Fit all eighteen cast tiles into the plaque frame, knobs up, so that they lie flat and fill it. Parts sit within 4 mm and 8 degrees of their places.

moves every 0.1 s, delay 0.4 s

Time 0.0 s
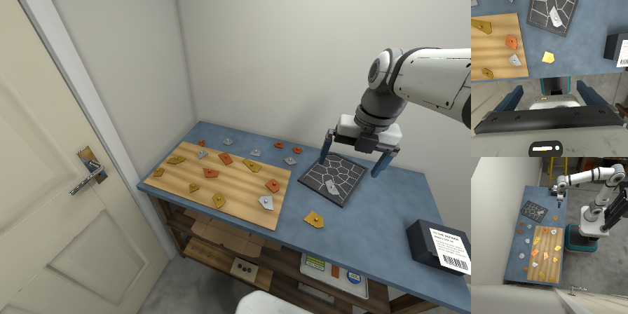C543 R571594341500600500594500465110e552520250

hold
B499500497
B496500489
B492500477
B488500462
R501500499 B485500447
B481501434
B478501422
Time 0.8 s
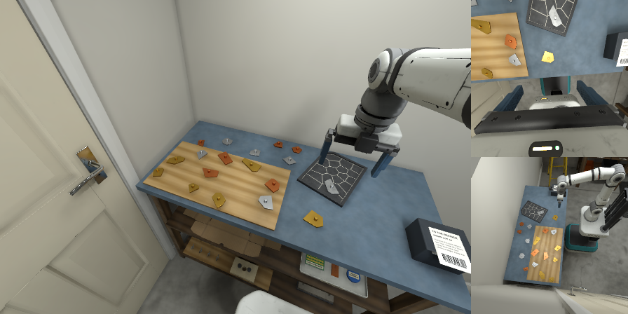C543 R571595341500600500594500465110e552520250

R501500500 B476501411
R501500500 B474501400
B472502391
B471502385
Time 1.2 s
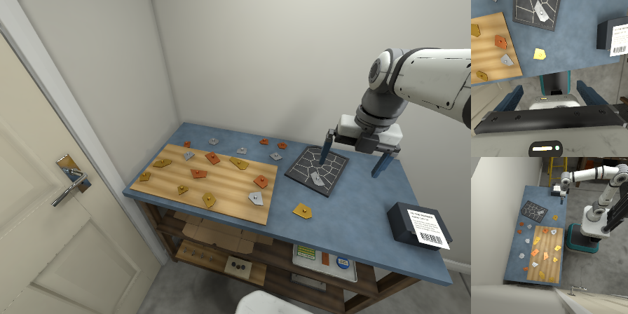C543 R572594341500600500594500465110e552520251

R500500499500501500500 B471502381
R501500500 B472503377
B471505379
B473504385
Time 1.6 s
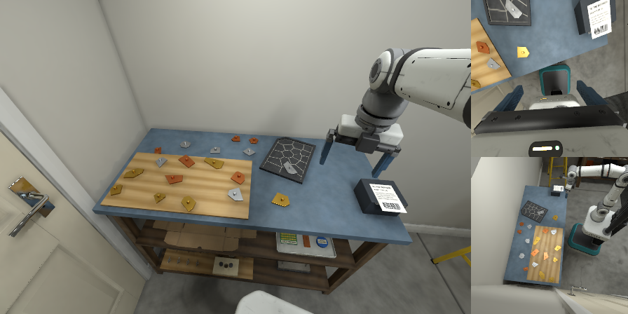C543 R572595341500600500594500465110e552520252

B477503395
B478505404
R498500500 B479507420
B485503439
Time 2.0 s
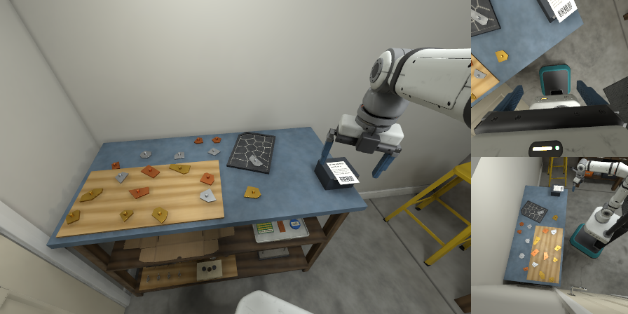C543 R572594341500600500593500464110e553520252

R503501502 B489503449
R500501501500499500500 B492505462
R496499500 B496504475
B500504488
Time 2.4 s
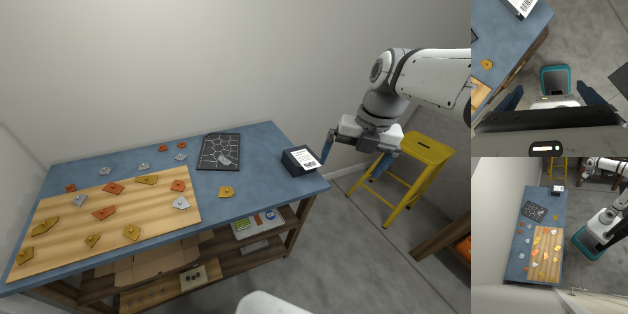C543 R572594341500600500593500464110e553520252

B501505499
R498500500 B500505507
B500505517
B501505529
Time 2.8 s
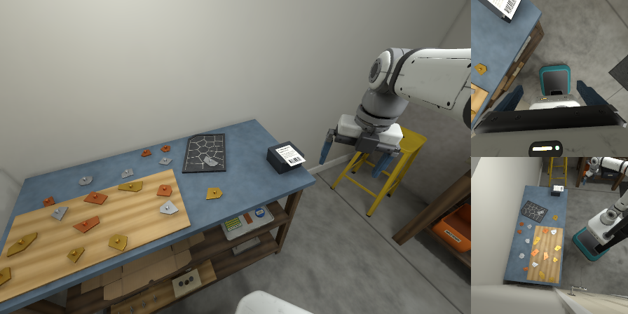C543 R571594341500600500594500465110e552520250

R499500501 B501505541
B500505549
B500505556
R499500500 B501505563
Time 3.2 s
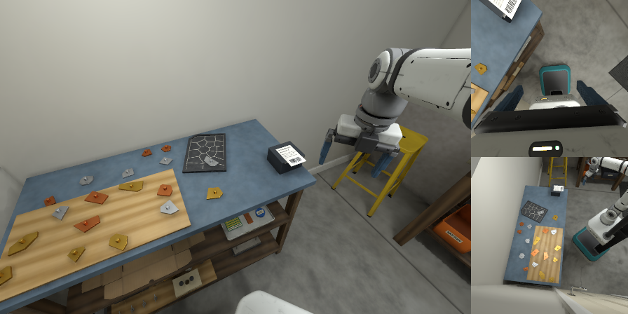C543 R571594341500600500594500465110e552520250

B501505569
B500505575
B500506580
B501507585
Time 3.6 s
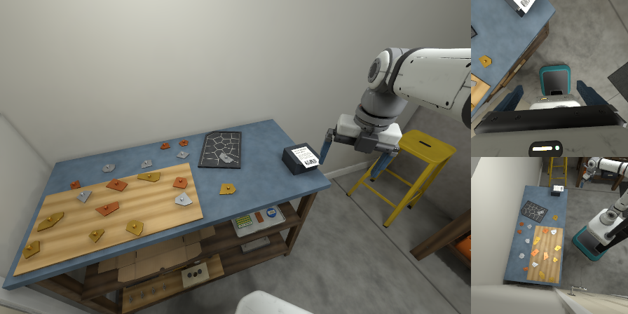C543 R571594341500600500594500465110e552520250

R499501501 B501507593
B500506598
R500499499 B500508601
B500508605
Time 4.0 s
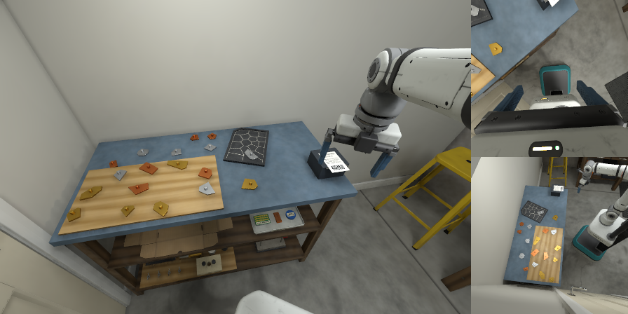C543 R571594341500600500594500465110e552520250

B499508610
B501511613
R498501503 B501511609
B498507607
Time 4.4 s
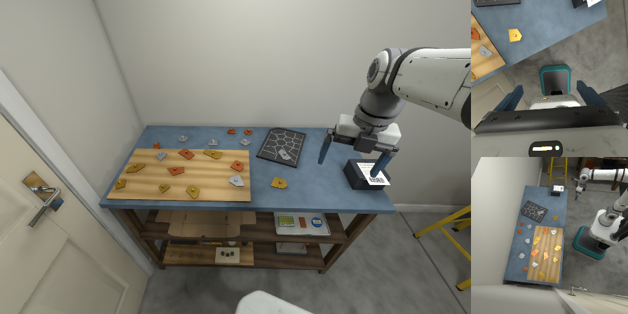C543 R571595341500600500594500465110e552520250

B499510610
R498500501500499500500 B500513608
B496509605
B496510608
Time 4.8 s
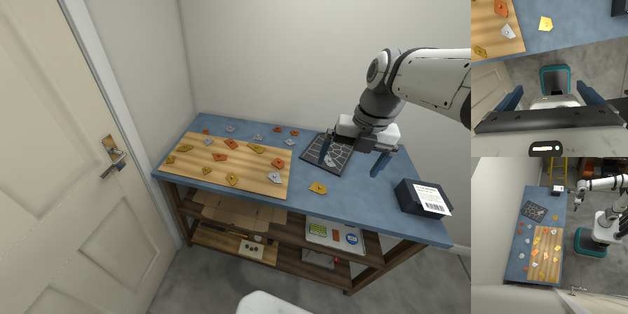C543 R571595341500600499594499465110e552520249

R501498497 B499516601
B498512597
B498510601
B502516595
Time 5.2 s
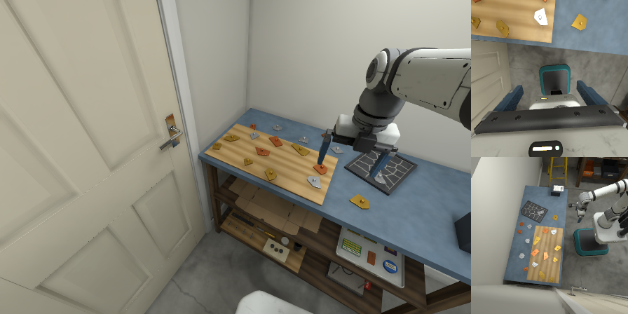C543 R570594341500600500594500466110e551520252

B502515589
B501511587
B505515585
B506516574
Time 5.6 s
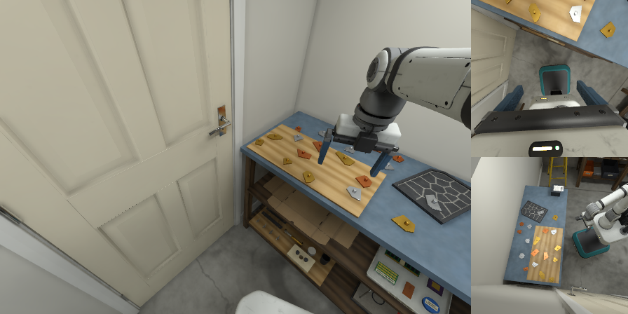C542 R570594342500600501594500466110e552520252

R500503504 B503510565
B504512565
B504514559
B501512553
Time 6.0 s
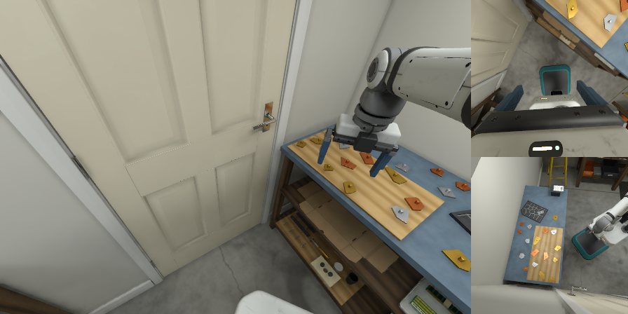C543 R571594341500600501594500466110e552520251

B501512552
B503514545
R498502505499501500500 B501513537
R503499497 B500512534
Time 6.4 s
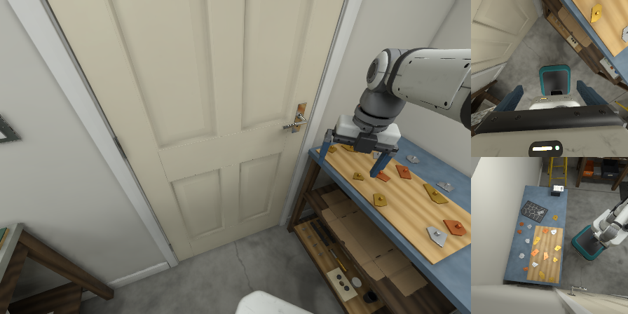C543 R571595340500600499594499466110e553520249

B501514526
B500514519
B499513512
R502498497 B501514505
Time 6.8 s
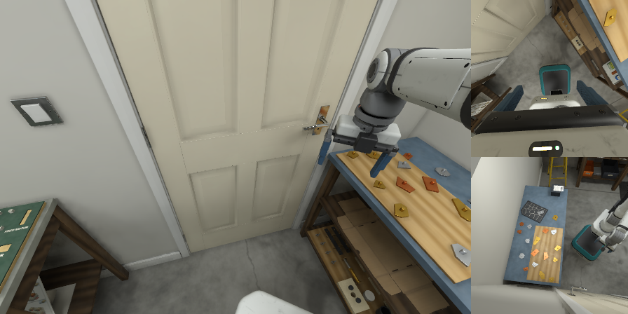C543 R571594341500600500594500465110e552520251

B504514494
B507513479
B510513462
B514512443
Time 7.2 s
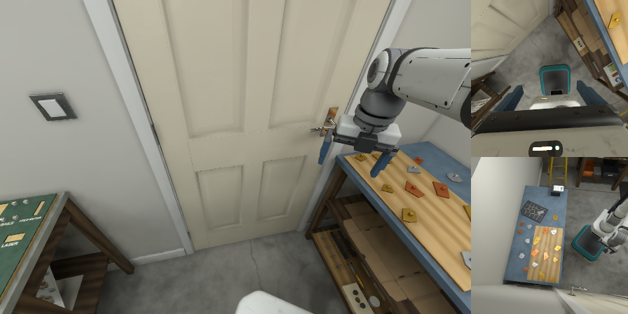C543 R571594341500600500594500465110e552520251

B518511424
R502501500 B521510408
B524509393
B527507381
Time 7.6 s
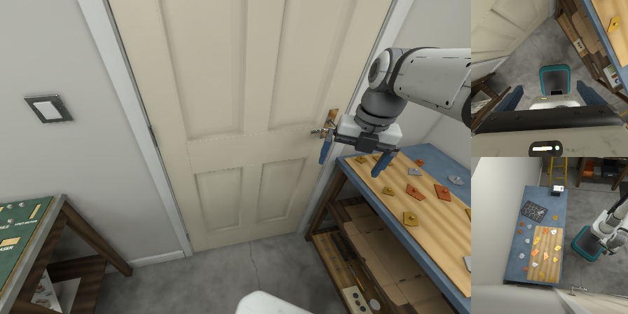C543 R571594341500600500594500465110e552520250

R502500501500501500500 B528506371
R501500500 B529504364
B532501358
B534498356
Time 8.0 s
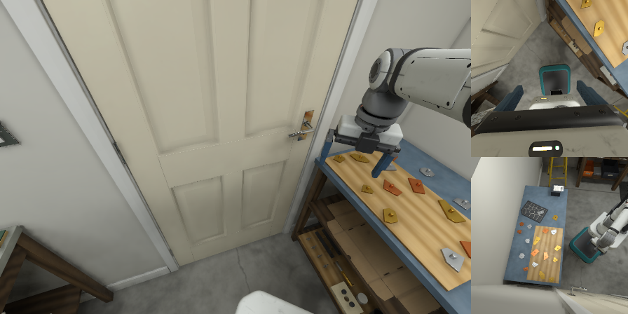C543 R572594341500600500594500465110e551520249

B532499357
B533496360
B535491373
B532494381
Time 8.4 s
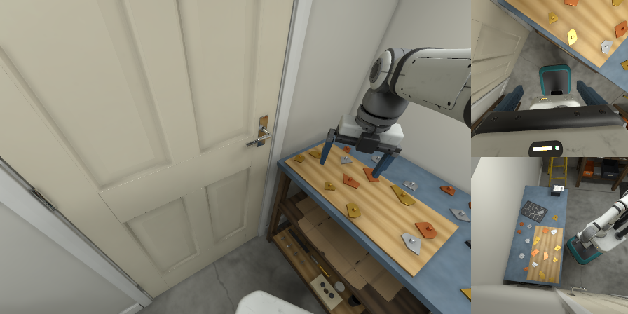C543 R572595341500600500593500464110e550520248

B528493388
B529487411
B525489429
B520491441
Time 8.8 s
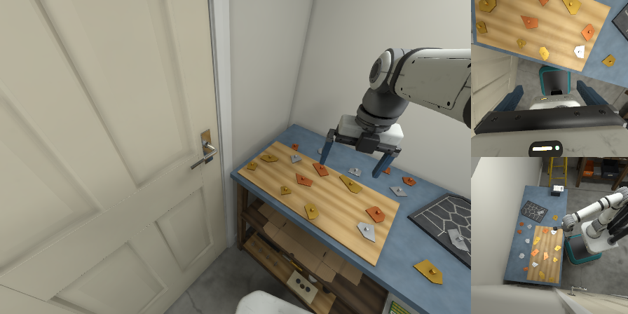C543 R571595340500600499593500464110e550520248

R494497497 B521486464
R506502502500499500500 B515486477
R498500500500499500500 B508487486
R493497497 B504485494
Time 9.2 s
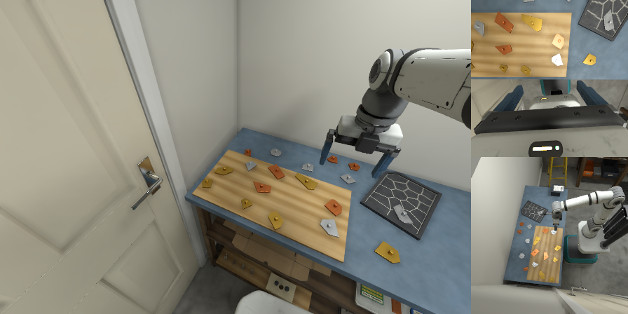C543 R572594341500600500593500464110e552520249

hold
hold
hold
hold
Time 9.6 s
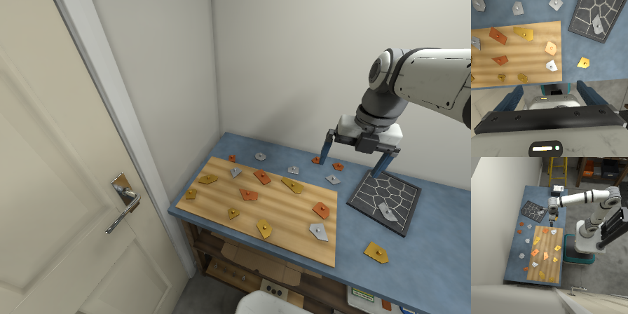C543 R572594341500600500594500465110e553520250

hold
hold
hold
hold
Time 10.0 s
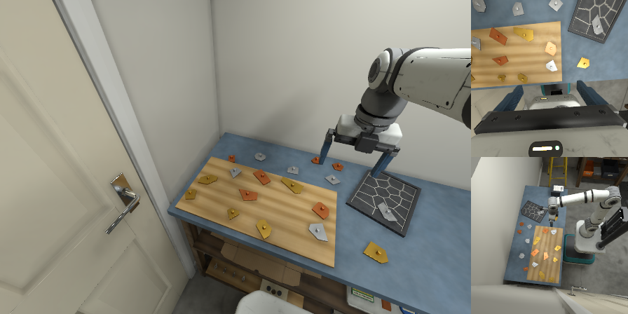C543 R571594341500600500594500465110e552520250

hold
R497501501500497500460 B500500500
R493504504500493500460
R482507510500483500460
R471510515500473500460
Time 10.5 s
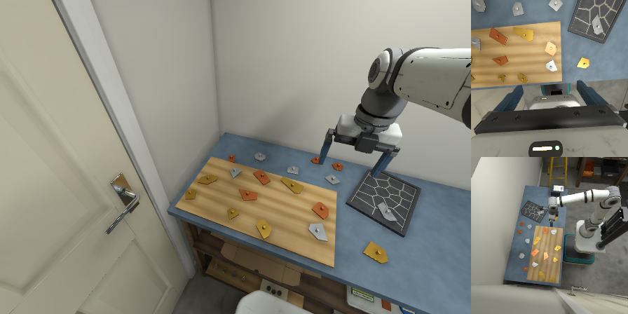C543 R571594341500600500594500465110e552520250

R463513519500465500460
R459517521500460500460
R457520523500458501460
R456522523500457501460
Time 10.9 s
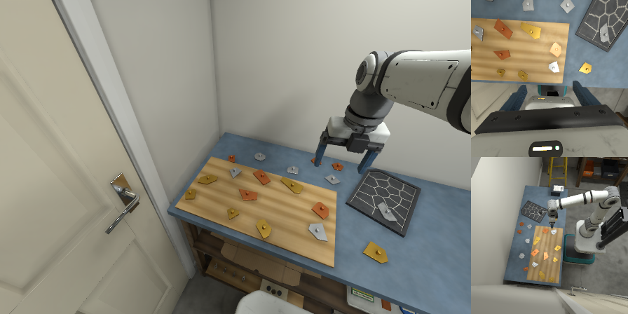C543 R565597344500600500599500483090e552520252

R456525523501457501466
R456527523501458501500
R456529523500458500500
R456530523500458500500
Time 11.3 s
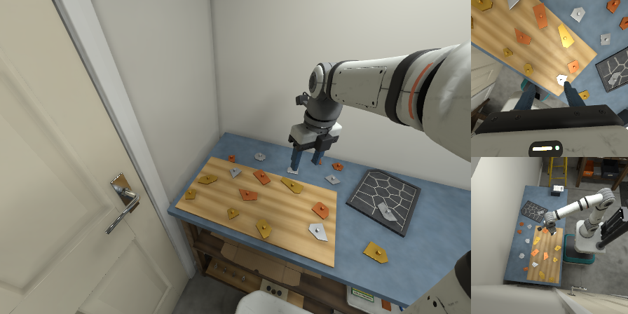C543 R547605352500600499590500543054e552521261

R456531523501458501500
R456531523501457501500
R456531524500457501500
R455531524500458501500
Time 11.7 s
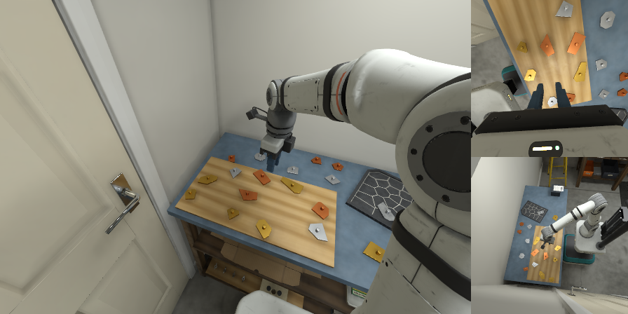C543 R527617362501600499546500589024e547523275

R456530524501458501500
R456528523501457501500
R456527524501457500500
R457525524501458500500
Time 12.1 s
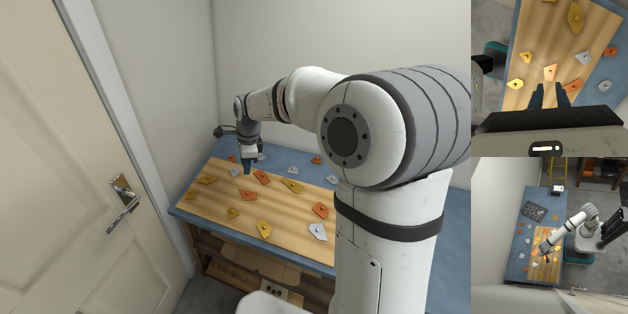C543 R510629370501600499491501600024e538530290

R459522522500461501500
R463519519500465501500
R472516515501473501500
R481513511501482501500
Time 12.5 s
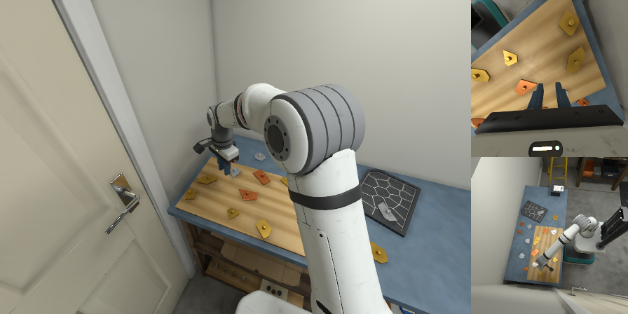C543 R488643381501600500427501568024e526540304

R491509506500490501500
R496507503500496500500
hold
hold
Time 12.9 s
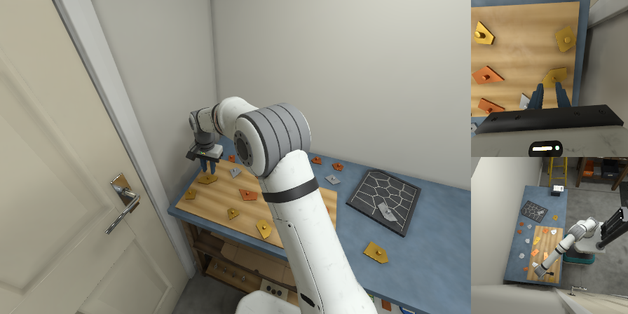C543 R474651387500600500404500528024e517552313

hold
hold
hold
R500502500
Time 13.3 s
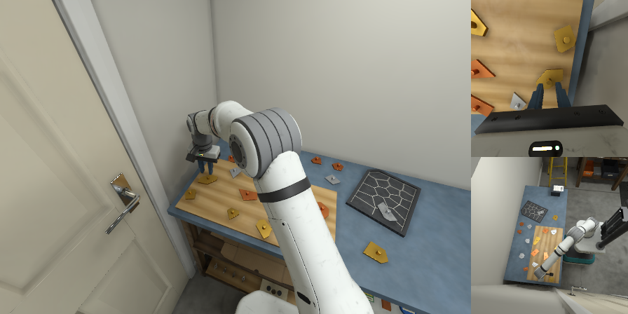C543 R472654389500600500402500522024e514555316

R501504501
R501507501
R501510501
R501513501
R500515501
R500513500
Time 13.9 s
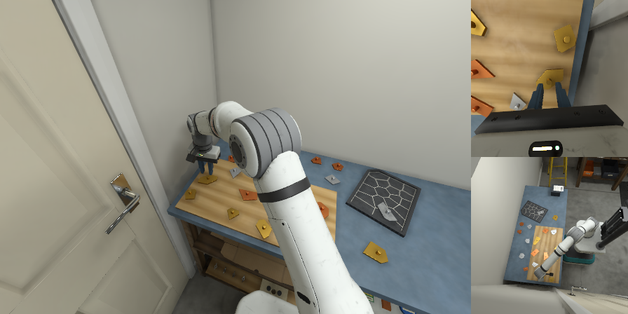C543 R472655389500600500402500522024e514555316

R500509499
R500505500
hold
hold
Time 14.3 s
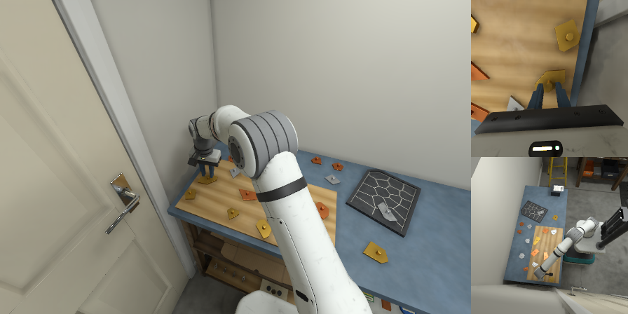C543 R472660389500600500402500522024e514557318

R500499499500500500476
hold
hold
hold
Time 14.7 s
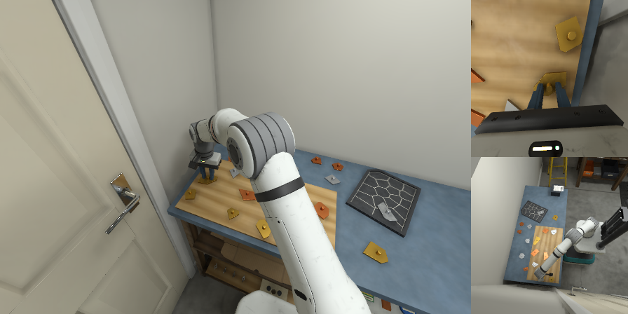C543 R472663389500600500402500522024e513559318

hold
hold
hold
hold
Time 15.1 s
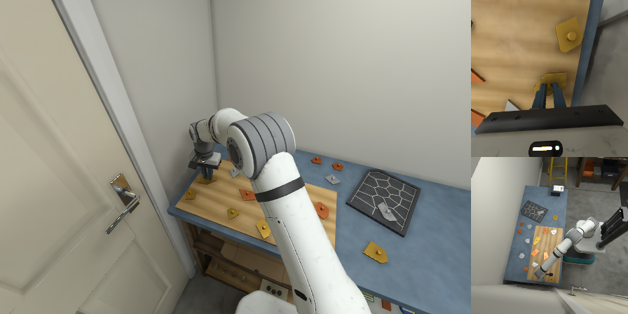C543 R472663389500600500402500522013e513558318

R500492500
R500484500
R500480500
R500482500
R500489500
hold
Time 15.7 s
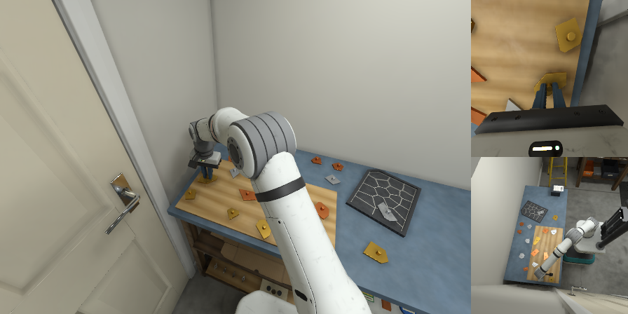C543 R472661389500600500402500522012e513558318

hold
R504498500500502500500
R511495500500506500500
R527493501500515500500
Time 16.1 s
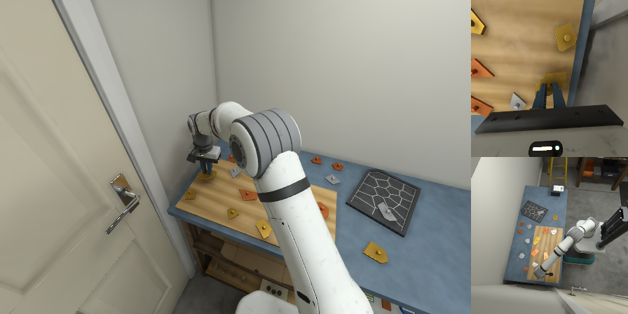C543 R472655389500600500402500522012e514555316

R542493501500524500500
R554493501500531500500
R561495501500535500500
R564497501500537500500
R565499501500537500500
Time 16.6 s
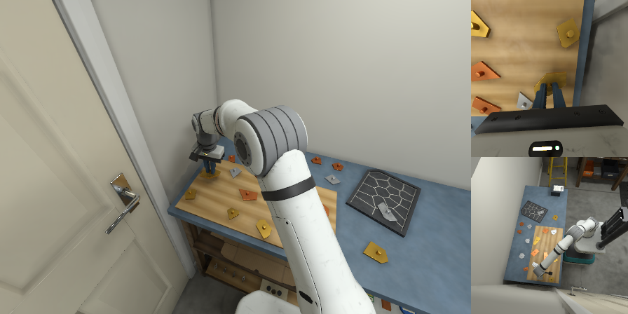C543 R478654390500600500406500533012e518553316

R564499501500537499500
R564499501500537499500
R564499502500536500500
R565499502500536500500
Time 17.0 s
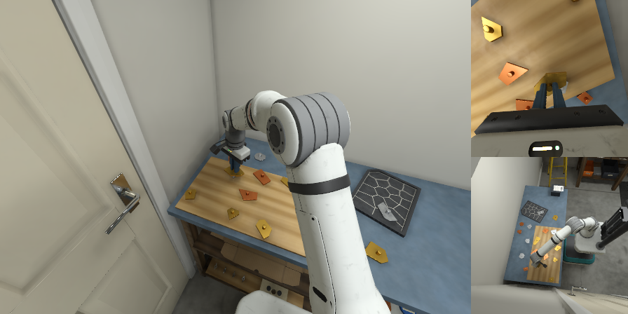C543 R503652391499600500434500575012e530546314

R565499502500537499500
R564499501500537499500
R564499501500537500500
R564499502500537500500
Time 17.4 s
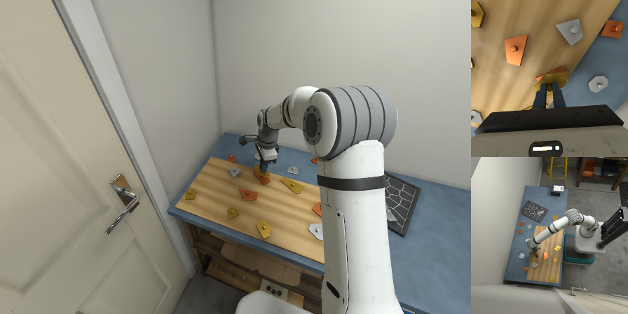C543 R532652392499600500484500599012e544543313

R564499502499537500500
R564499501499537500500
R564499501500537499500
R564499502500536499500
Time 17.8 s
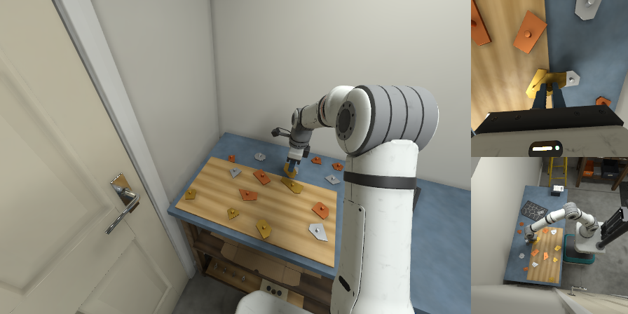C543 R560652394500600500540500592012e556543314

R564499502500536499500
R564500502500537500500
R564499501500537500500
R564499502500537499500
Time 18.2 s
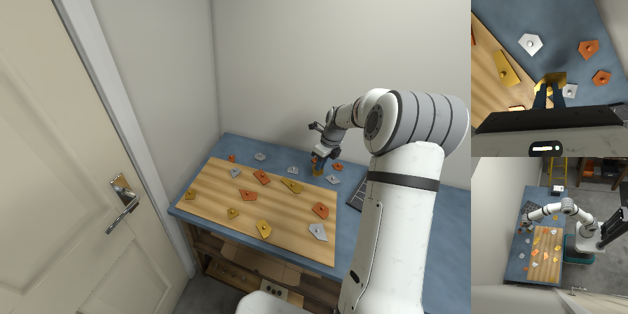C543 R589652395500600500583500555012e569547315

R564500502500537499500
R562501501501536500500
R556504501501532500500
R548506501500527499500
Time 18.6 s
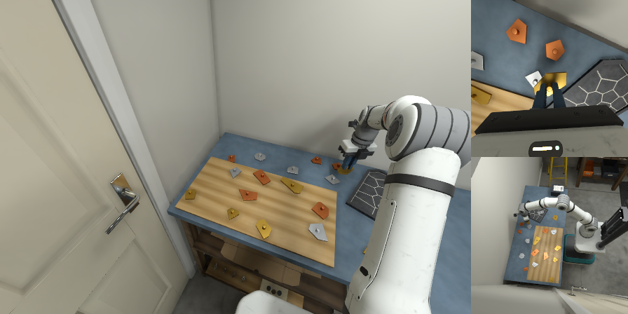C543 R617652397499600500600501502012e583554318

R534509501500520499500
R520510501500512500500
R509509501500506500500
R503508500
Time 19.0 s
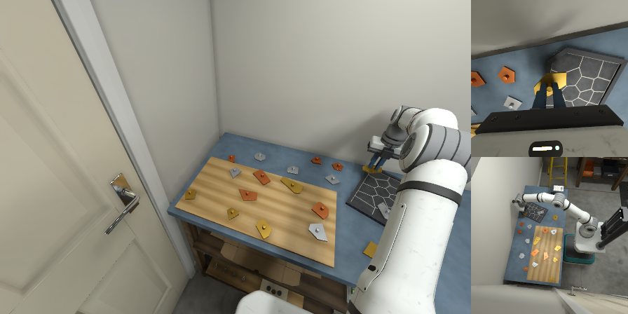C543 R644653398499600500587501451012e597567321

R500506500
R500503500
R499501500
hold
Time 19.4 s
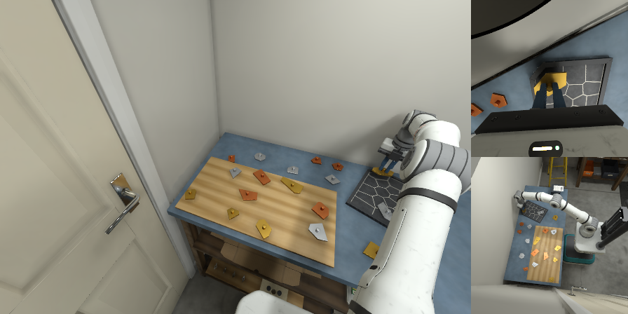C543 R654657398500600500574500433012e603576323

hold
R500499500
hold
hold
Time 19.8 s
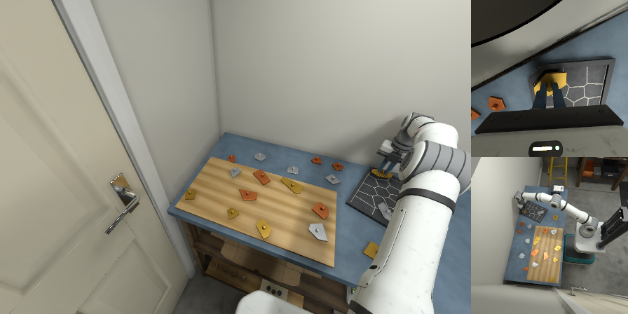C543 R654659398500600500574500433012e604577323

R500502500
R500504501
R500505502
R500505501
R500505500
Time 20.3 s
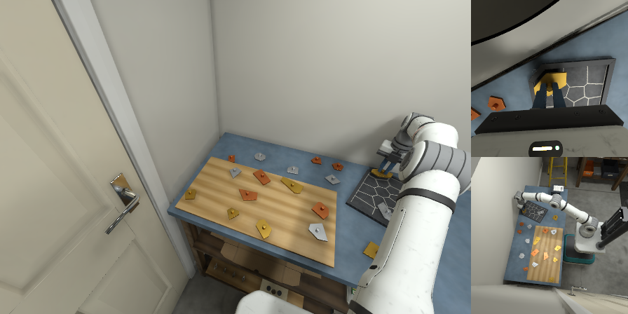C543 R654659399500600500574500433012e604577324

R500504500
R500503501
R500502502
R499501501
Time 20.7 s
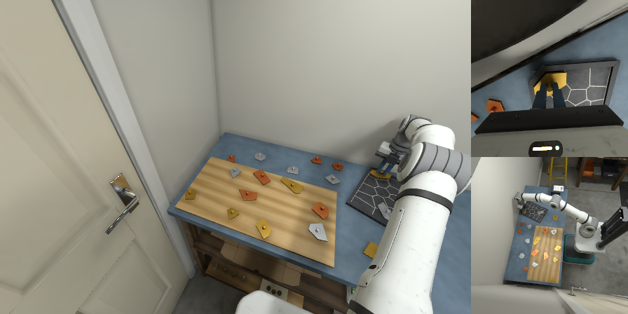C543 R654662399500600500574500433012e604579324

R499501500
R500500500
hold
R500500500
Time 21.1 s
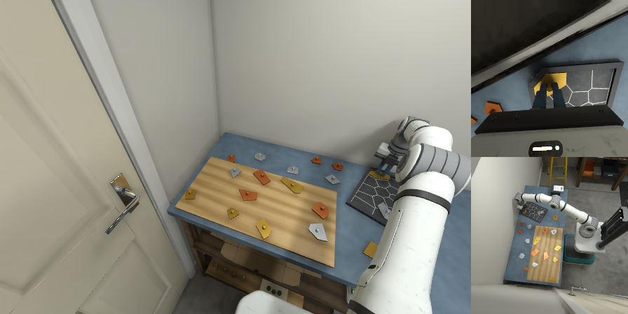C543 R654664400500600500574500433012e604580325

hold
R500501500500500500515
R500501500500500500512
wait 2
R500499500
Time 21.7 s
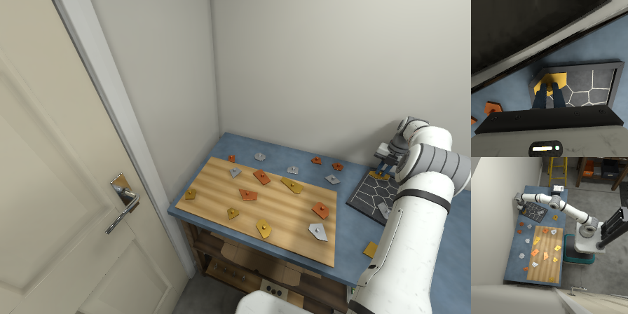C543 R654664400500600500575500433012e604580325

hold
hold
hold
R500496499
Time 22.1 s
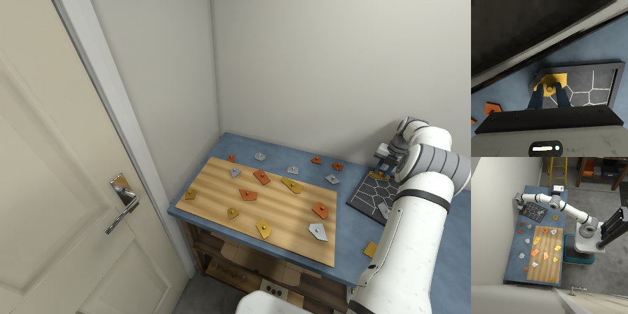C543 R654664400500600500575500433024e604580325

R499492499
R495488499
R489485499
R474484497
R459486495
R445492494500501500500
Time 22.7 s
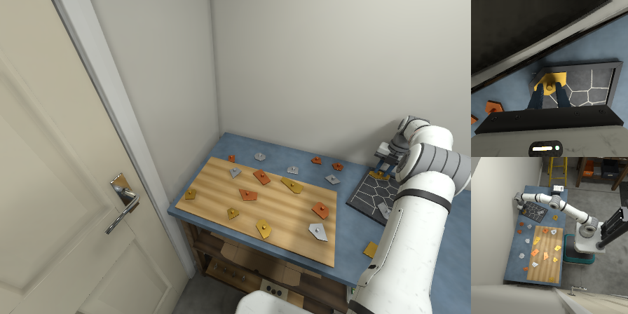C543 R654662400500600500575500433024e604579325

R439498494
R437503494
R439505493
R448506494500501500500
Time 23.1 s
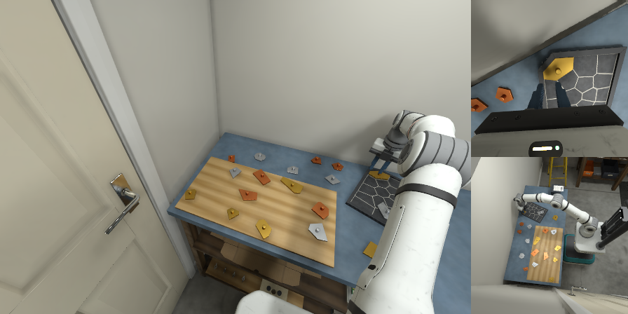C543 R643656398500600500575500433024e597568322

R459506495
R473505497
R485503498
R494502499
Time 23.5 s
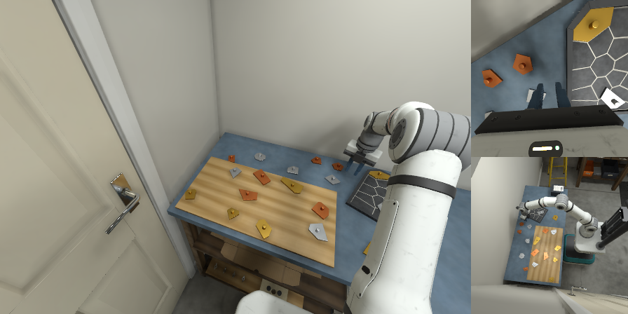C543 R617657395500600500574500433024e583555319

hold
R500500500
hold
hold
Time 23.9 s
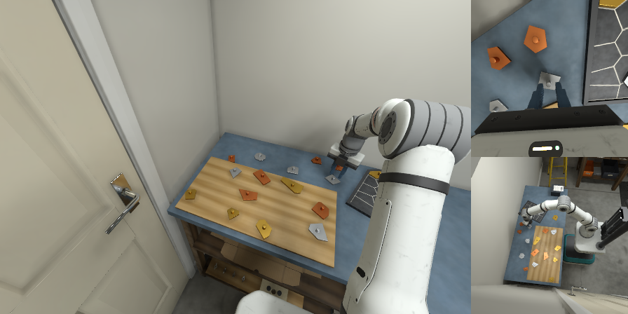C543 R604659393501600500573500432024e577551318

R500503500
R500507500
R500510500
R500511500
R500509499
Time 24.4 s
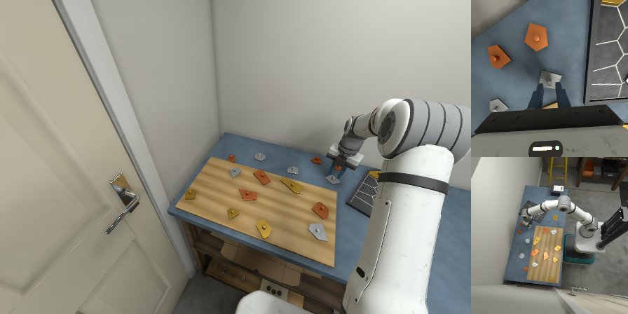C543 R603659393500600500573500432024e577551318

R500506499
hold
R500501500
R500500500500500500476
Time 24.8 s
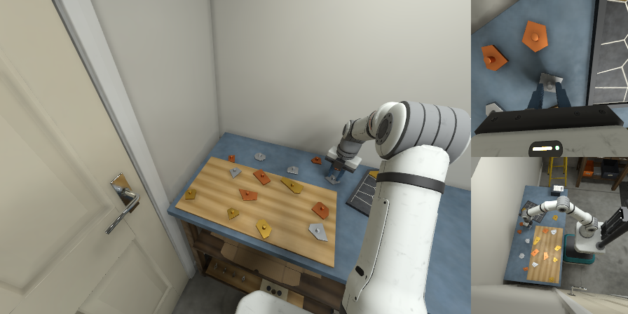C543 R603664393500600500573500432024e577553319

hold
hold
hold
hold
hold
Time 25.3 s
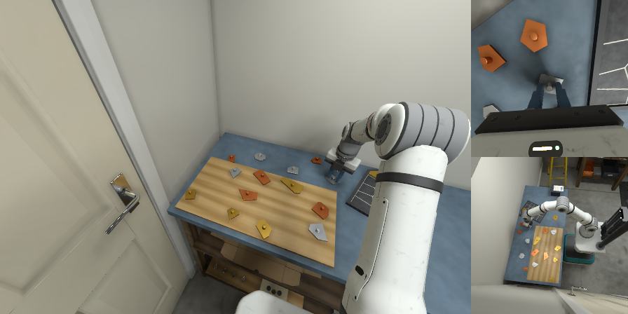C543 R603665393500600500573500432024e578553320

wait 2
R500490500
R500480500
R500475500
R500478499
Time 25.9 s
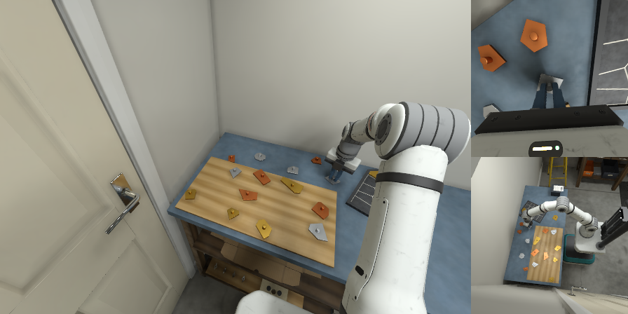C543 R603665393500600500573500432012e577553320

R500486500
hold
hold
hold
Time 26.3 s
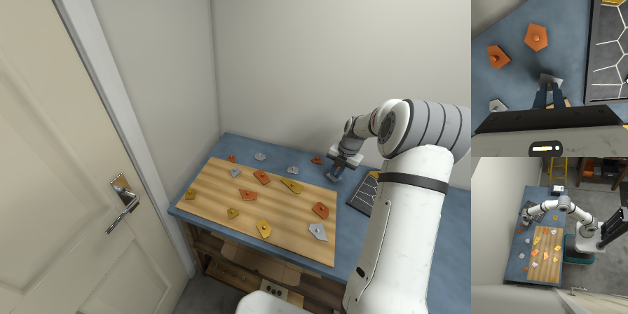C543 R603658393500600500573500432012e577551317

R504498499500502500500
R511497498500505500500
R527496494500513500500
R543495491500521500500
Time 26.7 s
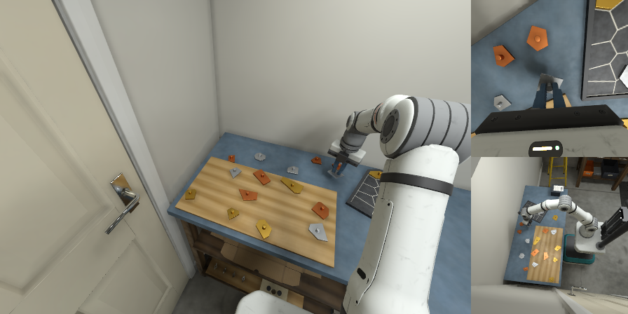C543 R603655393500600500573500432012e576549316

R557495489500527500500
R564497488500530500500
R566498487500532500500
R566499486500532500500
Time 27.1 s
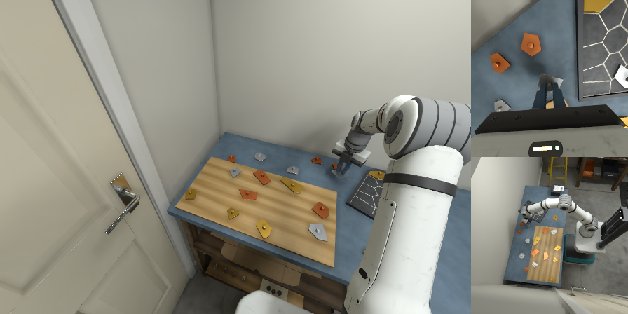C543 R609654392500600500566500425012e579550315

R566500487500532499500
R565502488500531499500
R559505489500528499500
R550509490500524500500
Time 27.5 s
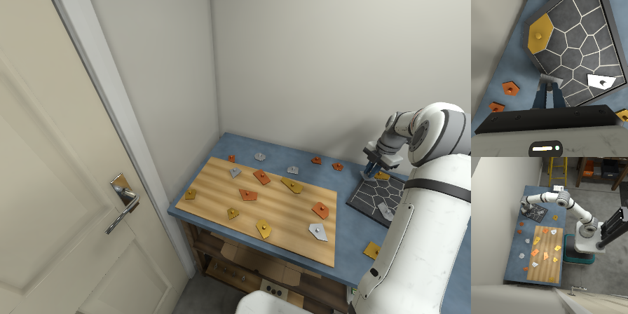C543 R636653388499600500527500404012e592555314

R535511493500517500500
R522512496501510499500
R510511498501505499500
R503510499
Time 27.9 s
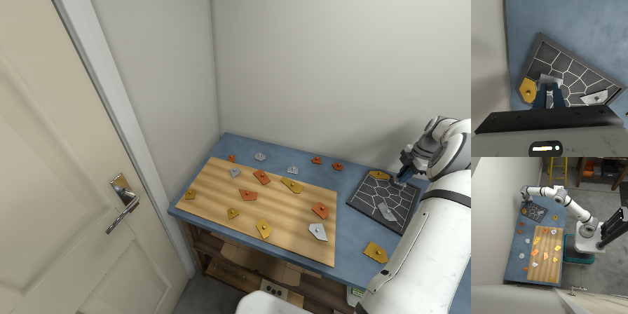C543 R664654383500600500481500402012e607567314

R500508500
R500505500
hold
R500500500
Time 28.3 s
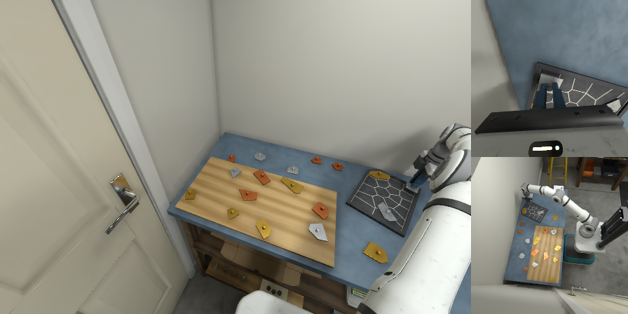C543 R675659381500600500463500407012e614576314

hold
hold
hold
R499500500
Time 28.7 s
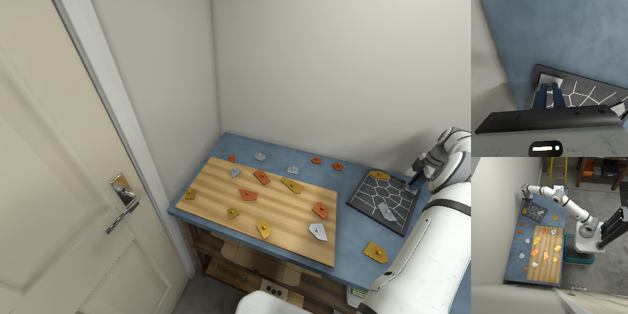C543 R675662381500600500463500407012e614577315

R499501500
R500502500
R500503500
R501503500
R502502500
R502502500
hold
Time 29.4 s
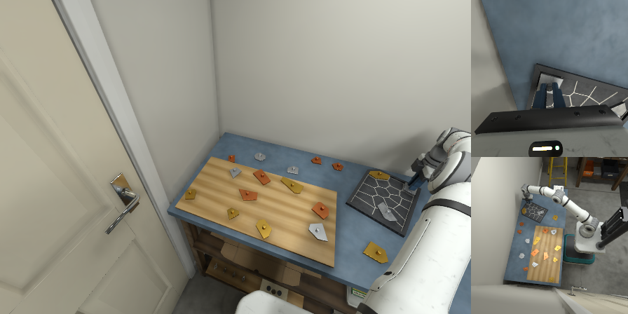C543 R675662381500600500463500407012e614577315

hold
R500501500500500500514
R500501500500500500512
hold
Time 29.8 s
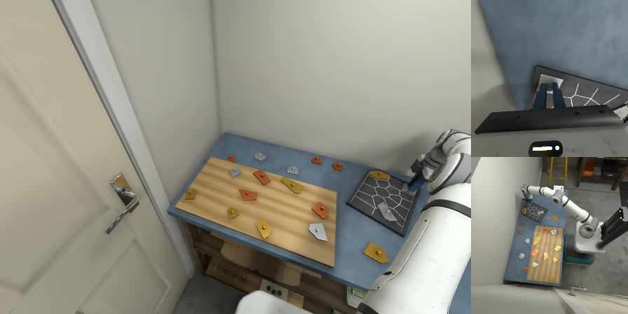C543 R676664381500600500463500407012e615578315

hold
hold
hold
hold
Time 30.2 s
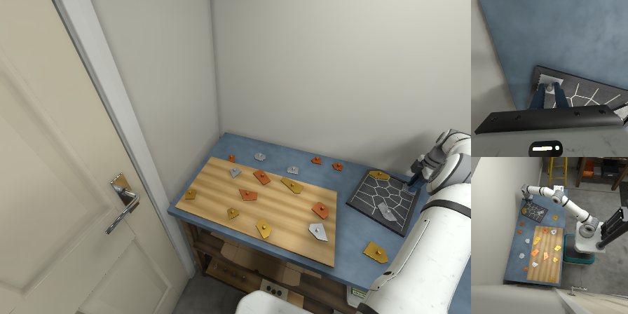C543 R676664381500600500463500407023e615579315

hold
R500496499
R500491499
R496485499500501500500
R490481498500503500500
R477480494500506500500
R463482490500509500500
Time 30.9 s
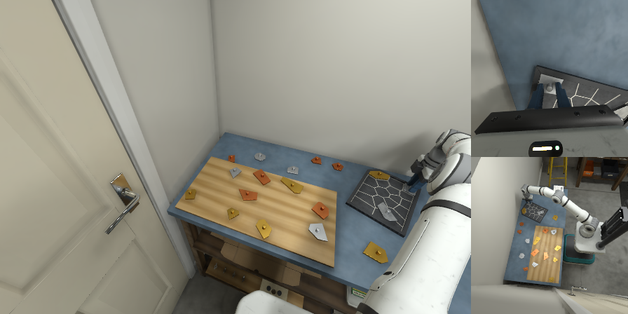C543 R676664381500600500463500407024e615578315

R451488488500511500500
R445495487500513500500
R443499485499514500500
R442499485499514501500
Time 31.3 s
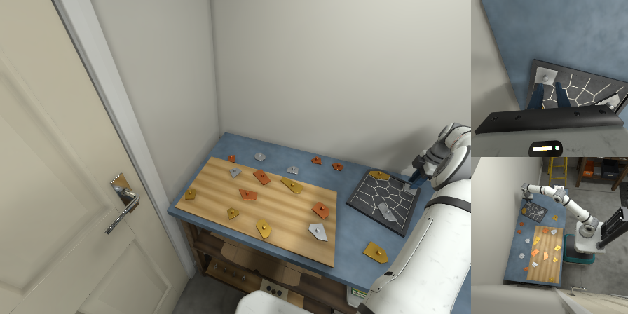C543 R671656380500600500459500409024e611570313

R442499486500514501500
R442500486500514501500
R442500485500514501500
R443500486500514500500
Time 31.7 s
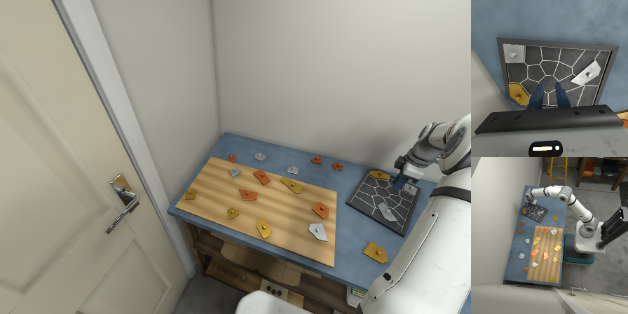C543 R648653374501600500442501418024e597552307

R443501486500514500500
R443502486500514501500
R444504486499513501500
R446506487499513501500
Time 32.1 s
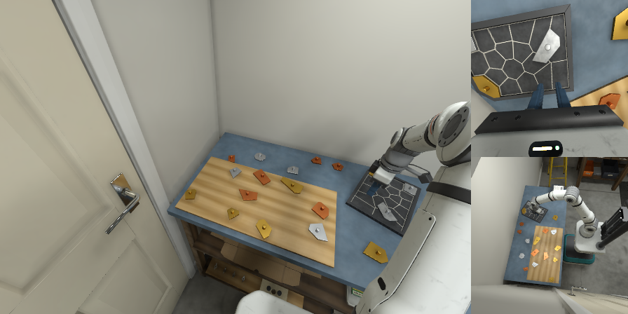C543 R623653367500600500426500433024e583540301

R453506488500511501500
R463505491500509500500
R476504494500506500500
R487503497500503501500
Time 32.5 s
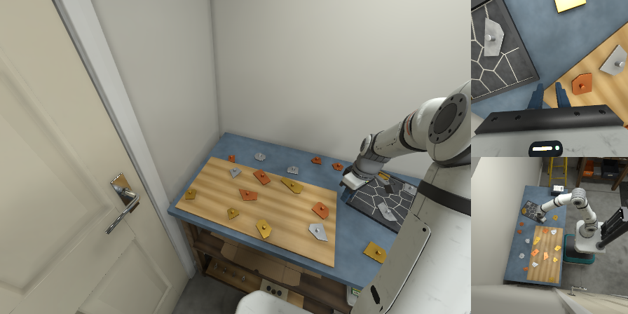C543 R598654360501600500414501449024e571533295

R495502499
hold
hold
hold
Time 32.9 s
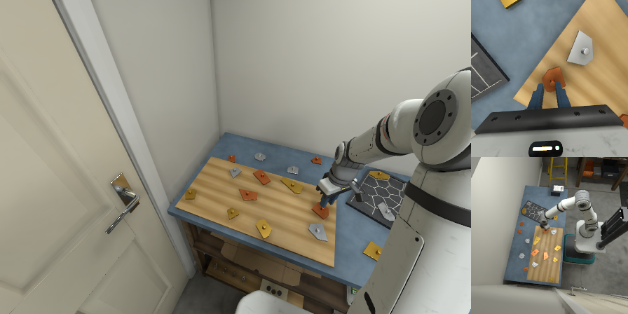C543 R582656356501600500408501462024e564530292

hold
R500503500
R501506500
R501510500
R500511500
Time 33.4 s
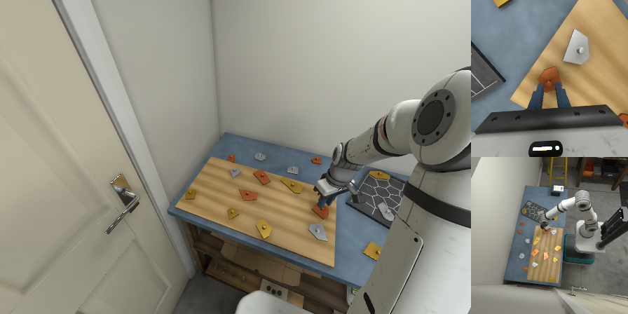C543 R580657355500600500407500463024e564530292

R500509500
R500506500
R500503500
hold
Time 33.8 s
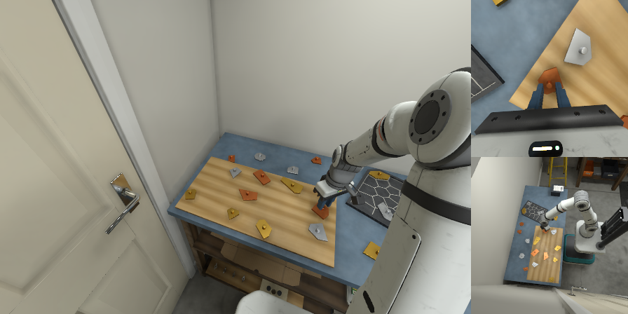C543 R580660355500600500407500463024e564531294

hold
R500499500500500500476
hold
R500500500
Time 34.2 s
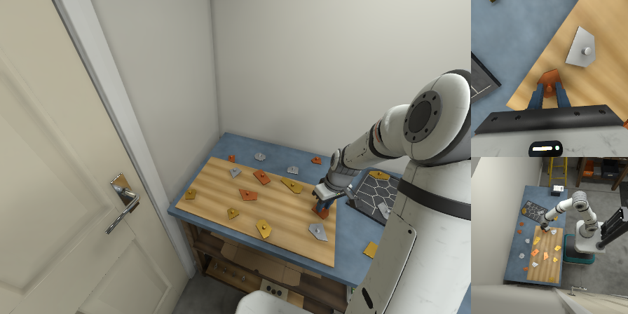C543 R580663355500600500407500463024e565533296

hold
hold
hold
hold
hold
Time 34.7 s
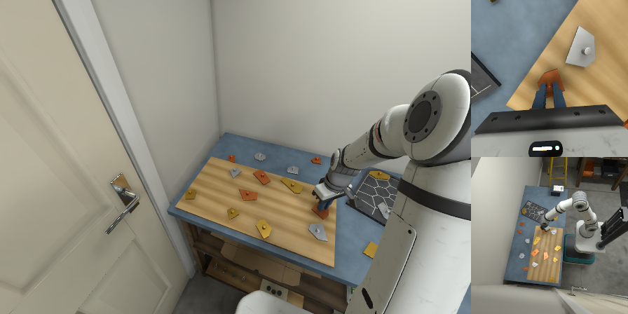C543 R580663355500600500407500463012e565533296

R500493500
R500485500
R500481499
R500482499
R500489500
R500496500
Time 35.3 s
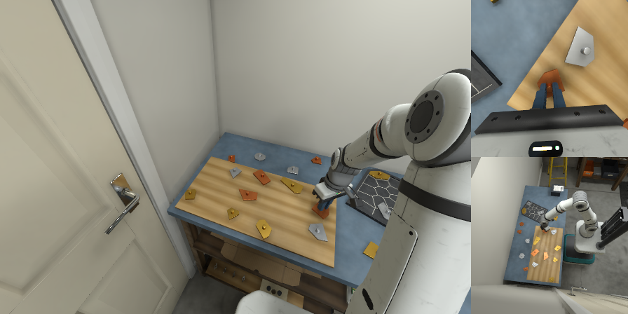C543 R580661355500600500407500463012e565532295

hold
hold
R502498501500498500500
R506496502500494500500
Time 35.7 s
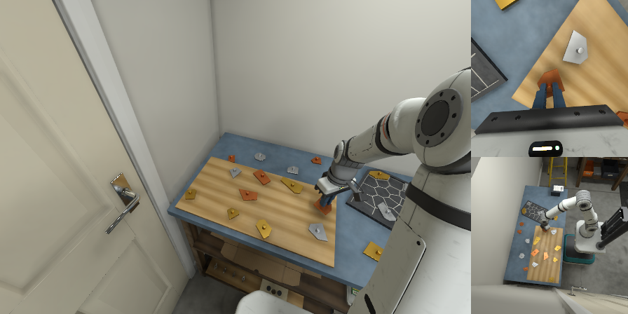C543 R580655355500600500407500463012e563530291

R515494505500484500500
R524493508500474500500
R530494510500467500500
R534495512500463500500
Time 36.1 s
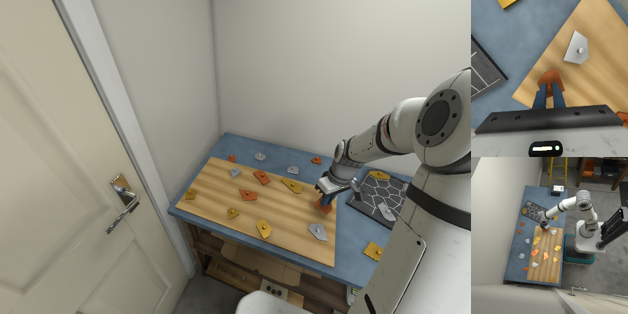C543 R581654356500600500408500460012e563530291

R536497513500461499500
R536499513501460499500
R536499512500460500500
R536499512500460500500
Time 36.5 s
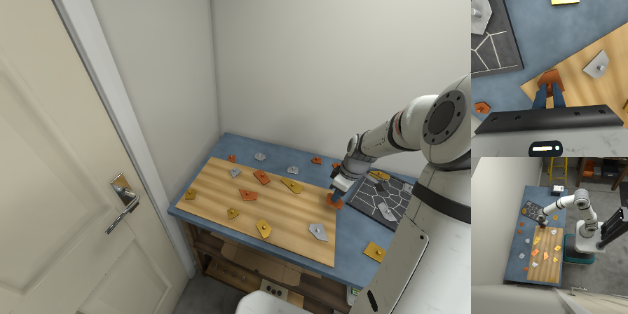C543 R592652360500600500432500427012e567531293

R536500512500460500500
R536499513500460499500
R536499513500460499500
R536499512500460500500
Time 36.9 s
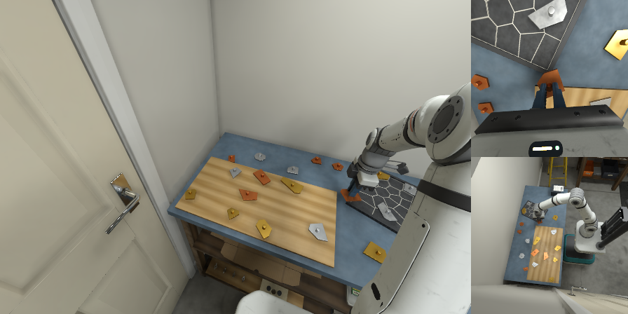C543 R608652366500600500486500401012e575535297

R536499512501460500500
R536499512501460500500
R535499512500460499500
R536499513500460499500
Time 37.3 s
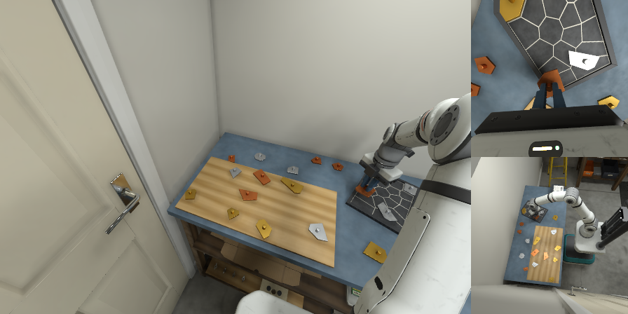C543 R623652372500600500545500411012e583541303

R536499513500460500500
R536500512500460500500
R536501512501460499500
R535502512501461499500
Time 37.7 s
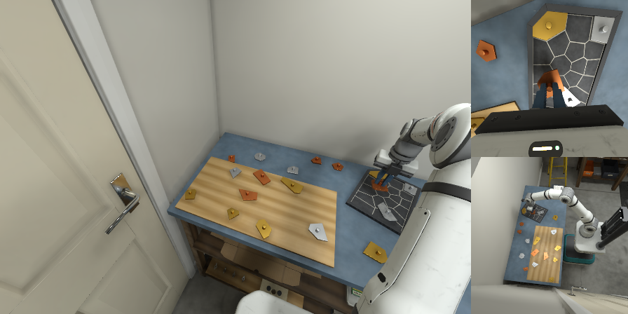C543 R639652377500600500588500452012e591549307

R532505511500465499500
R527508510500470500500
R519511507500479500500
R512512504501487499500
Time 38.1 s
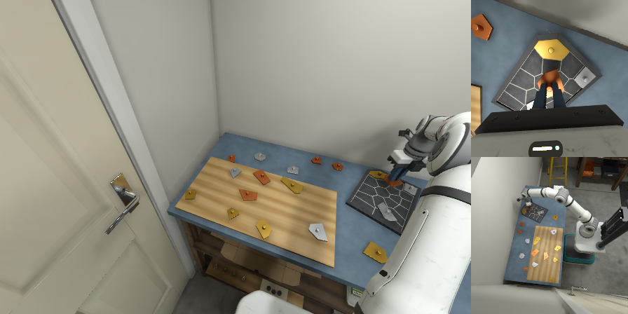C543 R655652383500600500599500511012e601560313

R505512501501493499500
R501511500
R500508500
R500505500
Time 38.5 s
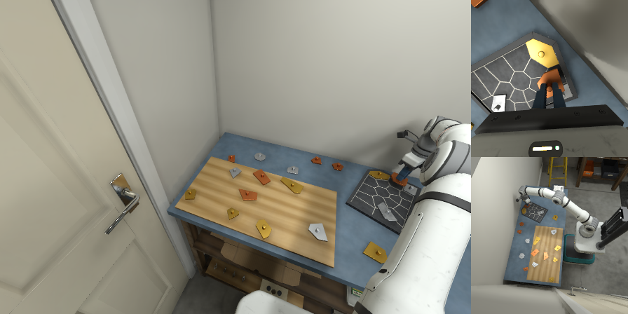C543 R665657387500600499588501548012e608572317

hold
hold
hold
hold
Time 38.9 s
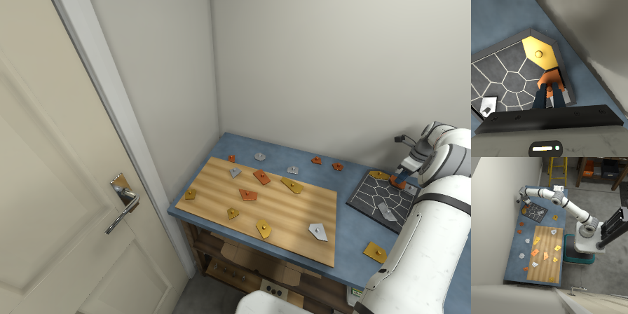C543 R666661387500600500585500552012e609575318

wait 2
R500500499
R500502499
R500504500
R501503502
R502502503
hold
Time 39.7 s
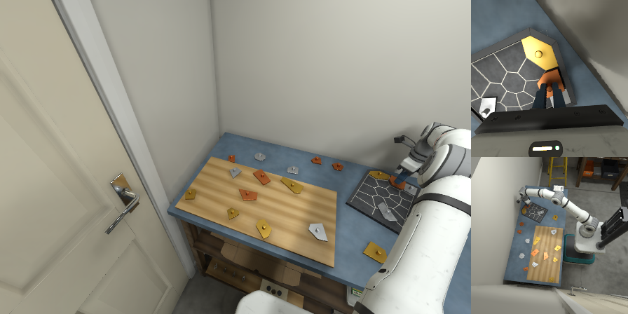C543 R666662387500600500586500552012e609575318

R501501500
R500500500
R500500500
hold
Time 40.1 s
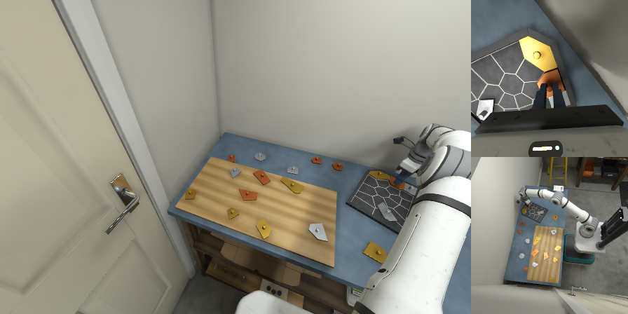C543 R667663388500600500586500552012e610577319

hold
R500500500500500500515
R500500500500500500512
hold
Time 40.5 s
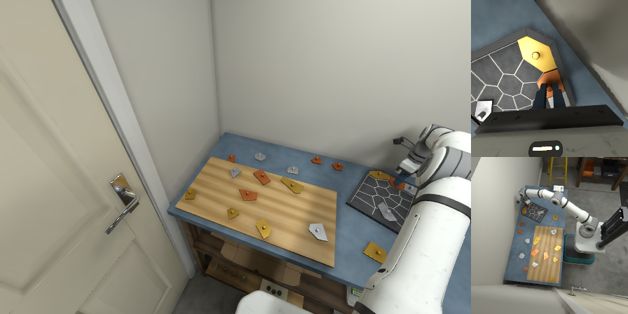C543 R667664388500600500586500552012e610577319

hold
hold
hold
R500495499
R499490499
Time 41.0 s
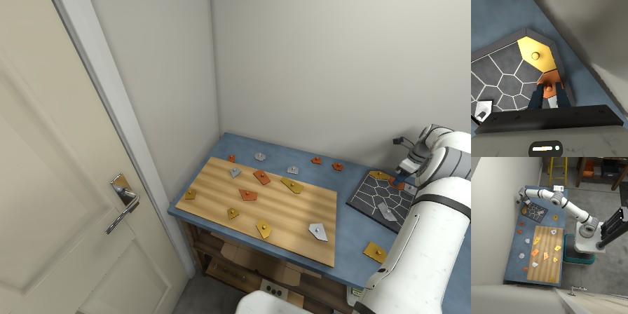C543 R667664388500600500586500552024e610577319

R495484499
R489481499
R474480498
R458482497
R444488497500501500500
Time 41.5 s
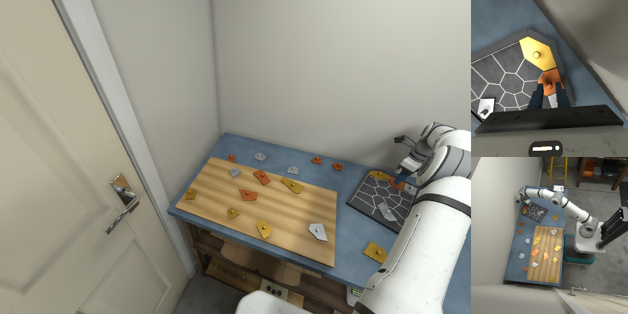C543 R666661388500600500586500552024e610576318

R437495496
R435498495
R435499495
R434500495499501501500
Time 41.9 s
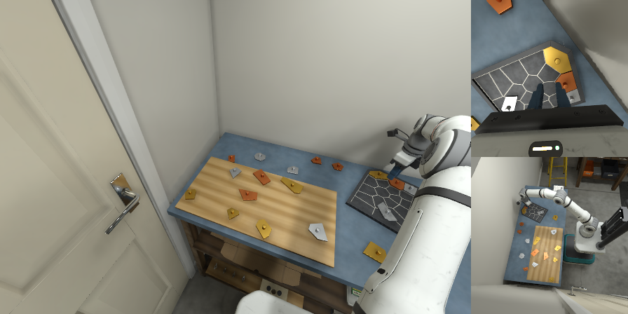C543 R653653387501600500586499552024e603565316

R434500496
R435500496500501501500
R435499496
R435499496
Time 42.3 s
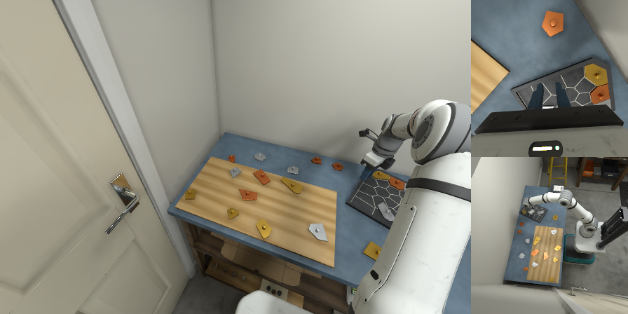C543 R624652384501600500586499551024e587550312

R435500496
R435500495500501500500
R435500496
R435500496
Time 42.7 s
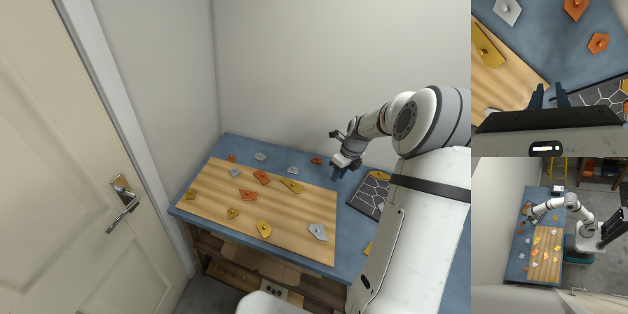C543 R595652382500600500587500550024e573542308

R435500496500501501500
R435500496
R435499496
R435500496
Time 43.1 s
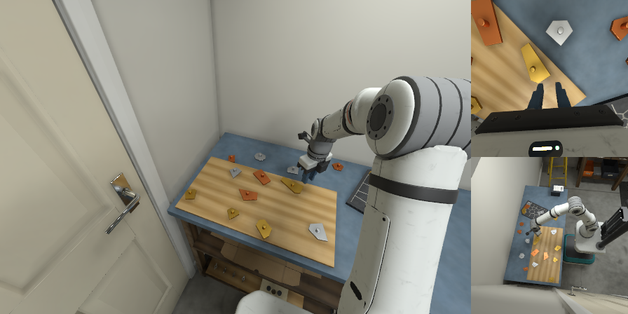C543 R567652379501600500587499549024e560537305

R435500496
R434500497499501501500
R434499497
R435500497
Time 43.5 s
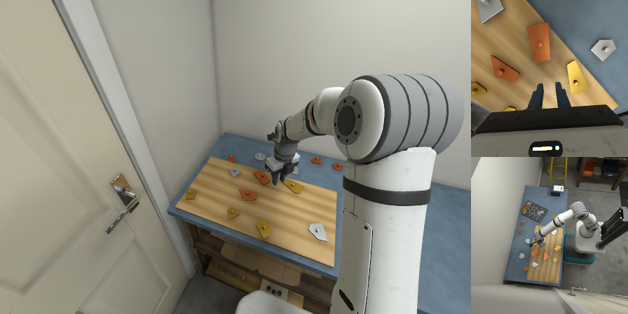C543 R538652377501600500588499548024e548536303

R435500496
R434501496500501501500
R434502497
R436504497
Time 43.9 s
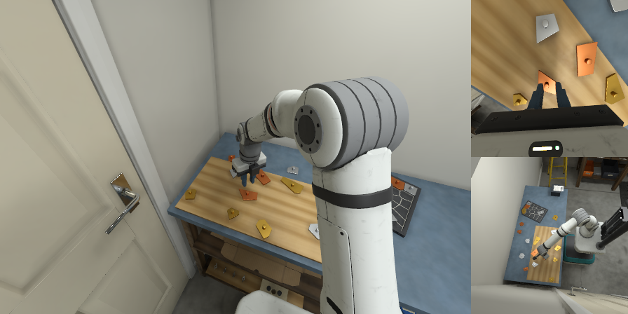C543 R509652374501600500588500547024e535537303

R439506497
R447507497500501501500
R457507498
R472505499
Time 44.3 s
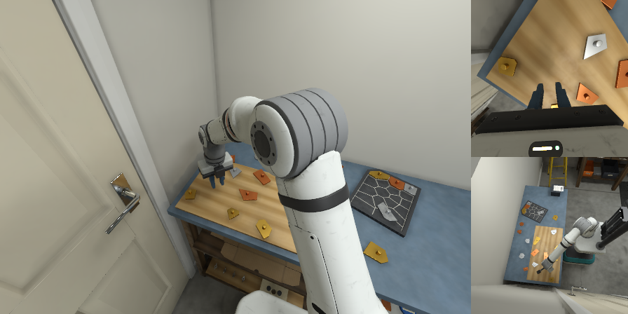C543 R481653372501600500589500546024e522542304

R485503499
R494501500
hold
hold
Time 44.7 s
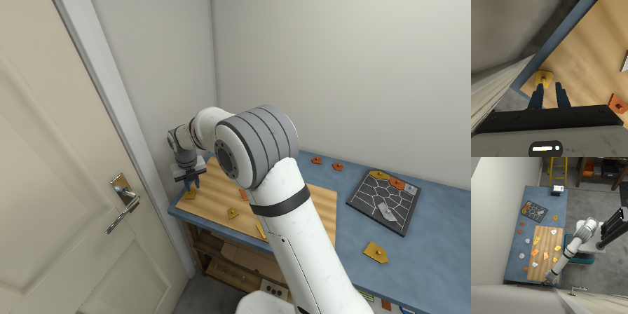C543 R459656370500600500589500545024e510549306

hold
hold
R501503500
R501507500
R501511500
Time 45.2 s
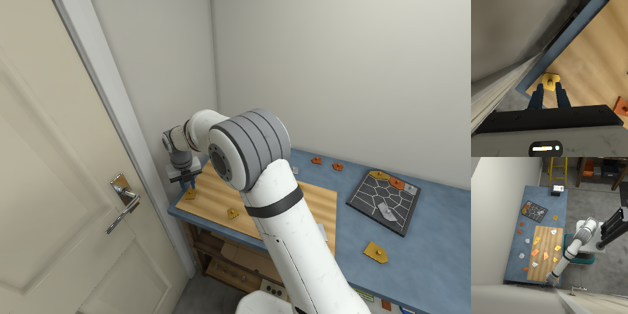C543 R457657370500600500589500545024e508551306

R500512500
R500509500
R500506500
hold
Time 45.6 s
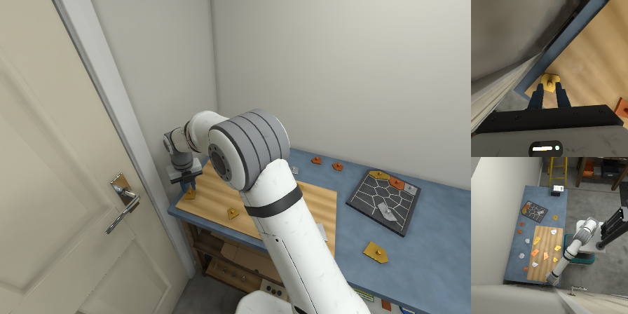C543 R457659370500600500589500545024e507551307

hold
R500500500500500500476
hold
hold
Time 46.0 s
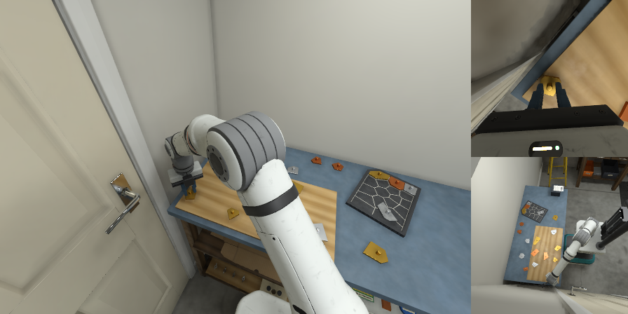C543 R457663370500600500589500545024e506553308

hold
hold
hold
hold
hold
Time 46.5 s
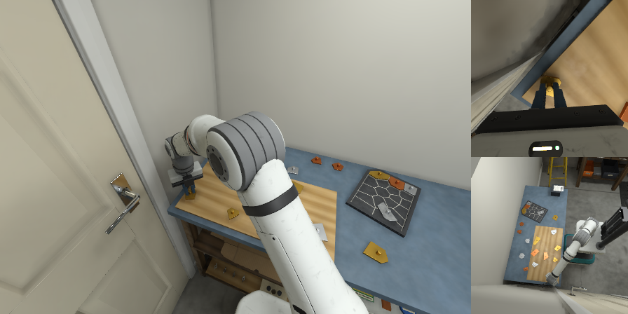C543 R457663370500600500589500545013e506553308

R500492500
R500484500
R500481500
R500482500
R500489500
hold
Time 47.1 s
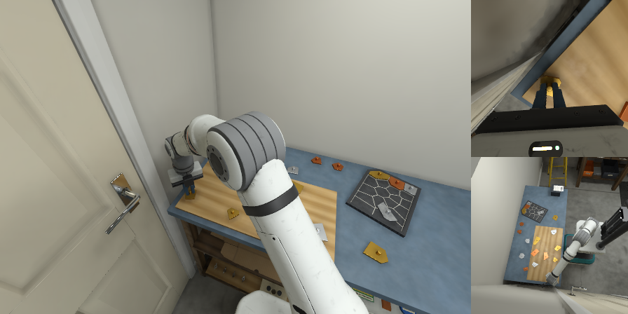C543 R457662370500600500589500545012e507552308

hold
R504498500
R511496499500499500500
R527494499500497500500
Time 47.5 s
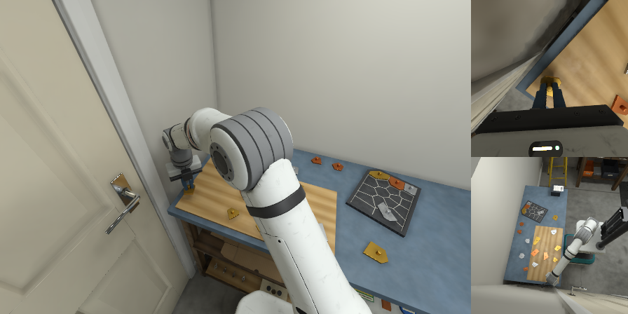C543 R457655370500600500589500545012e508550306

R542493500500495500500
R554494500500494500500
R561496499500494499500
R564497499500494499500
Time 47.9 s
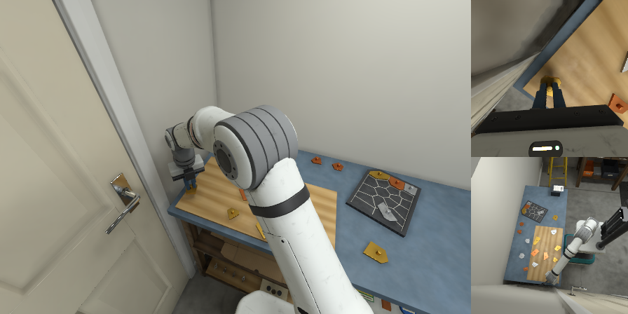C543 R461654370500600500589500547012e510549306

R564498499500493499500
R564500499500493499500
R564500499500494499500
R564499499500494500500
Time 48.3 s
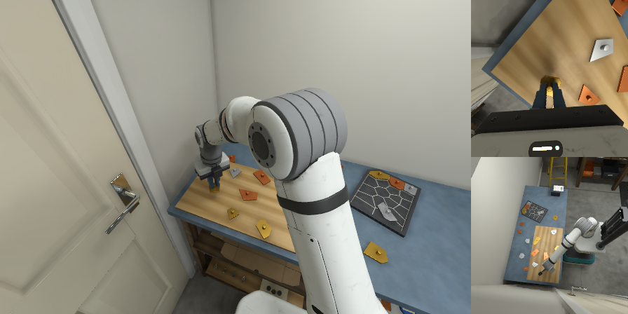C543 R485652370500600500584500554012e521541303

R565499499500493500500
R565500500500493499500
R564500500500493499500
R564499500500493499500
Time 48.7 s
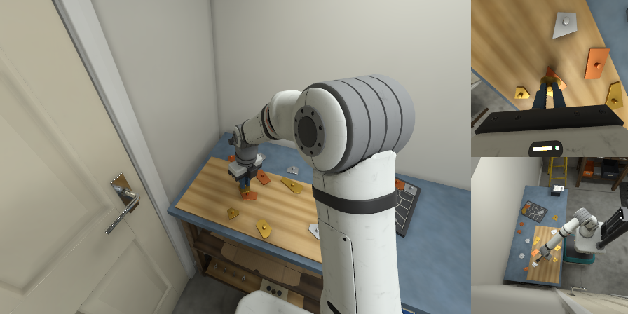C543 R513652371500600500578500562012e534536300

R564499500500493499500
R564500500500493499500
R564500500500494499500
R565499500500494499500
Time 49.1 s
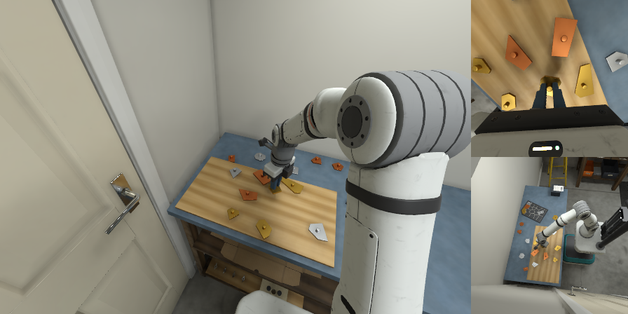C543 R541652371499600500571501570012e547533299

R565499500500493500500
R565499500500493500500
R565500500500493499500
R564500500500493499500
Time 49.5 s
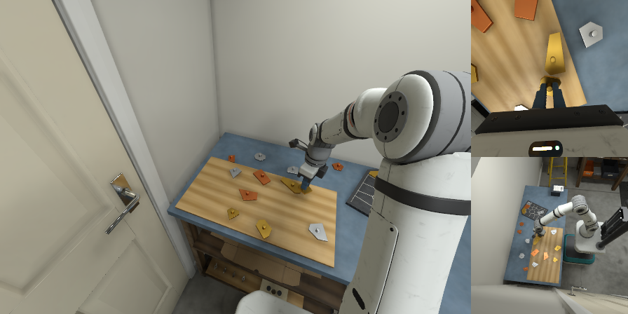C543 R569652372500600500564500577012e558534299

R564499501500493499500
R565499501500494499500
R565500500500494499500
R565500500500493499500
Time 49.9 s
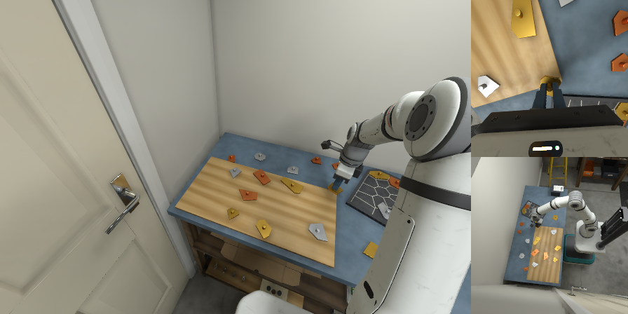C543 R598652372500600500555500584012e570536301

R564499500500493500500
R564500500501493500500
R563502500501494499500
R557505500500495499500
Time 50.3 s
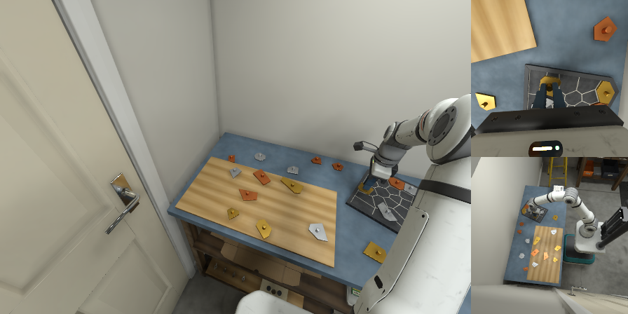C543 R626652373500600500546500589012e584542304

R548509500500495499500
R534512500500496499500
R521513500
R509512501500499500500
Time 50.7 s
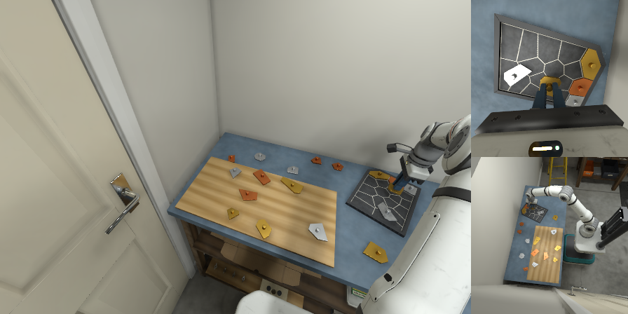C543 R654652373500600500537500593012e598552307

R503511500
R500508500
R500505500
hold
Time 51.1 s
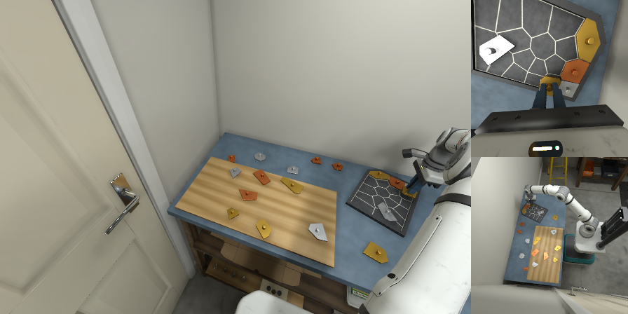C543 R667658373500600500533500594012e608563309

R500500500
hold
hold
hold
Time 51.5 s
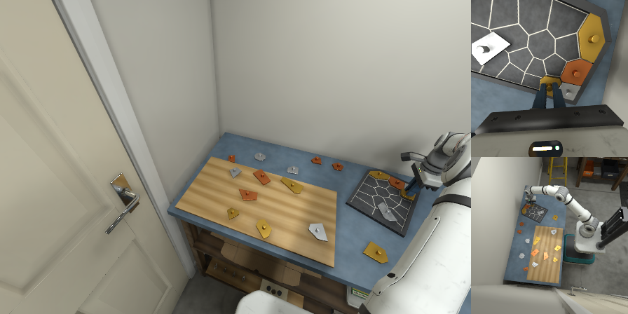C543 R667661373500600500533500595012e609565310

hold
R500500499
R500502499
R500503500
R501503501
R503502501
R503502501
R501502500
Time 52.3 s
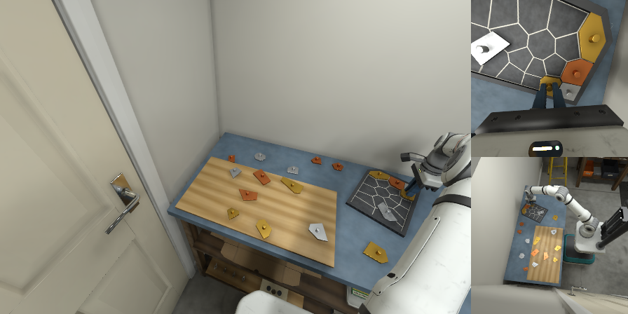C543 R667662373500600500533500595012e609565310

hold
hold
hold
R500500500500500500514
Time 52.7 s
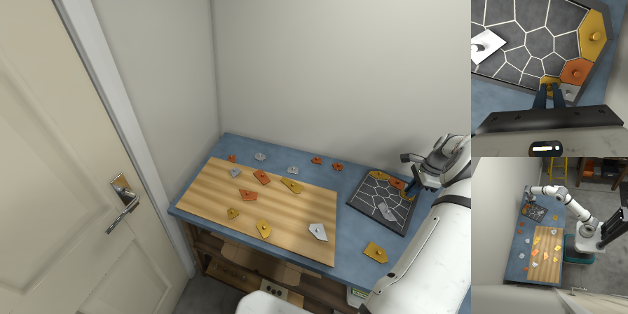C543 R668663374500600500533500595012e610567311

R500500500500500500512
hold
hold
hold
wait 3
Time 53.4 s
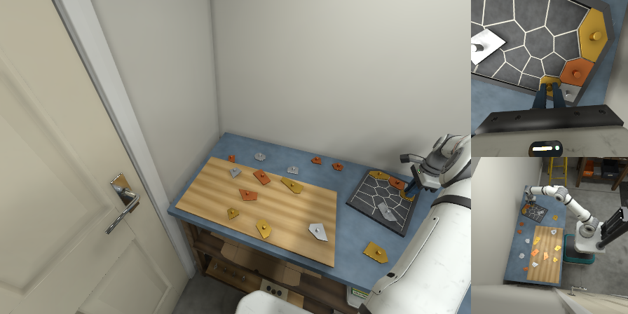C543 R668664374500600500533500595012e610567311

hold
R500499500
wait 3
R500496500
R499491500
R496484501
R489481503
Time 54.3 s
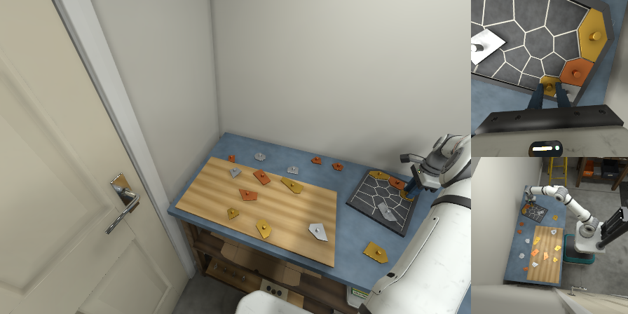C543 R668663374500600500533500595024e610567311

R475481507500502500500
R460483512500503500500
R447488516500503500500
R441494518500504500500
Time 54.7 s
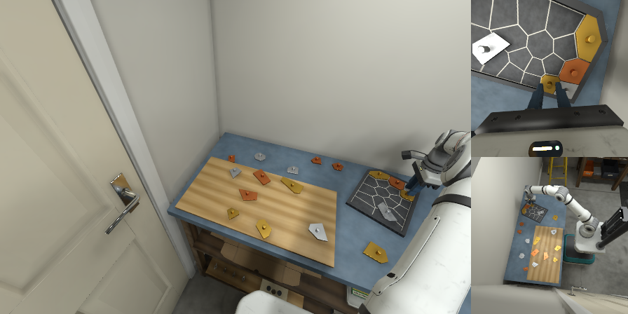C543 R667659374500600500533500595024e609565310

R439498519500505500500
R438500520500505500500
R438500519500504501500
R438500519500504501500
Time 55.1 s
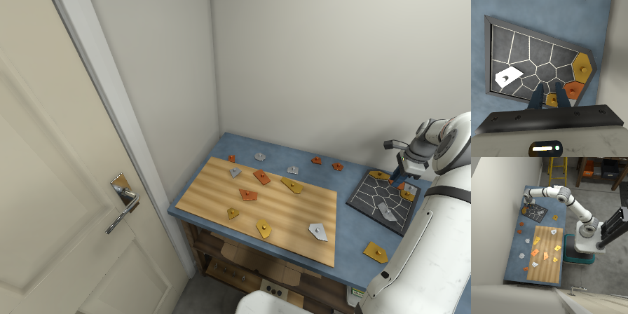C543 R648653380500600500537500593024e599556310

R439500519500504501500
R439499520500504500500
R438500519500504500500
R438500519500504501500
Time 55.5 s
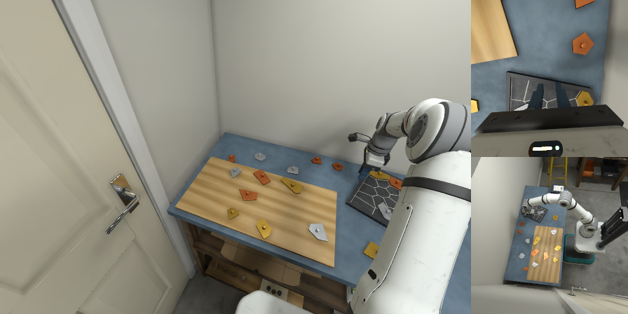C543 R621652387500600500543500590024e586550313

R439500519500505501500
R439500519500505501500
R438500519500504500500
R438500519500504500500
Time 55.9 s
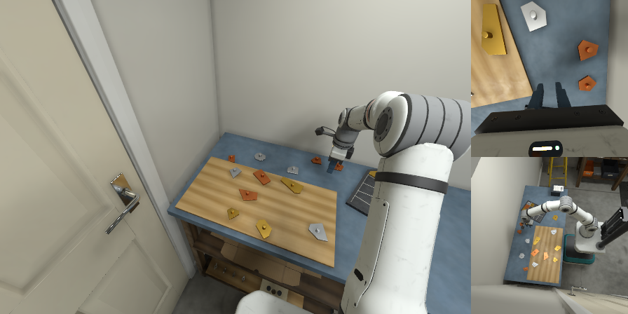C543 R593652395501600500549500587024e573548316

R439499520501504501500
R439499519501504501500
R438500519500504501500
R438500520500504500500
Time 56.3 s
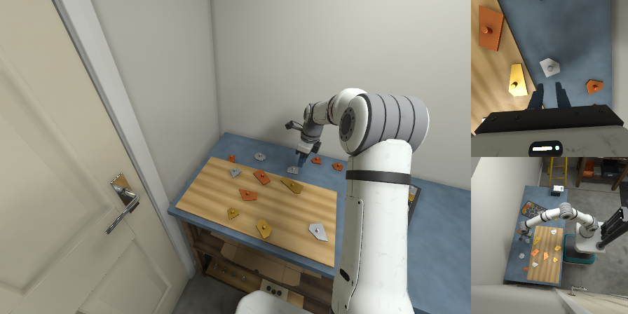C543 R566652403501600500555500584024e560549320

R439502520500505500500
R439504519500505501500
R440507519500504501500
R442510518500504500500
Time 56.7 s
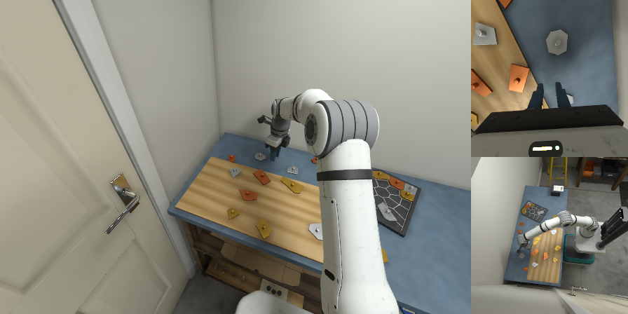C543 R538652411500600500560500580024e548554325

R449511516501503500500
R460510513501503501500
R474507508
R486505504
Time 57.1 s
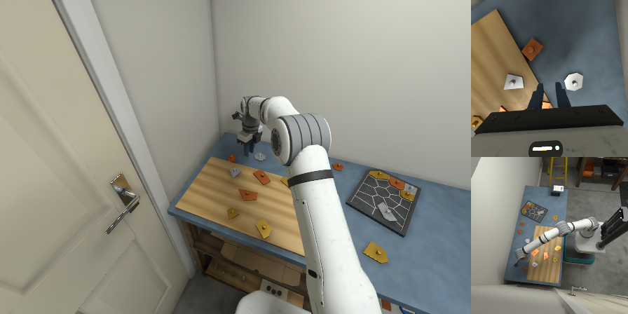C543 R512655419500600499566500576024e534565332

R494502502
hold
hold
hold
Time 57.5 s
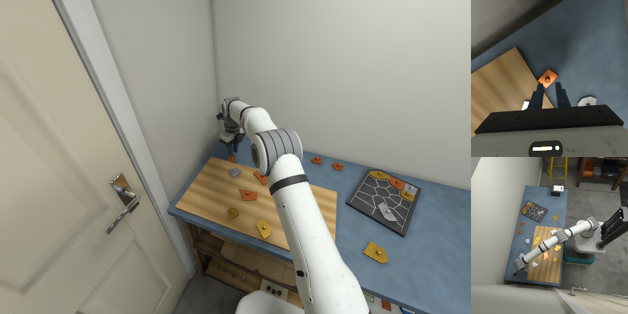C543 R496659423500600500568500573024e525578336

hold
R500504499
R500507499
R500510500
R500511500
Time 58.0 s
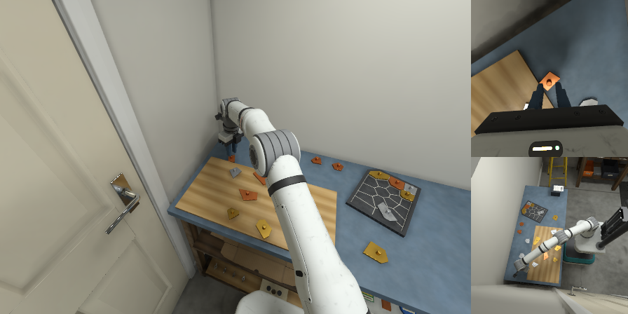C543 R495659423500600500568500573024e524579337

R500510500
R500506500
hold
hold
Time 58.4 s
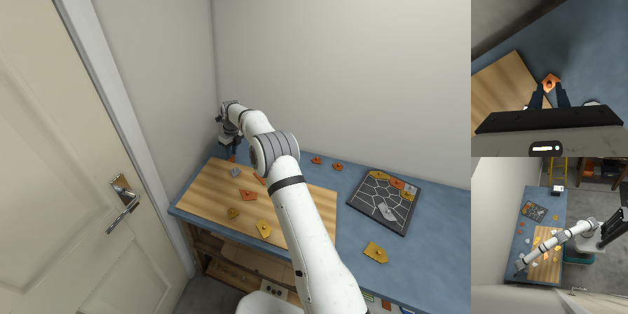C543 R495663423500600500568500573024e524580337

R500500499500500500476
hold
hold
hold
hold
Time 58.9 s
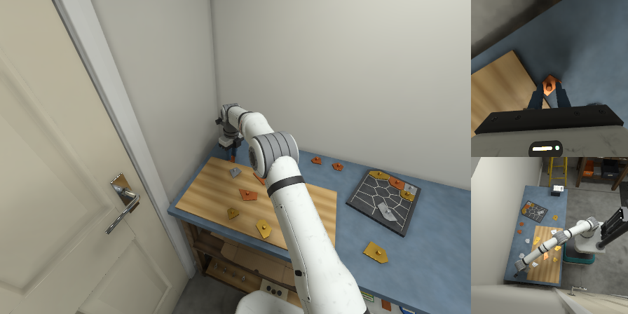C543 R495665423500600500568500573024e524581338

hold
hold
hold
R500490500
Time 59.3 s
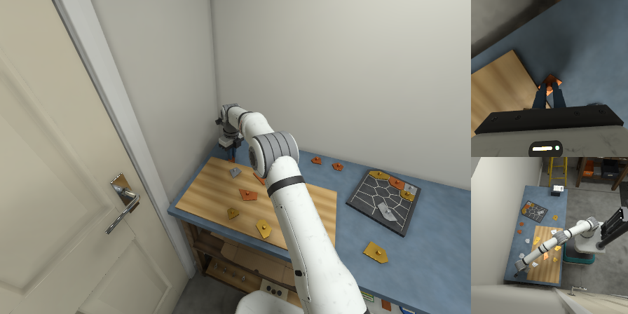C543 R495665423500600500568500573012e524581338

R500480500
R500475500
R500478499
R500486500
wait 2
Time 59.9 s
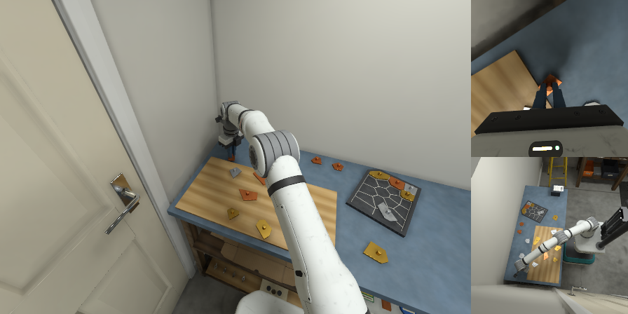C543 R495661423500600500568500573012e524579337

hold
R504498498500501500500
R510496495500502500500
R524494490500503500500
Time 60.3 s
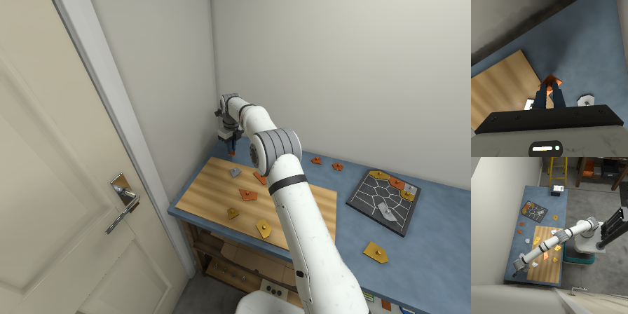C543 R495655423500600500568500573012e524578336

R538493485500504500500
R550493481500506500500
R555495479500507500500
R558498478500508500500
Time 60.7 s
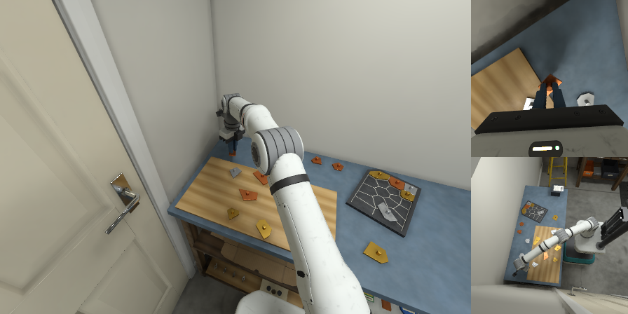C543 R497654422500600500569500572012e526575335

R558499477499508499500
R558499477499507499500
R558499477500507500500
R558499477500507500500
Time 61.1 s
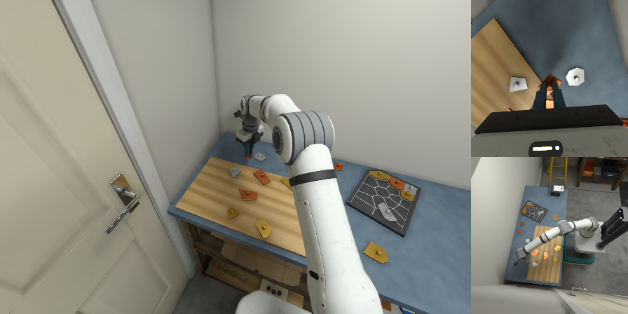C543 R518652416499600501575500566012e536561329

R558499478500507499500
R558499478499508499500
R558499477499508500500
R558500478500507500500
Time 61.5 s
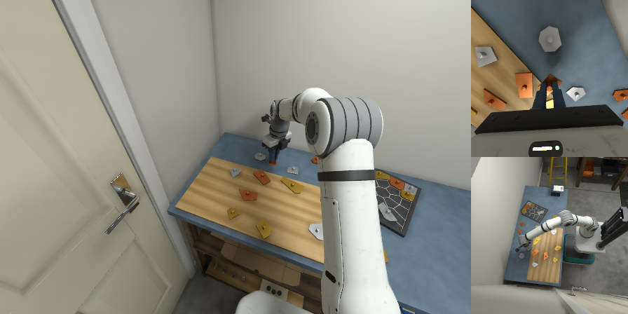C543 R544652406499600500582500557012e549551322

R558500478500507499500
R558499478500508499500
R558499477500507500500
R558499478500507500500
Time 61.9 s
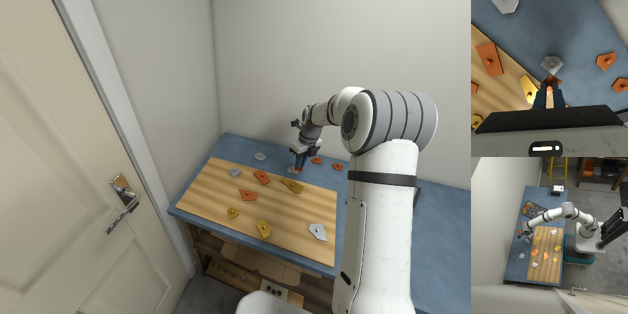C543 R570652397500600500588500547012e560546316

R558500478500508499500
R558500478499508499500
R558499478499507500500
R558499478500507500500
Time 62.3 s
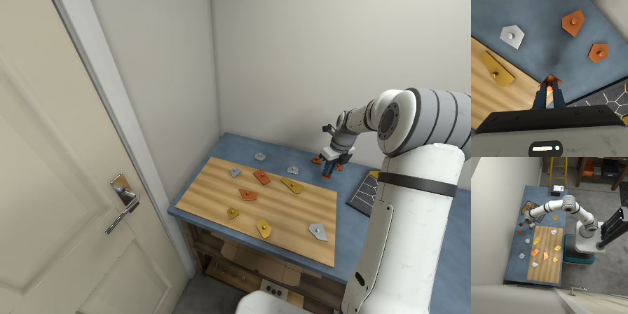C543 R595652388499600500593500537012e572544311

R558500478500507499500
R558500478500507499500
R557502479500507500500
R551505480500507500500
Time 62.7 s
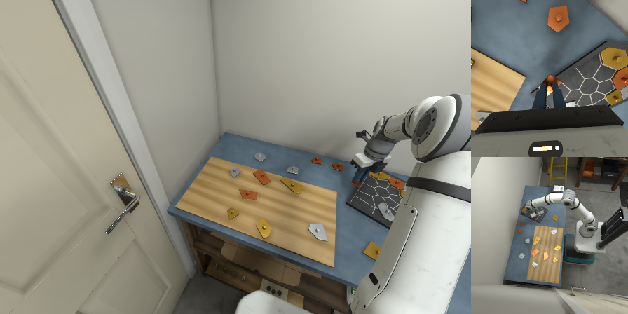C543 R621652379499600500596501526012e584545308

R543509483500506499500
R531511488500504499500
R519512493
R509513497500501499500
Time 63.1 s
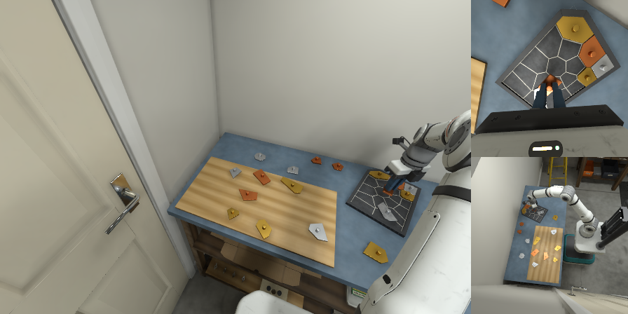C543 R647652370499600500599501516012e596549305

R502511499
R500508500
R499505500
hold
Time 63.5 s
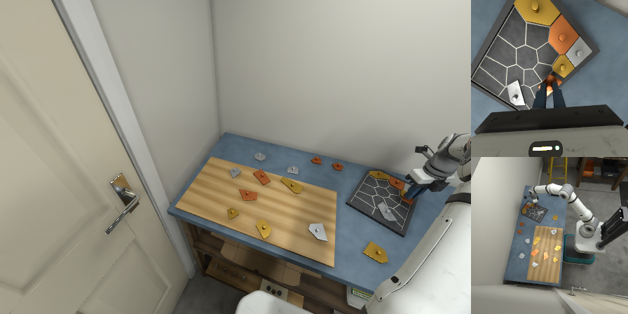C543 R662657365500600500600500509012e605555304

hold
R500499500
hold
hold
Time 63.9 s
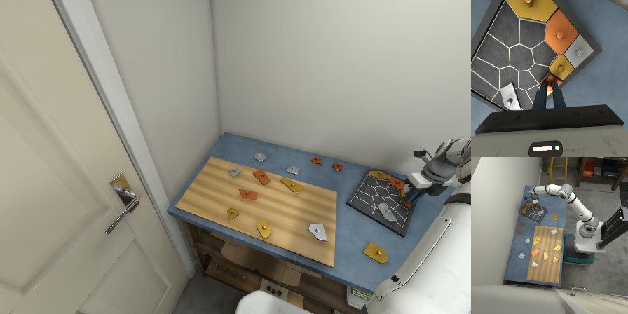C543 R662661365500600500600500509012e606557305

R500500500
R500502500
R500503500
R500504500
R501503500
R502502500
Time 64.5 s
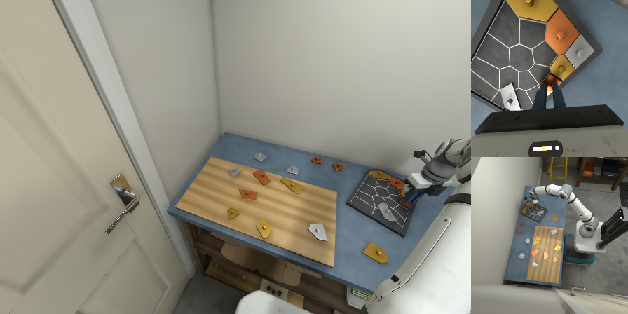C543 R662661365500600500600500509012e606557305

R502502500
hold
R500501500
R500501500500500500500
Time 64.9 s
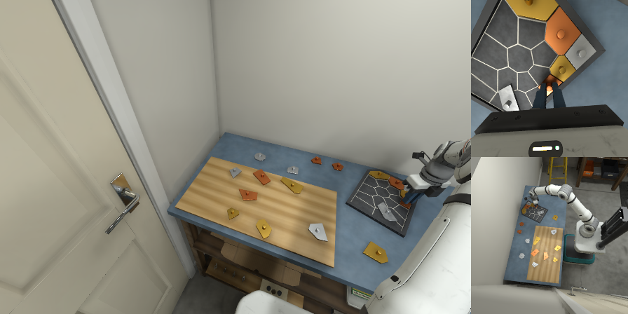C543 R662663365500600500600500509012e606557305

hold
hold
R500500500
R500500500500500500515
R500500500500500500512
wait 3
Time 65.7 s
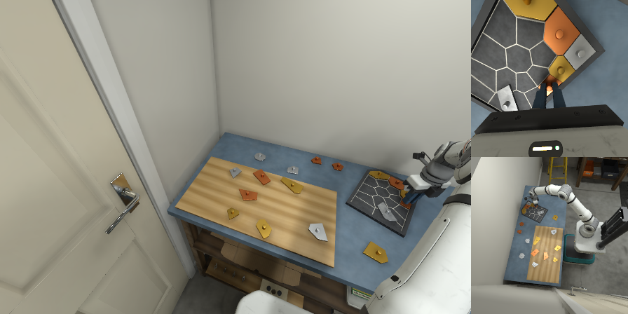C543 R663663365500600500600500509012e607558306

hold
R500496499
R499492500
R497487503
R493484508
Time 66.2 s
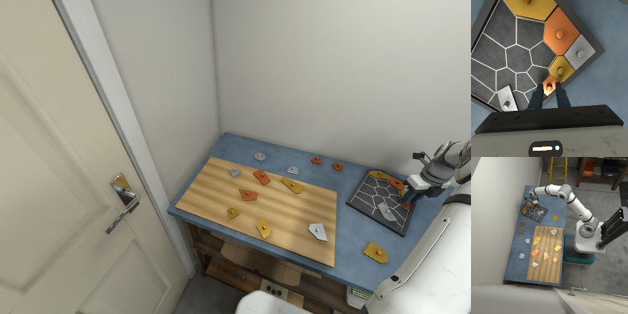C543 R663664365500600500600500509024e607558306

R482484519500501500500
R471485531
R462491541500501500500
R458496546500502500500
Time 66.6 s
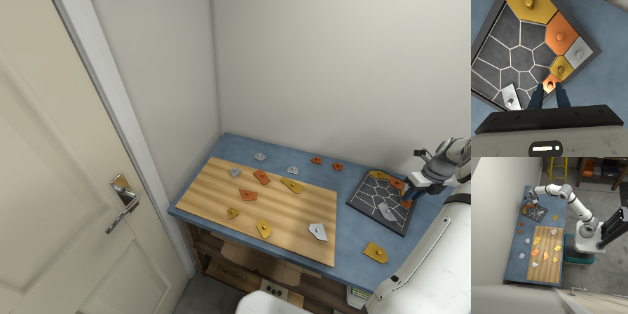C543 R662660366500600500600500509024e606557305

R456500548500502500500
R455502548500502500500
R456506547500502501500
R458507546
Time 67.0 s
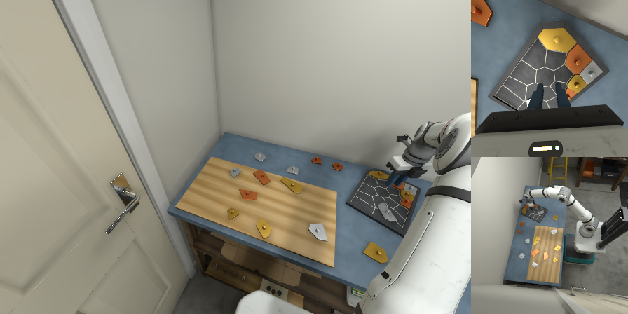C543 R648654380500600500600500507024e599556310

R464508540501501500500
R471507531501501500500
R481506520
R490504511500501500500
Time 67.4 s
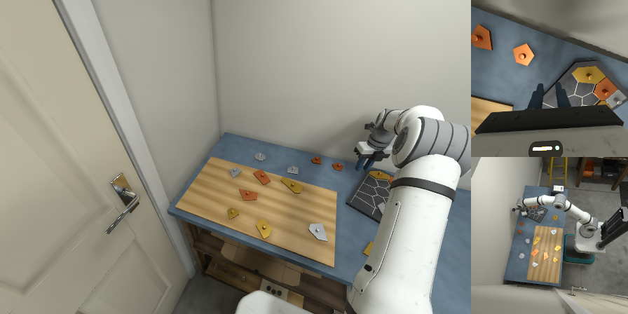C543 R628656400500600499600500504024e590562321

R496501505
hold
hold
hold
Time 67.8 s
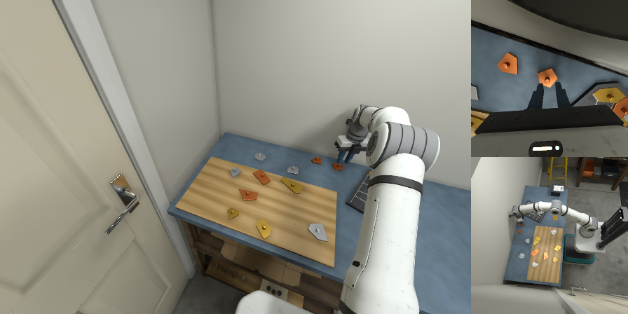C543 R617659412500600500600500503024e585569329

hold
R500503499
R500507499
R500511500
R500512500
R500509500
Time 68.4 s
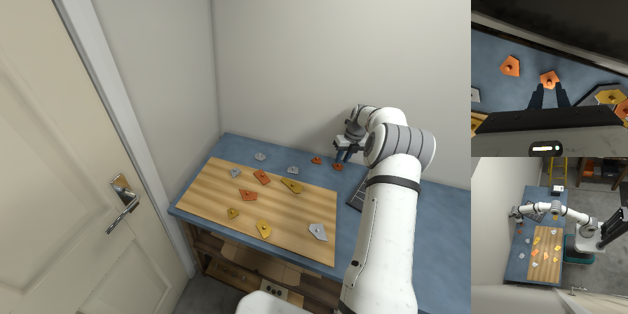C543 R616659413500600500600500502024e584570330

R500505500
R500502500
hold
R500500500500500500476
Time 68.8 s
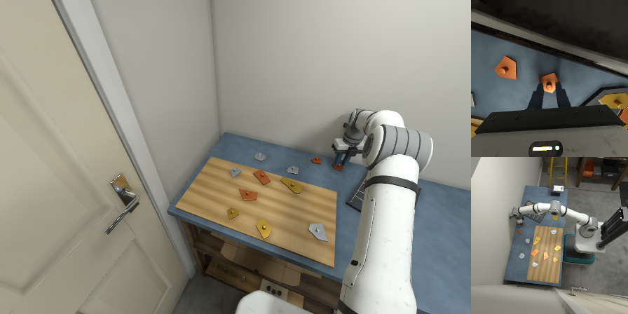C543 R616664413500600500600500502024e585572331

hold
hold
hold
hold
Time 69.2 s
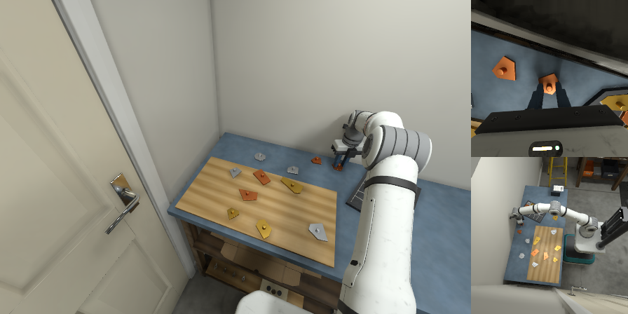C543 R616665413500600500600500502024e585573331

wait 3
R500490499
R500480499
R500475499
R500477500
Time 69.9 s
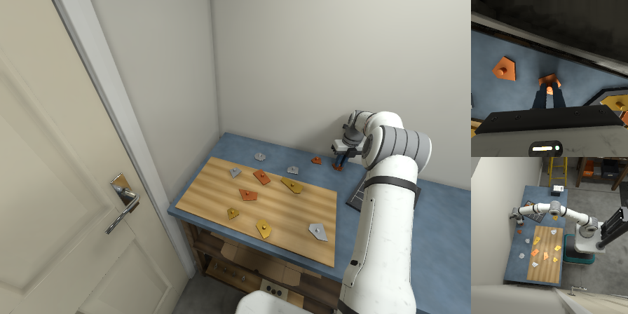C543 R616665413500600500600500502012e585573331

R500486500
hold
hold
hold
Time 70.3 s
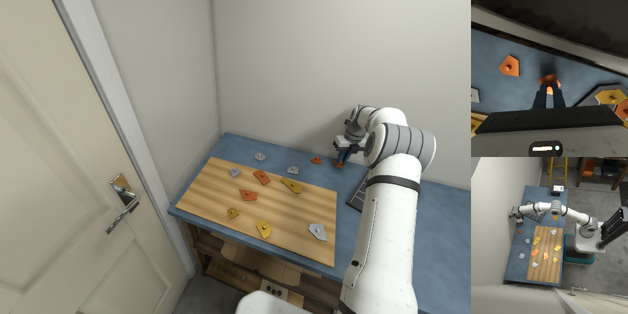C543 R616658413500600500600500502012e584570330

R503498497500502500500
R508497493500506500500
R520496484501515500500
R531496474501523500500
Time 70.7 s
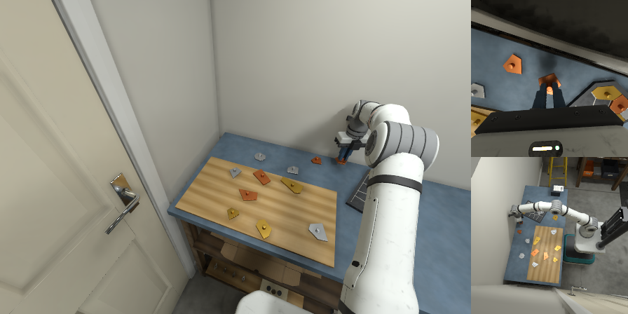C543 R616655413500600500600500502012e584569329

R541495465500530500500
R546496461500535500500
R548499461500536500500
R547502461499535501500
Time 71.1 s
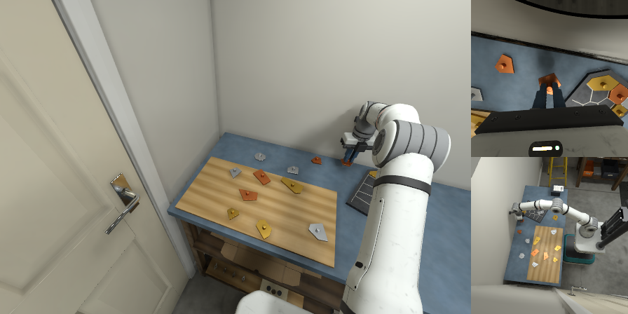C543 R623654408500600500599500486012e586567327

R543504464499532500500
R537507469500528500500
R526509479500520499500
R516511487500512499500
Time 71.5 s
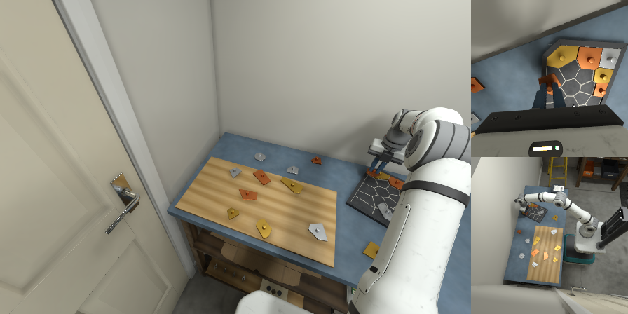C543 R643653392500600500579500439012e595562319

R507511494500505500500
R502510498
R500507500500500500500
R499504500
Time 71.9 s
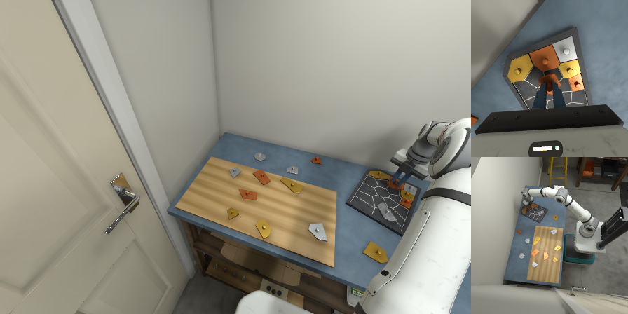C543 R658657381500600500551500414012e603562313

hold
R500500500
hold
hold
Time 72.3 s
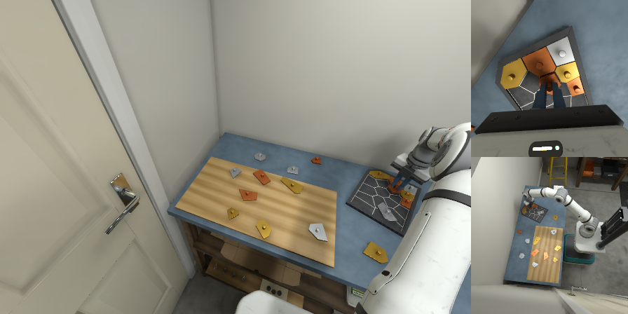C543 R659661380500600500549500413012e605564313

hold
R500500499
R500501499
R501503500
R501504500
R501503500
R501502500
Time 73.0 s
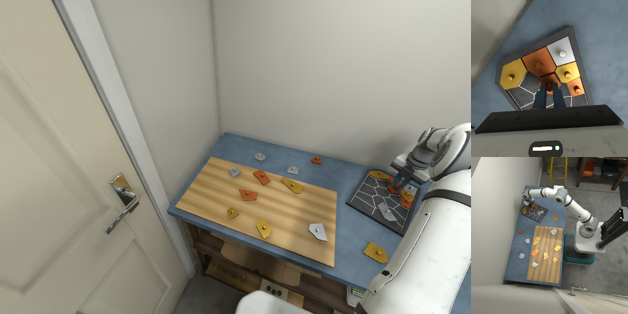C543 R659661380500600500549500413012e605564313

R501502501
hold
R499501500
hold
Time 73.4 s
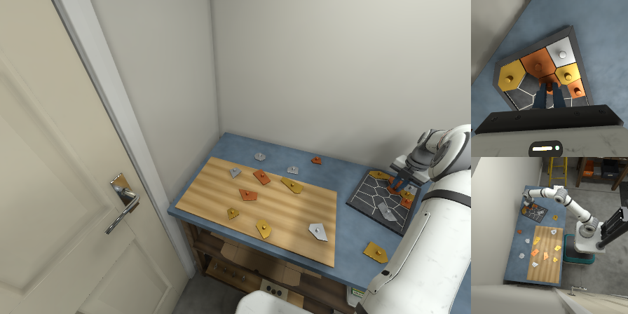C543 R659663380500600500549500413012e605565313

hold
R500501500
R500501500500500500514
R500501500500500500512
hold
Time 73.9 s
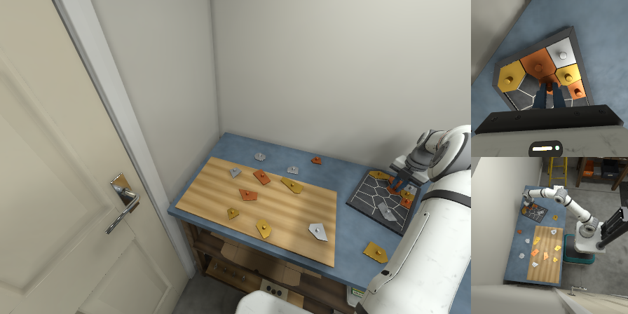C543 R659663380500600500549500413012e606565314

hold
hold
hold
R500496500
R499491499
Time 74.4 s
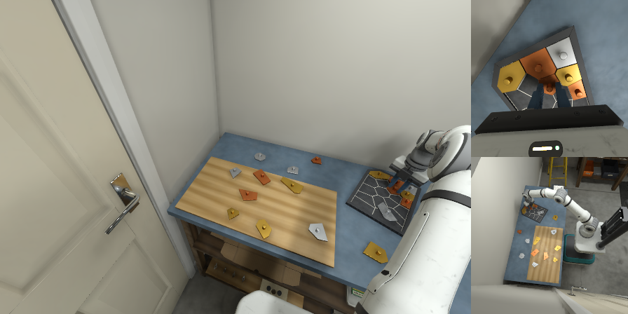C543 R659664380500600500549500413024e606566314

R496484499
R489480498500499500500
R474479496500496500500
R459482493500493500500
R447488491500492500500
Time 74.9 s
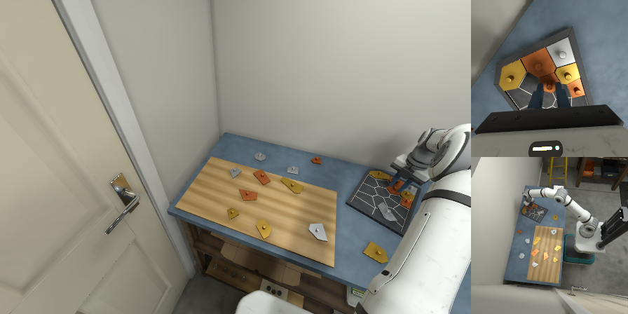C543 R659661380500600500549500413024e605565313

R440495490500491500500
R437498489500490500500
R437499489500490501500
R437500489499491501500
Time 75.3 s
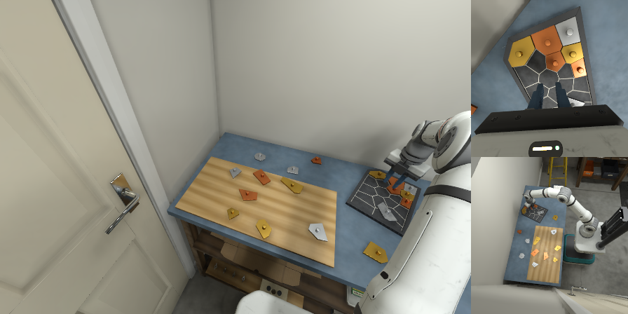C543 R646653377500600500555500417024e598555310

R437500490499491500500
R437500490500491500500
R437500489500490501500
R438500489500490501500
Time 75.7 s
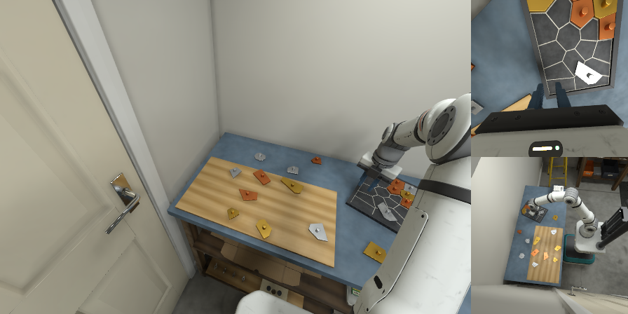C543 R618652372500600501567500426024e583542304

R437500490500491501500
R437500490500491501500
R437500490499490501500
R437500490499490501500
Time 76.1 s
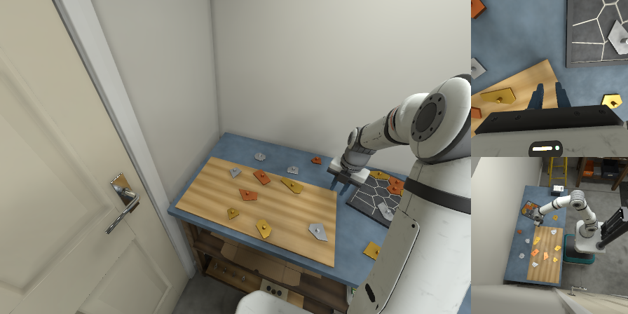C543 R591653367501600500577500436024e570535298

R437500490500491501500
R437499490500491501500
R437500490500490500500
R437501491500490500500
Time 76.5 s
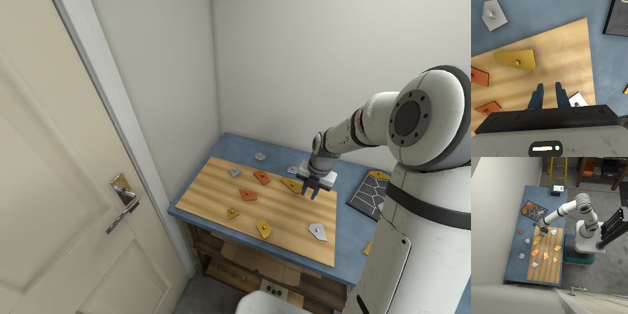C543 R563653361501600500585499448024e558530293

R437502491500490501500
R438504491500491501500
R440506492500491501500
R448507493500492501500
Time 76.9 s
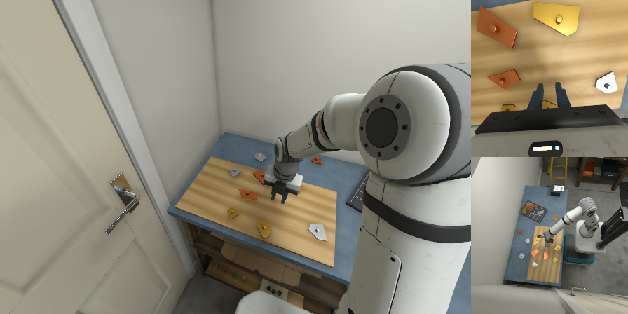C543 R536653356501600500592499461024e547529290

R458507494500494501500
R473505497500496501500
R485504499
R494502500499499501500
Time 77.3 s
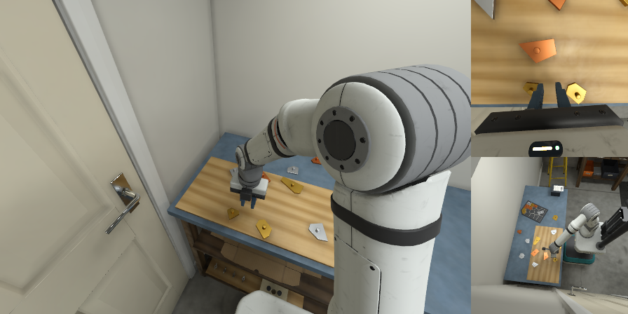C543 R510655351501600500597499474024e537530289

hold
hold
hold
hold
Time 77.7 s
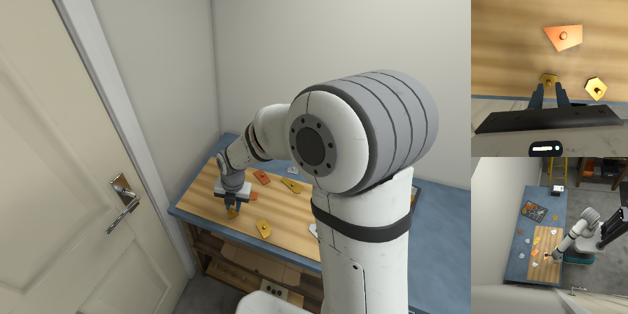C543 R499657349500600500598500479024e530531291

R500503500
R500506500
R500509500
R500511500
R500509500
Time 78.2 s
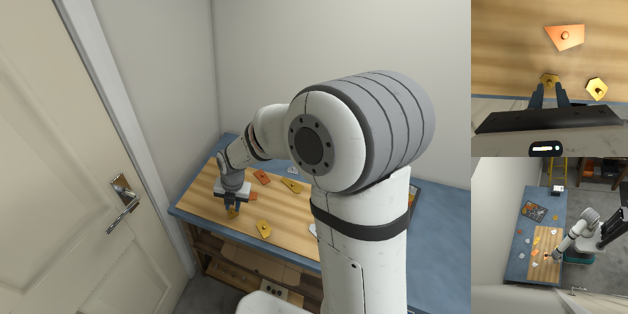C543 R499657349500600500598500479024e530532291

R500506500
R500503500
hold
hold
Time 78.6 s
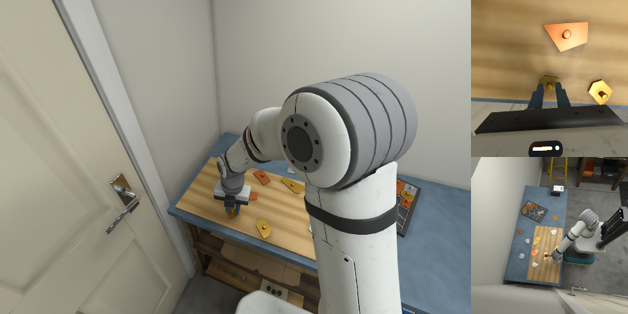C543 R499661349500600500598500479024e529533293

R500499500501500500476
hold
R500500500500500500500
hold
hold
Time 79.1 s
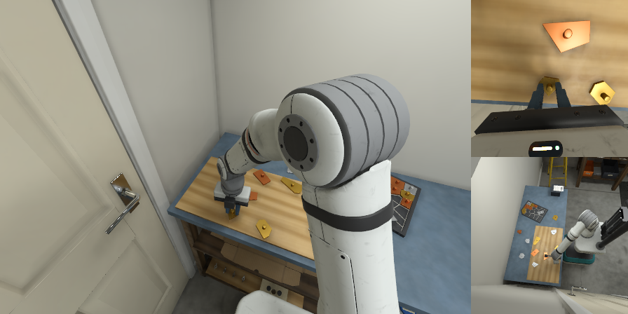C543 R499662349500600500598500479024e529534294

hold
hold
hold
R500492500
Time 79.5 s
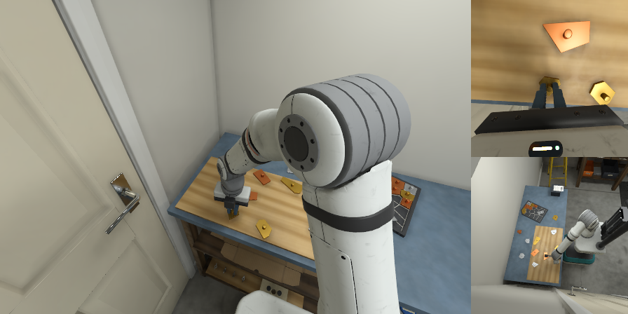C543 R499662350500600500598500479012e529534294

R500485500
R500482499
R500483499
R500489500
hold
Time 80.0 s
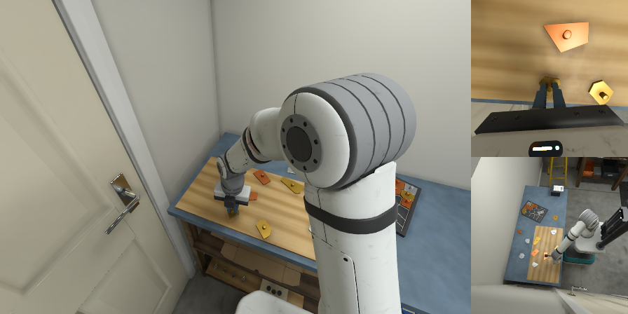C543 R499660349500600500598500479012e529533293

hold
hold
R504498501
R511496501
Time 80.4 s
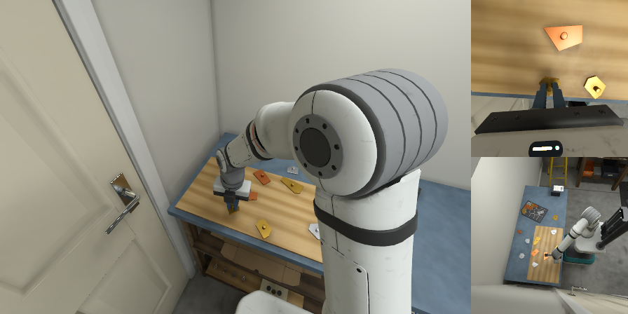C543 R499655349500600500598500479012e531531290

R527494503500499500500
R543494504500497500500
R556495506500497500500
R563496507500497499500
R566498507500497499500
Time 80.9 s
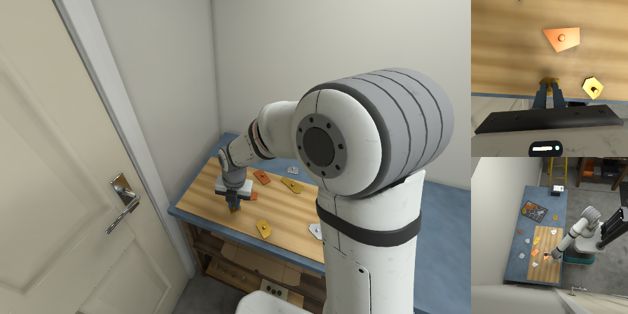C543 R501654350500600500598500479012e532530289

R566499507500497499500
R566499507500496499500
R566500507500496499500
R567500507500497499500
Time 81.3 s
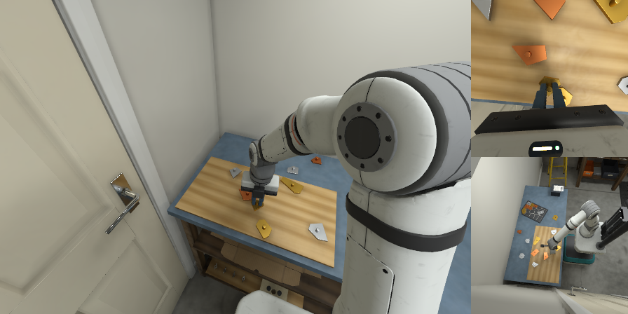C543 R524652353499600500599501484012e542528288

R567500508500497499500
R567499507500496499500
R567499507500496499500
R567499508500497499500
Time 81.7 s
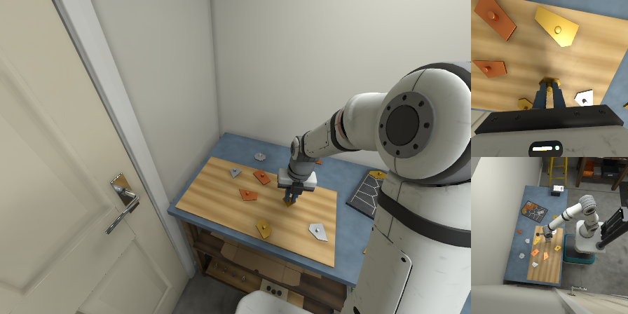C543 R553652357499600500599501489012e553528289

R567500508500497499500
R567500508500497499500
R567500507500496499500
R567499508500496499500
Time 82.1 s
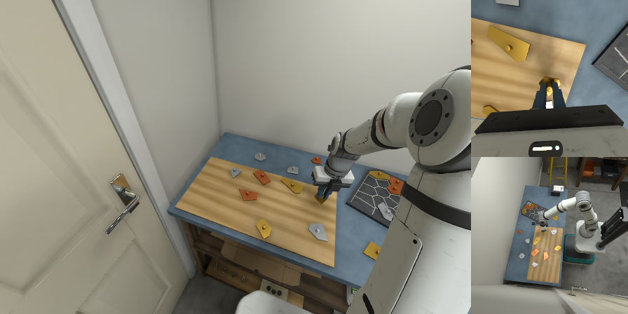C543 R582651361499600500600501494012e564531292

R567500508500497499500
R566501508500497499500
R565502508500497499500
R559505507500497499500
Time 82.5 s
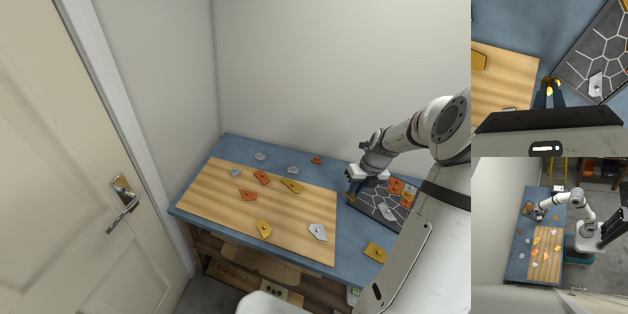C543 R611652364499600500600501499012e577536298

R550509506500497499500
R535512504
R522513503
R510513502
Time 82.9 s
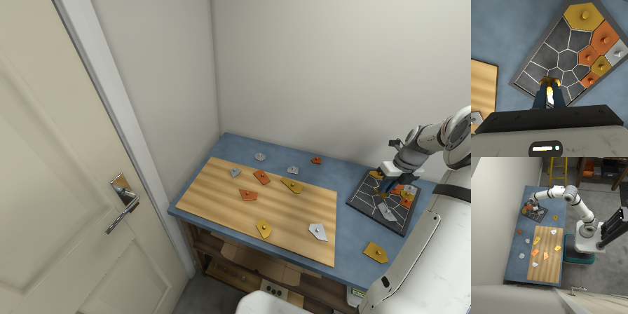C543 R639652368499600500600501504012e592546303

R503511501501499500500
R500508500
R500505499
hold
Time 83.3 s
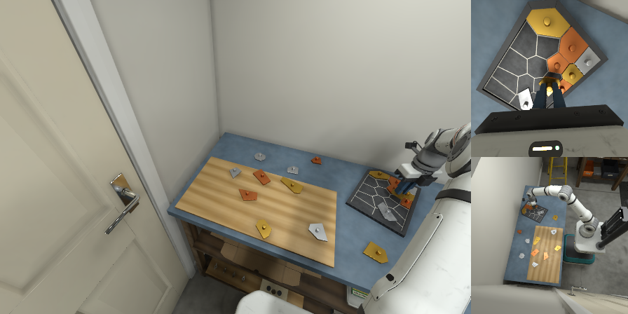C543 R656657370500600499600500506012e602555307

R500500500
hold
hold
hold
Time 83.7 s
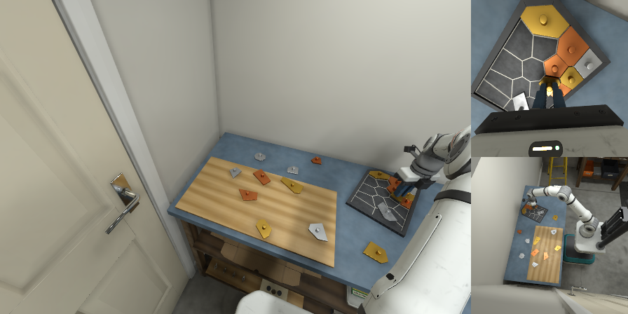C543 R657661371500600500600500507012e603557308

R500500500
R500501500500501500500
R500503500
R500504500
R500504499
R501502499
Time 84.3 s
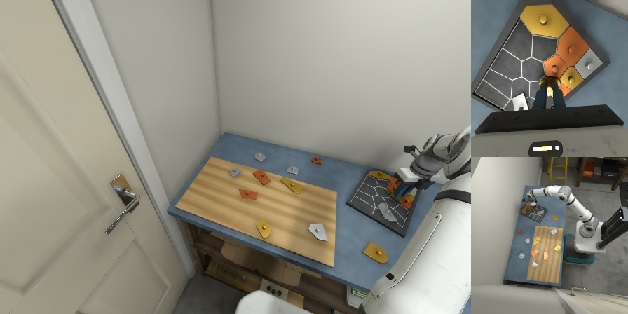C543 R657661371500600500600500507012e603557308

R501501499
R501501500
R500501500
hold
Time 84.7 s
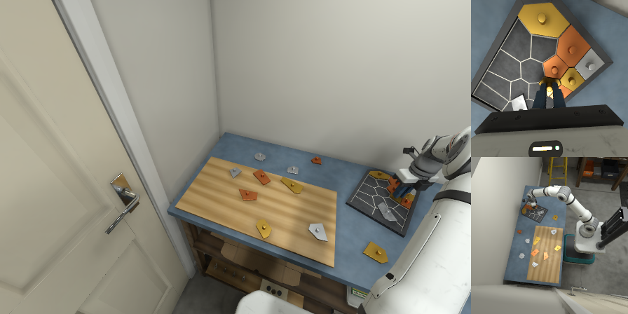C543 R657663371500600500600500506012e604558308

hold
R500501500500500500515
R500501500500500500512
hold
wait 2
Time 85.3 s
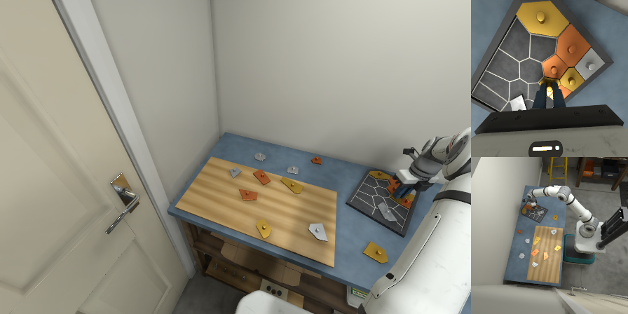C543 R657663371500600500600500506012e604558309

hold
hold
hold
R500495500
R499491500
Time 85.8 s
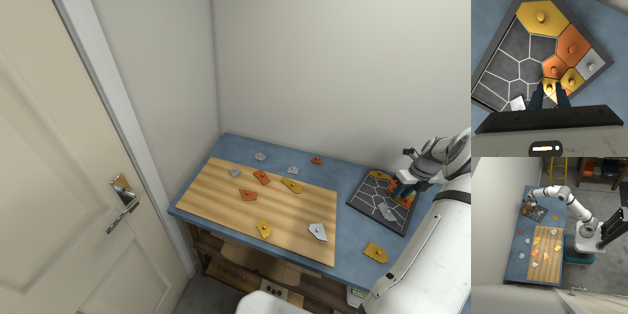C543 R657664371500600500600500506024e604559309

R496485501
R491482503500499500500
R478481509500497500500
R464483514500496500500
R453489519500495500500
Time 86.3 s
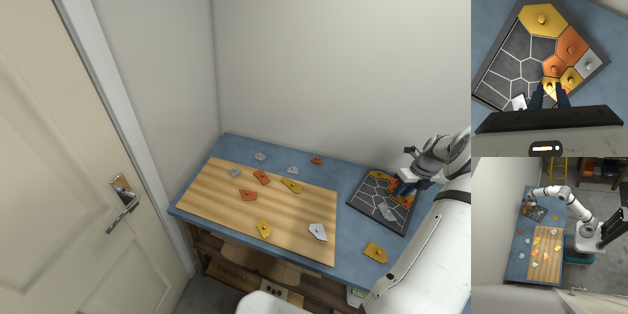C543 R657661371500600500600500506024e604558308

R448495521500494500500
R446499523500494500500
R446500523500494500500
R445500522500494501500
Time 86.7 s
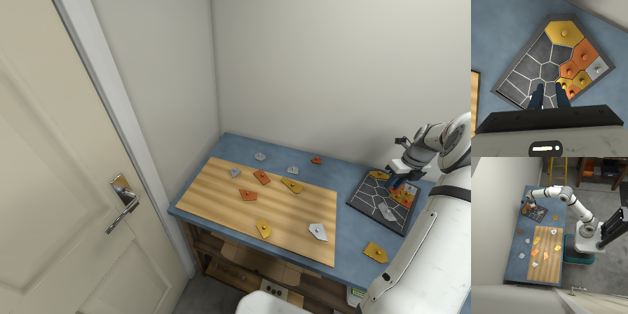C543 R645654375500600500599500511024e597552307

R445500522500494501500
R446500522500494500500
R446500523500494500500
R446501523500494501500
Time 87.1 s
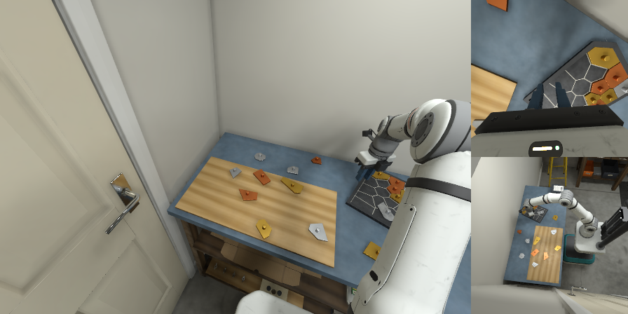C543 R621653385501600500598499520024e585548311

R446503523500494501500
R446507522500494500500
R448509521500494500500
R456509518500495501500
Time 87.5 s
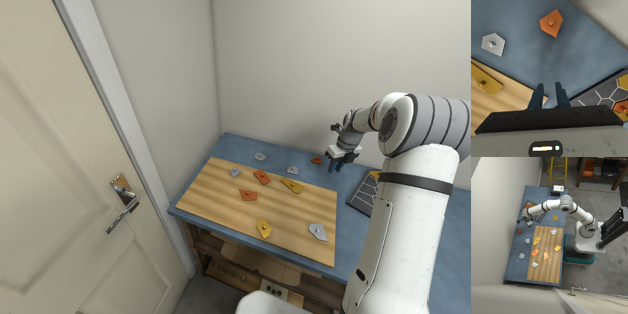C543 R597653394501600500596499529024e574548315

R465509514500496501500
R477507509
R487505505501499500500
R495502502501499500500
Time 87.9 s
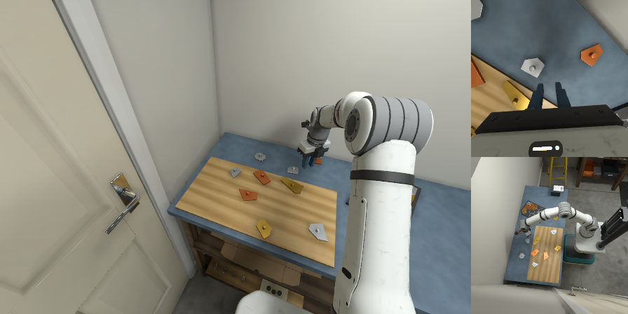C543 R576656402501600500593499537024e564551321

hold
hold
hold
hold
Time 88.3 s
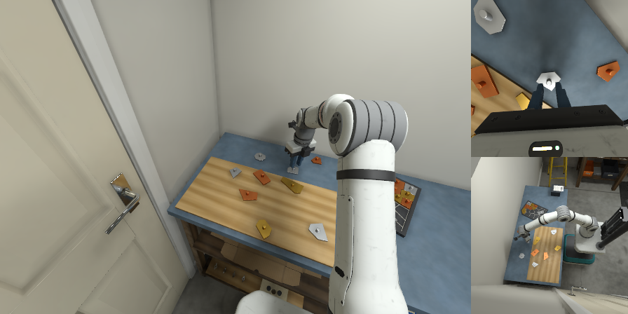C543 R565659406500600500591500540024e559554325

R500503500
R500507500
R500510500
R500511500
R500509500
R500506500
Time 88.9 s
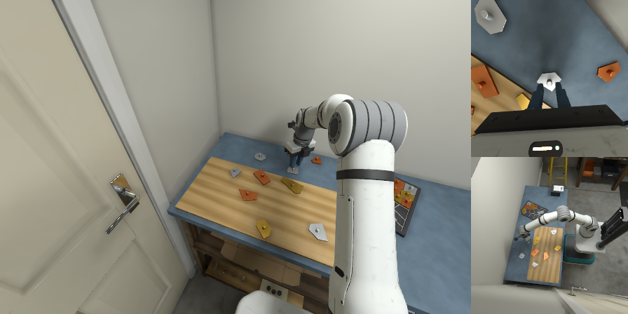C543 R564660406500600500591500541024e558554325

hold
hold
R500500500500500500476
hold
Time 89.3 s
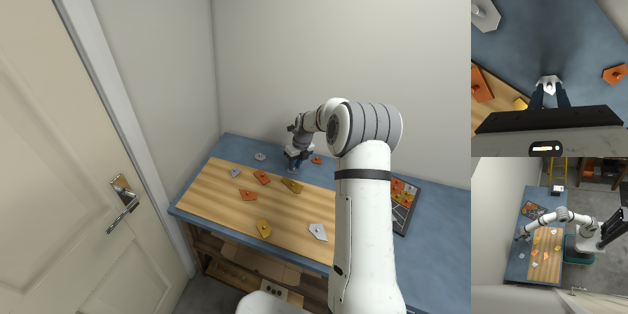C543 R564664406500600500591500541024e559556326

hold
hold
hold
hold
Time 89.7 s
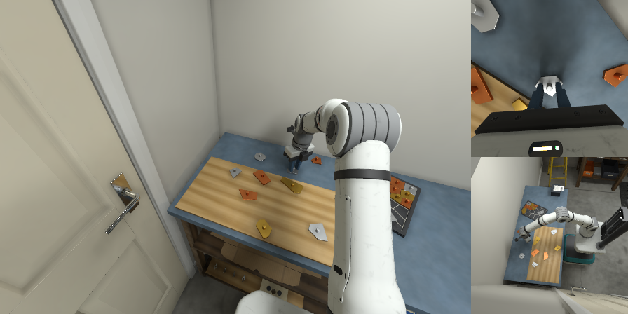C543 R564665406500600500591500541022e559557327

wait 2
R500490500
R500480500
R500475499
R500478499
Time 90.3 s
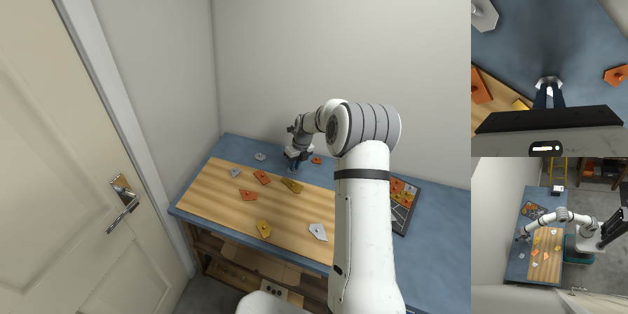C543 R564665406500600500591500541012e559557327

R500486500
hold
hold
hold
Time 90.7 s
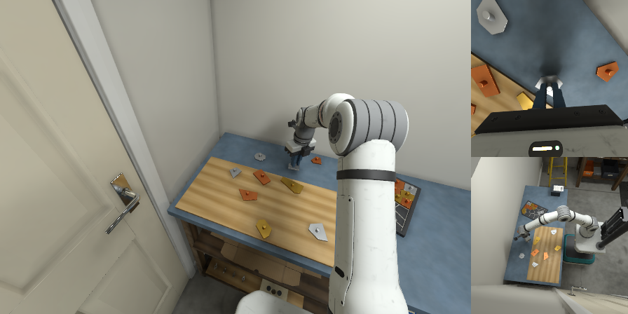C543 R564657406500600500591500541012e558554324

R502498499500503500500
R507496498500507500500
R517494496500516500500
R527493494500525500500
R534494492500533500500
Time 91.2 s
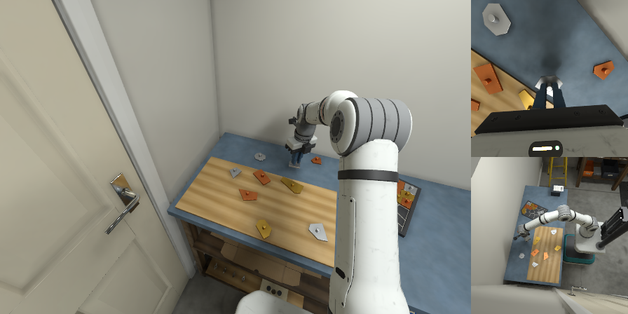C543 R564655406500600500591500541012e558553323

R538496491500538500500
R540498491500540500500
R541499491500540500500
R541499491500540500500
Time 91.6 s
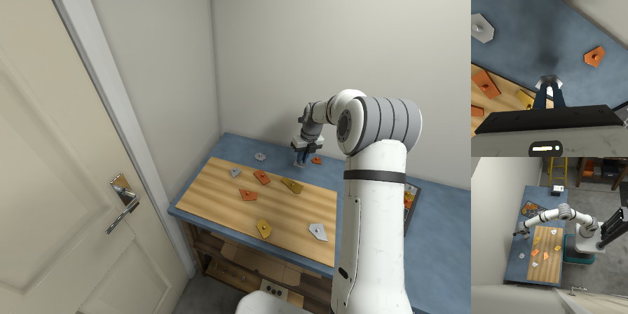C543 R572653405500600500598500518012e561551322

R540499491500541500500
R540499492500541500500
R541499492500540500500
R541500491500540500500
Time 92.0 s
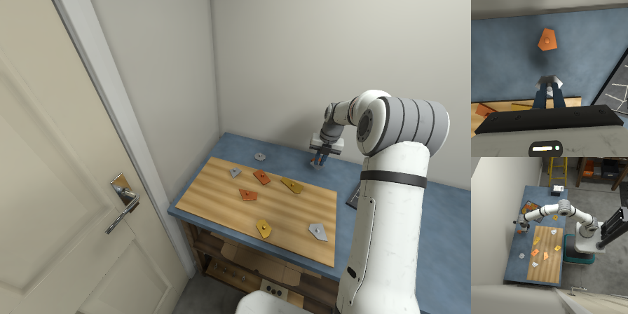C543 R589652402500600500592500460012e570551320

R540500491500540500500
R540499491500540499500
R541499491500540499500
R541499491500540500500
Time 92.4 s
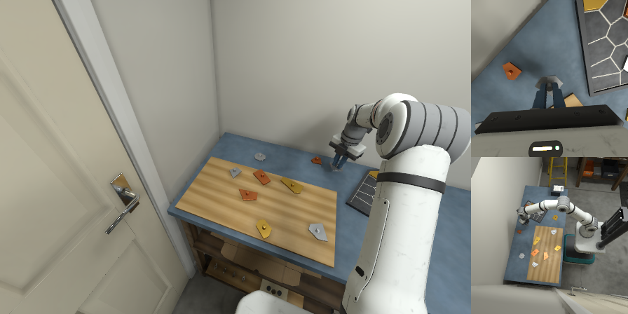C543 R607652398500600500551500414012e578553319

R540500491500540500500
R540500491500540500500
R539502491500539500500
R536505493500536499500
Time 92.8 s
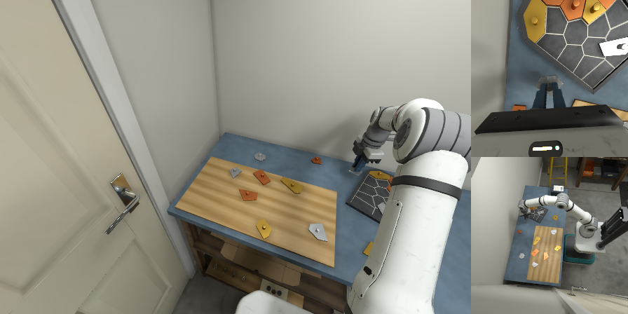C543 R625652395500600500492500400012e587556318

R531509494500530499500
R522511496500521500500
R513513497500513500500
R506513498500507499500
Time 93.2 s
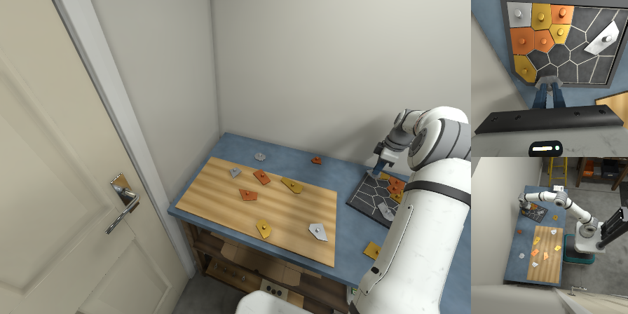C543 R643652391499600500437500423012e596561317

R502511499
R500508499
R499505500
R499502500
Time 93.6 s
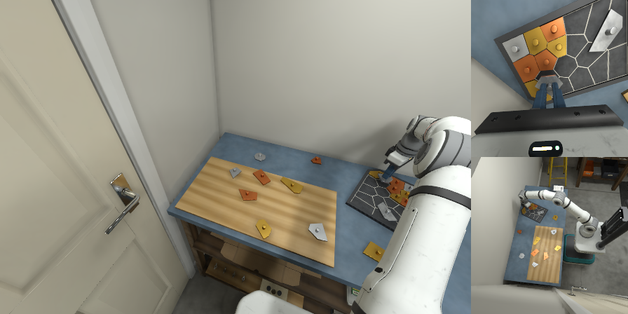C543 R653657390500600500414499449012e602567318

hold
hold
hold
hold
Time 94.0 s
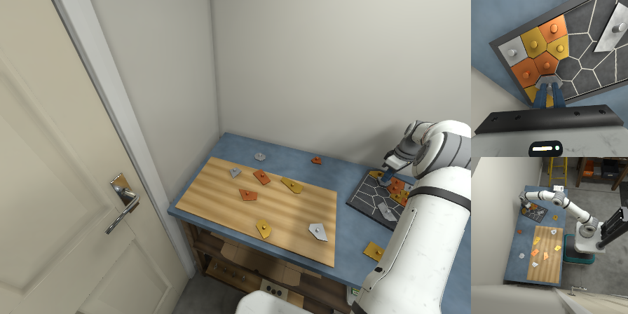C543 R653661389500600500413500451012e603568318

hold
R499500499
R499502499
R500503500
R502503500
R503503500
R502502500
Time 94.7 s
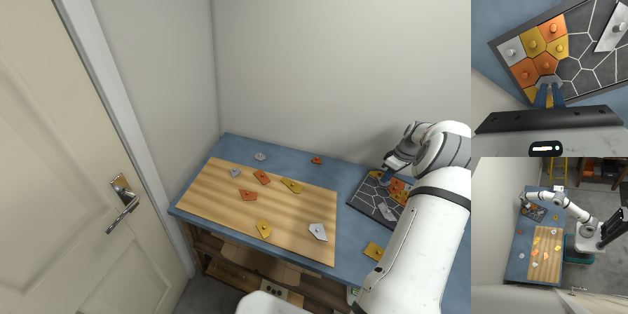C543 R653662389500600500413500450012e602568318

R501501500
hold
hold
R500500500500500500514
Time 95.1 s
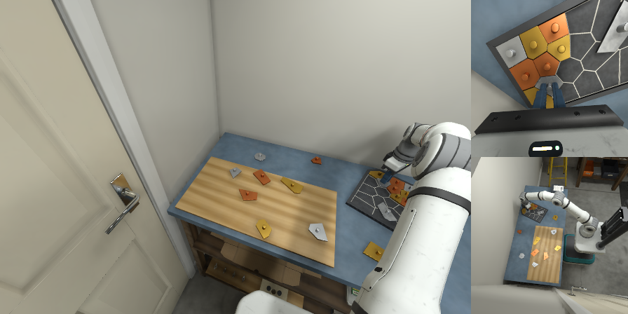C543 R654664389500600500413500450012e603569319

R500500500500500500512
hold
hold
hold
hold
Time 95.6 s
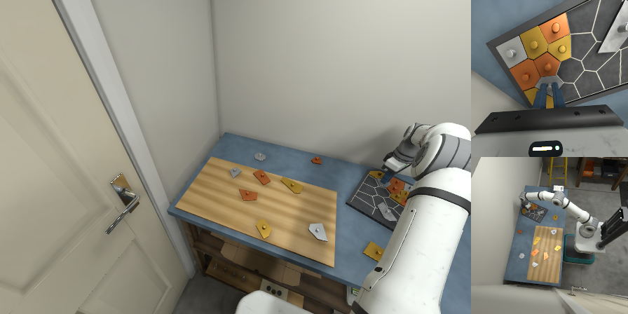C543 R654664389500600500413500451012e603570319

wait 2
R499496500
R499491499
R496485497
R492481494
R480481487
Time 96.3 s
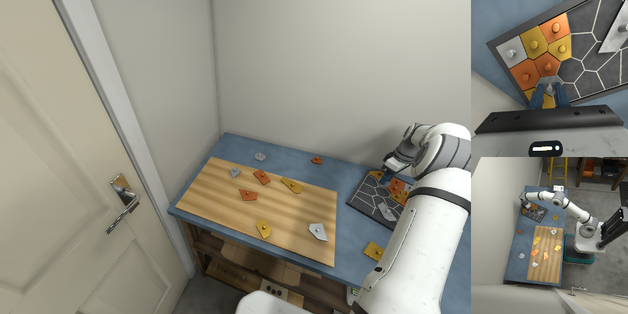C543 R654664389500600500413500451024e603570319

R467483480
R457488473
R451495469
R449499468
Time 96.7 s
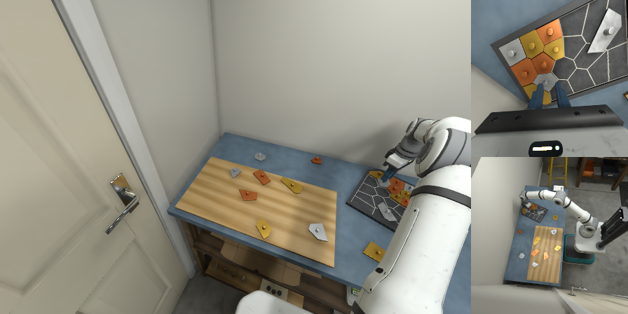C543 R651657387500600500413500450024e601565317

R449499468
R449500468
R449500468
R449500468
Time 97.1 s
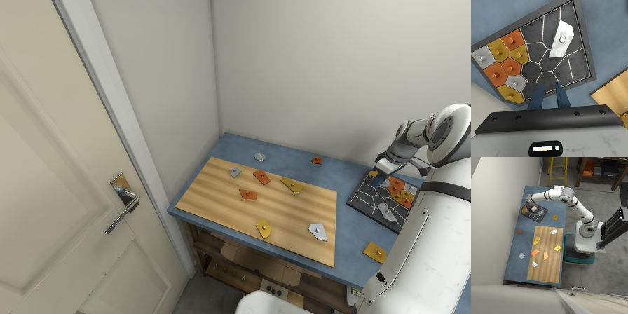C543 R632653375501600500413501451024e590549308

R449500468
R449501468500499501500
R450502469
R451504469
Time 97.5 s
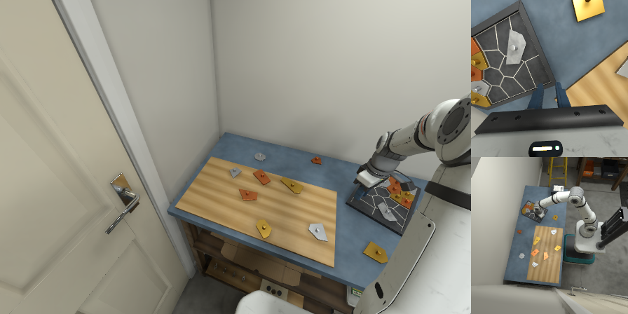C543 R610653361501600500413501450024e578536297

R452506470
R458506474
R467506480
R479505487
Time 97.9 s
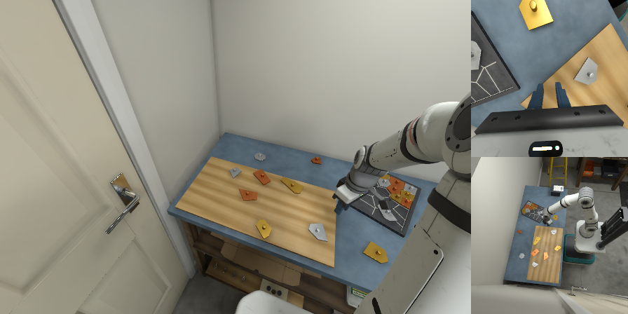C543 R589654346501600501414501450024e567528286

R489503493
R495501498
hold
R500500500
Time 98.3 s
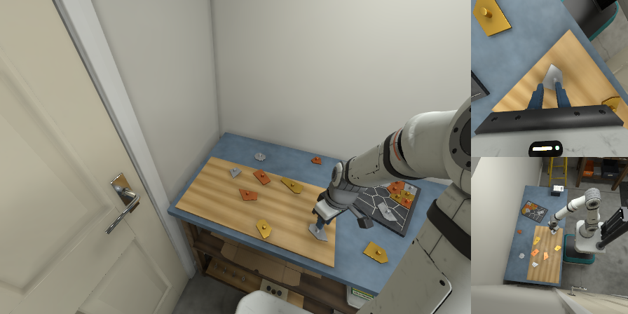C543 R572656335501600500414501450024e559524278

hold
hold
hold
R501503500
R501507499
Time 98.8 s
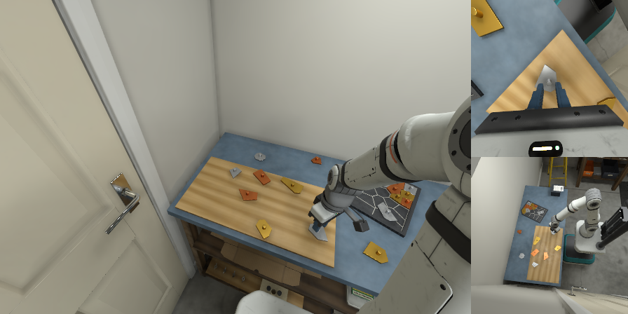C543 R570657334500600500414500450024e558524277

R501510499
R500512500
R500510500
R500506500
hold
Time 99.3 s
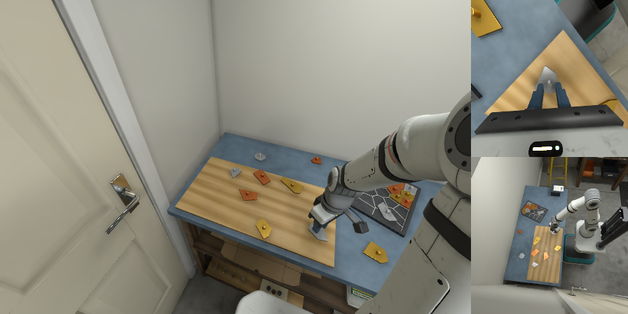C543 R570659334500600500414500450024e558525279

hold
R500500500500500500476
hold
hold
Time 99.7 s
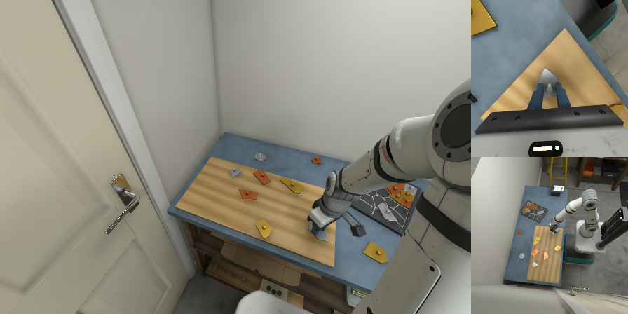C543 R571662334500600500414500450024e559526282

hold
hold
hold
R500492500
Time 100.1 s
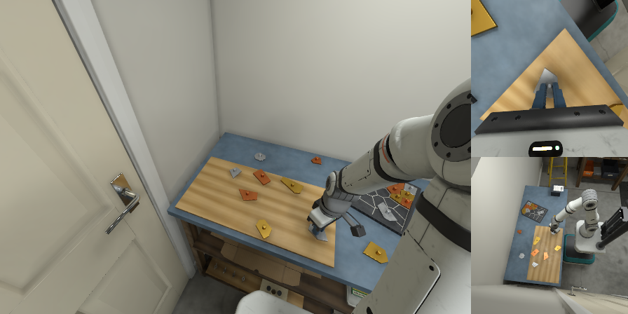C543 R571663334500600500414500450013e559526283

R500485500
R500482499
R500483500
R500489500
hold
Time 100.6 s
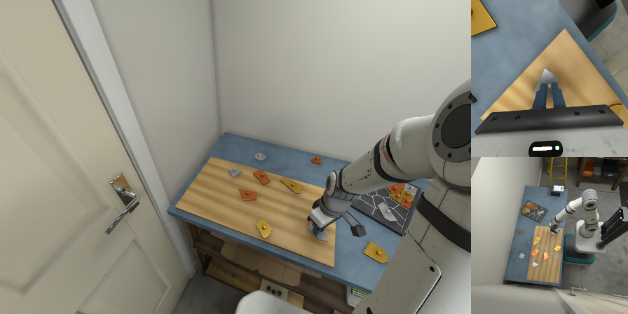C543 R570661334500600500414500450012e559526281

hold
hold
R503498502500497500500
R507496506500493500500
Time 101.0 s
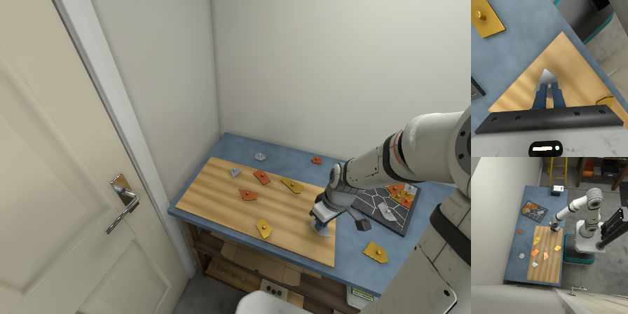C543 R571655334500600500414500450012e558524275

R517494513500484500500
R528493520500474500500
R537493527500467500500
R541495530500463499500
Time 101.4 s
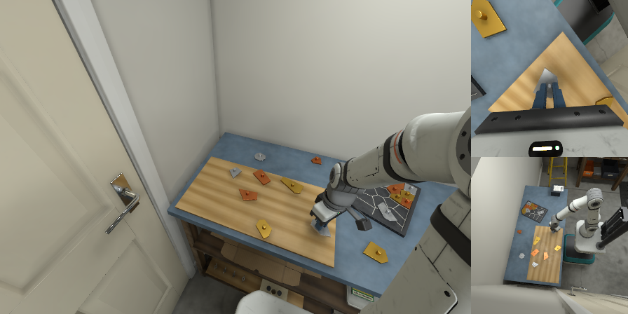C543 R571655334500600500415500448012e558524276

R543497531500460499500
R543499532500459499500
R543500532501460500500
R543499532501460500500
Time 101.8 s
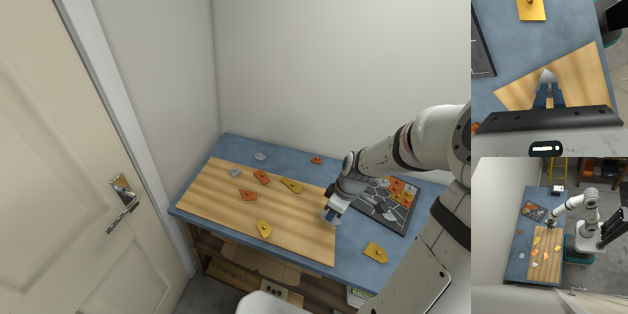C543 R582652343499600500438500421012e562526281

R543499531500460499500
R542499531500460499500
R542499532500459500500
R543499532501459500500
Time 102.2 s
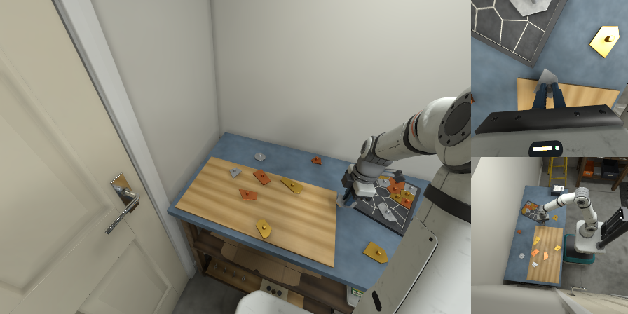C543 R600652357500600500494500400012e572532292

R543501531501460499500
R542502530501461499500
R538505528500465499500
R532508524500470500500
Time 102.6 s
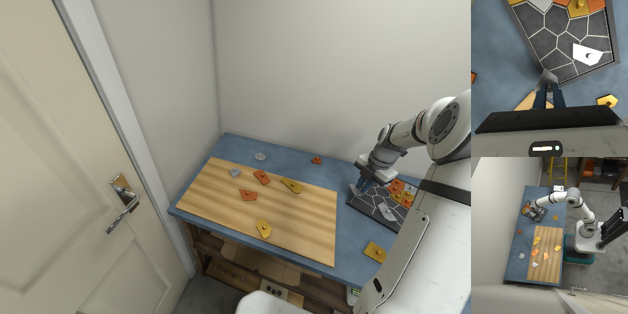C543 R619651371500600499553500415012e582541303

R522511517501478500500
R514513510501487499500
R506512505500494499500
R502511502500498500500
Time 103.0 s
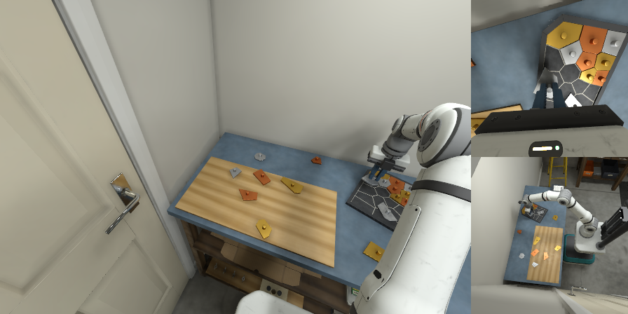C543 R637653385500600500591500458012e592554313

R500508500
R499505499
hold
hold
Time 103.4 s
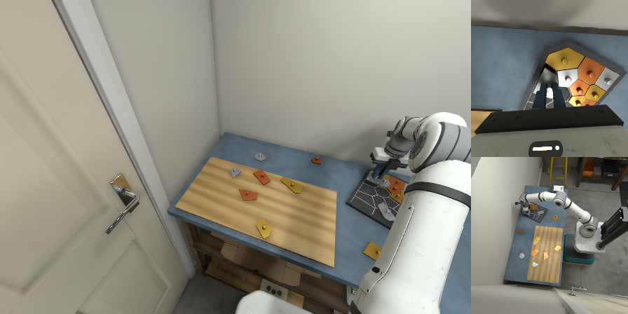C543 R644658390500600500598500479012e597563318

hold
hold
hold
R500500500
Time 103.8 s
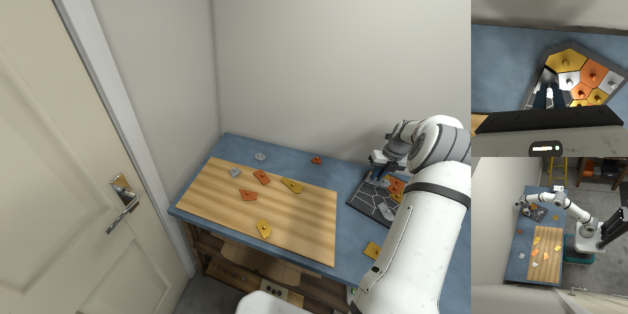C543 R644661390500600500598500480012e598564319

R501502500
R501503500
R500503500
R500503502
R500503503
R500502502
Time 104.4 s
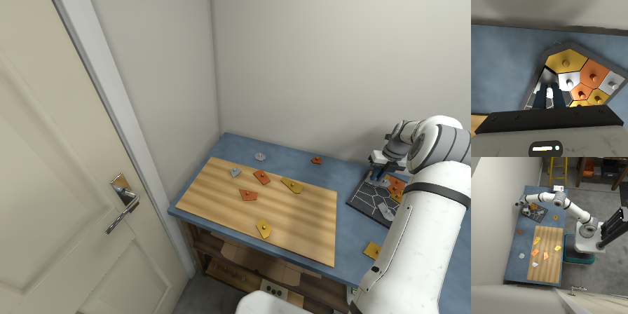C543 R644662391500600500598500480012e598564319

R500501500
R500500500
hold
hold
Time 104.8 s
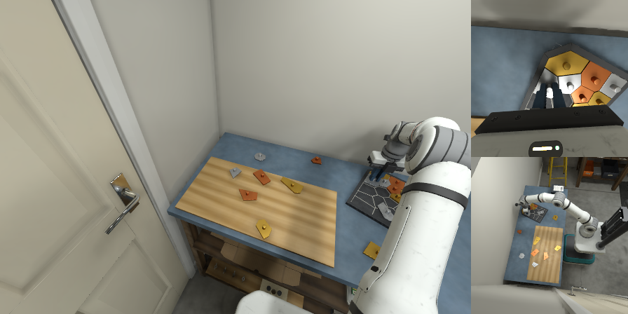C543 R644664391500600500598500480012e598565319

hold
R500500500500500500514
R500500500500500500512
hold
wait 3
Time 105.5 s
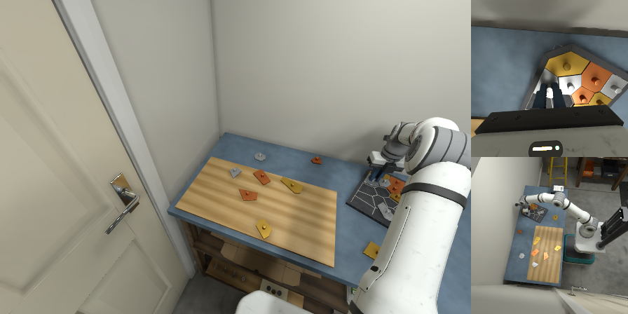C543 R644664392500600500598500480012e598566320

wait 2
R500495499
R499490500
R495484501500501500500
R489481503500504500500
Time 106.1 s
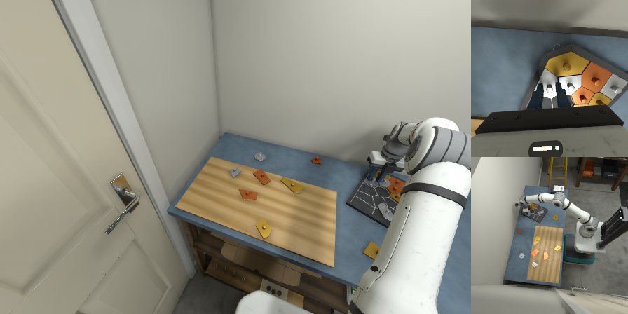C543 R644664392500600500598500480024e598566320

R476480508500510500500
R462482513500516500500
R449488517500521500500
R443495519500524500500
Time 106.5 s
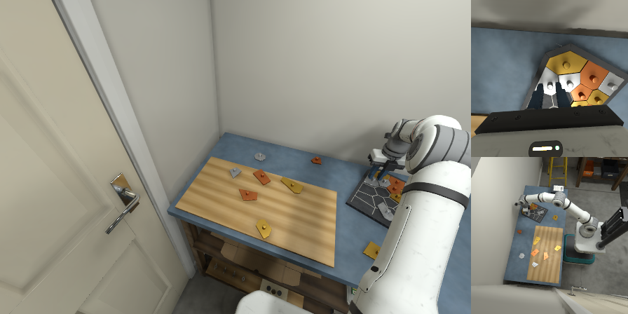C543 R643660392500600500598500479024e597564319

R440498520500525500500
R440500520500526501500
R440499520500526501500
R440500520500525500500
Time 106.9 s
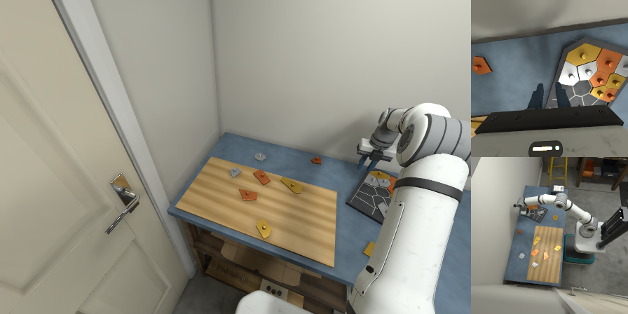C543 R627653397500600500591500458024e588558319

R440500520500525500500
R440500520500525501500
R441499521500525501500
R440500521501526500500
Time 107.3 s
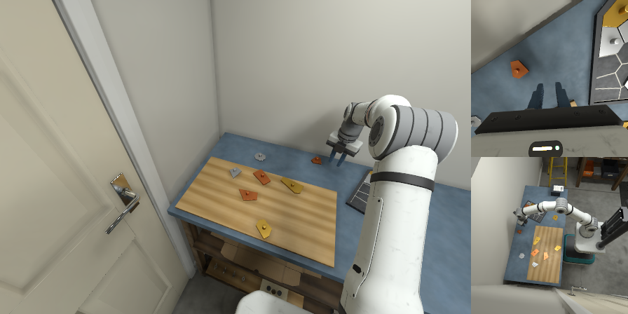C543 R601652405500600500568500426024e575556323

R440502520501526500500
R440504520500525501500
R442507521500525501500
R444510520500524500500
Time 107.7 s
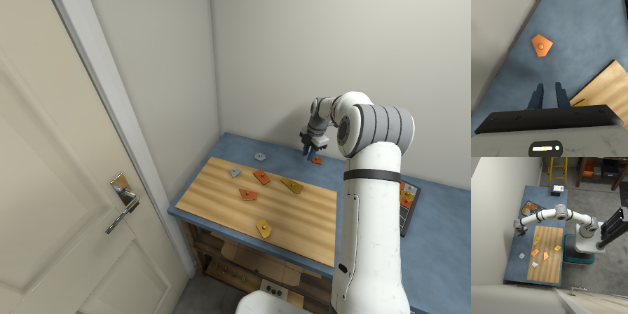C543 R574652413500600500536499407024e563558327

R451510516500521500500
R461510513501517501500
R475508509501511501500
R486505505500505500500
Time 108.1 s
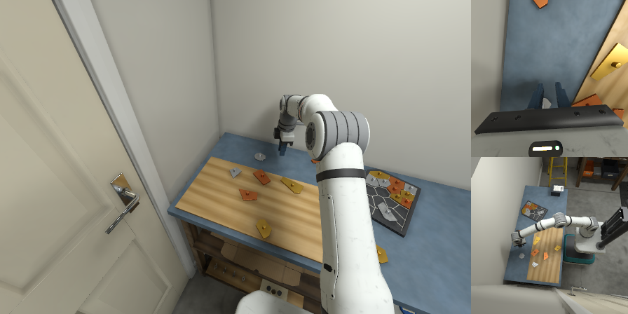C543 R548654422500600500497500400024e550565333

R494502502500502500500
hold
hold
hold
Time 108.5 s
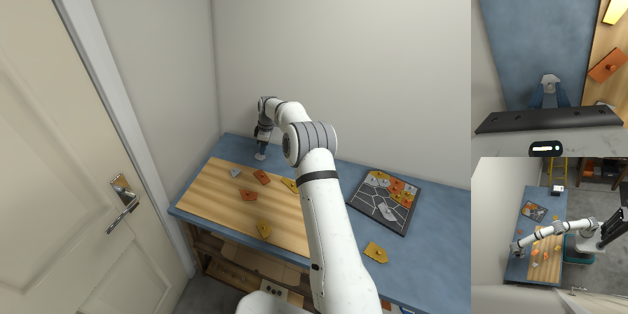C543 R531659427500600500472500404024e542574338

hold
R500503500
R501507499
R501510499
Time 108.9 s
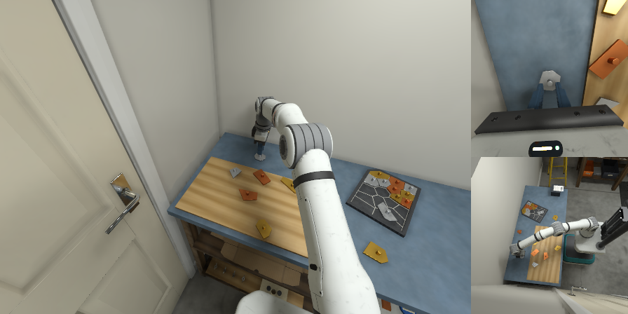C543 R529659428500600500470500404024e541575338

R500511500
R500510500
R500507500
hold
hold
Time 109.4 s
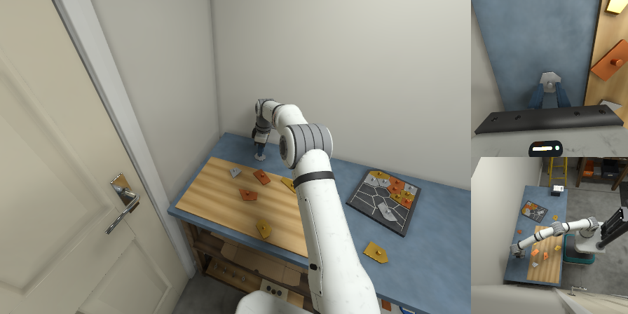C543 R529662427500600500470500404024e541576339

R500500499500500500476
hold
hold
hold
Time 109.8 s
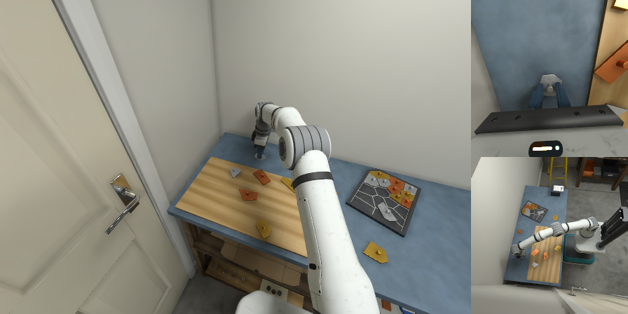C543 R529665428500600500470500404024e541577339

hold
hold
hold
hold
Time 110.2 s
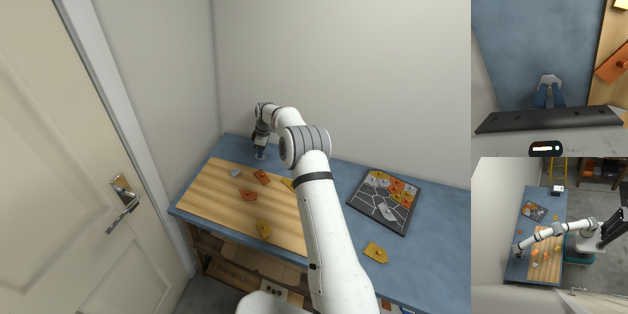C543 R529665427500600500470500404012e541577339

R500490500
R500480500
R500475500
R500478499
R500486500
hold
R500499500
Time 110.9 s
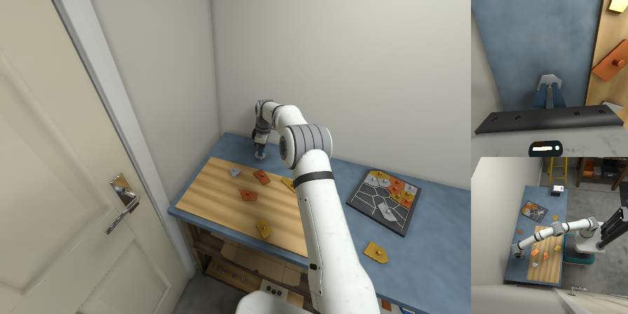C543 R529661427500600500470500404012e541575338

hold
hold
hold
R503498498500498500500
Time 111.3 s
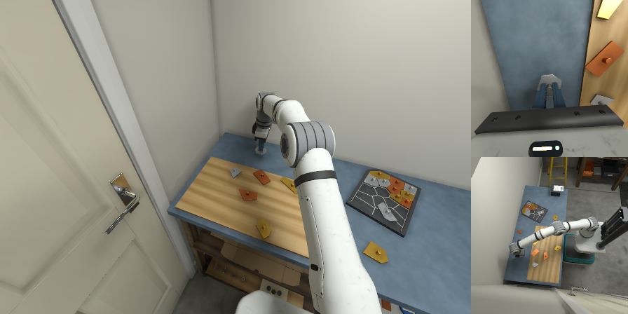C543 R529655427500600500470500404012e541573338

R510496495500495500500
R525493489500487500500
R539492482500479500500
R550493477500474500500
R556495474500470500500
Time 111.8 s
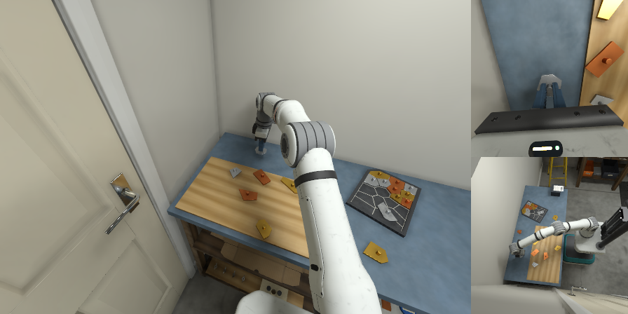C543 R530655427500600500472500404012e542573337

R559497473500468500500
R560498473500468500500
R560499473500468500500
R560499473500468499500
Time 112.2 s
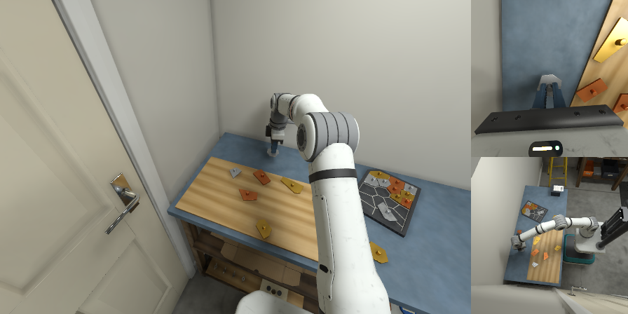C543 R545652421500600500500500400012e549563332

R560499473499468499500
R559499473499468499500
R559500473500468499500
R560499473500468500500
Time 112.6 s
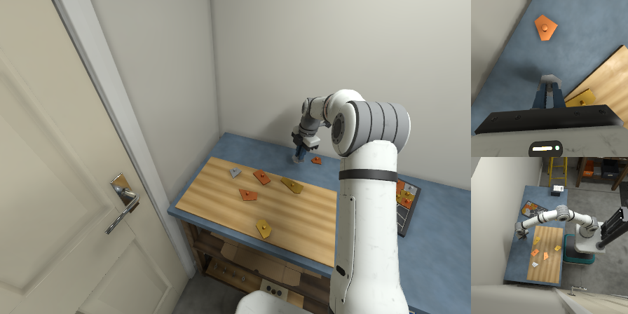C543 R572652410499600501546501411012e562554324

R560499473500468500500
R560500474500468499500
R559500473500468499500
R558502474500468499500
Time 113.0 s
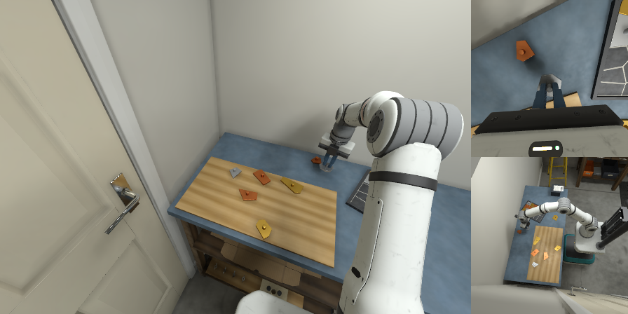C543 R599652398500600500582500443012e574551318

R552506476500471499500
R544508480500476499500
R532510486500483499500
R520513491499489500500
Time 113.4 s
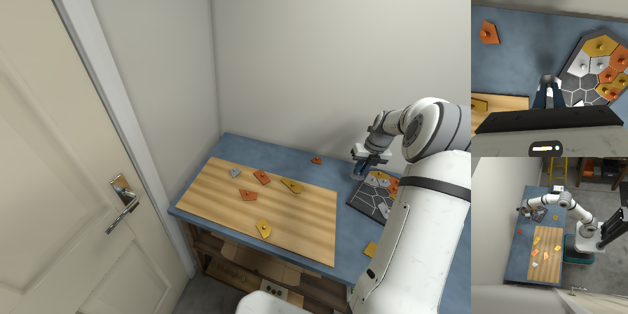C543 R625652387500600500599500488012e586551313

R509512497
R502511499500498500500
R500508500
R500505500
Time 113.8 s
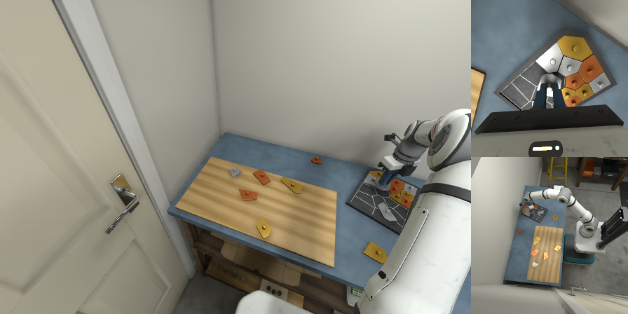C543 R645655379500600500597500525012e596554311

hold
hold
hold
hold
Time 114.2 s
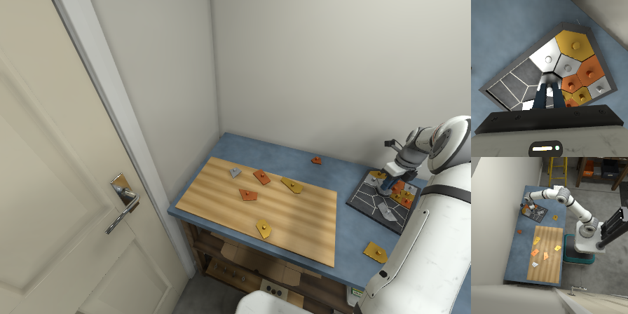C543 R647660378500600500595500530012e599557312

hold
R499500499
R499502499500501500500
R499503500
R500504500
R501503501
R503502501
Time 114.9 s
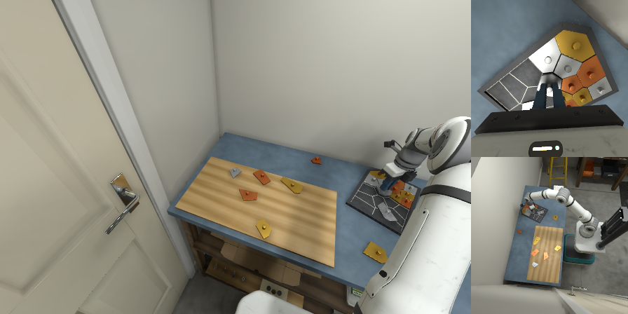C543 R647661378500600500596500530012e599557312

R502501501
R501501500
hold
hold
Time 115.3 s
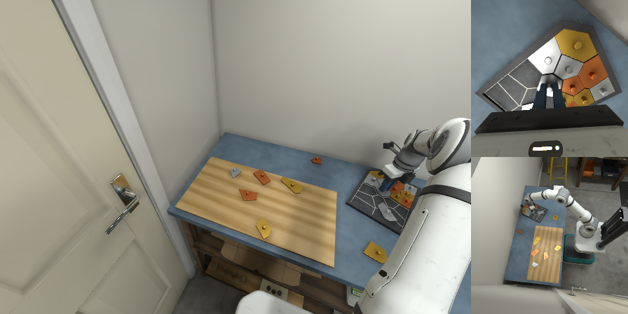C543 R647663378500600500596500529012e599558312

R500501500500500500514
R500501500500500500512
hold
hold
hold
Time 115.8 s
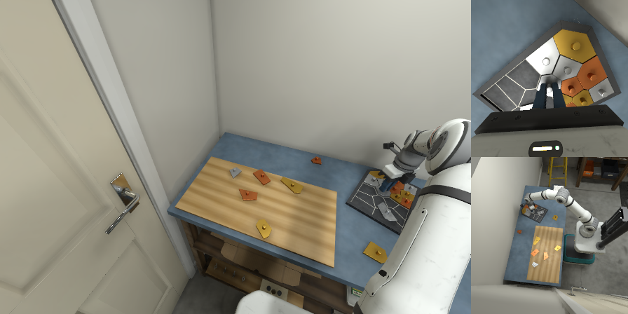C543 R648663379500600500596500529012e600559313

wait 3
R499496500
R499492499
R497486496500501500500
R494483490500504500500
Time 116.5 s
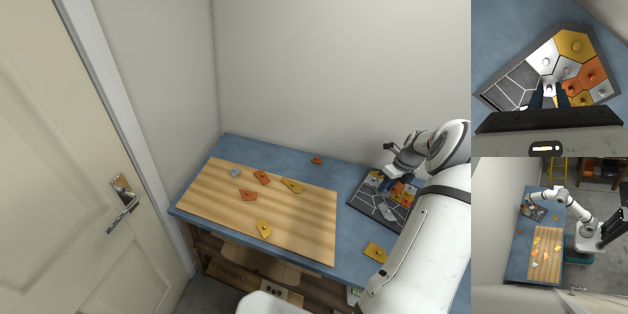C543 R648664379500600500596500529024e600559313

R486483476500510500500
R478485461500515500500
R470490450500519500500
R466496444500522500500
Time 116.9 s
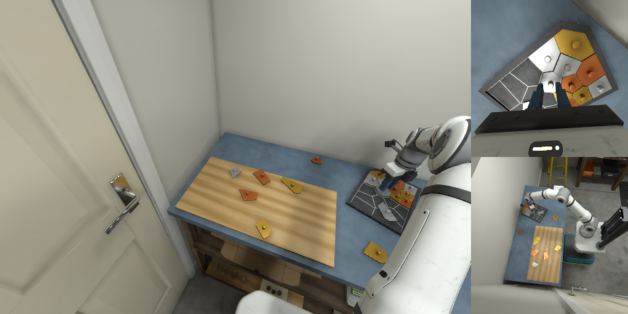C543 R647660377500600500596500527024e599557311

R465501441500524500500
R464503440499524500500
R464505441499523501500
R466507444500522501500
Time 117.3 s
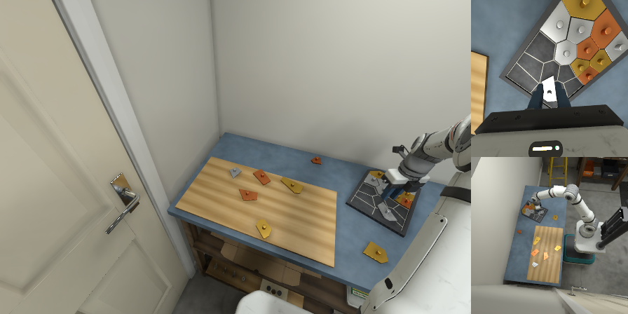C543 R637654360500600500600500503024e592544300

R472508452500519501500
R477508462499516500500
R485507475499510500500
R492504486499505501500
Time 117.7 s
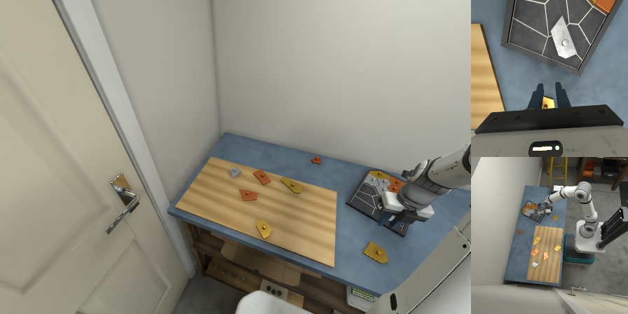C543 R622656333500600501595500468024e581531284

R497502494
R499500499500501500500
hold
hold
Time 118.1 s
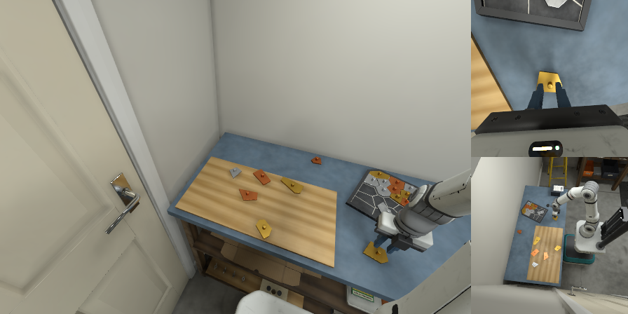C543 R614659319500600501586500450024e575526275

hold
R500503500
R500507500
R501510500
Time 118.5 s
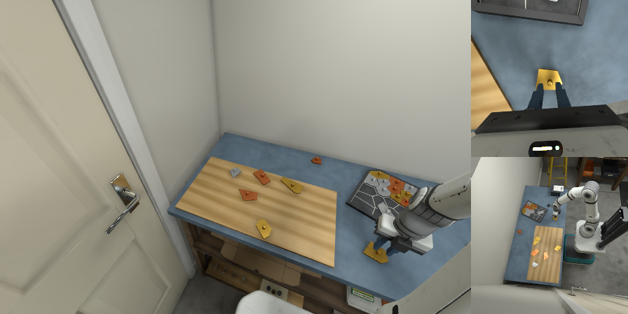C543 R613659318500600500586500448024e575526275

R501511500
R500509499
R500506500
hold
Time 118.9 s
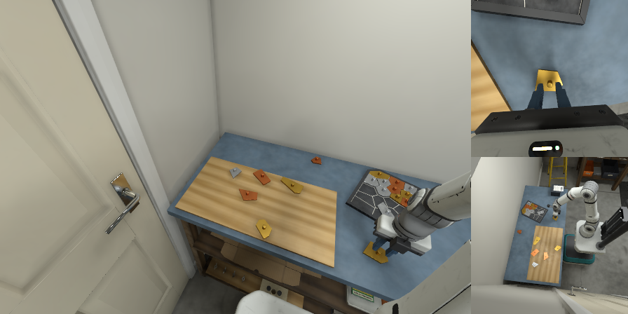C543 R614661318500600500586500448024e576527276

hold
R500500500500500500476
hold
hold
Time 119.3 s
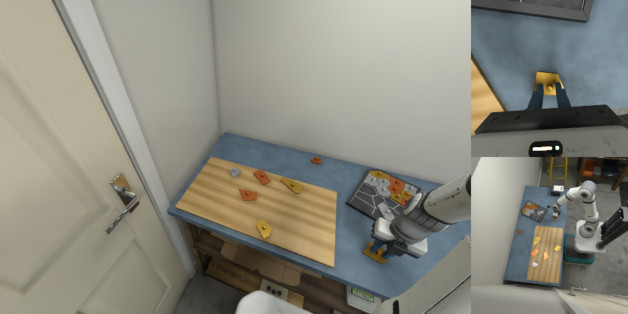C543 R614665318500600500586500448024e578528278

hold
hold
hold
hold
hold
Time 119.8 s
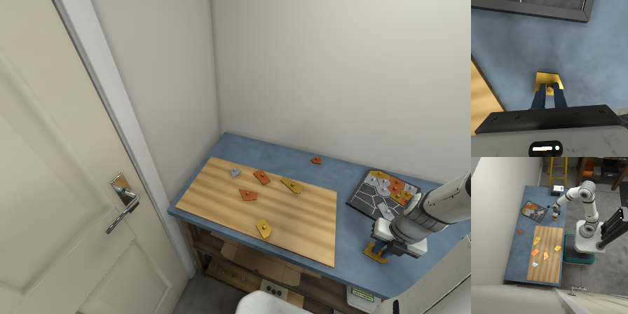C543 R614665318500600500586500448013e579528279

R500490500
R500480500
R499476499
R499477499
R500486500
R500495500
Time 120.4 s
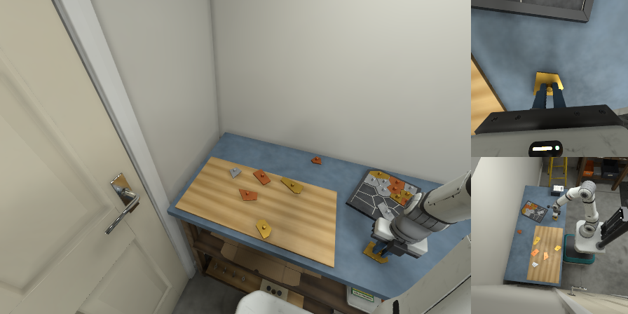C543 R614663318500600500586500448012e577528277

hold
hold
R501498504
R504497510500499500500
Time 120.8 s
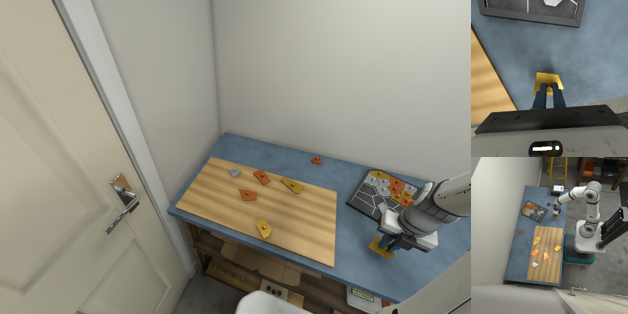C543 R614655318500600500586500448012e573525272

R509496523
R514496536500498500500
R519496548500498500500
R521497554500498500500
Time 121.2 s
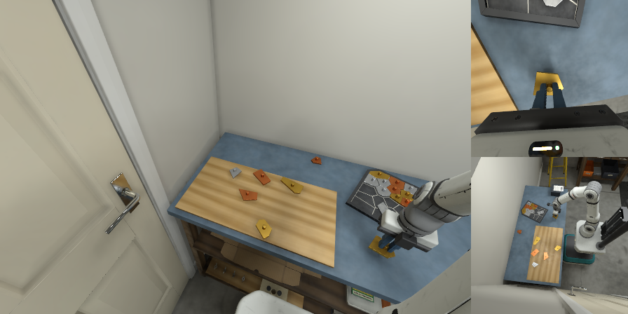C543 R614654318500600500586500448012e573525272

R521498556501497500500
R521499557501497500500
R522500557501497500500
R522501555
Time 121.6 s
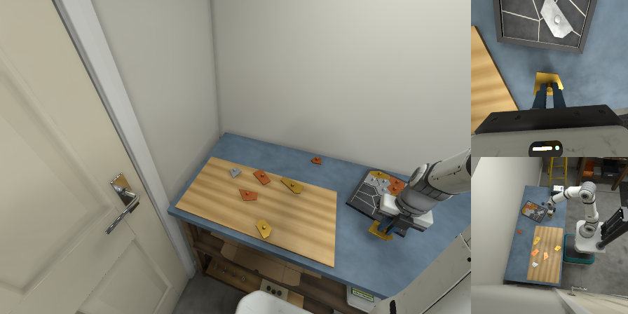C543 R618653330500600500587500450012e577529281

R519504550500498500500
R516507542500498499500
R512510530501498499500
R507511518
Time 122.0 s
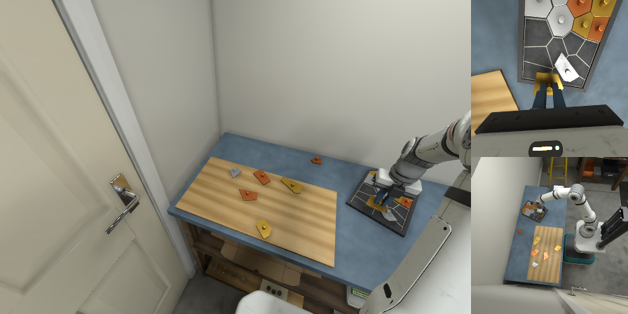C543 R628653358500600500589500454012e585538296

R503511508
R501510503
R500507500
R500504499
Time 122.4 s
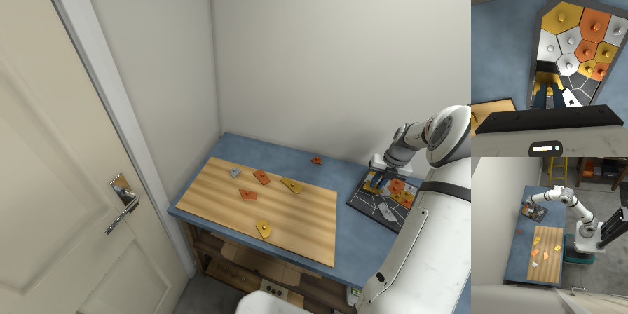C543 R634656377500600499590500457012e591550309

R500502499
hold
hold
hold
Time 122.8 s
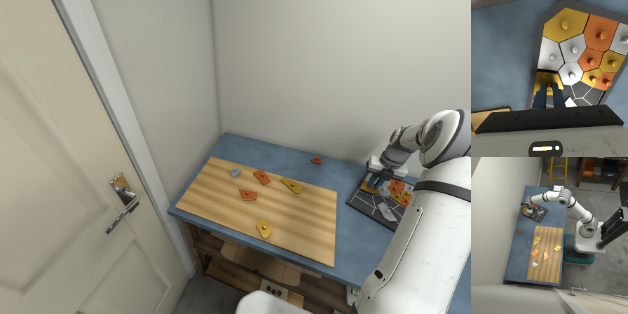C543 R635661379500600500590500457012e592553311

hold
R500500500
R500501500
R500503499
R500503499
R500503501
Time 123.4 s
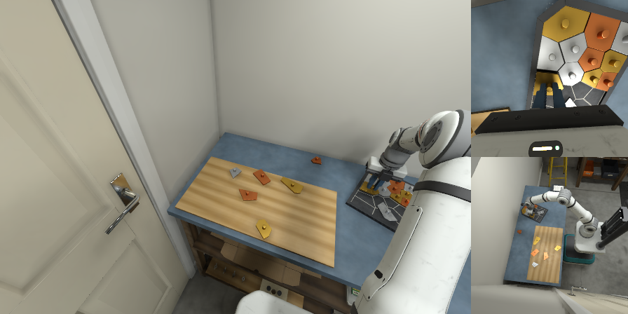C543 R635661379500600500590500457012e592553312

R500502503
R500501503
R500500501
R500500500
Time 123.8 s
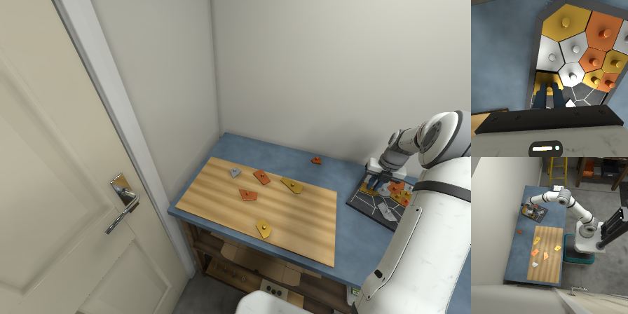C543 R635663379500600500590500457012e593554312

hold
hold
R500501500500500500514
R500501500500500500512
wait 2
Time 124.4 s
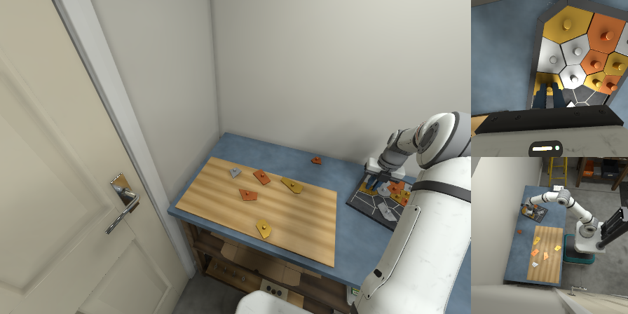C543 R635664380500600500590500457012e593555313

hold
hold
hold
hold
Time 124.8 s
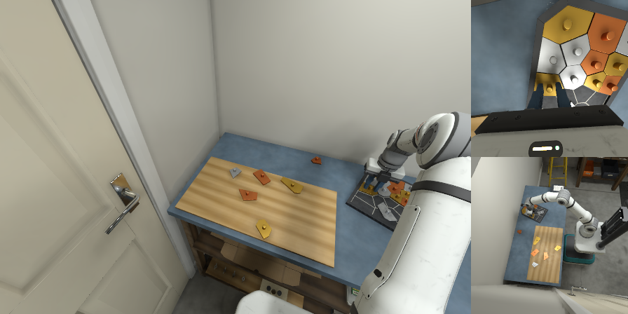C543 R635664380500600500590500457024e593555313

R500495499
R499490500
R495484500
R489480502
R474480504
R459482507
R446488510
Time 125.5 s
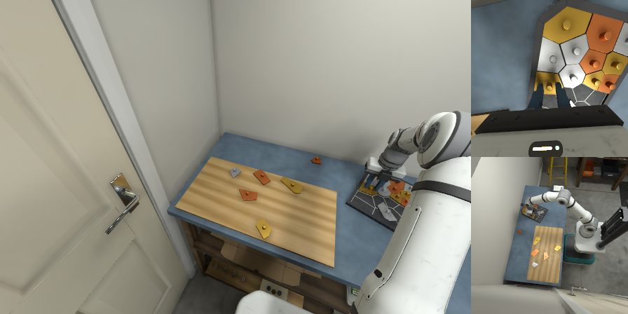C543 R635662380500600500590500457024e593554312

R439495511
R437499511
R436499511
R436500511500501501500
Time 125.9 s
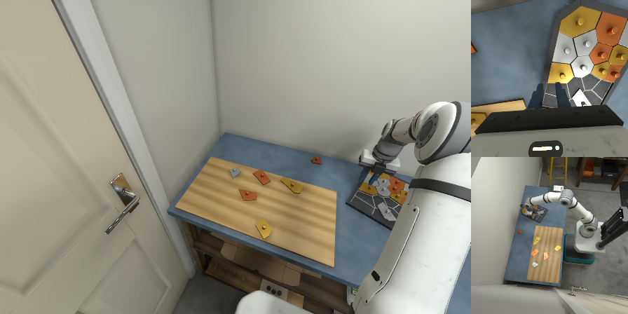C543 R624654382500600500590500457024e586548310

R436500511
R437500511
R437499511
R436500511
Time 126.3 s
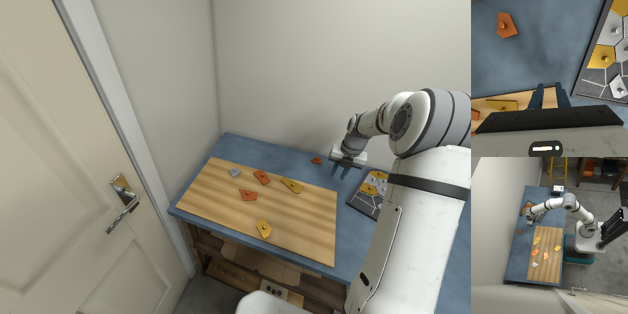C543 R597652386501600500590500457024e572543310

R436500512
R436500512
R437500511500501500500
R437501511
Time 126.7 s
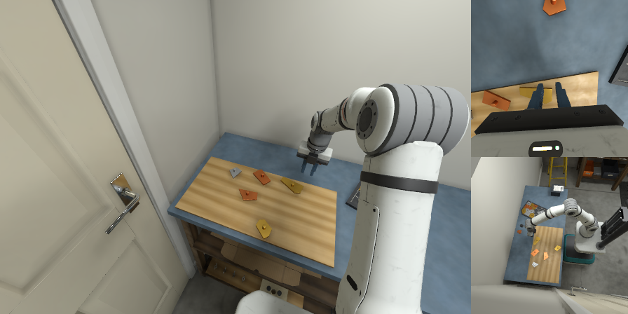C543 R569652390500600500590500456024e560542312

R437502511
R437504511500500501500
R440506511
R448507510
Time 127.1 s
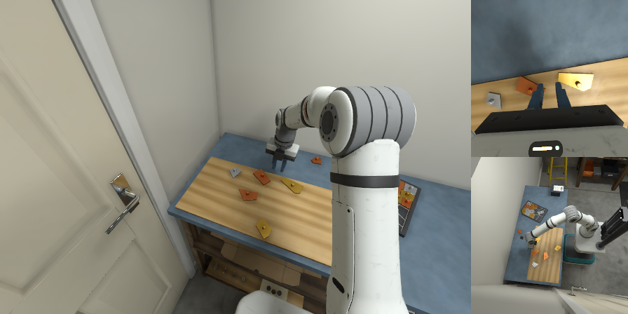C543 R540652394501600500590499456024e547544315

R459507507
R473505505
R485503503
R494502501
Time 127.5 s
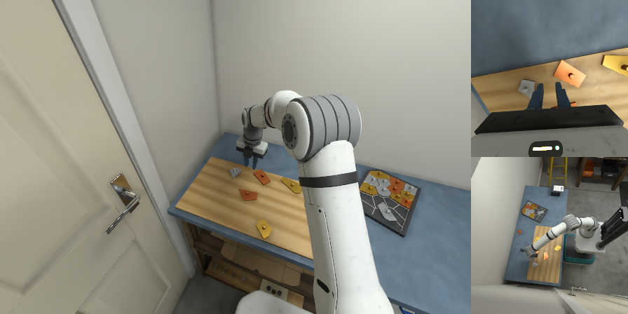C543 R513654399501600500589499455024e534550319

hold
hold
hold
hold
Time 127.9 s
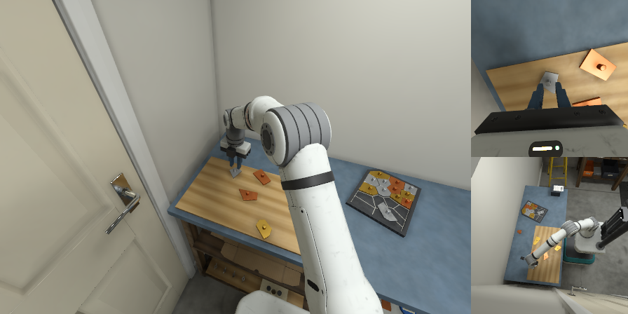C543 R500657401501600500589499455024e528555322

R500503500
R500506500
R500510500
R499512500
R499510500
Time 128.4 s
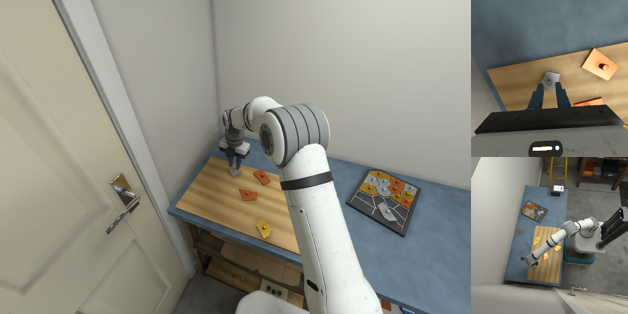C543 R499657401500600500590500455024e527555322

R500506500
hold
hold
R500500500500500500476
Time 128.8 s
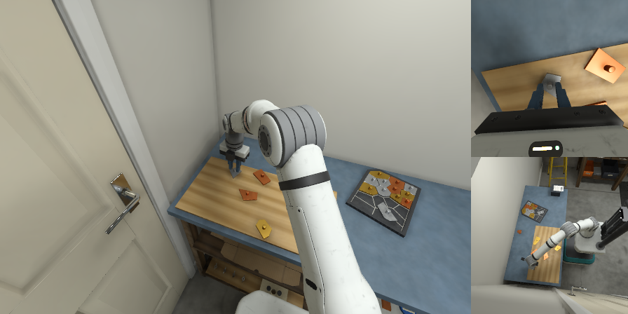C543 R499662401500600500590500455024e527557323

hold
hold
hold
hold
hold
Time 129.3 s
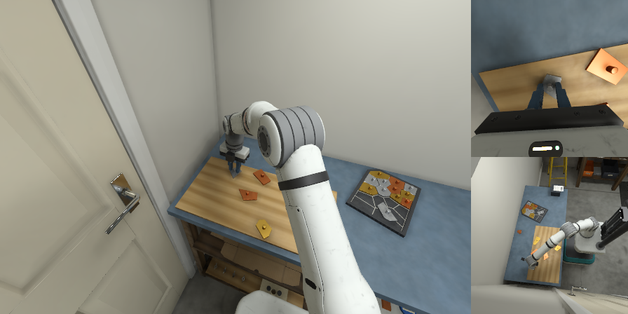C543 R499663401500600500590500455024e527558324

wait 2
R500492499
R500485499
R500481499
R500482500
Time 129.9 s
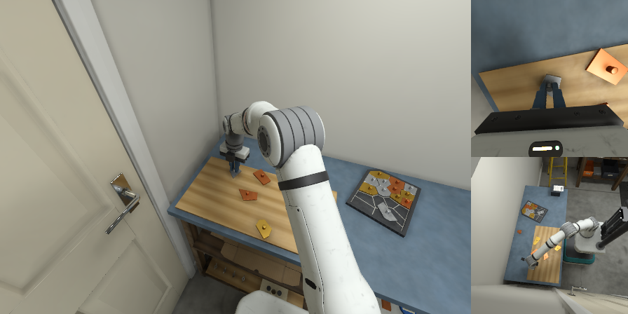C543 R499663401500600500590500455012e527558324

R500489500
R500496500
hold
hold
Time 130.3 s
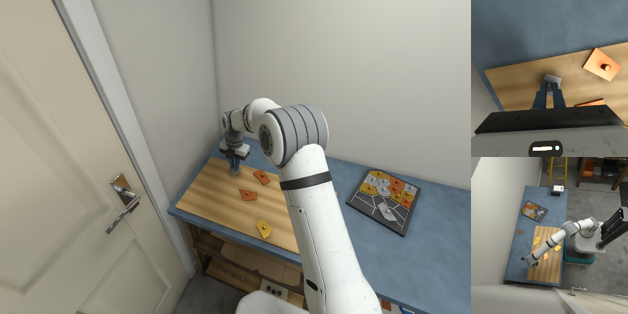C543 R499658401500600500590500455012e527556322

R504498498
R511496496
R526494492
R541493487500501500500
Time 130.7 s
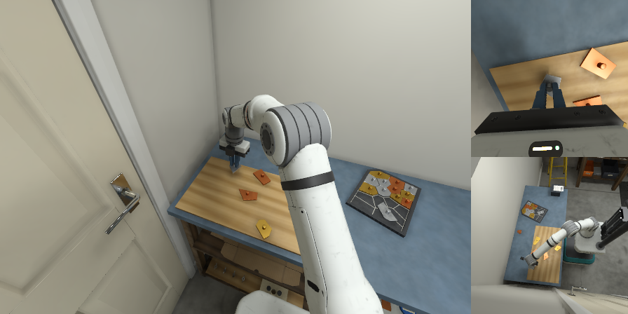C543 R499655401500600500590500455012e527555321

R554493483
R561494481
R564497480
R564499480
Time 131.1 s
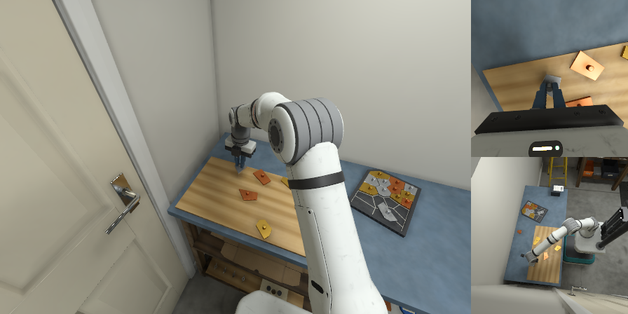C543 R507653398500600500589500455012e531552319

R564500480500501499500
R564500480
R564499480
R564499480499501500500
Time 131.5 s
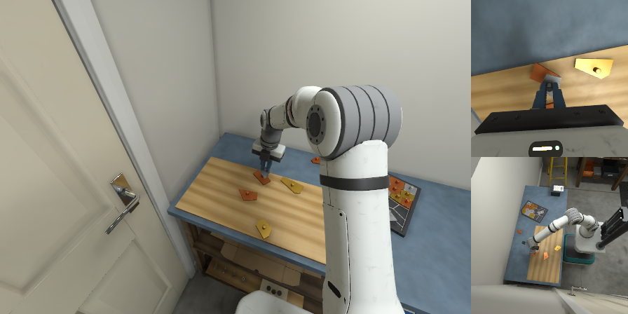C543 R534652391500600500589501455012e543543313

R564500480
R564500480500501499500
R564499480
R564499481
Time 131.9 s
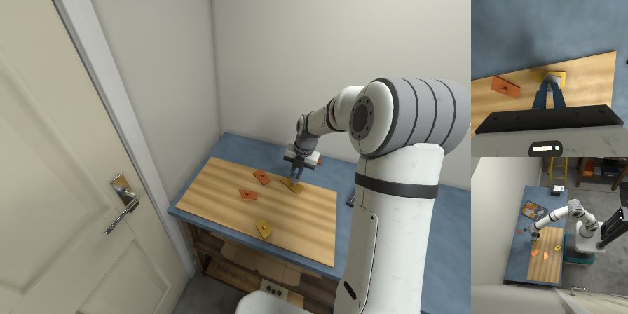C543 R563652383500600500589500454012e555538307

R565499481
R565500481
R564499480500501499500
R564499480
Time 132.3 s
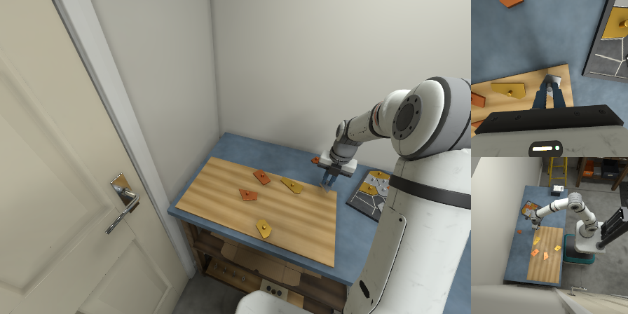C543 R591652375500600500588500453012e567537303

R564501481
R563503482499501500500
R557505483
R548508486
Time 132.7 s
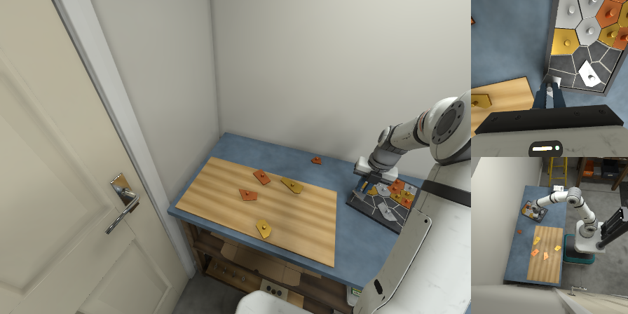C543 R619651367500600500588500452012e580538300

R534511490
R521513494
R510513498
R503511499
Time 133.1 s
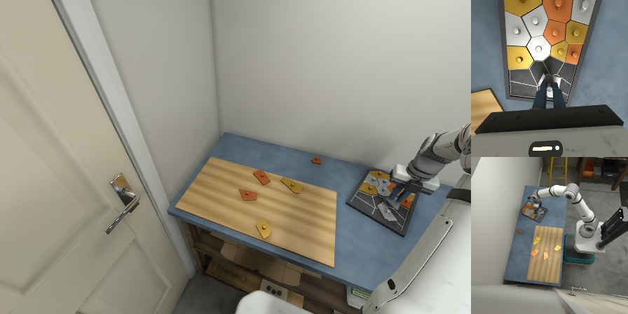C543 R645653359499600500587500451012e593544299

R500508500
R500505500
R500502500
hold
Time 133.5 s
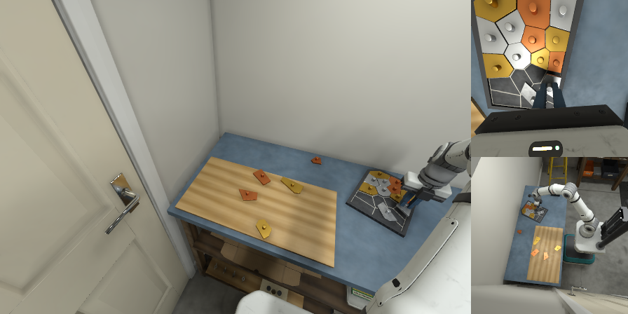C543 R654659357500600500587500451012e600548300

hold
hold
hold
R500500500
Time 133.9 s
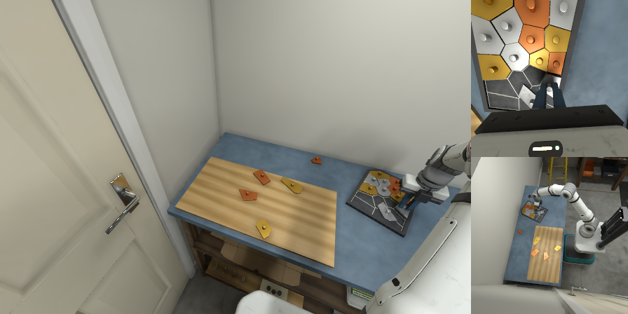C543 R654661357500600500587500451012e601550301

R499501500
R499503500501499500500
R500504500
R502503499500500500500
R502502499
R501502500
R500502500
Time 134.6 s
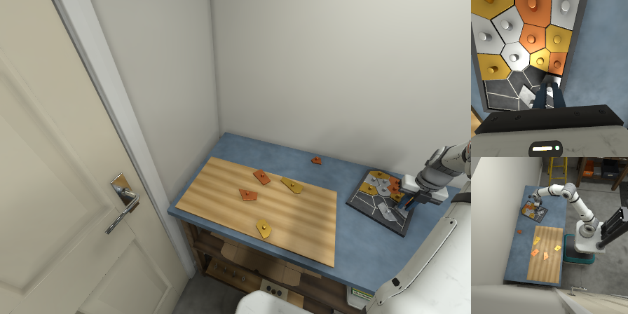C543 R653662357500600500588500452012e601550301

hold
hold
R500500500500500500515
R500500500500500500512
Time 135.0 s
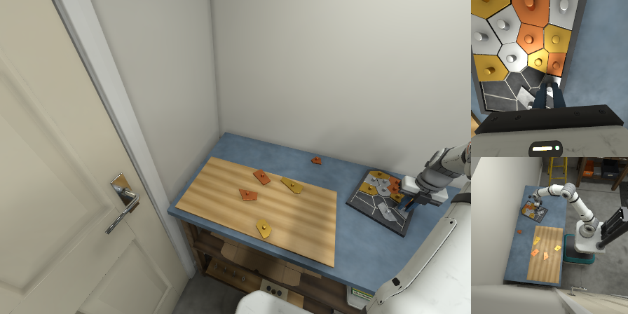C543 R654663357500600500588500452012e602550301

hold
hold
hold
hold
hold
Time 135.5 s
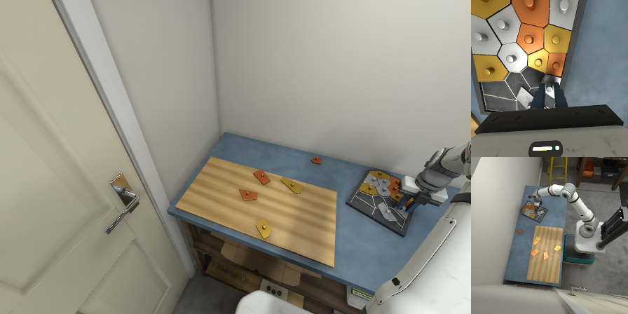C543 R654664357500600500588500452022e602550301

hold
R500496499
R499491500
R496485501
R490480503
R476480507
R462483512
R450489516500501500500
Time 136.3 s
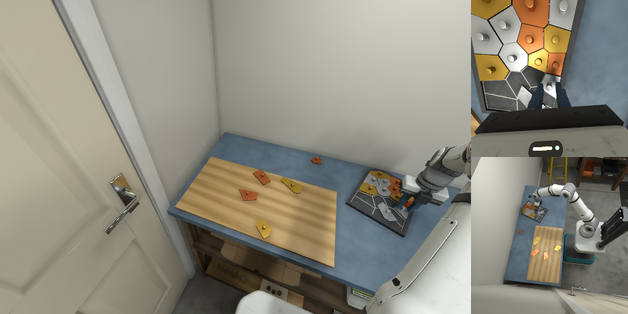C543 R654662357500600500588500452024e601550301

R444494518
R442498518
R442500518
R442500519
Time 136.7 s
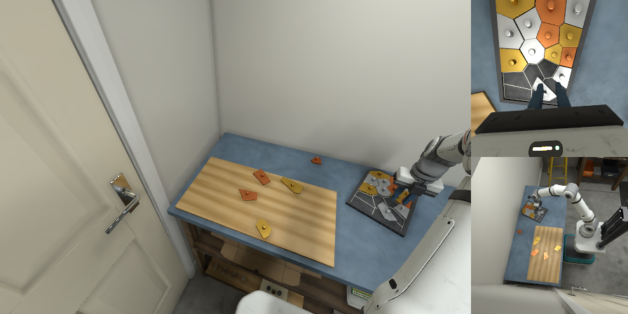C543 R644654360500600500588500452024e594544299

R441499519500501501500
R441500518
R442500518
R442500519
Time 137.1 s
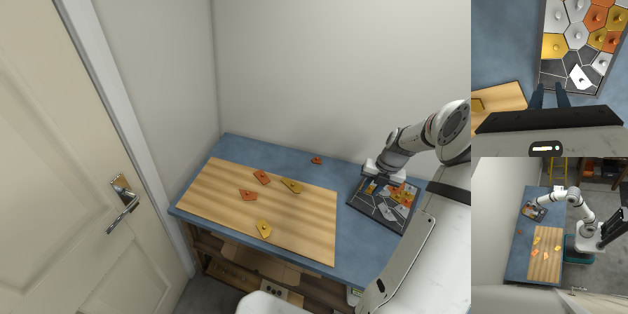C543 R619653367501600500587499451024e581539301

R441500519
R441500519500501500500
R442500518
R442501518
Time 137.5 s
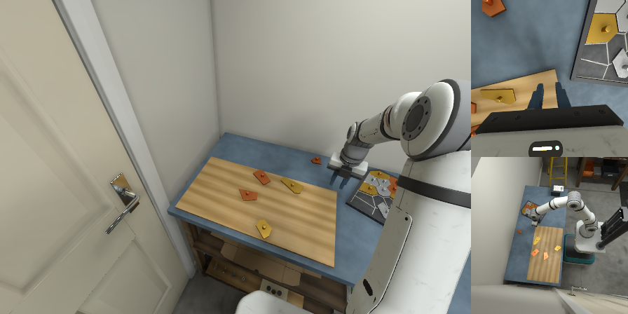C543 R593652375500600500587500450024e570538303

R442502519
R442504519
R445506518501501501500
R453507515
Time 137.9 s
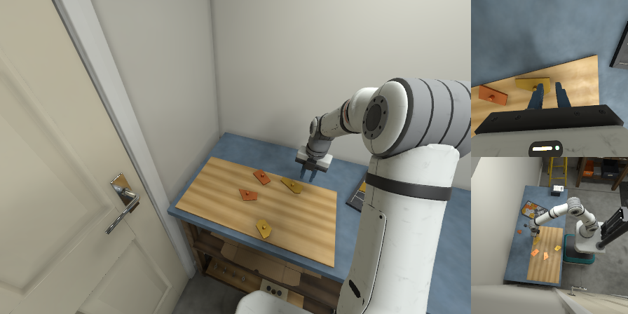C543 R567652383501600500586499449024e558539307

R462507512
R475505508
R487504504
R495501502
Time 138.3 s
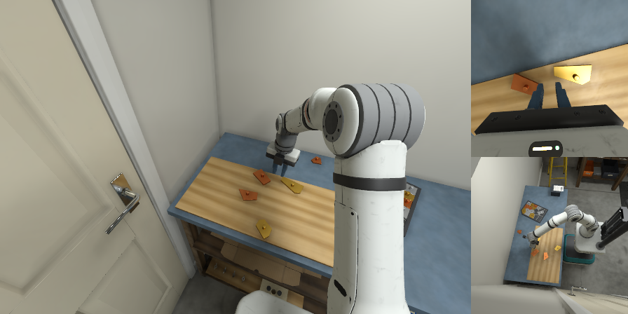C543 R541654390501600500586499449024e547543313

hold
hold
hold
hold
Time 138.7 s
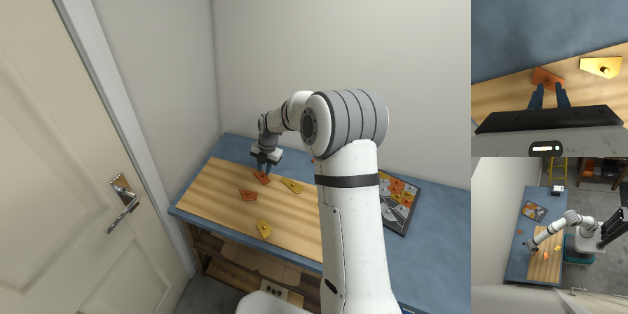C543 R529657393500600500586500449024e542546316

R500503500
R500507501
R500511501
R500512500
R500509499
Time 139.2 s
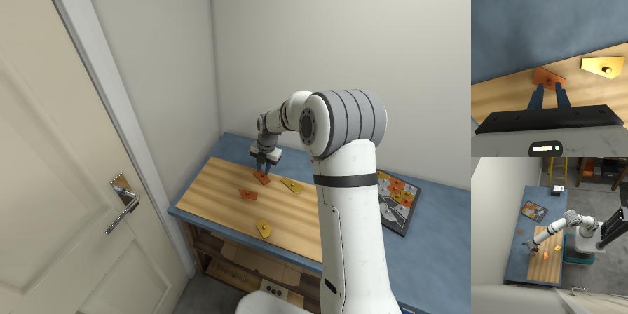C543 R529657394500600501586500449024e542546316

R500506500
hold
hold
R500500500500500500476
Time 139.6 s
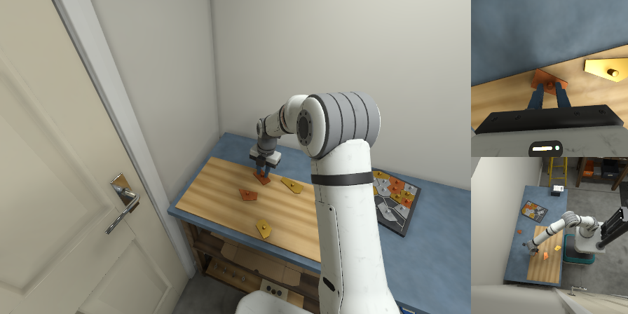C543 R529662394500600500586500449024e541548318

hold
hold
hold
hold
hold
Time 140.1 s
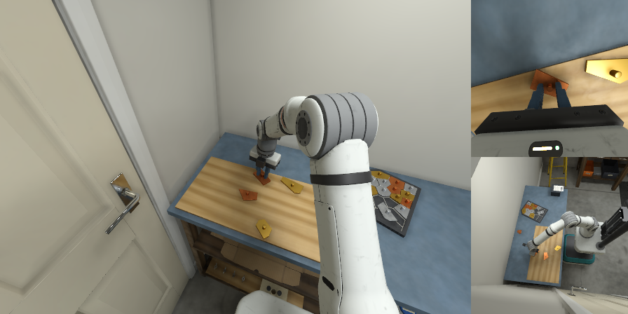C543 R529663394500600500586500449024e541549319

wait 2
R500492500
R500484499
R500480499
R500482500
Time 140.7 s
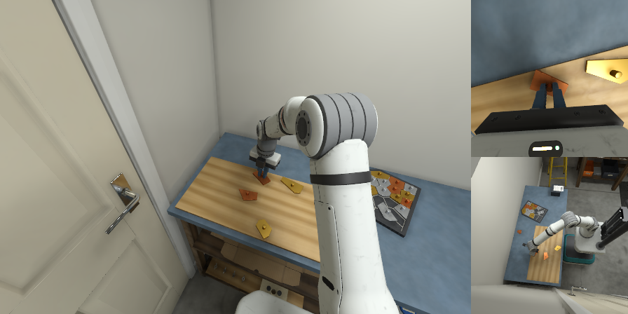C543 R529663394500600500586500449012e541549319

R500489500
hold
hold
R500499500
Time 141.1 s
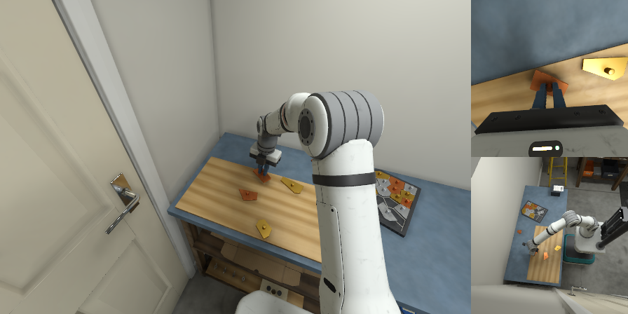C543 R529658394500600500586500449012e542547317

R501498500
R504497498
R510496496500499500500
R524494491500498500500
R539493485500497500500
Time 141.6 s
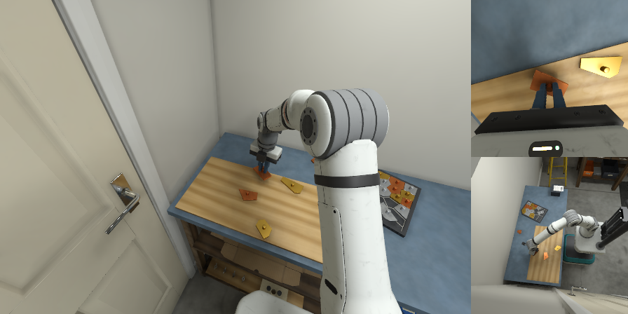C543 R529655394500600500586500449012e542546316

R552493480500496500500
R558495478500496500500
R561497478499496500500
R561499478499495499500
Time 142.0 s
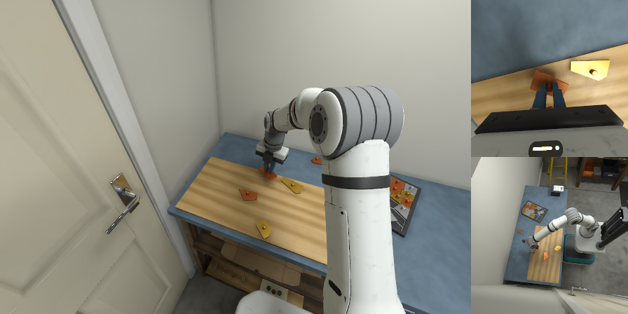C543 R537653391500600500587500451012e545544314

R561499477500495499500
R561499477500495499500
R562499477500495499500
R561500477500495500500
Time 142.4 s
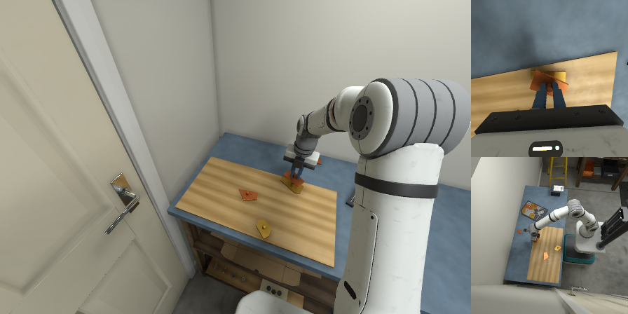C543 R562652383499600500590501456012e555538307

R561500478500496500500
R560501478500496499500
R554505480499496499500
R546509483499496499500
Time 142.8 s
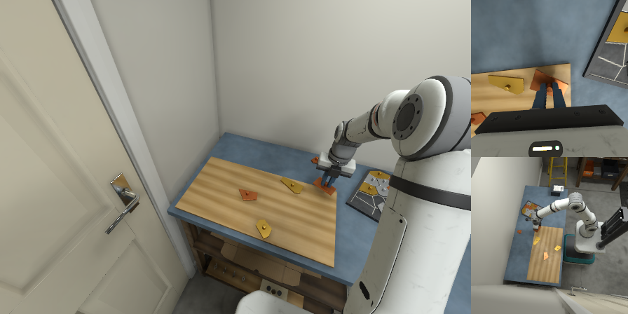C543 R589652373500600500593500463012e567536302

R533512489500497499500
R520512494
R509512497500499500500
R503510499
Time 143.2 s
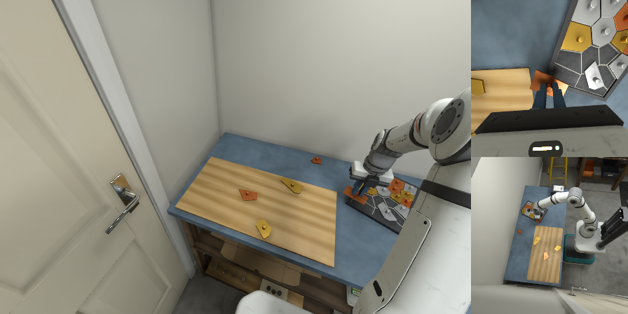C543 R614654365500600500595500469012e578537299

R501508500
R500505500
hold
hold
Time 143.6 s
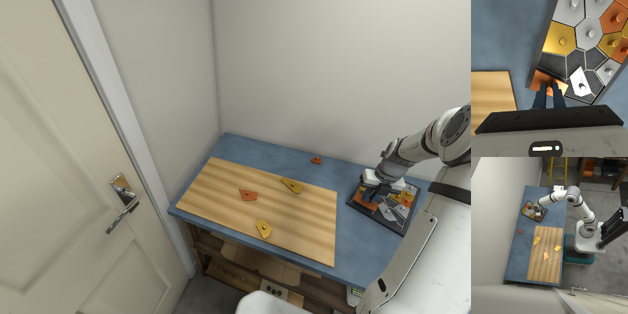C543 R622659362500600500596500472012e584540300

hold
hold
hold
R500500500
hold
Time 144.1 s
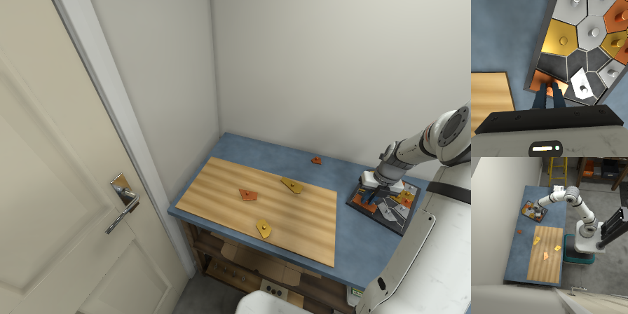C543 R622661362500600500596500472012e585541302

R500502500
R500503500
R498503500
R497502499
R498502499
hold
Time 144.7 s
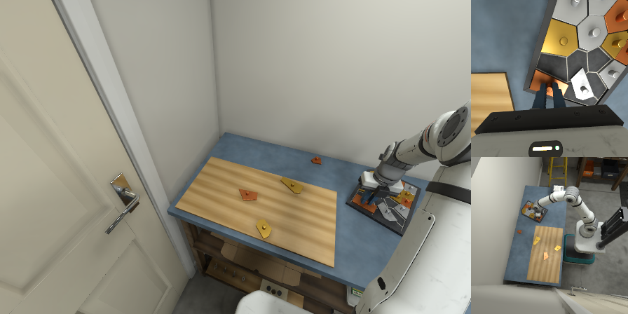C543 R622662362500600500596500472012e585542302

hold
R499500500
hold
hold
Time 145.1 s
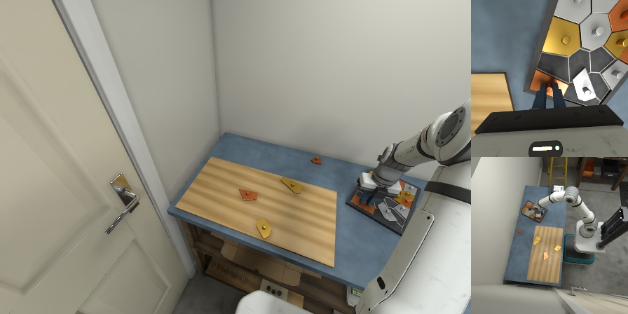C543 R622664362500600500596500472012e585542302

R500500500500501500514
R500500500500501500512
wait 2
R500500499
hold
R500500500
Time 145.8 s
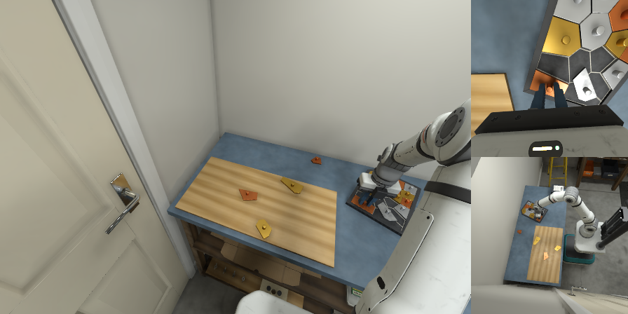C543 R621664362500600500596500471021e585542303

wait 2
R500495500
R499491500
R495485500500501500500
R489480500500505500500
R474480502500512500500
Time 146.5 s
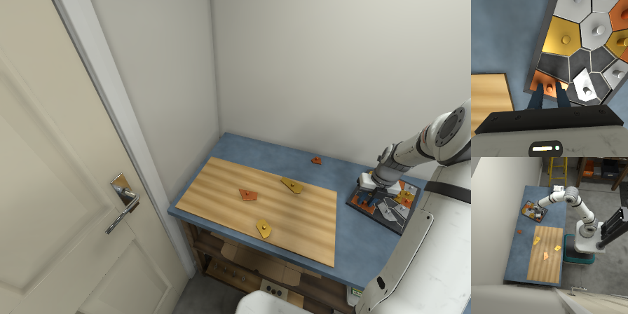C543 R621664362500600500596500471024e585542303

R458483504500518500500
R446489506500524500500
R439495506500528500500
R435498506500529501500
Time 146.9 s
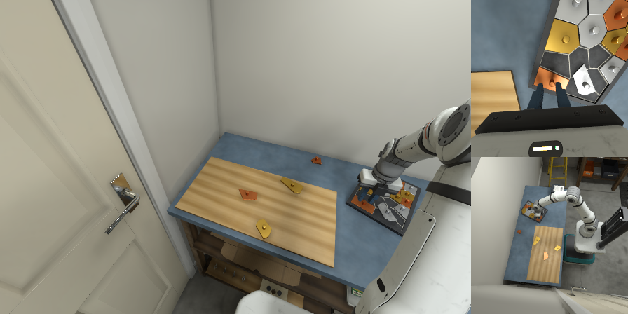C543 R619658362500600500595500468024e582539300

R434499506500529501500
R435500506500529501500
R436500507500529501500
R435500507500529501500
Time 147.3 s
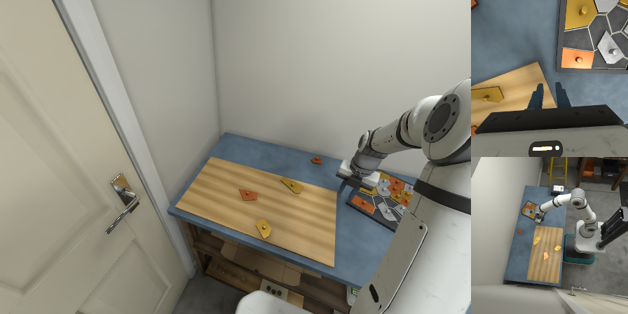C543 R597653364501600500578500438024e571534297

R435501507500529501500
R435502506500529501500
R435503507500529501500
R436504507500528501500
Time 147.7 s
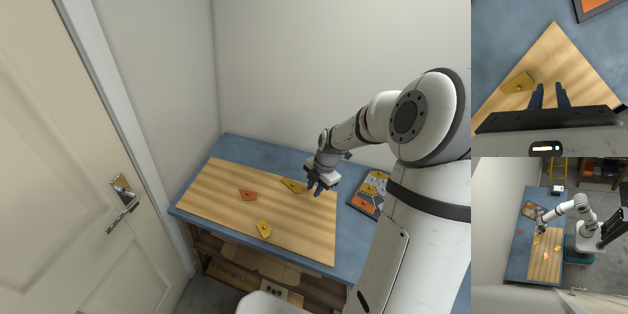C543 R568652366501600500544500410024e559532296

R438506507500527501500
R447507506500524501500
R457507505500519501500
R472506503500513500500
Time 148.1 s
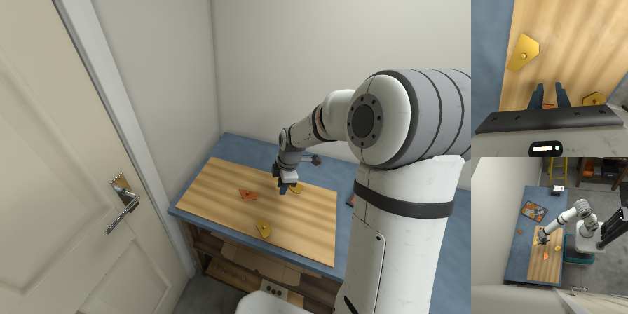C543 R540653368501600500501500400024e547533298

R485504502501507500500
R494502501501503501500
hold
hold
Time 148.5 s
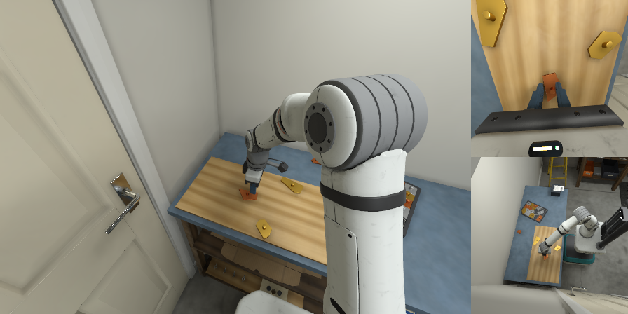C543 R517656370500600500466500406024e537536302

hold
hold
R500503500
R500507500
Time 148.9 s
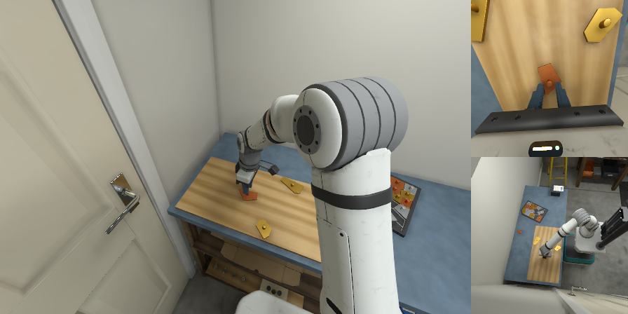C543 R512657370500600500460500408024e535537303

R500510500
R500511500
R500510500
R500507500
hold
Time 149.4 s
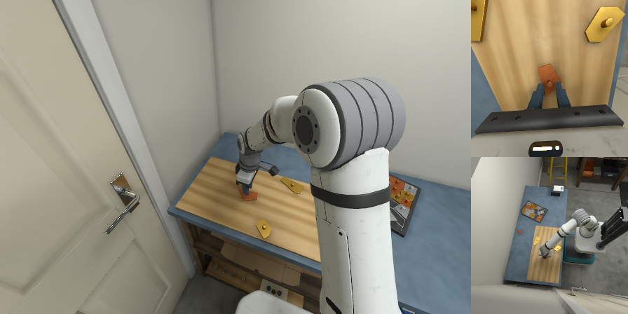C543 R512659371500600500460500408024e535538303

hold
R500500500500500500476
hold
hold
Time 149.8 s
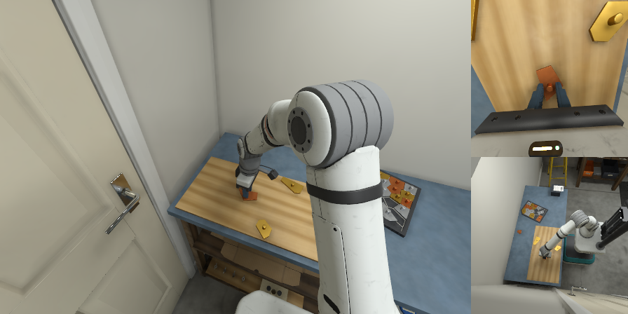C543 R512663370500600500460500408024e534539306

hold
hold
hold
hold
hold
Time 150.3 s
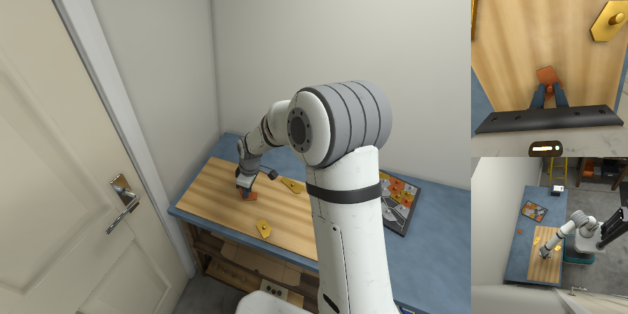C543 R512663371500600500460500408014e534539306

R500492500
R500484500
R500481499
R500483499
R500489500
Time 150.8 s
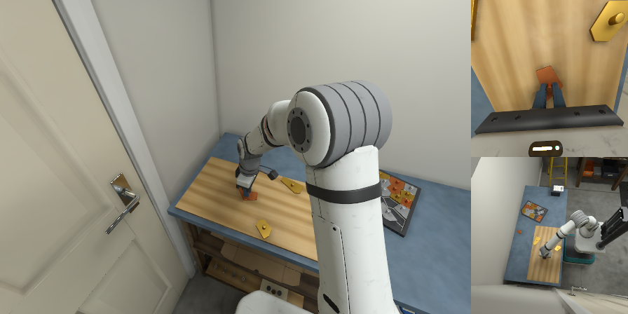C543 R513663370500600500460500408012e534539306

hold
R500499500
hold
R501499500
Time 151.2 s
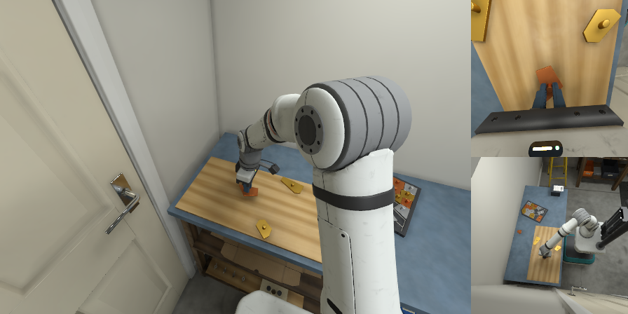C543 R512655370500600500460500408012e535537302

R504498500500497500500
R511496499500493500500
R527494498500483500500
R543493498500473500500
R557493498500465500500
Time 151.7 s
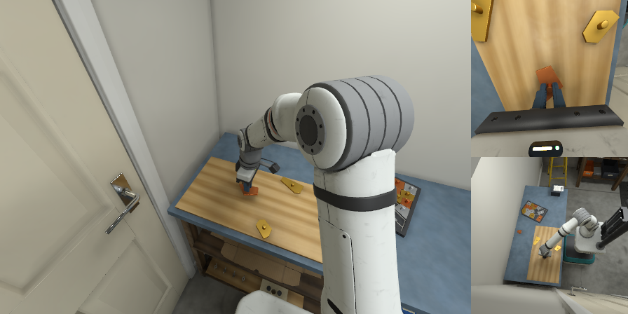C543 R513655371500600500461500408012e535536302

R564495497500460499500
R567497497500458499500
R568499497500457499500
R568499497500457499500
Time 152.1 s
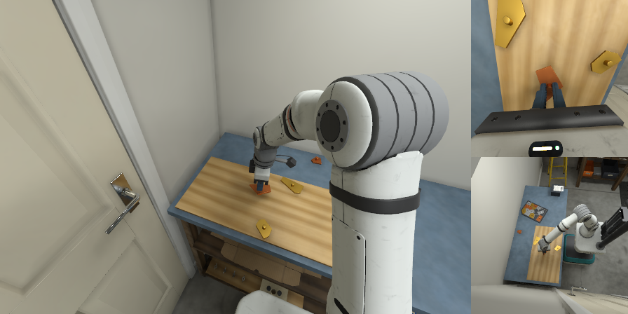C543 R527653370499600500491500400012e541534300

R567499497500458499500
R567499497500458499500
R568500498500457499500
R568499498500457499500
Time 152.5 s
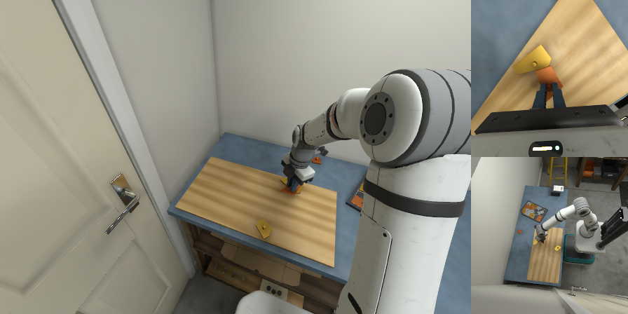C543 R556652370499600500552500415012e553533298

R568500497500457499500
R568500497500458499500
R566502498500459499500
R560505499500462499500
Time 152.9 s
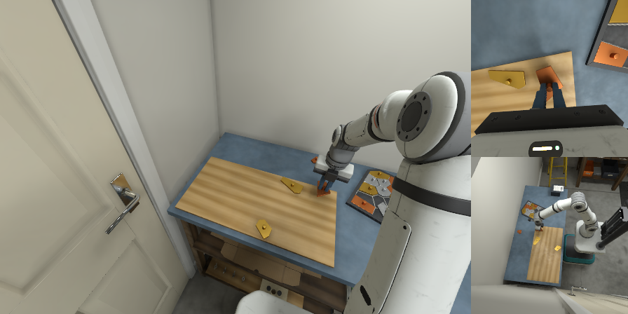C543 R586652369499600500593501463012e565534299

R551509499500468499500
R536511499500477499500
R522512499500485499500
R511512500501493499500
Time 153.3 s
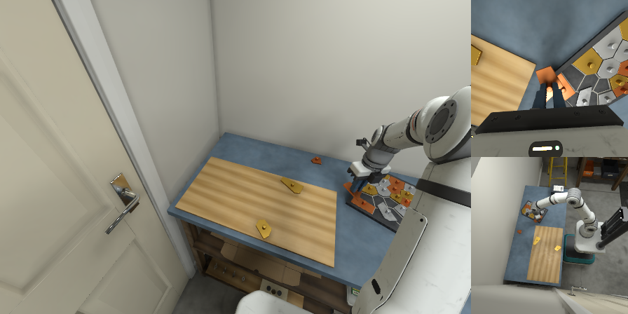C543 R615653369499600500597501524012e578538301

R504511500501498500500
R500508500
R499504500
R499502500
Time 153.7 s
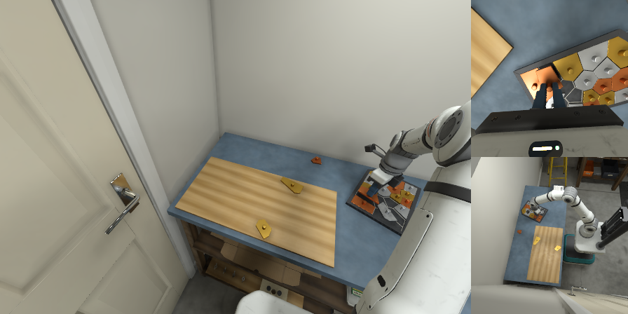C543 R629658369500600500585500553012e587544304

hold
hold
hold
hold
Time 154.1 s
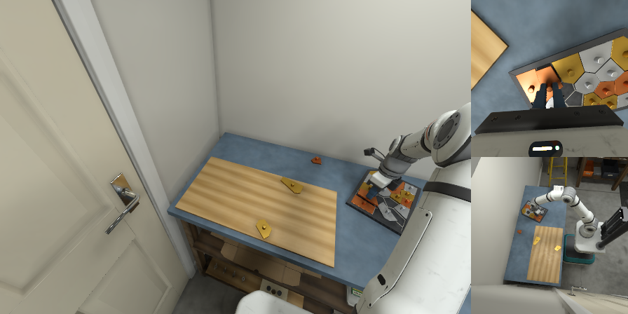C543 R629661369500600500585500553012e589546305

R500500501
R500502501
R500504500
R500504500
R499503501
R499502502
R499501501
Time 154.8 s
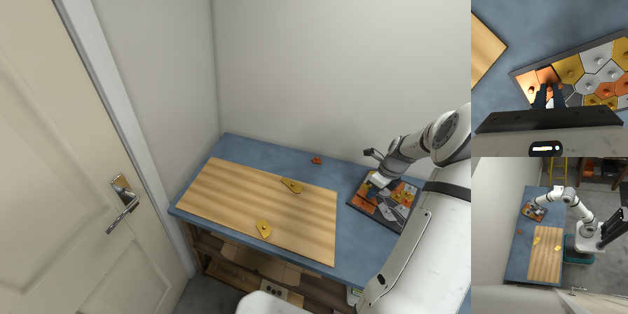C543 R629662369500600500585500553012e589546306

R500501500
hold
hold
R500501500500500500515
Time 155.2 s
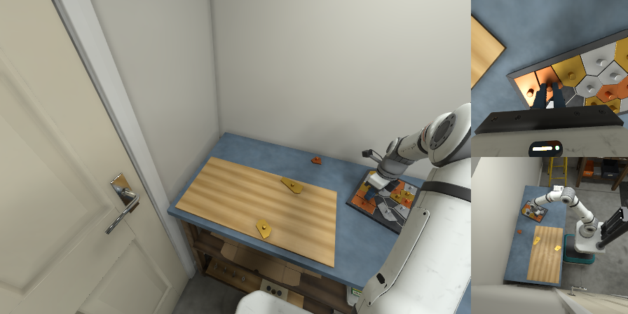C543 R629664370500600500585500553012e589547307

R500501500500500500512
hold
hold
hold
hold
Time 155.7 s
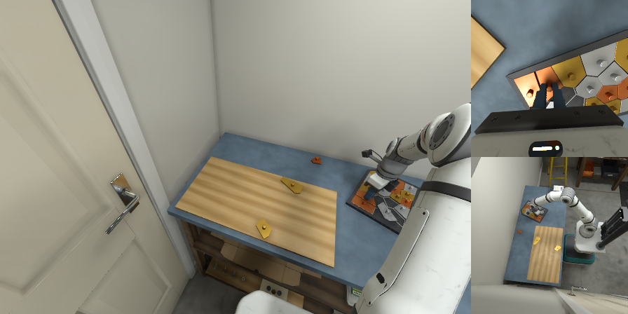C543 R629664370500600500585500553013e589547307

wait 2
R500496499
R499492500
R498487503500502500500
R495484509500505500500
R487483521500512500500
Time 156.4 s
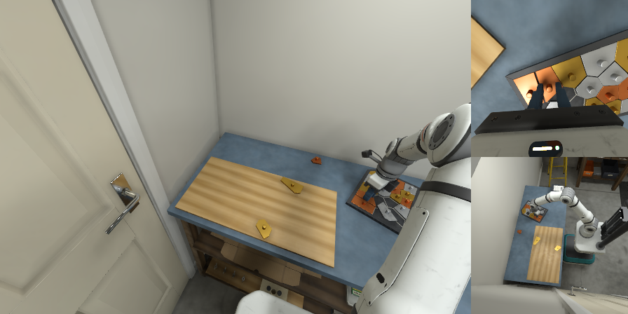C543 R629664370500600500585500553024e589547307

R479485534500520500500
R472491545500526500500
R469496551500530500500
R468499553500531500500
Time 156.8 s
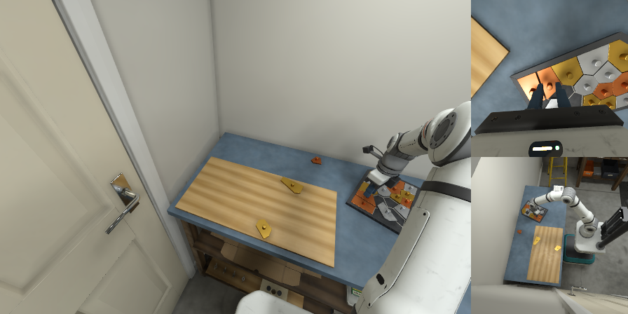C543 R628659371500600500586500550024e588546306

R468502553500531501500
R468505552500531501500
R470507550501530500500
R474508543501526500500
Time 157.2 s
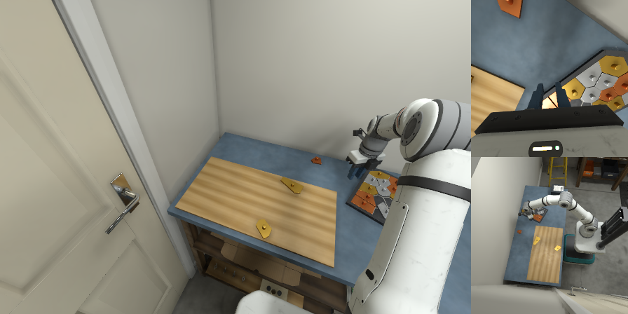C543 R616655389500600500599500515024e582550315

R479508534501521500500
R486506522501513500500
R492503512500507500500
R498501505
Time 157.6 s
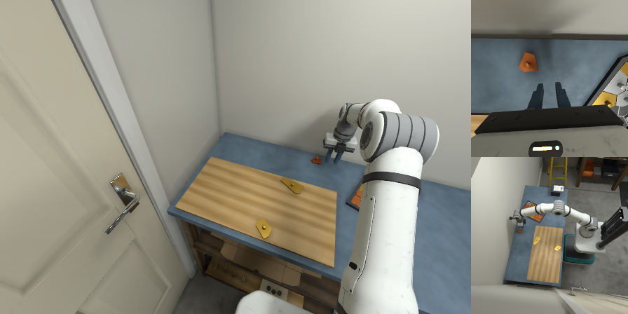C543 R602657412500600499595500469024e577564328

hold
R500500500501500500500
hold
hold
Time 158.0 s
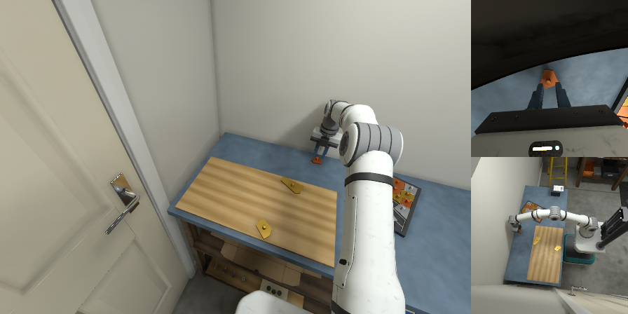C543 R595659422500600500586499449024e574573335

hold
R500503499
R500506499
R500510500
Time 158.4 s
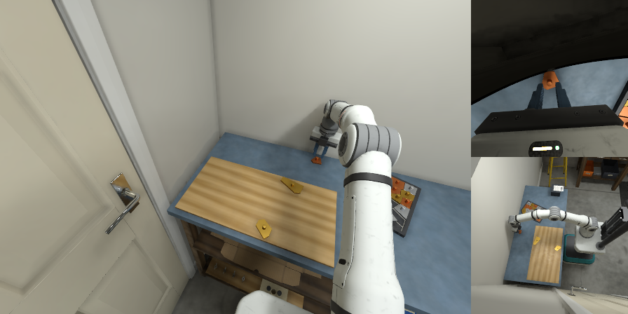C543 R594659423500600500586500448024e574574336

R500511500
R499509500
R499505500
R500503500
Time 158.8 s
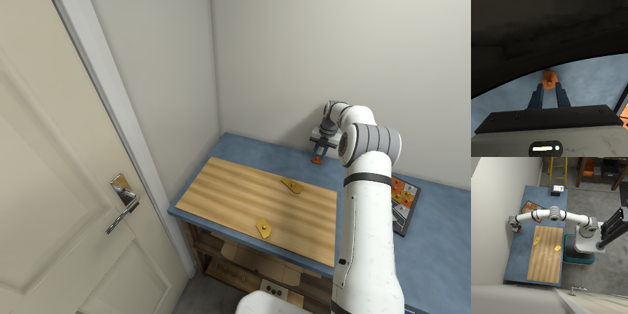C543 R594661423500600500586500448024e574574336

hold
hold
R500499499500500500476
hold
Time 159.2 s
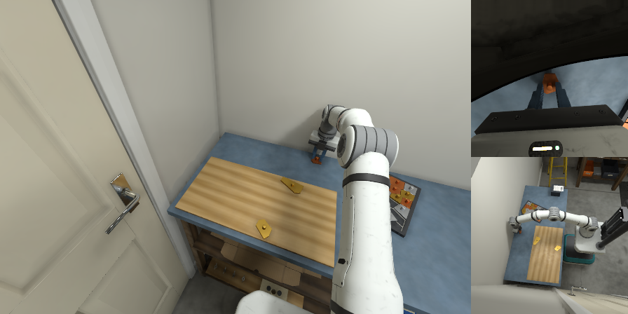C543 R594665423500600500586500448024e574575336

hold
hold
hold
hold
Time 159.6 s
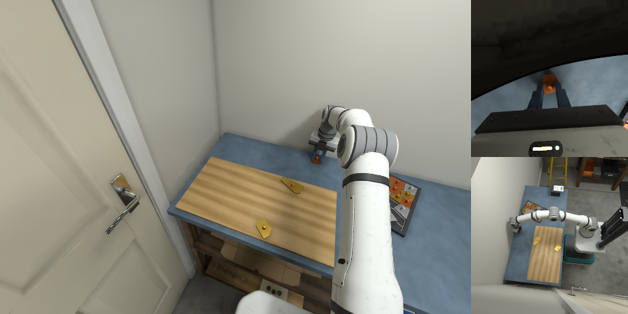C543 R594665423500600500586500448021e574575336

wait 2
R500490500
R500480500
R500475500
R500478499
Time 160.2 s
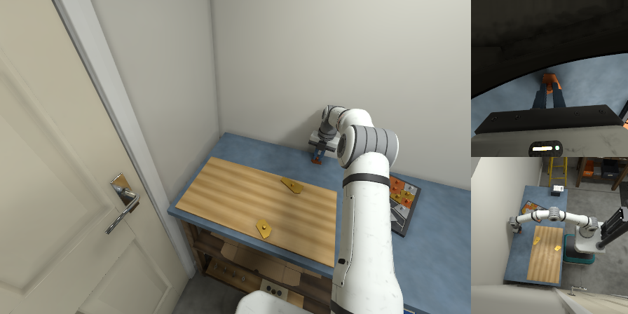C543 R594665423500600500586500448012e574575336

R500486500
hold
hold
hold
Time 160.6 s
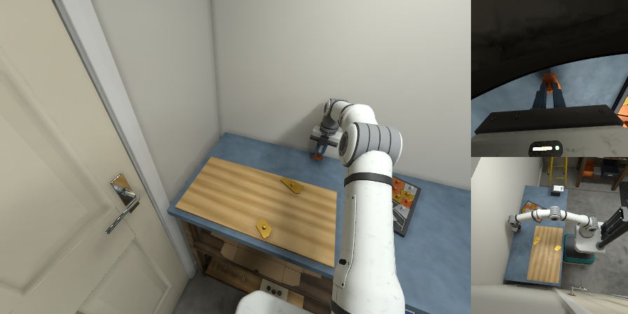C543 R594657423500600500586500448012e574573335

R502498496500499500500
R507496491500497500500
R517494481500494500500
R526494470500490500500
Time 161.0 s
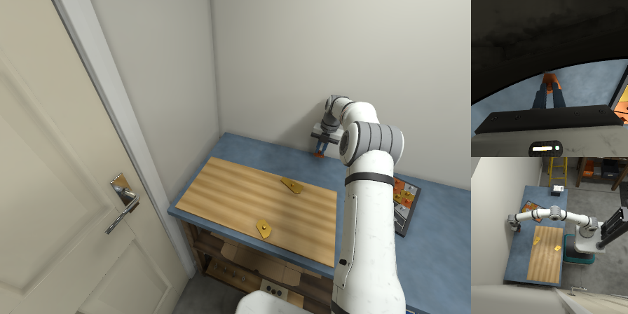C543 R594655423500600500586500448012e573572335

R534494461500486500500
R539495456500484500500
R541497454499484500500
R541499454499484500500
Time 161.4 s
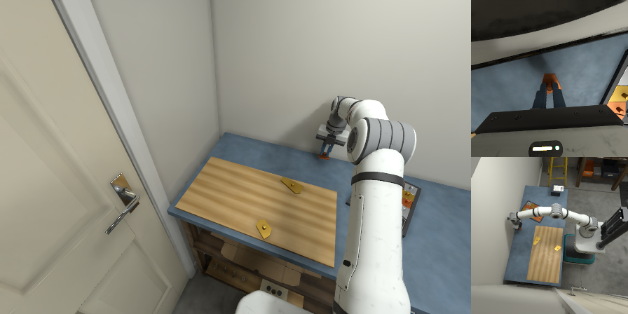C543 R600654417500600500589500455012e575568332

R541500454500484500500
R541499454500484500500
R540500454499483499500
R539502456499484499500
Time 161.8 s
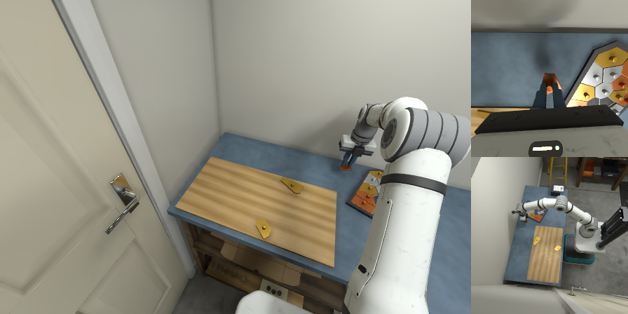C543 R617652398500600500597500477012e582557321

R536505460500486500500
R531508466500488500500
R521511475500491500500
R513512485500494499500
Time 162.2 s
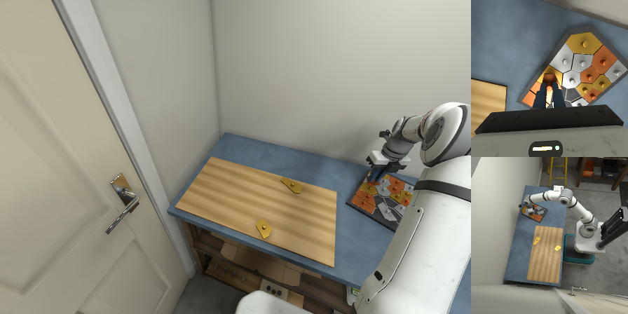C543 R636653379500600500600500502012e590550310

R507511493
R502510498
R500508500
R500505500
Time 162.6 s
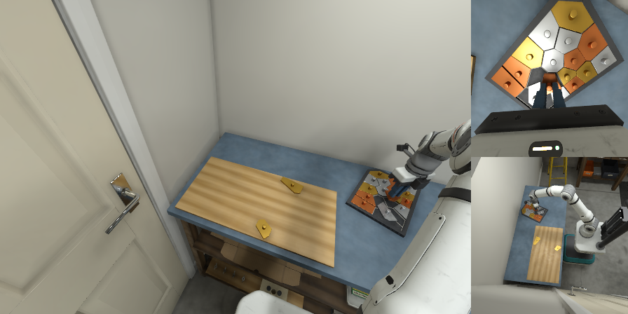C543 R648657366499600501598500518012e597549304

hold
hold
hold
hold
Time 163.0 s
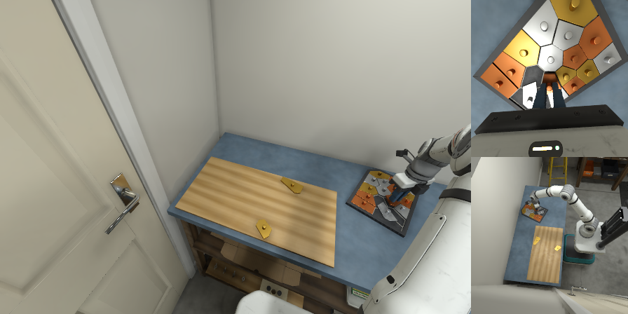C543 R649661365500600500598500519012e599550304

hold
R499501500
R498502500
R498503500
R500503500
R501503499
R502503499
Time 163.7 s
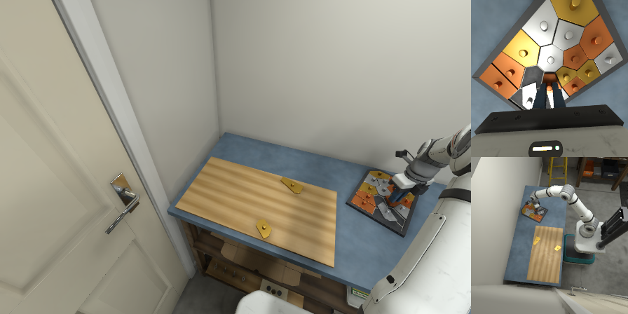C543 R649662365500600500598500519012e599551304

hold
R501501500
R500501500500499500500
hold
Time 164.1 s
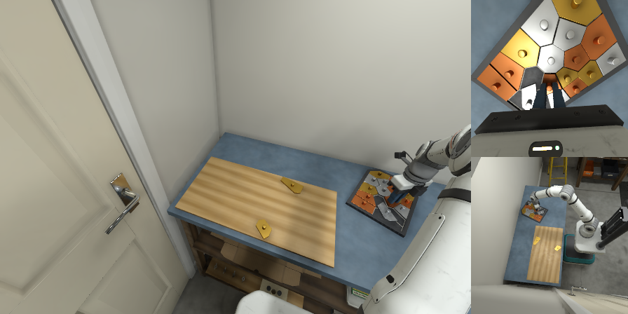C543 R649663365500600500598500519012e599551305

R500501500
hold
R500501500500500500515
R500501500500500500512
R500501500
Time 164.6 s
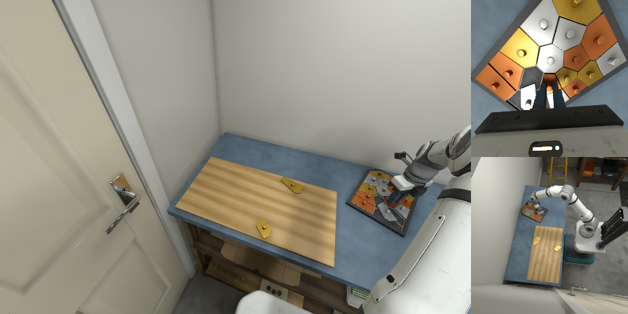C543 R649663365500600500598500520012e600552305

hold
hold
hold
R500497500
R500494500500501500500
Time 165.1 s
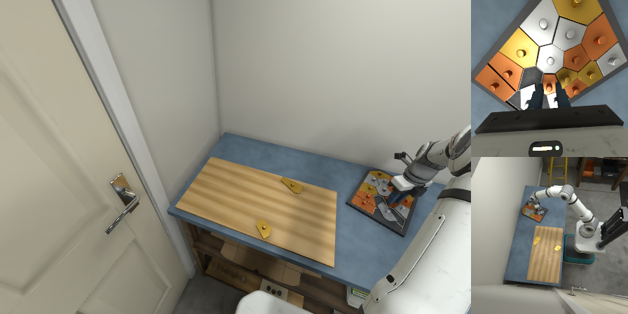C543 R649664365500600500598500520024e600552305

R499490499500503500500
R498487498500507500500
R496486496500516500500
R494488494500527500500
R493493493500535500500
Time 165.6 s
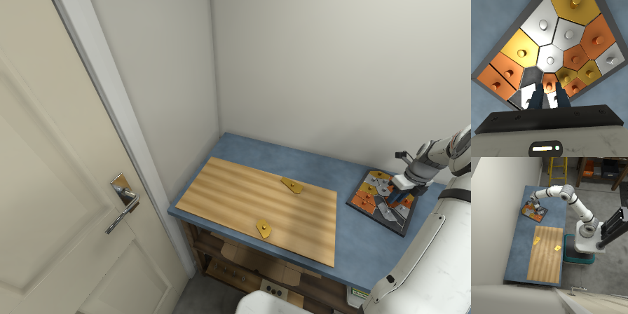C543 R649662365500600500598500519024e599551305

R492497492500539501500
R491499491500541501500
R491499490500542500500
R491500491500542500500
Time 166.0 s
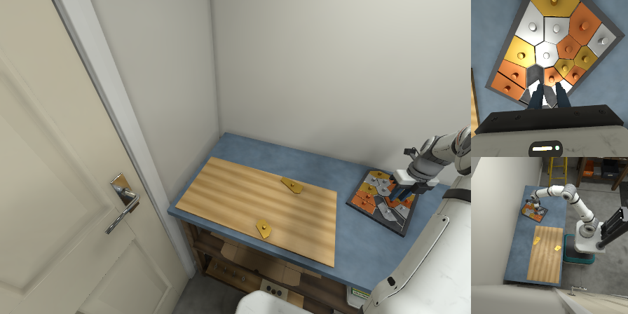C543 R647657363500600500599500488024e597548302

R491501491500542500500
R491502491500542500500
R491501492500540501500
R493502493500534501500
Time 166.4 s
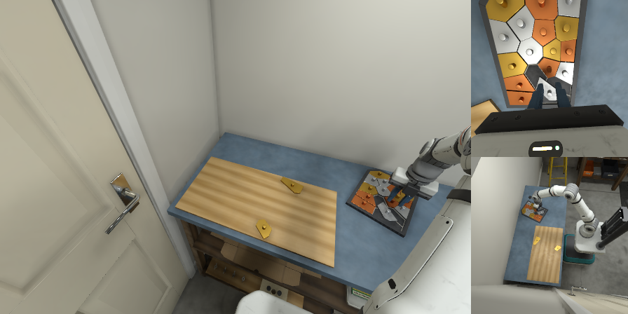C543 R644656359500600500574500432024e594545299

R495502494500527500500
R496502496500518500500
R497501498500510500500
R499500499
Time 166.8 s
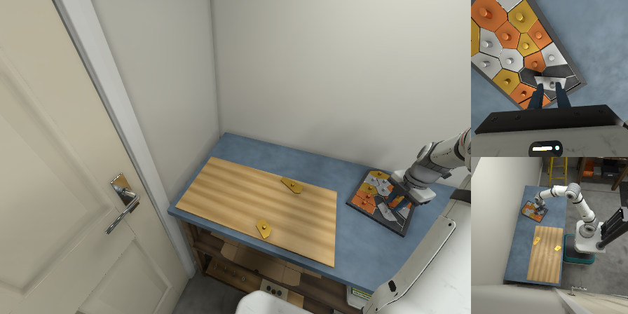C543 R640657355500600500521500402024e592542297

R500499499500501500500
hold
R500500500
hold
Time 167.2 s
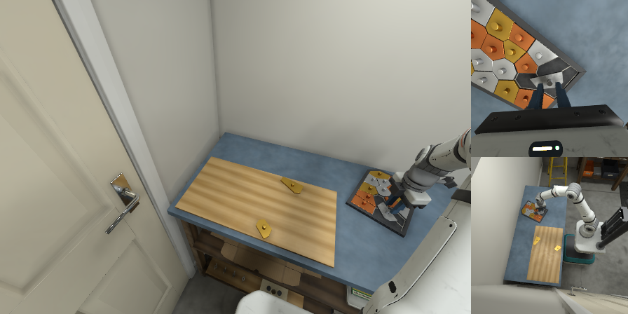C543 R638658354500600500497500400024e591541296

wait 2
R500503500
R500507500
R500510500
R500511500
R500510500
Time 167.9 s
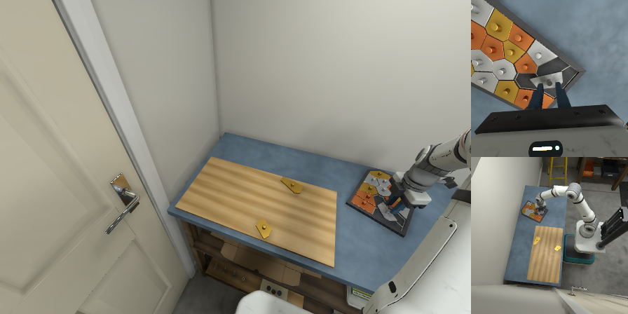C543 R638658354500600500497500400024e591541296

R500507500
hold
hold
R500499500500500500476
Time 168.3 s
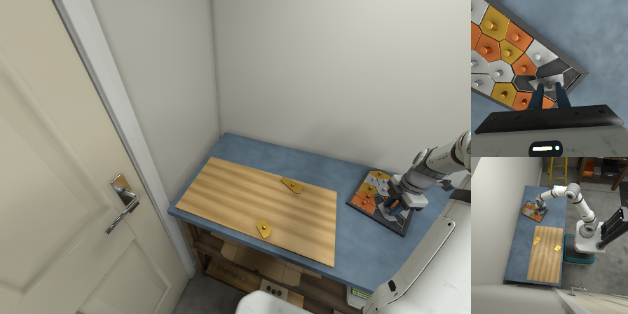C543 R638662354500600500497500400024e593543298

hold
hold
hold
hold
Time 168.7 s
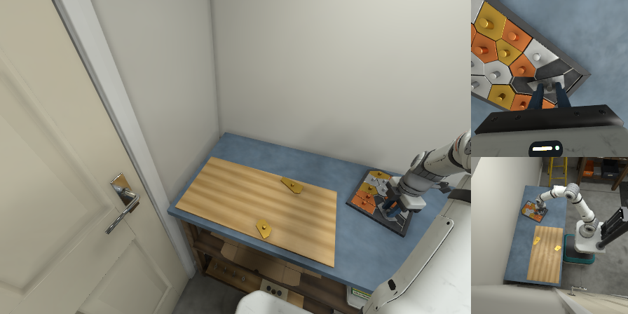C543 R638664354500600500497500400024e593543299

hold
R500500500
hold
hold
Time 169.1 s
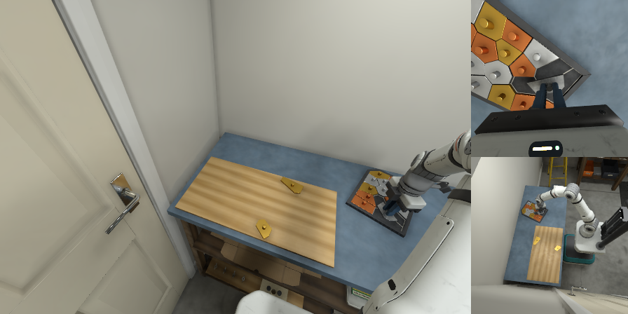C543 R638663354500600500497500400012e593543298

R500492500
R500484500
R500479500
R500481499
R500488500
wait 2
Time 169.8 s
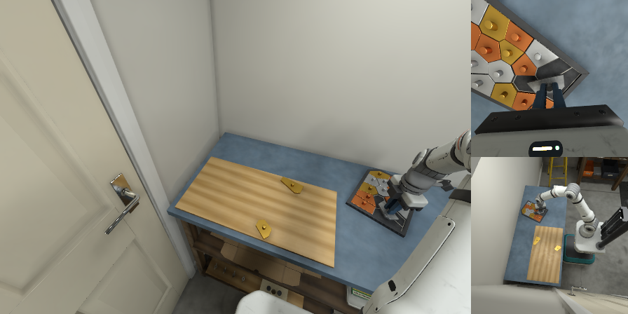C543 R638660354500600500497500400012e592542297

hold
R500499499500497500500
R500499500500493500500
R501499500500483500500
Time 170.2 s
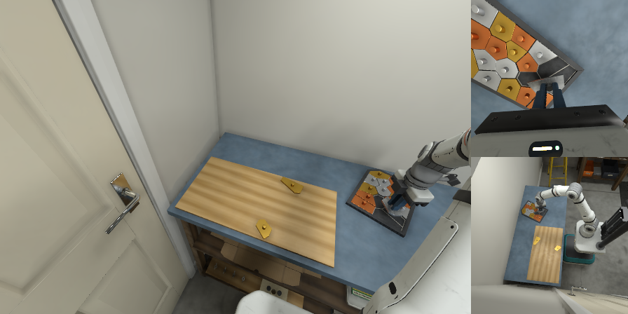C543 R638655354500600500497500400012e591540295

R502499500500473500500
R503498499500466500500
R502498499500461500500
R502499500500459500500
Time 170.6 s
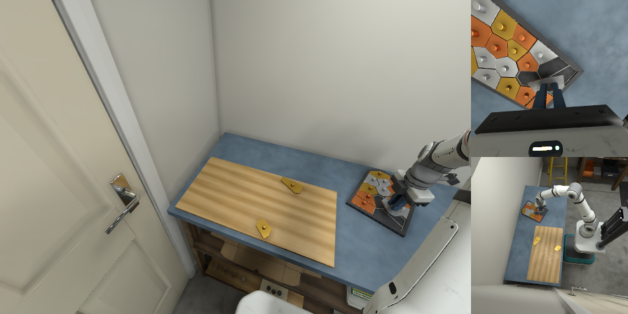C543 R639655354500600500502500400012e591540295

R503500500500458500500
R503500499500458500500
R502499499500458499500
R502499499500458499500
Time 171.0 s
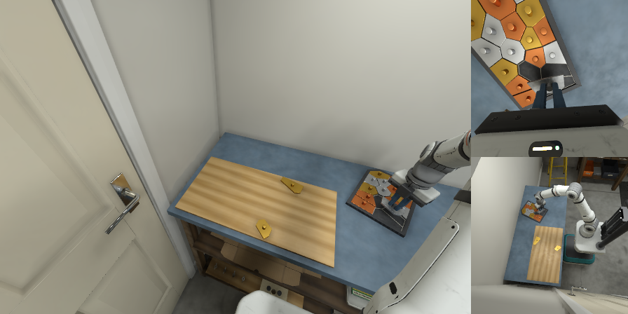C543 R639655354500600500549500413012e591540295

R502499500500458500500
R503499500500458500500
R503499499500459500500
R502499499500459500500
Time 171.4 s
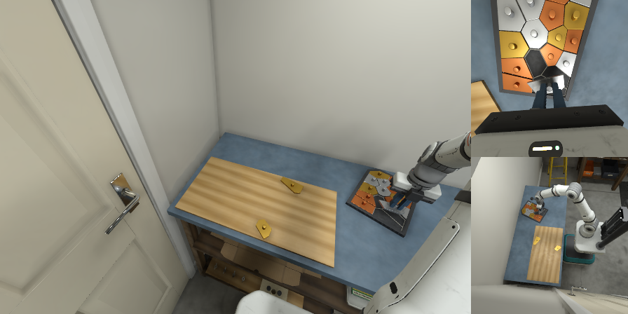C543 R641655353500600500591500459012e592541295

R502500499500458500500
R503500500500458499500
R503499500500458499500
R502499499500458500500
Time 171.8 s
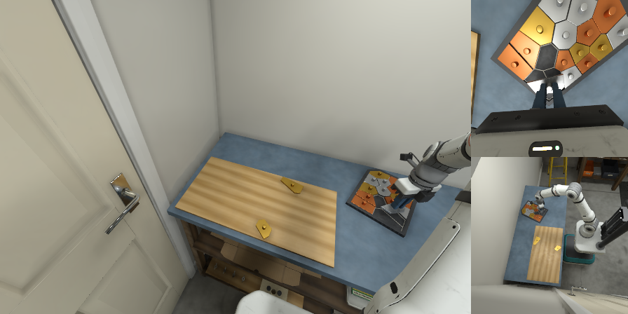C543 R642655353500600500598500522012e592541295

R502499499500458500500
R503500500500458500500
R503501500500459500500
R502503500500464500500
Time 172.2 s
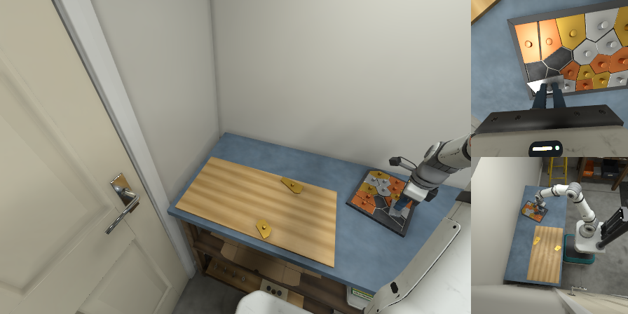C543 R643655353500600500565500576012e593541295

R502506499500469500500
R501508499500477500500
R501509500500486500500
R500508500500493500500
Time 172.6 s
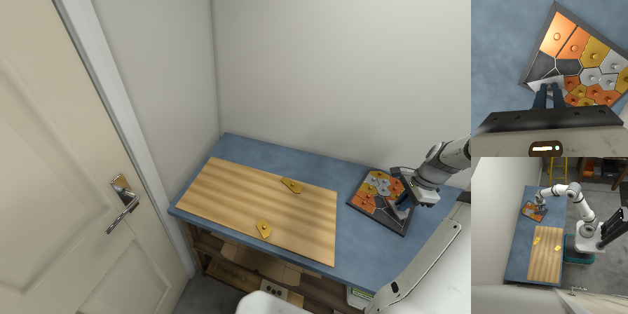C543 R644655353500600500508500600012e594542296

R500507500
R500505500
R500503500
hold
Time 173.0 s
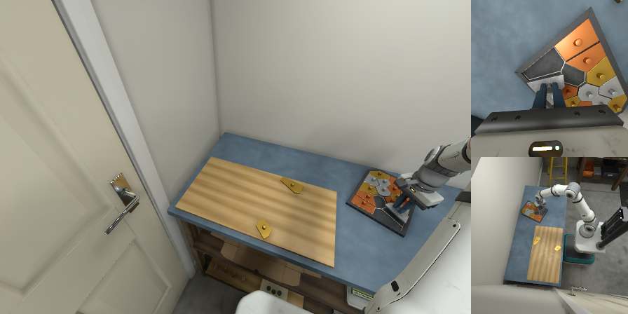C543 R645659353500600500473500596012e595543297

hold
hold
hold
hold
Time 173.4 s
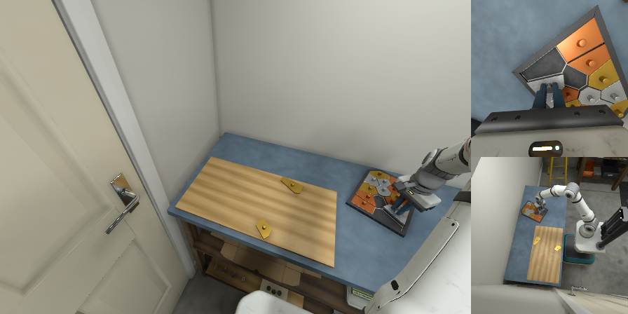C543 R645661353500600500471500596012e596544298

R499500500
R499501499
R500503499
R501504500
R502503500
R502502500
R502501500
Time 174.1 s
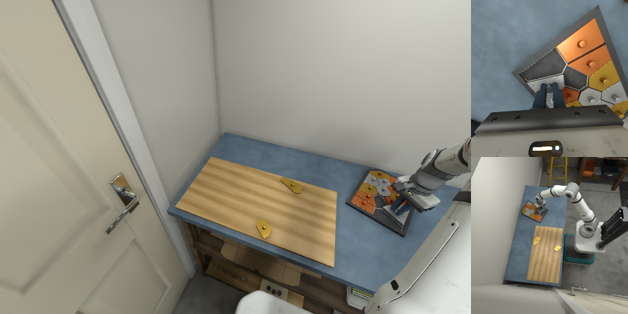C543 R645662353500600500471500596012e596544298

R501501500
hold
hold
R500501500500499500514
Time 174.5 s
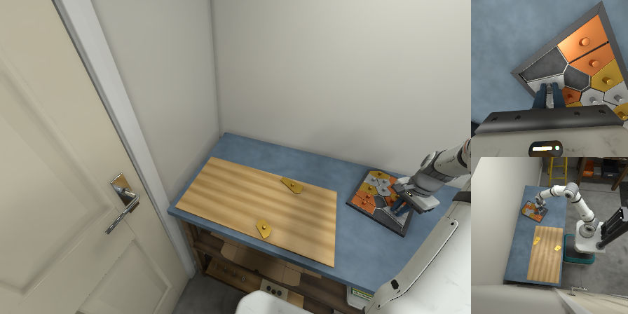C543 R645663353500600500471500596012e597545299

R500501500500500500512
hold
hold
hold
hold
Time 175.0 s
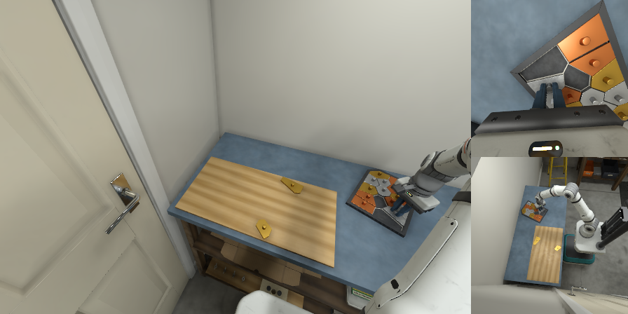C543 R646663353500600500470500595012e597546299

hold
hold
hold
hold
R500496500
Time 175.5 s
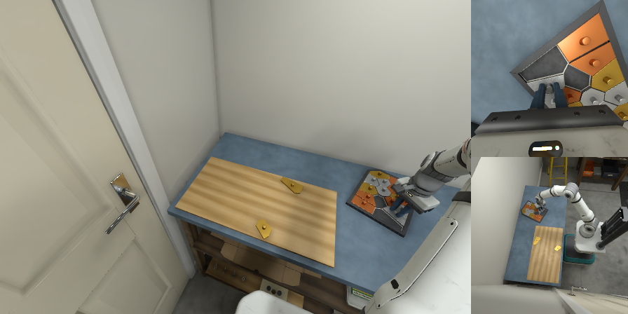C543 R645664353500600500471500596022e597546299

R499491500
R496485501
R490482503500499500500
R476482508
R462484514500499500500
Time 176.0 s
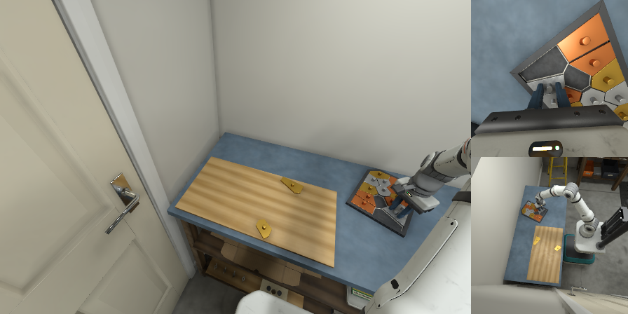C543 R645663353500600500471500596024e597545299

R450490518500499500500
R444495520500499500500
R441498521500498501500
R441500521500498501500
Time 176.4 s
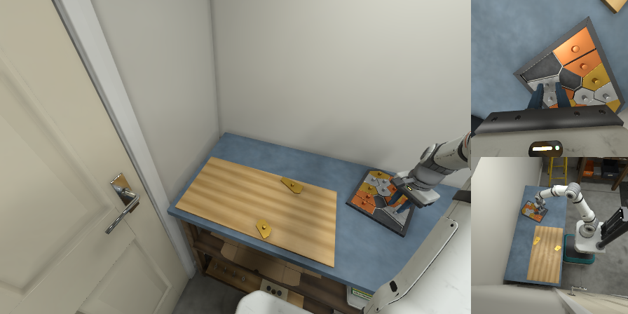C543 R640656355500600500470500595024e592542297

R441500521
R441500521500498500500
R441501521
R441502521501499501500
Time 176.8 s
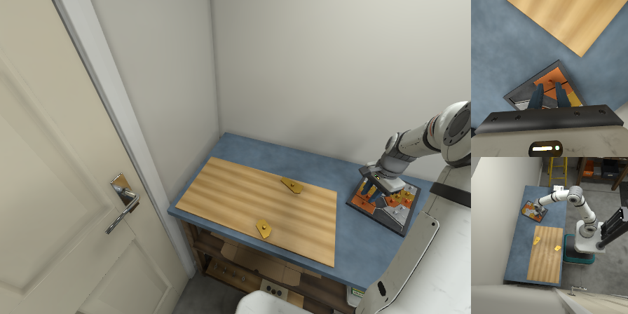C543 R616653363500600500468500595024e580537298

R442504521501498501500
R445505521
R452506518500499501500
R462505514500499501500
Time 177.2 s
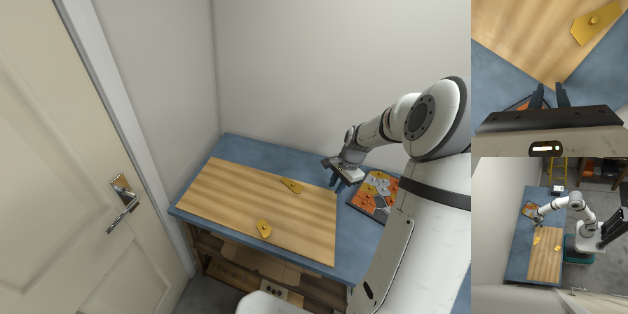C543 R590653371501600499466501594024e568536301

R475504509
R486503505
hold
R499500501
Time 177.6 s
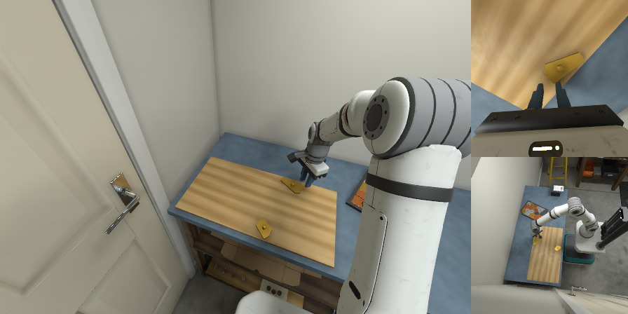C543 R566656379501600500463500593024e558538306

hold
hold
hold
R500503500
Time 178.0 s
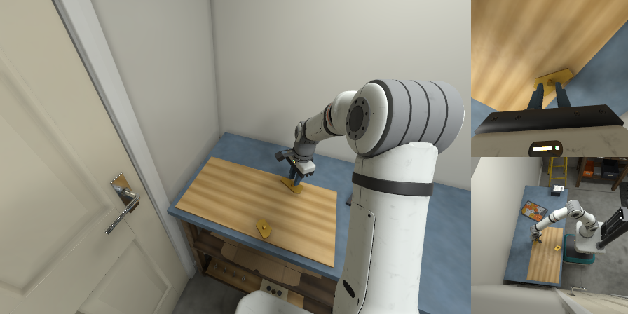C543 R558657382500600500463500593024e555539309

R500507500
R500510500
R500511500
R500509500
R500506500
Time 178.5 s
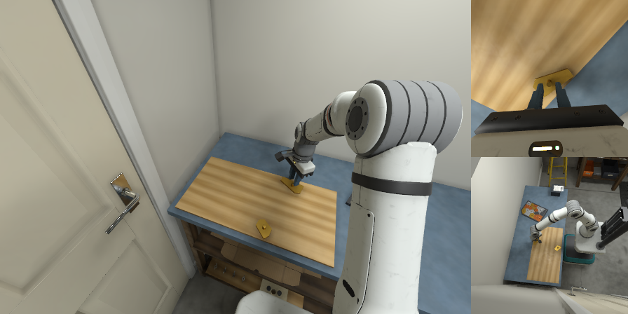C543 R558658382500600500463500593024e555540309

R500503500
hold
hold
R500500500500500500476
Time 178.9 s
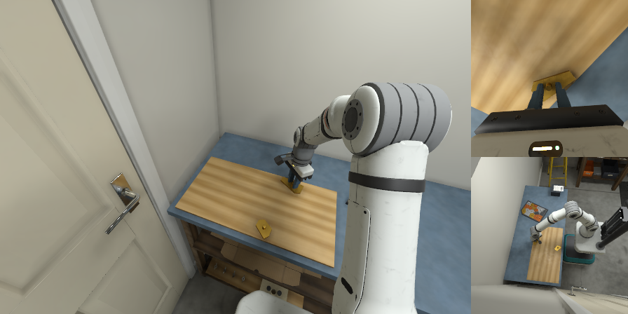C543 R558662382500600500463500593024e555541311

hold
hold
hold
hold
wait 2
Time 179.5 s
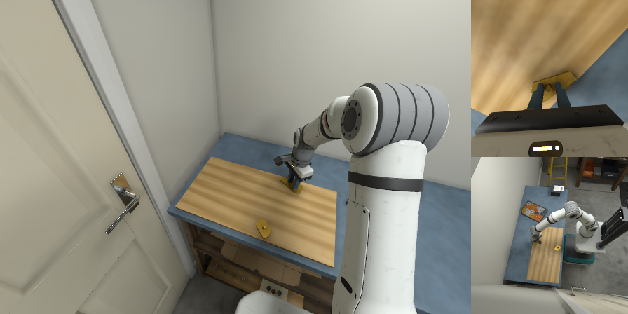C543 R558663382500600500463500593024e555542312

hold
R499492500
R499484500
R500480499
R500482499
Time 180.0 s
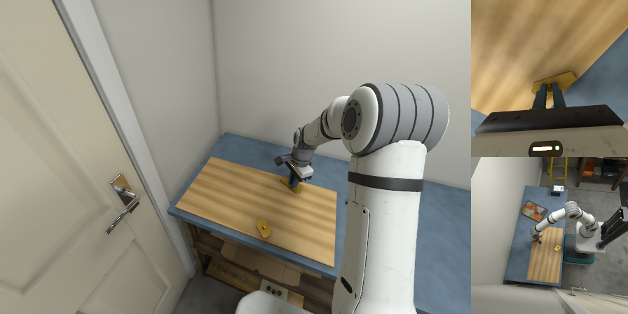C543 R558663382500600500463500593012e555542312

R500489500
hold
hold
hold
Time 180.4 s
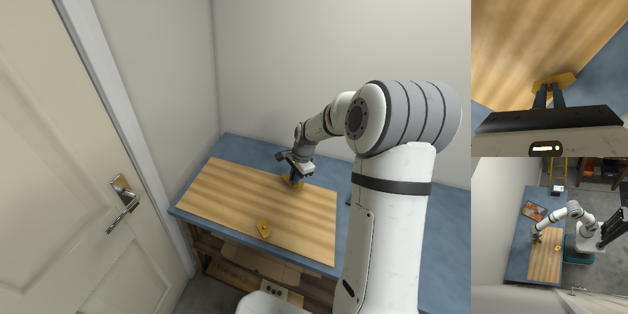C543 R558657382500600500463500593012e555540309

R502497499500502500500
R506496497500506500500
R514494494500516500500
R521493490500526500500
R527494488500533500500
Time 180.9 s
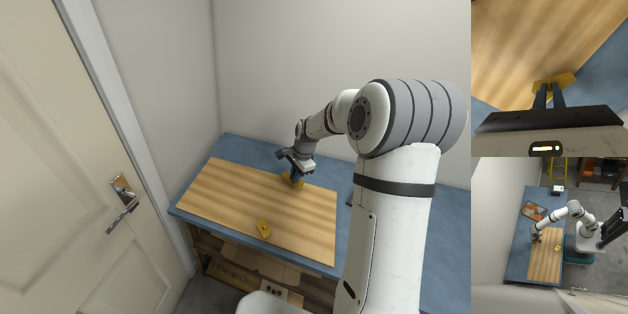C543 R558655382500600500463500593012e555539308

R531495486500537500500
R532497486500539500500
R532498486500540500500
R532499485499540499500
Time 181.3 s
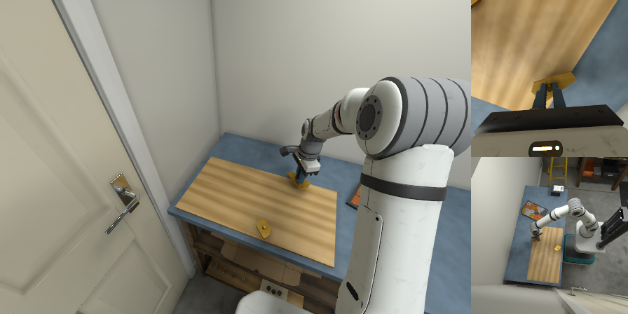C543 R564653380500600500486500599012e557537305

R532499485499539499500
R532499486500539500500
R532499486500539500500
R532499486500539500500
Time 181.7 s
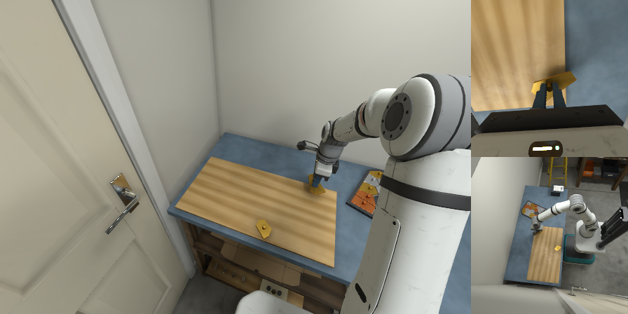C543 R578652374499600500543500590012e563535301

R532499486500540500500
R532499485500540500500
R532499485500539500500
R532499486500539499500
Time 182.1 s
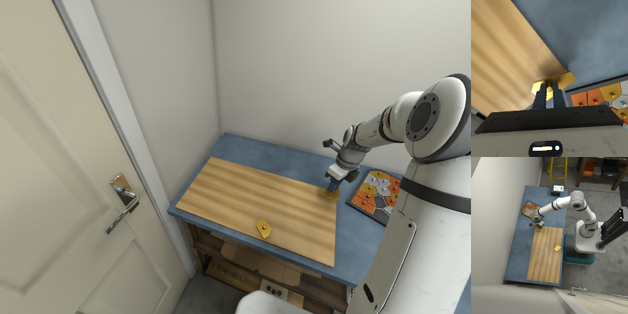C543 R592652368500600500587500550012e569535299

R532499486499540499500
R532500486500540500500
R532500486500539500500
R532500486500539500500
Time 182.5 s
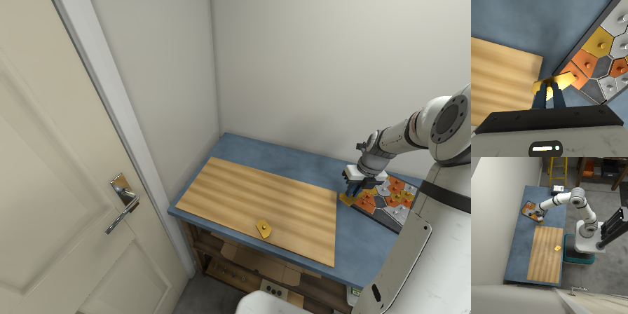C543 R607652362499600500600501492012e575535296

R531501486500538500500
R528504487500535500500
R524508489500530500500
R517511493500521500500
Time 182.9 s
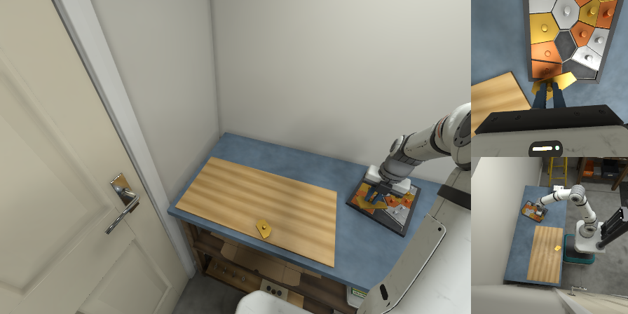C543 R621652356500600500577500436012e581536294

R510512496500513499500
R505512497500506499500
R501510499
R500507500
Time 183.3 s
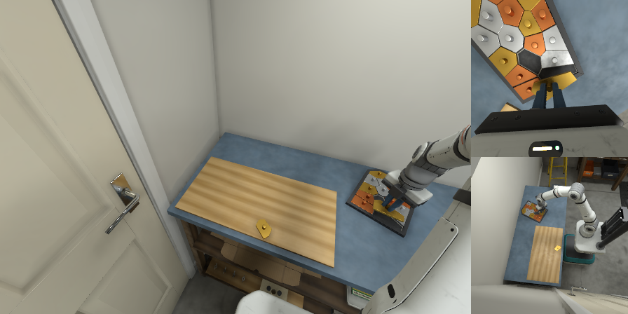C543 R634654351500600500534500406012e588538293

R499505500
hold
hold
hold
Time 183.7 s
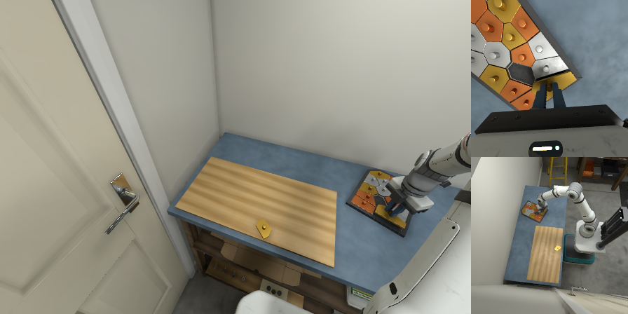C543 R637660350500600500523500403012e591540295

hold
hold
R500499500500501500500
R500500500
R500502500
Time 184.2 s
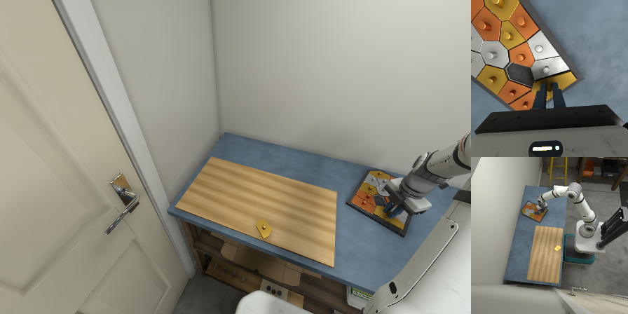C543 R636661350500600500523500403012e591541296

R500504500
R500503499
R500502499
R500501499
hold
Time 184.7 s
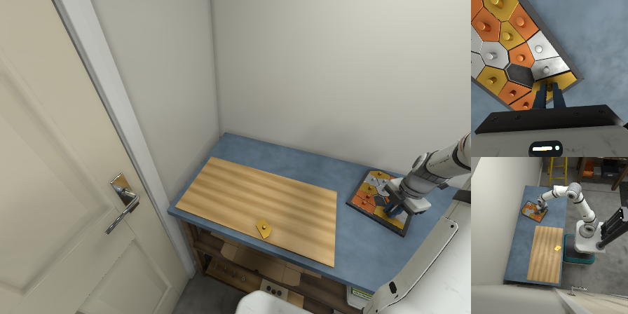C543 R637662350500600500522500402012e591541296

R500500500
hold
hold
R500501500500500500515
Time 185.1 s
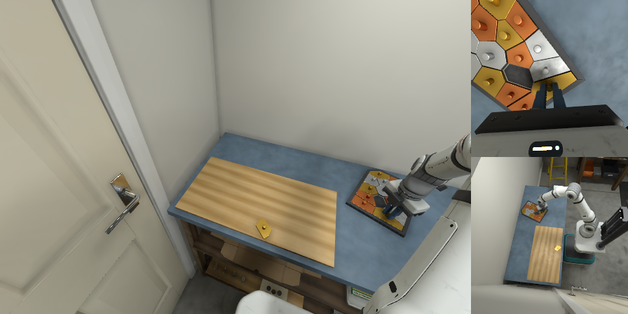C543 R637663350500600500522500402012e592541296

R500501500500500500512
hold
hold
hold
hold
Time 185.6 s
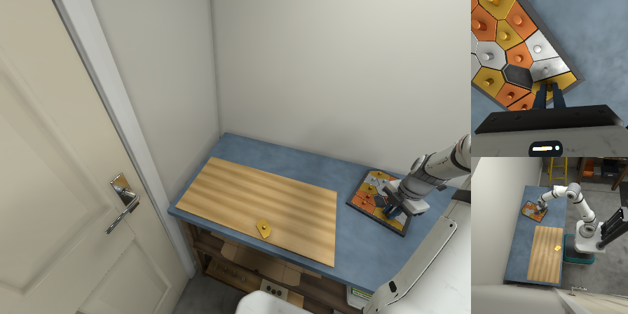C543 R637664350500600500522500402016e592542297

R500495500
R499490499
R495484499
R488481499500499500500
R473481497500497500500
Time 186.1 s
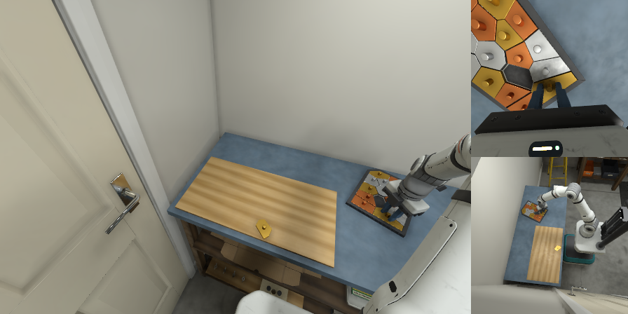C543 R637664350500600500522500402024e592542297

R458483495500496500500
R444488494500495500500
R437495493500494501500
R434499493500494501500
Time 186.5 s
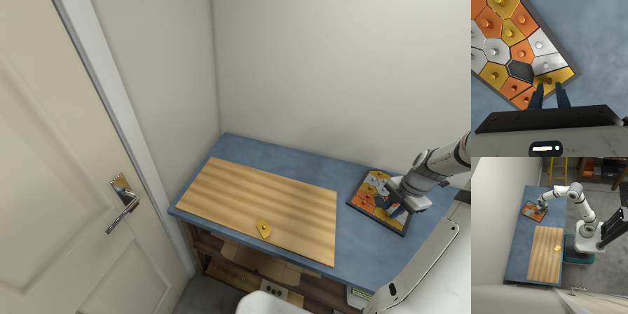C543 R634658350500600500523500403024e589538294

R434500493500494501500
R434500493500494501500
R434500492499494501500
R433500493500494500500
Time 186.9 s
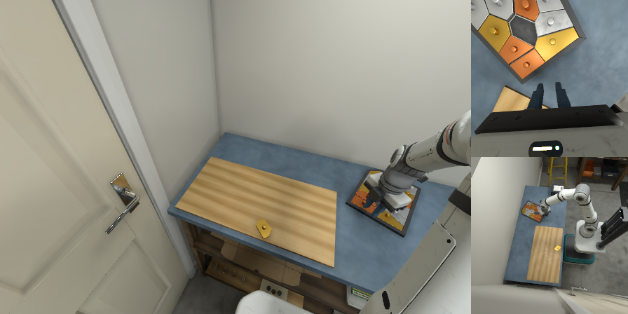C543 R612653347501600500530500405024e575530287

R433500493500494501500
R434501493500494501500
R434503493500494501500
R434505494500494501500
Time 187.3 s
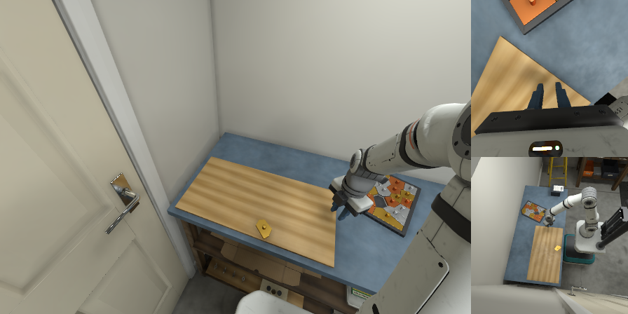C543 R583652343500600500539500408024e562526281

R437507494500495501500
R446507495500495501500
R457507495499496501500
R471505497
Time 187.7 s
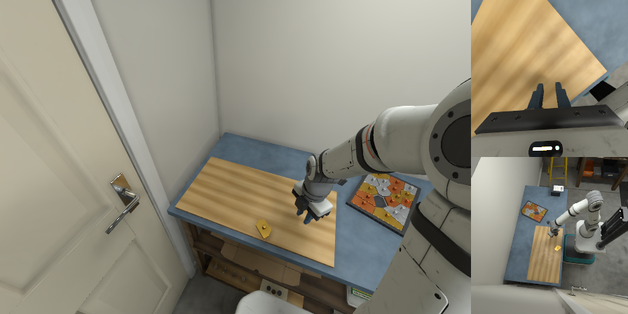C543 R554653339501600500547500412024e552524277

R484504499500499501500
R493502500
hold
hold
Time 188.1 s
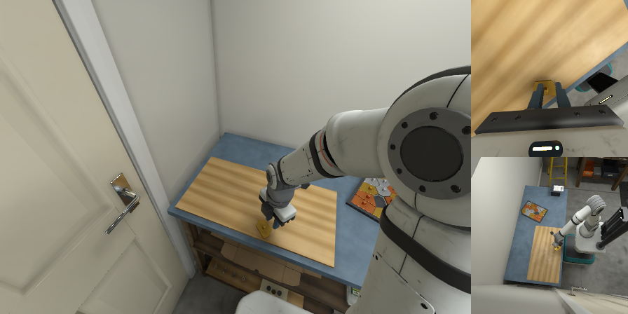C543 R530656336501600500553499415024e545525278

hold
hold
R500503501
R500507501
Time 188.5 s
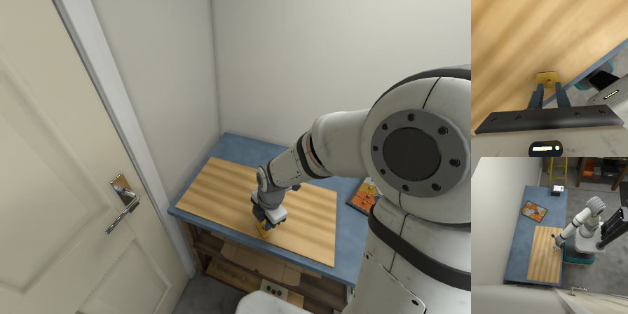C543 R526657335501600500554500416024e543525279

R500510501
R500512500
R500510500
R500506500
hold
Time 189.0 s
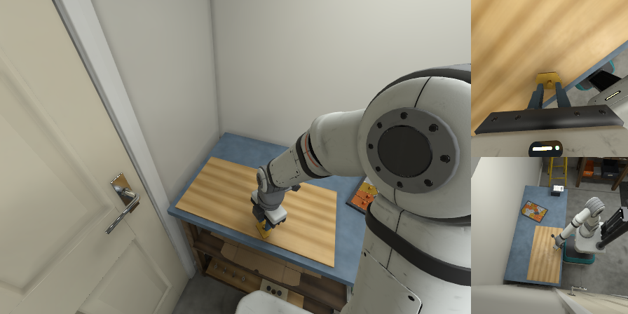C543 R526658336500600500554500416024e543525281

hold
R500500500500500500476
hold
hold
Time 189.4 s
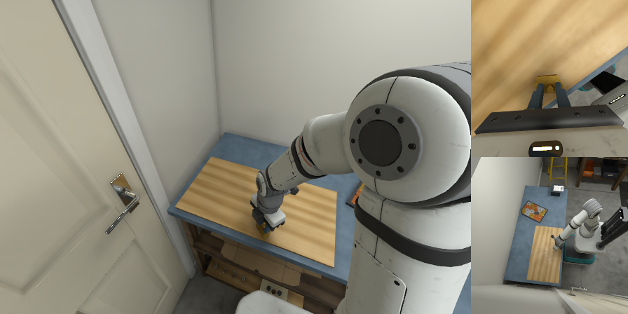C543 R526662336500600500554500416024e541527284

hold
hold
hold
hold
hold
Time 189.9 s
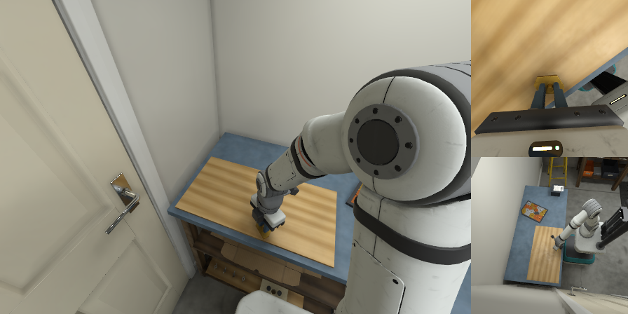C543 R526663336500600500554500416013e541527285

R501493500
R501486500
R500483499
R499485499
R500491500
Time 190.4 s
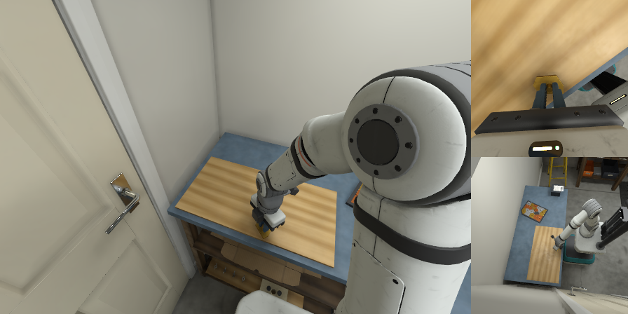C543 R526662336500600500554500416012e541527284

R500496501
hold
hold
R504498500
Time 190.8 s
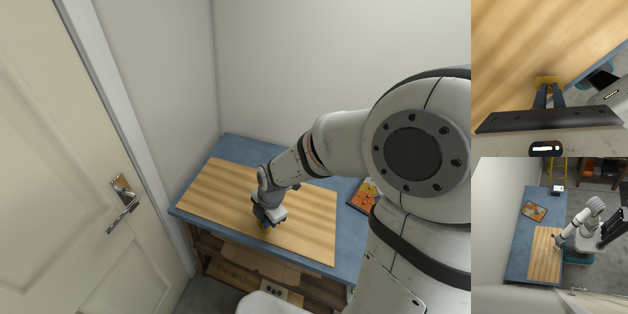C543 R526656336500600500554500416012e543525279

R510496502500501500500
R524495506500504500500
R537494509500507500500
R549494512500509500500
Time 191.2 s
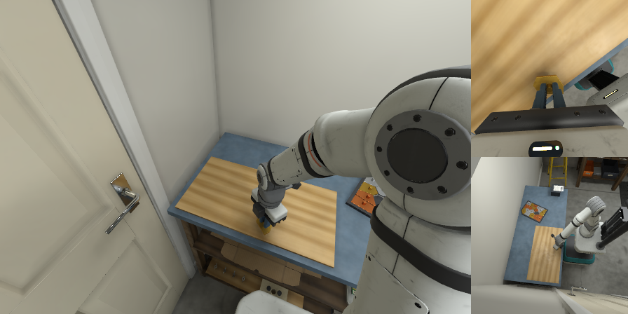C543 R526656336500600500554500416012e543525278

R556495513500510500500
R558498514500511499500
R559499514500511499500
R559499514500510499500
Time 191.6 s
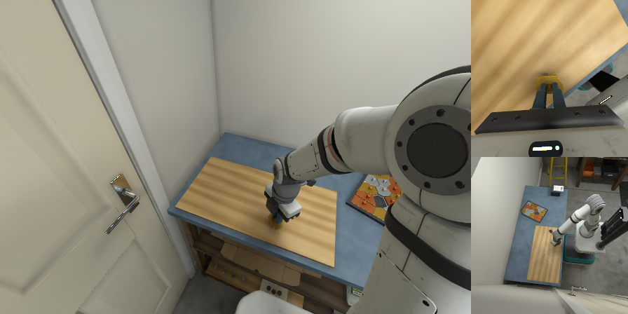C543 R538653339500600500547500412012e547524278

R559499514500510499500
R559500514500511499500
R559500515500511499500
R559499515500510499500
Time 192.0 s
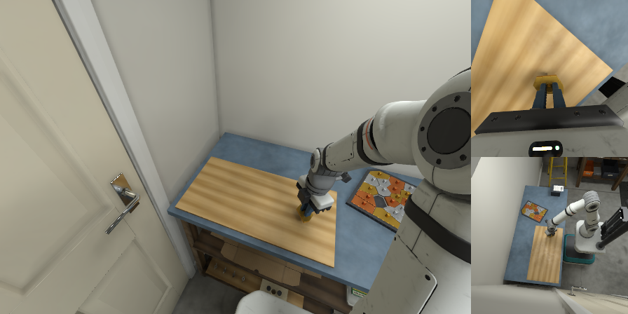C543 R564653346499600500532500405012e555525281

R559499515500510499500
R559499514500511499500
R559500514501511499500
R558500514501510499500
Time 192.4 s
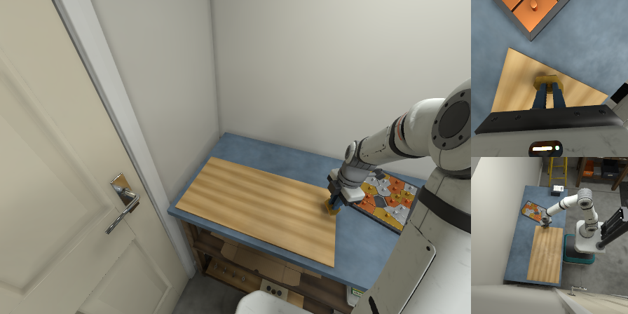C543 R589653353499600500517500401012e565529288

R557501514500510499500
R552505513500510499500
R544508511500508500500
R531510508500506500500
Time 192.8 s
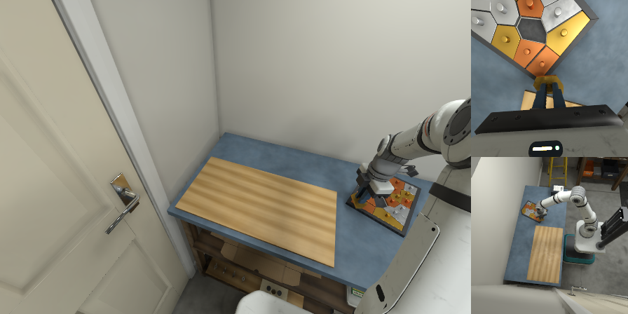C543 R615653359500600500501500400012e577534295

R519512505
R509512503500501499500
R503510501
R500507500
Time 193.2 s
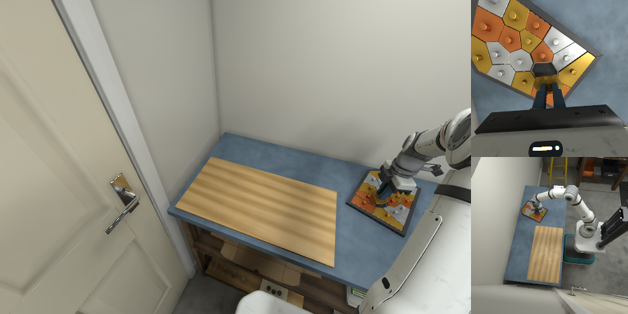C543 R635656365499600500488500401012e589543301

R500504500
hold
hold
hold
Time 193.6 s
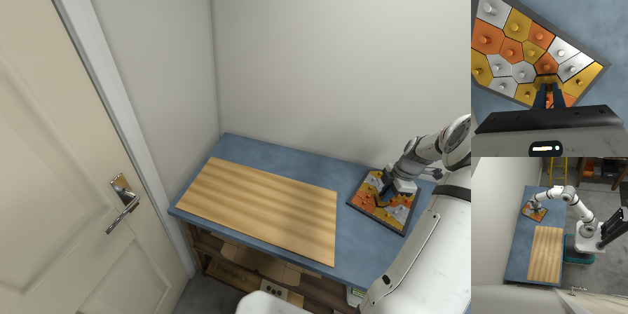C543 R639661366500600499486499401012e593548304

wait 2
R499500499500501500500
R500501499
R500502500
R500504500
R499503500
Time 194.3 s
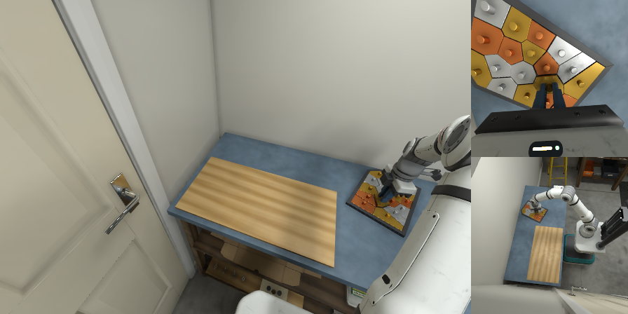C543 R639662366500600500486500401012e594548305

R499502499
R499501499
R500502500
R500501500
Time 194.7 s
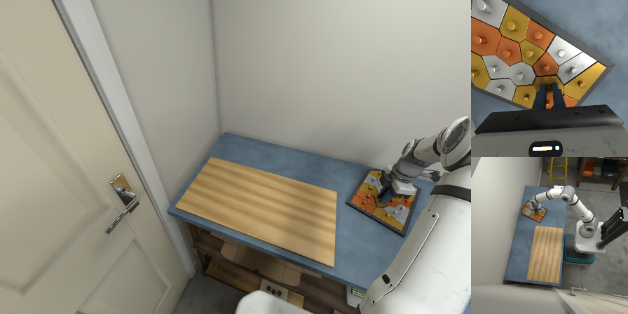C543 R639663366500600500485500401012e594549305

hold
hold
R500500500500500500514
R500500500500500500512
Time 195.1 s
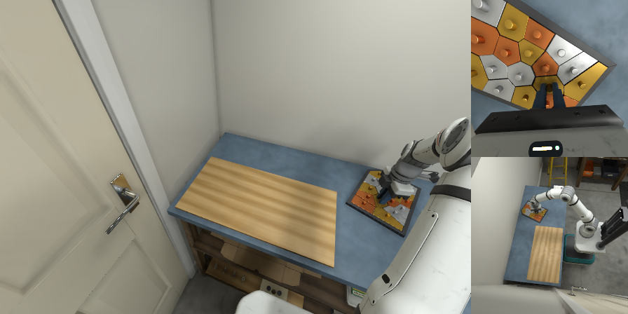C543 R639664366500600500485500401012e594549306

hold
hold
hold
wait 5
R500494500
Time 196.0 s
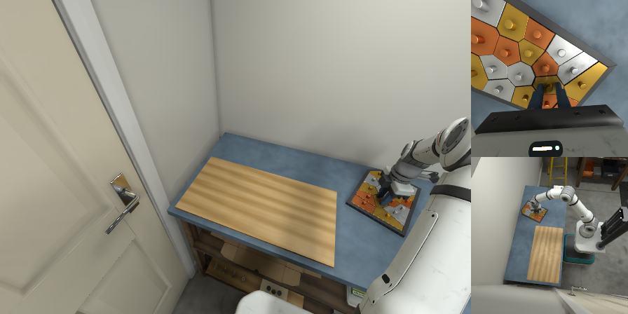C543 R639664366500600500485500401024e594549306

R500487500
R499476499
R497467496
R490459487
R481455476
R473454466
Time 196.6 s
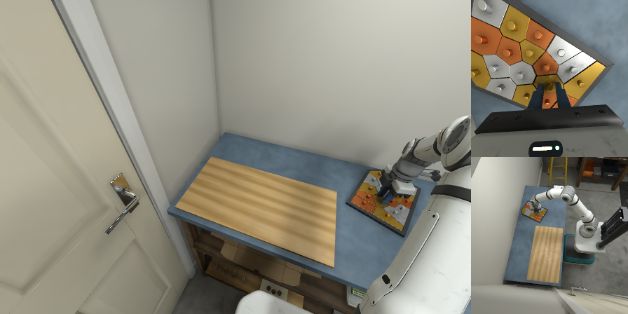C543 R639662366500600500485500401024e593548305

R469457461
R474464468
R483473478
R492485490
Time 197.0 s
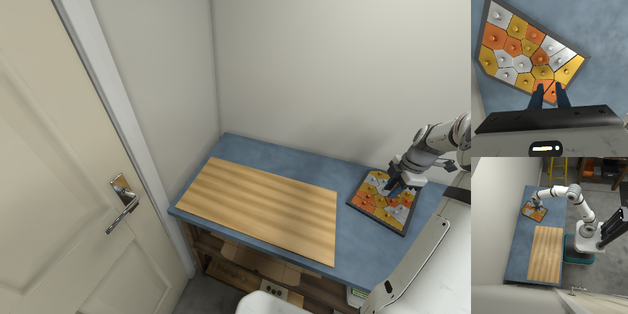C543 R635644360500600500485500401024e586538295

R497493497
hold
hold
hold
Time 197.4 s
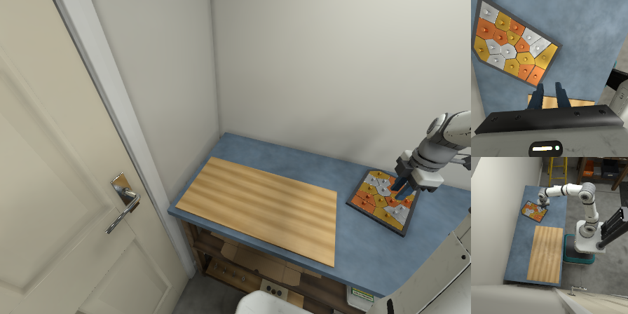C543 R625628347501600500485500401024e574527280

hold
hold
hold
hold
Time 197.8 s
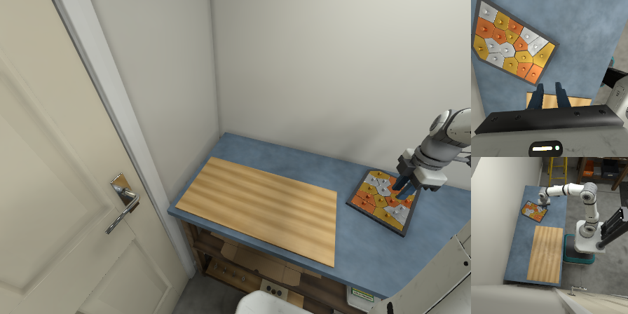C543 R624627346500600500485500401024e573527278

hold
hold
hold
hold
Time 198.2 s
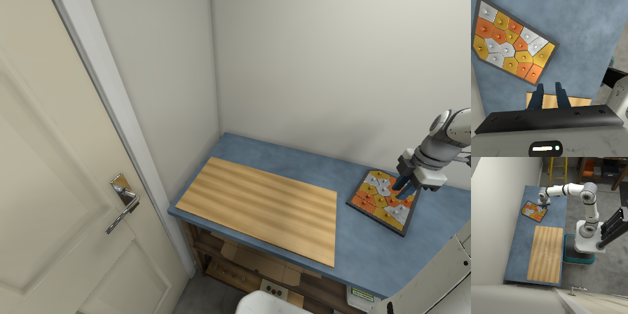C543 R624627346500600500485500401024e574527278

hold
hold
hold
hold
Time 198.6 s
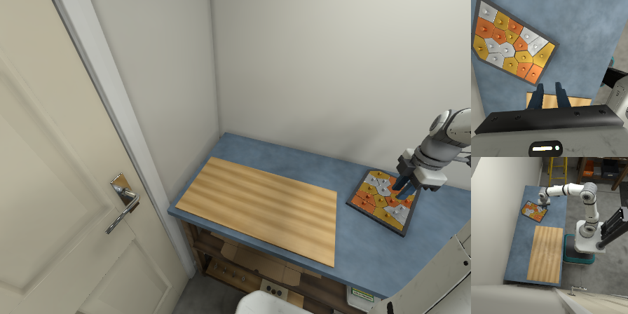C543 R624627346500600500485500401024e574527278

done
